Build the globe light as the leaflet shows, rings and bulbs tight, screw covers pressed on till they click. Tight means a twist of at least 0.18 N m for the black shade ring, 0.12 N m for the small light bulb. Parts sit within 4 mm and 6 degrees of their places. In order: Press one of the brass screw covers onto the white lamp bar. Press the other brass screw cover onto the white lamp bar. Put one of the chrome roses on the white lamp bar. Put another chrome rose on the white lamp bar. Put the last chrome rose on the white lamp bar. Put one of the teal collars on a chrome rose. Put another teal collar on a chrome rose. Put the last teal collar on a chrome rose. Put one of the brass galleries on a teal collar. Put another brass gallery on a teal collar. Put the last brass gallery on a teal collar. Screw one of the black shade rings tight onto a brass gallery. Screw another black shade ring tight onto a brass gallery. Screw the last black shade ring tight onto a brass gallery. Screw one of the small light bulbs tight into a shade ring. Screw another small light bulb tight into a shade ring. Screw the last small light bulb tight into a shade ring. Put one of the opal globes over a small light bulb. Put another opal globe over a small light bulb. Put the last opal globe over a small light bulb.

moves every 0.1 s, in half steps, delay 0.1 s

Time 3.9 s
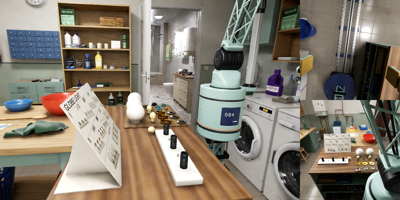C513 R633516379500600500401500488176e629354468

hold
B502500497
B507500491
B515500481
B523500471
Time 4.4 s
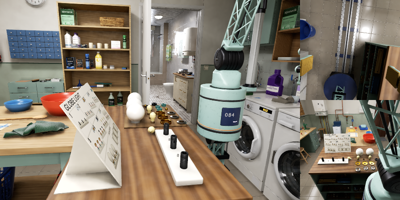C513 R628516374500600500400500492176e628354465

B531501461
B539502453
B546504445
B552506438
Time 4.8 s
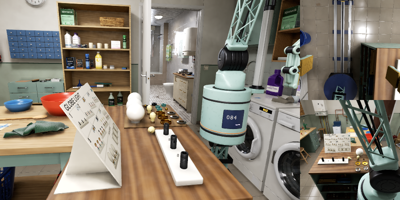C513 R608516361500600500400500504176e619354450

B557509431
B562513427
B565517423
B567522420
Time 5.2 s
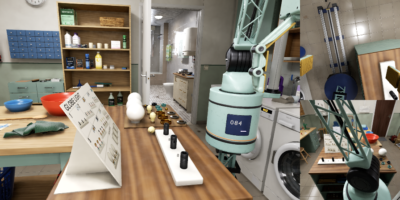C513 R576516343501600500403501525176e604354428

B567526418
B566530417
B563534419
B559537421
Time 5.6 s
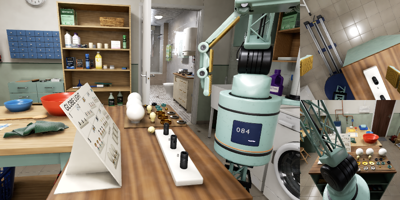C513 R542516330501600500412501548176e590355406

B554538424
B548538428
B542537433
B536535440
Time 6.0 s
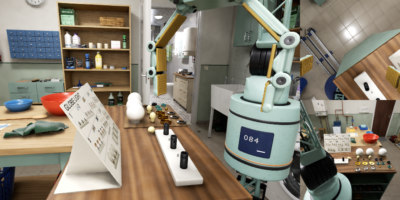C513 R516516327501600500424501565176e579355390

B529532448
B523528456
B517522465
B512516474
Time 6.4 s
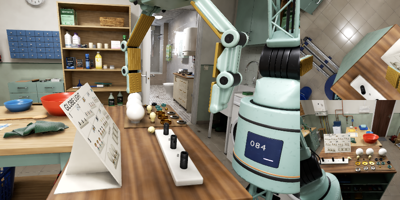C513 R503516328501600500434501575176e574355383

B507510483
B503505493
hold
hold
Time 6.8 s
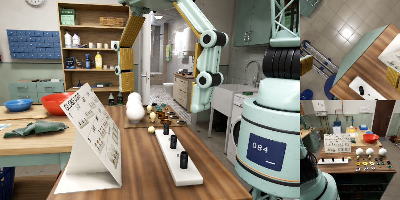C513 R500516329500600500436500577176e573355381

hold
hold
R503500520
R505500543
R510498573
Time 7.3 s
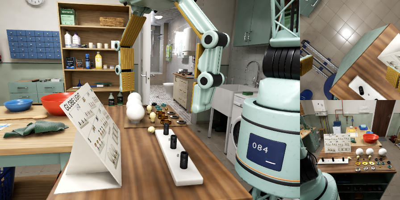C513 R501516331500600500436500577176e574353383

R511498591
R514498604
R515498609
R515498609
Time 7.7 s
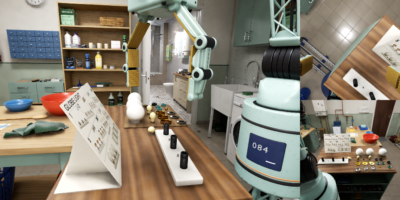C513 R503516351500600499436501577176e578349395

R515496609503500499460
R515496609504500500460
R515498611505500498460
R515498611505500498460
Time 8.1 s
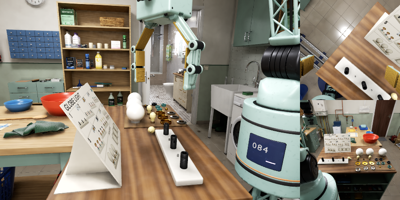C513 R506515374499600498436501577159e584345407

R515500611505500498460
R515498611507500499460
R515498609506500501460
R515500611507502499460
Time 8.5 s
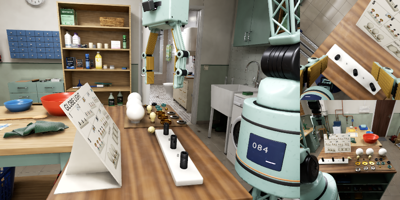C513 R510515400500600497436502576094e588343417

R515498611507502499460
R513498610505500498460
R515498611505500498472
R516498612507500499500
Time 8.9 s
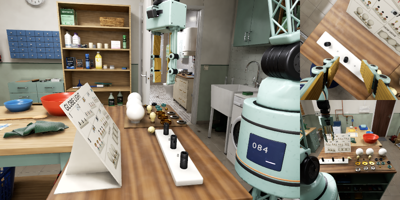C513 R513515421500600497436502577043e592342425

R515498609
R515498611
R514498613
R515500611
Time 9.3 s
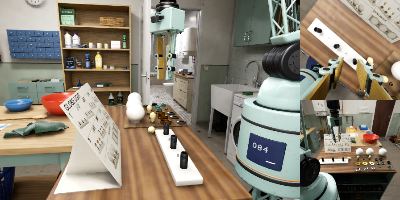C513 R516514444499600497436502577037e594342433

R515498611
R513498610
R513498610
R515500611
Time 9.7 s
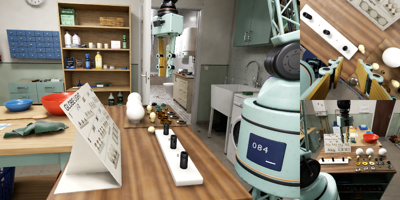C513 R519514470499600497436502577037e593342441

R516500612
R514500613
R515498611
R514498613
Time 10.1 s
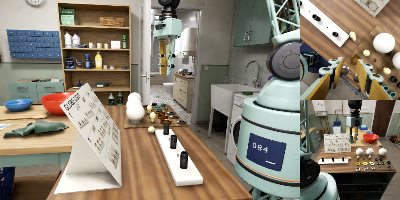C513 R522513490499600497436502577037e592344451

R515500611
R515500611
R514498613
R514498613
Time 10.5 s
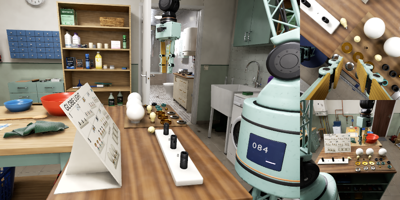C513 R525513513499600498436502577037e590347462

R514498613
R515500611
R515500611
R512500612
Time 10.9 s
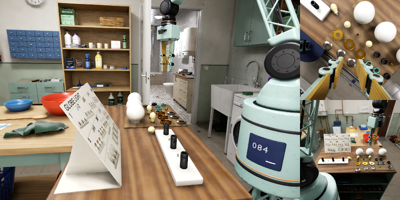C513 R529513539500600498436501577037e589351475

R512500612
R513506606
R511514596
R508522567
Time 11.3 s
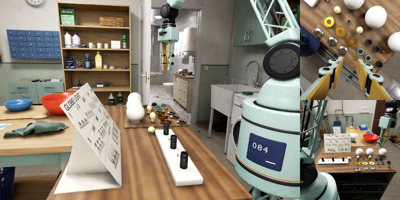C513 R531513559500600498436502577037e587357488

R503526538
R501518516
hold
hold
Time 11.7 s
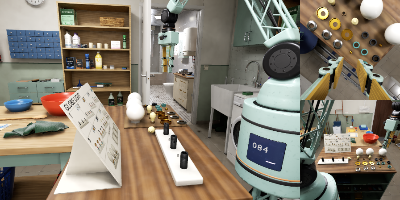C513 R532518566500600499436501577037e585359492

hold
hold
hold
R500502500
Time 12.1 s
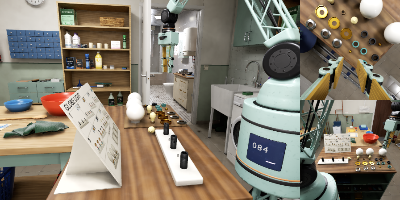C513 R532517566500600500436500577037e585359491

R500512500e500510500
R500524500e500524500
R498536499e501536498
R498542499e500542500
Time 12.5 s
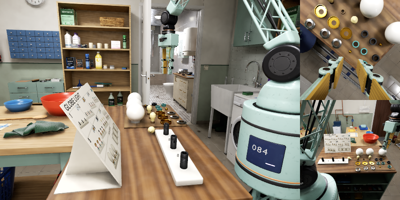C513 R532522566500600500436500577037e585363492

R500552500e498546504
R500552500e498546504
R500548500e499544502
R501540498e503542499
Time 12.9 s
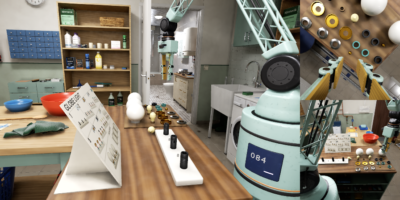C513 R532533566500600500436500577037e585373492

R500540500e503542499
R500542500e501542498
R500544500e500542500
R500544500e500542500
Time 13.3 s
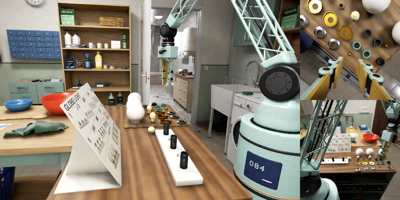C513 R532543566500600500436500577037e585382492

R500542500e500542500
R500542500e500542500
R500540500e503540499
R500542500e500542500
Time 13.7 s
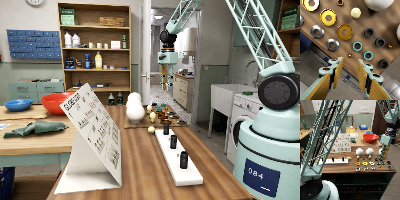C513 R532551566500600500436500577037e585391492

R500540500e501542498
R500542500e501542498
R500542500e501542498
R500536500e504540497
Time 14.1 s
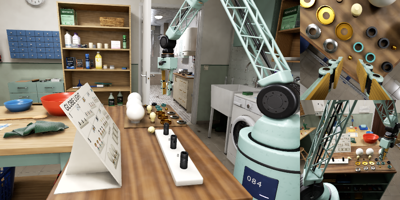C513 R532560566500600500436500577037e585400492

R500524500e505534494
R500510500
hold
hold
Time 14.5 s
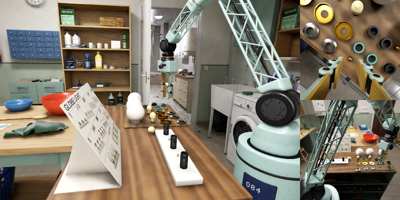C513 R532562566500600500436500577037e586404491

hold
hold
R504520505
R507542508
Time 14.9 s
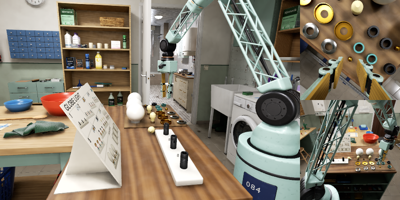C513 R532564566500600500436500577037e585405492

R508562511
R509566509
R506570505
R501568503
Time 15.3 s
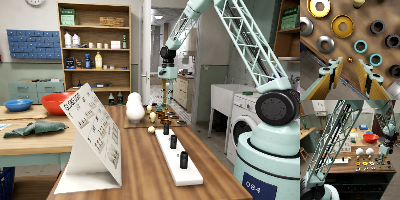C513 R534578568500600499436501577037e581410500

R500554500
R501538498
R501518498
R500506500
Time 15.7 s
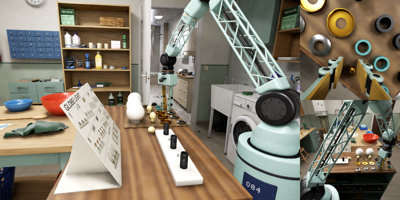C513 R534586568500600500436501577037e578414504

hold
hold
R500482500
R501464503500496500500
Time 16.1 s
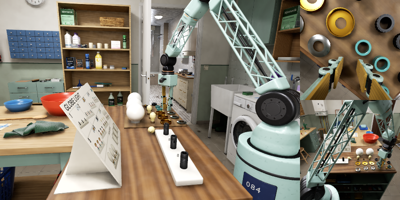C513 R534585568500600500436500577037e579413503

R503458513500478500500
R506470523500460500500
R507482531500448500500
R507490531500444500500
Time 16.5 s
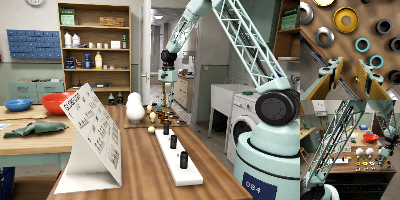C513 R535578572500600500419500558037e582411502

R506498532500444500500
R508498533500444500500
R508496533500444500500
R509496531500444500500
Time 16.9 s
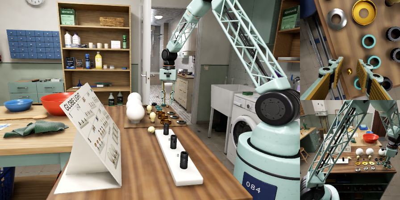C513 R536577579500600499402500520037e583413506

R507496531500448500500
R506496528502454501500
R505498521503464499500
R504498513503476499500
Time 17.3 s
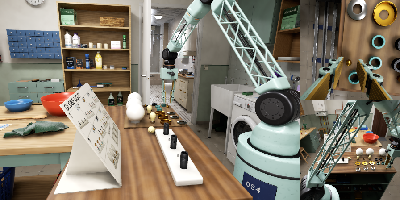C513 R538576585500600500401500483037e583415509

R501500507502488501500
hold
hold
hold
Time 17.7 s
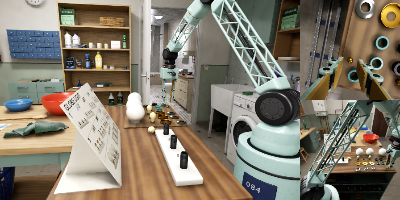C513 R538577586499600500402499480037e584415509

R500512500
R498524499
R498538499
R500540500501500498500
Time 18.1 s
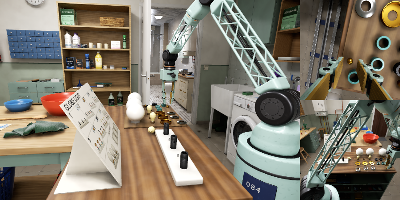C513 R537581586500600500402500480037e582417511

R499532502
R500522500
R501510498
hold
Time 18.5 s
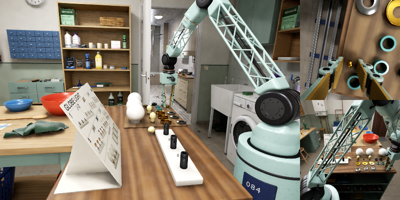C513 R537586586500600500402500480037e580419513

hold
hold
R500500500500500500471
hold
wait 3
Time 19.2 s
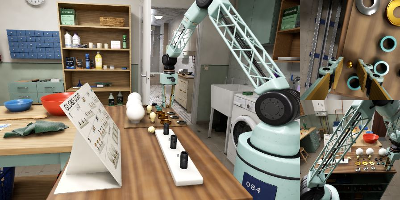C513 R537586586500600500402500480037e580419513

hold
hold
hold
R500498500
R499482497
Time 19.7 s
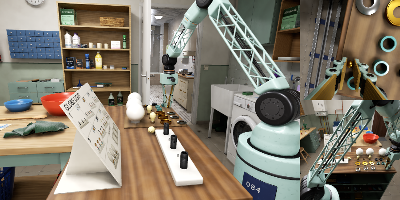C513 R537586586500600500402500480017e580419513

R499464488
R498458456
R496466421
R494474398
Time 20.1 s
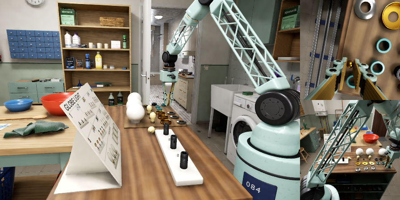C513 R537580580500600501402500480017e583412504

R493478391
R494484389
R493484388494500499500
R492484390
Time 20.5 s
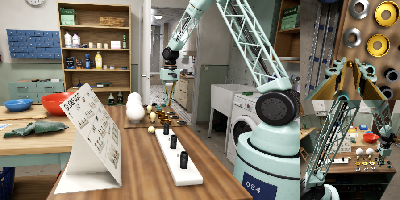C513 R536575554500600503402500480017e584403488

R494484389
R494484389
R493484388
R493484388
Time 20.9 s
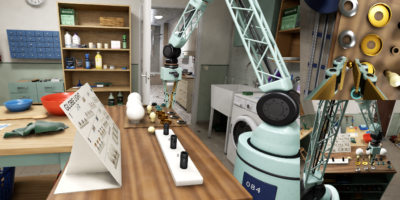C513 R534572533500600502402501480017e587397473

R493484388
R493484388
R493484388
R493484391
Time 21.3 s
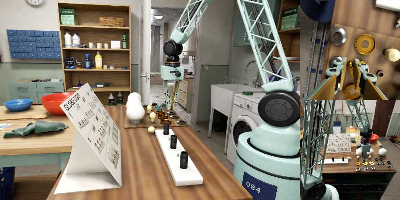C513 R533569509500600503402501480017e590391459

R493484391
R493486388
R494486386
R493484388
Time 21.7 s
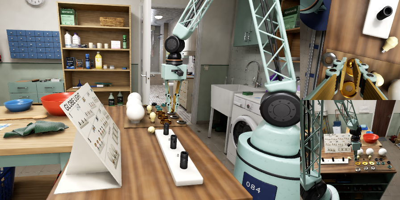C513 R532565486500600503402501480017e595388445

R493484388
R493484388
R493486388
R493486388
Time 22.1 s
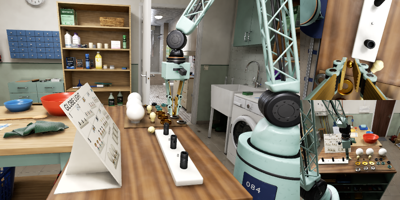C513 R530562463500600504402501480017e601386435

R493488388
R492490390
R493494391
R493498391
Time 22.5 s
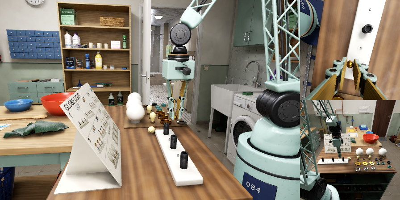C513 R529559439500600504402501480017e605385427

R493502391
R493512393
R493522393
R492538401
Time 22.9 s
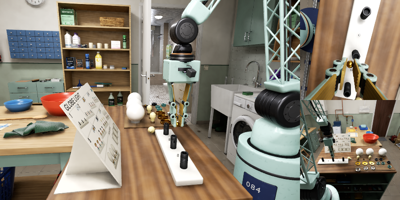C513 R528561417500600504402500480017e601385420

R496552417
R495556448
R498546474
R497526492
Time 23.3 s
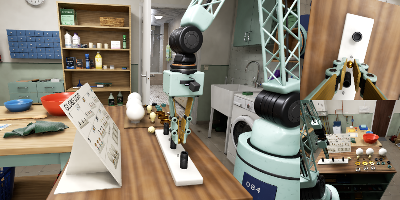C513 R527571402501600502402501480017e589388415

hold
hold
R500500500
hold
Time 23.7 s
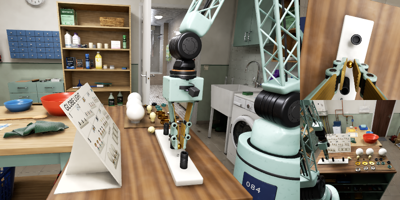C513 R527573402500600500402500480017e588389415

R499510502
R499518502
R497524501
R497522501
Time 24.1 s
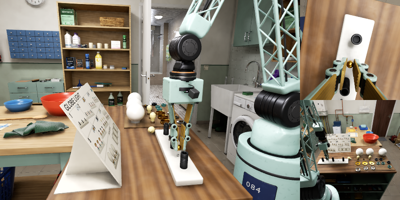C513 R527576402500600500402500480017e584390414

R497516501
hold
hold
hold
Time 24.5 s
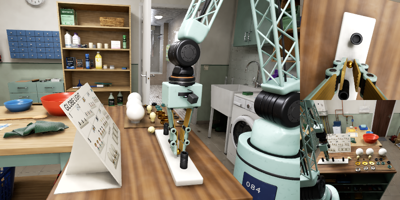C513 R526579402500600500402500480017e582391414

R500504500
R502508501
R500510500
R500510500
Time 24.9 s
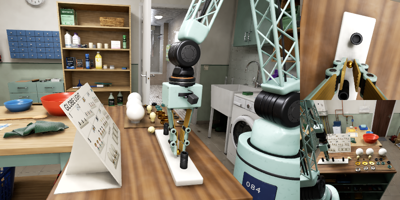C513 R526580402500600500402500480017e581391413

R500512500
R500512500
R500512500
R500512500
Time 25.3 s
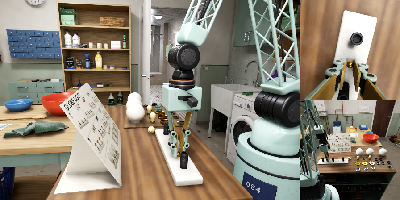C513 R526582402500600500402500480017e578392413

R500514500
R500518500
hold
R500500500
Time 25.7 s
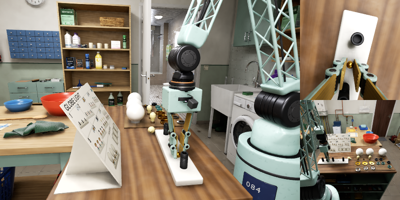C513 R526583402500600500402500480017e577392413

hold
hold
hold
hold
hold
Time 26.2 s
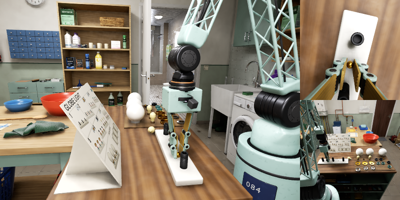C513 R526583402500600500402500480017e577392413

R500500500500500500513
hold
hold
hold
hold
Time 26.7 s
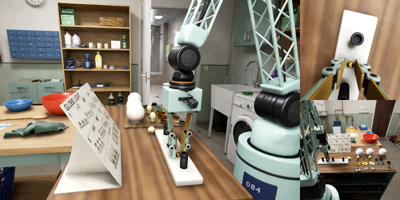C513 R526583402500600500402500480029e578392413

hold
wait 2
R500482500
R500458504
R499430520500504500500
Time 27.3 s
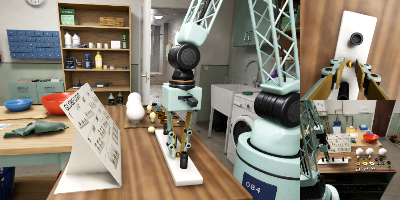C513 R527577403500600500402500480030e582391414

R492418537500508500500
R488416562501514498500
R487428581501516498500
R483446597501520498500
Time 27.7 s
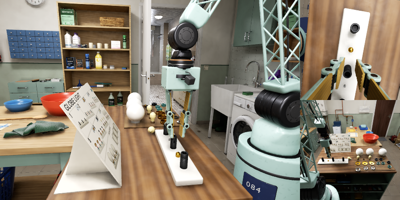C513 R524562414500600499401499489030e599386422

R482456604503522499500
R480466609505522498500
R481470610505522498497
R481476612505522498500
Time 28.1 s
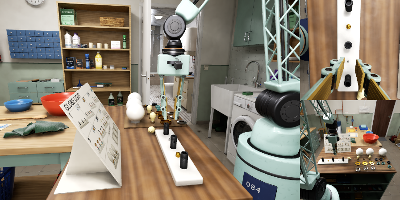C513 R521553436500600497400500505030e603385428

R481480612507522499500
R481484614507524499500
R481486614508524497500
R480488616508524497500
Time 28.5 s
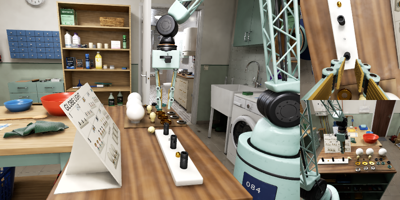C513 R517549459500600497402500521027e600386435

R482488612507524499500
R481488614507522499500
R481488614507522499500
R479490615507522499500
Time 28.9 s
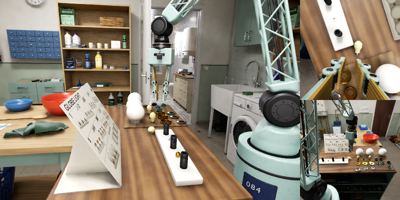C513 R512546486500600497408501539027e595388444

R481486614507524499500
R480490613507524499500
R481490614505524498500
R481492614504522500500
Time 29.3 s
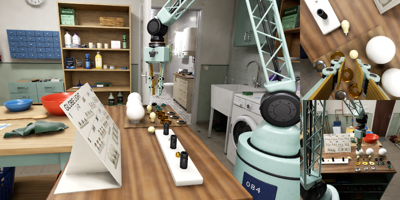C513 R509544506500600498415501552027e589391455

R481494614504522500500
R481496614506524501500
R480500613507524499500
R480502616504524500500
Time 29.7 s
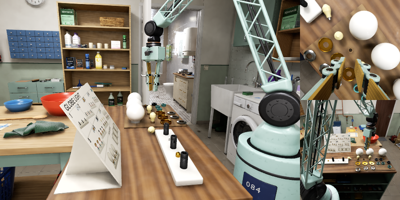C513 R505542530500600498425501566027e582396467

R480506616504522500500
R480512616504522500500
R481516612504524500500
R481522614506524501500
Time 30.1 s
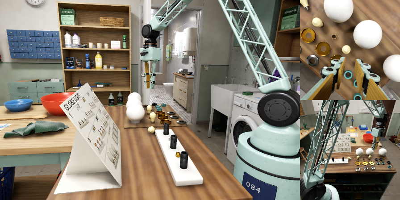C513 R500544554501600498437502577027e574405483

R482530612506522501500
R481540607506520501500
R482552604504520500500
R484566593504520502500
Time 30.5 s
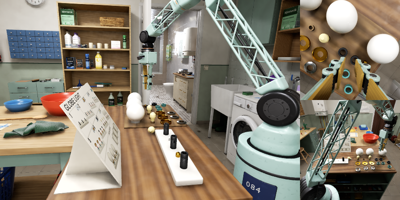C513 R497551576501600498449502586027e567416499

R486582583505518503500
R491592561505512503500
R493590539505508503500
R497576523
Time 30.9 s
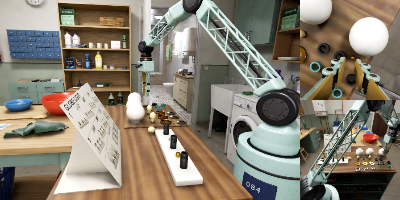C513 R495569589501600498458502591027e560428512

R500552509
R499524502
R500508500
hold
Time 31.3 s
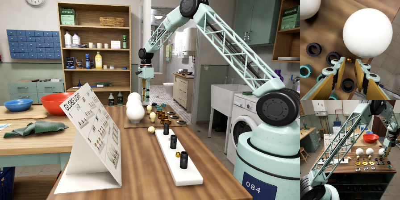C513 R494576590500600499458501591027e559430514

R500500500
R498500499500502500500
R500502500500508500500
R500502500499514502500
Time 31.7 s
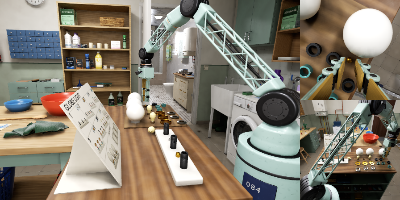C513 R494576590500600500461500592027e559430513

R500502500500520504500
R500502500499524506500
R498504499499526506500
R498504499497526505500
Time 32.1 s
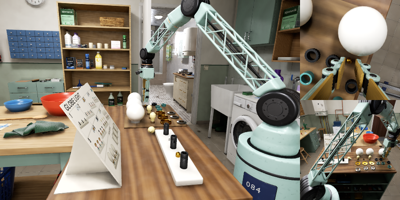C513 R494577590496600499477500597027e561429513

R500502500499526506500
R502502501499526506500
R501504498499526506500
R500504500499526506500
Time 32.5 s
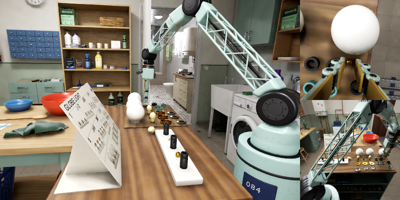C513 R494577590492600500496500600027e562428513

R501502498501526507500
R500502500501526507500
R498502499501526507500
R498506499502524505500
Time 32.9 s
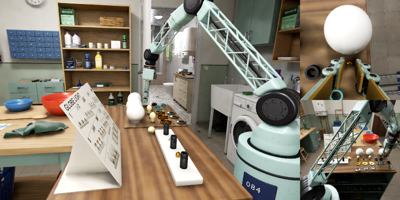C513 R494578590487599502516500599027e564426512

R498518499502520505500
R496532500500516504500
R495538502
R495528502
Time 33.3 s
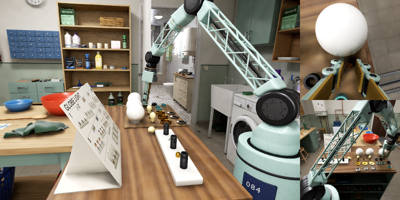C513 R493584590485599504527500596027e564428514

R497516501
hold
hold
hold
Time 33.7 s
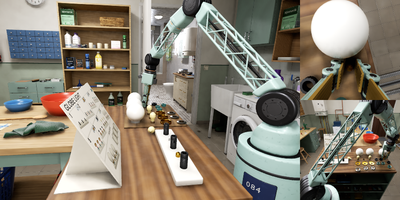C513 R493586590485599504527500596027e563429514

R500500500500500500482
hold
hold
hold
R500498500
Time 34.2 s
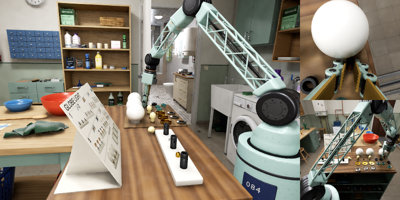C513 R493586590485599504527500596017e563429514

R500480500
R500460496500502500500
R504440479500504500500
R507434461501508498500
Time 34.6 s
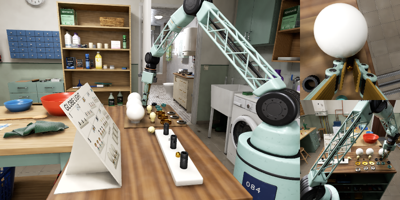C513 R493580589484599504528500596017e565424511

R513438439501512498500
R514448424498516499500
R516460413496518498500
R517468405496520498500
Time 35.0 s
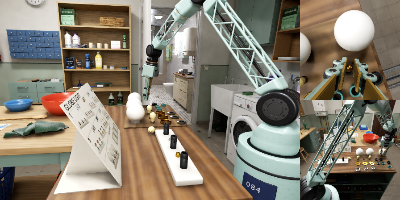C513 R496568576484598507537499593017e571413496

R517476401496520498500
R519478397496520498500
R518482395496522498500
R521484394496522498500
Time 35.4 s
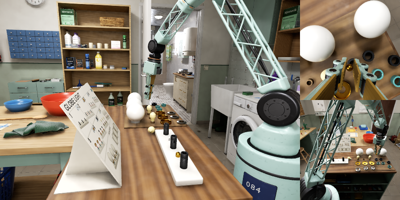C513 R500563555485598510551499586017e577403480

R520486391495522497500
R520484391495522497500
R519484393495522497500
R519484393496522498500
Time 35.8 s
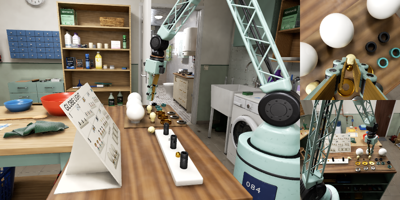C513 R504560532487598512565499576017e583395465

R519486393496522498500
R520486391496522498500
R520488391495522497500
R520488391495522497500
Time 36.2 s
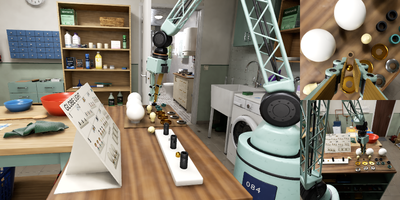C513 R509556506489598515578499563017e590390451

R519490393494522499500
R520492391494522499500
R520496391494522499500
R520500391495522497500
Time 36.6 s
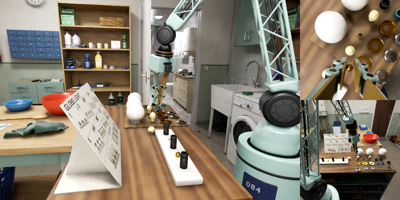C513 R513554486491598516586499550017e597387439

R520504391494522499500
R519508388494522499500
R520514391494522499500
R519524393494522499500
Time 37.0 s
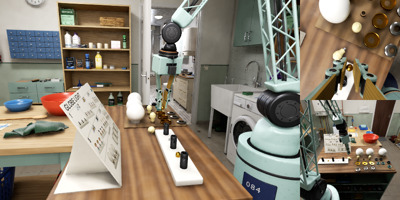C513 R517555463494598518594500535017e601385431

R518540399492520498500
R517552405492518498500
R513568423492514498500
R509576444494512499500
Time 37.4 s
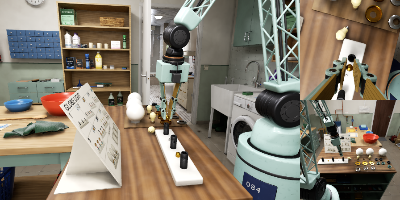C513 R521564443496598518598500521017e593387425

R507566470
R505548487
R502524496
hold
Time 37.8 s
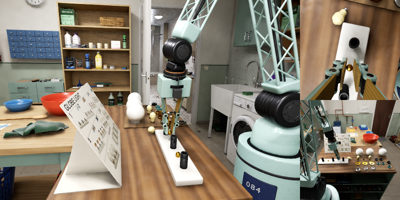C513 R522576437498599516598499518017e582390424

hold
hold
hold
R500504500
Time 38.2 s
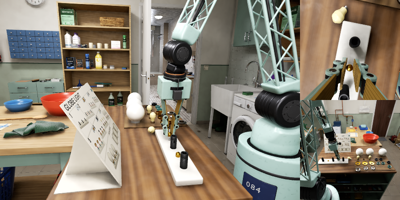C513 R522576437498599516598500518017e582390424

R500508500
R498512499
R498510499
R500510500
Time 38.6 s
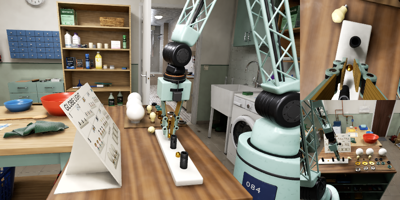C513 R522578437498599516598500518017e580391424

R502510501
R500512500
R500510500
R500510500
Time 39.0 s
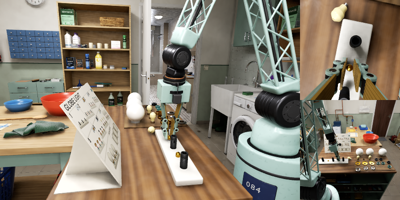C513 R522581437498599516598500518017e577392424

R500512500
R500512500
R500512500
R499516502
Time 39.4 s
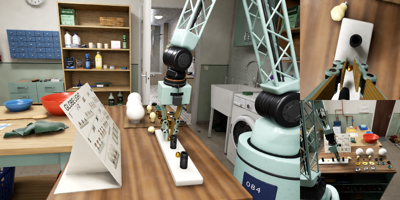C513 R522582437497599516598500518017e576392424

R499518502
R500500500
hold
R500500500
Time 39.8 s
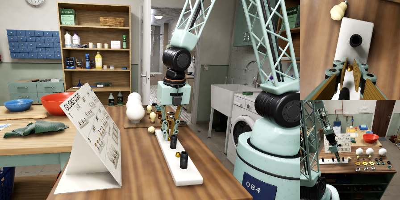C513 R522582437497599516598500518017e576392424

hold
hold
hold
hold
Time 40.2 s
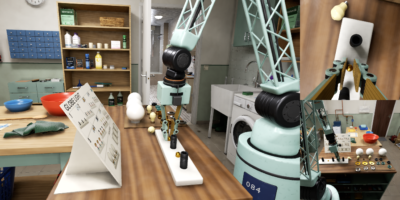C513 R522582437497599516598500518017e576392424

R499506502
R499508502
R499510502
R500512500
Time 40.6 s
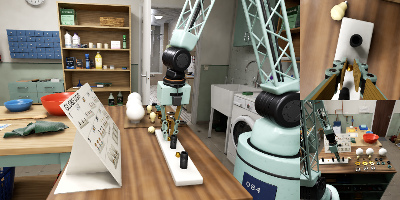C513 R522582437498599514598500518017e576393425

R500514500
R500518500
hold
hold
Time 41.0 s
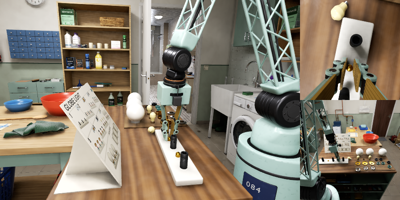C513 R522582437498599513598499518017e575393425

R500500500
hold
hold
hold
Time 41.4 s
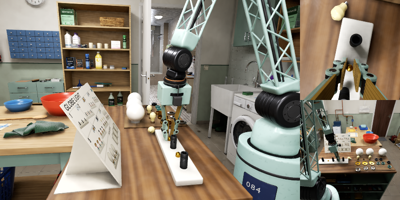C513 R522582437498599516598499518017e576393424

hold
hold
R499500502500500500513
hold
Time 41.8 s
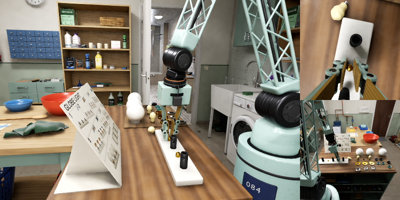C513 R522582437497599515598500518021e576393424

hold
hold
hold
hold
R500484500
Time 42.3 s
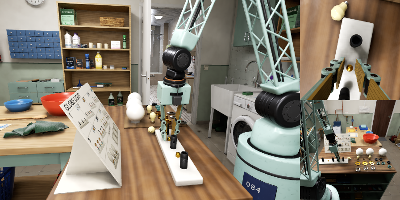C513 R522582437497599515598500518030e576392424

R501462503
R506436514500496500500
R507424531498492499500
R514430557496486498500
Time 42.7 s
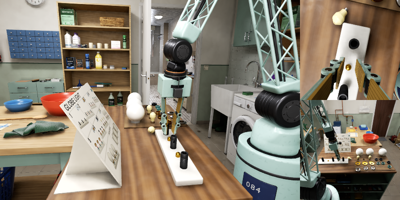C513 R523570440497599515598500521030e590388426

R518448579496478498540
R520470592496476498540
R520484592499476497540
R520496592499476497540
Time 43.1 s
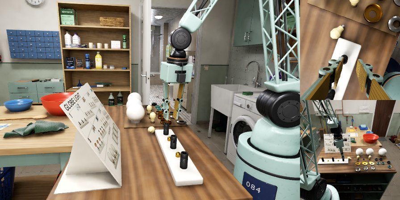C513 R527563457495599509593501537050e601385432

R522502592502476496500
R522508592502476496500
R523514595502474496500
R525516599502474496500
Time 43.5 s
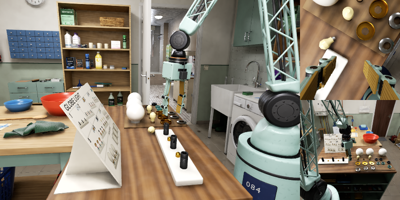C513 R531564477495600505584502554076e600386441

R525518601502472496500
R525520603503472495500
R524520605503472495500
R525520603503472495500
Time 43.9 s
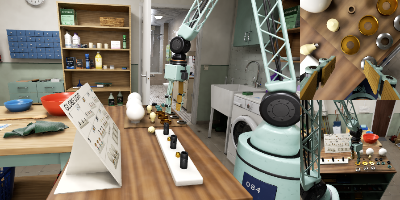C513 R536568498495600501571503570076e596389453

R524520605503472495500
R525524601504474493500
R524530593504476493500
R519534577503480495500
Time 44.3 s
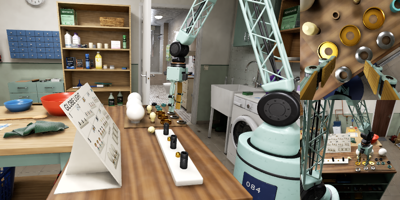C513 R541572518498600498556503583076e592394468

R512534551505488496500
R508528524506494497500
hold
R501504503
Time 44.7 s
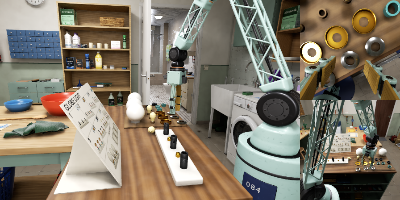C513 R543578525500600499551501586076e588397475

hold
hold
hold
R499520497
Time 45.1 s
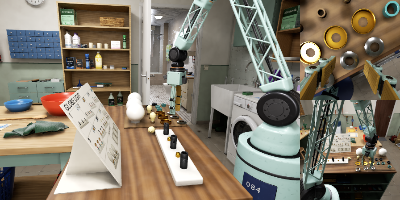C513 R543578525500600500551500586077e588397475

R499538497
R499544497
R500532500
R500518500
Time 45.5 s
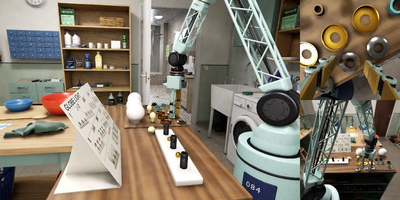C513 R543586525501600500551500586077e583400480

hold
hold
hold
R500500500500500500470
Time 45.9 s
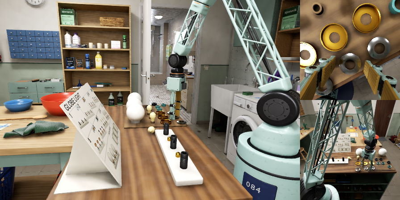C513 R542586525500600500551500586076e583400480

hold
hold
hold
hold
hold
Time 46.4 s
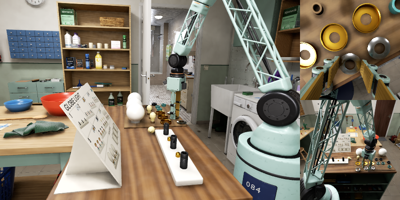C513 R542586525500600500551500586056e583400480

R500498500
R501482498
R501462494
R498448474
R494446447
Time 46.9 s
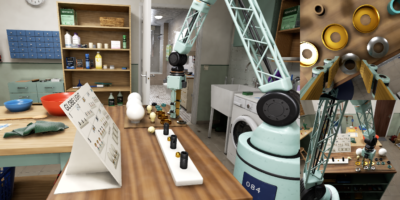C513 R543581524500600501551500586056e587397474

R490454423
R491466410
R488478401
R490482393
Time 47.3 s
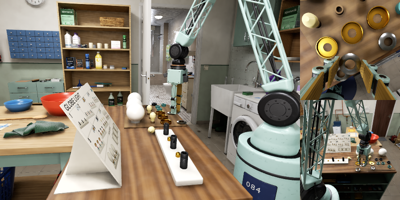C513 R541572508501600503551498586056e592391459

R490486393
R490486393
R489486391
R488486392
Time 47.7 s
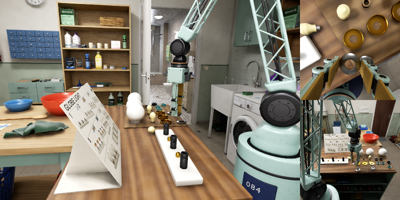C513 R538569485501600503551497586056e597387446

R489486391
R490486393
R491486392
R489486391
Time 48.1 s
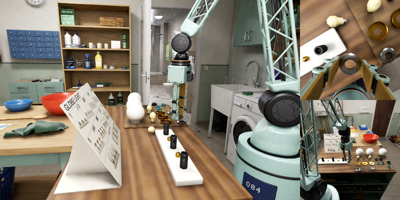C513 R536565463500600504551496586056e602385435

R489486391
R490486393
R489486395
R489488395
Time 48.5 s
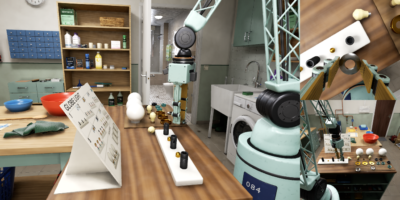C513 R534562440500600504551496586056e606384427

R489488395
R490486393
R488486392
R489490391
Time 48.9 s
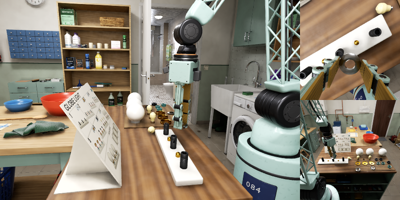C513 R532559418500600504551497586056e607384421

R489496391
R491502392
R491516401
R491530412
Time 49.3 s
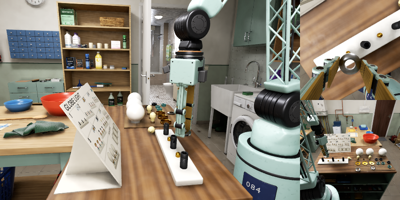C513 R529558396500600504551497586056e603385414

R492538442
R497536471
R500522491
hold
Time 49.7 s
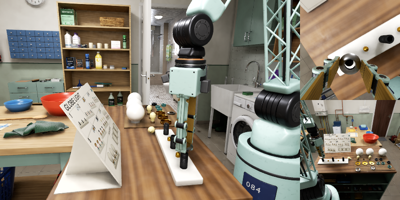C513 R528566385500600501551499586056e595387410

R500500500
hold
hold
hold
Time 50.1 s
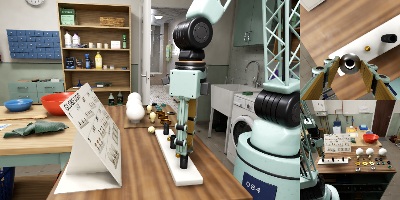C513 R528566385500600500551500586056e595387410

R500506500
R500514500
R500520500
R500522500
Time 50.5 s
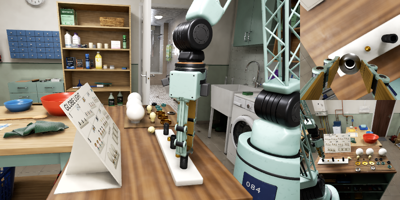C513 R528568385500600500551500586056e592388409

R500530500
R500540500
R500546500
R500546500499500502500
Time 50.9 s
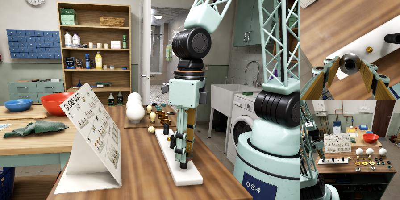C513 R528575385501600500551499586056e585391406

R500536500
R500524500
R500512500
hold
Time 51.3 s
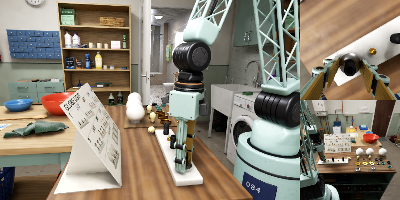C513 R528582385500600500551500586056e579393404

hold
R500500500500500500514
hold
hold
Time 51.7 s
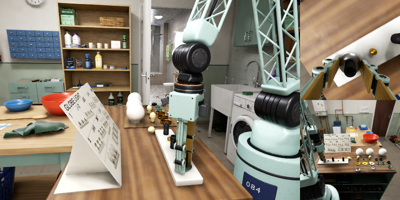C513 R528582385500600500551500586065e579393404

hold
hold
hold
R499480502
R500456504
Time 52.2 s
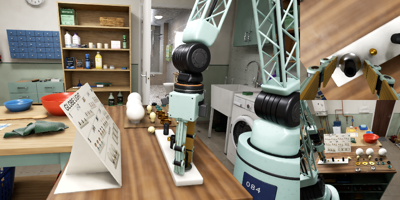C513 R528580385500600500551500586070e580392405

R502430522
R505420543
R505428573
R506448593
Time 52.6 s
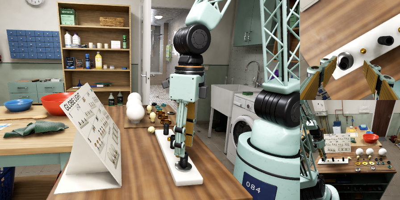C513 R529566394499600499551501586070e597386414

R506470607
R509480608503500499507
R509492608
R510498607
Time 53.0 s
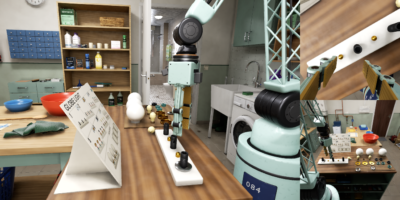C513 R531561419499600496551504586076e605384423

R508504606
R508506606
R509508608
R509510608
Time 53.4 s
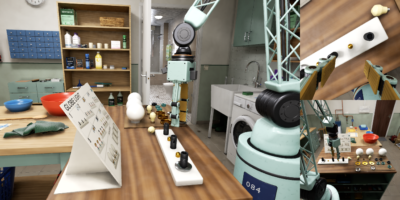C513 R532561438499600496551504586077e605385429

R510512611510500498500
R510514611
R510514611
R509514613
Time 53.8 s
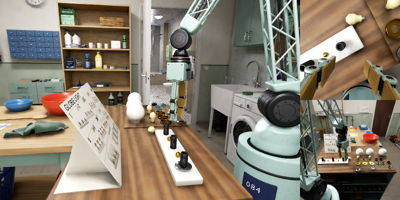C513 R534564461499600496551504586077e601386437

R510514616
R510512616
R511512614
R510514616
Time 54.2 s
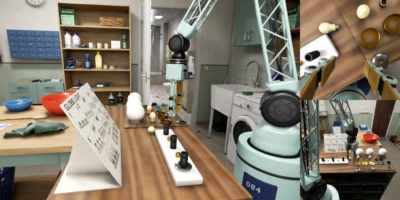C513 R535566485499600497551503586077e597388448

R510514616
R510514616
R510514616
R509514617
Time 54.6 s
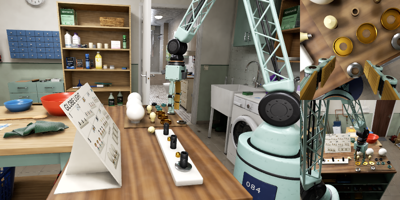C513 R537569509499600497551503586077e592392462

R510514616
R510512616
R509516613
R507522607
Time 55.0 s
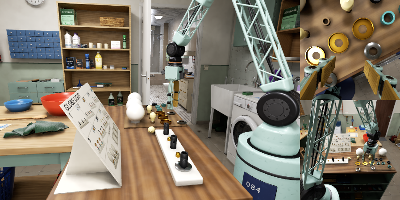C513 R539571533499600497551503586077e589397477

R507528591
R505532561
R502528530
R502516510
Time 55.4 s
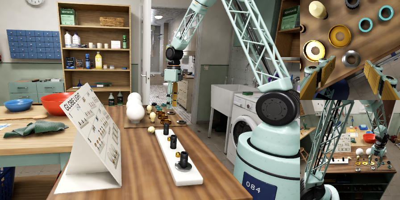C513 R540577546500600498551502586077e586402487

R501506503
hold
hold
R501518498
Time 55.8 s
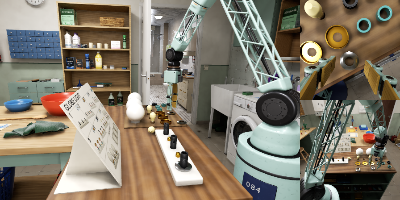C513 R540578547500600500551500586077e586402487

R500536496
R499544497
R499534497
R500518500
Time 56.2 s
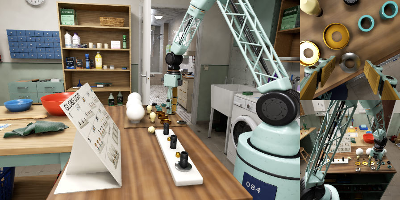C513 R540586546500600500551500586077e582405491

R500506500
hold
hold
R500500500500500500470
hold
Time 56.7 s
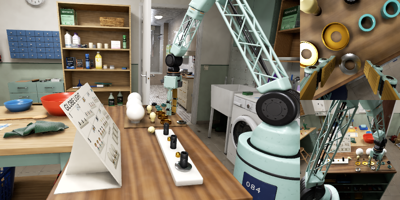C513 R540586546500600500551500586077e582406492

hold
hold
hold
hold
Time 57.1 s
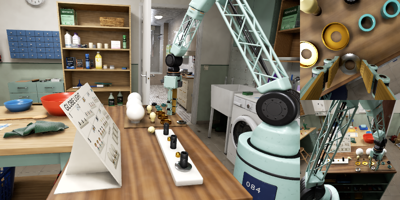C513 R540586546500600500551500586056e582406492

R501496498
R500480496
R499462488
R495456457
R490462423
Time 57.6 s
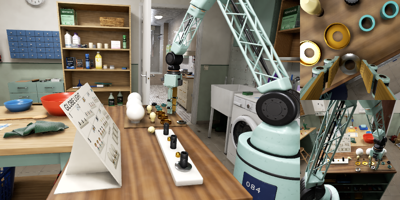C513 R540581544500600500551500586056e585402486

R486470401
R486476392
R485480389
R485478389
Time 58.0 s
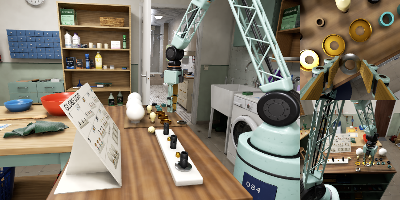C513 R537575523500600503551498586056e587395469

R487478390
R487478390
R487480390
R485480389
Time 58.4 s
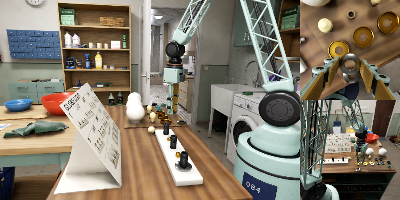C513 R534570500500600503551497586056e591390454

R485480391
R487478390
R487478390
R488478388
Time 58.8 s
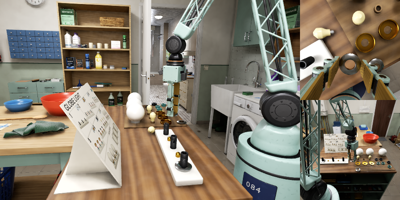C513 R531565474500600503551497586056e596387441

R485480389
R485480389
R485480389
R485482389
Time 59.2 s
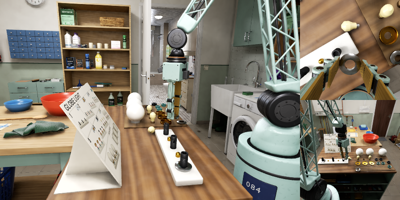C513 R529561453500600504551497586056e602385431

R485488386
R485494386
R486508396
R488522410
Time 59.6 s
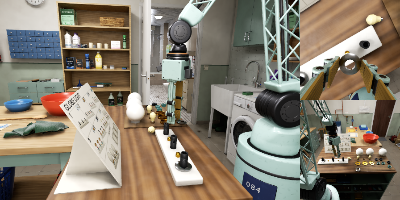C513 R526559430500600504551497586056e602385424

R489534438
R496534469
R498522490
hold
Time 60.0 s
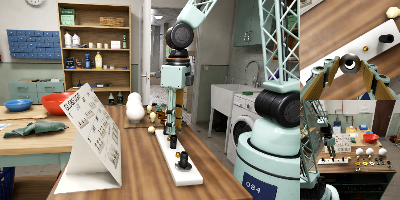C513 R524566419500600501551499586056e595387422

R499500502
hold
R498502499
hold
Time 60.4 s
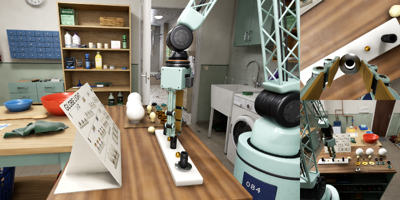C513 R524566419500600500551500586056e595387422

hold
R498500499
hold
hold
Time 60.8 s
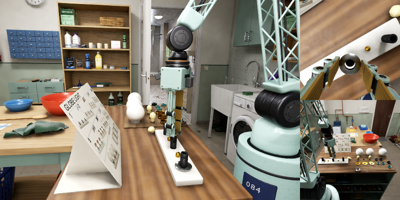C513 R524566418500600500551500586056e594387422

hold
R502508501
R502514501
R502520501
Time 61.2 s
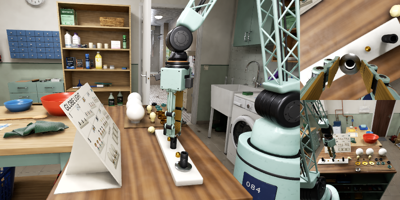C513 R524568419500600500551500586056e593387422

R503520499
R500530500
R500540500
R498546499
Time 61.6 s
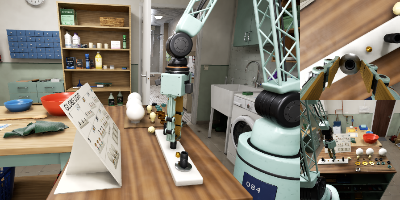C513 R524574419500600500551500586056e586389422

R500544500
R500536500
R500526500
hold
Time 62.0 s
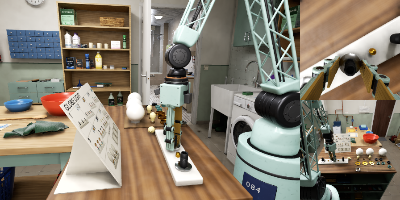C513 R524582418500600500551500586056e577392421

R502502501
hold
R500502500
hold
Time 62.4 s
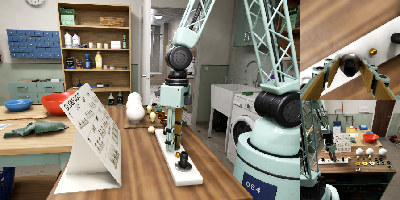C513 R524582419500600500551500586056e577392421

hold
R500500500500500500514
hold
hold
hold
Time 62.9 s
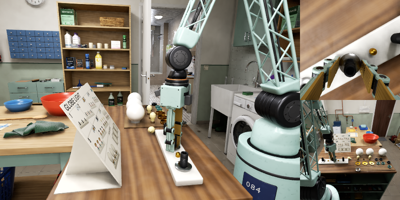C513 R524582419500600500551500586067e577392421

hold
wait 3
R500498500
hold
hold
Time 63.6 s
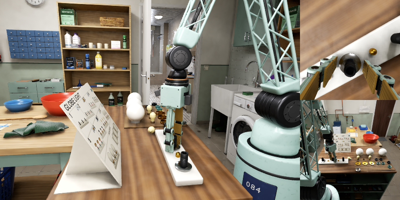C513 R524582419500600500551500586070e577392421

hold
R502480501
R503456504
R507430517
R508422536
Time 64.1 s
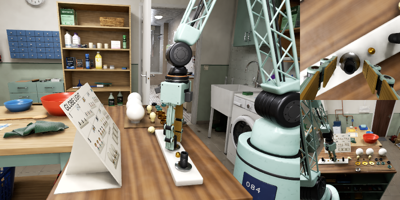C513 R525576419500600500551500586070e587389423

R520430566
R526452590501500498507
R529478601
R532494604
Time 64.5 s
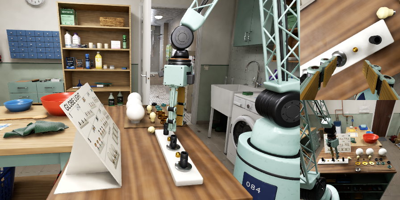C513 R529563434499600498551502586073e602385429

R532508604
R533514605
R533520602
R533522602
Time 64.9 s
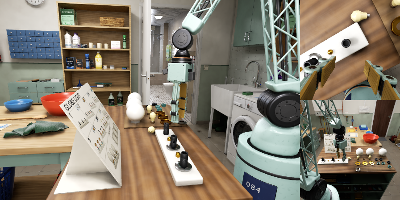C513 R536564455499600497551503586077e603385436

R532524604
R533526607
R533524610
R533526607
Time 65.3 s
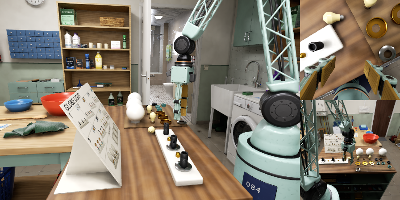C513 R543570480499600497551504586077e599387447

R533530602
R530536594
R523538573
R515536541
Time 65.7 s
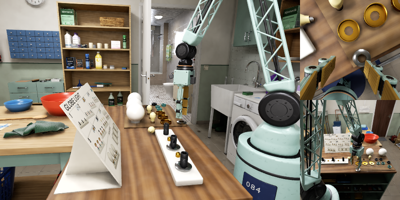C513 R548576498499600497551503586077e594391460

R507524517
R503512506
R501502503
hold
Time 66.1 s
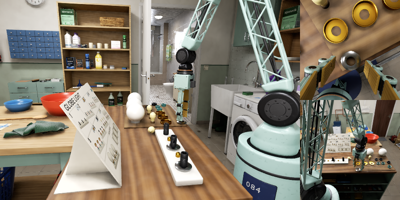C513 R549580501500600499551501586077e592392463

hold
R499510502
R498524504
R500532504
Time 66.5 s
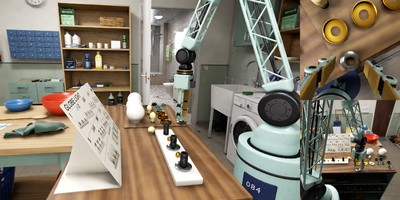C513 R549582502500600500551500586077e590393464

R502528501
R501516498
R500506500
hold
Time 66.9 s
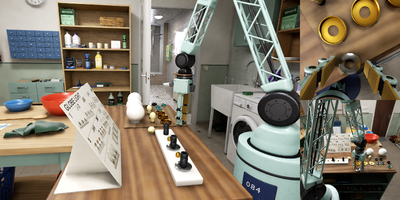C513 R549586502500600500551500586077e586395468

R500500500
R500500500500500500469
hold
R500500500
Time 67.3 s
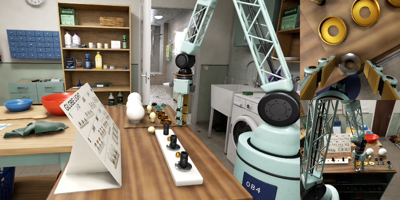C513 R549586502500600500551500586071e586395468

hold
hold
hold
hold
R500488500
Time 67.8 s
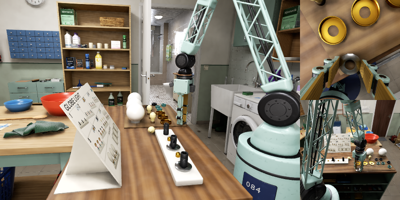C513 R549586502500600500551500586056e586395467

R499472497
R490456481
R475450458
R463452436
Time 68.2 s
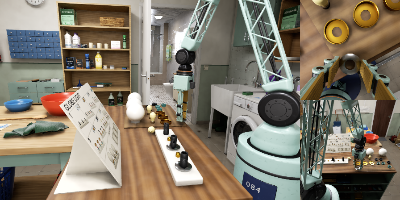C513 R547578498500600501551499586056e592391459

R455456425
R452460419
R451460416
R450460418
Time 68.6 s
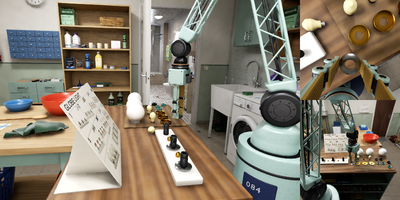C513 R537569481501600503551497586056e596388446

R453462417
R453466417
R452472414
R452488419
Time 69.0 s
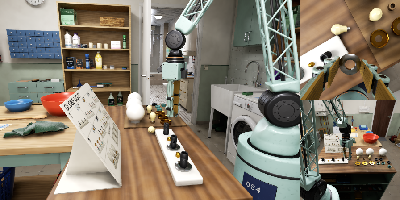C513 R527561464501600503551497586056e598386437

R455504425
R469520448
R483528471
R494524490
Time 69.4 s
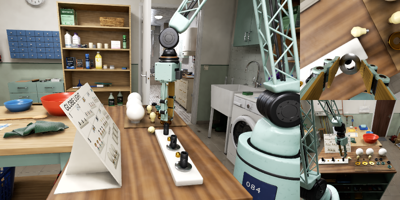C513 R520564452501600502551498586056e592388434

hold
hold
hold
R499508502
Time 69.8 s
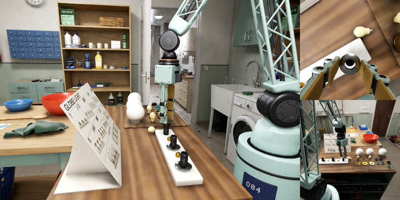C513 R520566452500600500551500586056e591388435

R499514502
R500520500
R500520500
R500530500
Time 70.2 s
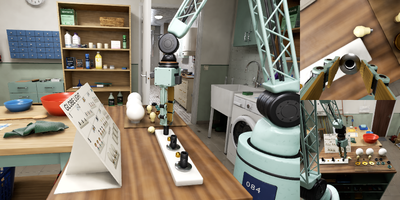C513 R520569452500600500551500586056e587389436

R500540500
R500548500
R500546500
R500536500
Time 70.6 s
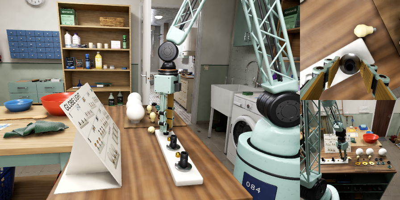C513 R520579452501600500551500586056e578392438

R500524500
R503512499
hold
hold
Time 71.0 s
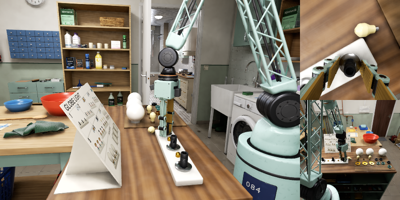C513 R521582452500600500551500586056e575394439

hold
R500500500500500500514
hold
hold
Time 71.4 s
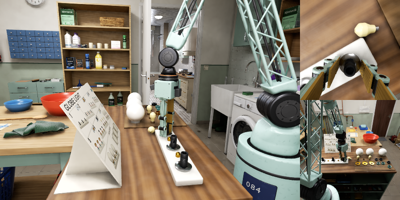C513 R521582452500600500551500586057e575394439

hold
hold
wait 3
R499482502
R498460504
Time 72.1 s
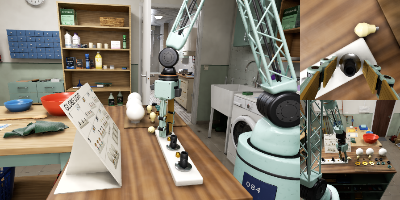C513 R521582452500600500551500586070e576393439

R501434516500502500500
R500424534
R502428562498504499500
R500446583499506497488
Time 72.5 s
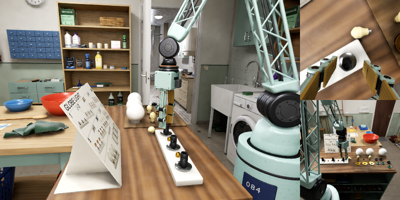C513 R521568457499600500552500586070e590388438

R498464600501508498500
R499474606503508499500
R500486608504506497500
R499494610504506497500
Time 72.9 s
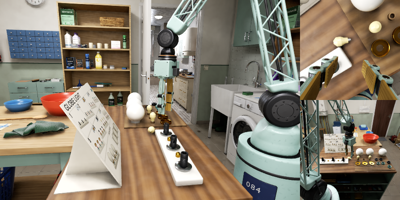C513 R520560478499600498556503583058e592389446

R499498610505508498500
R502502609507508499500
R502506609505506498500
R501508611505506498500
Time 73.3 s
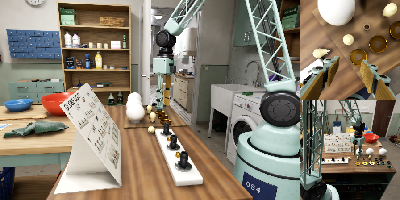C513 R520560500499600498560502580058e589392457

R501510611505508498500
R500510608507508499500
R499512610505506498500
R499510610505506498500
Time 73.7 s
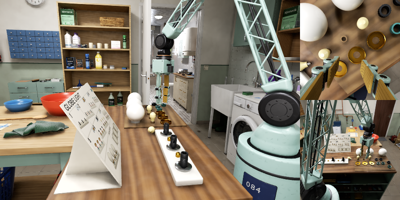C513 R520561523499600498564502576058e584396470

R499514610505508498500
R503516607504508500500
R500522608506508501500
R499528606506506501500
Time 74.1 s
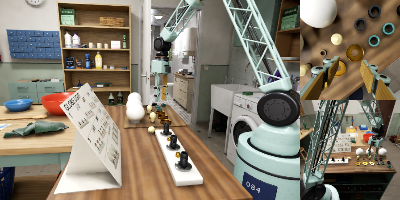C513 R520564549500600498569502573058e580403484

R499540594505506498500
R502550580
R501548550504504500500
R501538523
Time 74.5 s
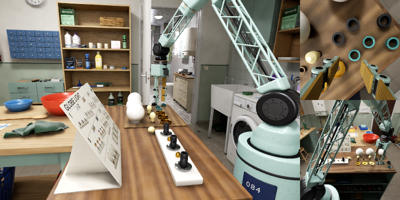C513 R520572564501600498571501570058e575411497

R500522509
hold
R500502500
hold
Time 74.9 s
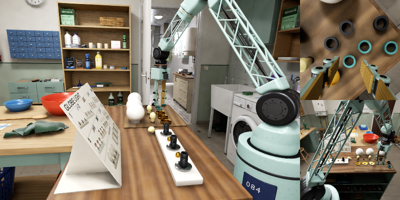C513 R520576566500600499572500570058e575412498

hold
hold
R501512498
R500524496
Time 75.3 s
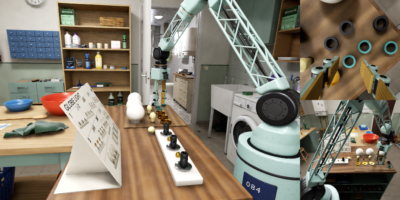C513 R520576566500600500572500570058e574412498

R499536497
R499540497
R500534500
R500522500
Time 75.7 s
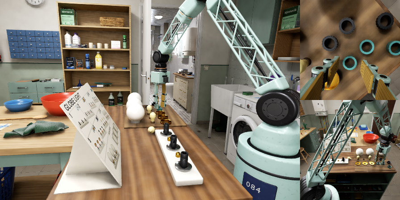C513 R520584565500600499572500570058e572415501

hold
hold
hold
hold
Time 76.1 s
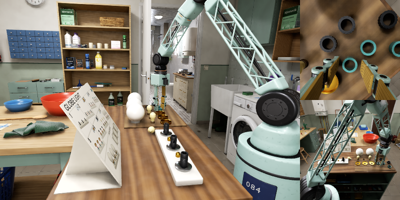C513 R520585565500600500572500570058e571416502

R500502500500500500470
hold
hold
hold
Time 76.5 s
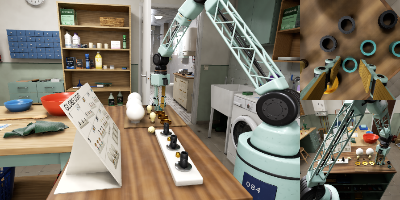C513 R520586565500600500572500570038e571416502

hold
hold
R500496500
R501480498
R499460493
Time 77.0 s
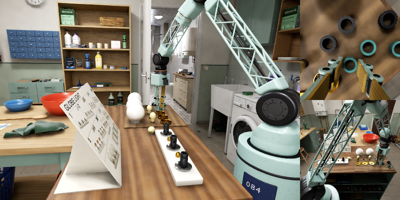C513 R520585565500600500572500570037e572415501

R500448469
R503446443
R504456419
R504468405
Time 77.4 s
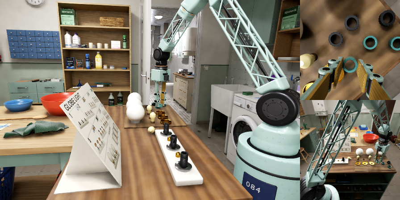C513 R521574557499600501572500570037e577407490

R504482396
R504484392
R504486392
R505488390
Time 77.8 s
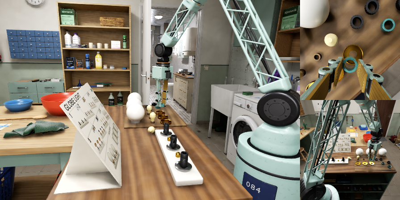C513 R522570535500600502572499570037e580399475

R506488388
R506488388
R506488388
R505488390
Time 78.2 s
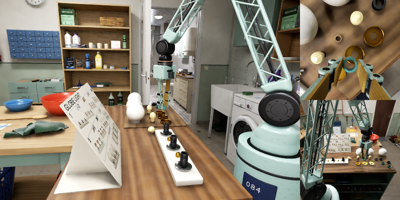C513 R523567509500600502572499570037e585394461

R505488390
R505488390
R503488389
R503488389
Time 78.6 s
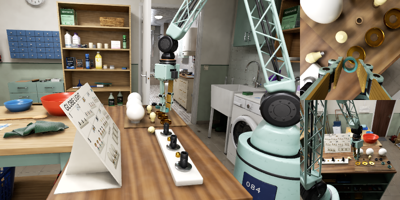C513 R524565486500600503572498570037e590389448

R506488388
R506488388
R505488390
R503488389
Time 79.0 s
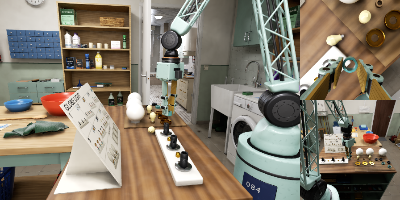C513 R525563465500600503572498570037e597387436

R503488389
R505488390
R506488388
R504488387
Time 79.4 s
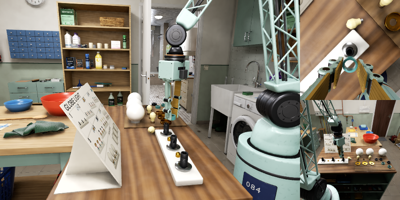C513 R526560439500600503572498570037e602385428

R504488387
R503488389
R505490390
R505492390
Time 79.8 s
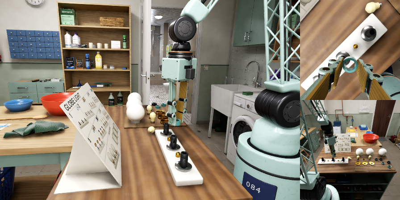C513 R527557419499600504572498570037e606384422

R504498387
R503506389
R503520398
R503532411
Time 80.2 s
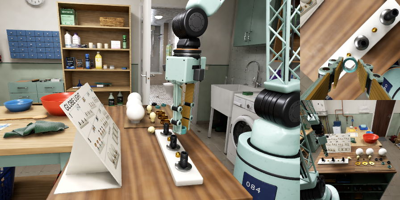C513 R528557396499600503572498570037e603385415

R502538440
R501536471
R500522491
hold
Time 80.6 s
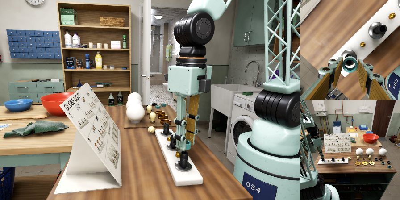C513 R529565385500600501571499570037e596387410

hold
hold
R498506499
R497512501
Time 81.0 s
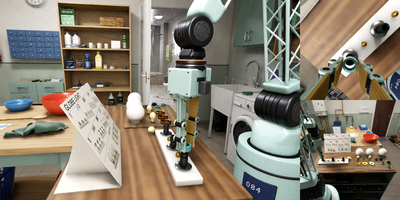C513 R529565385500600500572500570037e596387411

R497518501
R500518500
R500524500
R500532500
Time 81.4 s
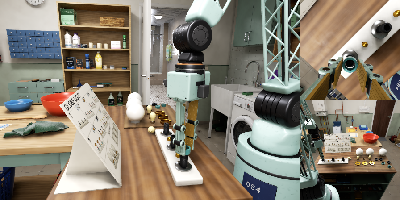C513 R528569385500600500572500570037e592388409

R500540500
R500540500
R500534500
R500524500
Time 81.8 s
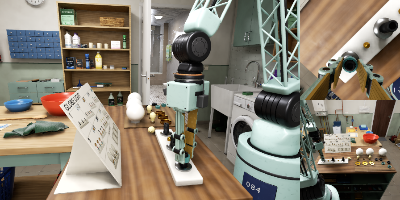C513 R528577385500600500572500570037e583391406

hold
R500502500
hold
hold
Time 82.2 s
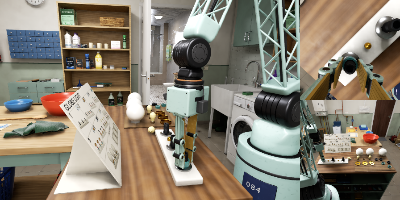C513 R528579385500600500572500570037e582391405

R500500500500500500513
hold
hold
hold
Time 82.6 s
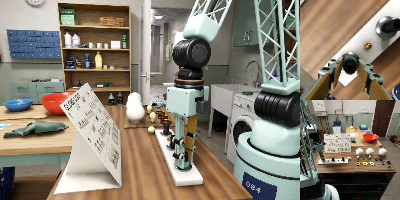C513 R528579385500600500572500570048e582391405

hold
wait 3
R500480500
R500456504
R501430521
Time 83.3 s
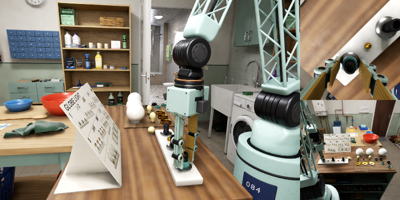C513 R528576385500600500572500570051e587390407

R497422541
R495430570
R495446592
R494466607
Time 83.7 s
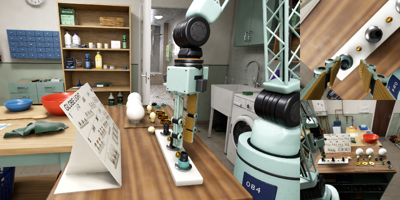C513 R528561396499600498571502570051e602385417

R494478612505500498507
R493490614
R494496612507500499500
R496502613
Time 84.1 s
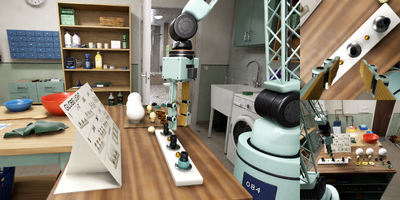C513 R527557419500600497571502570058e605384425

R494506612
R495508614
R495510614
R495512614
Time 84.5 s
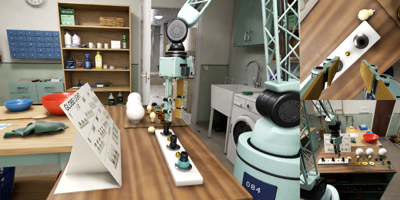C513 R525558445500600496571503570058e602385432

R494512616
R494512616
R497512615
R497512615
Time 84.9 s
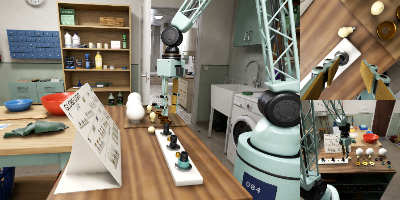C513 R524560467500600497571503570058e596387441

R495512614
R494510616
R494512616
R494512616
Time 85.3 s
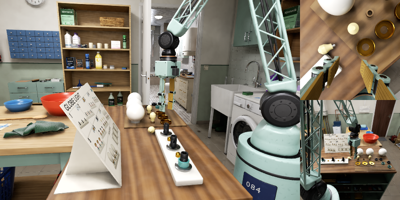C513 R523562491500600497571502570058e590391453

R494512616
R495512614
R495512614
R494512616
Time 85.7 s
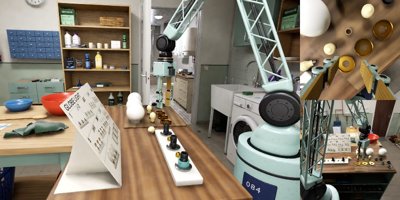C513 R522565514500600497571502570058e584395466

R496512617
R494512616
R495512614
R495512614
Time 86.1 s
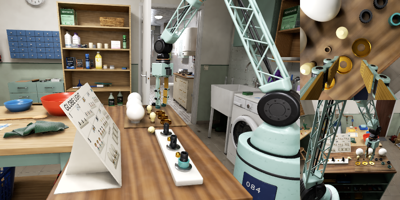C513 R521567539500600498571501570058e580402481

R494512616
R494514616
R494514616
R495520610
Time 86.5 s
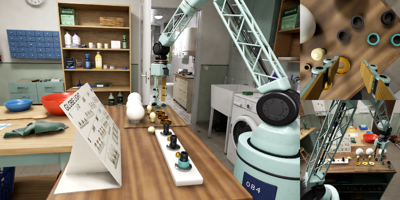C513 R520569562500600498571501570058e576410496

R494524598
R495530571
R499532542
R500522518
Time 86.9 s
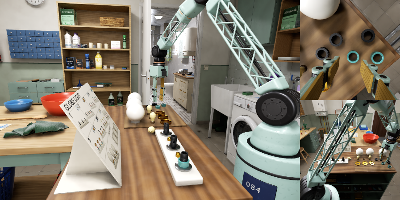C513 R519575581501600498571501570058e573418507

hold
hold
R500502500
hold
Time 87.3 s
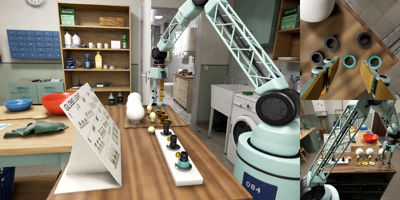C513 R518576582500600500571500570058e573418507

hold
R499512497
R500524496
R499538497
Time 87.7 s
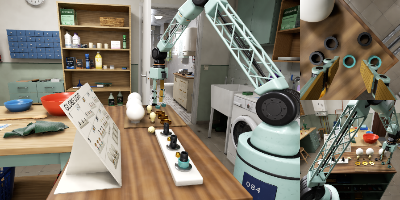C513 R518577581500600500571500570058e572419508

R501540498
R500532500
R500520500
R500510500
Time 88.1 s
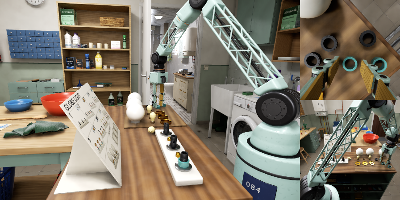C513 R518585581500600500571500570058e570421510

hold
hold
R500500500500500500470
hold
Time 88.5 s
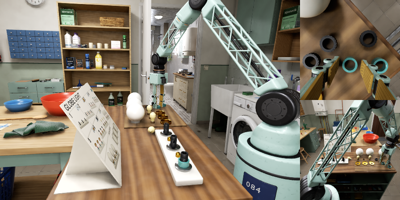C513 R518586581500600500571500570058e570422510

hold
hold
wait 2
R500496500
R499478497
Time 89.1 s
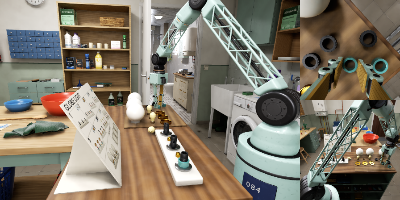C513 R518586581500600500571500570037e570422510

R500458491
R501446467
R502446440
R504456414
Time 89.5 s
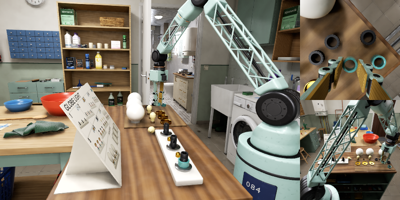C513 R519577576500600500571500570037e574415502

R504468401
R504480392
R503482389
R504486387
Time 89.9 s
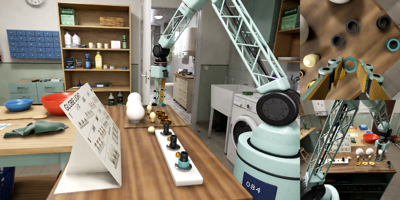C513 R519571555500600502571499570037e577405486

R504486387
R504486387
R503486385
R502486386
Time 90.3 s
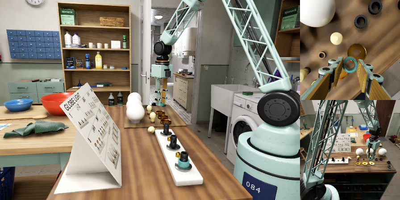C513 R520568531500600502571498570037e581398471

R504486387
R504486387
R503486385
R502486386
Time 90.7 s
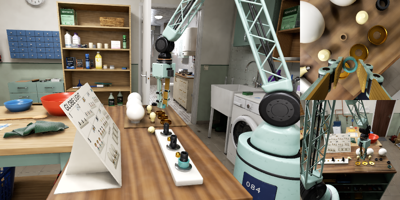C513 R521565507500600503571498570037e586392457

R505486386
R505486386
R505486386
R502488386
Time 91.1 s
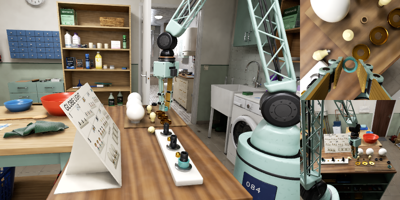C513 R522562483500600503572498570037e593388444

R502488386
R502486386
R505486386
R503488385
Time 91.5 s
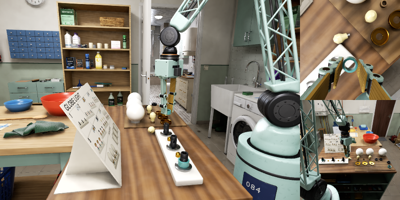C513 R523559459500600503571498570037e599386434

R503490385
R505494386
R504502387
R503516394
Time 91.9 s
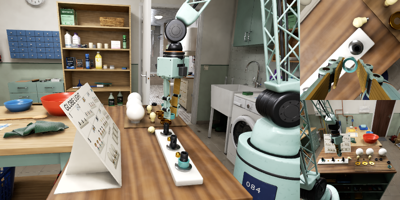C513 R524557433500600504571498570037e603385426

R501530406
R501538437
R500536469
R500522491
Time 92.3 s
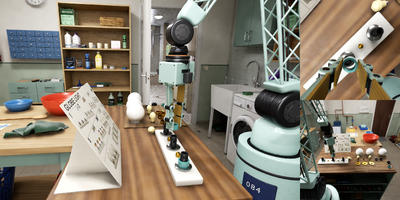C513 R524563419500600503571498570037e596386422

hold
R500500500
hold
hold
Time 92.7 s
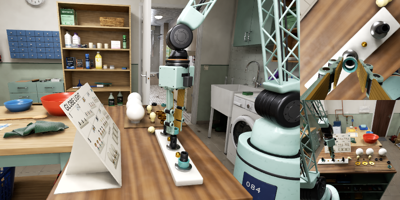C513 R524565418500600500571500570037e596386423

hold
R500508500
R500514500
R500518500
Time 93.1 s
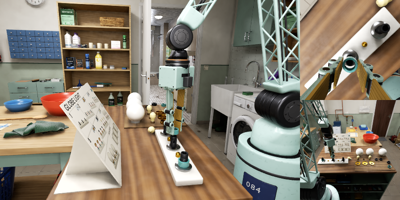C513 R524566418500600500571500570037e594387422

R502518501
R500524500
R500530500
R500538500
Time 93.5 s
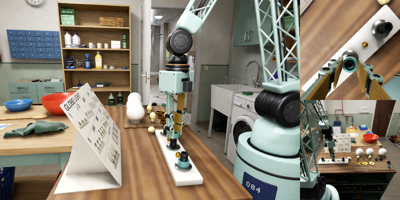C513 R524571418500600500571500570037e588388422

R500540500
R500534500
R500522500
hold
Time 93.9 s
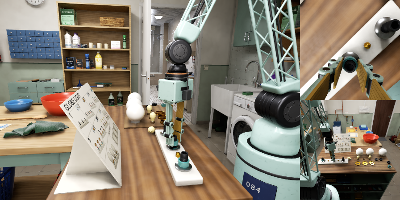C513 R525579419501600500571500570037e581391422

R500502500
hold
hold
R500500500500500500513
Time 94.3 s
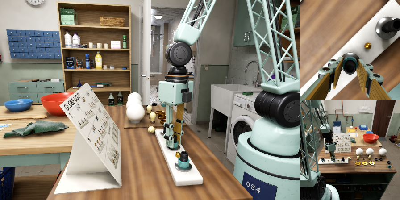C513 R524579419500600500571500570037e580391422

hold
hold
hold
hold
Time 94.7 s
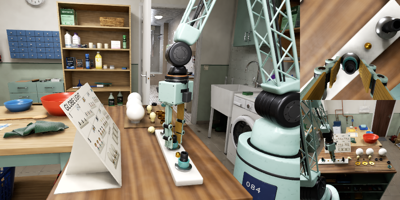C513 R524579419500600500571500570051e580391422

hold
R500480500
R501458503
R502432519
R500422538
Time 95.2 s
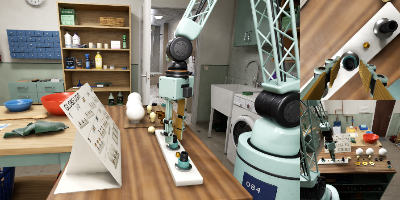C513 R524569421500600500571500570051e590388423

R504428567
R503444589
R502464605
R504474610503502499507
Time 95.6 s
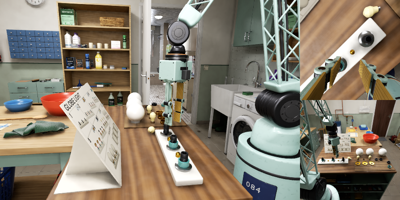C513 R525558437499600498571502570051e603385429

R503486612
R506492614
R505498613508500497500
R505502613
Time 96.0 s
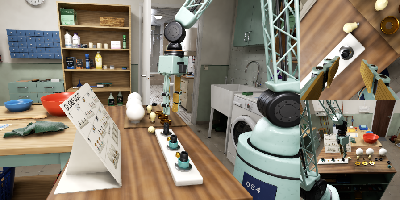C513 R526556460499600497571503570058e603385436

R506506615
R504508615
R506508614
R505508613
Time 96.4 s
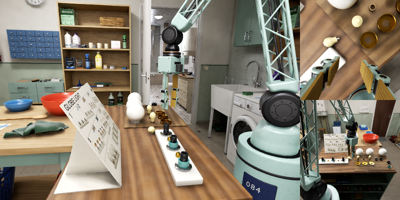C513 R527557484499600497571503570058e598387445

R506510614
R505510613
R506510615
R504510615
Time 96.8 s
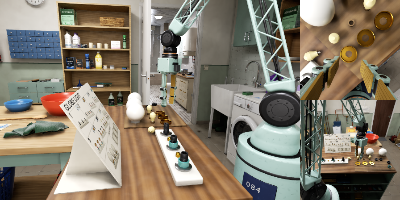C513 R528559507499600497571502570058e593390457

R506508615
R504510615
R506510614
R504510615
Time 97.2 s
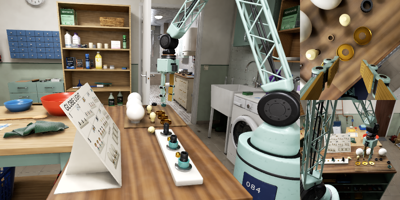C513 R528560531500600498571502570058e589395471

R505508613
R504508615
R504510615
R506510614
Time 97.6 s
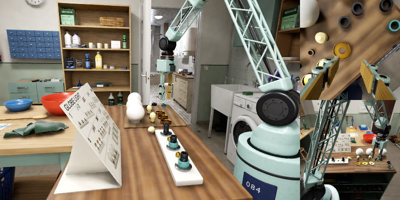C513 R529562557500600498572501570058e586401485

R506512614
R506514615
R504522615
R504528610504500500500
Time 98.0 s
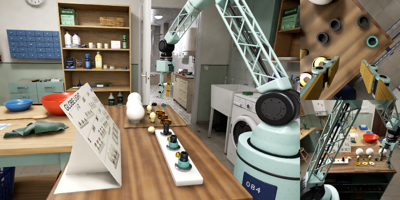C513 R530564578500600498572501570058e583410500

R505540599
R505548586
R503548555
R501540528
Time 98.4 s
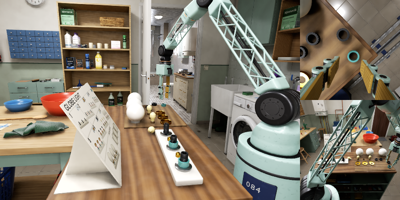C513 R531573595500600498571502570058e580420514

R500524509
R501510503
hold
hold
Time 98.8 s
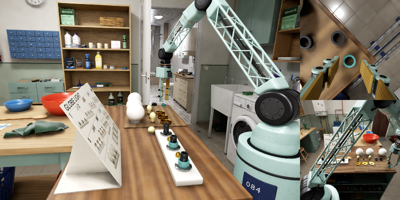C513 R531576596500600500571500570058e579421515

R498512499
R499524497
R499538497
R501540498
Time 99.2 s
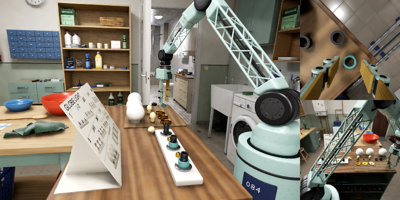C513 R531580596500600500571500570058e578422517

R500534500
R500520500
R501508498
hold
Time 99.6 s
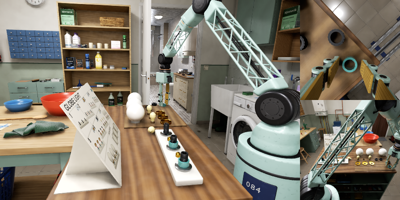C513 R531585596500600500571500570058e577424519

R500500500
hold
R500500500500500500470
R500500500
hold
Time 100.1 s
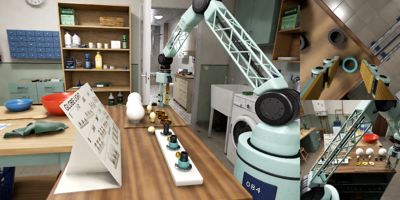C513 R531585596500600500571500570049e577424518

hold
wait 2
R500498500
R499480497
R498462486
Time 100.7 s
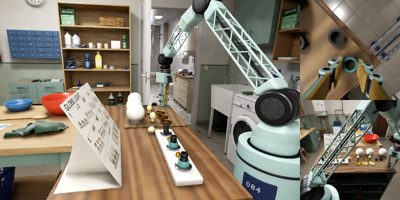C513 R531585596500600500571500570037e577424518

R497458453
R494468420
R492476397
R493480388
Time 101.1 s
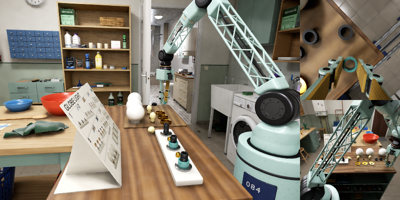C513 R530578584499600501572499570037e579414506

R493484388
R491486387
R491486387
R492486385
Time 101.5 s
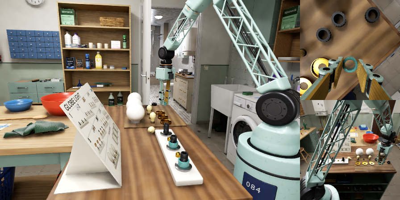C513 R528574560500600502572499570037e580405490

R493484388
R493484388
R491484387
R491486387
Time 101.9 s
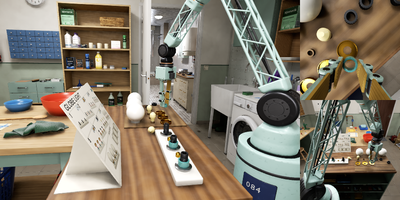C513 R527571536500600502572499570037e583398475

R493486388
R491486387
R491484387
R491484387
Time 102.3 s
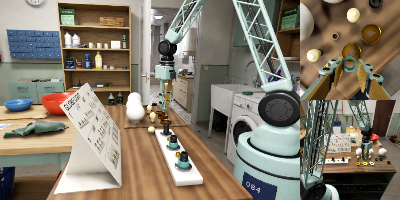C513 R525568512500600503572498570037e586393461

R491484387
R491486387
R491486387
R491486387
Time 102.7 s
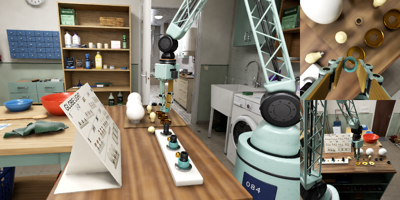C513 R523565489500600503572498570037e590389447

R494486386
R493486388
R493492393
R492502401
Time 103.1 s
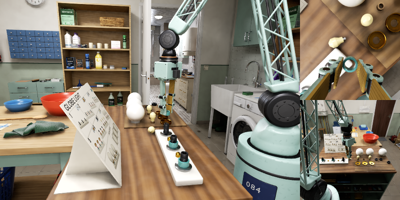C513 R522562465500600503572498570037e594387437

R494514429
R496522460
R497516485
hold
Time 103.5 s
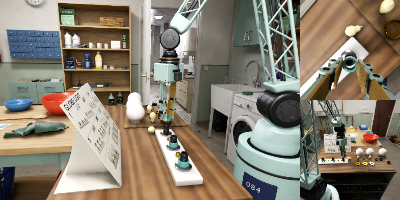C513 R521565452500600501571499570037e592388434

hold
hold
R500508500
R498514499
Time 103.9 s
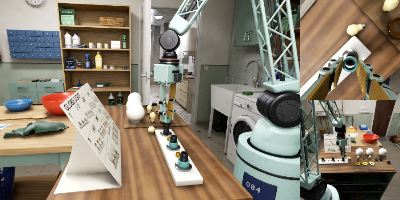C513 R521565452500600500571500570037e591388435

R497518501
R500518500
R500524500
R500532500
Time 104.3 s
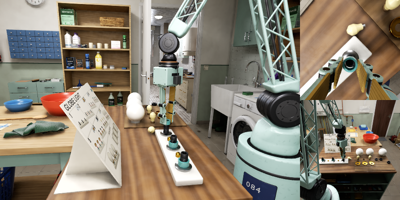C513 R520569452500600500571500570037e587389436

R500538500
R500540500
R500532500
R500522500
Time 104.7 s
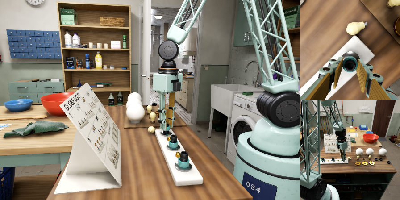C513 R520577452500600500571500570037e579392438

R500510500
hold
hold
R500500500500500500514
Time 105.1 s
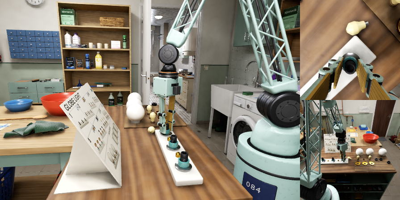C513 R520579452500600500571500570037e578392438

hold
hold
hold
hold
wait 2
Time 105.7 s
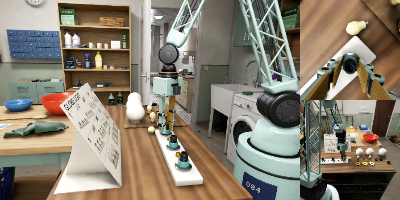C513 R520579452500600500571500570051e578392438

hold
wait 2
R500480500
R501454503
R504426513
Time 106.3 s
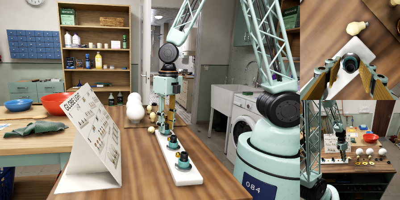C513 R521572452500600500571500570051e583391437

R502416530500500500534
R506432562
R508460590
R509498608
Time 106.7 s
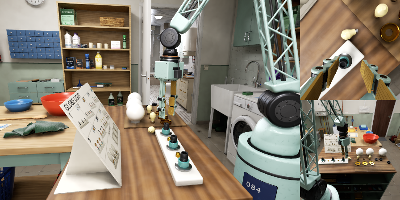C513 R522561464499600499571501570073e596387438

R510522611
R510540611
R512544608
R511548600
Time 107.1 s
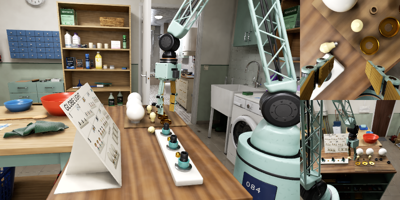C513 R524568489499600497571503570085e589391451

R510552589
R507548560
R504538531
R503522513
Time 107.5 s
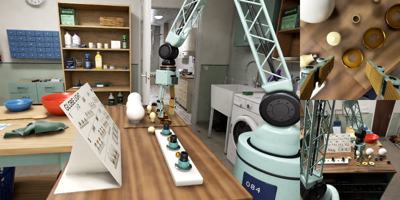C513 R525576500499600498572502570085e581395462

hold
hold
hold
R499520502
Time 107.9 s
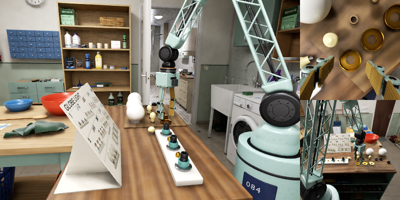C513 R525577500500600500571500570085e580395462

R500540500
R500546500
R503534499
R499518502
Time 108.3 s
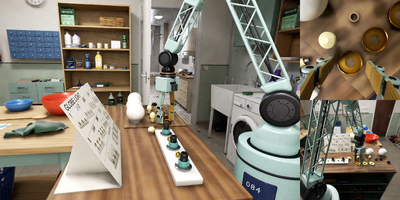C513 R525585500500600500571500570085e574399466

hold
R500500500
hold
R500500500500500500471
hold
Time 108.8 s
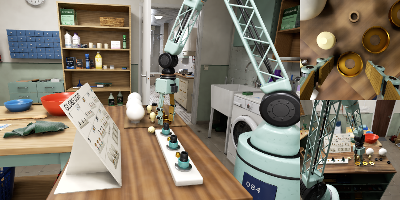C513 R525586500500600500571500570085e574399467

hold
hold
hold
hold
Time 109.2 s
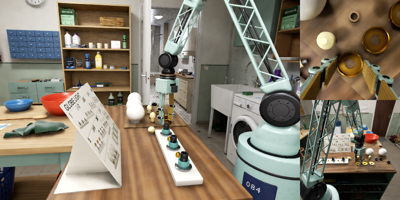C513 R525586500500600500571500570066e574399467

R500496500
R501480498
R500460496
R501442480
R500434462
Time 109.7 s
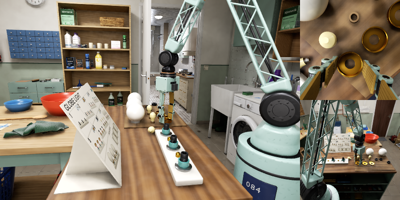C513 R525580500499600500571500570066e580396462

R501440437
R502452422
R501464411
R502472404
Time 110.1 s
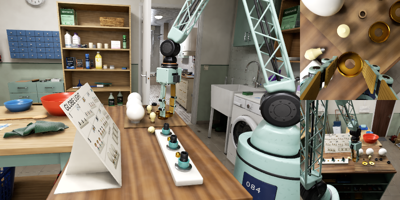C513 R526568486500600502572499570066e590390448

R501478397
R502482395
R504486392
R503486389
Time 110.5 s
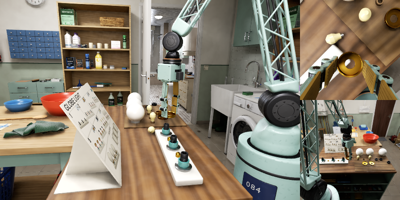C513 R526564465500600503572498570066e597387436

R506488388
R503488389
R503488389
R503490389
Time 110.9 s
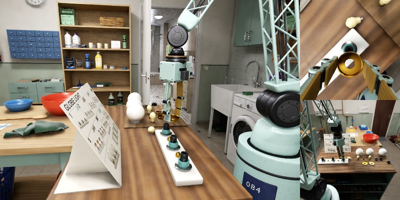C513 R527561442499600504572498570066e602385428

R503490389
R503490389
R503490389
R503492389
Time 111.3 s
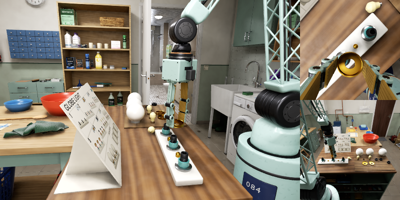C513 R527558418499600504572498570066e605384421

R503498389
R505506390
R503520398
R503532411
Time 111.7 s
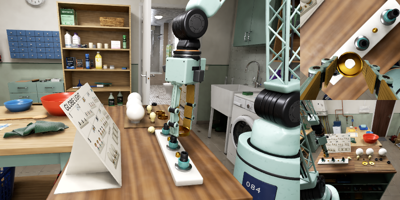C513 R528558396499600504572498570066e602385414

R503538443
R501536471
R501522494
hold
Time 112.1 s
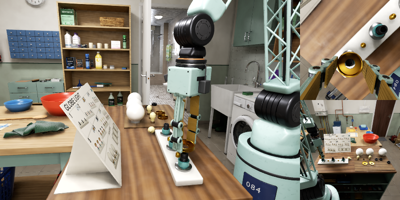C513 R528565385500600501571499570066e595387410

hold
hold
R499508497
R499514497
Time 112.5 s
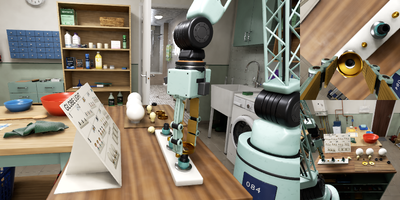C513 R528566385500600500571500570066e595387410

R498518499
R502518501
R502524501
R500530500
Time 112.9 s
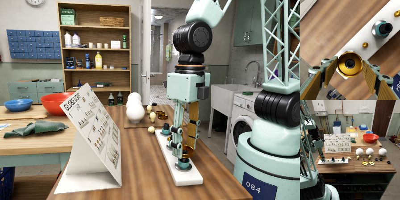C513 R528571385500600500571500570066e591388408

R500528500
R500520500
R500510500500500500500
hold
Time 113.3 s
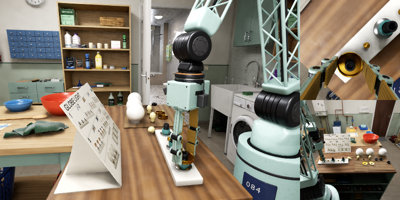C513 R528575385500600500571500570066e586390407

hold
R500500500500500500512
hold
hold
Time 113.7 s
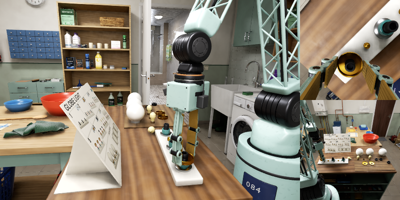C513 R528575385500600500571500570071e586390407

hold
hold
hold
R500480500
R501458507
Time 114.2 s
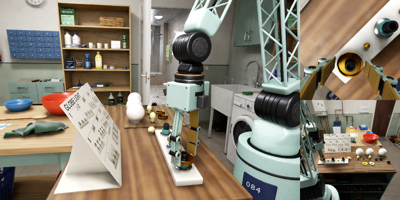C513 R528574385500600500571500570078e587390407

R500444536
R496446568
R498460596
R498476609501500498507
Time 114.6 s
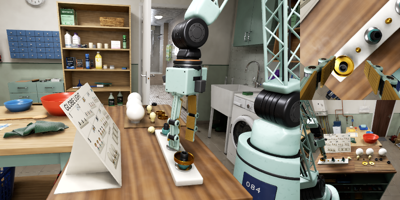C513 R528563397500600499571501570078e599386416

R496492613503500499500
R497496611
R497498611
R496498613
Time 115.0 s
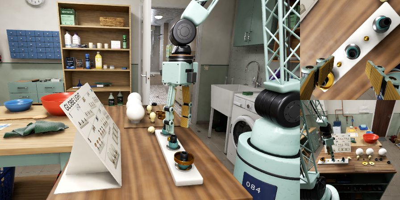C513 R527561421500600496571503570085e601385424

R498496612
R499496610
R498498612
R495498614
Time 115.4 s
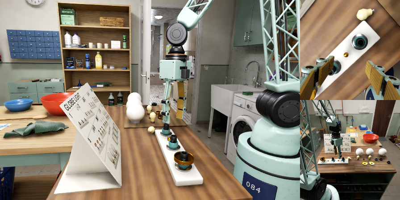C513 R526560444500600496571503570085e601385431

R496498617
R497498618
R497498618
R497500615
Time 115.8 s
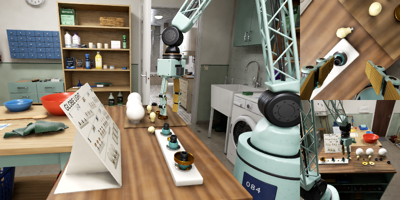C513 R525559468499600496571503570085e598387440

R497504615
R497506615
R498510616
R496514617
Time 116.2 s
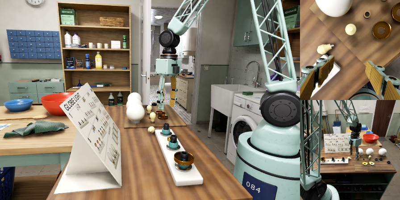C513 R524560492500600497571503570085e592389451

R495524614
R497532611
R498548600
R497562584
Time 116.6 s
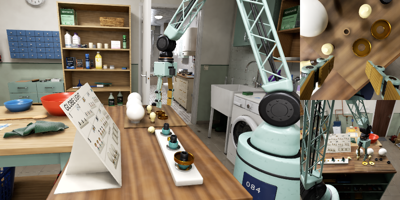C513 R523566515500600497571502570085e584395466

R497562555
R500552527
R503530508
R501514503
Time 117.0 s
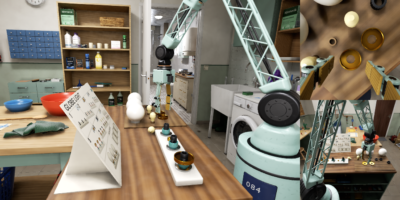C513 R523577523500600498571501570085e577400475

hold
hold
R500522500
R499540497
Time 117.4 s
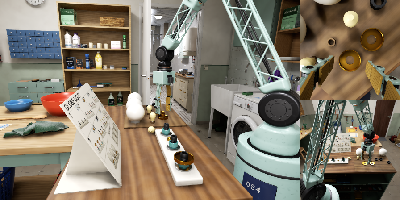C513 R523578523500600500571500570085e577401475

R498546499
R501536498
R500520500
hold
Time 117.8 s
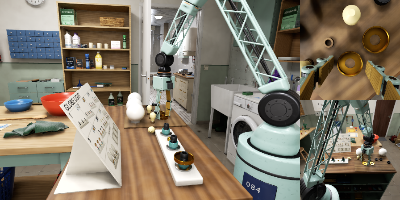C513 R523586523500600500571500570085e572404479

hold
R500500500
R500500500500500500470
hold
R500500500
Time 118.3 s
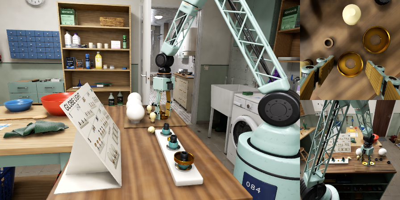C513 R523586523500600500571500570085e572404479

hold
hold
hold
R500498500
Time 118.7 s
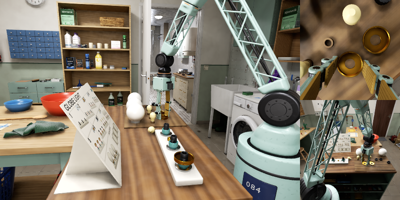C513 R523586523500600500571500570066e572404479

R500480500
R502458496
R501438485
R500428469
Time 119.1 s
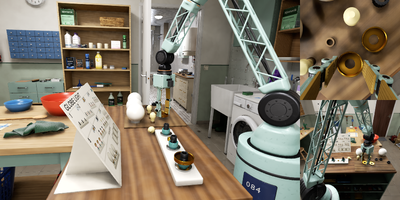C513 R523578521500600500571500570066e577400474

R500432448
R502442431
R500458417498500499500
R502464409
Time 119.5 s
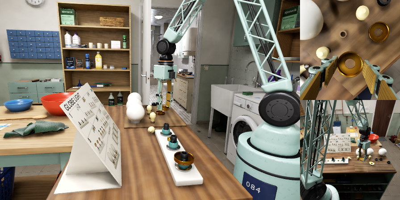C513 R523566508500600502571499570066e586393460

R500476403
R501480399
R502488395
R504492392
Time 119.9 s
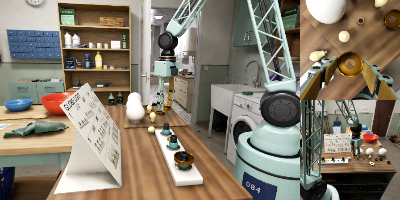C513 R523561487500600503572498570066e592389447

R502496388
R502498386
R502500388
R502502388
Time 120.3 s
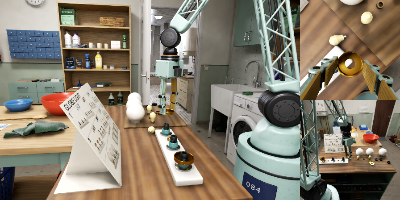C513 R524561463500600503571498570066e597387437

R502502386
R503500385
R501500386
R502502386
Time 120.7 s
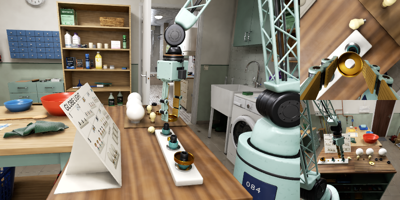C513 R524560440500600504572498570066e600386428

R501510393
R502516404
R501524433
R502526461
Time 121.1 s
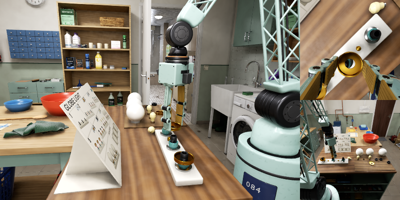C513 R524563420500600503571498570066e597386422

R501518485
R500508496
hold
hold
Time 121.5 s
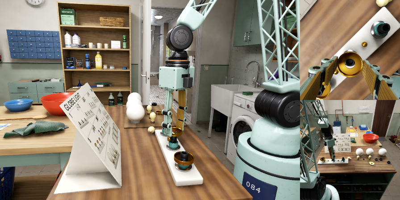C513 R524566418500600500571500570066e595387422

R500506500
R500512500
R500518500
R502518501
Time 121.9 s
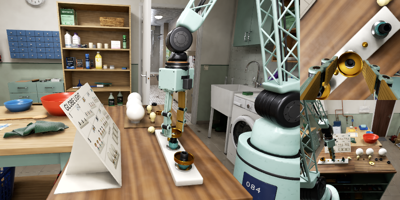C513 R524568418500600500571500570066e592387422

R500524500
R500530500
R500528500
R500520500
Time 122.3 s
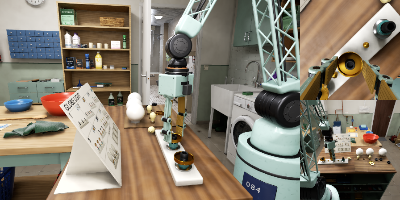C513 R524574419500600500571500570066e586389422

hold
R500504500
hold
hold
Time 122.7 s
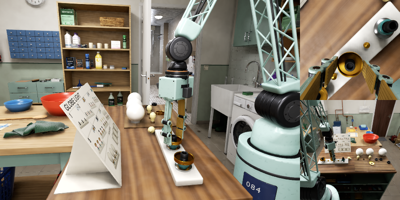C513 R524575419500600500571500570066e585389422

R500500500500500500512
hold
hold
hold
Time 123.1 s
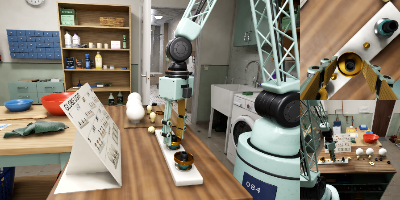C513 R524575419500600500571500570078e585389422

hold
hold
R500480500
R499458506
R500446534500498500500
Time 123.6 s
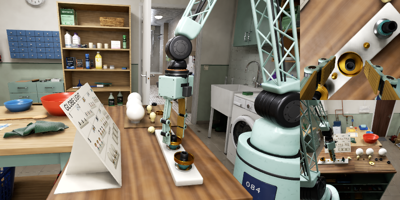C513 R524571419500600500571500570078e590388422

R496450568
R496466595500496500500
R498484609501496498507
R498498614504496497500
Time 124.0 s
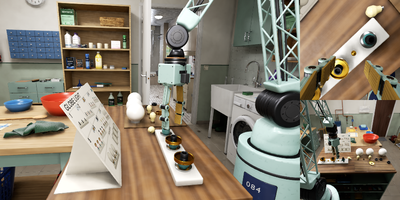C513 R524563436500600498569502572078e597386429

R497502615505496498500
R497504615507496499500
R498506616507496499500
R498504616507496499500
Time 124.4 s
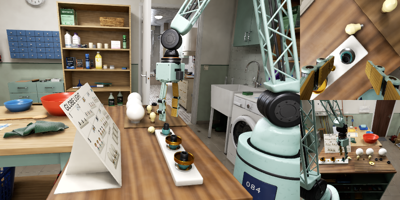C513 R523564460500600497567503574085e594388438

R498504616507496499500
R498504614507496499500
R497504615507496499500
R497504615507496499500
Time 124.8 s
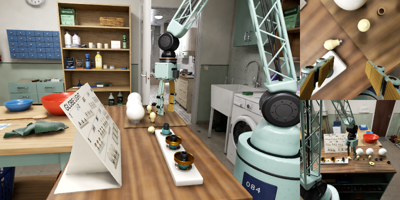C513 R522564484499600497564503576085e590390449

R497506615508496497500
R499506614508496497500
R497506615507496499500
R498506616505496498500
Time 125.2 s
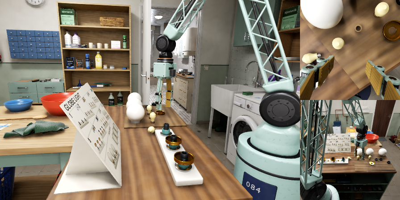C513 R521565508500600497562502579085e585394461

R497508615505496498500
R497514615507496499500
R498522612506496501500
R498534605506496501500
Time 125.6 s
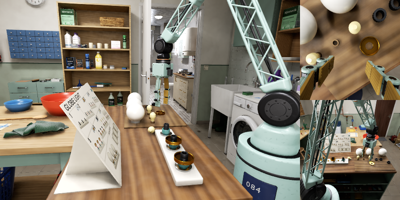C513 R521567532500600498559502581085e581399476

R497544589
R497546557
R500540530504498500500
R500524509
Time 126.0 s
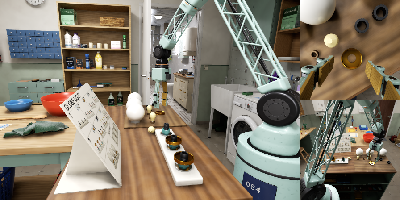C513 R520576545500600498558502581085e576406487

R499510502504500500500
hold
R500500500
R502504501
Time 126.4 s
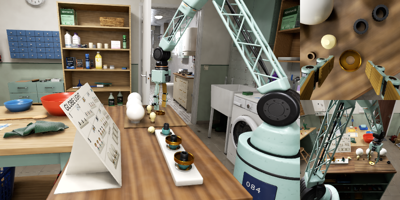C513 R520577545500600500558500582085e575406487

R502520501
R500538500
R500544500
R500534500
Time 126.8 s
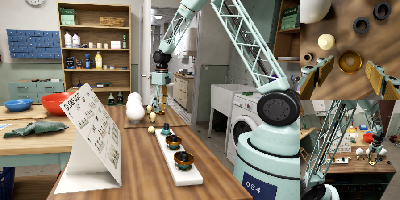C513 R520584545500600499558500582085e572409490

R500518500
hold
hold
hold
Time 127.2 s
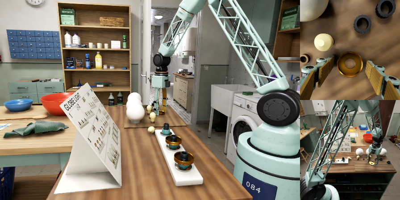C513 R520586545500600500558500582085e571410491

R500500500500500500470
hold
hold
hold
hold
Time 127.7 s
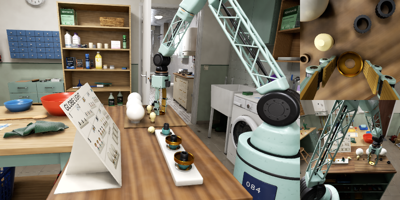C513 R520586545500600500558500582067e571410491

hold
R500496500
R500480500
R500462496
R501444480
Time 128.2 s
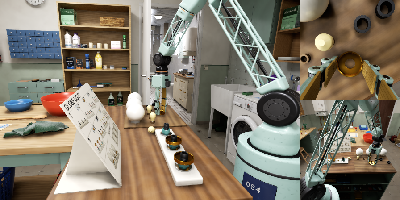C513 R520583545500600500558500582066e573408489

R500436462
R500440439
R499454423
R499468410
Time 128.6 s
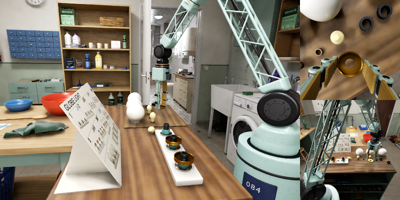C513 R520571536500600501558499581066e579400476

R500474403
R501480399
R501484397
R501488394
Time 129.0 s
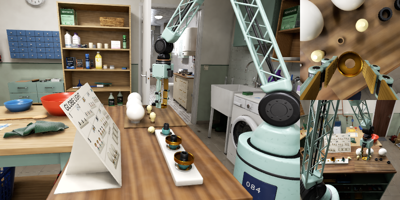C513 R520566515500600502558498581066e584394462

R500492392
R500492392
R501492390
R501492390
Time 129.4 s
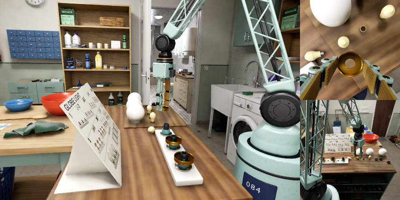C513 R520564492500600502558498581066e588390450

R500492392
R500492392
R501494393
R500500396
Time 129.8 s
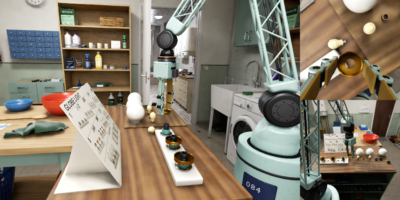C513 R520562470500600503558498581066e593388439

R500508408
R500518435
R500524464
R500518487
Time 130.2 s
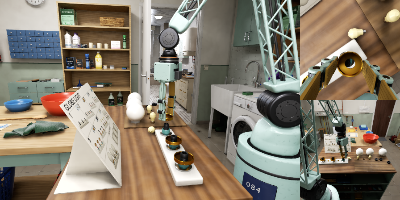C513 R520564453500600502558498582066e592388434

hold
hold
hold
R500506500
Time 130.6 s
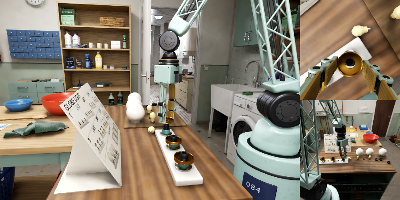C513 R520566452500600499558500581066e591388435

R500514500
R500518500
R500518500
R500524500
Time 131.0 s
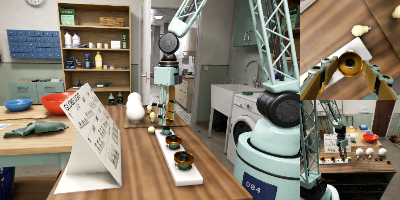C513 R520569452500600500558500582066e588389436

R500530500
R500528500
R501520498
R501510498
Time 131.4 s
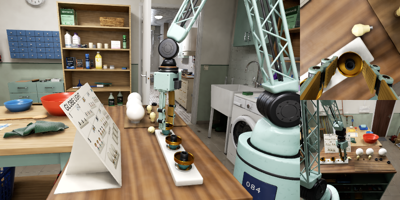C513 R520574452500600500558500582066e582391437

R500502500
hold
hold
R500500500500500500512
hold
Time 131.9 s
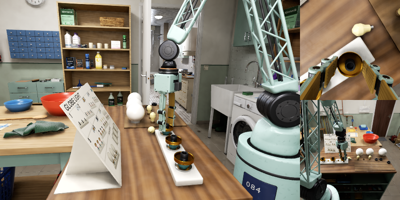C513 R520575452500600500558500582066e582391437

hold
hold
hold
hold
R500480500
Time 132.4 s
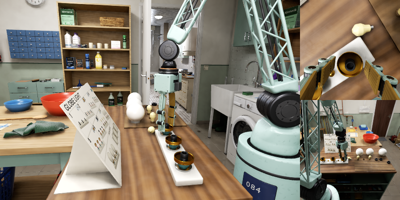C513 R520575452500600500558500582079e582391437

R499460506500498500500
R496446534500486500500
R489450564500474500500
R484464591501464498500
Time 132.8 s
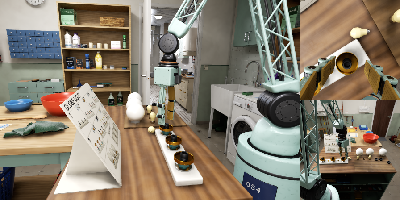C513 R519565459499600499550501587079e590388438

R482482604501458498482
R481498612503454499500
R482502612504454500500
R481504610504454500500
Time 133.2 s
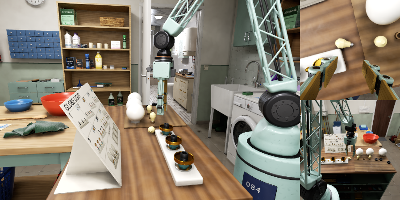C513 R516563481500600498519502598061e587390448

R481504612504454500500
R482502612505456498500
R482502612507456499500
R482504612506454501500
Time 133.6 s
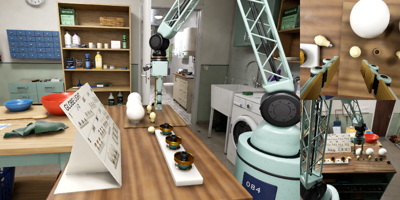C513 R511563507500600498482502598061e581395460

R482504612506454501500
R482504612506454501500
R481504612504456500500
R482506612504454500500
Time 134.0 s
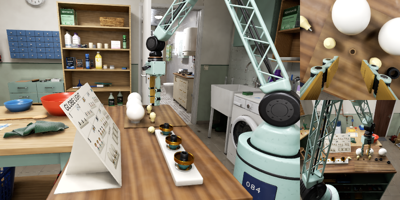C513 R508563527500600498454502589061e575400473

R480510613504454500500
R483514611505454503500
R481520610505456503500
R484534600505460503500
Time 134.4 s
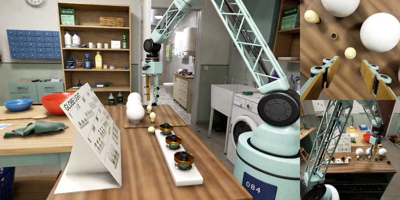C513 R504565550500600498428502569061e570408487

R484546587504466500500
R492546554504478500500
R495540527505490503500
R501522507505496503500
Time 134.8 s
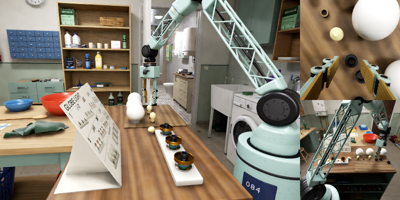C513 R502574563501600498417502555061e565416497

hold
R500500500
hold
hold
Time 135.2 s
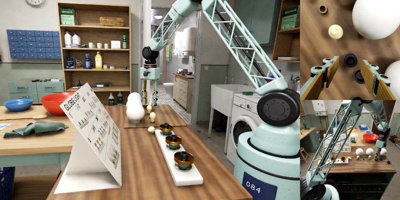C513 R502575563500600500416500555061e565416497

hold
R500520500
R497538501
R497544501
R500530500
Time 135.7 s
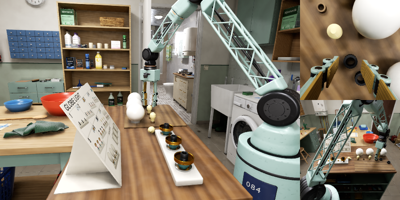C513 R501580563500600500416500555061e562419499

R500516500
R500506500
hold
hold
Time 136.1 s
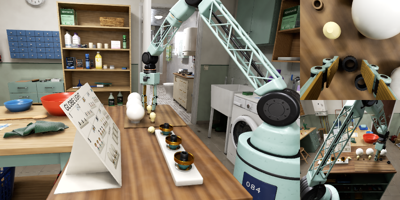C513 R502584563500600500416500555061e562420500

R500500500500500500470
hold
hold
hold
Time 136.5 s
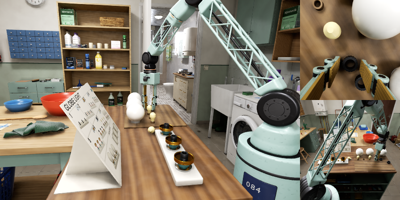C513 R502584563500600500416500555041e562420500

hold
hold
R500496500
R500478500
R499456497
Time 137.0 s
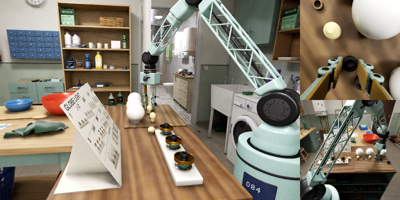C513 R502581563500600500416500555039e562419499

R501436485500494500500
R500428470500488500500
R500428448500480500500
R499438432499474497500
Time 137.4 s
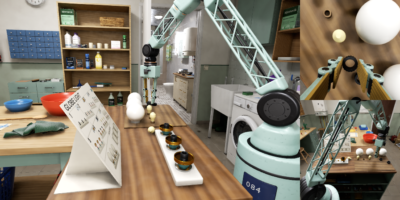C513 R502567557499600501412499548039e568411490

R498452416499468497500
R500464405496464498500
R500476396496460498500
R500486392496458498500
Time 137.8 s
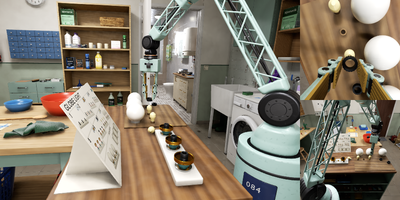C513 R501559538499600502403499523039e573402476

R500492387496456498500
R501496386496456498500
R502500384494456499500
R503502385494454499500
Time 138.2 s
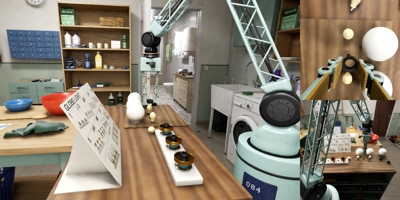C513 R502558514500600502400500491039e577397462

R505500386496456500500
R509500383496456500500
R511500382496458500500
R513502383494458499500
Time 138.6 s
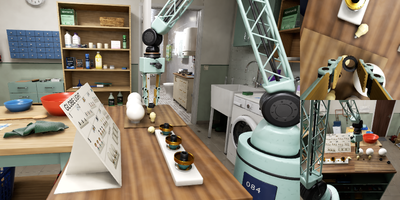C513 R503558490499600503408501460039e581393450

R517502385495458497500
R518502388495458497500
R521502385494458499500
R521500385494460499500
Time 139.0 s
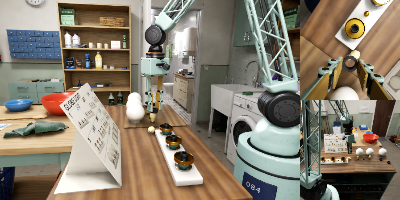C513 R507558466500600503425502434039e586390439

R523500386494460499500
R525502387494460499500
R529502387492460498500
R531500388492462498500
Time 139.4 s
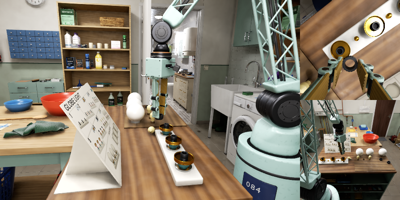C513 R512558442499600503447502415039e593387429

R531500388493462496500
R531502388495462497500
R531502388492462498500
R534500387492462498500
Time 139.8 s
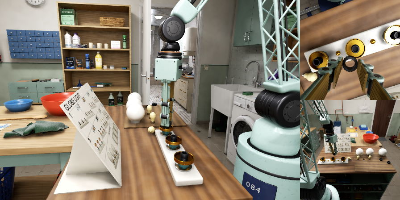C513 R519558418499600504472503404039e598386422

R534500387492460498500
R533504389493462496500
R530508394493464496500
R527516404491468495500
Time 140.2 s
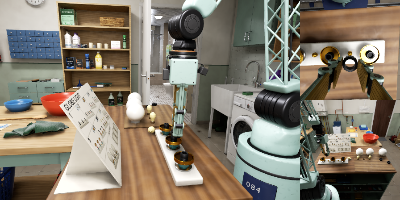C513 R526558395499600504500504400039e601385415

R520524431491476495500
R511528461493486496500
R504520484
hold
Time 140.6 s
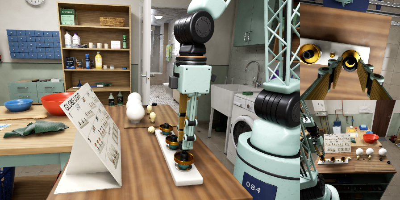C513 R528563385500600501512501401039e597387411

hold
R500500500
hold
R500506500
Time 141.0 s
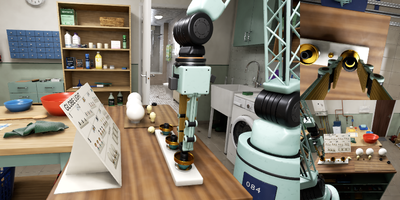C513 R528563385500600500512500401039e597387411

R498512499
R498516499
R500516500
R500520500499500502500
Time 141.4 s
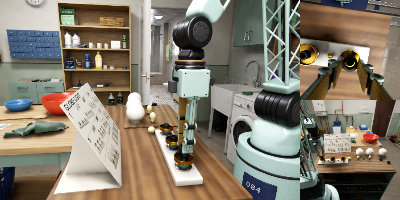C513 R528566385501600500512500401039e594387410

R500522500
R500520500
R500516500
hold
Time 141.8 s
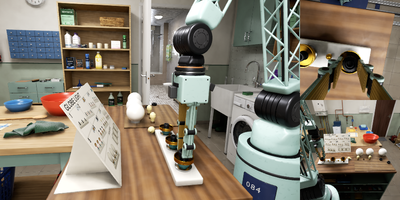C513 R528570385500600500512500401040e591388409

hold
R500502500500528500500
R500502500500556500500
R500502500500572500500
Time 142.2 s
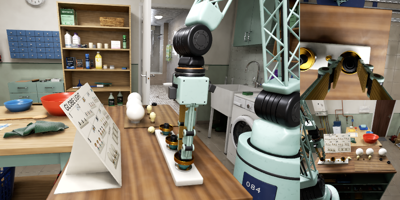C513 R528570385500600500492500400039e591388408

R500502500500578500500
R500502500500584500500
R500502500500584500500
R501502498500582500500
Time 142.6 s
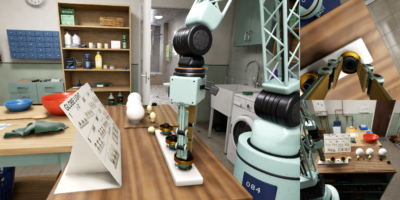C513 R528571385500600500438500422039e591388408

R499502497500582500500
R498502499500582500500
R498502499498584499500
R498502499498584499500
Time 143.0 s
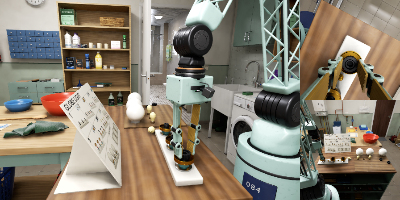C513 R528571385500600500404500471039e591389409

R498502499500582500500
R499502497502582501500
R499502497500582500500
R498502499497582501500
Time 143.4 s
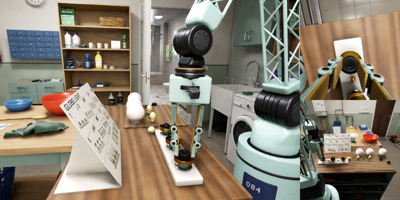C513 R529571385500600501405500531039e591389408

R498502499497582501500
R498502499500584500500
R498502499501584498500
R498502499500582500500
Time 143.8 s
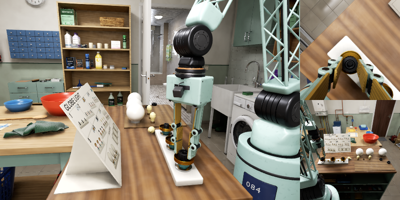C513 R529571385500600501440500580039e590389408

R498502499499582502500
R498502499499582502500
R498502499500582500500
R498502499500582500500
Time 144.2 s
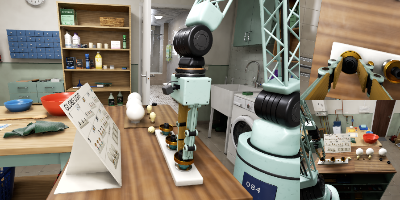C513 R529571385500600500504500600039e590389408

R498502499500582500500
R498502499500584500500
R498502499500584500500
R500502500499582502500
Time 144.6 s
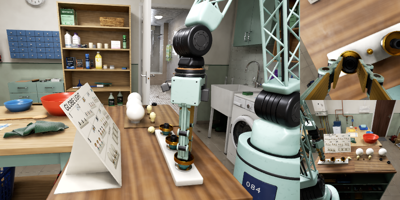C513 R528571385500600500561500580039e590389408

R500502500499582502500
R500502500500582500500
R498502499498582499500
R498500499500582500500
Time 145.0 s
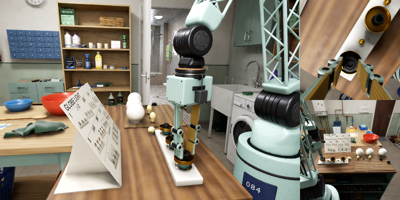C513 R528571385500600500592500538039e590389408

R500500500500582500500
R500500500499582502500
R500500500499582502500
R500500500500582500500
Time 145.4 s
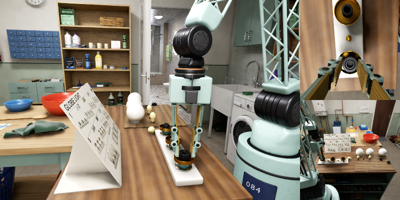C513 R528571385500600500598500478039e590389408

R498500499500580500500
R500500500499580502500
R500500500499574502500
R500500500499562502500
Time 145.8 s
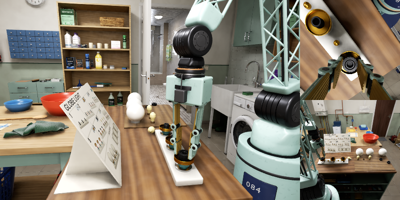C513 R528571385500600500570500428039e590389408

R498500499500536500500
hold
hold
R500500500500500500512
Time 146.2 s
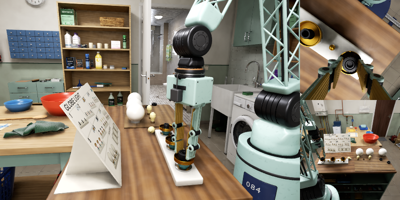C513 R528571385500600500557500418039e590389408

hold
hold
hold
R500500500500496500500
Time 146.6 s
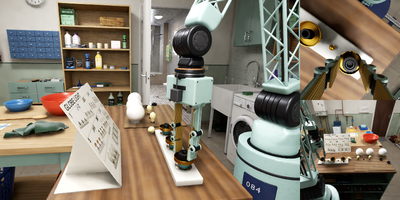C513 R528571385500600500557500418051e590389408

R500500500500474500500
R500500500500448500500
R500500500500428500500
R500500500500420500500
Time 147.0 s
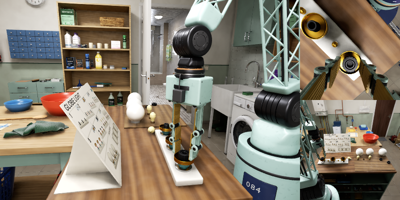C513 R528571385500600500585500447051e590389408

R500500500500418500500
R500500500500418500500
R500500500500418500500
R500500500500418500500
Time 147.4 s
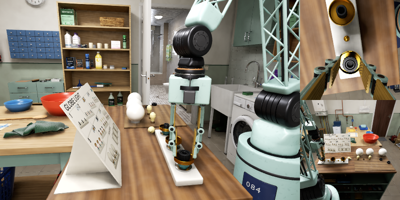C513 R528571385500600500600500498051e590389408

R500500500500418500500
R500500500500416500500
R500500500500416500500
R500500500500418500500
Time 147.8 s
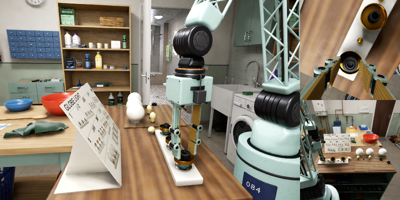C513 R528571385500600500582500557051e590389408

R500500500500418500500
R500500500500418500500
R500500500500418500500
R500500500500418500500
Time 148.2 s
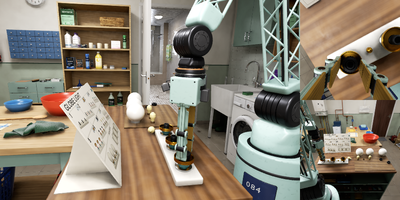C513 R528571385500600500535500594051e590389408

R500500500500418500500
R500500500500416500500
R500500500500418500500
R500500500500418500500
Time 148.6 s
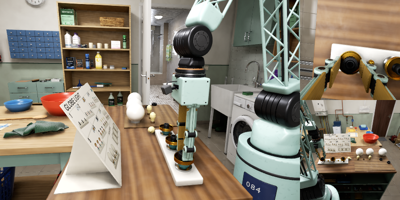C513 R528571385500600500474500597051e590389408

R500500500500418500500
R500500500500416500500
R500500500500416500500
R500500500500418500500
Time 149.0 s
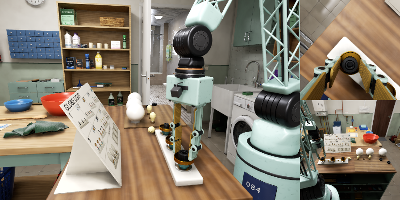C513 R528571385500600500423500564051e590389408

R500500500500418500500
R500500500502418501500
R499500502502418501500
R500500500500418500500
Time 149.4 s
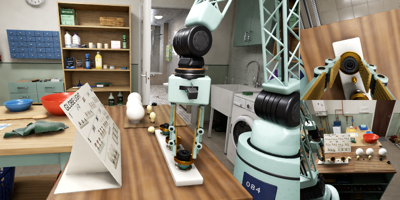C513 R528571385500600500400500507051e590389408

R500500500500424500500
R500500500500432500500
R500500500500454500500
hold
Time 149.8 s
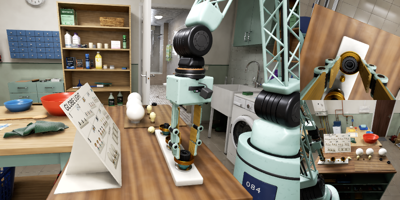C513 R528571385500600500408500460051e590389408

hold
R500500500500500500479
hold
hold
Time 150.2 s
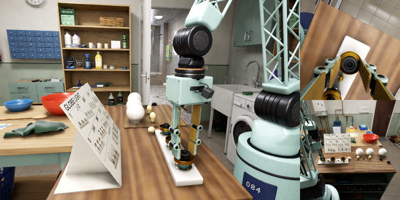C513 R528571385500600500409500458041e590389408

hold
hold
R498500499500518500500
R498500499500544500500
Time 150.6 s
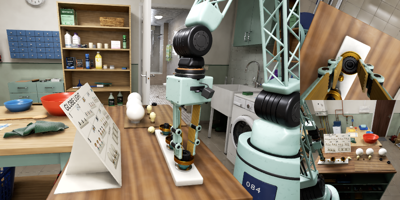C513 R528571385500600500407500463040e590389408

R500500500500566500500
R500500500500578500500
R500500500500582500500
R500500500500582500500
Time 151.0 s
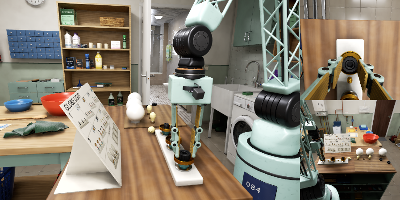C513 R528571385500600500401500516040e590389408

R500500500500582500500
R500500500500582500500
R500500500500582500500
R500500500500584500500
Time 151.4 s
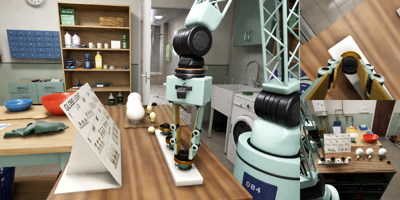C513 R528571385500600500428500570040e590389408

R500500500500584500500
R500500500500582500500
R500500500500582500500
R500500500500582500500
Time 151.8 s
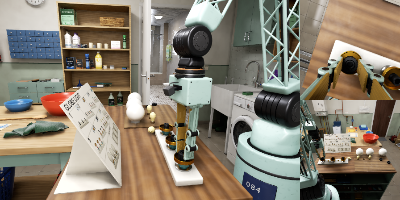C513 R528571385500600500489500599040e590389408

R500500500500584500500
R500500500500584500500
R500500500500582500500
R500500500500582500500
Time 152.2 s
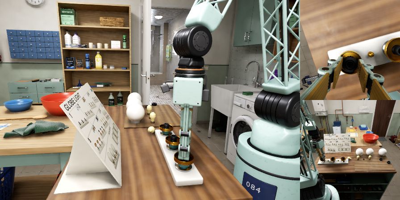C513 R528571385500600500549500587040e590389408

R498500499500582500500
R498500499500582500500
R498500499500582500500
R498500499500584500500
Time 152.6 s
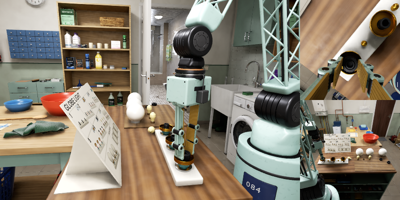C513 R528571385500600500587500550040e590389408

R498500499500584500500
R498500499500582500500
R498500499500582500500
R498500499500582500500
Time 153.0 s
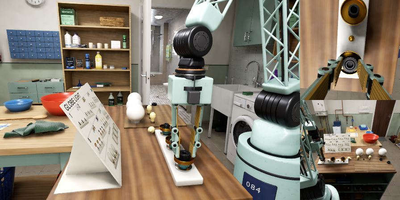C513 R528571385500600500599500490040e590389408

R498500499500582500500
R498500499500584500500
R498500499500580500500
R498500499499570502500
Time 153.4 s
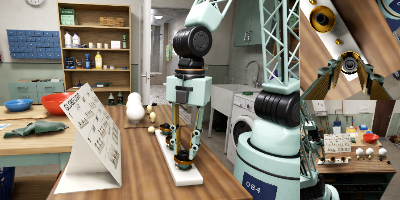C513 R528571385500600501576500435040e590389408

R498500499499556502500
R498500499499532502500
hold
hold
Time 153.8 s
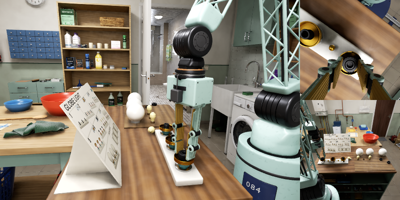C513 R529571385500600500556500417040e590389408

R498500499500498500512
hold
hold
hold
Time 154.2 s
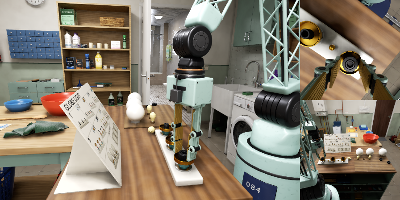C513 R528571385500600500556500417052e590389408

hold
R500500500500480500500
R500500500500454500500
R500500500500434500500
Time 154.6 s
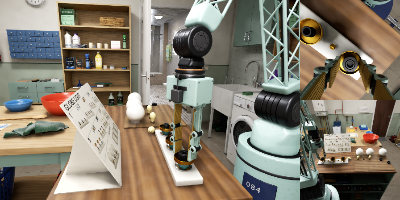C513 R528571385500600500573500432052e590389408

R502500501500422500500
R500500500500416500500
R500500500500416500500
R500500500500418500500
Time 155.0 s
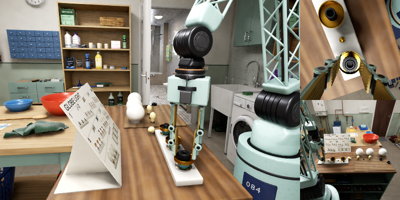C513 R528571385500600500598500479052e590389408

R500500500500418500500
R500500500500418500500
R500500500500416500500
R500500500500416500500
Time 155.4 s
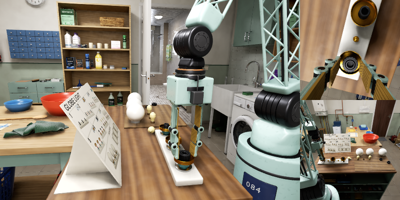C513 R528571385500600500592500539052e590389408

R500500500500418500500
R500500500501418498500
R500500500501416498500
R498500499500416500500
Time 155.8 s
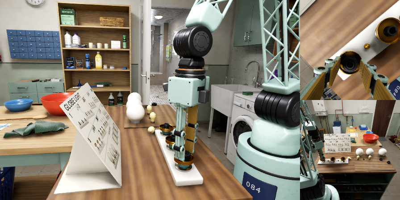C513 R528571385500600500552500585052e590389408

R500500500500416500500
R502500501500416500500
R500500500500418500500
R500500500500418500500
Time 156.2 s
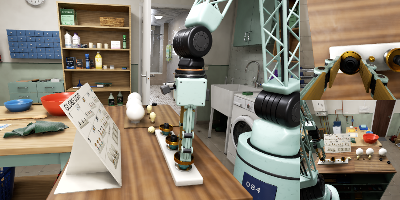C513 R528571385500600500493500600052e590389408

R500500500500418500500
R500500500500416500500
R499500502500416500500
R500500500500416500500
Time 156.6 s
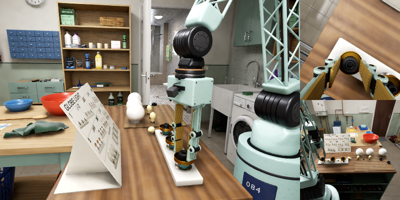C513 R528571385500600500436500577052e590389408

R500500500500418500500
R500500500500418500500
R500500500500418500500
R500500500500418500500
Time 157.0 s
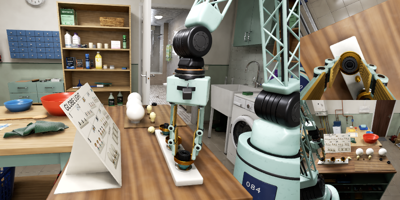C513 R528571385500600500403500526052e590389408

R500500500500416500500
R500500500500420500500
R500500500500430500500
R500500500500446500500
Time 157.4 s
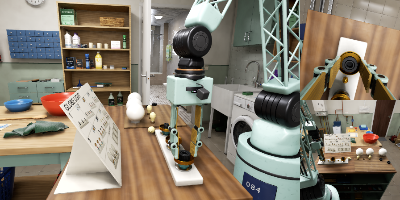C513 R528571385500600500405500468052e590389408

R500500500500472500500
hold
hold
R500500500500500500479
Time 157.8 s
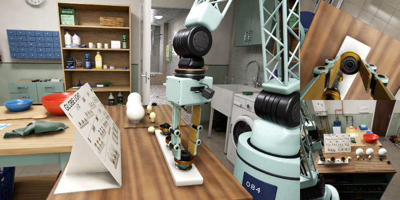C513 R528571385500600500410500457052e590389408

R500500500500500500500
hold
hold
hold
hold
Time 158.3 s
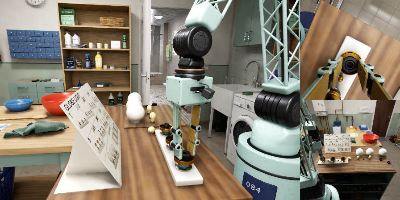C513 R528571385500600500410500457040e590389408

R500500500500510500500
R500500500500536500500
R500500500500560500500
R498500499500574500500
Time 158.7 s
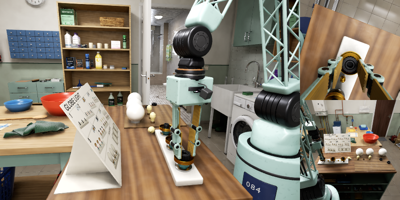C513 R528571385500600500402500479040e590389408

R500500500500580500500
R500500500500582500500
R500500500500582500500
R500500500500582500500
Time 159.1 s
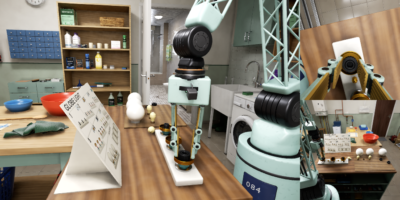C513 R528571385500600500408500538040e590389408

R500500500500584500500
R500500500500582500500
R500500500500582500500
R500500500500584500500
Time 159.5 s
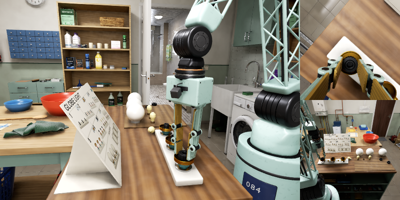C513 R528571385500600500447500585040e590389408

R500500500500584500500
R500500500500582500500
R500500500500582500500
R500500500500582500500
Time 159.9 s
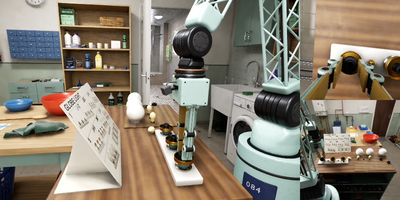C513 R528571385500600500514500599040e590389408

R500500500500584500500
R500500500500584500500
R500500500500582500500
R500500500500582500500
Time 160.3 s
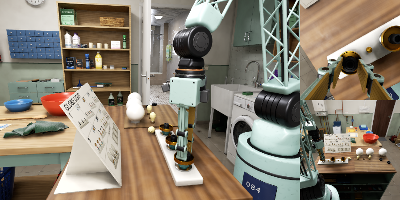C513 R528572385500600500569500573040e590389408

R498500499500582500500
R498500499500582500500
R498500499500582500500
R498500499500584500500
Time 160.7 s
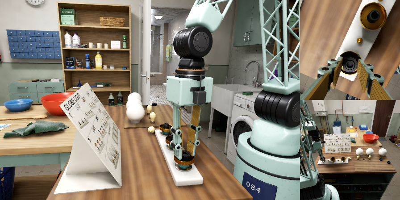C513 R528572385500600500596500528040e590389408

R498500499500584500500
R498500499500582500500
R498500499500582500500
R498500499498582499500
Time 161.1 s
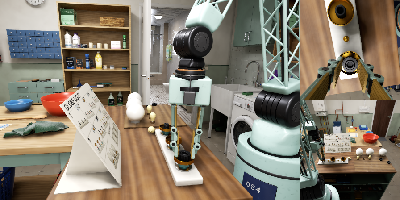C513 R528572385500600501594500466040e590389408

R498500499498582499500
R498500499500574500500
R498500499500562500500
R498500499500538500500
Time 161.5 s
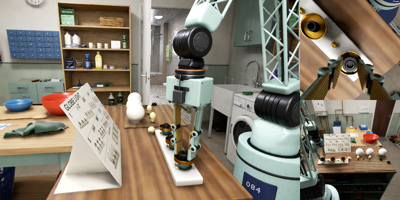C513 R528572385500600501563500423040e589389408

hold
hold
R498500499499500502500
hold
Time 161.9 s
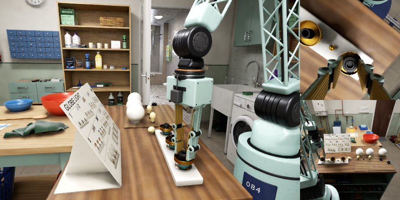C513 R528572385500600500558500418040e589389408

hold
R498500499500498500511
hold
hold
hold
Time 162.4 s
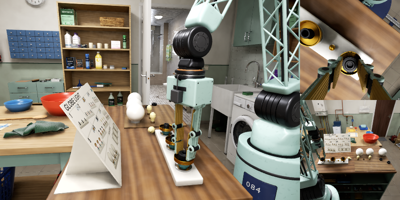C513 R528572385500600500558500418050e589389408

R500500500500496500500
R502500501500476500500
R500500500500450500500
R500500500500430500500
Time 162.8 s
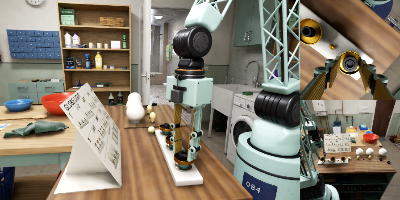C513 R528572385500600500567500426051e590389408

R500500500500420500500
R500500500500418500500
R500500500500418500500
R500500500500418500500
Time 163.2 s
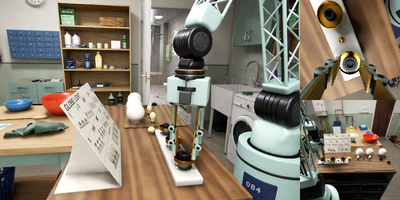C513 R528572385500600500597500475051e590389408

R500500500500418500500
R500500500500418500500
R500500500500418500500
R500500500500416500500
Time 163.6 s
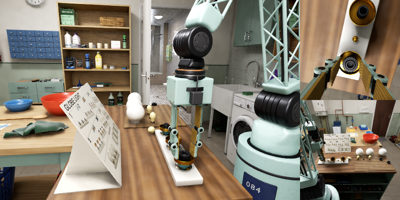C513 R528572385500600500593500536051e590389408

R500500500500418500500
R500500500500418500500
R500500500500418500500
R500500500500418500500
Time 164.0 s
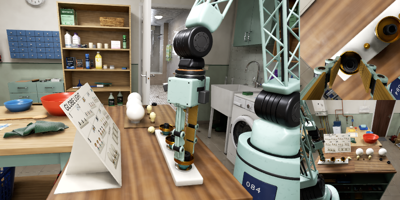C513 R528572385500600500555500583051e590389408

R500500500500418500500
R500500500500418500500
R500500500500416500500
R500500500500418500500
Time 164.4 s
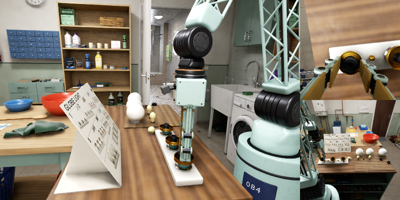C513 R528572385500600500497500600051e590389408

R499500502500418500500
R499500502500418500500
R500500500502418501500
R500500500502418501500
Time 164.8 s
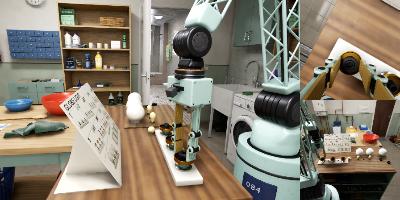C513 R528572385500600499440500580051e590389408

R500500500500416500500
R500500500500416500500
R500500500500418500500
R500500500500418500500
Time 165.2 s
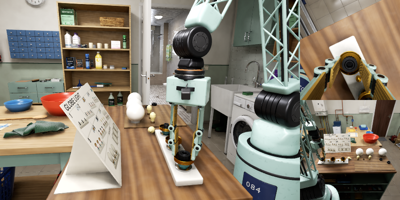C513 R528572385500600500404500530051e590389408

R500500500500418500500
R501500498500422500500
R500500500500432500500
R500500500500452500500
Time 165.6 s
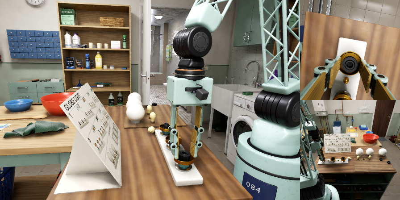C513 R528572385500600500404500472051e590389408

R500500500500478500500
hold
hold
R500500500500500500479
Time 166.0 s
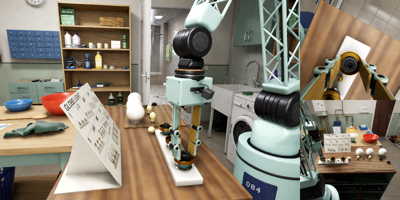C513 R528572385500600500410500457051e589389408

hold
hold
hold
hold
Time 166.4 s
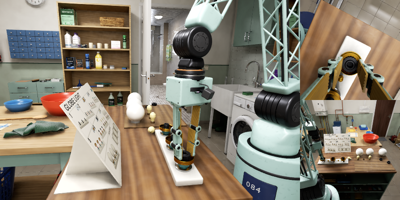C513 R528572385500600500410500457039e589389408

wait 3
R500500500500528500500
R500500500500556500500
R500500500500574500500
R500500500500580500500
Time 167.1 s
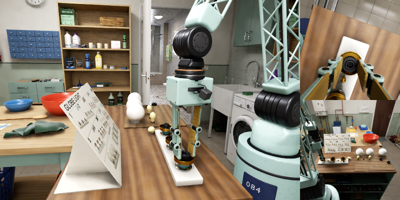C513 R528572385500600500402500482039e589389408

R500500500500582500500
R500500500500580500500
R500500500500580500500
R500500500500582500500
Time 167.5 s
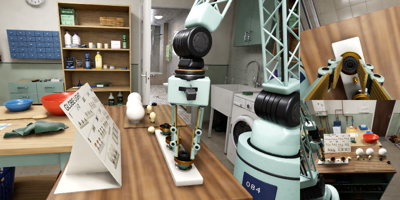C513 R528572385500600500409500541039e589389408

R500500500500582500500
R500500500500580500500
R500500500500582500500
R500500500500582500500
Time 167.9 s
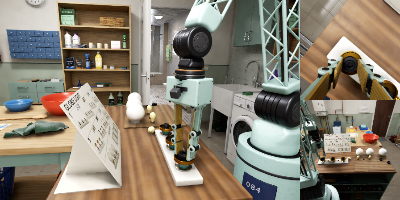C513 R528572385500600500448500586039e589389408

R500500500500582500500
R500500500500580500500
R500500500500580500500
R500500500500582500500
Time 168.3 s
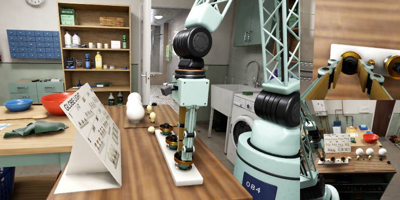C513 R528572385500600500514500599039e590389408

R500500500500582500500
R500500500501582498500
R498500499501582498500
R498500499500580500500
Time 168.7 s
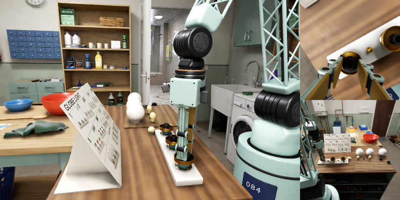C513 R528572385500600500568500573039e589389408

R500500500502580501500
R500500500500582500500
R500500500500582500500
R498500499498582499500
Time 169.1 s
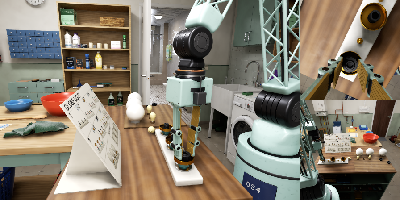C513 R528572385500600500598500521039e589389408

R498500499500576500500
R498500499500568500500
R498500499500554500500
R498500499500536500500
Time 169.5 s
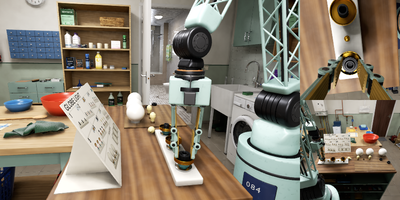C513 R528572385500600500597500475039e589389408

R498500499500524500500
R498500499500520500500
R498500499500520500500
R500500500499520502500
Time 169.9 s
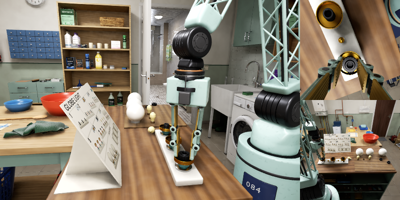C513 R528572385501600500590500455039e589389408

R500500500499520502500
R500500500500520500500
R498500499502516501500
hold
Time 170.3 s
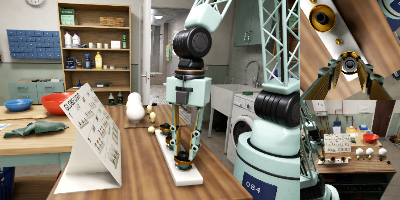C513 R528572385500600500583500445039e589389408

hold
hold
R500500500499502502515
hold
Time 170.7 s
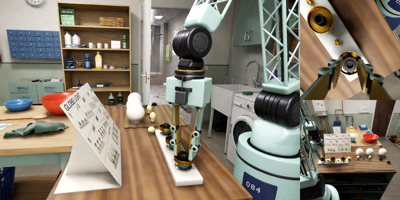C513 R528572385500600500582500443039e589389408

hold
R500500500500500500500
hold
hold
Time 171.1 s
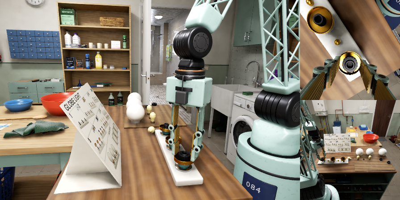C513 R528572385500600500582500443054e589389408

hold
hold
R500500500500500500476
hold
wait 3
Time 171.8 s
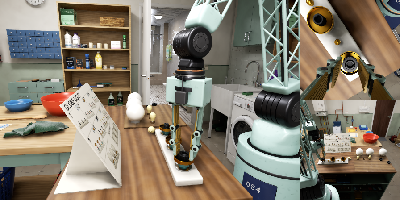C513 R528572385500600500582500443039e589389408

hold
R500500500500504500500
R500500500500510500500
R500500500500518500500
R500500500500520500500
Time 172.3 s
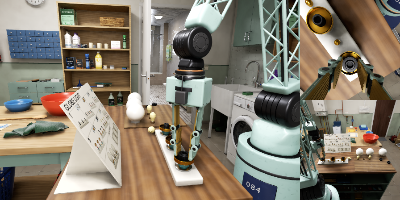C513 R528572385500600500579500438039e589389408

R500500500500520500500
R500500500500520500500
R500500500500518500500
hold
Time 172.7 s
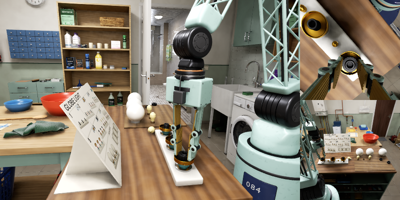C513 R528572385500600500572500430039e589389408

hold
R500500500500504500514
hold
hold
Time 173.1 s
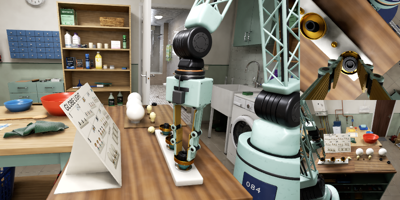C513 R528572385500600500570500429039e589389408

hold
hold
hold
hold
hold
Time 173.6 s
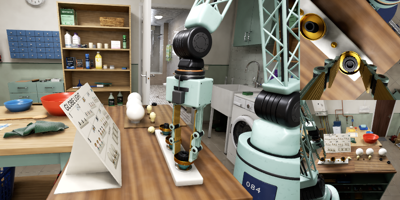C513 R528572385500600500569500428053e589389408

R499480502
R499460506500498500500
R498446535500488500500
R491450565500478500500
R486464592500468500500
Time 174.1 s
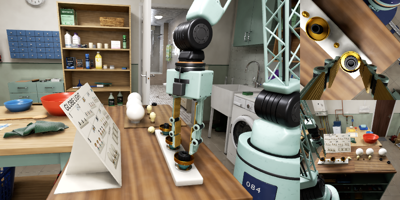C513 R528564389500600500573500432053e599386414

R482482604503464499500
R482498612503462499500
R485502612504462500507
R484504613506462501500
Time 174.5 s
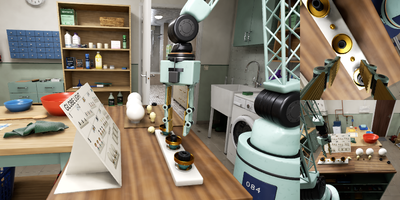C513 R524560411500600497588498453053e600385422

R483504611508462502500
R485504612509464500500
R487504613509464500500
R483504615508462502500
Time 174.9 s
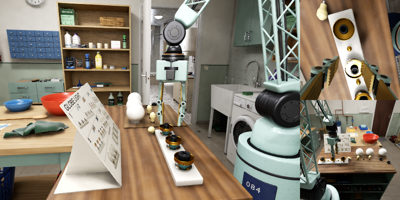C513 R521561437500600497598499482060e597386430

R484504613506462501500
R484504613507462499500
R484506613509462500500
R485504612509462500500
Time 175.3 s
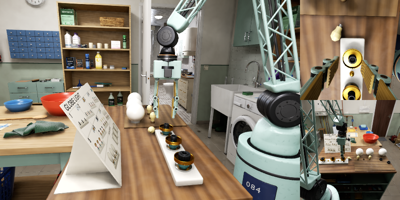C513 R517561458500600496600500507060e591388439

R485504612509462500500
R484504613507462499500
R484504613506462501500
R482504612506462501500
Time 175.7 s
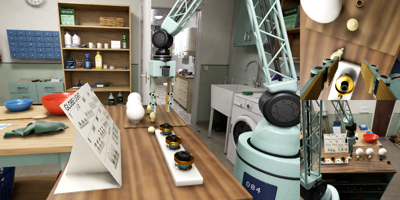C513 R514561481500600497594501535060e586391449

R485504612507462499500
R485504612507462499500
R484506613506462501500
R484504613506464501500
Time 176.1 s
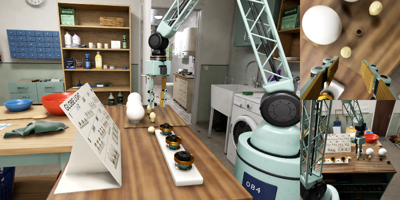C513 R511562505500600498580501559060e580395461

R484504613504462500500
R482504612504462500500
R484506613506462501500
R485506612506464501500
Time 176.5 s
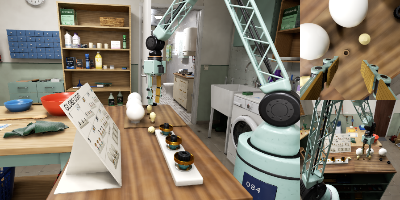C513 R507563528500600498561502579060e575401475

R485504612506462501500
R481506614504462500500
R484510613504462500500
R482516612504462502500
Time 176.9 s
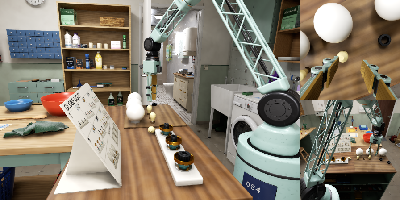C513 R504563552501600498537502593060e570409489

R484522609505464503500
R486534601505468503500
R488546584506472501500
R494548555504480500500
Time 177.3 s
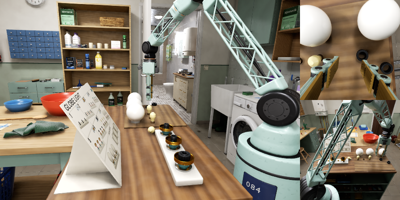C513 R501570575501600498510502599060e565420503

R496540525
R498522508505498503500
R499510502
hold
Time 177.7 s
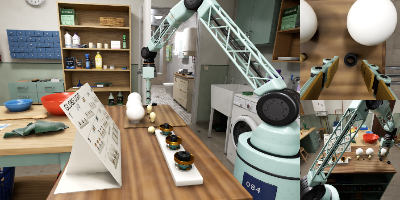C513 R500575579500600499506501600060e563423506

hold
R499518502
R499536502
R497544501
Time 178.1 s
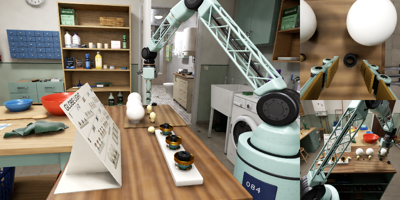C513 R500578579500600500506500600060e562424507

R500532500
R500518500
hold
hold
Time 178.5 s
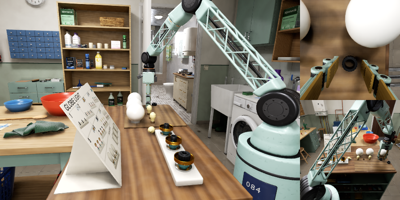C513 R500584579500600500506500600060e561426509

hold
R500500500500500500470
hold
hold
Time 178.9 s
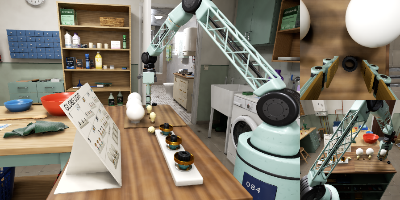C513 R500583579500600500506500600057e561426509

hold
hold
hold
R500496500
R500480500
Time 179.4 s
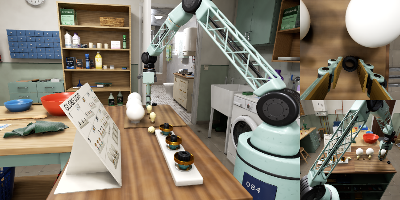C513 R500583579500600500506500600039e561426509

R500460496500498500500
R502440483500490500500
R505430469500482500500
R509430448499474497500
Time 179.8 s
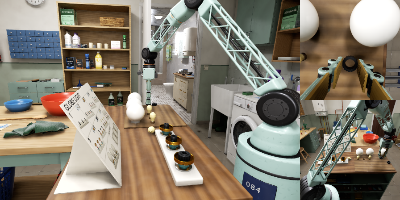C513 R500572576499600501499499600039e565419503

R510442433499464497500
R511458418499456497500
R515466411496452498500
R514474404496450498500
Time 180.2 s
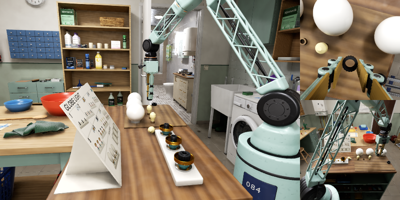C513 R503562559499600502469498595039e571409489

R515480402496448498500
R515486397496446498500
R516490396495444497500
R517494394495442497500
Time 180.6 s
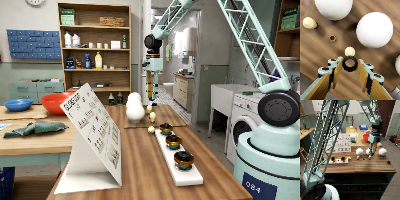C513 R506558538499600502435498576039e576401475

R517496394496442498500
R517498389496442498500
R517500389496442498500
R517502389495442497500
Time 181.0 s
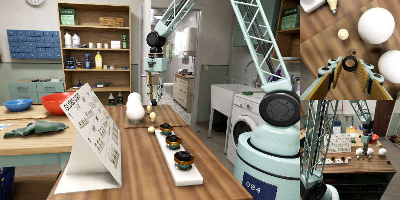C513 R509558515500600503409499542039e582395462

R517500389494440499500
R517500389494440499500
R517500389494442499500
R517502389495442497500
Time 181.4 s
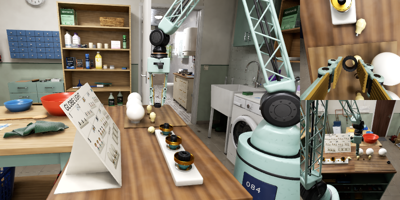C513 R513558492500600502400500499039e587391450

R518502388495440497500
R518500388494440499500
R517500389494440499500
R517500389494440499500
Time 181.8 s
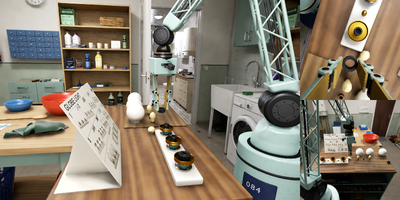C513 R517558469500600503410501457039e593388439

R515502388494442499500
R518500388494440499500
R517502389494440499500
R518502388492440498500
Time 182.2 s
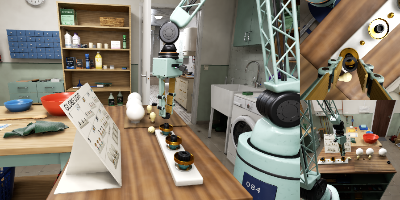C513 R520558445500600504437503422039e599386430

R517502389492442498500
R516508396492446498500
R513516405492450498500
R510524433492464498500
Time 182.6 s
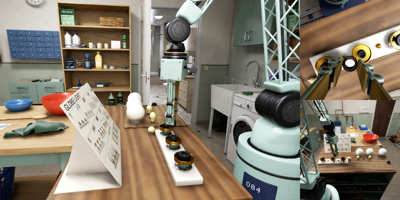C513 R523559424499600503473503404039e601385423

R506526463492480498500
R503518486
R500508496496498500500
hold
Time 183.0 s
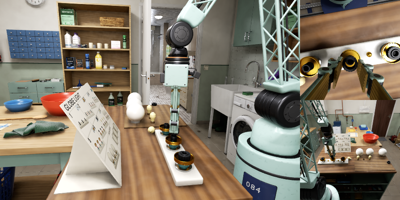C513 R524563418500600500482500402039e597386423

hold
hold
R500508500
R500516500
R500522500
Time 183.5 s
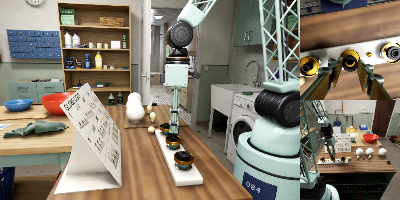C513 R524565418500600500482500402039e596386422

R500524500
R500526500
R500522500
R500512500
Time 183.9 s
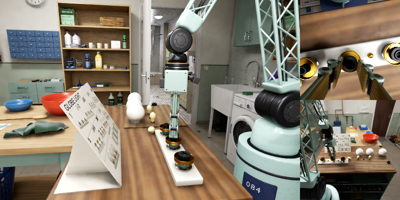C513 R524570418500600500482500402039e590388422

hold
hold
R500502500500528500500
R500502500500556500500
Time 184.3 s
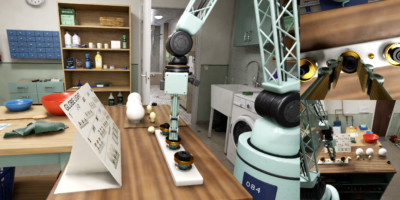C513 R524570419500600500480500402039e590388422

R500502500500574500500
R500502500500580500500
R500502500500582500500
R500502500500582500500
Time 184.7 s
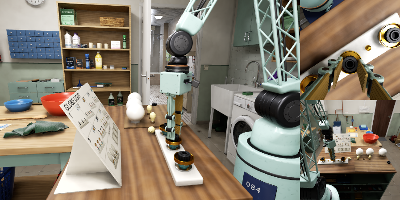C513 R524570419500600500427500432039e590388422

R500502500500582500500
R498502499500582500500
R498502499500582500500
R498502499500582500500
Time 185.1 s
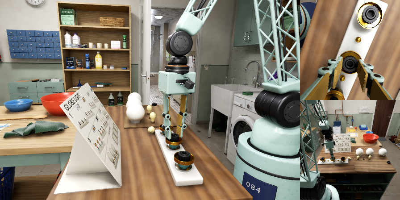C513 R524570419500600500402500479039e590388422

R498502499500582500500
R498502499499582502500
R498502499499582502500
R498500499500582500500
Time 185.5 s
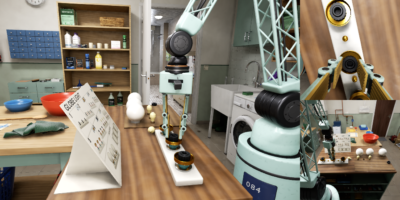C513 R524570419500600500408500538039e590388422

R498500499500584500500
R498500499499582502500
R497500501499582502500
R497500501500582500500
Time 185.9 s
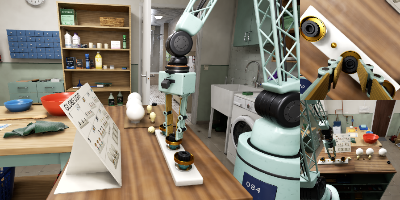C513 R525570419500600500446500584039e590388422

R497500501500582500500
R498500499500582500500
R497500501499582502500
R497500501500582500500
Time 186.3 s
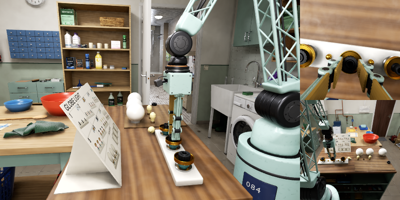C513 R525571418501600500504500600039e590388422

R497500501500582500500
R497500501500584500500
R497500501501582503500
R497500501502582501500
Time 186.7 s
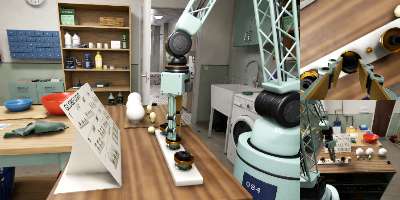C513 R524571418501600500560500580039e590388422

R499500502500582500500
R499500502500582500500
R500500500502582501500
R500500500502582501500
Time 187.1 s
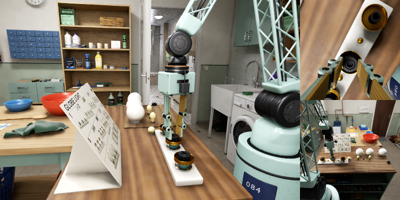C513 R524571418501600500595500531039e590388422

R500500500499582502500
R499500502497582501500
R499500502499582502500
R498500499502582501500
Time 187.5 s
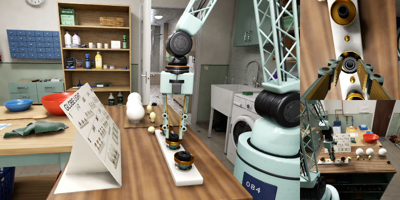C513 R524571418500600499596500471039e590388422

R498500499502580501500
R498500499500580500500
R499500502499580502500
R500500500499574502500
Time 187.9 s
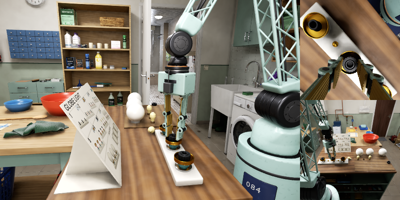C513 R524571418501600500562500422039e590388422

R500500500499562502500
R498500499500536500500
hold
hold
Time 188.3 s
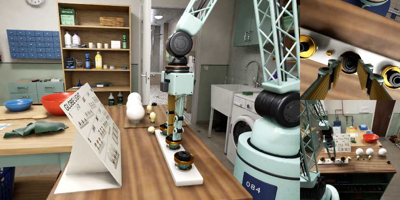C513 R524571418500600500530500404039e589388422

hold
R498500499500500500512
hold
hold
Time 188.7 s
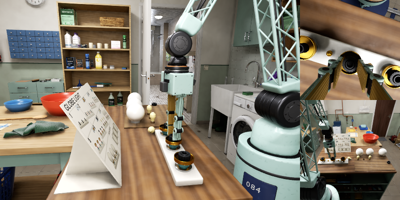C513 R524571418500600500529500404041e589388422

R500500500
hold
hold
R500500500500486500500
R500500500500460500500
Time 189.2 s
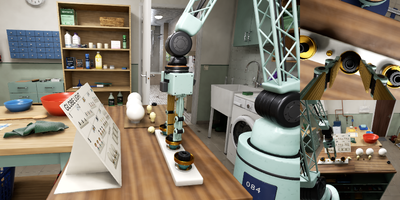C513 R524571418500600500530500405051e589388422

R500500500500436500500
R500500500500424500500
R500500500500418500500
R500500500500418500500
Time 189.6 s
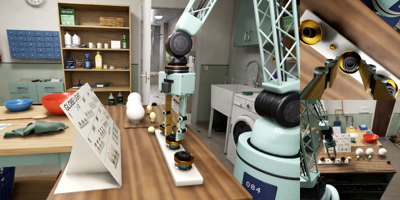C513 R524571418500600500571500429051e590388422

R500500500500418500500
R500500500500416500500
R500500500500416500500
R500500500500418500500
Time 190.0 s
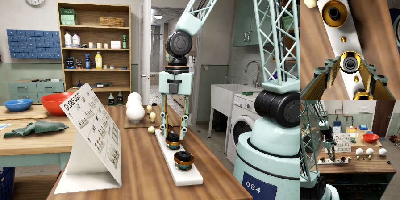C513 R524571418500600500599500484051e590388422

R500500500500418500500
R500500500500418500500
R500500500500418500500
R500500500500418500500
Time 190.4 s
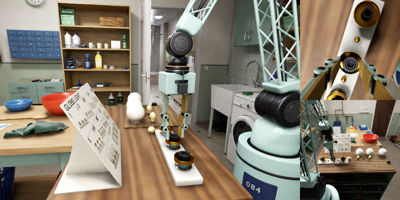C513 R524571418500600500590500544051e590388422

R500500500500416500500
R500500500500416500500
R500500500500418500500
R500500500500418500500
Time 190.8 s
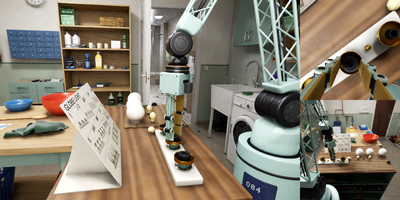C513 R524571418500600500548500588051e590388422

R500500500500418500500
R500500500500418500500
R500500500500418500500
R499500502500418500500
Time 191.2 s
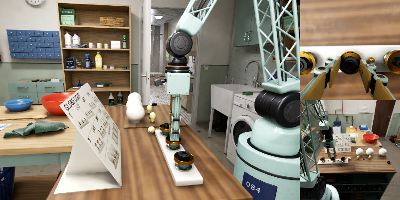C513 R524571418500600500488500599051e590388422

R499500502500418500500
R500500500500418500500
R500500500502416501500
R502500501502416501500
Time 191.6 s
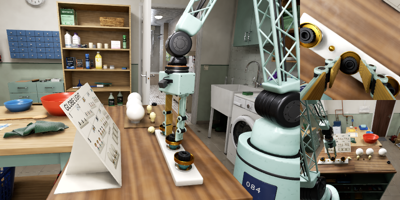C513 R524571418500600499433500574051e590388422

R502500501500418500500
R500500500500418500500
R498500499500420500500
R500500500500428500500
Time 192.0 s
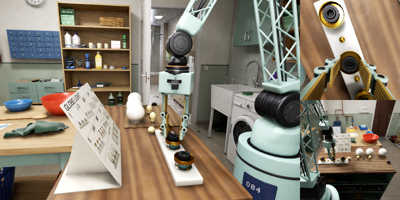C513 R524571419500600500402500521051e590388422

R500500500500442500500
R500500500500468500500
R500500500
hold
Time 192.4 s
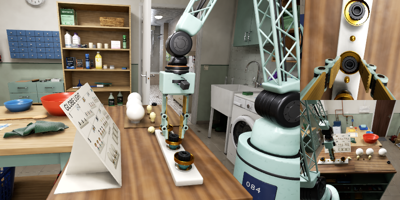C513 R524571419500600500401500487051e590388422

R500500500500500500479
hold
hold
hold
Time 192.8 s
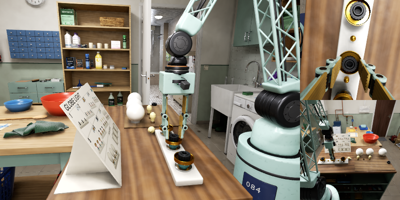C513 R524571419500600500401500486040e590388422

hold
hold
R498500499500508500500
R498500499500530500500
R498500499500554500500
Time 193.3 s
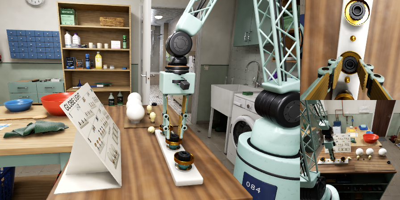C513 R524571419500600500400500496039e590388422

R498500499500572500500
R498500499500580500500
R498500499500584500500
R498500499500584500500
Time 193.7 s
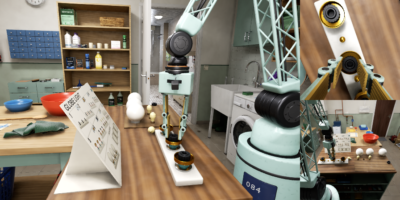C513 R524571419500600500413500549039e590388422

R498500499500586500500
R498500499500584500500
R498500499500584500500
R498500499500584500500
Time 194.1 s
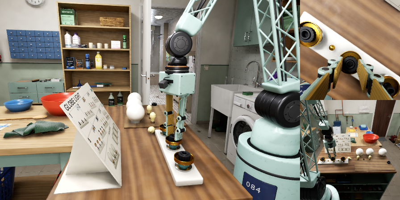C513 R524571419500600500458500591039e589388422

R498500499500584500500
R498500499499584502500
R497500501499584502500
R497500501500584500500
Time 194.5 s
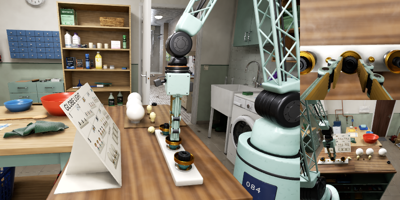C513 R524571418500600500518500598039e590388422

R497500501500586500500
R498500499500584500500
R498500499502584501500
R497500501500584500500
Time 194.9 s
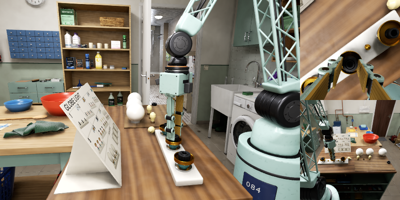C513 R524571418500600500572500569039e589388422

R499500502500584500500
R497500501500584500500
R500500500502584501500
R499500502502584501500
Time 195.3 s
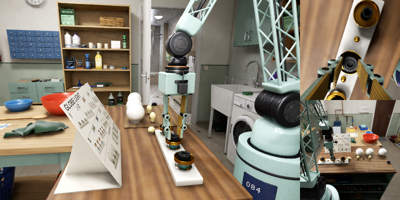C513 R524571418500600500599500514039e589388422

R499500502500582500500
R499500502500582500500
R500500500500584500500
R500500500500584500500
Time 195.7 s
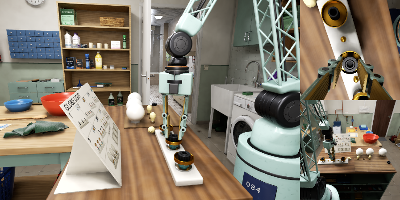C513 R524571418500600500589500454039e589388422

R499500502500582500500
R499500502500582500500
R500500500500576500500
R500500500502566501500
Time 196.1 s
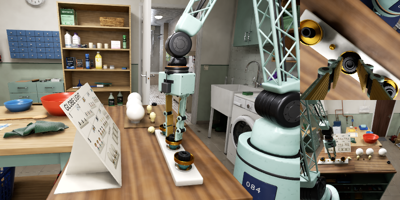C513 R524571418500600500548500412039e589388422

R500500500500544500500
hold
hold
R500500500500500500512
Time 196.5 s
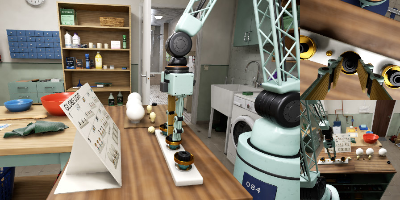C513 R524571418500600500530500405039e589388422

hold
hold
hold
R500500500500498500500
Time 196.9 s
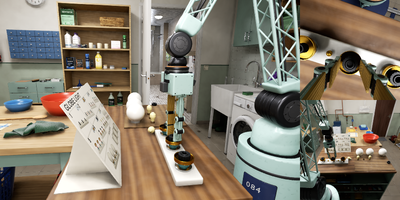C513 R524571418500600500529500404052e589388422

R500500500500480500500
R500500500500456500500
R500500500500434500500
R500500500500422500500
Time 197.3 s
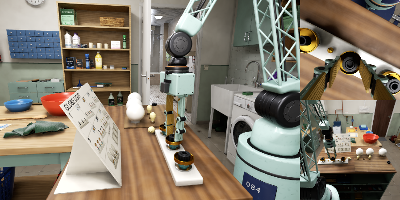C513 R524571418500600500555500417052e589388422

R500500500500418500500
R500500500500418500500
R500500500500418500500
R500500500500416500500
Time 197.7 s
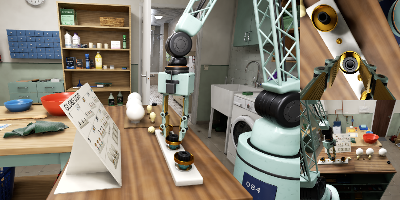C513 R524571418500600500593500464052e589388422

R500500500500416500500
R500500500500418500500
R500500500500418500500
R500500500500418500500
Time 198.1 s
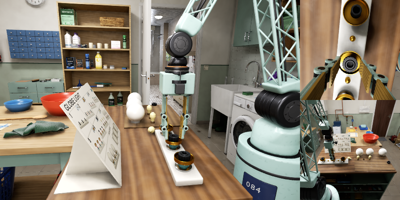C513 R524571418500600500597500525052e589388422

R500500500500418500500
R500500500500418500500
R500500500500416500500
R500500500500418500500
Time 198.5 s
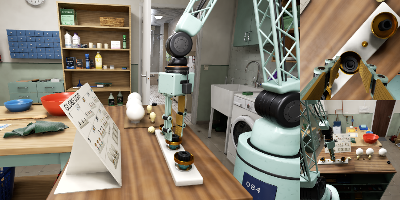C513 R524571418500600500565500576052e589388422

R500500500500418500500
R500500500500418500500
R500500500500418500500
R500500500500418500500
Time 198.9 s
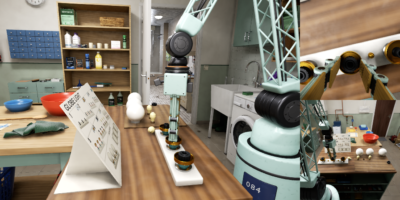C513 R524571418500600500509500600052e589388422

R500500500500416500500
R500500500500416500500
R500500500500418500500
R500500500500418500500
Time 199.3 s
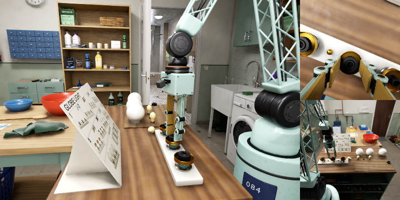C513 R524571418500600500450500586052e589388422

R500500500500418500500
R500500500500418500500
R499500502500418500500
R499500502500418500500
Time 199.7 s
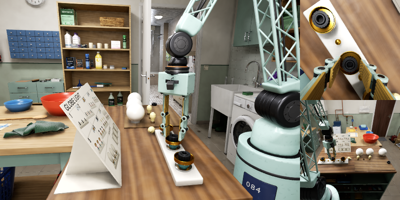C513 R524571419500600500409500541052e589388422

R500500500500420500500
R500500500500430500500
R500500500500448500500
R500500500500472500500
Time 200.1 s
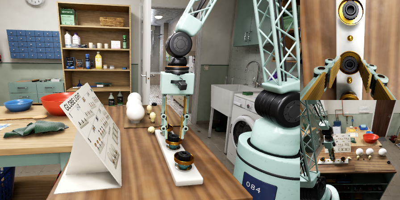C513 R524571419500600500400500492052e589388422

hold
hold
R500500500500502500479
hold
hold
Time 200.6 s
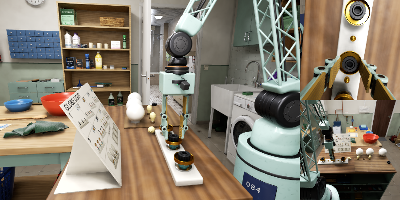C513 R524571419500600500401500488050e589388422

hold
hold
hold
R498500499500510500500
R498500499500534500500
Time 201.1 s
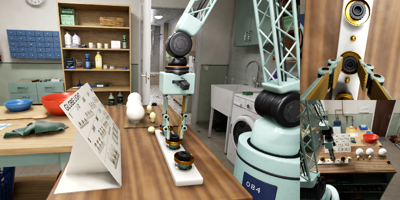C513 R524571419500600500401500489040e589388422

R500500500500558500500
R500500500500574500500
R498500499500582500500
R498500499500584500500
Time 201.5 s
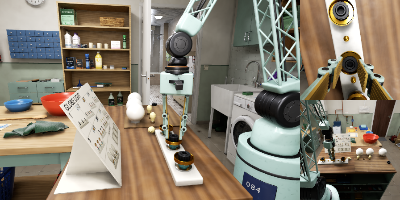C513 R524571419500600500406500533040e589388422

R498500499500582500500
R498500499500582500500
R498500499500582500500
R498500499500584500500
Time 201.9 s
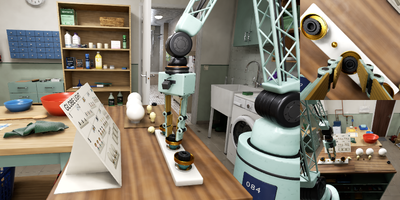C513 R524571419500600500442500581040e589388422

R498500499500584500500
R498500499500582500500
R498500499499582502500
R498500499499582502500
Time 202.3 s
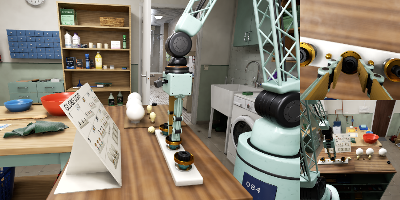C513 R524571418501600500500500600040e589388422

R498500499500584500500
R497500501500584500500
R497500501500584500500
R500500500502582501500
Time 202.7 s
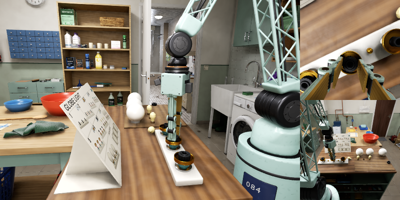C513 R524571418500600500558500581040e589388422

R498500499500582500500
R498500499500582500500
R497500501500584500500
R499500502500584500500
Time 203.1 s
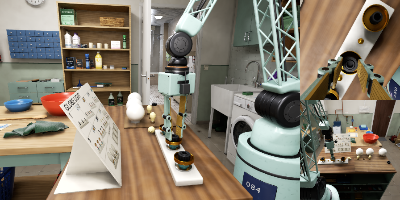C513 R524571418500600500594500533040e589388422

R499500502500582500500
R500500500500582500500
R500500500502584501500
R500500500500584500500
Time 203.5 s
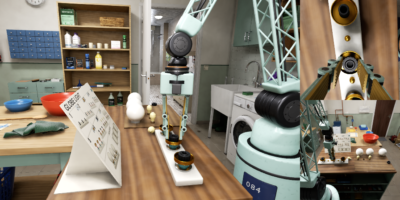C513 R524571418500600500596500472040e589388422

R499500502497582501500
R500500500499582502500
R500500500503582499500
R500500500501574498500
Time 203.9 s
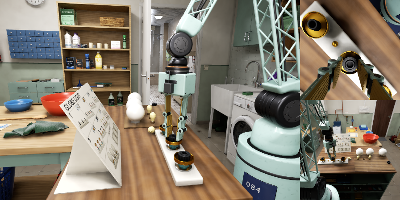C513 R524571418500600500562500422040e589388422

R500500500499564502500
R500500500499538502500
R500500500500514500500
hold
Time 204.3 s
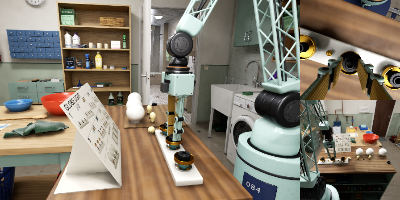C513 R524571418500600500529500404040e589388422

hold
R500500500500500500511
hold
hold
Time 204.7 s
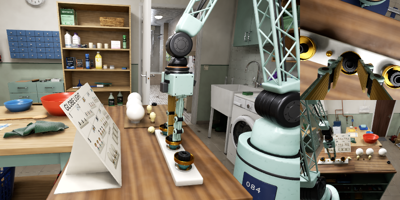C513 R524571418500600500529500404049e589388422

hold
R500500500500488500500
R500500500500462500500
R500500500500440500500
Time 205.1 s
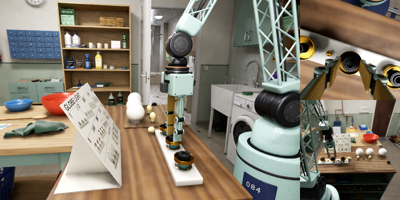C513 R524571418500600500535500406051e589388422

R500500500500426500500
R500500500500418500500
R500500500500416500500
R500500500500416500500
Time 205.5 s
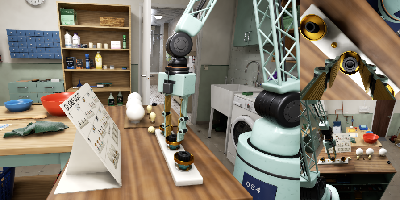C513 R524571418500600500580500439051e589388422

R500500500500418500500
R500500500500418500500
R500500500500416500500
R500500500500416500500
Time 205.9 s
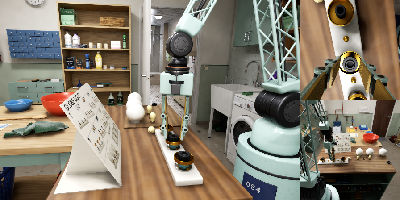C513 R524571418500600500600500497051e589388422

R500500500500418500500
R500500500500418500500
R500500500500418500500
R499500502500418500500
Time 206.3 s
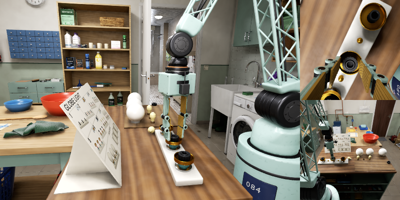C513 R524571418500600500583500555051e589388422

R500500500500416500500
R500500500500416500500
R500500500500416500500
R500500500500418500500
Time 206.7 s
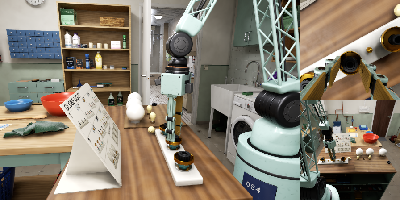C513 R524571418500600500535500594051e589388422

R500500500500418500500
R500500500500418500500
R500500500500418500500
R500500500502418501500
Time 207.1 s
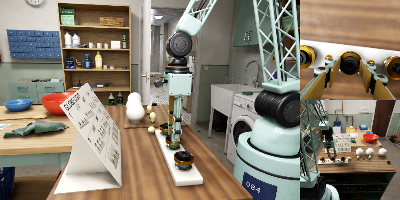C513 R524571418500600499475501597051e589388422

R500500500502416501500
R500500500500416500500
R500500500500418500500
R500500500500418500500
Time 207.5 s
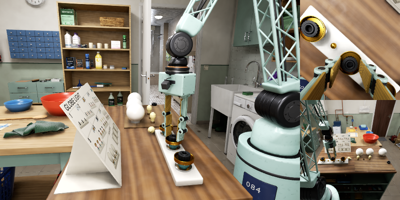C513 R524571419500600500419500558051e589388422

R500500500500418500500
R499500502500418500500
R500500500500426500500
R500500500500440500500
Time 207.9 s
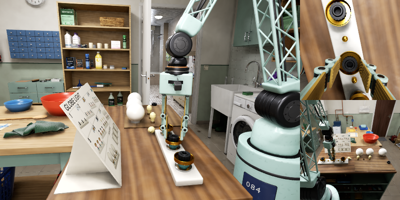C513 R524571419500600500400500508051e589388422

R500500500500466500500
R500500500500488500500
hold
R500500500500502500479
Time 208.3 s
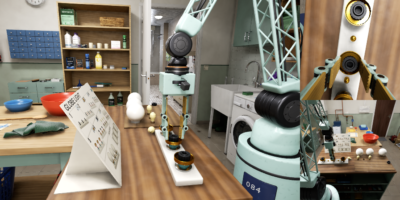C513 R524571419500600500401500486051e589388422

hold
hold
hold
hold
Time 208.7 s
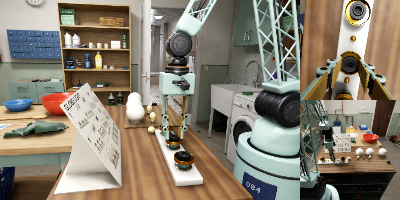C513 R524571419500600500401500487039e589388422

hold
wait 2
R498500499500526500500
R498500499500556500500
R498500499500572500500
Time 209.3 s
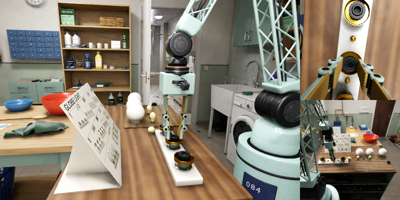C513 R524571419500600500400500500039e589388422

R498500499500578500500
R498500499500582500500
R498500499500582500500
R498500499500582500500
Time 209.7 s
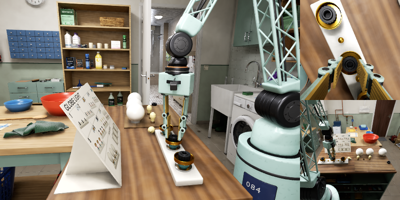C513 R524571419500600500416500555039e589388422

R498500499500584500500
R498500499500582500500
R500500500499582502500
R500500500499582502500
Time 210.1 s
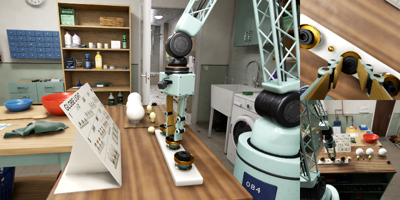C513 R524571418500600500462500593039e589388422

R498500499500584500500
R498500499501582498500
R498500499500582500500
R500500500499582502500
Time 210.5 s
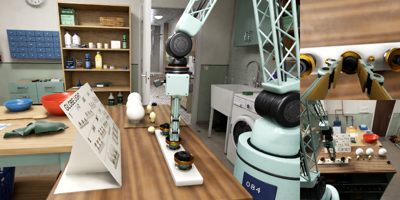C513 R524572418501600500523499597039e589388422

R500500500499582502500
R500500500500580500500
R500500500500580500500
R500500500500582500500
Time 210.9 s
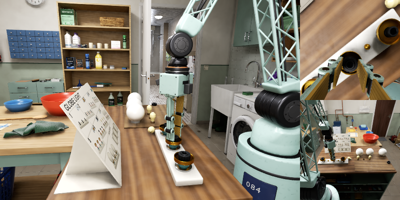C513 R524572418500600500574500567039e589388422

R500500500500582500500
R500500500500580500500
R500500500500582500500
R500500500500582500500
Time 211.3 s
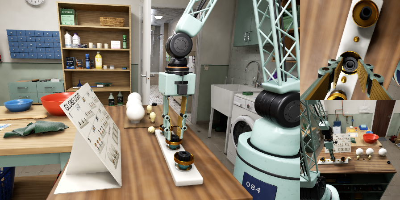C513 R524572418500600500599500513039e589388422

R500500500500582500500
R500500500500576500500
R500500500500568500500
R500500500500554500500
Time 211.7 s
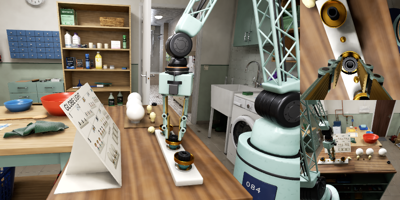C513 R524572418500600500587500451039e589388422

R500500500500536500500
R500500500500524500500
R500500500500520500500
R500500500500520500500
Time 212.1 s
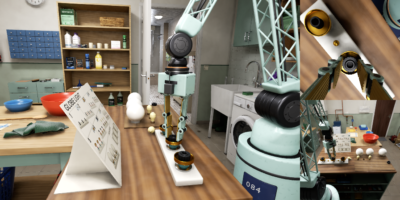C513 R524572418500600500576500434039e589388422

R500500500500520500500
R500500500500520500500
R500500500500522500500
R500500500500518500500
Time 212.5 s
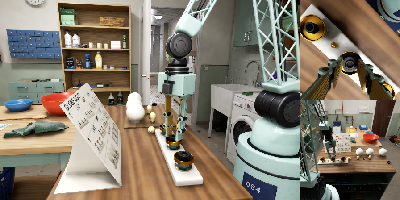C513 R524572418500600500565500424039e589388422

hold
hold
R500500500500502500515
hold
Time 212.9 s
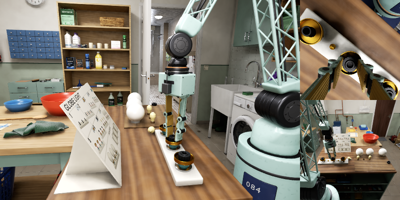C513 R524572418500600500561500421039e589388422

hold
hold
hold
hold
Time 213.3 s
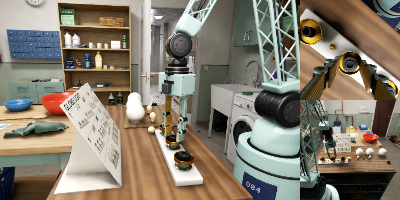C513 R524572418500600500561500421054e589388422

R499480502
R499460506500498500500
R499446533500488500500
R494450564500476500500
R493466591500468500500
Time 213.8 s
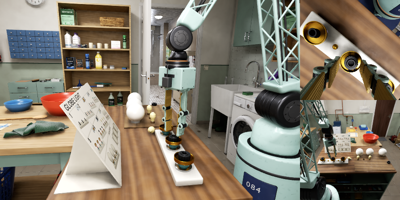C513 R524563423500600500565500424054e598386425

R493482605500462500500
R493496614503460499500
R493502614505460498506
R493506614507460499500
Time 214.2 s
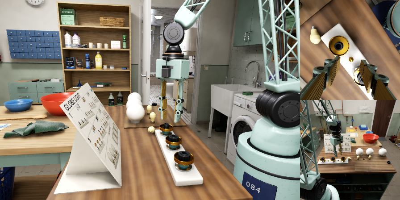C513 R522560445499600497584499445054e598386433

R493506614507460499500
R496504613507460499500
R494504612507460499500
R493504614507460499500
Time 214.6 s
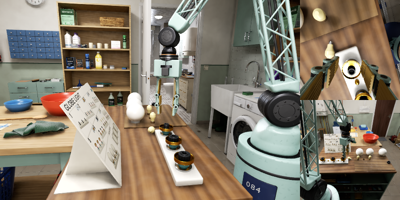C513 R521560471500600497597499476060e593388442

R493504614507460499500
R493504614507458499500
R496504613506458501500
R493504614506460501500
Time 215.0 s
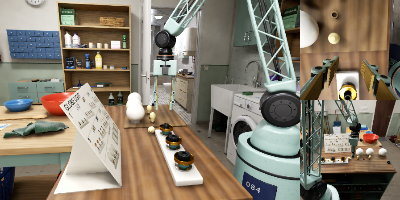C513 R519561491500600497600500502060e588391453

R493504614507460499500
R493504614507460499500
R493506614506460501500
R495504614506460501500
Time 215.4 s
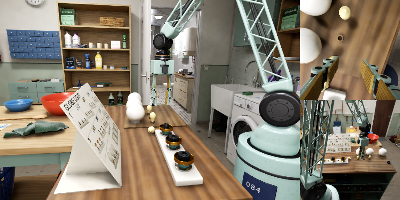C513 R518561515500600498595501531060e584395466

R493504614504460500500
R493504614504460500500
R493506614506460501500
R494506612506460501500
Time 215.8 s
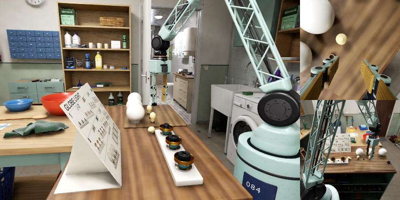C513 R516562538500600497582502558060e579401479

R494504612506460501500
R493506614504460500500
R494504612504460500500
R493508614504460500500
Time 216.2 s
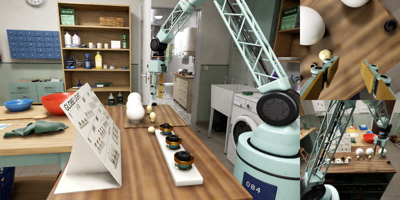C513 R515563562500600498561502579060e576409493

R493510614506460501500
R491516613506460501500
R494522607504462500500
R493534600504464502500
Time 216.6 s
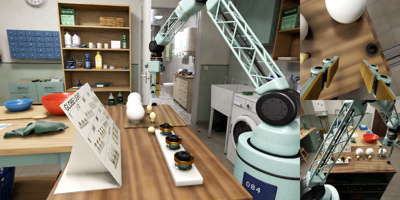C513 R513565585500600498535502594060e572419508

R496546586504470502500
R497546555506480501500
R500540527506490501500
R501522507
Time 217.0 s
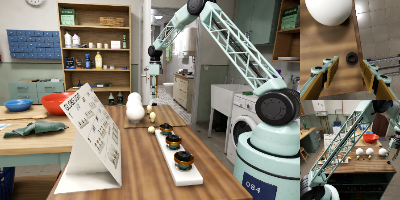C513 R512574600501600498517502599060e569428518

hold
hold
R500500500
R499504502
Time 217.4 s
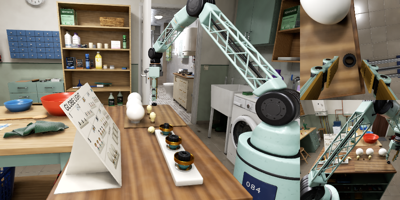C513 R512575600500600500517500599060e569428518

R498520499
R500536496
R500542496
R501532498
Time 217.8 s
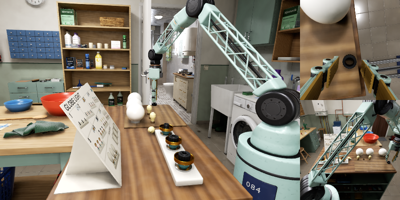C513 R512580600500600500517500599060e567430520

R500518500
hold
hold
R500500500500500500470
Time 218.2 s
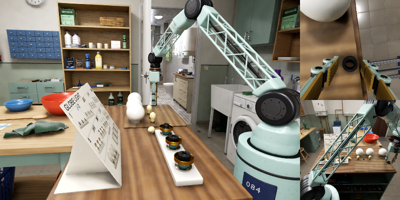C513 R512583600500600500517500599060e567431520

hold
hold
hold
hold
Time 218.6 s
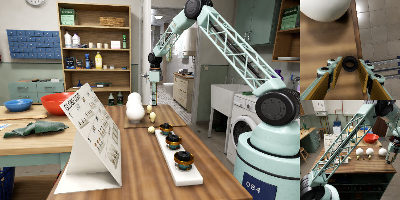C513 R512584600500600500517500599039e567431520

hold
R500496500
R501480498
R501460494500496500500
R502446470500482500500
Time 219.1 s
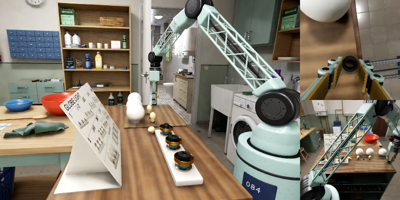C513 R512579599500600500516500599039e568429519

R504444441500468500500
R503454416500456500500
R504466401498446499500
R505478395496442498500
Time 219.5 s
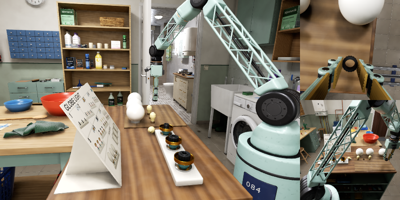C513 R513570583499600502485498599039e572417505

R508482389495440497500
R506484388495440497500
R506486388496440498500
R506486388496440498500
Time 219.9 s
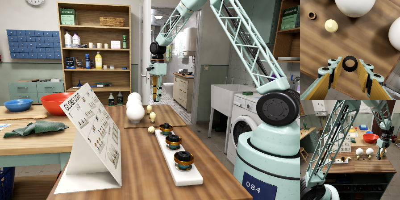C513 R514566560499600502444498583039e576407490

R506486388496438498500
R506484388495438497500
R506484388495438497500
R503486389495440497500
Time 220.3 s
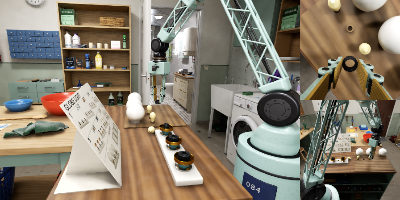C513 R516563536500600502413499549039e580399475

R503486389494440499500
R506486388494440499500
R506484388496440500500
R506484388496438500500
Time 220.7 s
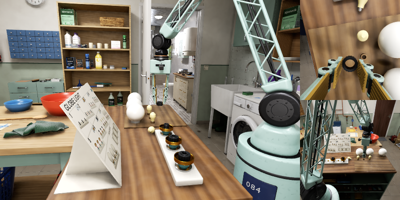C513 R517560510499600502400499502039e585393460

R506484388495438497500
R505486390495440497500
R504486387495440497500
R504486387494440499500
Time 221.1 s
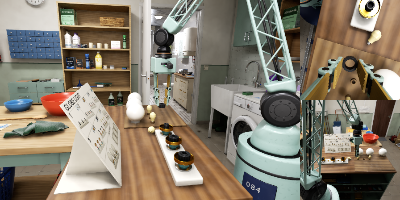C513 R518557489500600503407501463039e592389447

R504488387494438499500
R505494390494438499500
R505502390494440499500
R504516396492444498500
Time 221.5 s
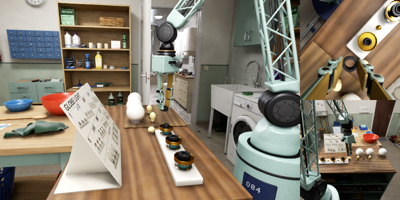C513 R519555466500600503433502426039e598386437

R505530408492450498500
R502536440493468501500
R501534471493484501500
R500522491
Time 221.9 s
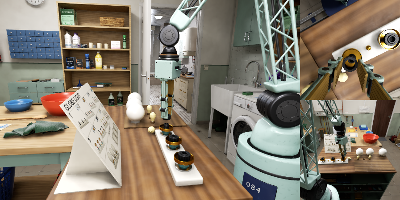C513 R520562452500600502454502411039e594387434

hold
R500500500
hold
R500502500
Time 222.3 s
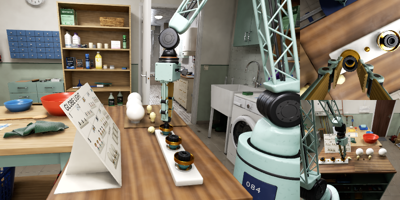C513 R520563452500600500454500411039e593387434

R500506500
R499512502
R499516502
R500516500
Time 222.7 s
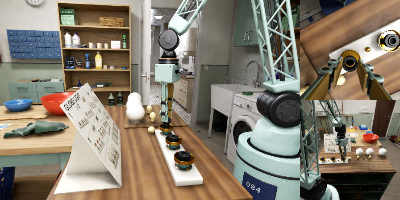C513 R520565452500600500454500411039e591388435

R498520499
R498522499
R500520500
R500514500
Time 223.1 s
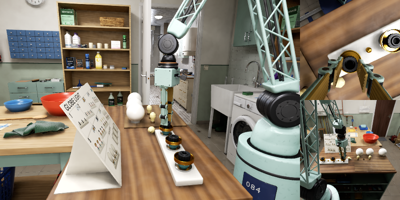C513 R520570452501600500454500411039e587389436

R500508500
hold
R500502500
hold
R500502500500504500500
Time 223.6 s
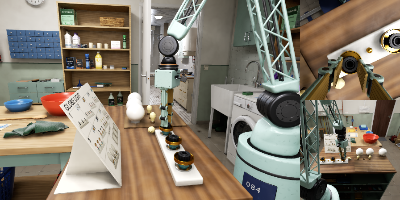C513 R520570452500600500454500411039e586389436

R500502500500528500500
R500502500500554500500
R500502500500572500500
R498502499500580500500
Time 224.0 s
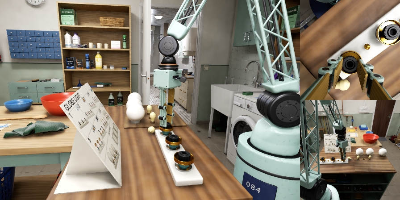C513 R520570452500600500427500432039e586389436

R498502499500582500500
R498502499500582500500
R498502499500582500500
R498502499500582500500
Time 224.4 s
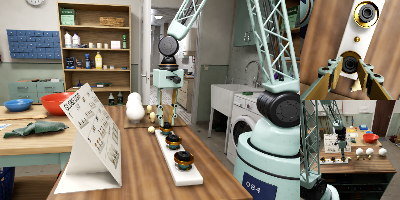C513 R520571452500600500401500485039e586389436

R498502499500584500500
R498502499500584500500
R498502499500582500500
R498502499500582500500
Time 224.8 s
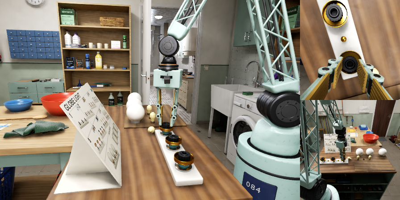C513 R520571452500600500410500544039e586389436

R498502499500584500500
R498502499500584500500
R498502499500582500500
R497502501500582500500
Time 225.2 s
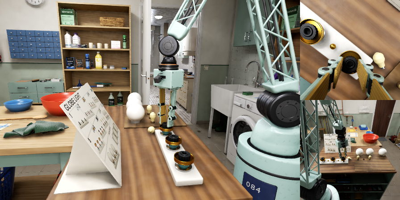C513 R520571452500600500451500587039e586389436

R497502501500584500500
R497502501500582500500
R497502501500582500500
R497502501500584500500
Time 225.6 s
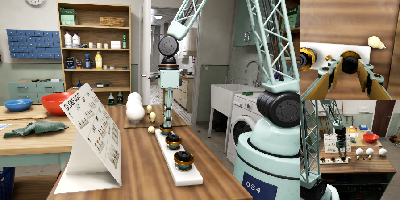C513 R520571452500600500510500599039e586389436

R497502501502582501500
R497502501502582501500
R497502501500584500500
R497502501500584500500
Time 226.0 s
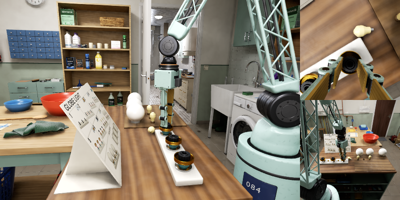C513 R520571452500600500565500576039e586389436

R497502501500582500500
R499502502502582501500
R499502502500584500500
R499502502500582500500
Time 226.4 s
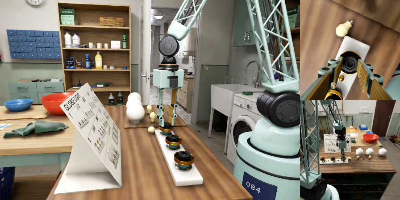C513 R520571452500600500597500525039e586389436

R499502502500582500500
R499502502502582501500
R499502502500584500500
R499502502500584500500
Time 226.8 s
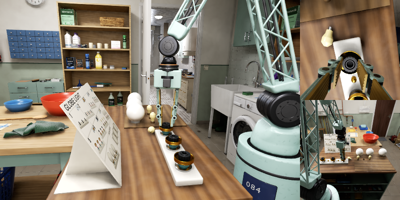C513 R520571452500600500594500465039e586389436

R499502502500582500500
R499502502500582500500
R499502502500582500500
R500502500500582500500
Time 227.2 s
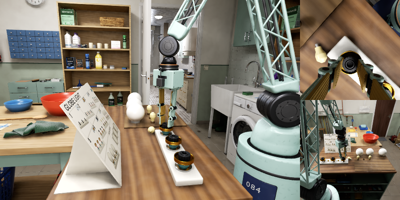C513 R520571452500600500556500417039e586389436

R500502500500580500500
R500502500500572500500
R500502500500562500500
R500502500500538500500
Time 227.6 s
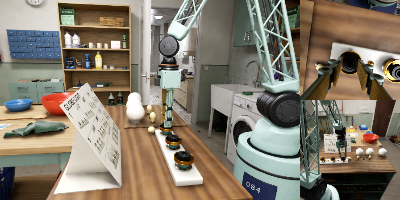C513 R520571452500600500506500400039e586389436

hold
hold
hold
R500502500500500500512
hold
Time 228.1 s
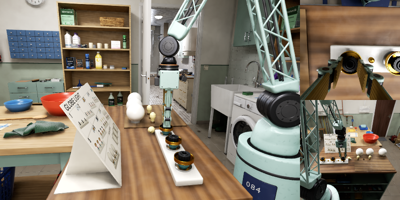C513 R520571452500600500500500400039e586389436

hold
R500500500
hold
hold
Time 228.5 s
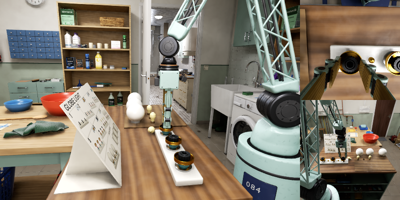C513 R520571452500600500500500400051e586389436

R500500500500484500500
R500500500500460500500
R500500500500438500500
R500500500500424500500
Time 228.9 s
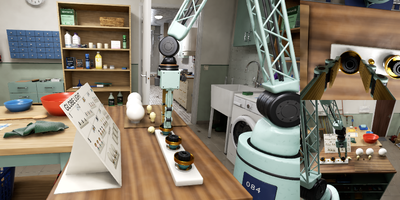C513 R520571452500600500526500403051e586389436

R500500500500418500500
R500500500500418500500
R500500500500418500500
R500500500500418500500
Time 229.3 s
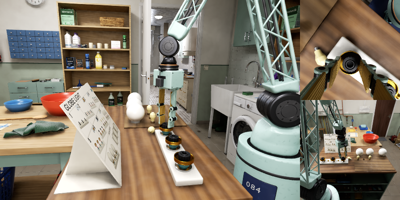C513 R520571452500600500571500430051e586389436

R500500500500416500500
R500500500500416500500
R500500500500418500500
R500500500500418500500
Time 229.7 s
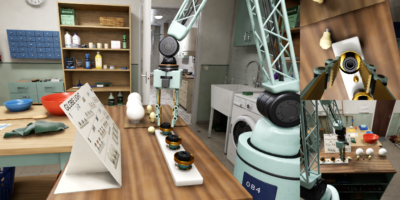C513 R520571452500600500599500485051e586389436

R500500500500418500500
R499500502500418500500
R499500502500418500500
R500500500500416500500
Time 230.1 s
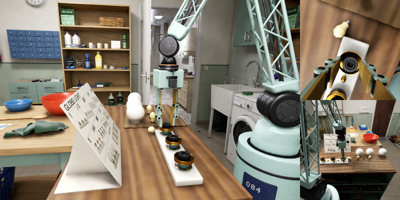C513 R520571452500600500589500545051e586390436

R501500498500416500500
R500500500500418500500
R500500500500418500500
R500500500500418500500
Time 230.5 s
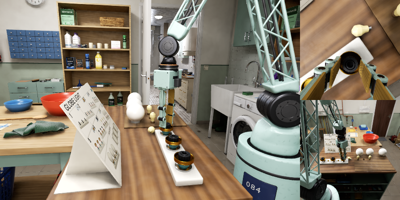C513 R520571452500600500547500588051e586390436

R500500500502418501500
R500500500502416501500
R500500500500416500500
R500500500500418500500
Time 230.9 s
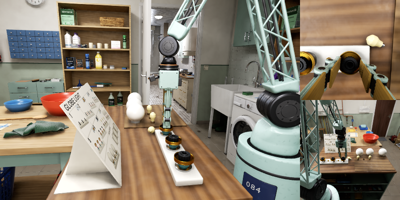C513 R520571452500600500486500599051e586390436

R500500500500418500500
R500500500500418500500
R499502502500418500500
R500500500500418500500
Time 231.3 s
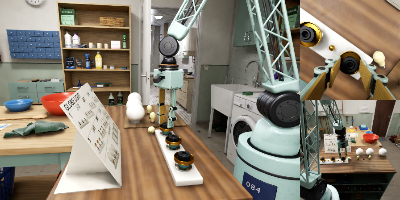C513 R520571452500600500432500573051e586390436

R500500500500420500500
R500500500500428500500
R500500500500442500500
R500500500500468500500
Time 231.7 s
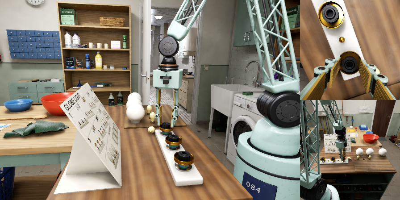C513 R520571452500600500403500525051e585390436

R500500500
R500500500500500500500
R500500500500500500479
R500500500
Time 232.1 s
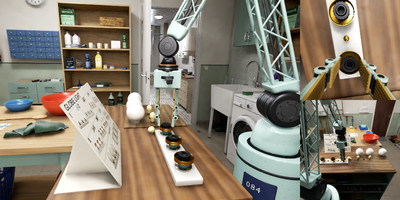C513 R520571452500600500401500516051e586390436

hold
hold
hold
hold
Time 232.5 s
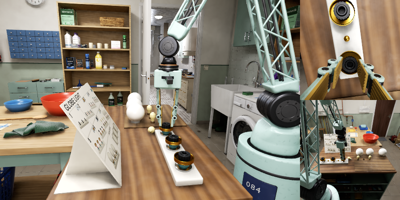C513 R520571452500600500401500516040e585390436

R500500500500508500500
R500500500500530500500
R500500500500554500500
R497500501500572500500
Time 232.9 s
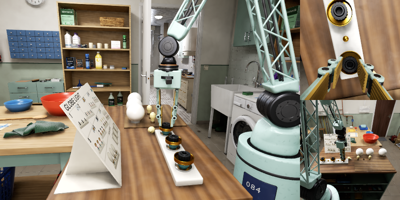C513 R520571452500600500405500531040e586390436

R498500499500580500500
R500500500500582500500
R500500500500582500500
R499500502500584500500
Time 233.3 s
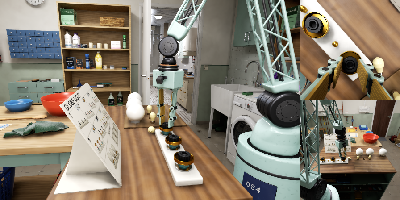C513 R520571452500600500438500578040e586390436

R498500499500584500500
R498500499500582500500
R498500499500582500500
R499500502500582500500
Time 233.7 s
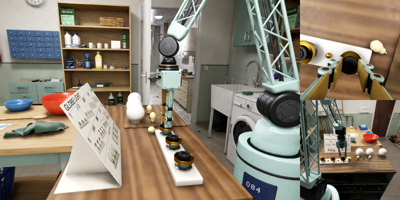C513 R520571452500600500495500600040e585390436

R500500500500582500500
R500500500500584500500
R498500499500584500500
R498500499500582500500
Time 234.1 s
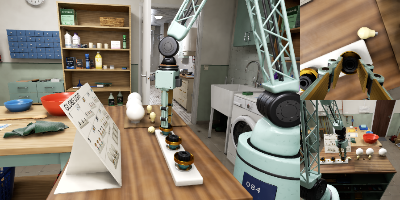C513 R520571452500600500554500584040e585390436

R498500499500582500500
R500500500500582500500
R500500500500584500500
R498500499500582500500
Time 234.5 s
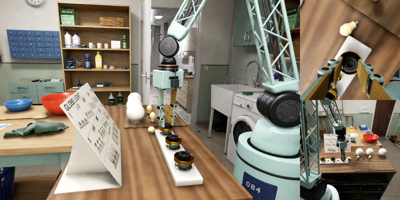C513 R520571452500600500593500538040e585390436

R498500499500582500500
R498500499500582500500
R498500499500584500500
R498500499500584500500
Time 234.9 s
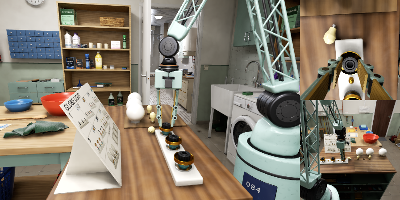C513 R520571452500600500597500477040e585390436

R498500499500582500500
R497500501500582500500
R499500502499582502500
R500500500499582502500
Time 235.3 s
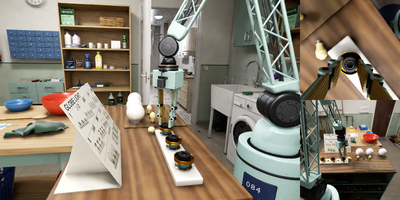C513 R520571452501600500566500425040e585390436

R498500499500582500500
R498500499500576500500
R497500501500566500500
R499500502499544502500
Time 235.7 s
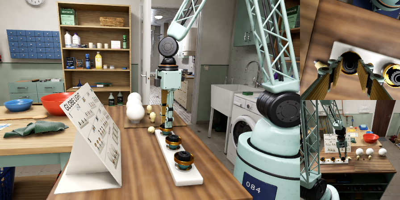C513 R520571452501600500515500401040e585390436

hold
hold
R498500499500500500512
hold
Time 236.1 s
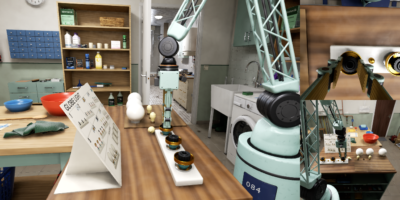C513 R520571452500600500500500400040e585390436

hold
hold
hold
R500500500500480500500
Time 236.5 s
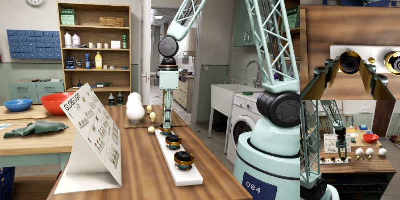C513 R520571452500600500500500400052e585390436

R500500500500454500500
R500500500500434500500
R502500501500422500500
R500500500500418500500
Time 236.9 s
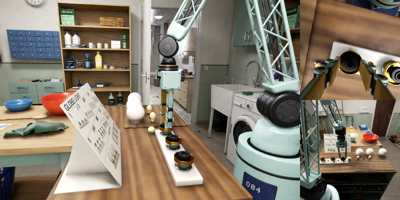C513 R520571452500600500536500407052e585390436

R500500500500416500500
R500500500500416500500
R500500500500418500500
R500500500500418500500
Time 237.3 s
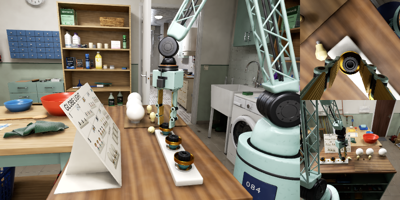C513 R520571452500600500584500445052e585390436

R500500500500418500500
R500500500498418499500
R500500500498418499500
R500500500500418500500
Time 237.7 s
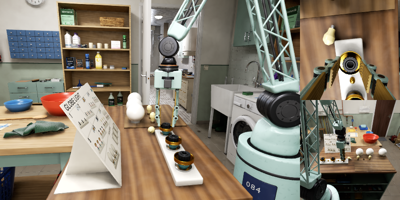C513 R520571452500600500600500503052e585390436

R502500501500418500500
R500500500500416500500
R499500502500418500500
R500500500500418500500
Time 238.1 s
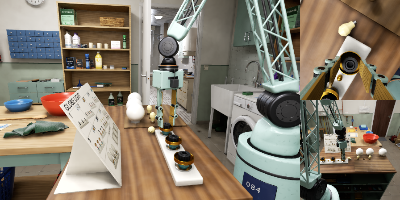C513 R520571452500600500579500561052e585390436

R500500500500418500500
R500500500500416500500
R500500500500416500500
R500500500500418500500
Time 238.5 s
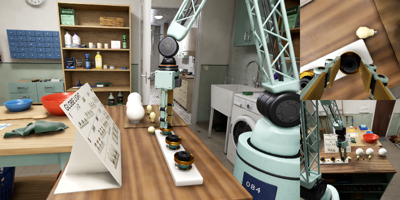C513 R520571452500600500522500598052e585390436

R500500500500418500500
R500500500500418500500
R500500500500418500500
R500500500500418500500
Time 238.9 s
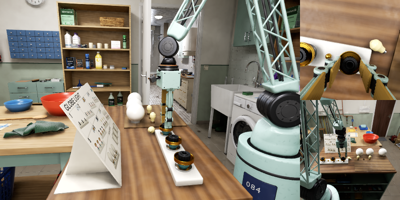C513 R520571452500600500469500595052e585390436

R500500500500418500500
R500500500500416500500
R500500500500418500500
R500500500500422500500
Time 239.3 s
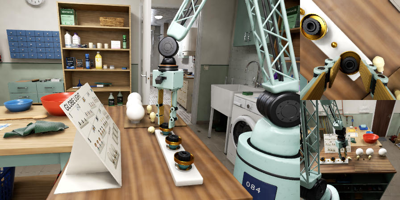C513 R520571452500600500419500559052e585390436

R500500500500430500500
R500500500500446500500
R500500500500472500500
hold
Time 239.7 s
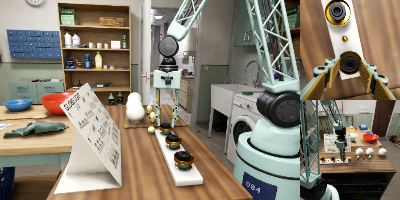C513 R520571452500600500401500517052e585390436

hold
R500500500500502500479
hold
hold
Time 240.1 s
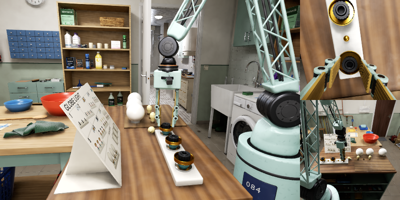C513 R520571452500600500401500517050e585390436

hold
hold
hold
R500500500499510502500
R500500500499534502500
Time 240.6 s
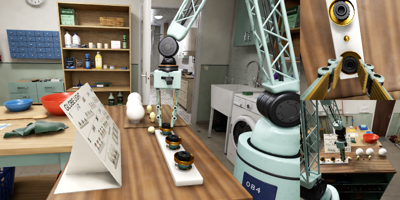C513 R520571452500600500402500519040e585390436

R500500500500558500500
R498500499500574500500
R498500499500580500500
R500500500500582500500
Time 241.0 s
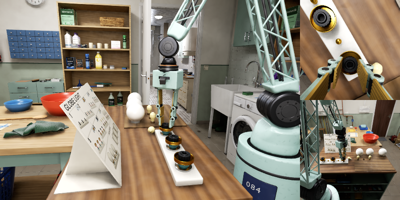C513 R520571452500600500423500564040e585390436

R500500500500584500500
R499500502500584500500
R500500500500582500500
R498500499500582500500
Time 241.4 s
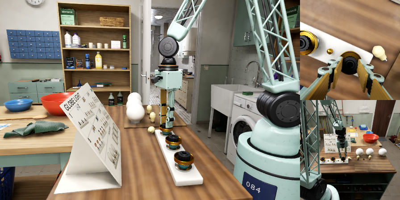C513 R520572452500600500475500597040e585390436

R500500500500582500500
R500500500500584500500
R500500500500584500500
R500500500500582500500
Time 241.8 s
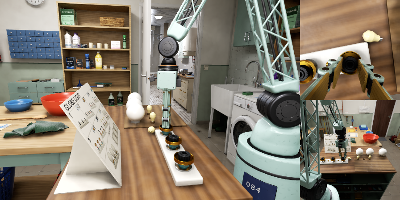C513 R520572452500600500536500593040e585390436

R500500500502582501500
R498500499502582501500
R498500499500582500500
R497500501498584499500
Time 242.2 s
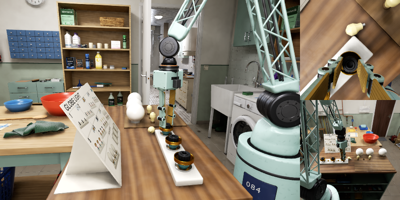C513 R520572452500600500583500556040e585390436

R499500502500584500500
R500500500502582501500
R498500499502582501500
R498500499498582499500
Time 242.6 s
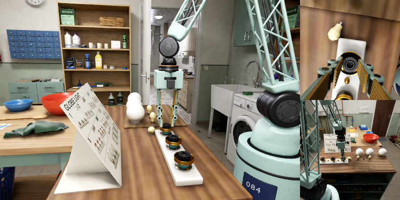C513 R520572452500600501600500497040e585390436

R498500499497582501500
R499500502499584502500
R499500502500584500500
R500500500500584500500
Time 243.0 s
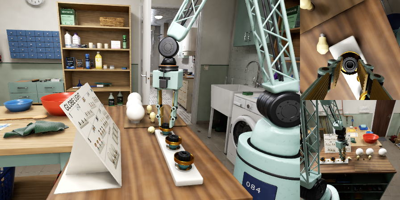C513 R520572452500600500580500440040e585390436

R498500499500584500500
R498500499500582500500
R500500500499582502500
R500500500499576502500
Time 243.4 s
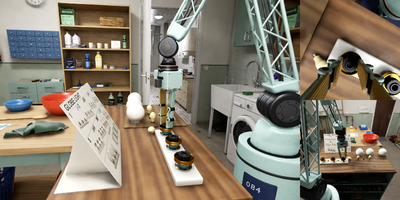C513 R520572452500600500531500405040e585390436

R497500501500562500500
R497500501501538498500
hold
hold
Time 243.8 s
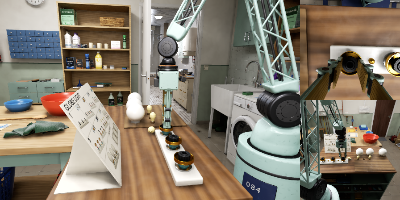C513 R520572452501600500500500400040e584390436

hold
R500500500499500502512
hold
hold
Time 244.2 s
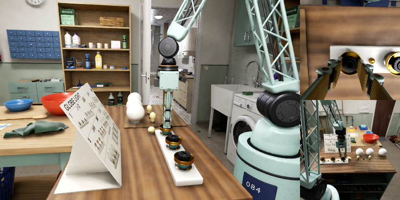C513 R520572452500600500500500400045e585390436

R498500499500498500500
R500500500
hold
R500500500500488500500
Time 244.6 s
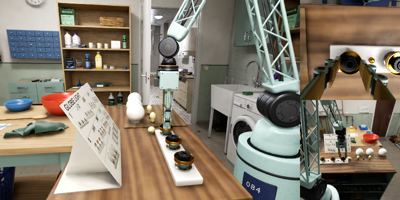C513 R520572452500600500501500400052e585390436

R500500500500462500500
R500500500500440500500
R500500500500426500500
R500500500500418500500
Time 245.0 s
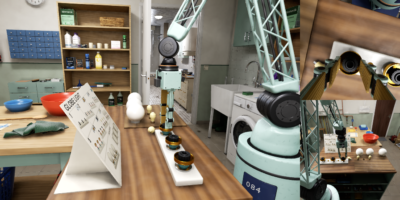C513 R520572452500600500539500408052e585390436

R500500500500416500500
R500500500500416500500
R500500500500416500500
R500500500500418500500
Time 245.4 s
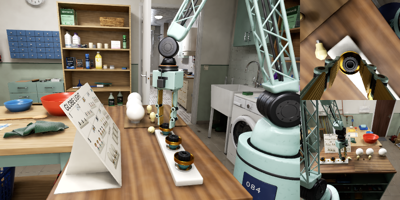C513 R520572452500600500585500448052e585390436

R500500500500418500500
R500500500500418500500
R500500500500416500500
R500500500500416500500
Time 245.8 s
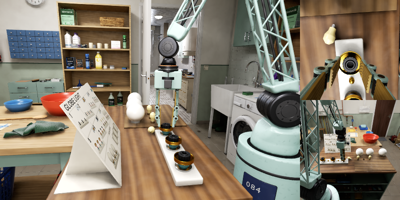C513 R520572452500600500600500507052e585390436

R500500500500418500500
R500500500500418500500
R500500500500418500500
R500500500500418500500
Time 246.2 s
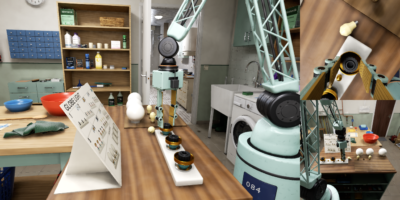C513 R520572452500600500577500564052e585390436

R500500500500418500500
R500500500500418500500
R500500500500418500500
R500500500500416500500
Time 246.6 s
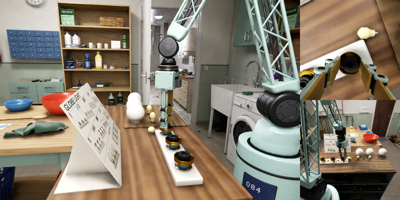C513 R520572452500600500526500596052e585390436

R500500500500416500500
R500500500500418500500
R500500500500418500500
R500500500500418500500
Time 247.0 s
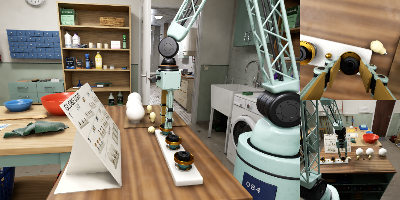C513 R520572452500600500465500594052e585390436

R500500500500418500500
R500500500500418500500
R500500500500418500500
R500500500500418500500
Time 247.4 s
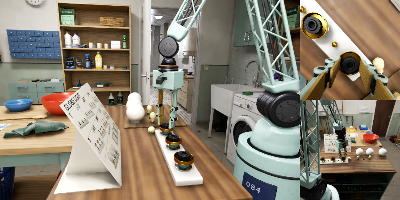C513 R520572452500600500417500556052e585390436

R502500501500428500500
R502500501500440500500
R500500500500464500500
hold
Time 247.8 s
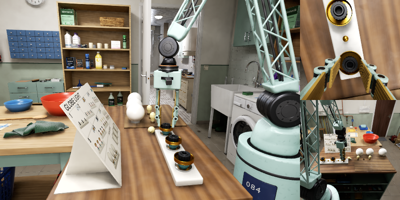C513 R520572452500600500401500516052e585390436

hold
R500500500500502500479
hold
hold
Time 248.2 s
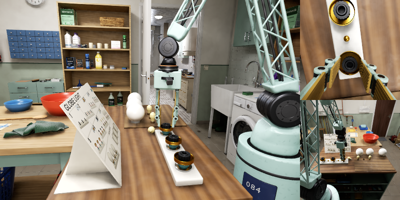C513 R520572452500600500401500516045e585390436

hold
hold
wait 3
R499500502500528500500
R499500502500556500500
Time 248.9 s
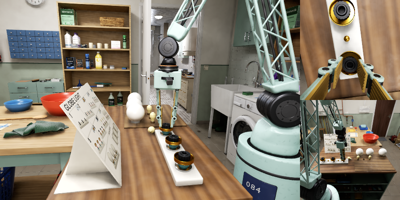C513 R520572452500600500402500518039e585390436

R499500502500572500500
R499500502500578500500
R500500500500582500500
R500500500500584500500
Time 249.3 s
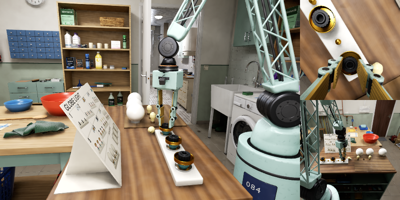C513 R520572452500600500425500566039e585390436

R500500500500582500500
R499500502500582500500
R500500500500582500500
R500500500500582500500
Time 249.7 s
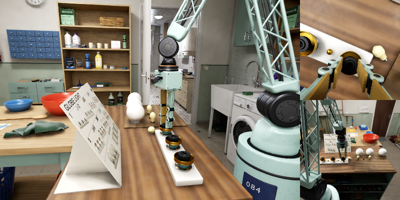C513 R520572452500600500477500597039e585390436

R500500500500580500500
R500500500500580500500
R500500500500582500500
R500500500500582500500
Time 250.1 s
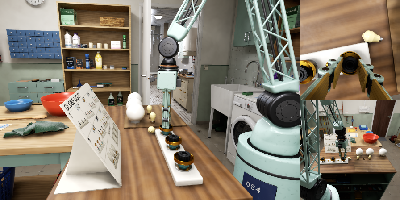C513 R520572452500600500536500593039e585390436

R500500500500582500500
R500500500500582500500
R500500500500580500500
R500500500500580500500
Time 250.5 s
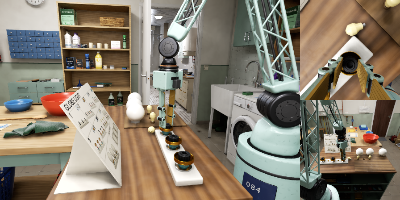C513 R520572452500600500583500556039e585390436

R498500499500582500500
R498500499500582500500
R498500499500582500500
R498500499500580500500
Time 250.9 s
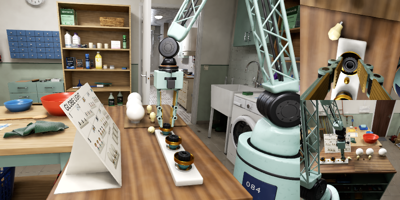C513 R520572452500600500600500499039e585390436

R498500499500582500500
R498500499500582500500
R498500499500576500500
R498500499500568500500
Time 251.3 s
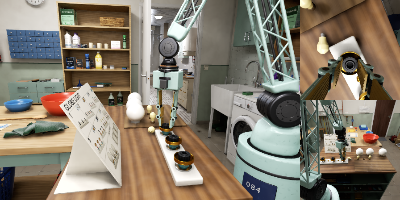C513 R520572452500600500577500437039e585390436

R498500499500554500500
R498500499500536500500
R498500499500524500500
R498500499500520500500
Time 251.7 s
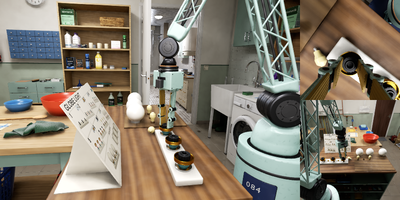C513 R520572452500600500557500418039e585390436

R498500499500520500500
R497500501500520500500
R497500501500520500500
R498500499499522502500
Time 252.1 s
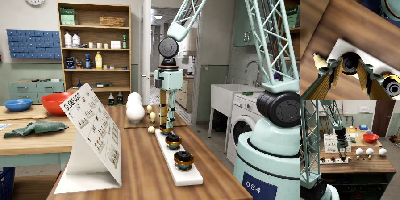C513 R520572452500600500544500410039e584390436

R498500499499518502500
hold
hold
R500500500500500500500
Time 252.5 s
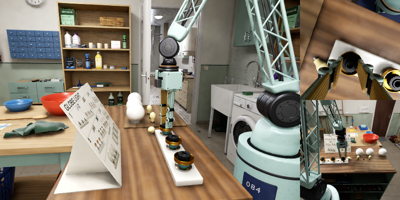C513 R520572452500600500536500407039e585390436

hold
hold
hold
R500500500500500500515
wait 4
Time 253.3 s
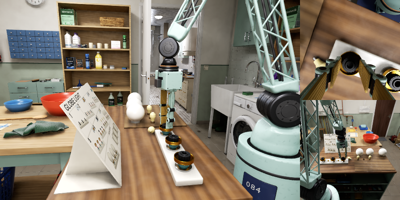C513 R520572452500600500536500407054e585390436

hold
R500482500
R497462501
R492448507496492500500
R482452513492482498491
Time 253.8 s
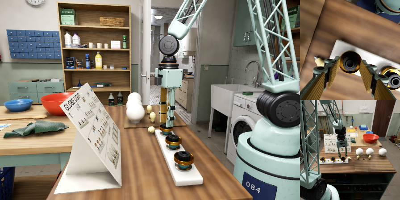C513 R520567452500600500537500407054e591388435

R476468519488474496500
R475488518488470496500
R473504522487470495500
R474510520489470494500
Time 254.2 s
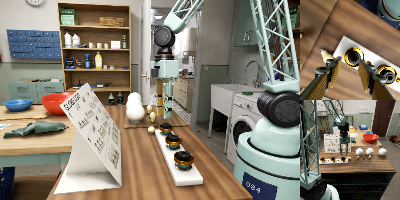C513 R515561456502600492554492416045e587389440

R473512522489470494500
R475510518489470494500
R476510521489470494500
R475510518489470494500
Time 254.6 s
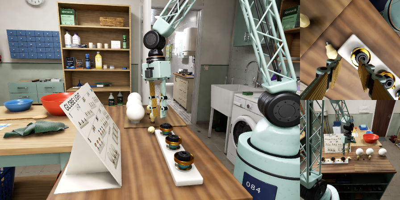C513 R510563460509598485570483431045e576394446

R476510521490470493500
R476510521492470494500
R474510520493470492500
R476510519493470492500
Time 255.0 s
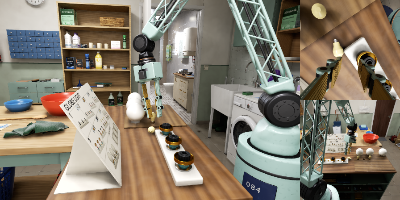C513 R504565465520596481584474452045e564400451

R476512521493470492500
R476512519494472490500
R476516519494472490500
R480522517496474491500
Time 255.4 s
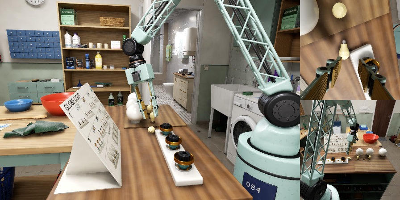C513 R499567469529594481589466471045e553407455

R486528513497482494500
R490530506499490497500
R496520503
hold
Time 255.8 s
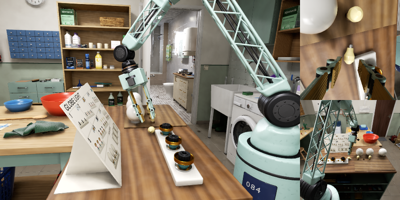C513 R496573471535592482591462482045e545412457

hold
R506514497
R512528495500498500500
R517542493
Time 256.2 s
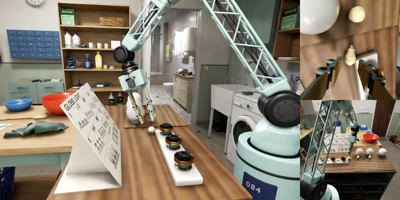C513 R497575471535592483591462482045e544412457

R519546490
R515538492
R510526494
hold
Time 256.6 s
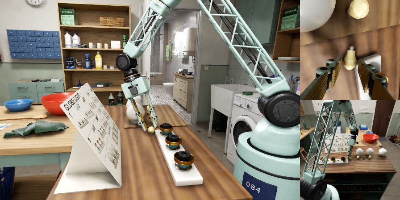C513 R501584469535592483591462483045e541415458

R501504498
hold
hold
hold
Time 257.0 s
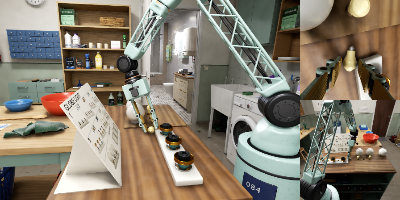C513 R501585469535592483591462483045e541415458

R500502500500500500479
hold
hold
hold
hold
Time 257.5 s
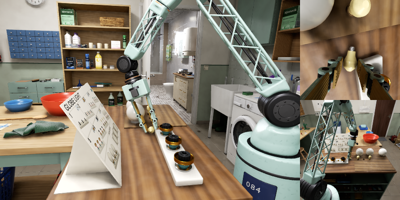C513 R501585469535592483591462483034e541415458

hold
R500496500
R500478500
R502460501499500502500
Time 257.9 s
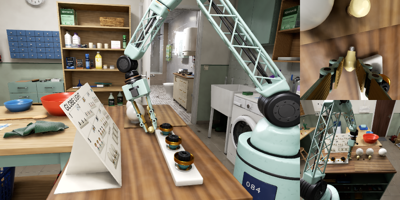C513 R501583469535592483591462483034e542414458

R506448497489498508500
R513446493476496512500
R519454490465496516500
R520466488460496516500
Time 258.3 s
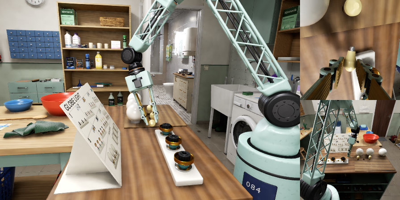C513 R503573467528592472594468490034e553408460

R520472488460498517500
R519472490458498516500
R519470490458498516500
R517472489457498514500
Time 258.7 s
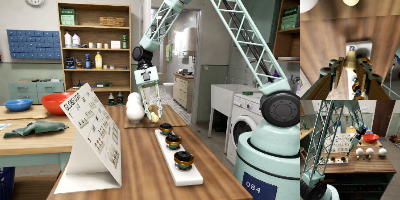C513 R508566465517584448598480500034e559407469

R520472488458500512500
R520472488458500512500
R522470489456500511500
R520470488455502508500
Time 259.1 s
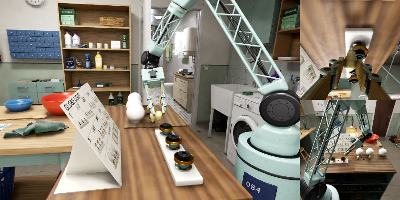C513 R512560462510567427599490505034e561410480

R519472490456502507500
R520474488456502507500
R520478488454502506500
R521484490455502504500
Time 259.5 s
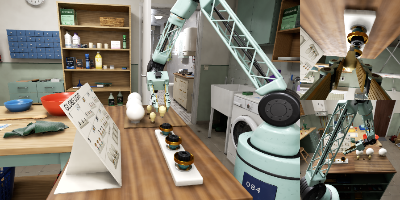C513 R516554460506544410600497505034e558418493

R521498490458502503500
R518514491461502502500
R511530492472502501500
R505534498485500499500
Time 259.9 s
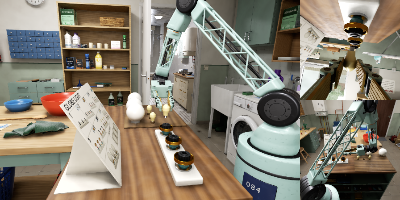C513 R520556458503519402600500503034e550432507

R504522497
R500508500
hold
R500502500502500501500
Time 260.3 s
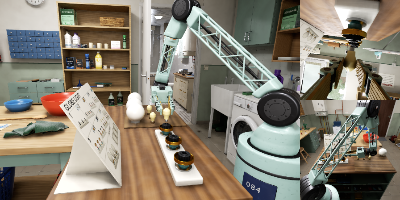C513 R520559458504517402600500504034e548435509

hold
R500500500
R500500500
R500506500
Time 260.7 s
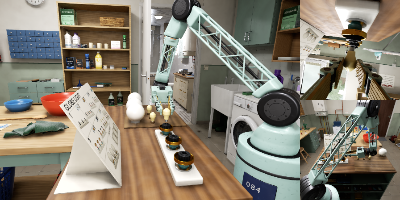C513 R520560458504518402600500504034e548435510

R503512499
R503510499
R500504500503500499500
hold
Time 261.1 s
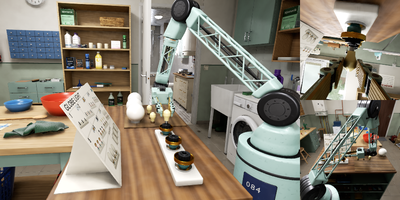C513 R520561458504517402600500504034e547436510

hold
hold
R500502500
R500506500
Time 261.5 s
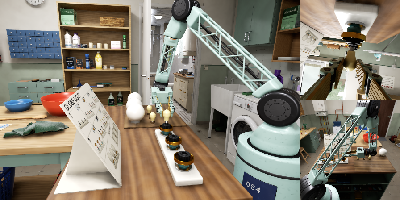C513 R520561458504519402600500504034e548436510

R500506500
R500506500
R500506500
R500506500
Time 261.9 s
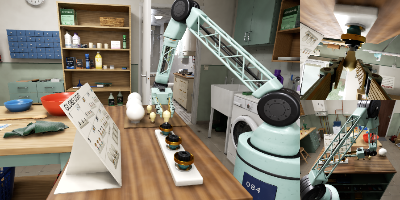C513 R520563458504518402600500504034e547437511

R501506498
R500506500
R500508500
R500500500
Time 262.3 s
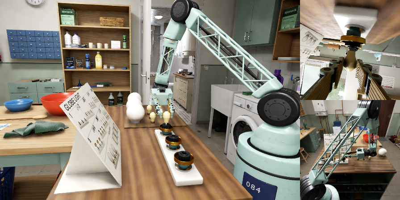C513 R520563458504518402600500504034e546438511

hold
hold
hold
hold
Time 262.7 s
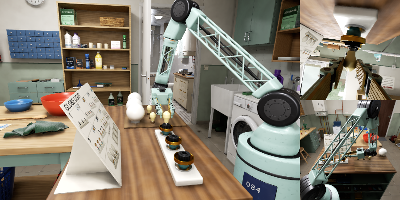C513 R520563457504518402600500504034e547437511

hold
R500500500500500500512
hold
hold
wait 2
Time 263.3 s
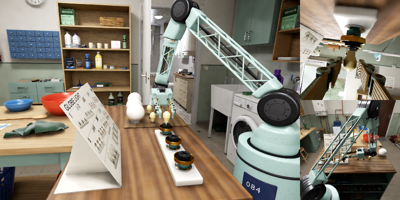C513 R520563457504518402600500504046e547437511

hold
R498500499506494501500
R497498496512486502500
R497496494521478502500
R497496494528472503500
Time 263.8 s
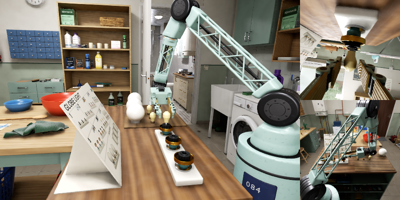C513 R520563457510524403599500510046e546433505

R495494493533468506500
R497496494532468508500
R497496492531468509500
R497498492530468511500
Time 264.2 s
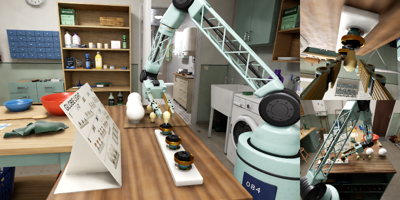C513 R519562456529545416595500532046e546423488

R497498492529468513500
R499498493528468515500
R501498494528468516500
R501498494528468519500
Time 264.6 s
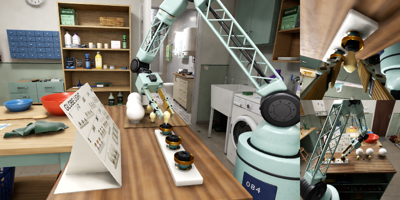C513 R519562454541564435585500553046e549414471

R501500494527470521500
R501498494525468522500
R503500495525468522500
R503500495524468524500
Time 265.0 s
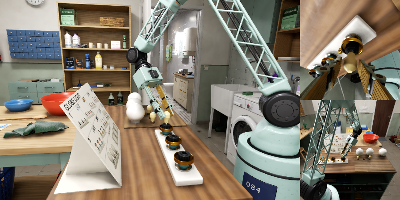C513 R519562453542580458570500571046e557405456

R503500495520470526500
R502500496519470528500
R504500497519470528500
R504500497518468527500
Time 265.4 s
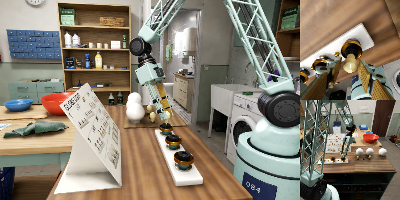C513 R519562452533592479552501585046e569397445

R503500499514468530500
R501500498513468531500
R504500497511470531500
R501502498509472530500
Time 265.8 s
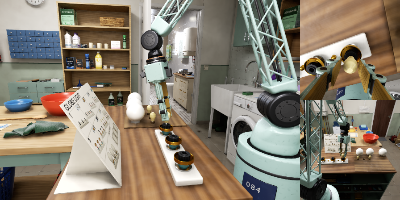C513 R520562452516598494531500595046e584390437

R502502501507476526500
R503500499503478520500
R500500500501464512500
R502498501500444504500
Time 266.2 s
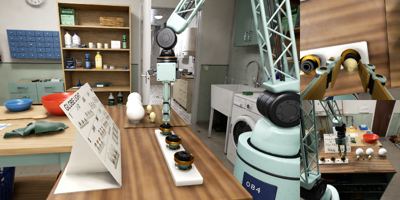C513 R520563452501600500512500599046e593387434

R500500500500430500500
R500500500500422500500
R500500500500418500500
R502500501500418500500
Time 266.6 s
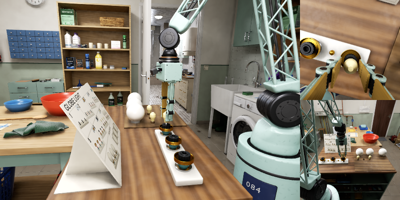C513 R520563452500600500459500591046e594387434

R500500500500420500500
R500500500500420500500
R500500500500418500500
R500500500500424500500
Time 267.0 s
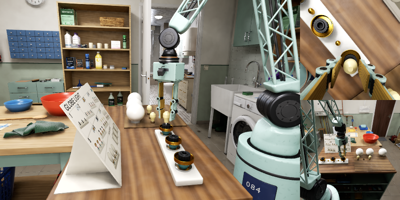C513 R520563452500600500415500552046e593387434

R500500500500432500500
R500500500502452501478
R500500500500478500500
hold
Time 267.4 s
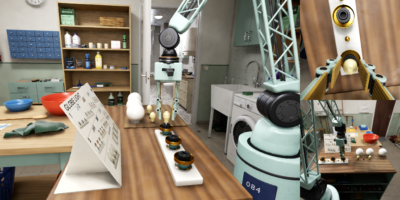C513 R520563452500600500401500511044e593387434

R500500500500500500500
hold
hold
hold
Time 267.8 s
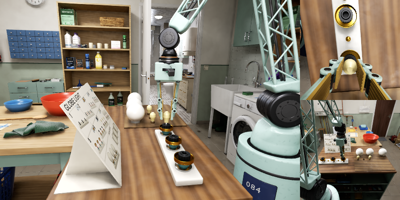C513 R520563452500600500401500510033e593387434

hold
R502500501500528500500
R502500501500556500500
R502500501500574500500
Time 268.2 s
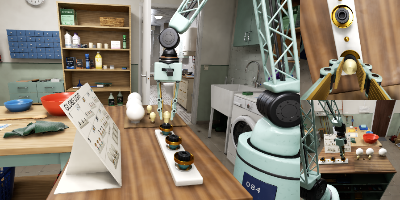C513 R520563452500600500405500530033e593387434

R502500501500580500500
R502500501500584500500
R503500499500586500500
R503500499500586500500
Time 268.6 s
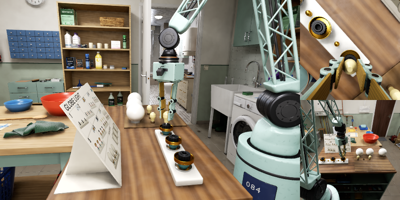C513 R520563452500600500439500579033e593387434

R503500499500584500500
R503500499500584500500
R503500499500586500500
R504500497500586500500
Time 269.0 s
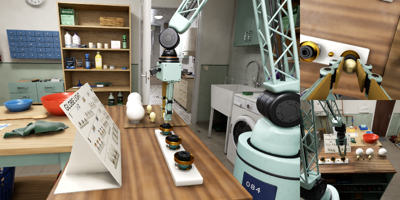C513 R520563452499600500496500600033e593387434

R504500497498586499500
R504500497498584499500
R504500497498586499500
R502500496498586499500
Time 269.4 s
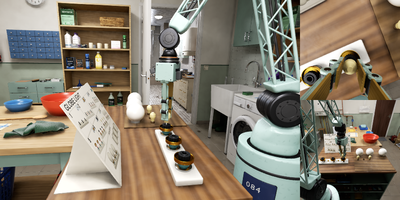C513 R520563452499600500556500583033e593387434

R502500496498586499500
R502500496498584499500
R502500496498584499500
R501500494498586499500
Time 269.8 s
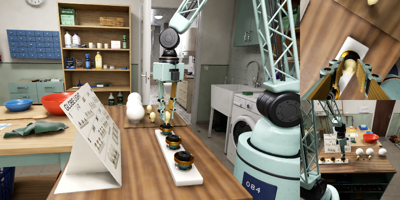C513 R520563452500600501594500535033e593387434

R501500494498586499500
R500500496500586500500
R499500497500584500500
R499500497500584500500
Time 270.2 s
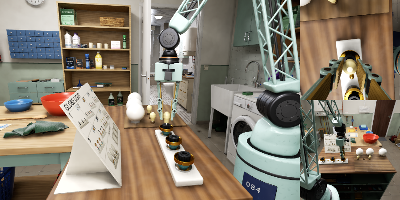C513 R521563452500600501596500473033e593387434

R499500497497586501500
R499500497499586502500
R498500499499584502500
R496500498500584500500
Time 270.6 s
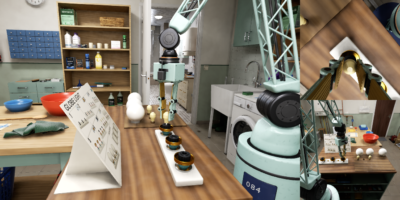C513 R521563452500600500562500422033e593387434

R496500498500586500500
R496500498499580502500
R497500501499568502500
R497500501499548502500
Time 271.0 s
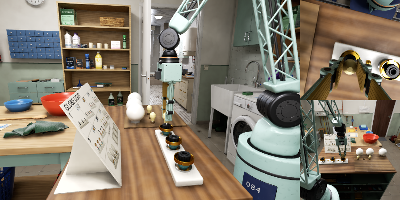C513 R521563452500600500510500400033e593387434

R497500501500522500500
hold
hold
R500500500
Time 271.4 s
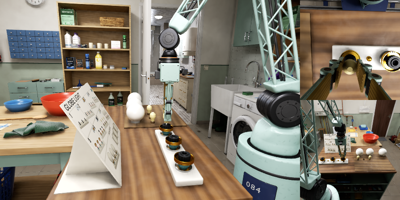C513 R521563452500600500500500400033e593387434

hold
hold
hold
R500500500500500500512
hold
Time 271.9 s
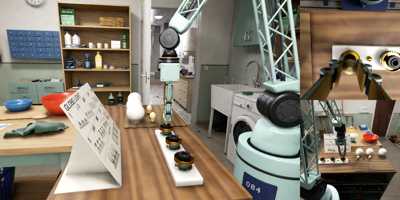C513 R521563452500600500500500400033e593387434

hold
hold
R500500500500498500500
R497500501500476500500
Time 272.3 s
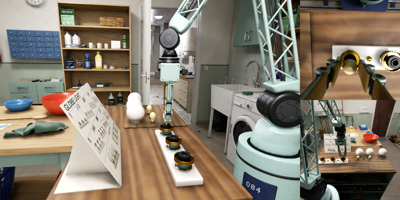C513 R521563452500600500501500400045e593387434

R497500501500450500500
R497500501500432500500
R500500500500422500500
R500500500500418500500
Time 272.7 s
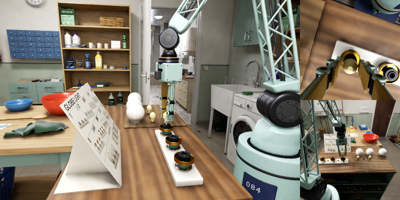C513 R520563452500600500545500411045e593387434

R500500500500418500500
R500500500500418500500
R500500500500418500500
R500500500500418500500
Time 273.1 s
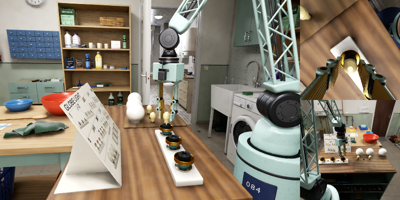C513 R520563452500600500588500453045e593387434

R500500500500418500500
R500500500500418500500
R500500500500418500500
R500500500500418500500
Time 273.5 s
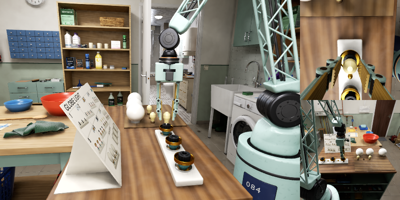C513 R520563452500600500599500512045e593387434

R500500500500418500500
R500500500500420500500
R500500500500420500500
R500500500500418500500
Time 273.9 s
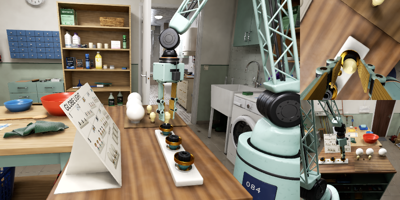C513 R520563452500600500574500567045e593387434

R500500500500418500500
R500500500500418500500
R500500500500418500500
R500500500500418500500
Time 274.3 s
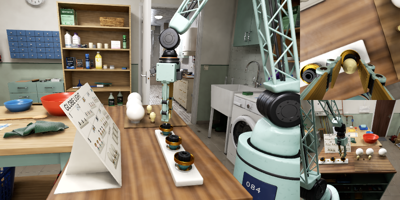C513 R520563452500600500522500598045e593387434

R500500500500418500500
R500500500500418500500
R499500502500420500500
R499500502500418500500
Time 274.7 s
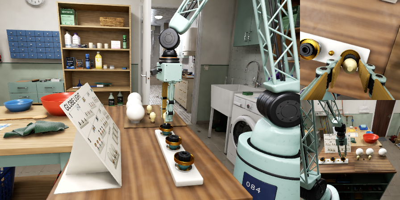C513 R520563452500600500462500593045e593387434

R500500500500418500500
R503500499502418501500
R502500501502418501500
R500500500500418500500
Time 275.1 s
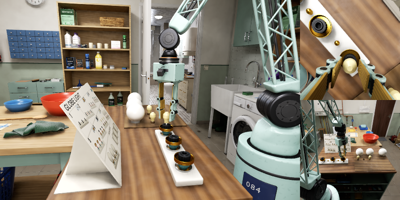C513 R521563452500600500416500554045e593387434

R498500499500418500500
R500500500500422500500
R502500501500428500500
R500500500500442500500
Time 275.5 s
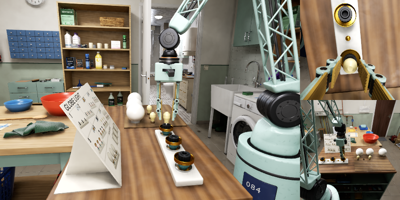C513 R520563452500600500400500493045e593387434

R500500500500468500500
hold
hold
R500500500500502500478
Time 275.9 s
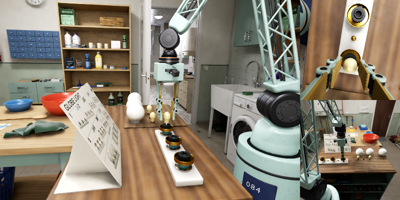C513 R520563452500600500401500485045e593387434

hold
hold
hold
R500500500500506500500
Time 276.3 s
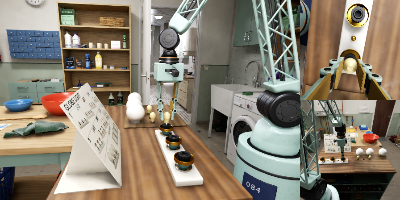C513 R520563452500600500401500485033e593387434

R500500500500528500500
R500500500500554500500
R500500500500572500500
R500500500500578500500
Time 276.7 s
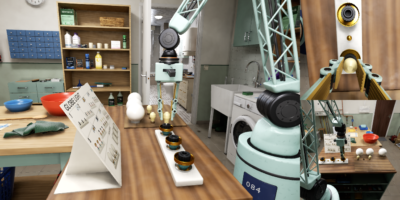C513 R520563452500600500402500520033e593387434

R500500500500580500500
R500500500500582500500
R498500499500582500500
R498500499500582500500
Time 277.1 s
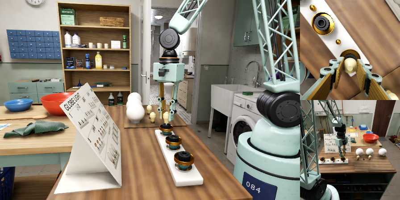C513 R521563452500600500430500572033e593387434

R498500499500582500500
R498500499500582500500
R497500501500582500500
R497500501500582500500
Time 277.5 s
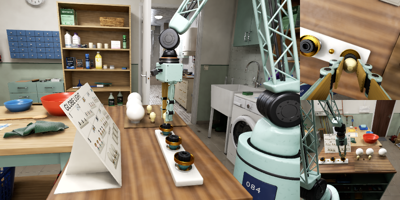C513 R521564452500600500484500599033e593387434

R497500501500582500500
R497500501500582500500
R497500501500582500500
R499500502500582500500
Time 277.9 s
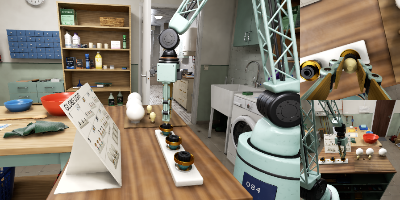C513 R521564451501600500551500586033e593387434

R499500502500582500500
R499500502502582501500
R499500502502582501500
R499500502500582500500
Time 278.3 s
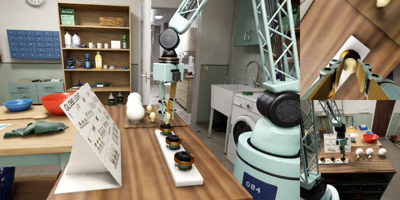C513 R521564451500600500588500548033e593387434

R498500504500582500500
R498500504500582500500
R501500503500582500500
R501500503500580500500
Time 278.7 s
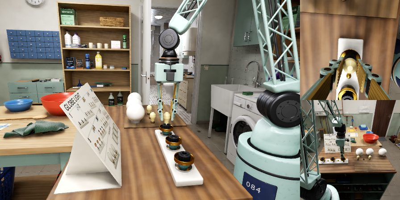C513 R520564451500600500599500489033e593387434

R501500503500582500500
R501500503501582498500
R501500503500582500500
R501500503500582500500
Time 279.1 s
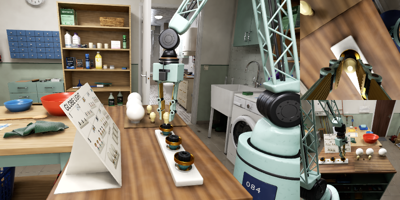C513 R520564451500600500575500434033e593387434

R501500503500582500500
R501500503501582498500
R501500503501578498500
R502500501500568500500
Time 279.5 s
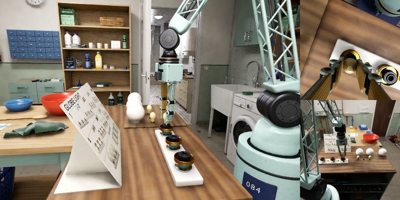C513 R520564452500600500525500403033e592388434

R502500501500552500500
R502500501500528500500
hold
hold
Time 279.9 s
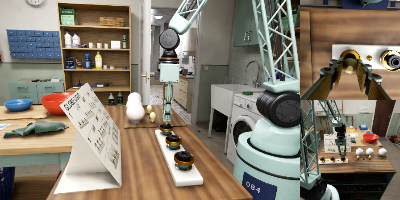C513 R520564452499600500500500400033e593387434

R500500500500500500500
hold
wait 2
R500500500500500500512
hold
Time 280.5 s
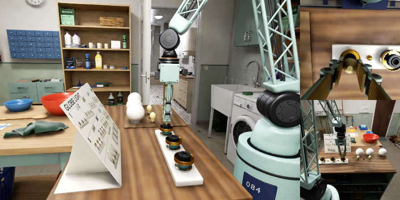C513 R520564452500600500500500400033e593387434

hold
hold
hold
R500500500500482500500
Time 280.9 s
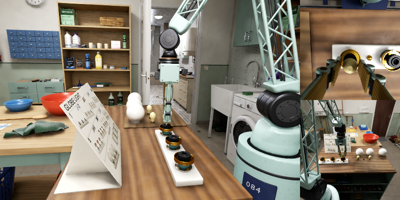C513 R520564452500600500500500400045e593387434

R502500501500456500500
R502500501500434500500
R502500501500424500500
R500500500500418500500
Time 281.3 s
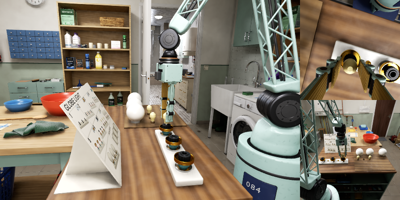C513 R520564452500600500542500409045e593387434

R500500500500418500500
R500500500500418500500
R500500500500418500500
R500500500500420500500
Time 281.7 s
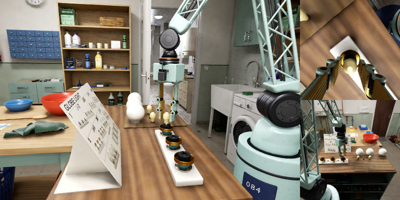C513 R520564452500600500587500450045e593387434

R500500500500420500500
R500500500500418500500
R500500500500418500500
R500500500500418500500
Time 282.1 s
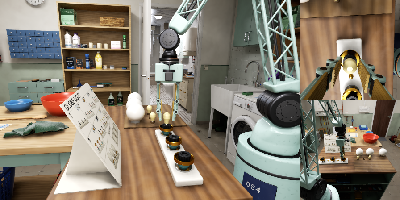C513 R520564452500600500600500508045e592387435

R500500500500418500500
R500500500500418500500
R500500500500418500500
R500500500500418500500
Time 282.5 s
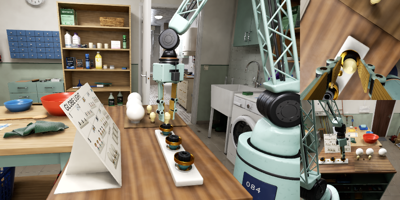C513 R520564452500600500577500564045e592388435

R500500500500418500500
R500500500500420500500
R500500500500420500500
R500500500500418500500
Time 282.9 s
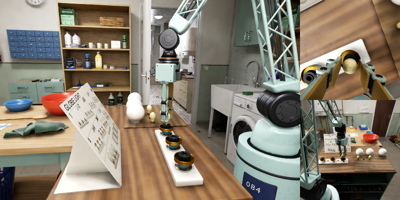C513 R520564452500600500527500596045e592388435

R500500500500418500500
R500500500500418500500
R500500500500418500500
R500500500500418500500
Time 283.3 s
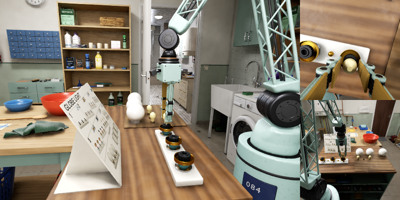C513 R520564452500600500466500594045e592388434

R500500500499418502500
R500500500499418502500
R502500501500418500500
R500500500502418501500
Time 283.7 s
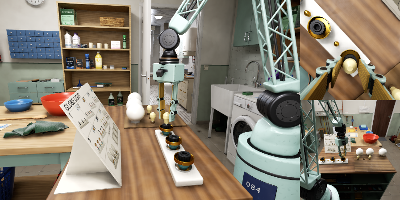C513 R520564452500600500418500558045e592388435

R500500500500420500500
R500500500500420500500
R499500502500426500500
R500500500500436500500
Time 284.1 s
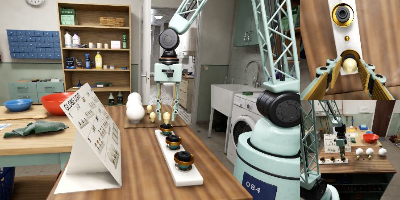C513 R520564452500600500400500503045e592388434

R500500500500460500500
R500500500500484500500
hold
R500500500500502500478
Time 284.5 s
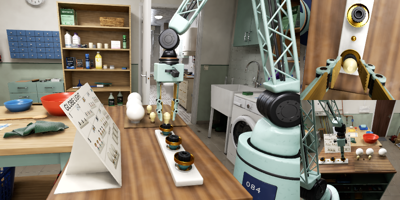C513 R520564452500600500401500485045e592387434

hold
hold
hold
hold
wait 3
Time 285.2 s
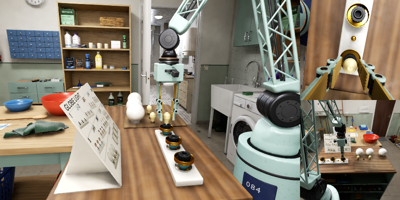C513 R520564452500600500401500485034e592388434

hold
hold
hold
R500500500500520500500
R500500500500548500500
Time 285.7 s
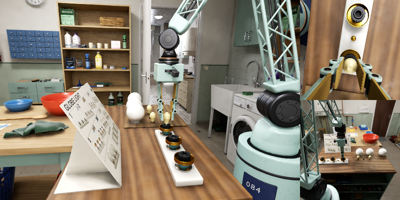C513 R520564452500600500400500490033e592388434

R500500500500568500500
R500500500500576500500
R500500500500582500500
R500500500500582500500
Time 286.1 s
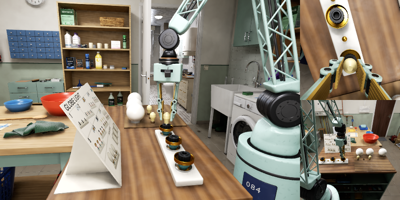C513 R520564452500600500410500544033e592388434

R500500500500582500500
R500500500500582500500
R500500500500582500500
R500500500500582500500
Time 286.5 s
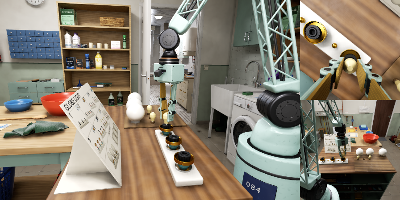C513 R520564452500600500452500587033e592388434

R500500500500582500500
R500500500500582500500
R500500500500580500500
R499500502500582500500
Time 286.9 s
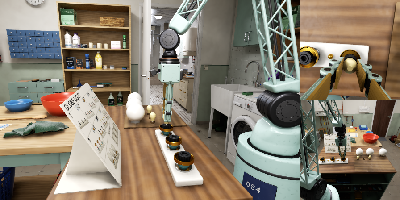C513 R521564452500600500510500599033e593387434

R499500502500582500500
R499500502500582500500
R499500502500582500500
R499500502500582500500
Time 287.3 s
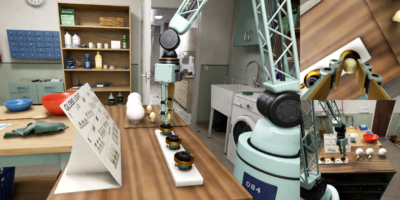C513 R520564452500600500566500575033e592387434

R499500502500582500500
R499500502500582500500
R499500502500582500500
R499500502500582500500
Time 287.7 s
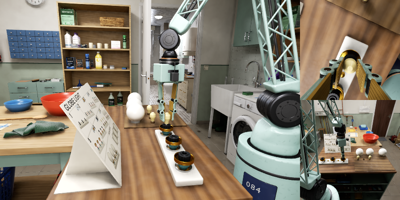C513 R520564452500600500597500524033e592388434

R499500502500582500500
R499500502500582500500
R499500502500582500500
R499500502500582500500
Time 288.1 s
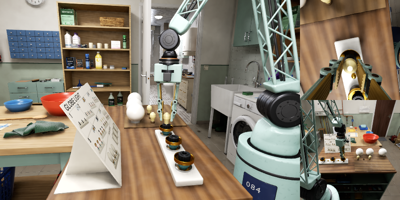C513 R520564452500600500593500464033e592388434

R501500503500580500500
R501500503500582500500
R502500501500582500500
R502500501500582500500
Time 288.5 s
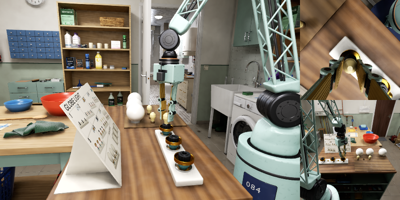C513 R520564452500600500556500417033e592388434

R502500501500580500500
R502500501498572499500
R502500501500560500500
R502500501500534500500
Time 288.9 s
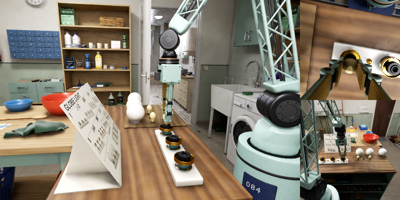C513 R520564452500600500506500400033e592388434

hold
hold
R500500500500500500500
hold
hold
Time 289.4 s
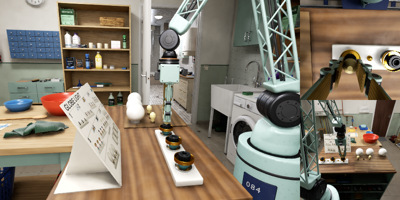C513 R520564452500600500500500400033e592388434

hold
R500500500500500500512
hold
hold
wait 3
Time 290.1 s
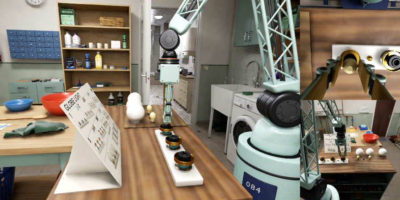C513 R520564452500600500500500400045e592388434

R500500500500498500500
R500500500500478500500
R502500501500452500500
R502500501500432500500
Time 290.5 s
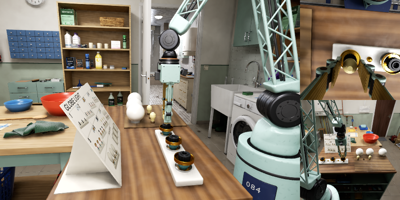C513 R520564452500600500517500401045e592388434

R500500500500422500500
R498500499500420500500
R500500500500418500500
R500500500500418500500
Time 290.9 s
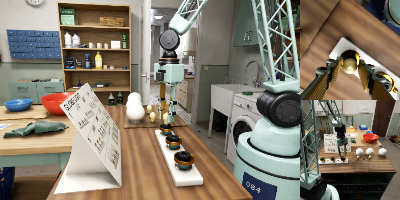C513 R520564452500600500569500428045e592388434

R500500500500418500500
R500500500500418500500
R500500500500420500500
R500500500500418500500
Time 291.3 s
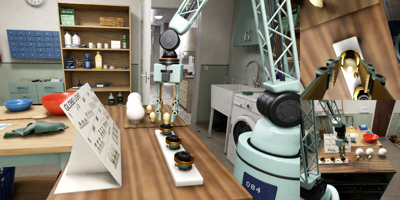C513 R520564452500600500599500488045e592388435

R499500502500418500500
R499500502500418500500
R500500500500418500500
R501500498500418500500
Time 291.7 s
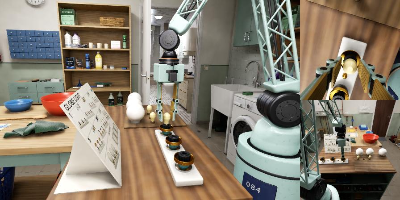C513 R520564452500600500591500541045e592388435

R500500500500418500500
R500500500502418501500
R500500500502420501500
R502500501500420500500
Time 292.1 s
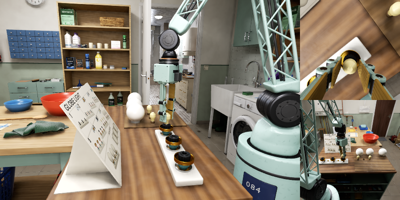C513 R520564452500600500552500586045e592388434

R499500502500418500500
R500500500500418500500
R501500498500418500500
R500500500500418500500
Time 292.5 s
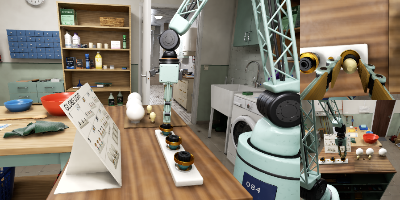C513 R520564452500600500493500600045e592388435

R500500500500418500500
R500500500500418500500
R500500500500418500500
R500500500502418501500
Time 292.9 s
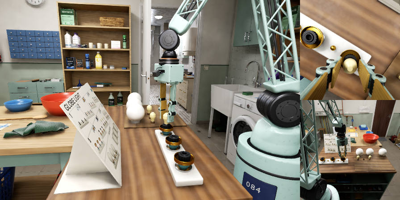C513 R520564452500600499437500578045e592388435

R500500500502420501500
R500500500500418500500
R499500502500418500500
R500500500500420500500
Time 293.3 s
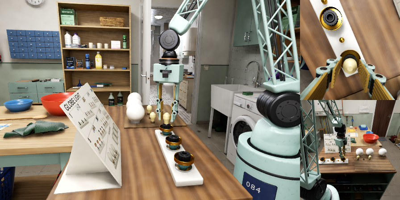C513 R520564452500600500404500527045e592388435

R500500500500428500500
R500500500500440500500
R500500500500466500500
hold
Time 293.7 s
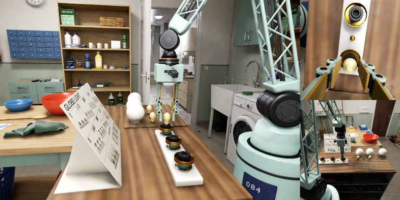C513 R520564452500600500401500485045e592388435

R500500500500500500500
R500500500500500500478
hold
hold
hold
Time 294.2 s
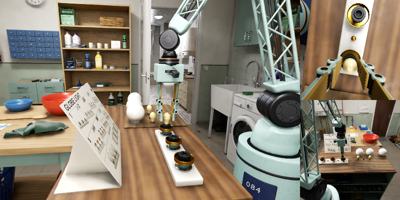C513 R520564452500600500401500484034e592388435

hold
hold
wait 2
R500500500500528500500
R500500500500556500500
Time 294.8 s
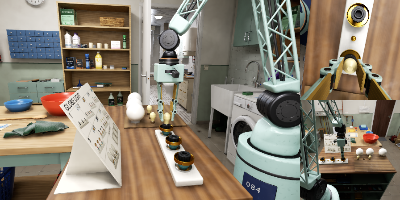C513 R520564452500600500400500492033e592388435

R500500500500572500500
R500500500500578500500
R500500500500584500500
R500500500500584500500
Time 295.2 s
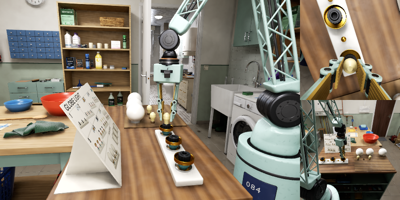C513 R520565452500600500416500554033e592388434

R500500500500582500500
R500500500500582500500
R500500500500584500500
R500500500500584500500
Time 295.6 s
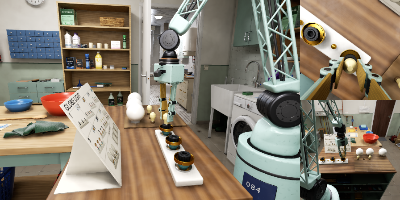C513 R520565452500600500456500590033e592388434

R500500500500584500500
R500500500500584500500
R500500500500584500500
R499500502500584500500
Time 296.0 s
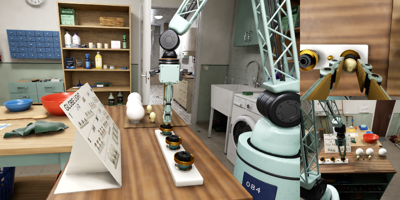C513 R520565452500600500517500599033e592388434

R499500502500584500500
R499500502500582500500
R500500500500582500500
R500500500500584500500
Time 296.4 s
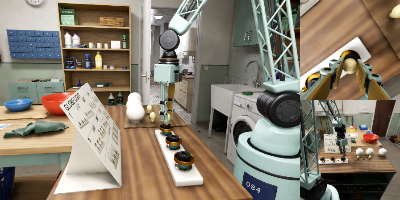C513 R520565452500600500571500570033e592388435

R499500502500584500500
R499500502500584500500
R499500502500584500500
R499500502500582500500
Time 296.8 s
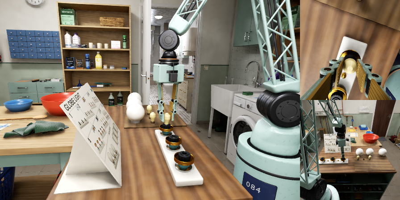C513 R520565452500600500599500516033e592388435

R499500502500584500500
R500500500500584500500
R500500500500584500500
R500500500500582500500
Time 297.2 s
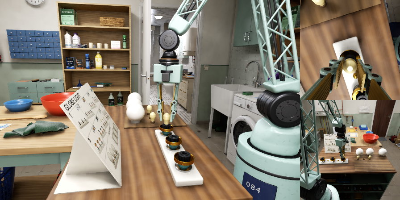C513 R520565452500600500589500455033e592388435

R499500502500574500500
R499500502500562500500
R500500500500544500500
R500500500500528500500
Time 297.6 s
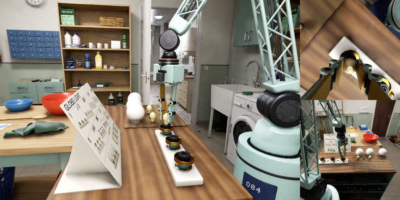C513 R520565452500600500560500420033e592388435

R500500500500520500500
R500500500500520500500
R500500500500522500500
R500500500500522500500
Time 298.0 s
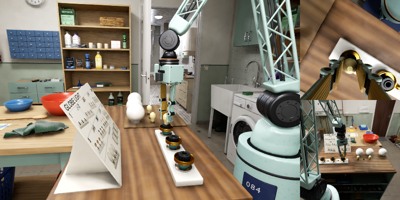C513 R520565452500600500547500412033e592388435

R500500500500520500500
R500500500500520500500
hold
hold
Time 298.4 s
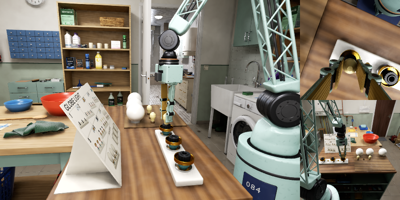C513 R520565452500600500536500407033e592388435

R500500500500502500500
hold
R500500500500502500514
hold
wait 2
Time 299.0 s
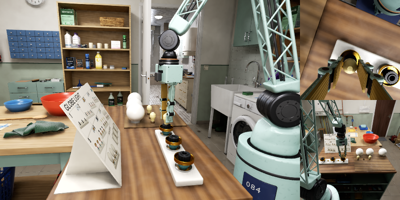C513 R520565452500600500535500406047e592388435

hold
hold
R500482500
R501458503
R500430504500496500500
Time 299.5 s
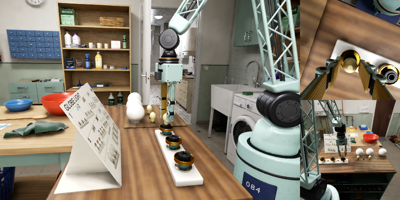C513 R520561452500600500535500406047e595387434

R496414512500492500500
R493406526500484500500
R492408541499474497500
R487426561499460497500
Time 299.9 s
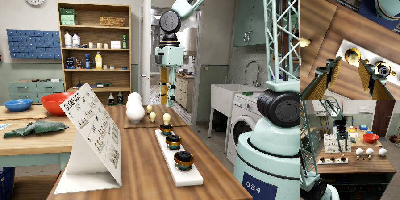C513 R519540458499600499549500413047e609384432

R482448578501448498507
R481472589501442498500
R481492589504442497500
R481506589504442497500
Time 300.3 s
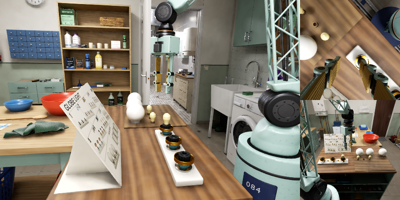C513 R516534474499600498577499436054e607385436

R481516589504442500500
R480526591504442500500
R484530588504442500500
R481534589504442500500
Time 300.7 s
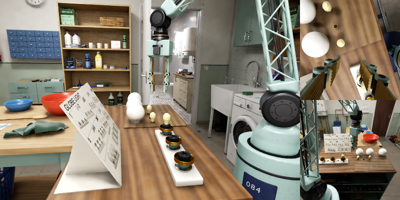C513 R512538492500600498597499474054e596388446

R483536590505442503500
R481540589505442503500
R482540587504444500500
R481540589504444500500
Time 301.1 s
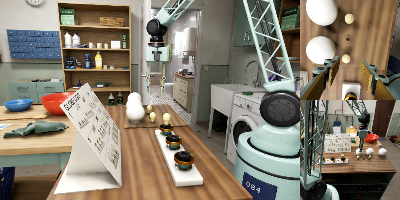C513 R508546511500600498599500516054e586393458

R480540591505442503500
R483538590505440503500
R482540587505442503500
R482544583504446500500
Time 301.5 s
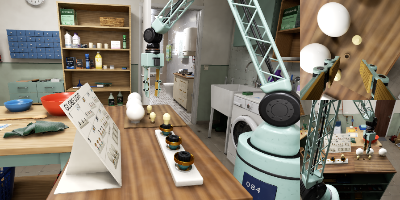C513 R503555532500600498580501560054e577399471

R486548576504452500500
R489546551504468502500
R497538528505482503500
R498522508
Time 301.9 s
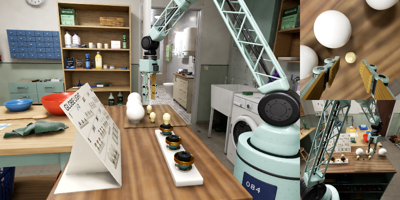C513 R502563541501600498567501574054e571405480

hold
R500500500
hold
R500504500
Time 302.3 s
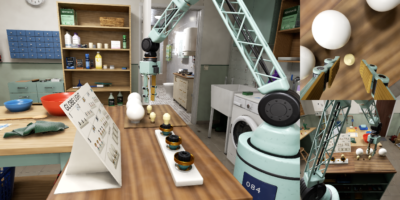C513 R501564541500600500566500575054e570405480

R499518497
R499538497
R499556497
R501562498
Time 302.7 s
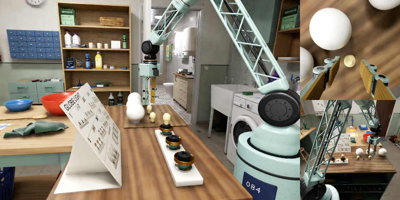C513 R501571540500600500566500575054e567408482

R500552500
R500536500
R500518500
hold
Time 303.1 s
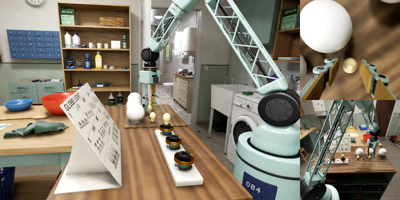C513 R501579540500600500566500575054e564411486

hold
hold
hold
R500500500500500500470
hold
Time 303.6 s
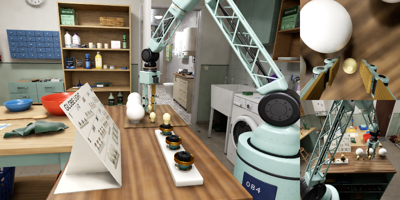C513 R501579540500600500566500575054e564411485

hold
hold
hold
hold
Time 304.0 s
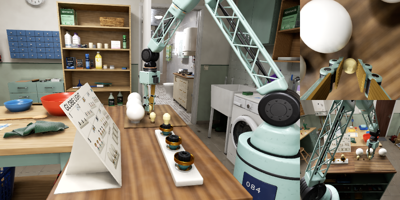C513 R501579540500600500566500575033e564411485

R500488500
R500468500
R502446492500494500500
R505432478498486499500
R507428456498476499500
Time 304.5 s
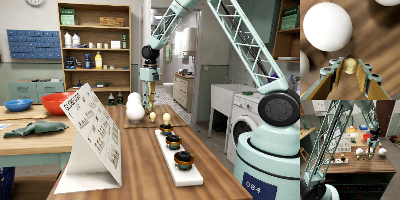C513 R501571539499600500564500577033e569406480

R511434436498466499500
R515446420499456497500
R516456409499448497500
R517464401496444498500
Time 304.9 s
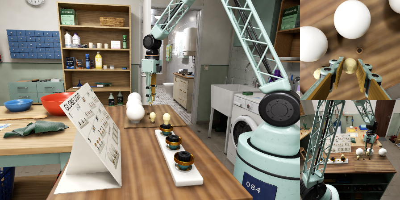C513 R504558525499600501541499591033e578398466

R518470396496442498500
R517476394496440498500
R519478390496438498500
R520478391495438497500
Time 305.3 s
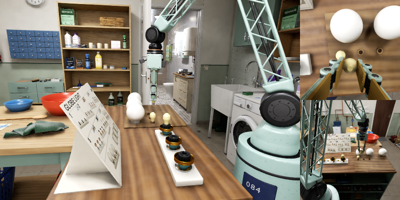C513 R508552503499600503498497600033e587391452

R519478390495438497500
R519480390495438497500
R519480388494438499500
R519478388494438499500
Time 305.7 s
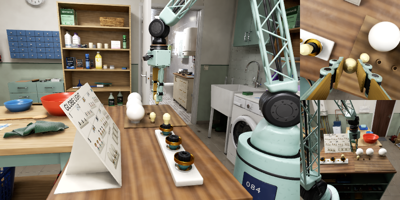C513 R512547480500600503454497589033e597387440

R519478388494438499500
R517480389495438497500
R519482390493436496500
R519484388493436496500
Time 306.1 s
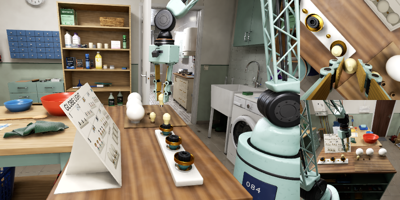C513 R516543457499600503420497560033e607384431

R519486388492438498500
R519486390492438498500
R519490390492438498500
R519494388492438498500
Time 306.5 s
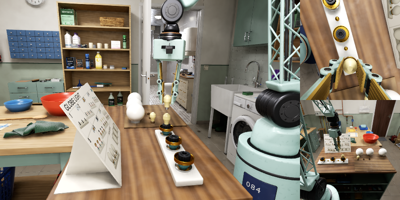C513 R520540434500600503401499517033e615383425

R519498388492438498500
R519502388493438496500
R519510388493438496500
R519522390492438498500
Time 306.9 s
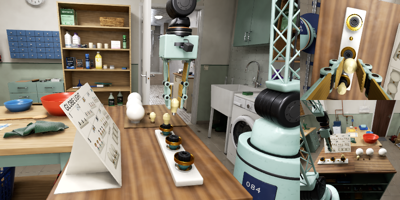C513 R524539410500600503404500472033e617383421

R518534395492438498500
R516552407492446498500
R512572425492458498500
R508574450492474498500
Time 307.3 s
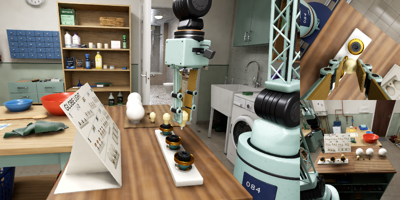C513 R528548390499600503423502436033e608384415

R504560475494486499500
R502536492
hold
R500504500
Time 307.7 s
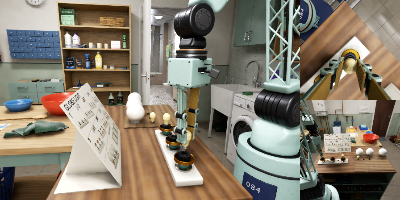C513 R529559385500600501430501429033e601386412

hold
hold
hold
R500504500
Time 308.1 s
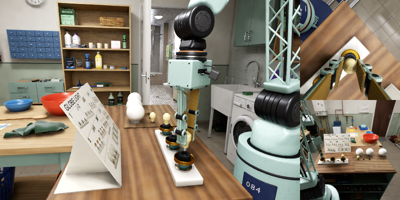C513 R529559385500600500430500429033e601386412

R499510502
R497514501
R498514499
R500514500
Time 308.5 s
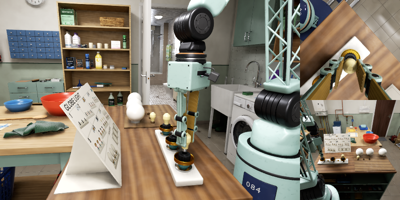C513 R528561385500600500430500429033e599386411

R500512500
hold
R500502500
hold
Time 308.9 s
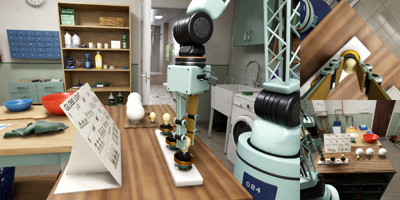C513 R528563385500600500430500429033e598387411

hold
R500502500500526500500
R500502500500554500500
R499502502500572500500
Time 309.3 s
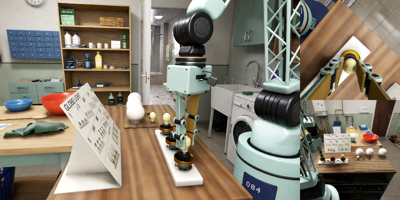C513 R528563385500600500418500443033e598387411

R499502502500580500500
R500502500500582500500
R500502500500582500500
R499502502500582500500
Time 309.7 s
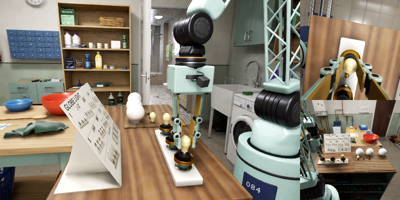C513 R528563385500600500400500499033e598387411

R499502502500584500500
R499502502500584500500
R499502502500584500500
R499502502500584500500
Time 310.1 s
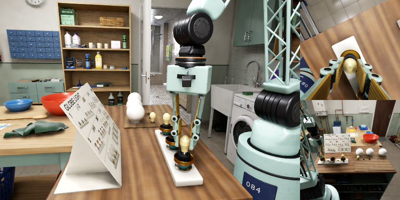C513 R528563385500600500418500558033e598387411

R499502502500584500500
R499502502500582500500
R499502502500582500500
R499502502500582500500
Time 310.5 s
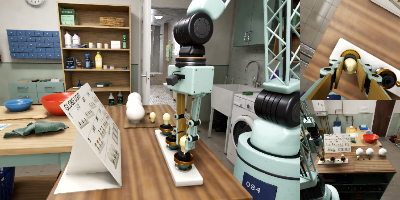C513 R528563385500600500474500597033e598387411

R499502502500582500500
R499502502500584500500
R499502502500584500500
R499500502500582500500
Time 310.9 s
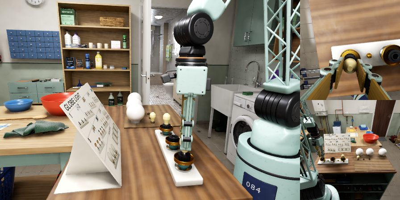C513 R528563385500600500527500596033e598387411

R499500502500582500500
R499500502500584500500
R499500502500582500500
R499500502500582500500
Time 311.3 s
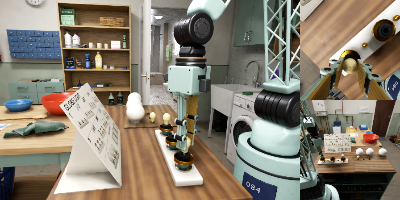C513 R528563385500600500578500563033e598387411

R499500502500584500500
R501500503500584500500
R501500503500584500500
R501500503500582500500
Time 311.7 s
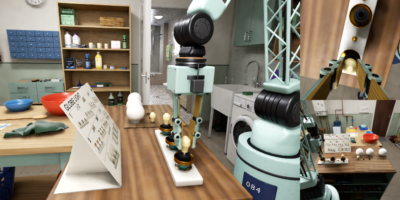C513 R528563385500600500600500506033e597387411

R501500503500582500500
R501500503500582500500
R501500503500584500500
R501500503500580500500
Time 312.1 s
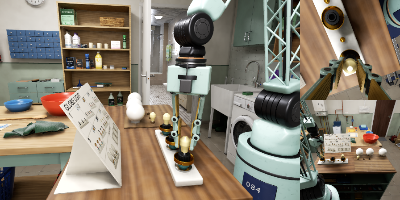C513 R528563385500600500585500447033e597387411

R501500503500572500500
R501500503500556500500
R501500503500530500500
R501500503500510500500
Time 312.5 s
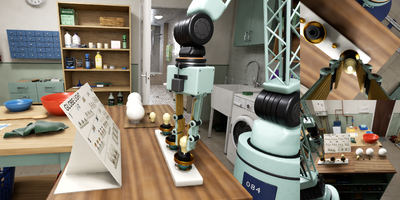C513 R528563385500600500557500418033e597387411

hold
hold
R500500500500500500500
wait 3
R500500500500500500512
hold
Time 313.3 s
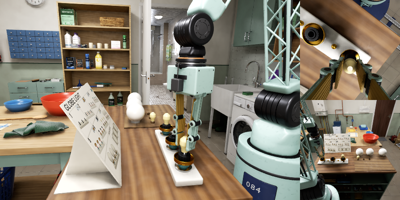C513 R528563385500600500557500418033e597387411

hold
hold
R500500500500494500500
R499500502500470500500
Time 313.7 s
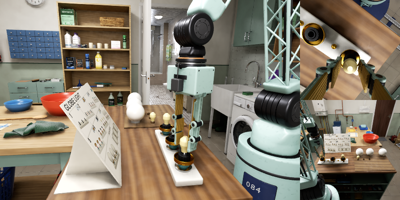C513 R528563385500600500558500418045e597387411

R501500503500444500500
R502500501500428500500
R500500500500420500500
R500500500500416500500
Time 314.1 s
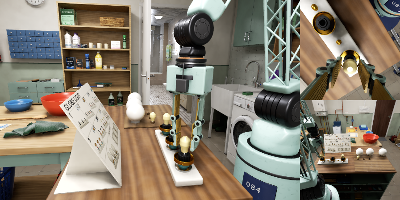C513 R528563385500600500589500455045e597387411

R500500500500416500500
R500500500500418500500
R500500500500418500500
R500500500500416500500
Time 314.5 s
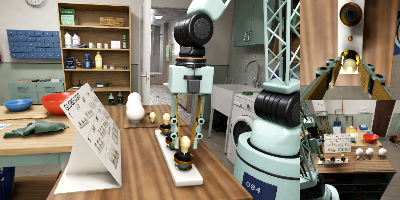C513 R528563385500600500599500516045e597387411

R500500500500416500500
R500500500500418500500
R500500500500418500500
R500500500500416500500
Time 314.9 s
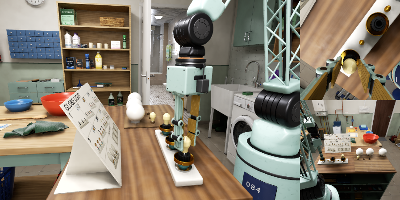C513 R528563385500600500565500576045e597387411

R500500500500416500500
R500500500500418500500
R500500500500418500500
R500500500500418500500
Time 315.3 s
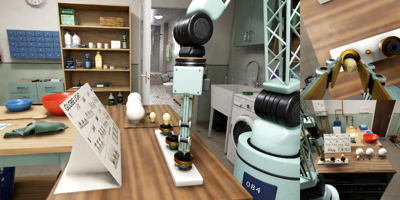C513 R528563385500600500517500599045e597387411

R500500500500416500500
R499500502500416500500
R499500502500416500500
R500500500500418500500
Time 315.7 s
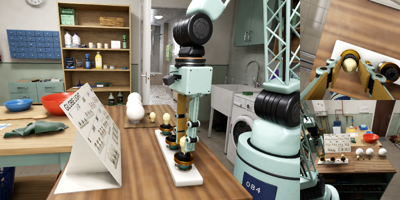C513 R528563385500600500456500590045e597387411

R500500500500418500500
R500500500500416500500
R500500500499416502500
R500500500499418502500
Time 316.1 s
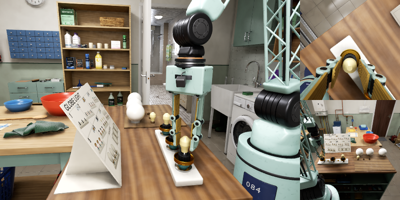C513 R528563385500600500412500547045e597387411

R500500500500418500500
R500500500500418500500
R500500500500416500500
R500500500500416500500
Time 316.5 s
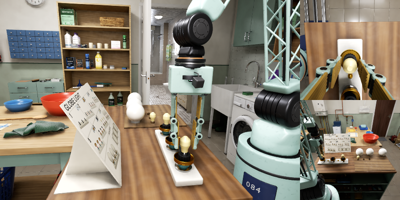C513 R528563385500600500401500487045e597387411

R500500500500422500500
R500500500500430500500
R500500500500450500500
R500502500500476500500
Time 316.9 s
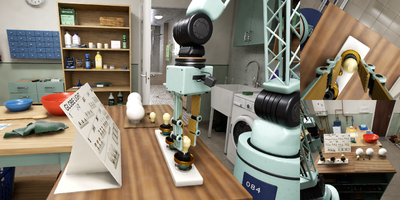C513 R528563385500600500419500441045e597387411

hold
R500500500
R500500500500502500478
R500500500
hold
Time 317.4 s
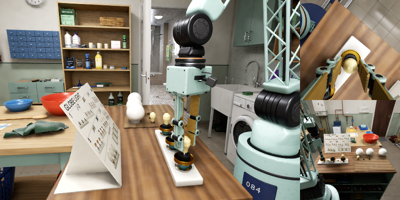C513 R528564385500600500421500439045e597387411

hold
hold
hold
R500500500500514500500
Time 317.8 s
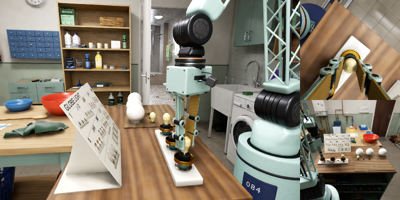C513 R528564385500600500420500440033e597387411

R500500500500542500500
R500500500500566500500
R500500500500576500500
R500500500500582500500
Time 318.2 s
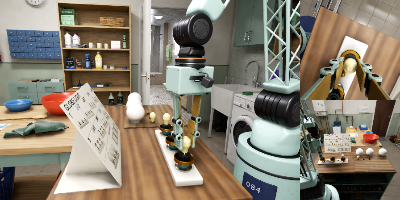C513 R528564385500600500401500484033e597387411

R500500500500582500500
R500500500500584500500
R500500500500584500500
R500500500500584500500
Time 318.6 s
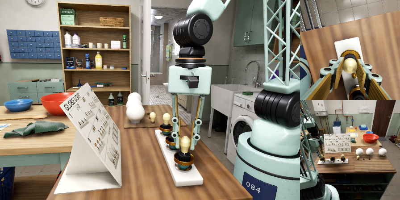C513 R528564385500600500408500538033e597387411

R498500499500582500500
R498500499500582500500
R497500501500582500500
R497500501500584500500
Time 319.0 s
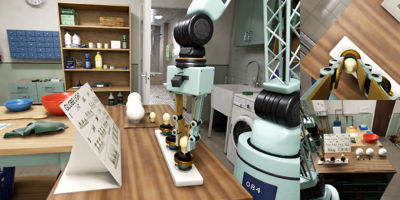C513 R529564385500600500447500585033e597387411

R497500501500584500500
R497500501500584500500
R497500501500584500500
R497500501500582500500
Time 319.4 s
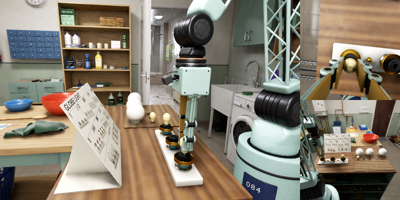C513 R529564385500600500506500600033e597387411

R497500501500582500500
R499500502500584500500
R499500502500584500500
R498500504500584500500
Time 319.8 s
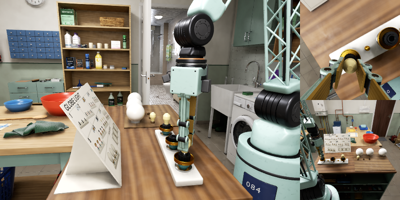C513 R529564384500600500563500578033e597387411

R498500504500584500500
R498500504500582500500
R498500504500582500500
R498500504500582500500
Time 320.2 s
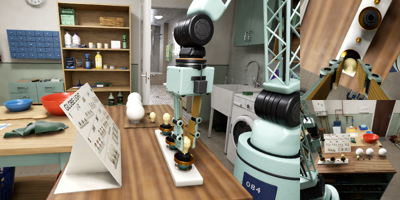C513 R528564384500600500596500527033e597387411

R498500504500584500500
R500500504500584500500
R500500504500584500500
R501500503500584500500
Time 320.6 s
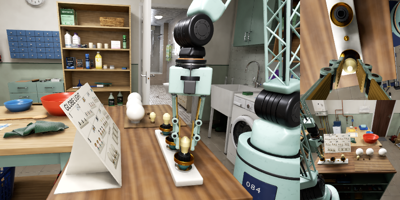C513 R528564384500600500594500465033e597387411

R501500503501580498500
R501500503501574498500
R501500503500562500500
R501500503500536500500
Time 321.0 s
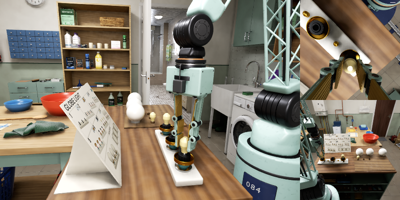C513 R528564384500600500562500422033e597387411

R501500503500514500500
hold
hold
R500500500500500500500
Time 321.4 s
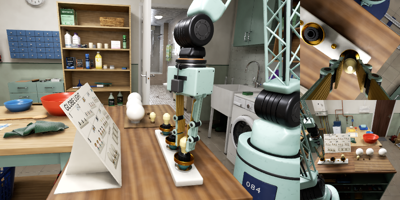C513 R528564385500600500557500418033e597387411

hold
hold
hold
hold
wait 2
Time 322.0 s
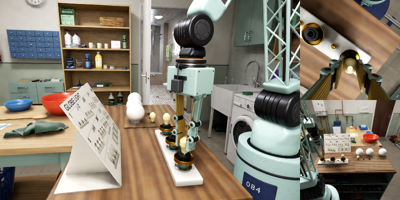C513 R528564384499600500556500417033e597387411

hold
R500500500500500500512
hold
hold
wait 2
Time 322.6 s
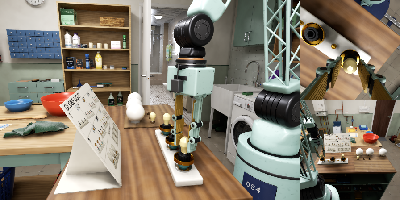C513 R528564384499600500556500417045e597387411

R500500500500480500500
R501500503501452498500
R501500503501432498500
R500500500500422500500
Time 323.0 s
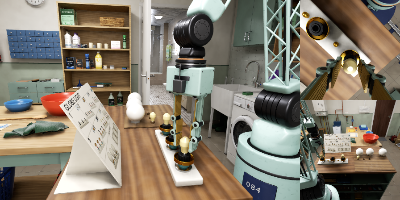C513 R528564385500600500578500438045e597387411

R500500500500418500500
R500500500500418500500
R500500500500416500500
R500500500500416500500
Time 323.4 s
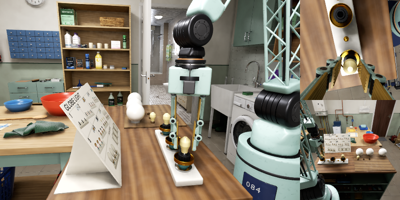C513 R528564385500600500600500494045e597387411

R500500500500416500500
R500500500500416500500
R500500500500416500500
R500500500500418500500
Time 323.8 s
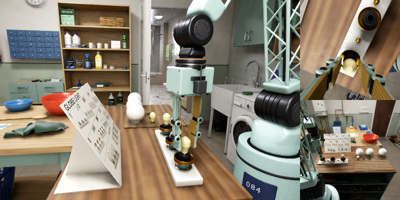C513 R528564385500600500584500554045e597387411

R500500500500418500500
R500500500500418500500
R500500500500416500500
R500500500500416500500
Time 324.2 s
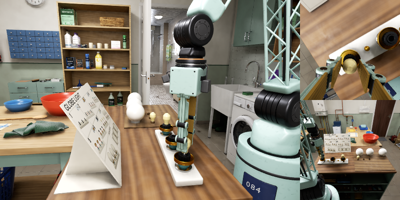C513 R528564385500600500537500593045e597387411

R500500500500416500500
R500500500500418500500
R500500500500418500500
R500500500500418500500
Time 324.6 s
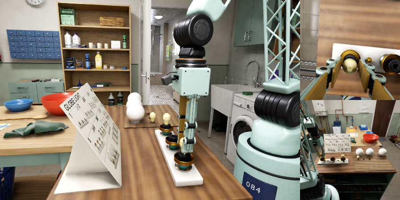C513 R528564385500600500476500597045e597387411

R500500500500418500500
R500500500500416500500
R500500500500416500500
R500500500500416500500
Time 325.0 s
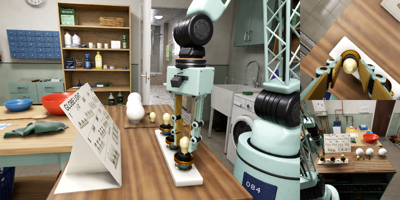C513 R528564385500600500424500565045e597387411

R500500500500418500500
R499500502500418500500
R499500502500416500500
R500500500500416500500
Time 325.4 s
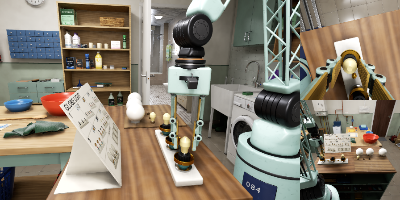C513 R528564385500600500400500509045e596387411

R500500500500418500500
R500500500500420500500
R500500500499426502500
R500500500499440502500
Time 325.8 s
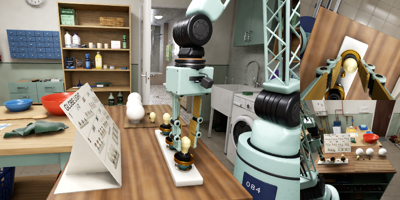C513 R528564385500600500413500451045e597387411

R500500500500466500500
hold
R500500500
R502500501500500500479
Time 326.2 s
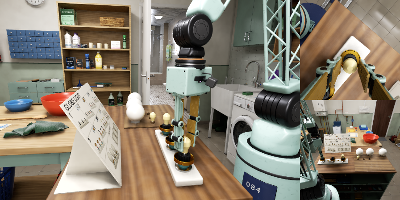C513 R528564385500600500421500439045e597387411

R500500500
hold
hold
hold
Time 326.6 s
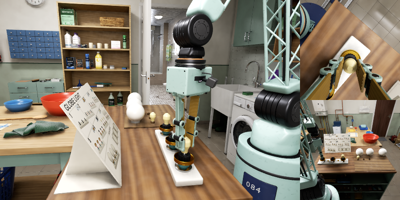C513 R528564385500600500421500438033e597387411

hold
R500500500500508500500
R500500500500532500500
R500500500500556500500
R500500500500574500500
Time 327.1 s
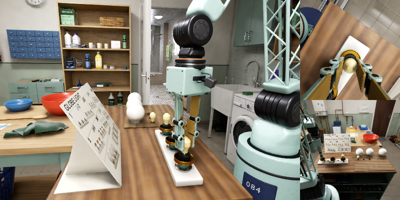C513 R528564385500600500410500457033e597387411

R500500500500582500500
R500500500500584500500
R500500500500582500500
R500500500500582500500
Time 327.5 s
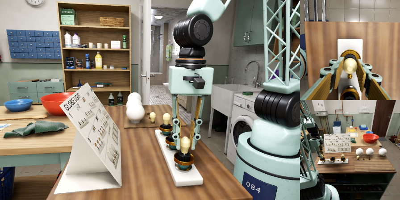C513 R528564385500600500401500517033e597387411

R500500500500582500500
R500500500500584500500
R500500500500584500500
R500500500500584500500
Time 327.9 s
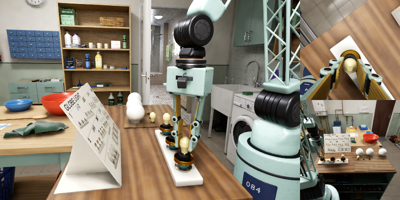C513 R528564385500600500430500571033e597387411

R500500500500584500500
R497500501500582500500
R497500501500582500500
R499500502500584500500
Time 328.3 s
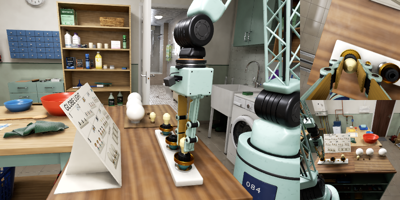C513 R529564385500600500484500599033e597387411

R499500502500584500500
R499500502500584500500
R499500502500584500500
R499500502500582500500
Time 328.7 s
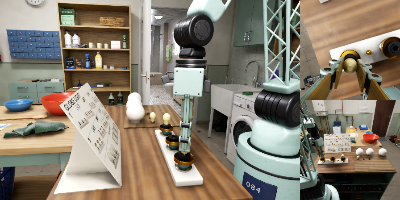C513 R528564385500600500552500586033e597387411

R499500502500584500500
R499500502500584500500
R499500502500582500500
R499500502500582500500
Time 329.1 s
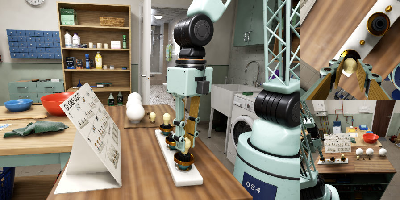C513 R528564384500600500592500540033e596387410

R499500502500584500500
R499500502500584500500
R499500502500584500500
R501500503500582500500
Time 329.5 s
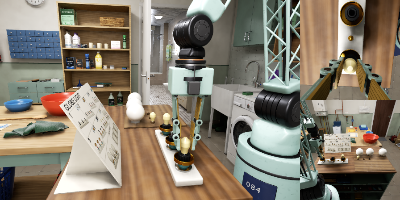C513 R528564384500600500599500487033e596387410

R501500503500582500500
R501500503500584500500
R501500503500578500500
R501500503500570500500
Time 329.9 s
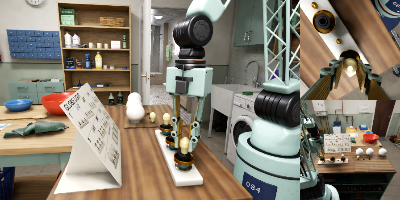C513 R528565384500600500574500433033e596387410

R501500503500548500500
R501500503500520500500
R501500503500504500500
hold
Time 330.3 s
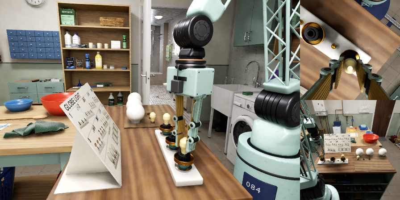C513 R528565385500600500557500418033e596387411

R500500500500500500500
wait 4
R500500500500500500512
hold
hold
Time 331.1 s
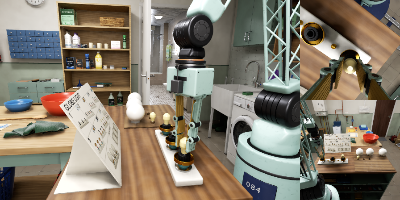C513 R528565385500600500557500418040e596387411

hold
R500500500500486500500
R501500503500460500500
R501500503500436500500
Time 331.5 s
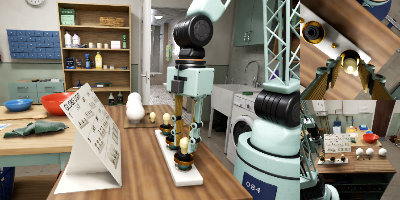C513 R528565385500600500567500426045e596387411

R502500501500424500500
R500500500500418500500
R500500500500418500500
R500500500500416500500
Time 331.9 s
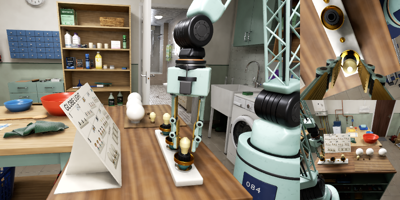C513 R528565385500600500597500476045e596387411

R500500500500416500500
R500500500500418500500
R500500500500418500500
R500500500500416500500
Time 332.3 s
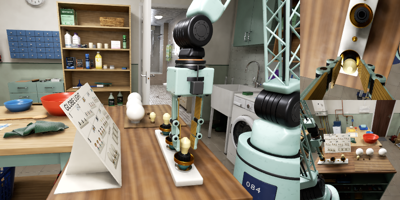C513 R528565385500600500593500537045e596387411

R500500500500416500500
R500500500500418500500
R500500500500418500500
R500500500500418500500
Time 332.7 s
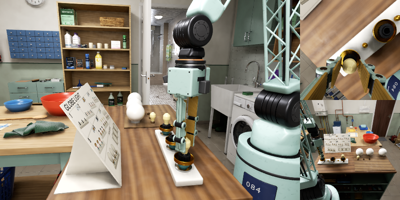C513 R528565385500600500554500584045e596387411

R500500500500416500500
R500500500500416500500
R500500500499418502500
R500500500499418502500
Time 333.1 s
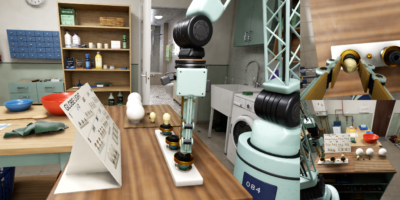C513 R528565385500600500495500600045e596387411

R499500502500418500500
R497500501500418500500
R500500500500416500500
R502500501502416501500
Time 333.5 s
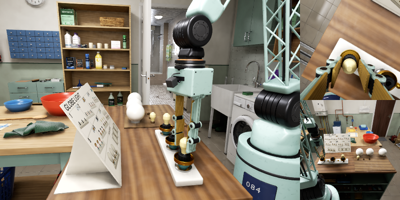C513 R528564385500600499438501578045e596387411

R500500500502418501500
R500500500500418500500
R500500500500418500500
R500500500500416500500
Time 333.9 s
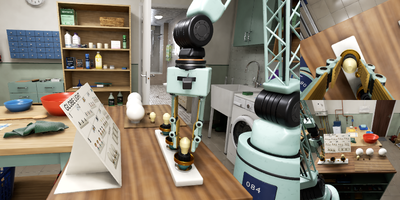C513 R528565385500600500404500528045e596387411

R500500500500416500500
R500500500500416500500
R500500500500418500500
R500500500500426500500
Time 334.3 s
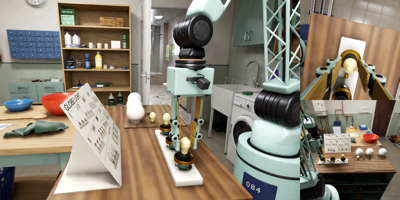C513 R528565385500600500406500467045e596387411

R500500500500436500500
R500500500500462500500
R500500500500486500500
hold
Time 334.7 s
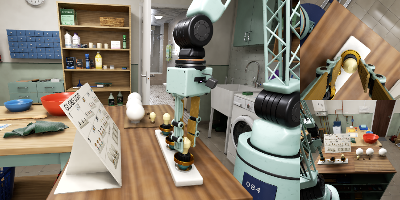C513 R528565385500600500421500439045e596387411

R500500500500500500478
hold
hold
hold
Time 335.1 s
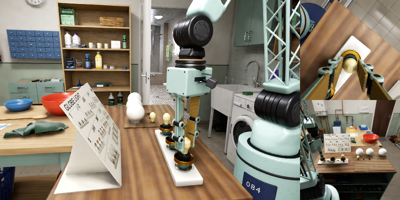C513 R528565385500600500421500439034e596387410

hold
hold
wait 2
R500500500500528500500
R500500500500554500500
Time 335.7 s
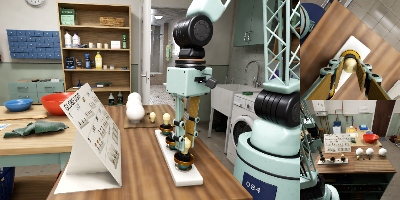C513 R528565385500600500416500445033e596387411

R500500500500572500500
R500500500500578500500
R500500500500582500500
R500500500500582500500
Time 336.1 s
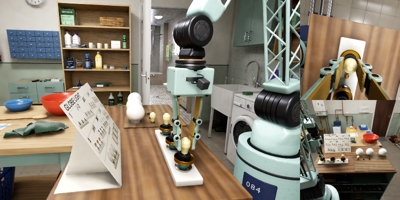C513 R528565385500600500400500499033e596387411

R500500500500580500500
R498500499500580500500
R498500499500582500500
R498500499500582500500
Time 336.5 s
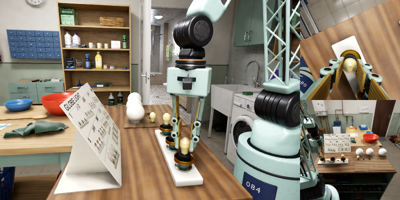C513 R529565385500600500417500556033e596387410

R498500499500582500500
R497500501500580500500
R497500501500580500500
R497500501500582500500
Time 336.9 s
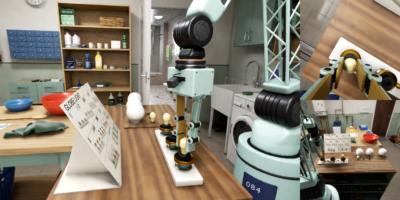C513 R529565385500600500464500593033e596387410

R497500501500582500500
R497500501500582500500
R497500501500582500500
R497500501500582500500
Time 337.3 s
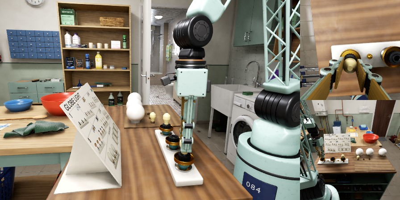C513 R529565385501600500524500597033e596387410

R497500501502580501500
R496500503502580501500
R498500504500582500500
R498500504500582500500
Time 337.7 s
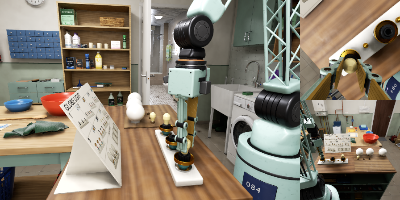C513 R529565384500600500575500566033e596387410

R498500504502582501500
R498500504502582501500
R498500504500582500500
R498500504500580500500
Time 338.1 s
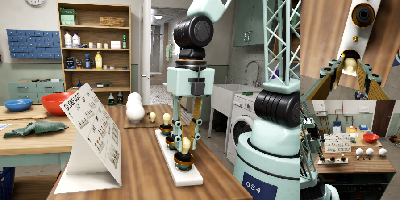C513 R528565384500600500599500511033e596387410

R498500504500570500500
R500500504502560501500
R500500504500544500500
R500500504500528500500
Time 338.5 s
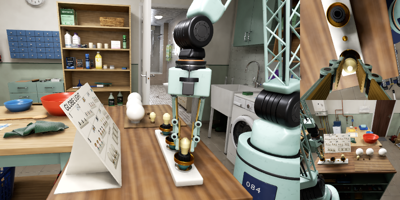C513 R528565384500600499594500467033e596387410

R500500504500520500500
R501500503503520499500
R501500503503522499500
R501500503502520501500
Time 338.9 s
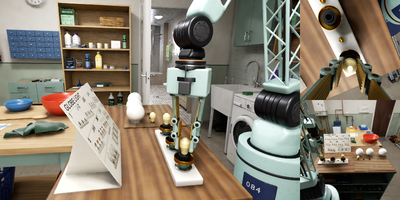C513 R528565384500600500588500453033e596387410

R500500504500520500500
R501500503500518500500
R501500503500512500500
hold
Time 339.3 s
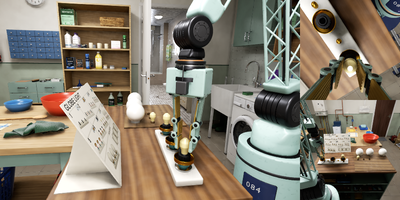C513 R528565384500600499582500443033e596387410

hold
R500500500500500500500
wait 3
R500500500500500500514
hold
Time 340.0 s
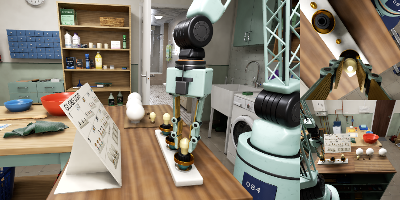C513 R528565384500600499582500443033e596387411

hold
hold
hold
hold
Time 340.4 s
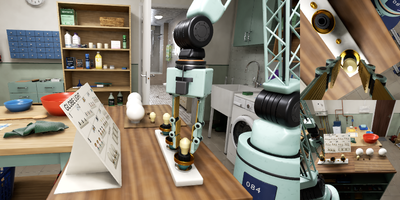C513 R528565384500600499582500443047e596387410

R501480503
R500458504503500499500
R500430509503498499500
R495414513500492500500
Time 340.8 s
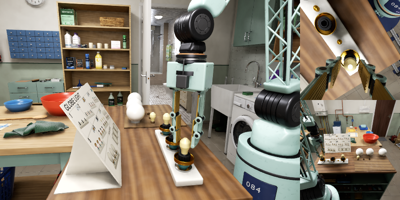C513 R528557385500600500582500443047e603385413

R494404533500482500500
R491410552501472498500
R486430571501460498500
R482448587501450498507
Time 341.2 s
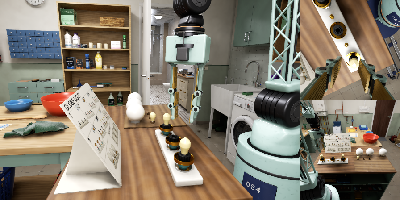C513 R526538395499600499592500460047e618383421

R481470598503446499500
R479486602505446498500
R481500603506444501500
R479510602506444501500
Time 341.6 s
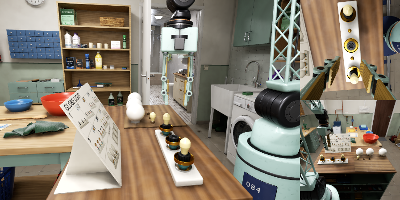C513 R522534416500600497600500500054e619383424

R482518604506444501500
R479524606508442502500
R479528606508442502500
R480530604508442502500
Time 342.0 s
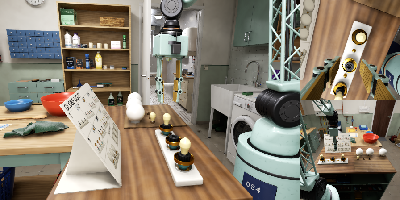C513 R518538438500600497591501540054e612383428

R480534604508442502500
R482534605508444502500
R480536604508444502500
R481534603506442501500
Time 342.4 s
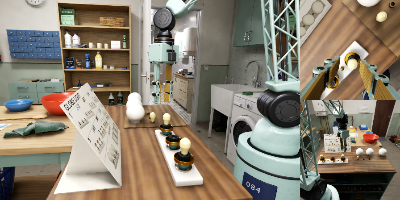C513 R514545460500600497567502574054e601386435

R480534604506442501500
R479534606506442501500
R480534604508444502500
R482536604508444502500
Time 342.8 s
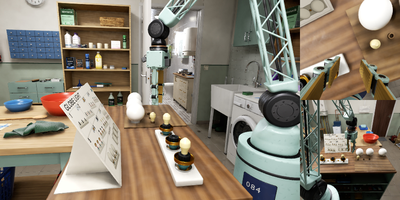C513 R509552481500600497531503595054e589390446

R482540596506446501500
R482544587506452501500
R487542563506466501500
R495538536506482501500
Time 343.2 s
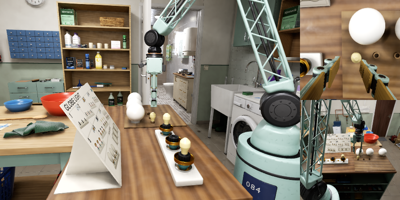C513 R506561499501600497497503600054e579395457

R497524514505492503500
hold
hold
hold
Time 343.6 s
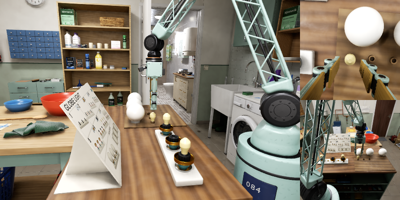C513 R506564501500600499494501600054e577396458

R500520500
R501540498
R500558500
R500562500
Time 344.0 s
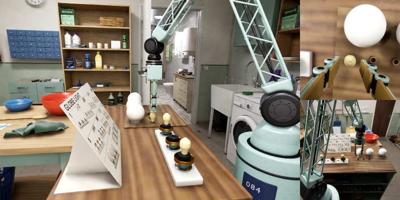C513 R506571501500600500494500600054e573398461

R500554500
R501538498
R500514500
R499504502
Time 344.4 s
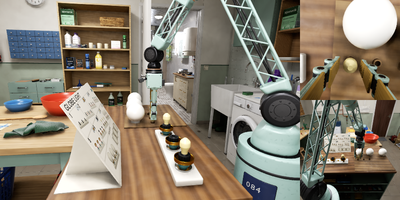C513 R506579501500600500494500600054e568401464

hold
hold
R500500500500500500469
hold
hold
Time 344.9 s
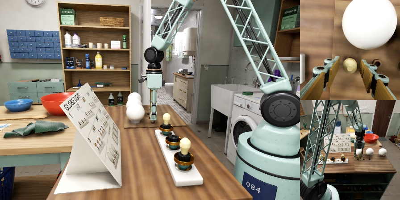C513 R506579501500600500494500600050e568401464

hold
hold
hold
R501496498
R501480498
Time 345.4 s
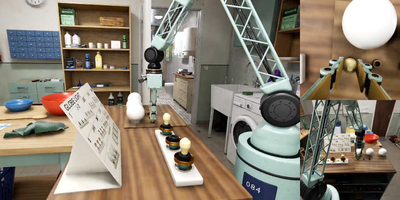C513 R506579501500600500494500600033e568401464

R499460497500498500500
R498440483500490500500
R494430463501478498500
R491436439501462498500
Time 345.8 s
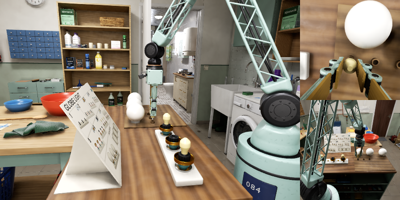C513 R506570498499600500489500599033e575396457

R489446420498450499500
R489458409496444498500
R490462402496442498500
R496466399496440498500
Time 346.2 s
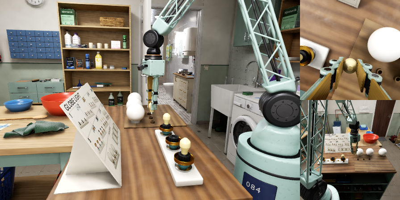C513 R503558481500600502454498589033e582392445

R505466395496440500500
R517466394494440499500
R525468396494442499500
R533468398494446499500
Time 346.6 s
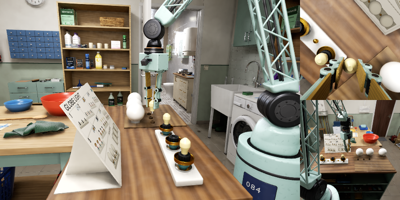C513 R505551460500600503420498560033e592388434

R540472397494448499500
R548474399495448497500
R549480401495450497500
R551496402493452496500
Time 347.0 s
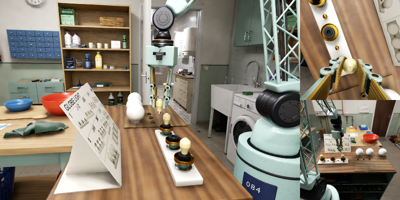C513 R514545438499600503403498526033e607384427

R549516406493454496500
R540546424493462496500
R530566446493472496500
R515566472493484496500
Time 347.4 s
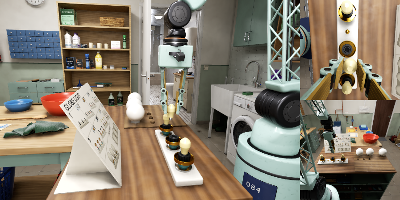C513 R523550421499600503400499496033e607384423

R508548488
R501526498
R500508500499500502500
hold
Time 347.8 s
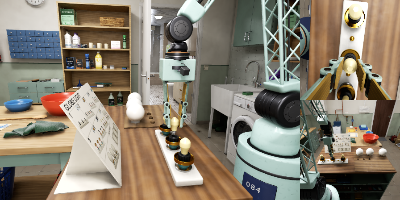C513 R524559418501600500400501491033e601385423

hold
R500506500
R502512501
R499516502
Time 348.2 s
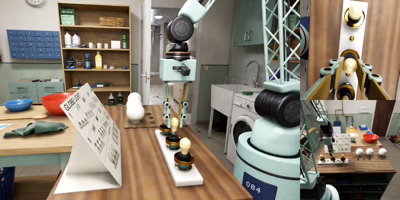C513 R524560418500600500400500491033e600385423

R499514502
R500514500
R500512500
R500508500
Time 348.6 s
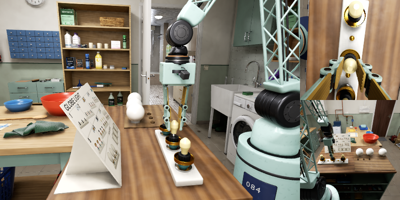C513 R524563418500600500400500491033e598386423

hold
hold
R500502500500526500500
R500502500500554500500
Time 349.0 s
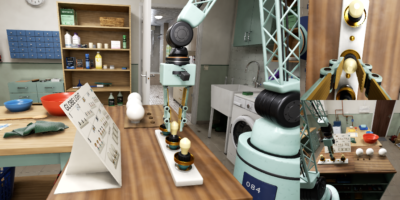C513 R524563418500600500400500493033e598386423

R500502500500572500500
R500502500500580500500
R500502500500582500500
R499502502500584500500
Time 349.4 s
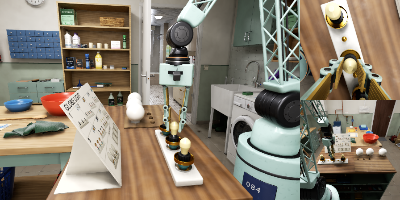C513 R524563418500600500411500545033e598386422

R499502502500584500500
R499502502500584500500
R500502500500582500500
R499502502500582500500
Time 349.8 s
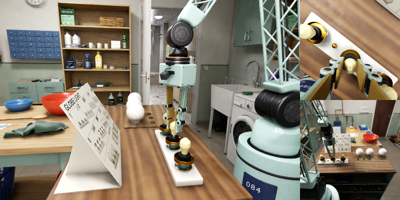C513 R524563418500600500453500588033e598386422

R499502502500584500500
R499502502500584500500
R499502502500584500500
R499502502500584500500
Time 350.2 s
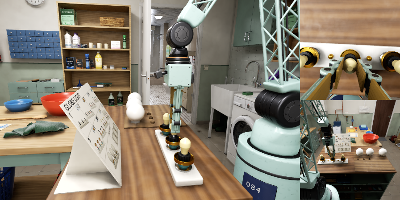C513 R524563418500600500520500598033e598386423

R499502502500582500500
R499502502500582500500
R499502502500584500500
R499502502500584500500
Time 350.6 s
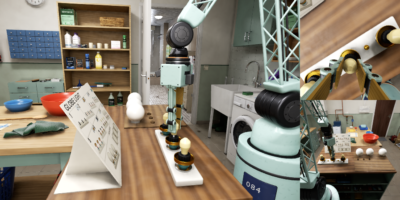C513 R524563418500600500567500575033e597386422

R499502502500584500500
R499502502500582500500
R499502502500582500500
R499502502500582500500
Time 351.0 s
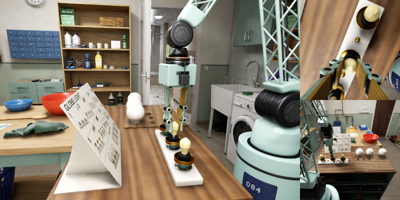C513 R524563418500600500597500523033e597386423

R499502502500584500500
R499502502500584500500
R499502502500582500500
R499502502500582500500
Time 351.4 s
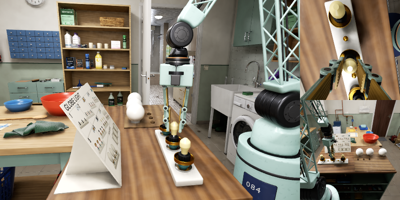C513 R524563418500600500593500462033e597386422

R500502500500584500500
R500502500500584500500
R500502500500576500500
R499502502500568500500
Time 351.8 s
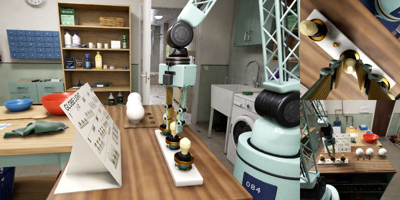C513 R524563418500600500554500416033e597386422

R500502500500548500500
hold
R500502500500504500500
hold
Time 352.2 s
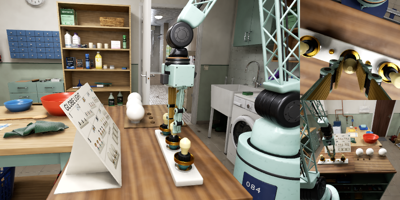C513 R524563418500600500530500404033e597386422

R500500500
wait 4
R500500500500500500512
hold
hold
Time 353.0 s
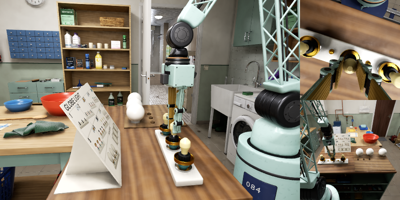C513 R524563418500600500530500404035e597386422

hold
R500500500500488500500
R500502500500462500500
R500502500500440500500
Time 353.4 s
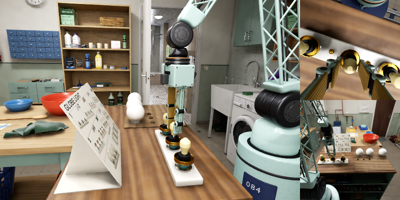C513 R524563418500600500536500407045e597386422

R500500500500426500500
R502500501500420500500
R500500500500418500500
R500500500500418500500
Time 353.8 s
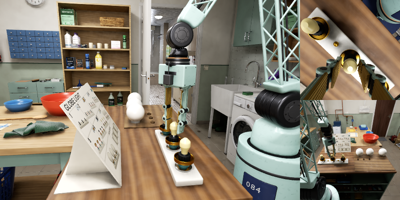C513 R524564418500600500580500439045e597386422

R500500500500416500500
R500500500500418500500
R500500500500418500500
R500500500500418500500
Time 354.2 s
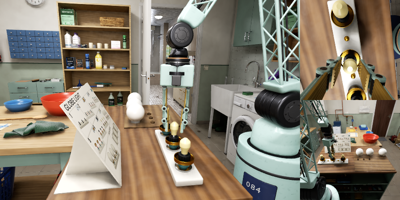C513 R524564418500600500600500497045e597386422

R500500500500418500500
R500500500500418500500
R500500500500418500500
R499500502500418500500
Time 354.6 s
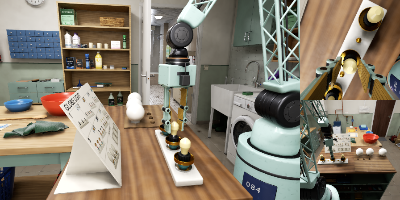C513 R524564418500600500583500555045e597386423

R500500500500418500500
R500500500500418500500
R500500500500418500500
R500500500500418500500
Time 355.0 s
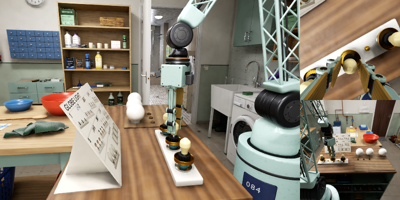C513 R524564418500600500536500593045e597386423

R500500500500418500500
R500500500500416500500
R500500500500418500500
R500500500500418500500
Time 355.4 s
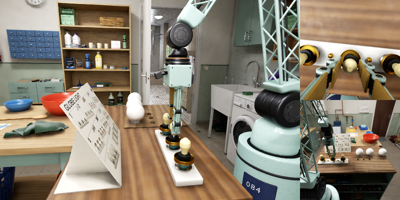C513 R524564418500600500468500595045e597386423

R499500502502418501500
R500500500500418500500
R500500500500418500500
R500500500500418500500
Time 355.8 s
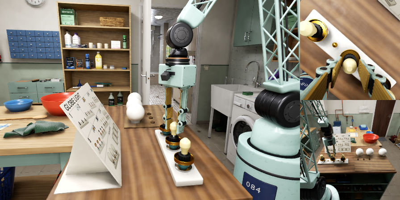C513 R524564418500600500424500566045e597386422

R500500500500418500500
R500500500500418500500
R500500500500418500500
R500500500500418500500
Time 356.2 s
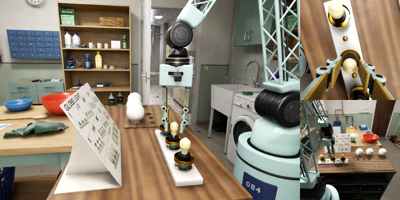C513 R524564418500600500400500510045e597386422

R500500500499424502500
R500500500500432500500
R502500501500454500500
R498500499500480500500
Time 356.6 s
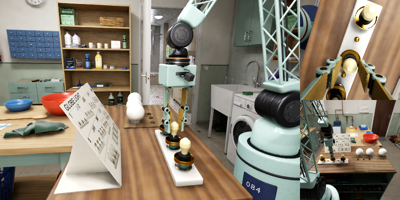C513 R524564418500600500409500458045e597386422

R500500500
R500500500500502500478
hold
R500500500500500500500
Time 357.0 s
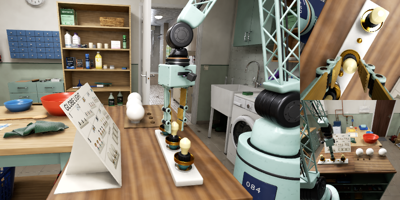C513 R524564418500600500411500454042e597386422

hold
hold
R500500500500516500500
R500500500500542500500
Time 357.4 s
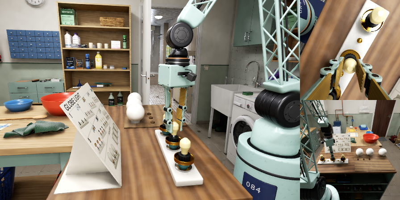C513 R524564418500600500411500455033e597386422

R500500500500566500500
R500500500500578500500
R500500500500580500500
R500500500500582500500
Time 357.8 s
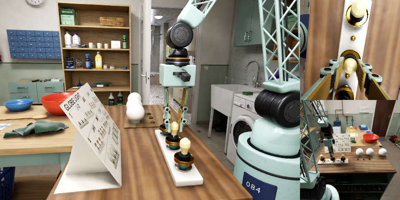C513 R524564418500600500400500502033e597386422

R500500500500582500500
R500500500500582500500
R498500499500582500500
R498500499500582500500
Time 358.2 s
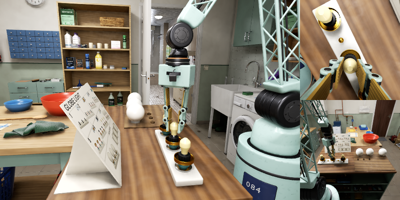C513 R524564418500600500419500559033e597386422

R498500499500582500500
R498500499500584500500
R498500499500584500500
R497500501500582500500
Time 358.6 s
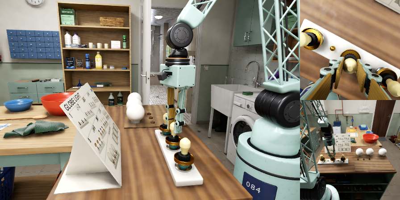C513 R525564418500600500476500597033e597386422

R497500501500582500500
R497500501500584500500
R497500501500582500500
R497500501500582500500
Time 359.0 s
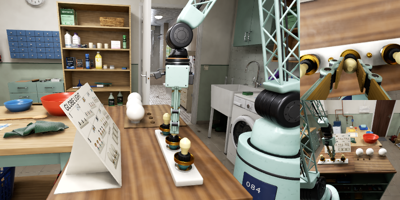C513 R525564418500600500529500596033e597386422

R499500502502582501500
R499500502502582501500
R499500502500582500500
R499500502500582500500
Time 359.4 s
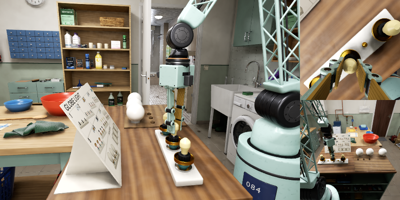C513 R524564418500600500579500561033e597386422

R499500502500582500500
R499500502500582500500
R499500502500582500500
R499500502500582500500
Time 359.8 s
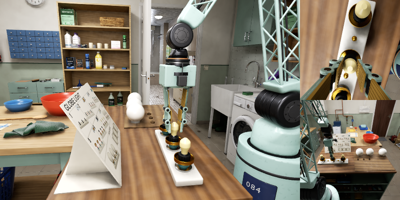C513 R524564418500600500600500505033e597386422

R499500502500584500500
R501500503500582500500
R501500503500582500500
R501500503500582500500
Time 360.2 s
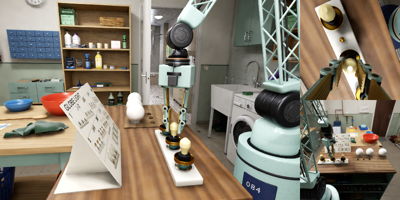C513 R524564418500600500584500446033e597386422

R501500503500582500500
R501500503500576500500
R501500503500564500500
R502500501500540500500
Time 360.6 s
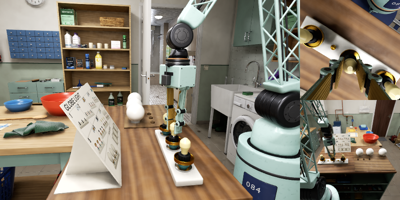C513 R524564418500600500541500409033e597386422

R502500501500516500500
hold
hold
R502500501500500500512
hold
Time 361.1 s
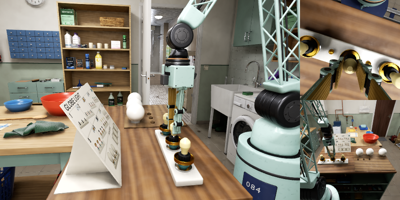C513 R524564418500600500529500404033e597386422

hold
hold
R500500500
hold
R500500500500488500500
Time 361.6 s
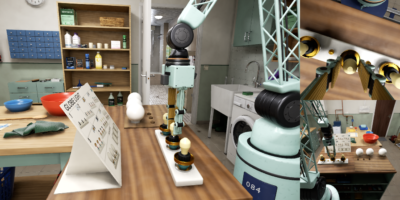C513 R524564418500600500529500404045e597386422

R500500500500464500500
R500500500500442500500
R500500500500428500500
R500500500500420500500
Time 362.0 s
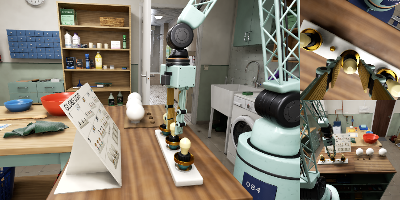C513 R524564418500600500563500422045e597386423

R500500500500418500500
R500500500500416500500
R500500500500418500500
R500500500500418500500
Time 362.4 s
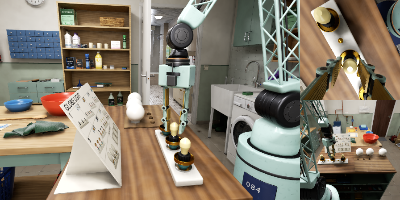C513 R524564418500600500594500466045e597386423

R500500500500418500500
R500500500500418500500
R500500500500418500500
R500500500500418500500
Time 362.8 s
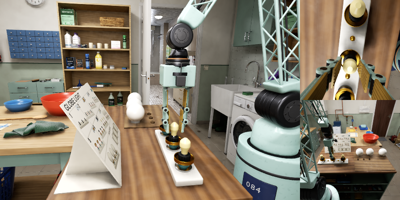C513 R524564418500600500597500526045e596386423

R500500500500418500500
R500500500500418500500
R500500500500418500500
R500500500500418500500
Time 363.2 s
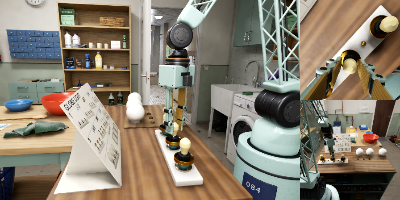C513 R524564418500600500564500577045e596386423

R499500502500418500500
R499500502500418500500
R500500500500418500500
R500500500500416500500
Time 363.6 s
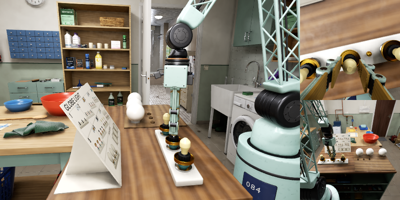C513 R524564418500600500508500600045e596386423

R500500500500416500500
R500500500500418500500
R500500500499418502500
R500500500499418502500
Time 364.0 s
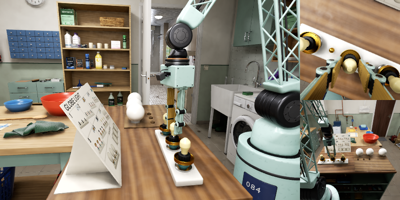C513 R524564418500600500449500586045e596386423

R500500500500418500500
R500500500502418501500
R500500500500418500500
R501500498500418500500
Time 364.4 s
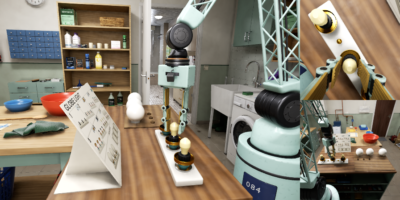C513 R524564418500600500409500541045e596386422

R500500500500418500500
R502500501500418500500
R500500500500424500500
R498500499500432500500
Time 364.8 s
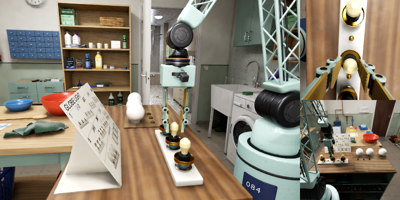C513 R524564418500600500402500481045e596386422

R500500500500452500500
R500500500500478500500
R500500500
hold
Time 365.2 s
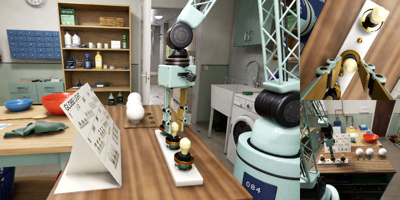C513 R524564418500600500411500453045e596386422

R500500500500502500479
hold
hold
hold
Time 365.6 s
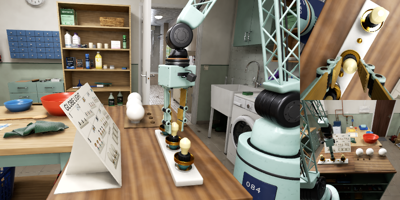C513 R524564418500600500411500454034e596386422

hold
hold
R500500500500514500500
R500500500500540500500
R500500500500562500500
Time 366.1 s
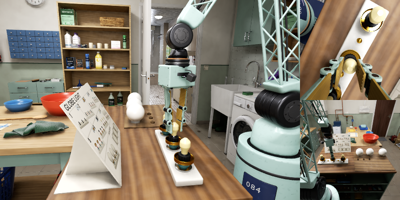C513 R524564418500600500406500466033e596386422

R500500500500574500500
R500500500500580500500
R500500500500582500500
R500500500500582500500
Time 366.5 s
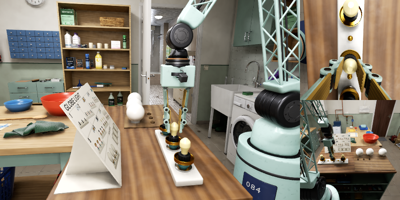C513 R524564418500600500401500516033e596386422

R500500500500582500500
R500500500500584500500
R500500500500584500500
R500500500500582500500
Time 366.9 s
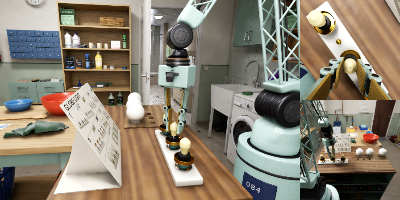C513 R524564418500600500434500575033e596386422

R500500500500582500500
R500500500500582500500
R500500500500582500500
R499500502500582500500
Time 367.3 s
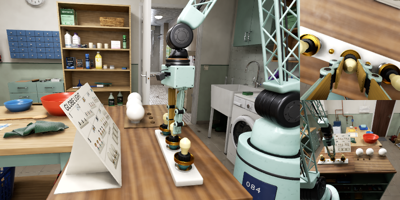C513 R524564418500600500482500598033e596386422

R499500502500582500500
R500500500500582500500
R500500500500582500500
R499500502500582500500
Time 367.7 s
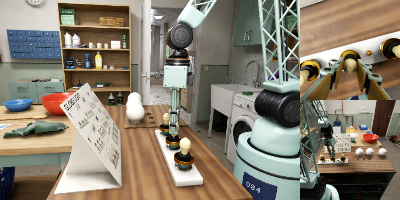C513 R524564418500600500542500591033e596386422

R499500502500584500500
R499500502500582500500
R499500502500582500500
R499500502500584500500
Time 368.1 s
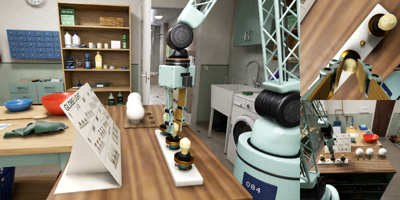C513 R524565418500600500587500550033e596386422

R499500502500582500500
R499500502500582500500
R499500502500582500500
R499500502500582500500
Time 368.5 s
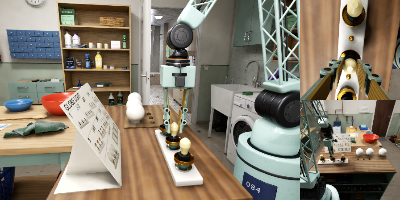C513 R524565418500600500600500490033e596386422

R499500502500582500500
R499500502500582500500
R499500502500582500500
R500500500500582500500
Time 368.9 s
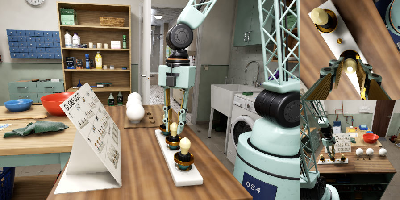C513 R524565418500600500576500435033e596386422

R500500500500576500500
R499500502500566500500
R499500502500544500500
hold
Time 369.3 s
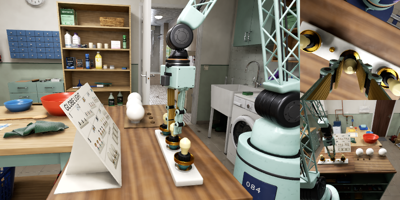C513 R524565418500600500533500406033e596386422

hold
R500500500500500500512
hold
hold
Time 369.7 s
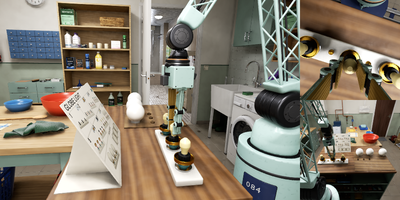C513 R524565418500600500529500404034e596386422

hold
R500500500500498500500
R500500500500480500500
R500500500500454500500
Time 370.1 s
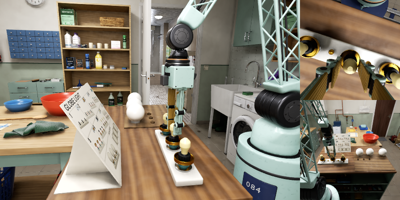C513 R524565418500600500534500406045e596386422

R500500500500434500500
R500500500500422500500
R500500500500418500500
R500500500500418500500
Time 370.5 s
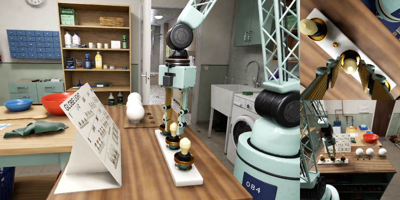C513 R524565418500600500578500437045e596386422

R500500500500418500500
R500500500500418500500
R500500500500418500500
R500500500500418500500
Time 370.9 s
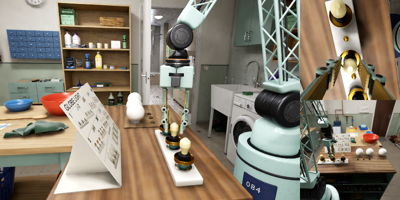C513 R524565418500600500600500494045e596386422

R500500500500418500500
R500500500500418500500
R500500500500418500500
R500500500500418500500
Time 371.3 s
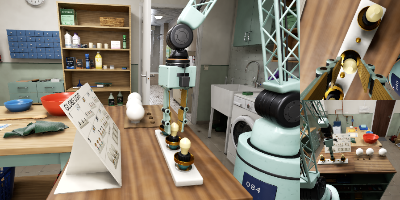C513 R524565418500600500585500552045e596386422

R500500500500418500500
R500500500500416500500
R500500500500418500500
R500500500500418500500
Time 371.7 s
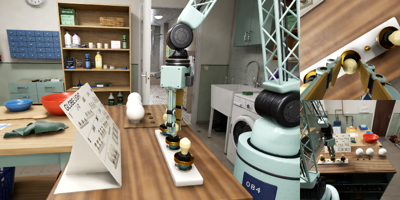C513 R524565418500600500539500592045e596386422

R500500500500418500500
R500500500500416500500
R499500502500418500500
R499500502500418500500
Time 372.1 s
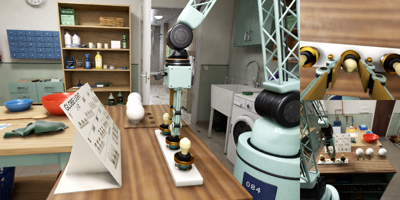C513 R524565418500600500479500598045e596386423

R502500501502418501500
R502500501502418501500
R500500500500418500500
R498500499500418500500
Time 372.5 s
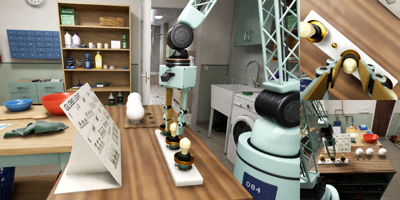C513 R524565418500600500426500567045e596386422

R501500498500418500500
R500500500500418500500
R500500500500418500500
R500500500500418500500
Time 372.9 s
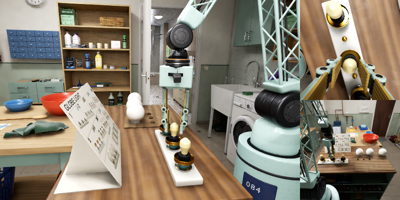C513 R524565418500600500401500513045e596386422

R500500500500418500500
R500500500500426500500
R500500500500438500500
R500500500500462500500
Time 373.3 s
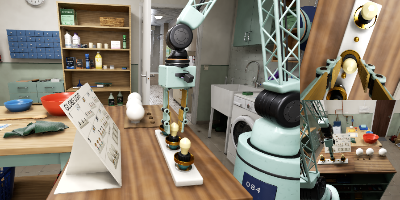C513 R524565418500600500409500459045e596386422

R500500500500486500500
hold
R500500500500502500478
hold
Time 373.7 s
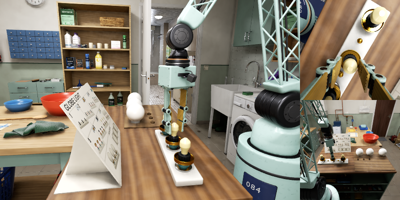C513 R524565418500600500411500453045e596386422

hold
hold
hold
hold
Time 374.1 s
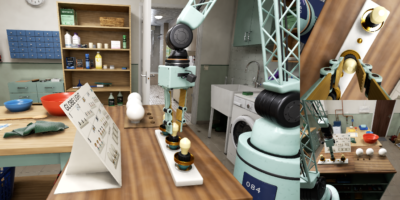C513 R524565418500600500411500454033e596386422

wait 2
R500500500500526500500
R500500500500554500500
R500500500500572500500
R500500500500578500500
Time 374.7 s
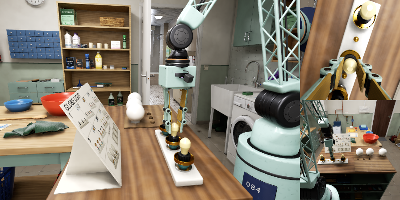C513 R524565418500600500401500485033e596386422

R500500500500582500500
R500500500500580500500
R500500500500580500500
R500500500500580500500
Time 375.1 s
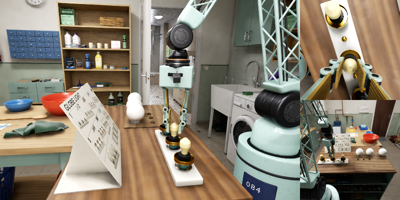C513 R524565418500600500414500551033e596386422

R500500500500580500500
R500500500500580500500
R500500500500582500500
R500500500500582500500
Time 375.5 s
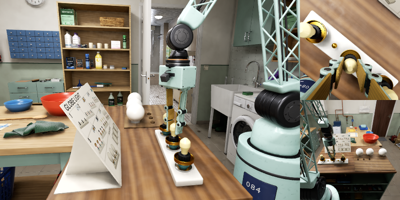C513 R524565418500600500451500587033e596386422

R500500500500580500500
R500500500500580500500
R499500502500580500500
R499500502500582500500
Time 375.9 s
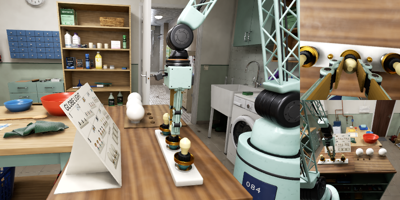C513 R524565418500600500509500600033e596386422

R499500502500582500500
R499500502500580500500
R499500502500580500500
R499500502500580500500
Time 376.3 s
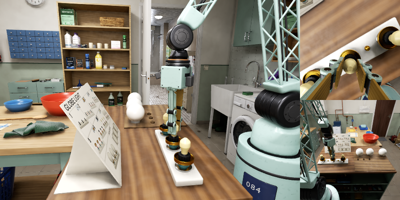C513 R524565418500600500564500577033e596386422

R499500502500582500500
R499500502500580500500
R499500502500580500500
R499500502500582500500
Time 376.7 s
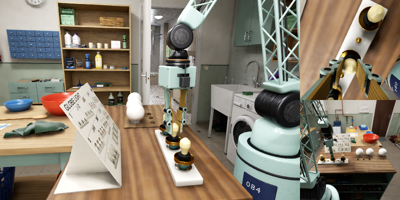C513 R524565418500600500596500527033e596386422

R499500502500582500500
R499500502500580500500
R499500502500578500500
R499500502500572500500
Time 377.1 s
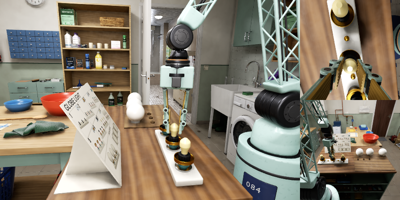C513 R524565418500600500595500468033e595386422

R499500502500562500500
R499500502500544500500
R499500502500528500500
R499500502500522500500
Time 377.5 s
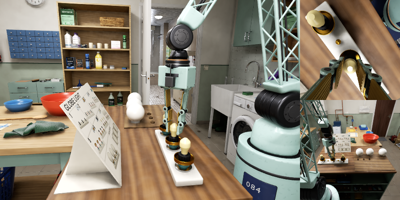C513 R524565418500600500578500438033e595386422

R499500502500520500500
R499500502500520500500
R499500502500520500500
R500500500500520500500
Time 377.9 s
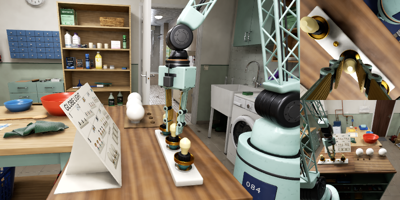C513 R524565418500600500568500427033e595386422

R500500500500520500500
hold
hold
R499500502500502500500
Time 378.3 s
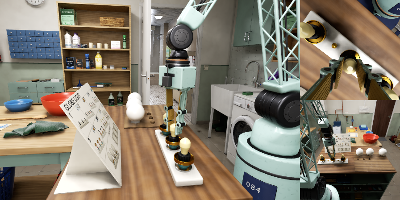C513 R524565418500600500561500421033e595386422

hold
hold
R500500500500500500500
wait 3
R500500500500500500514
hold
hold
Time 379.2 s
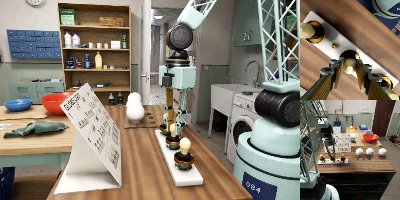C513 R524565418500600500561500421035e595386422

hold
hold
hold
R500480500
R499456502
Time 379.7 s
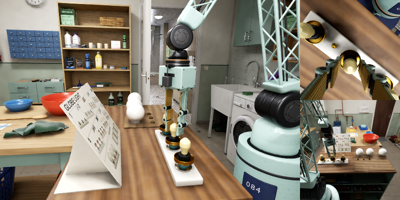C513 R524565418500600500561500421047e597386422

R499426506500498500500
R494410512500494500500
R488402528501486498500
R477406544501476498500
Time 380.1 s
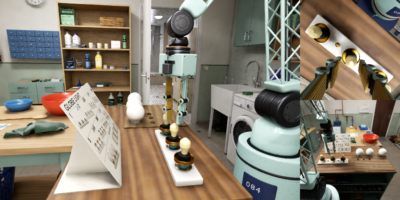C513 R523546421499600500565501424047e612383424

R464424565501464498500
R458442582501456498540
R450468593501450498540
R449488599503446499540
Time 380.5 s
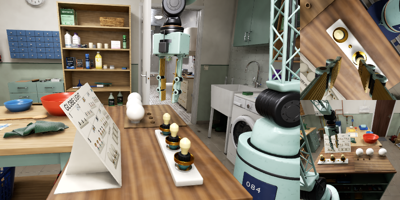C513 R516533434499600498582500443048e613383427

R448506601504444500540
R449516602506444501540
R450526600506444501540
R451532599506446501535
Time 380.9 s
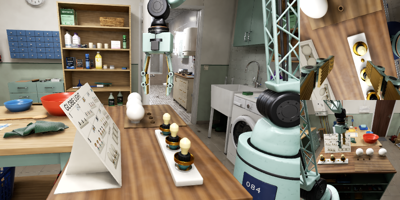C513 R504535458500600497599499486108e599386434

R449534598506448501500
R449534598505448503500
R451536599505446503500
R452536597505446503500
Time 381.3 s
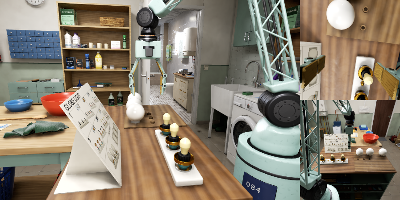C513 R495541475501600497598499520128e583391444

R449536598505448503500
R452538597505448503500
R455542592504450505500
R460544581504456505500
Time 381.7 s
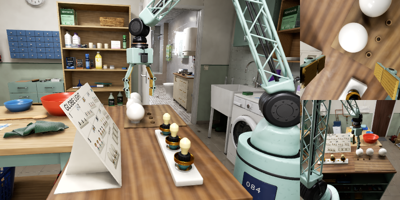C513 R485549495502600498583500556128e570398456

R472542558505470503500
R484536530505484503500
R494522511
hold
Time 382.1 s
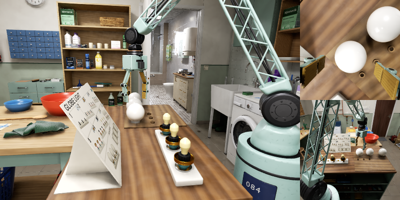C513 R480557505501600499570500571128e563403462

hold
hold
R500518500
R502536501
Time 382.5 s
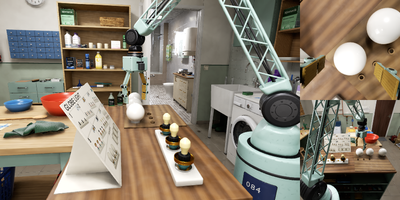C513 R480557505500600500571500571128e563403461

R500554500
R503560499
R500566500
R500560500
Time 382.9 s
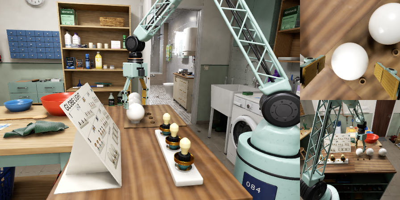C513 R480569505501600500571500571128e557407465

R500546500
R500532500
R502516501
hold
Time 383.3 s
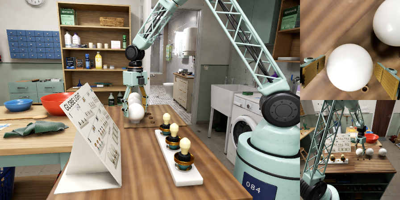C513 R480578505500600500571500571128e553410467

hold
hold
R498500499500500500469
hold
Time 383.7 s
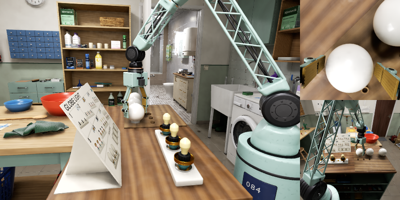C513 R480578505500600500571500571128e553409467

R500500500
hold
hold
hold
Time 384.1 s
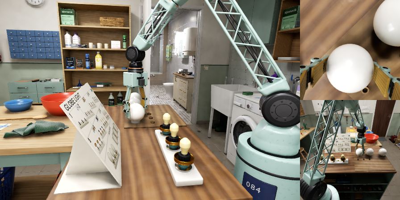C513 R480578505500600500571500571106e553409467

R500496500
R501480498500498500500
R503462490500494500500
R514450464500480500500
R524448436500464500500
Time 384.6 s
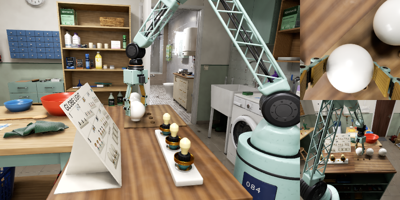C513 R481572502500600500566500575106e558406463

R535452415500452500500
R538458405500446500500
R539462403497444496500
R539462403497444496500
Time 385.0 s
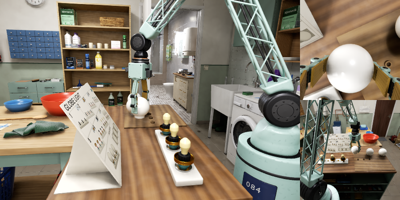C513 R489563483499600502533499594106e570397450

R538462405496444495500
R539462403495444497500
R537462402495444497500
R539462403496446498500
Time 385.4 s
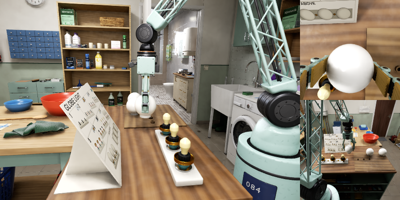C513 R497555463499600502492498600106e582391438

R539460403497446496500
R539460403495444497500
R539462403495444497500
R539462403495444497500
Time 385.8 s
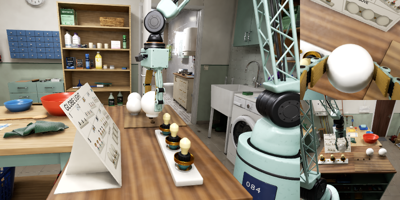C513 R505547443499600502453497588106e596386429

R539464403496444495500
R539464403496444495500
R538466400495444497500
R539468399495442497500
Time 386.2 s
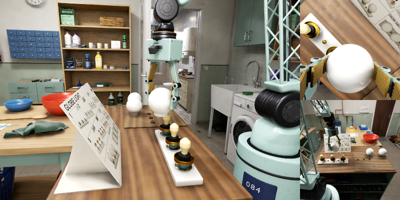C513 R514539422499600503421497561106e609384424

R539474399493442496500
R541480399493442496500
R542488398493442496500
R541498399495442497500
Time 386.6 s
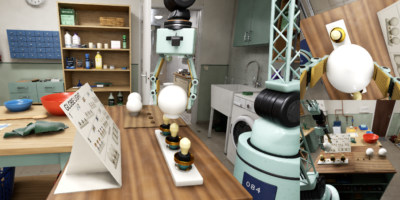C513 R523535398498600503402498517106e617383421

R533520409496448495500
R529538427493458496500
R517546455493474496500
R508538480
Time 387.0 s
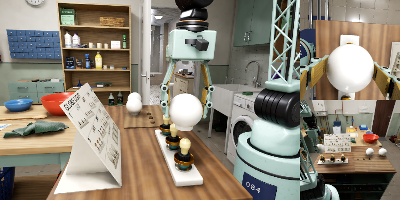C513 R528541385499600502400499492106e615383417

R501522494494498499500
hold
hold
hold
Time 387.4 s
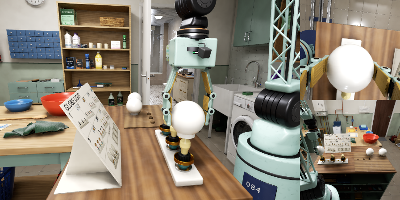C513 R529544385500600499400500491106e613383417

hold
hold
R497516501
R497534501
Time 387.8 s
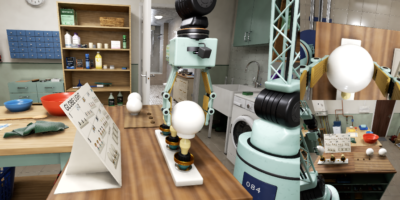C513 R528545385500600500400500491106e612384416

R497548501
R502552501
R502552501
R500548500
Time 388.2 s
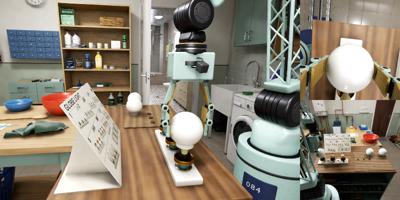C513 R528557385500600500400500491106e603385413

R500536500
R500526500500500500500
R502518501
R502516501
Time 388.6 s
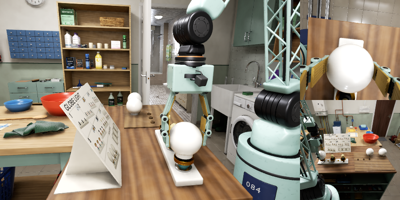C513 R528563385500600500400500491106e597387411

R500516500
R500514500
R500508500
hold
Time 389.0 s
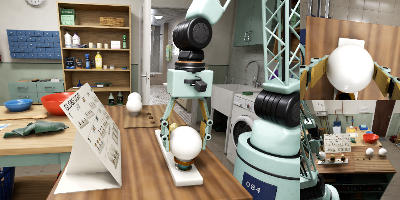C513 R528566385500600500400500491106e594387410

hold
R500500500500500500515
hold
hold
hold
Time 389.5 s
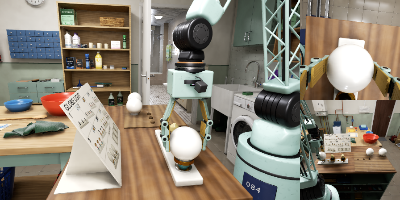C513 R528566385500600500400500491117e594387410

hold
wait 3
R500480500
R498458504
R495434518
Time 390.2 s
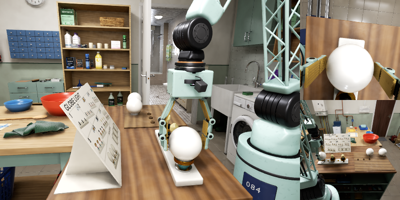C513 R528564385500600500400500491121e598386412

R489424535
R479428561
R473444583
R466464597
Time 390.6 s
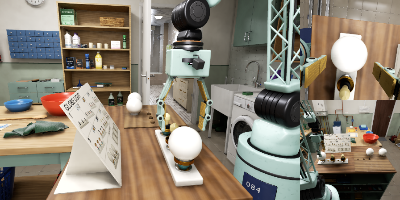C513 R525549394499600499400499491121e609384419

R468476601504500500507
R465486606
R467492607
R465498606
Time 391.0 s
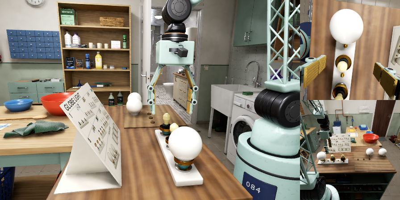C513 R518544415500600497400499491128e608384424

R465504606
R465506608
R465508608
R465510606
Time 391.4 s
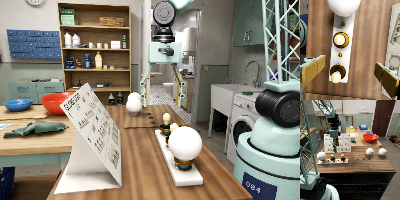C513 R510544438500600497400500491128e600385429

R465510606
R467510607
R467510607
R465510606
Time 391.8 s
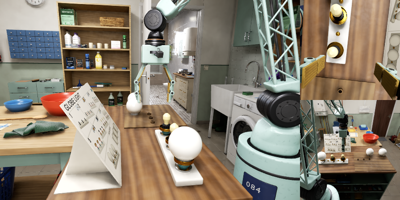C513 R502546463500600498400500491128e591388438

R465510606
R465510606
R465510608
R465510608
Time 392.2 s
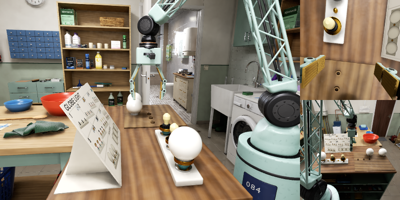C513 R496547482500600498400500491128e581392448

R465510606504502500500
R465510606
R465510608
R465510608
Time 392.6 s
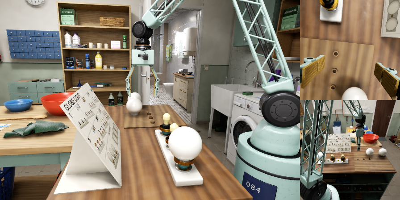C513 R489549504501600498400501492128e572398460

R465512606
R465512606
R465512606
R466518600
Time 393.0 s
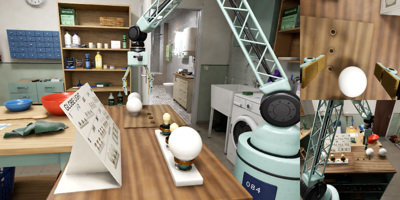C513 R481550526501600498400501492128e563406473

R470526588
R481530562
R489530535
R495520513
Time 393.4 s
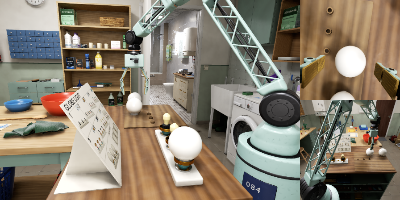C513 R476555542501600498400501492128e557413482

hold
hold
hold
R500518500
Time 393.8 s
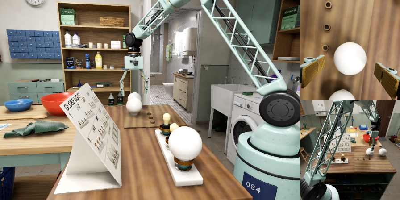C513 R476557543500600500400500492128e557413482

R500538500
R500556500
R500560500
R500564500
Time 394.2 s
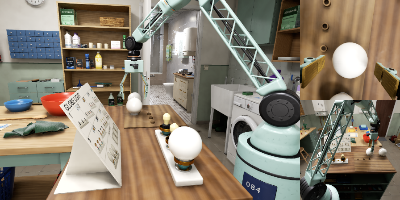C513 R476565543500600500400500492128e553416484

R500562500
R500548500
R500532500
R500516500
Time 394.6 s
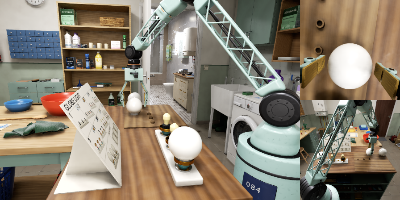C513 R476577543501600500400501492128e549420487

hold
hold
hold
R500500500500500500469
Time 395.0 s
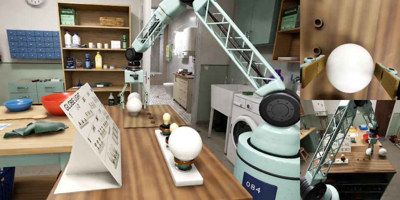C513 R476578543500600500400500492128e549420487

hold
hold
hold
hold
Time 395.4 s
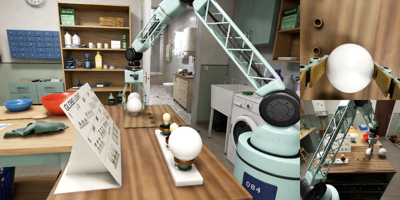C513 R476578543500600500400500492107e549420487

hold
R501496498
R502480496
R505460491
R515450463
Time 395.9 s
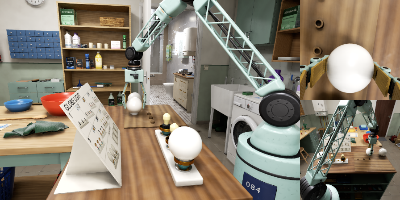C513 R476574542500600500400500492107e551418486

R526450432
R533452411
R536456404
R538462400
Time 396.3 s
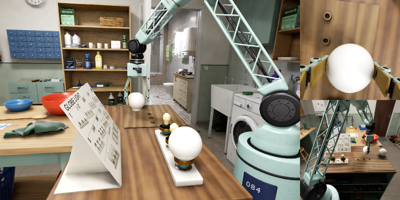C513 R482565525499600502400499492107e561407473

R541462399
R540460401
R540460401
R538462400
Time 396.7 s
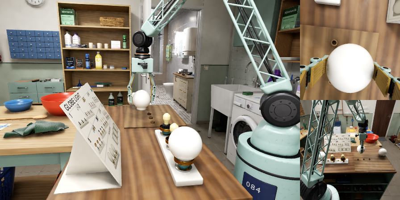C513 R491557504499600502400499492107e572398458

R537462402
R537462402
R538462400
R538462400
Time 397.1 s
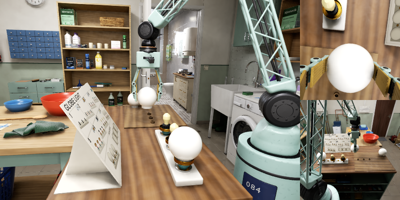C513 R499549483499600502400499492107e585391445

R540460401
R538462400
R539464399
R539466399
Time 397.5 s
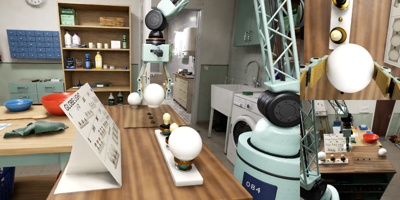C513 R507541462499600502400499492107e599386434

R539468399
R538472396
R538478396
R540486397
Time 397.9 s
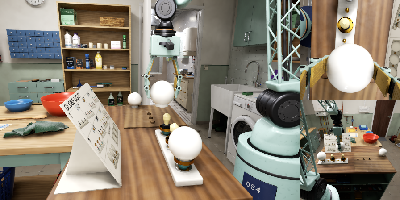C513 R516536441499600503400499492107e612383427

R540498397
R535518406
R529538423
R518546453
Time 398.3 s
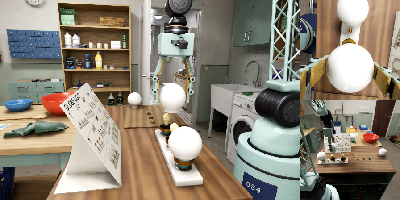C513 R523539421499600503400500492107e617383424

R507540479
R500522496
hold
hold
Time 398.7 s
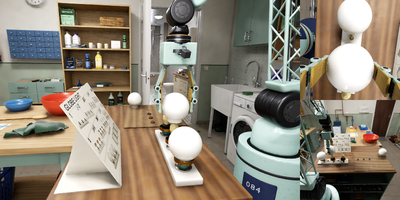C513 R524544419500600499400500492107e614383424

hold
R500516500
R500534500
R498550499
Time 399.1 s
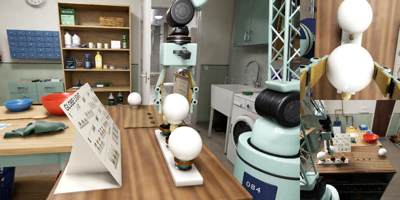C513 R524548419500600500400500492107e611384423

R500552500
R500552500
R502546501
R500536500
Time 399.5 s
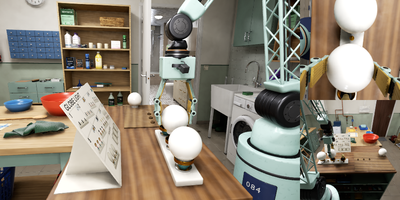C513 R524559419500600500400500492107e601385423

R502526501
R502518501
R500516500
R498516499
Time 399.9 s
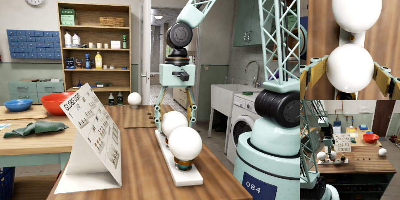C513 R524564419500600500400500492107e596386423

R500514500
R502508501
hold
hold
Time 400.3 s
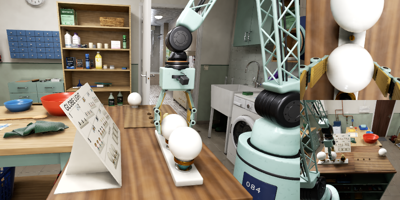C513 R524567419500600500400500492107e594387423

hold
R500500500500500500514
hold
hold
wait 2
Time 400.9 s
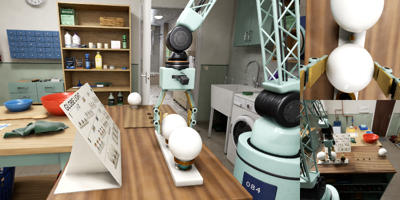C513 R524567419500600500400500492121e594387423

hold
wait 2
R500480500
R499458502
R497430514500506500500
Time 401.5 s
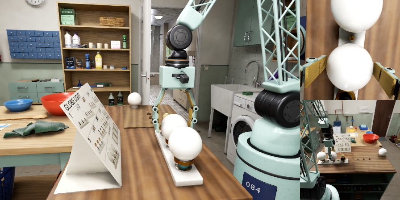C513 R524562419500600500400500492121e598386423

R489418530500516500500
R483418554500528500500
R477430576501540498500
R470448593501548498500
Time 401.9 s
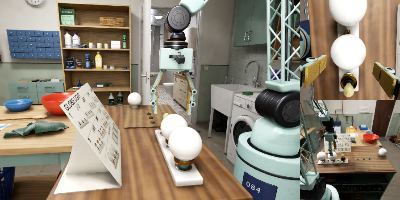C513 R521546429499600499401499511121e611384426

R469464599504550497507
R469478603504552497500
R467486607505556498500
R468492610505556498500
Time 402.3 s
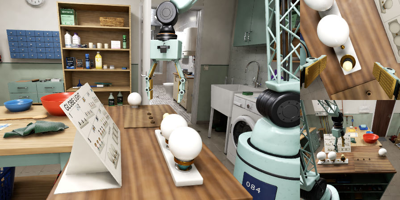C513 R515540450500600497412501547121e607384431

R466496609505556498500
R468502610505554498500
R468504610507554499500
R469508608507556499500
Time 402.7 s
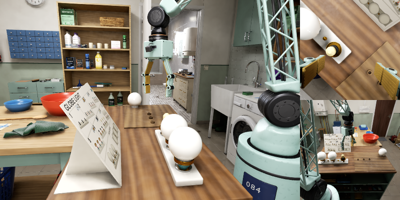C513 R508539473501600497437502578129e597387439

R469510608506556501500
R466512609506554501500
R466512609506554501500
R466514609506556501500
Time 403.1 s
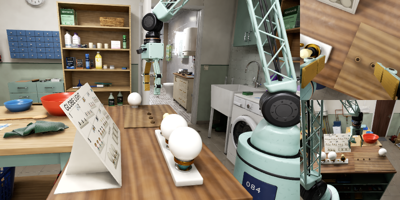C513 R501541495500600498473502596129e587391450

R469514608506554501500
R469514608504554500500
R468514610504554500500
R468514610506554501500
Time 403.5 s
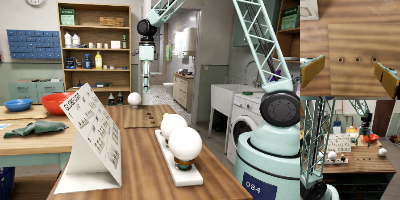C513 R494544518501600497513502599129e577397463

R466514609506556501500
R466514609504556500500
R468516610504554500500
R469516608506554501500
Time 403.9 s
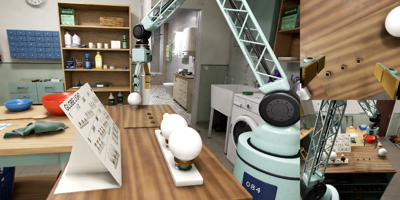C513 R488546540501600498551501586129e568405477

R469514608506556501500
R468514610504556502500
R467516611504554502500
R468516610505554503500
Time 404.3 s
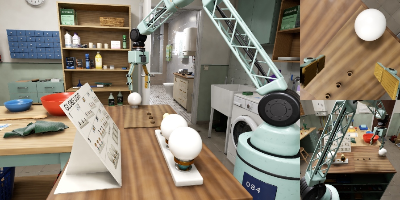C513 R480549566501600498584500554129e560416492

R467516607506554501500
R470520602504550502500
R471530591504544502500
R482534565505532503500
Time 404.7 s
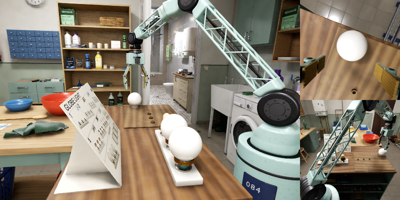C513 R475553584501600498597500525129e552429506

R489532535505518503500
R497518514
R499510506504502502500
R500500500
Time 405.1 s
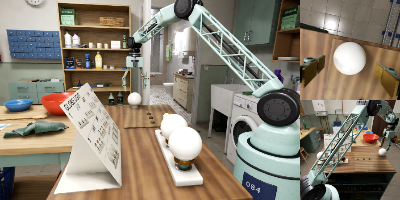C513 R473557588500600499599500517129e551433509

hold
R500504500
R500518500
R498536499
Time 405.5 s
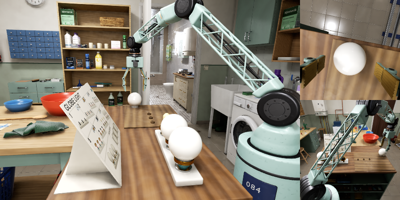C513 R473558588500600500599500517129e551433509

R498552499
R498560499
R501564498
R500562500
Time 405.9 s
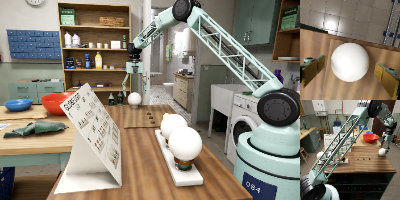C513 R473571588500600500599500517129e548437512

R500548500
R500532500
R500514500
hold
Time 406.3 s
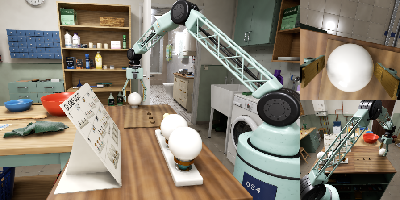C513 R473578588500600500599500517129e547439513

hold
hold
R500500500500500500469
hold
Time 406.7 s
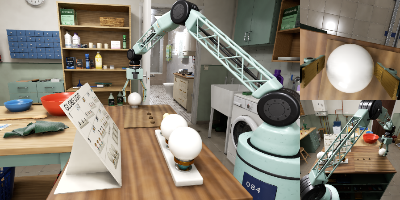C513 R473578588500600500599500517126e547439513

hold
hold
hold
hold
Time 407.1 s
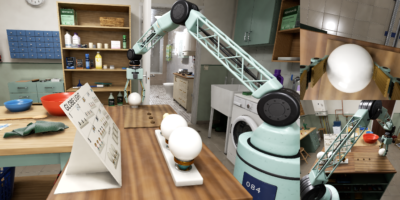C513 R473578588500600500599500517106e547439513

R500498500
R502480496
R505462487
R516450456
R525456425
R533462402
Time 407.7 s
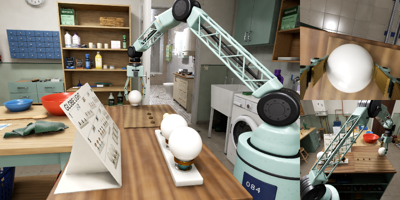C513 R475571582499600500599501517106e551430506

R535468394
R537472393
R537474393
R536474395
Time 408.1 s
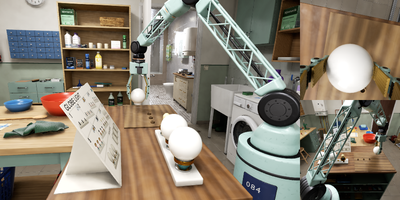C513 R484564557498600502598501517106e559415490

R535472394
R535472392
R537472393
R536474395
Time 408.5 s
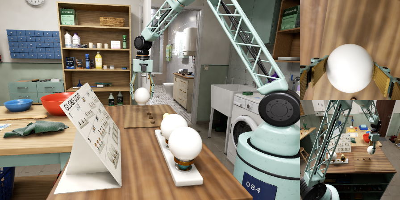C513 R491560538499600502599501517106e568404475

R536472395
R535474394
R535472392
R535474392
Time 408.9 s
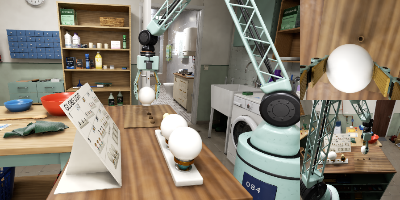C513 R498555515499600502599501517106e578396460

R537472393
R537474393
R536474395
R535474394
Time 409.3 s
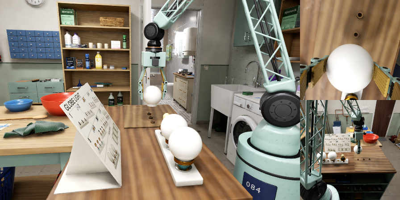C513 R506549493499600502599501517106e590389447

R535472392
R535472392495500497500
R535474394
R535480399
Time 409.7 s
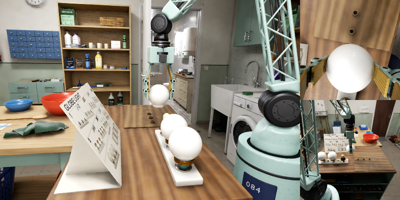C513 R514544470499600503599501517106e603385435

R533490407
R522504431
R511516461
R504516484
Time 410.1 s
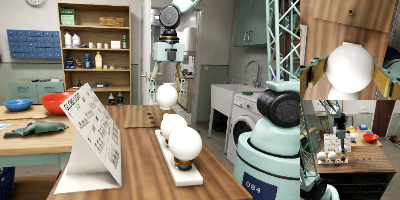C513 R520543453499600502598500517106e609384430

hold
hold
hold
R500516500
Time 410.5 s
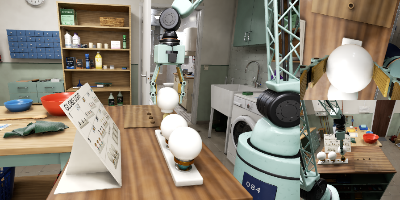C513 R520545452500600500599500517106e608384431

R501534498
R499546497
R501550498
R500552500
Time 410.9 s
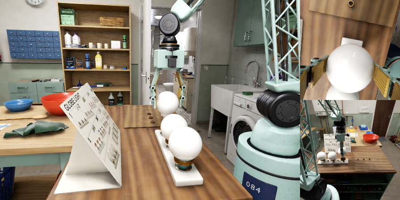C513 R520552452500600500599500517106e601385432

R499548502
R502534501
R500524500
R500518500
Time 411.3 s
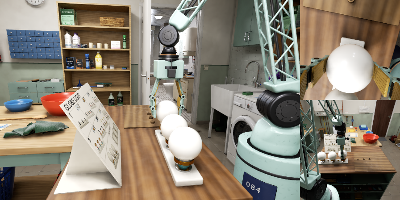C513 R520562452500600500599500517106e594387434

R500518500
R503516499
R500514500
R500508500
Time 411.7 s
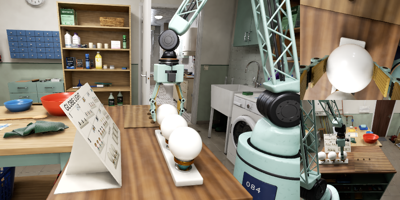C513 R520566452500600500599500517106e590388435

hold
hold
R500500500500500500516
R500500500
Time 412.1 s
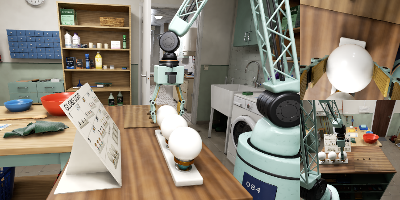C513 R520566452500600500599500517106e590388435

hold
hold
hold
hold
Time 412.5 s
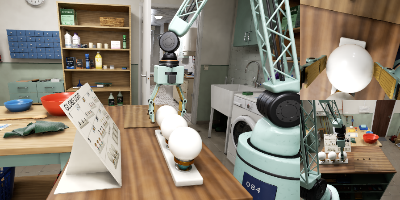C513 R520566452500600500599500517122e590388435

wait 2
R500480500
R498458504
R497432514
R493418530
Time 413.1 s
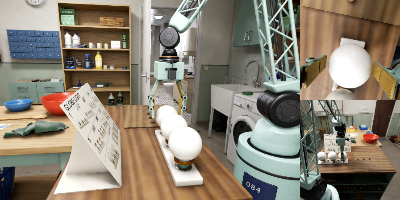C513 R520558453499600500599501517122e597386434

R494408542
R492406550
R491406552
R491406552
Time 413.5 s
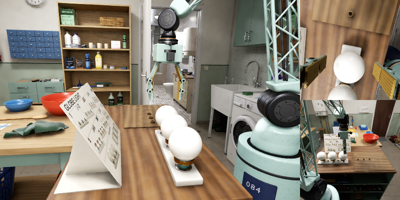C513 R518538462499600499599501517122e609384433

R489412551
R490424549
R491452538
R495482527
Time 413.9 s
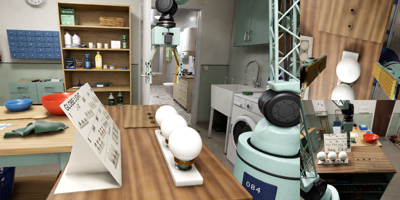C513 R517522472499600499599501517122e614383433

R497500514
hold
R500500500
hold
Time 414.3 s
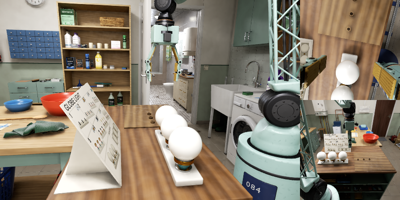C513 R516522474500600500599500517122e613383433

R500500500
hold
hold
hold
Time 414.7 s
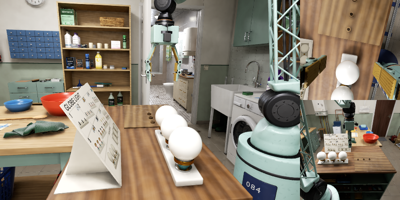C513 R516522474500600500599500517122e613383433

hold
hold
hold
hold
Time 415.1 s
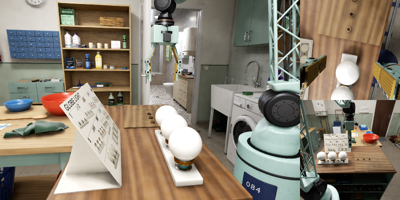C513 R516522474500600500599500517122e613383433

hold
hold
hold
hold
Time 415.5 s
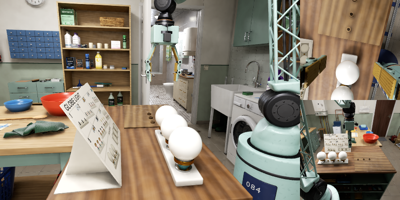C513 R516522474500600500599500517122e613383433

done
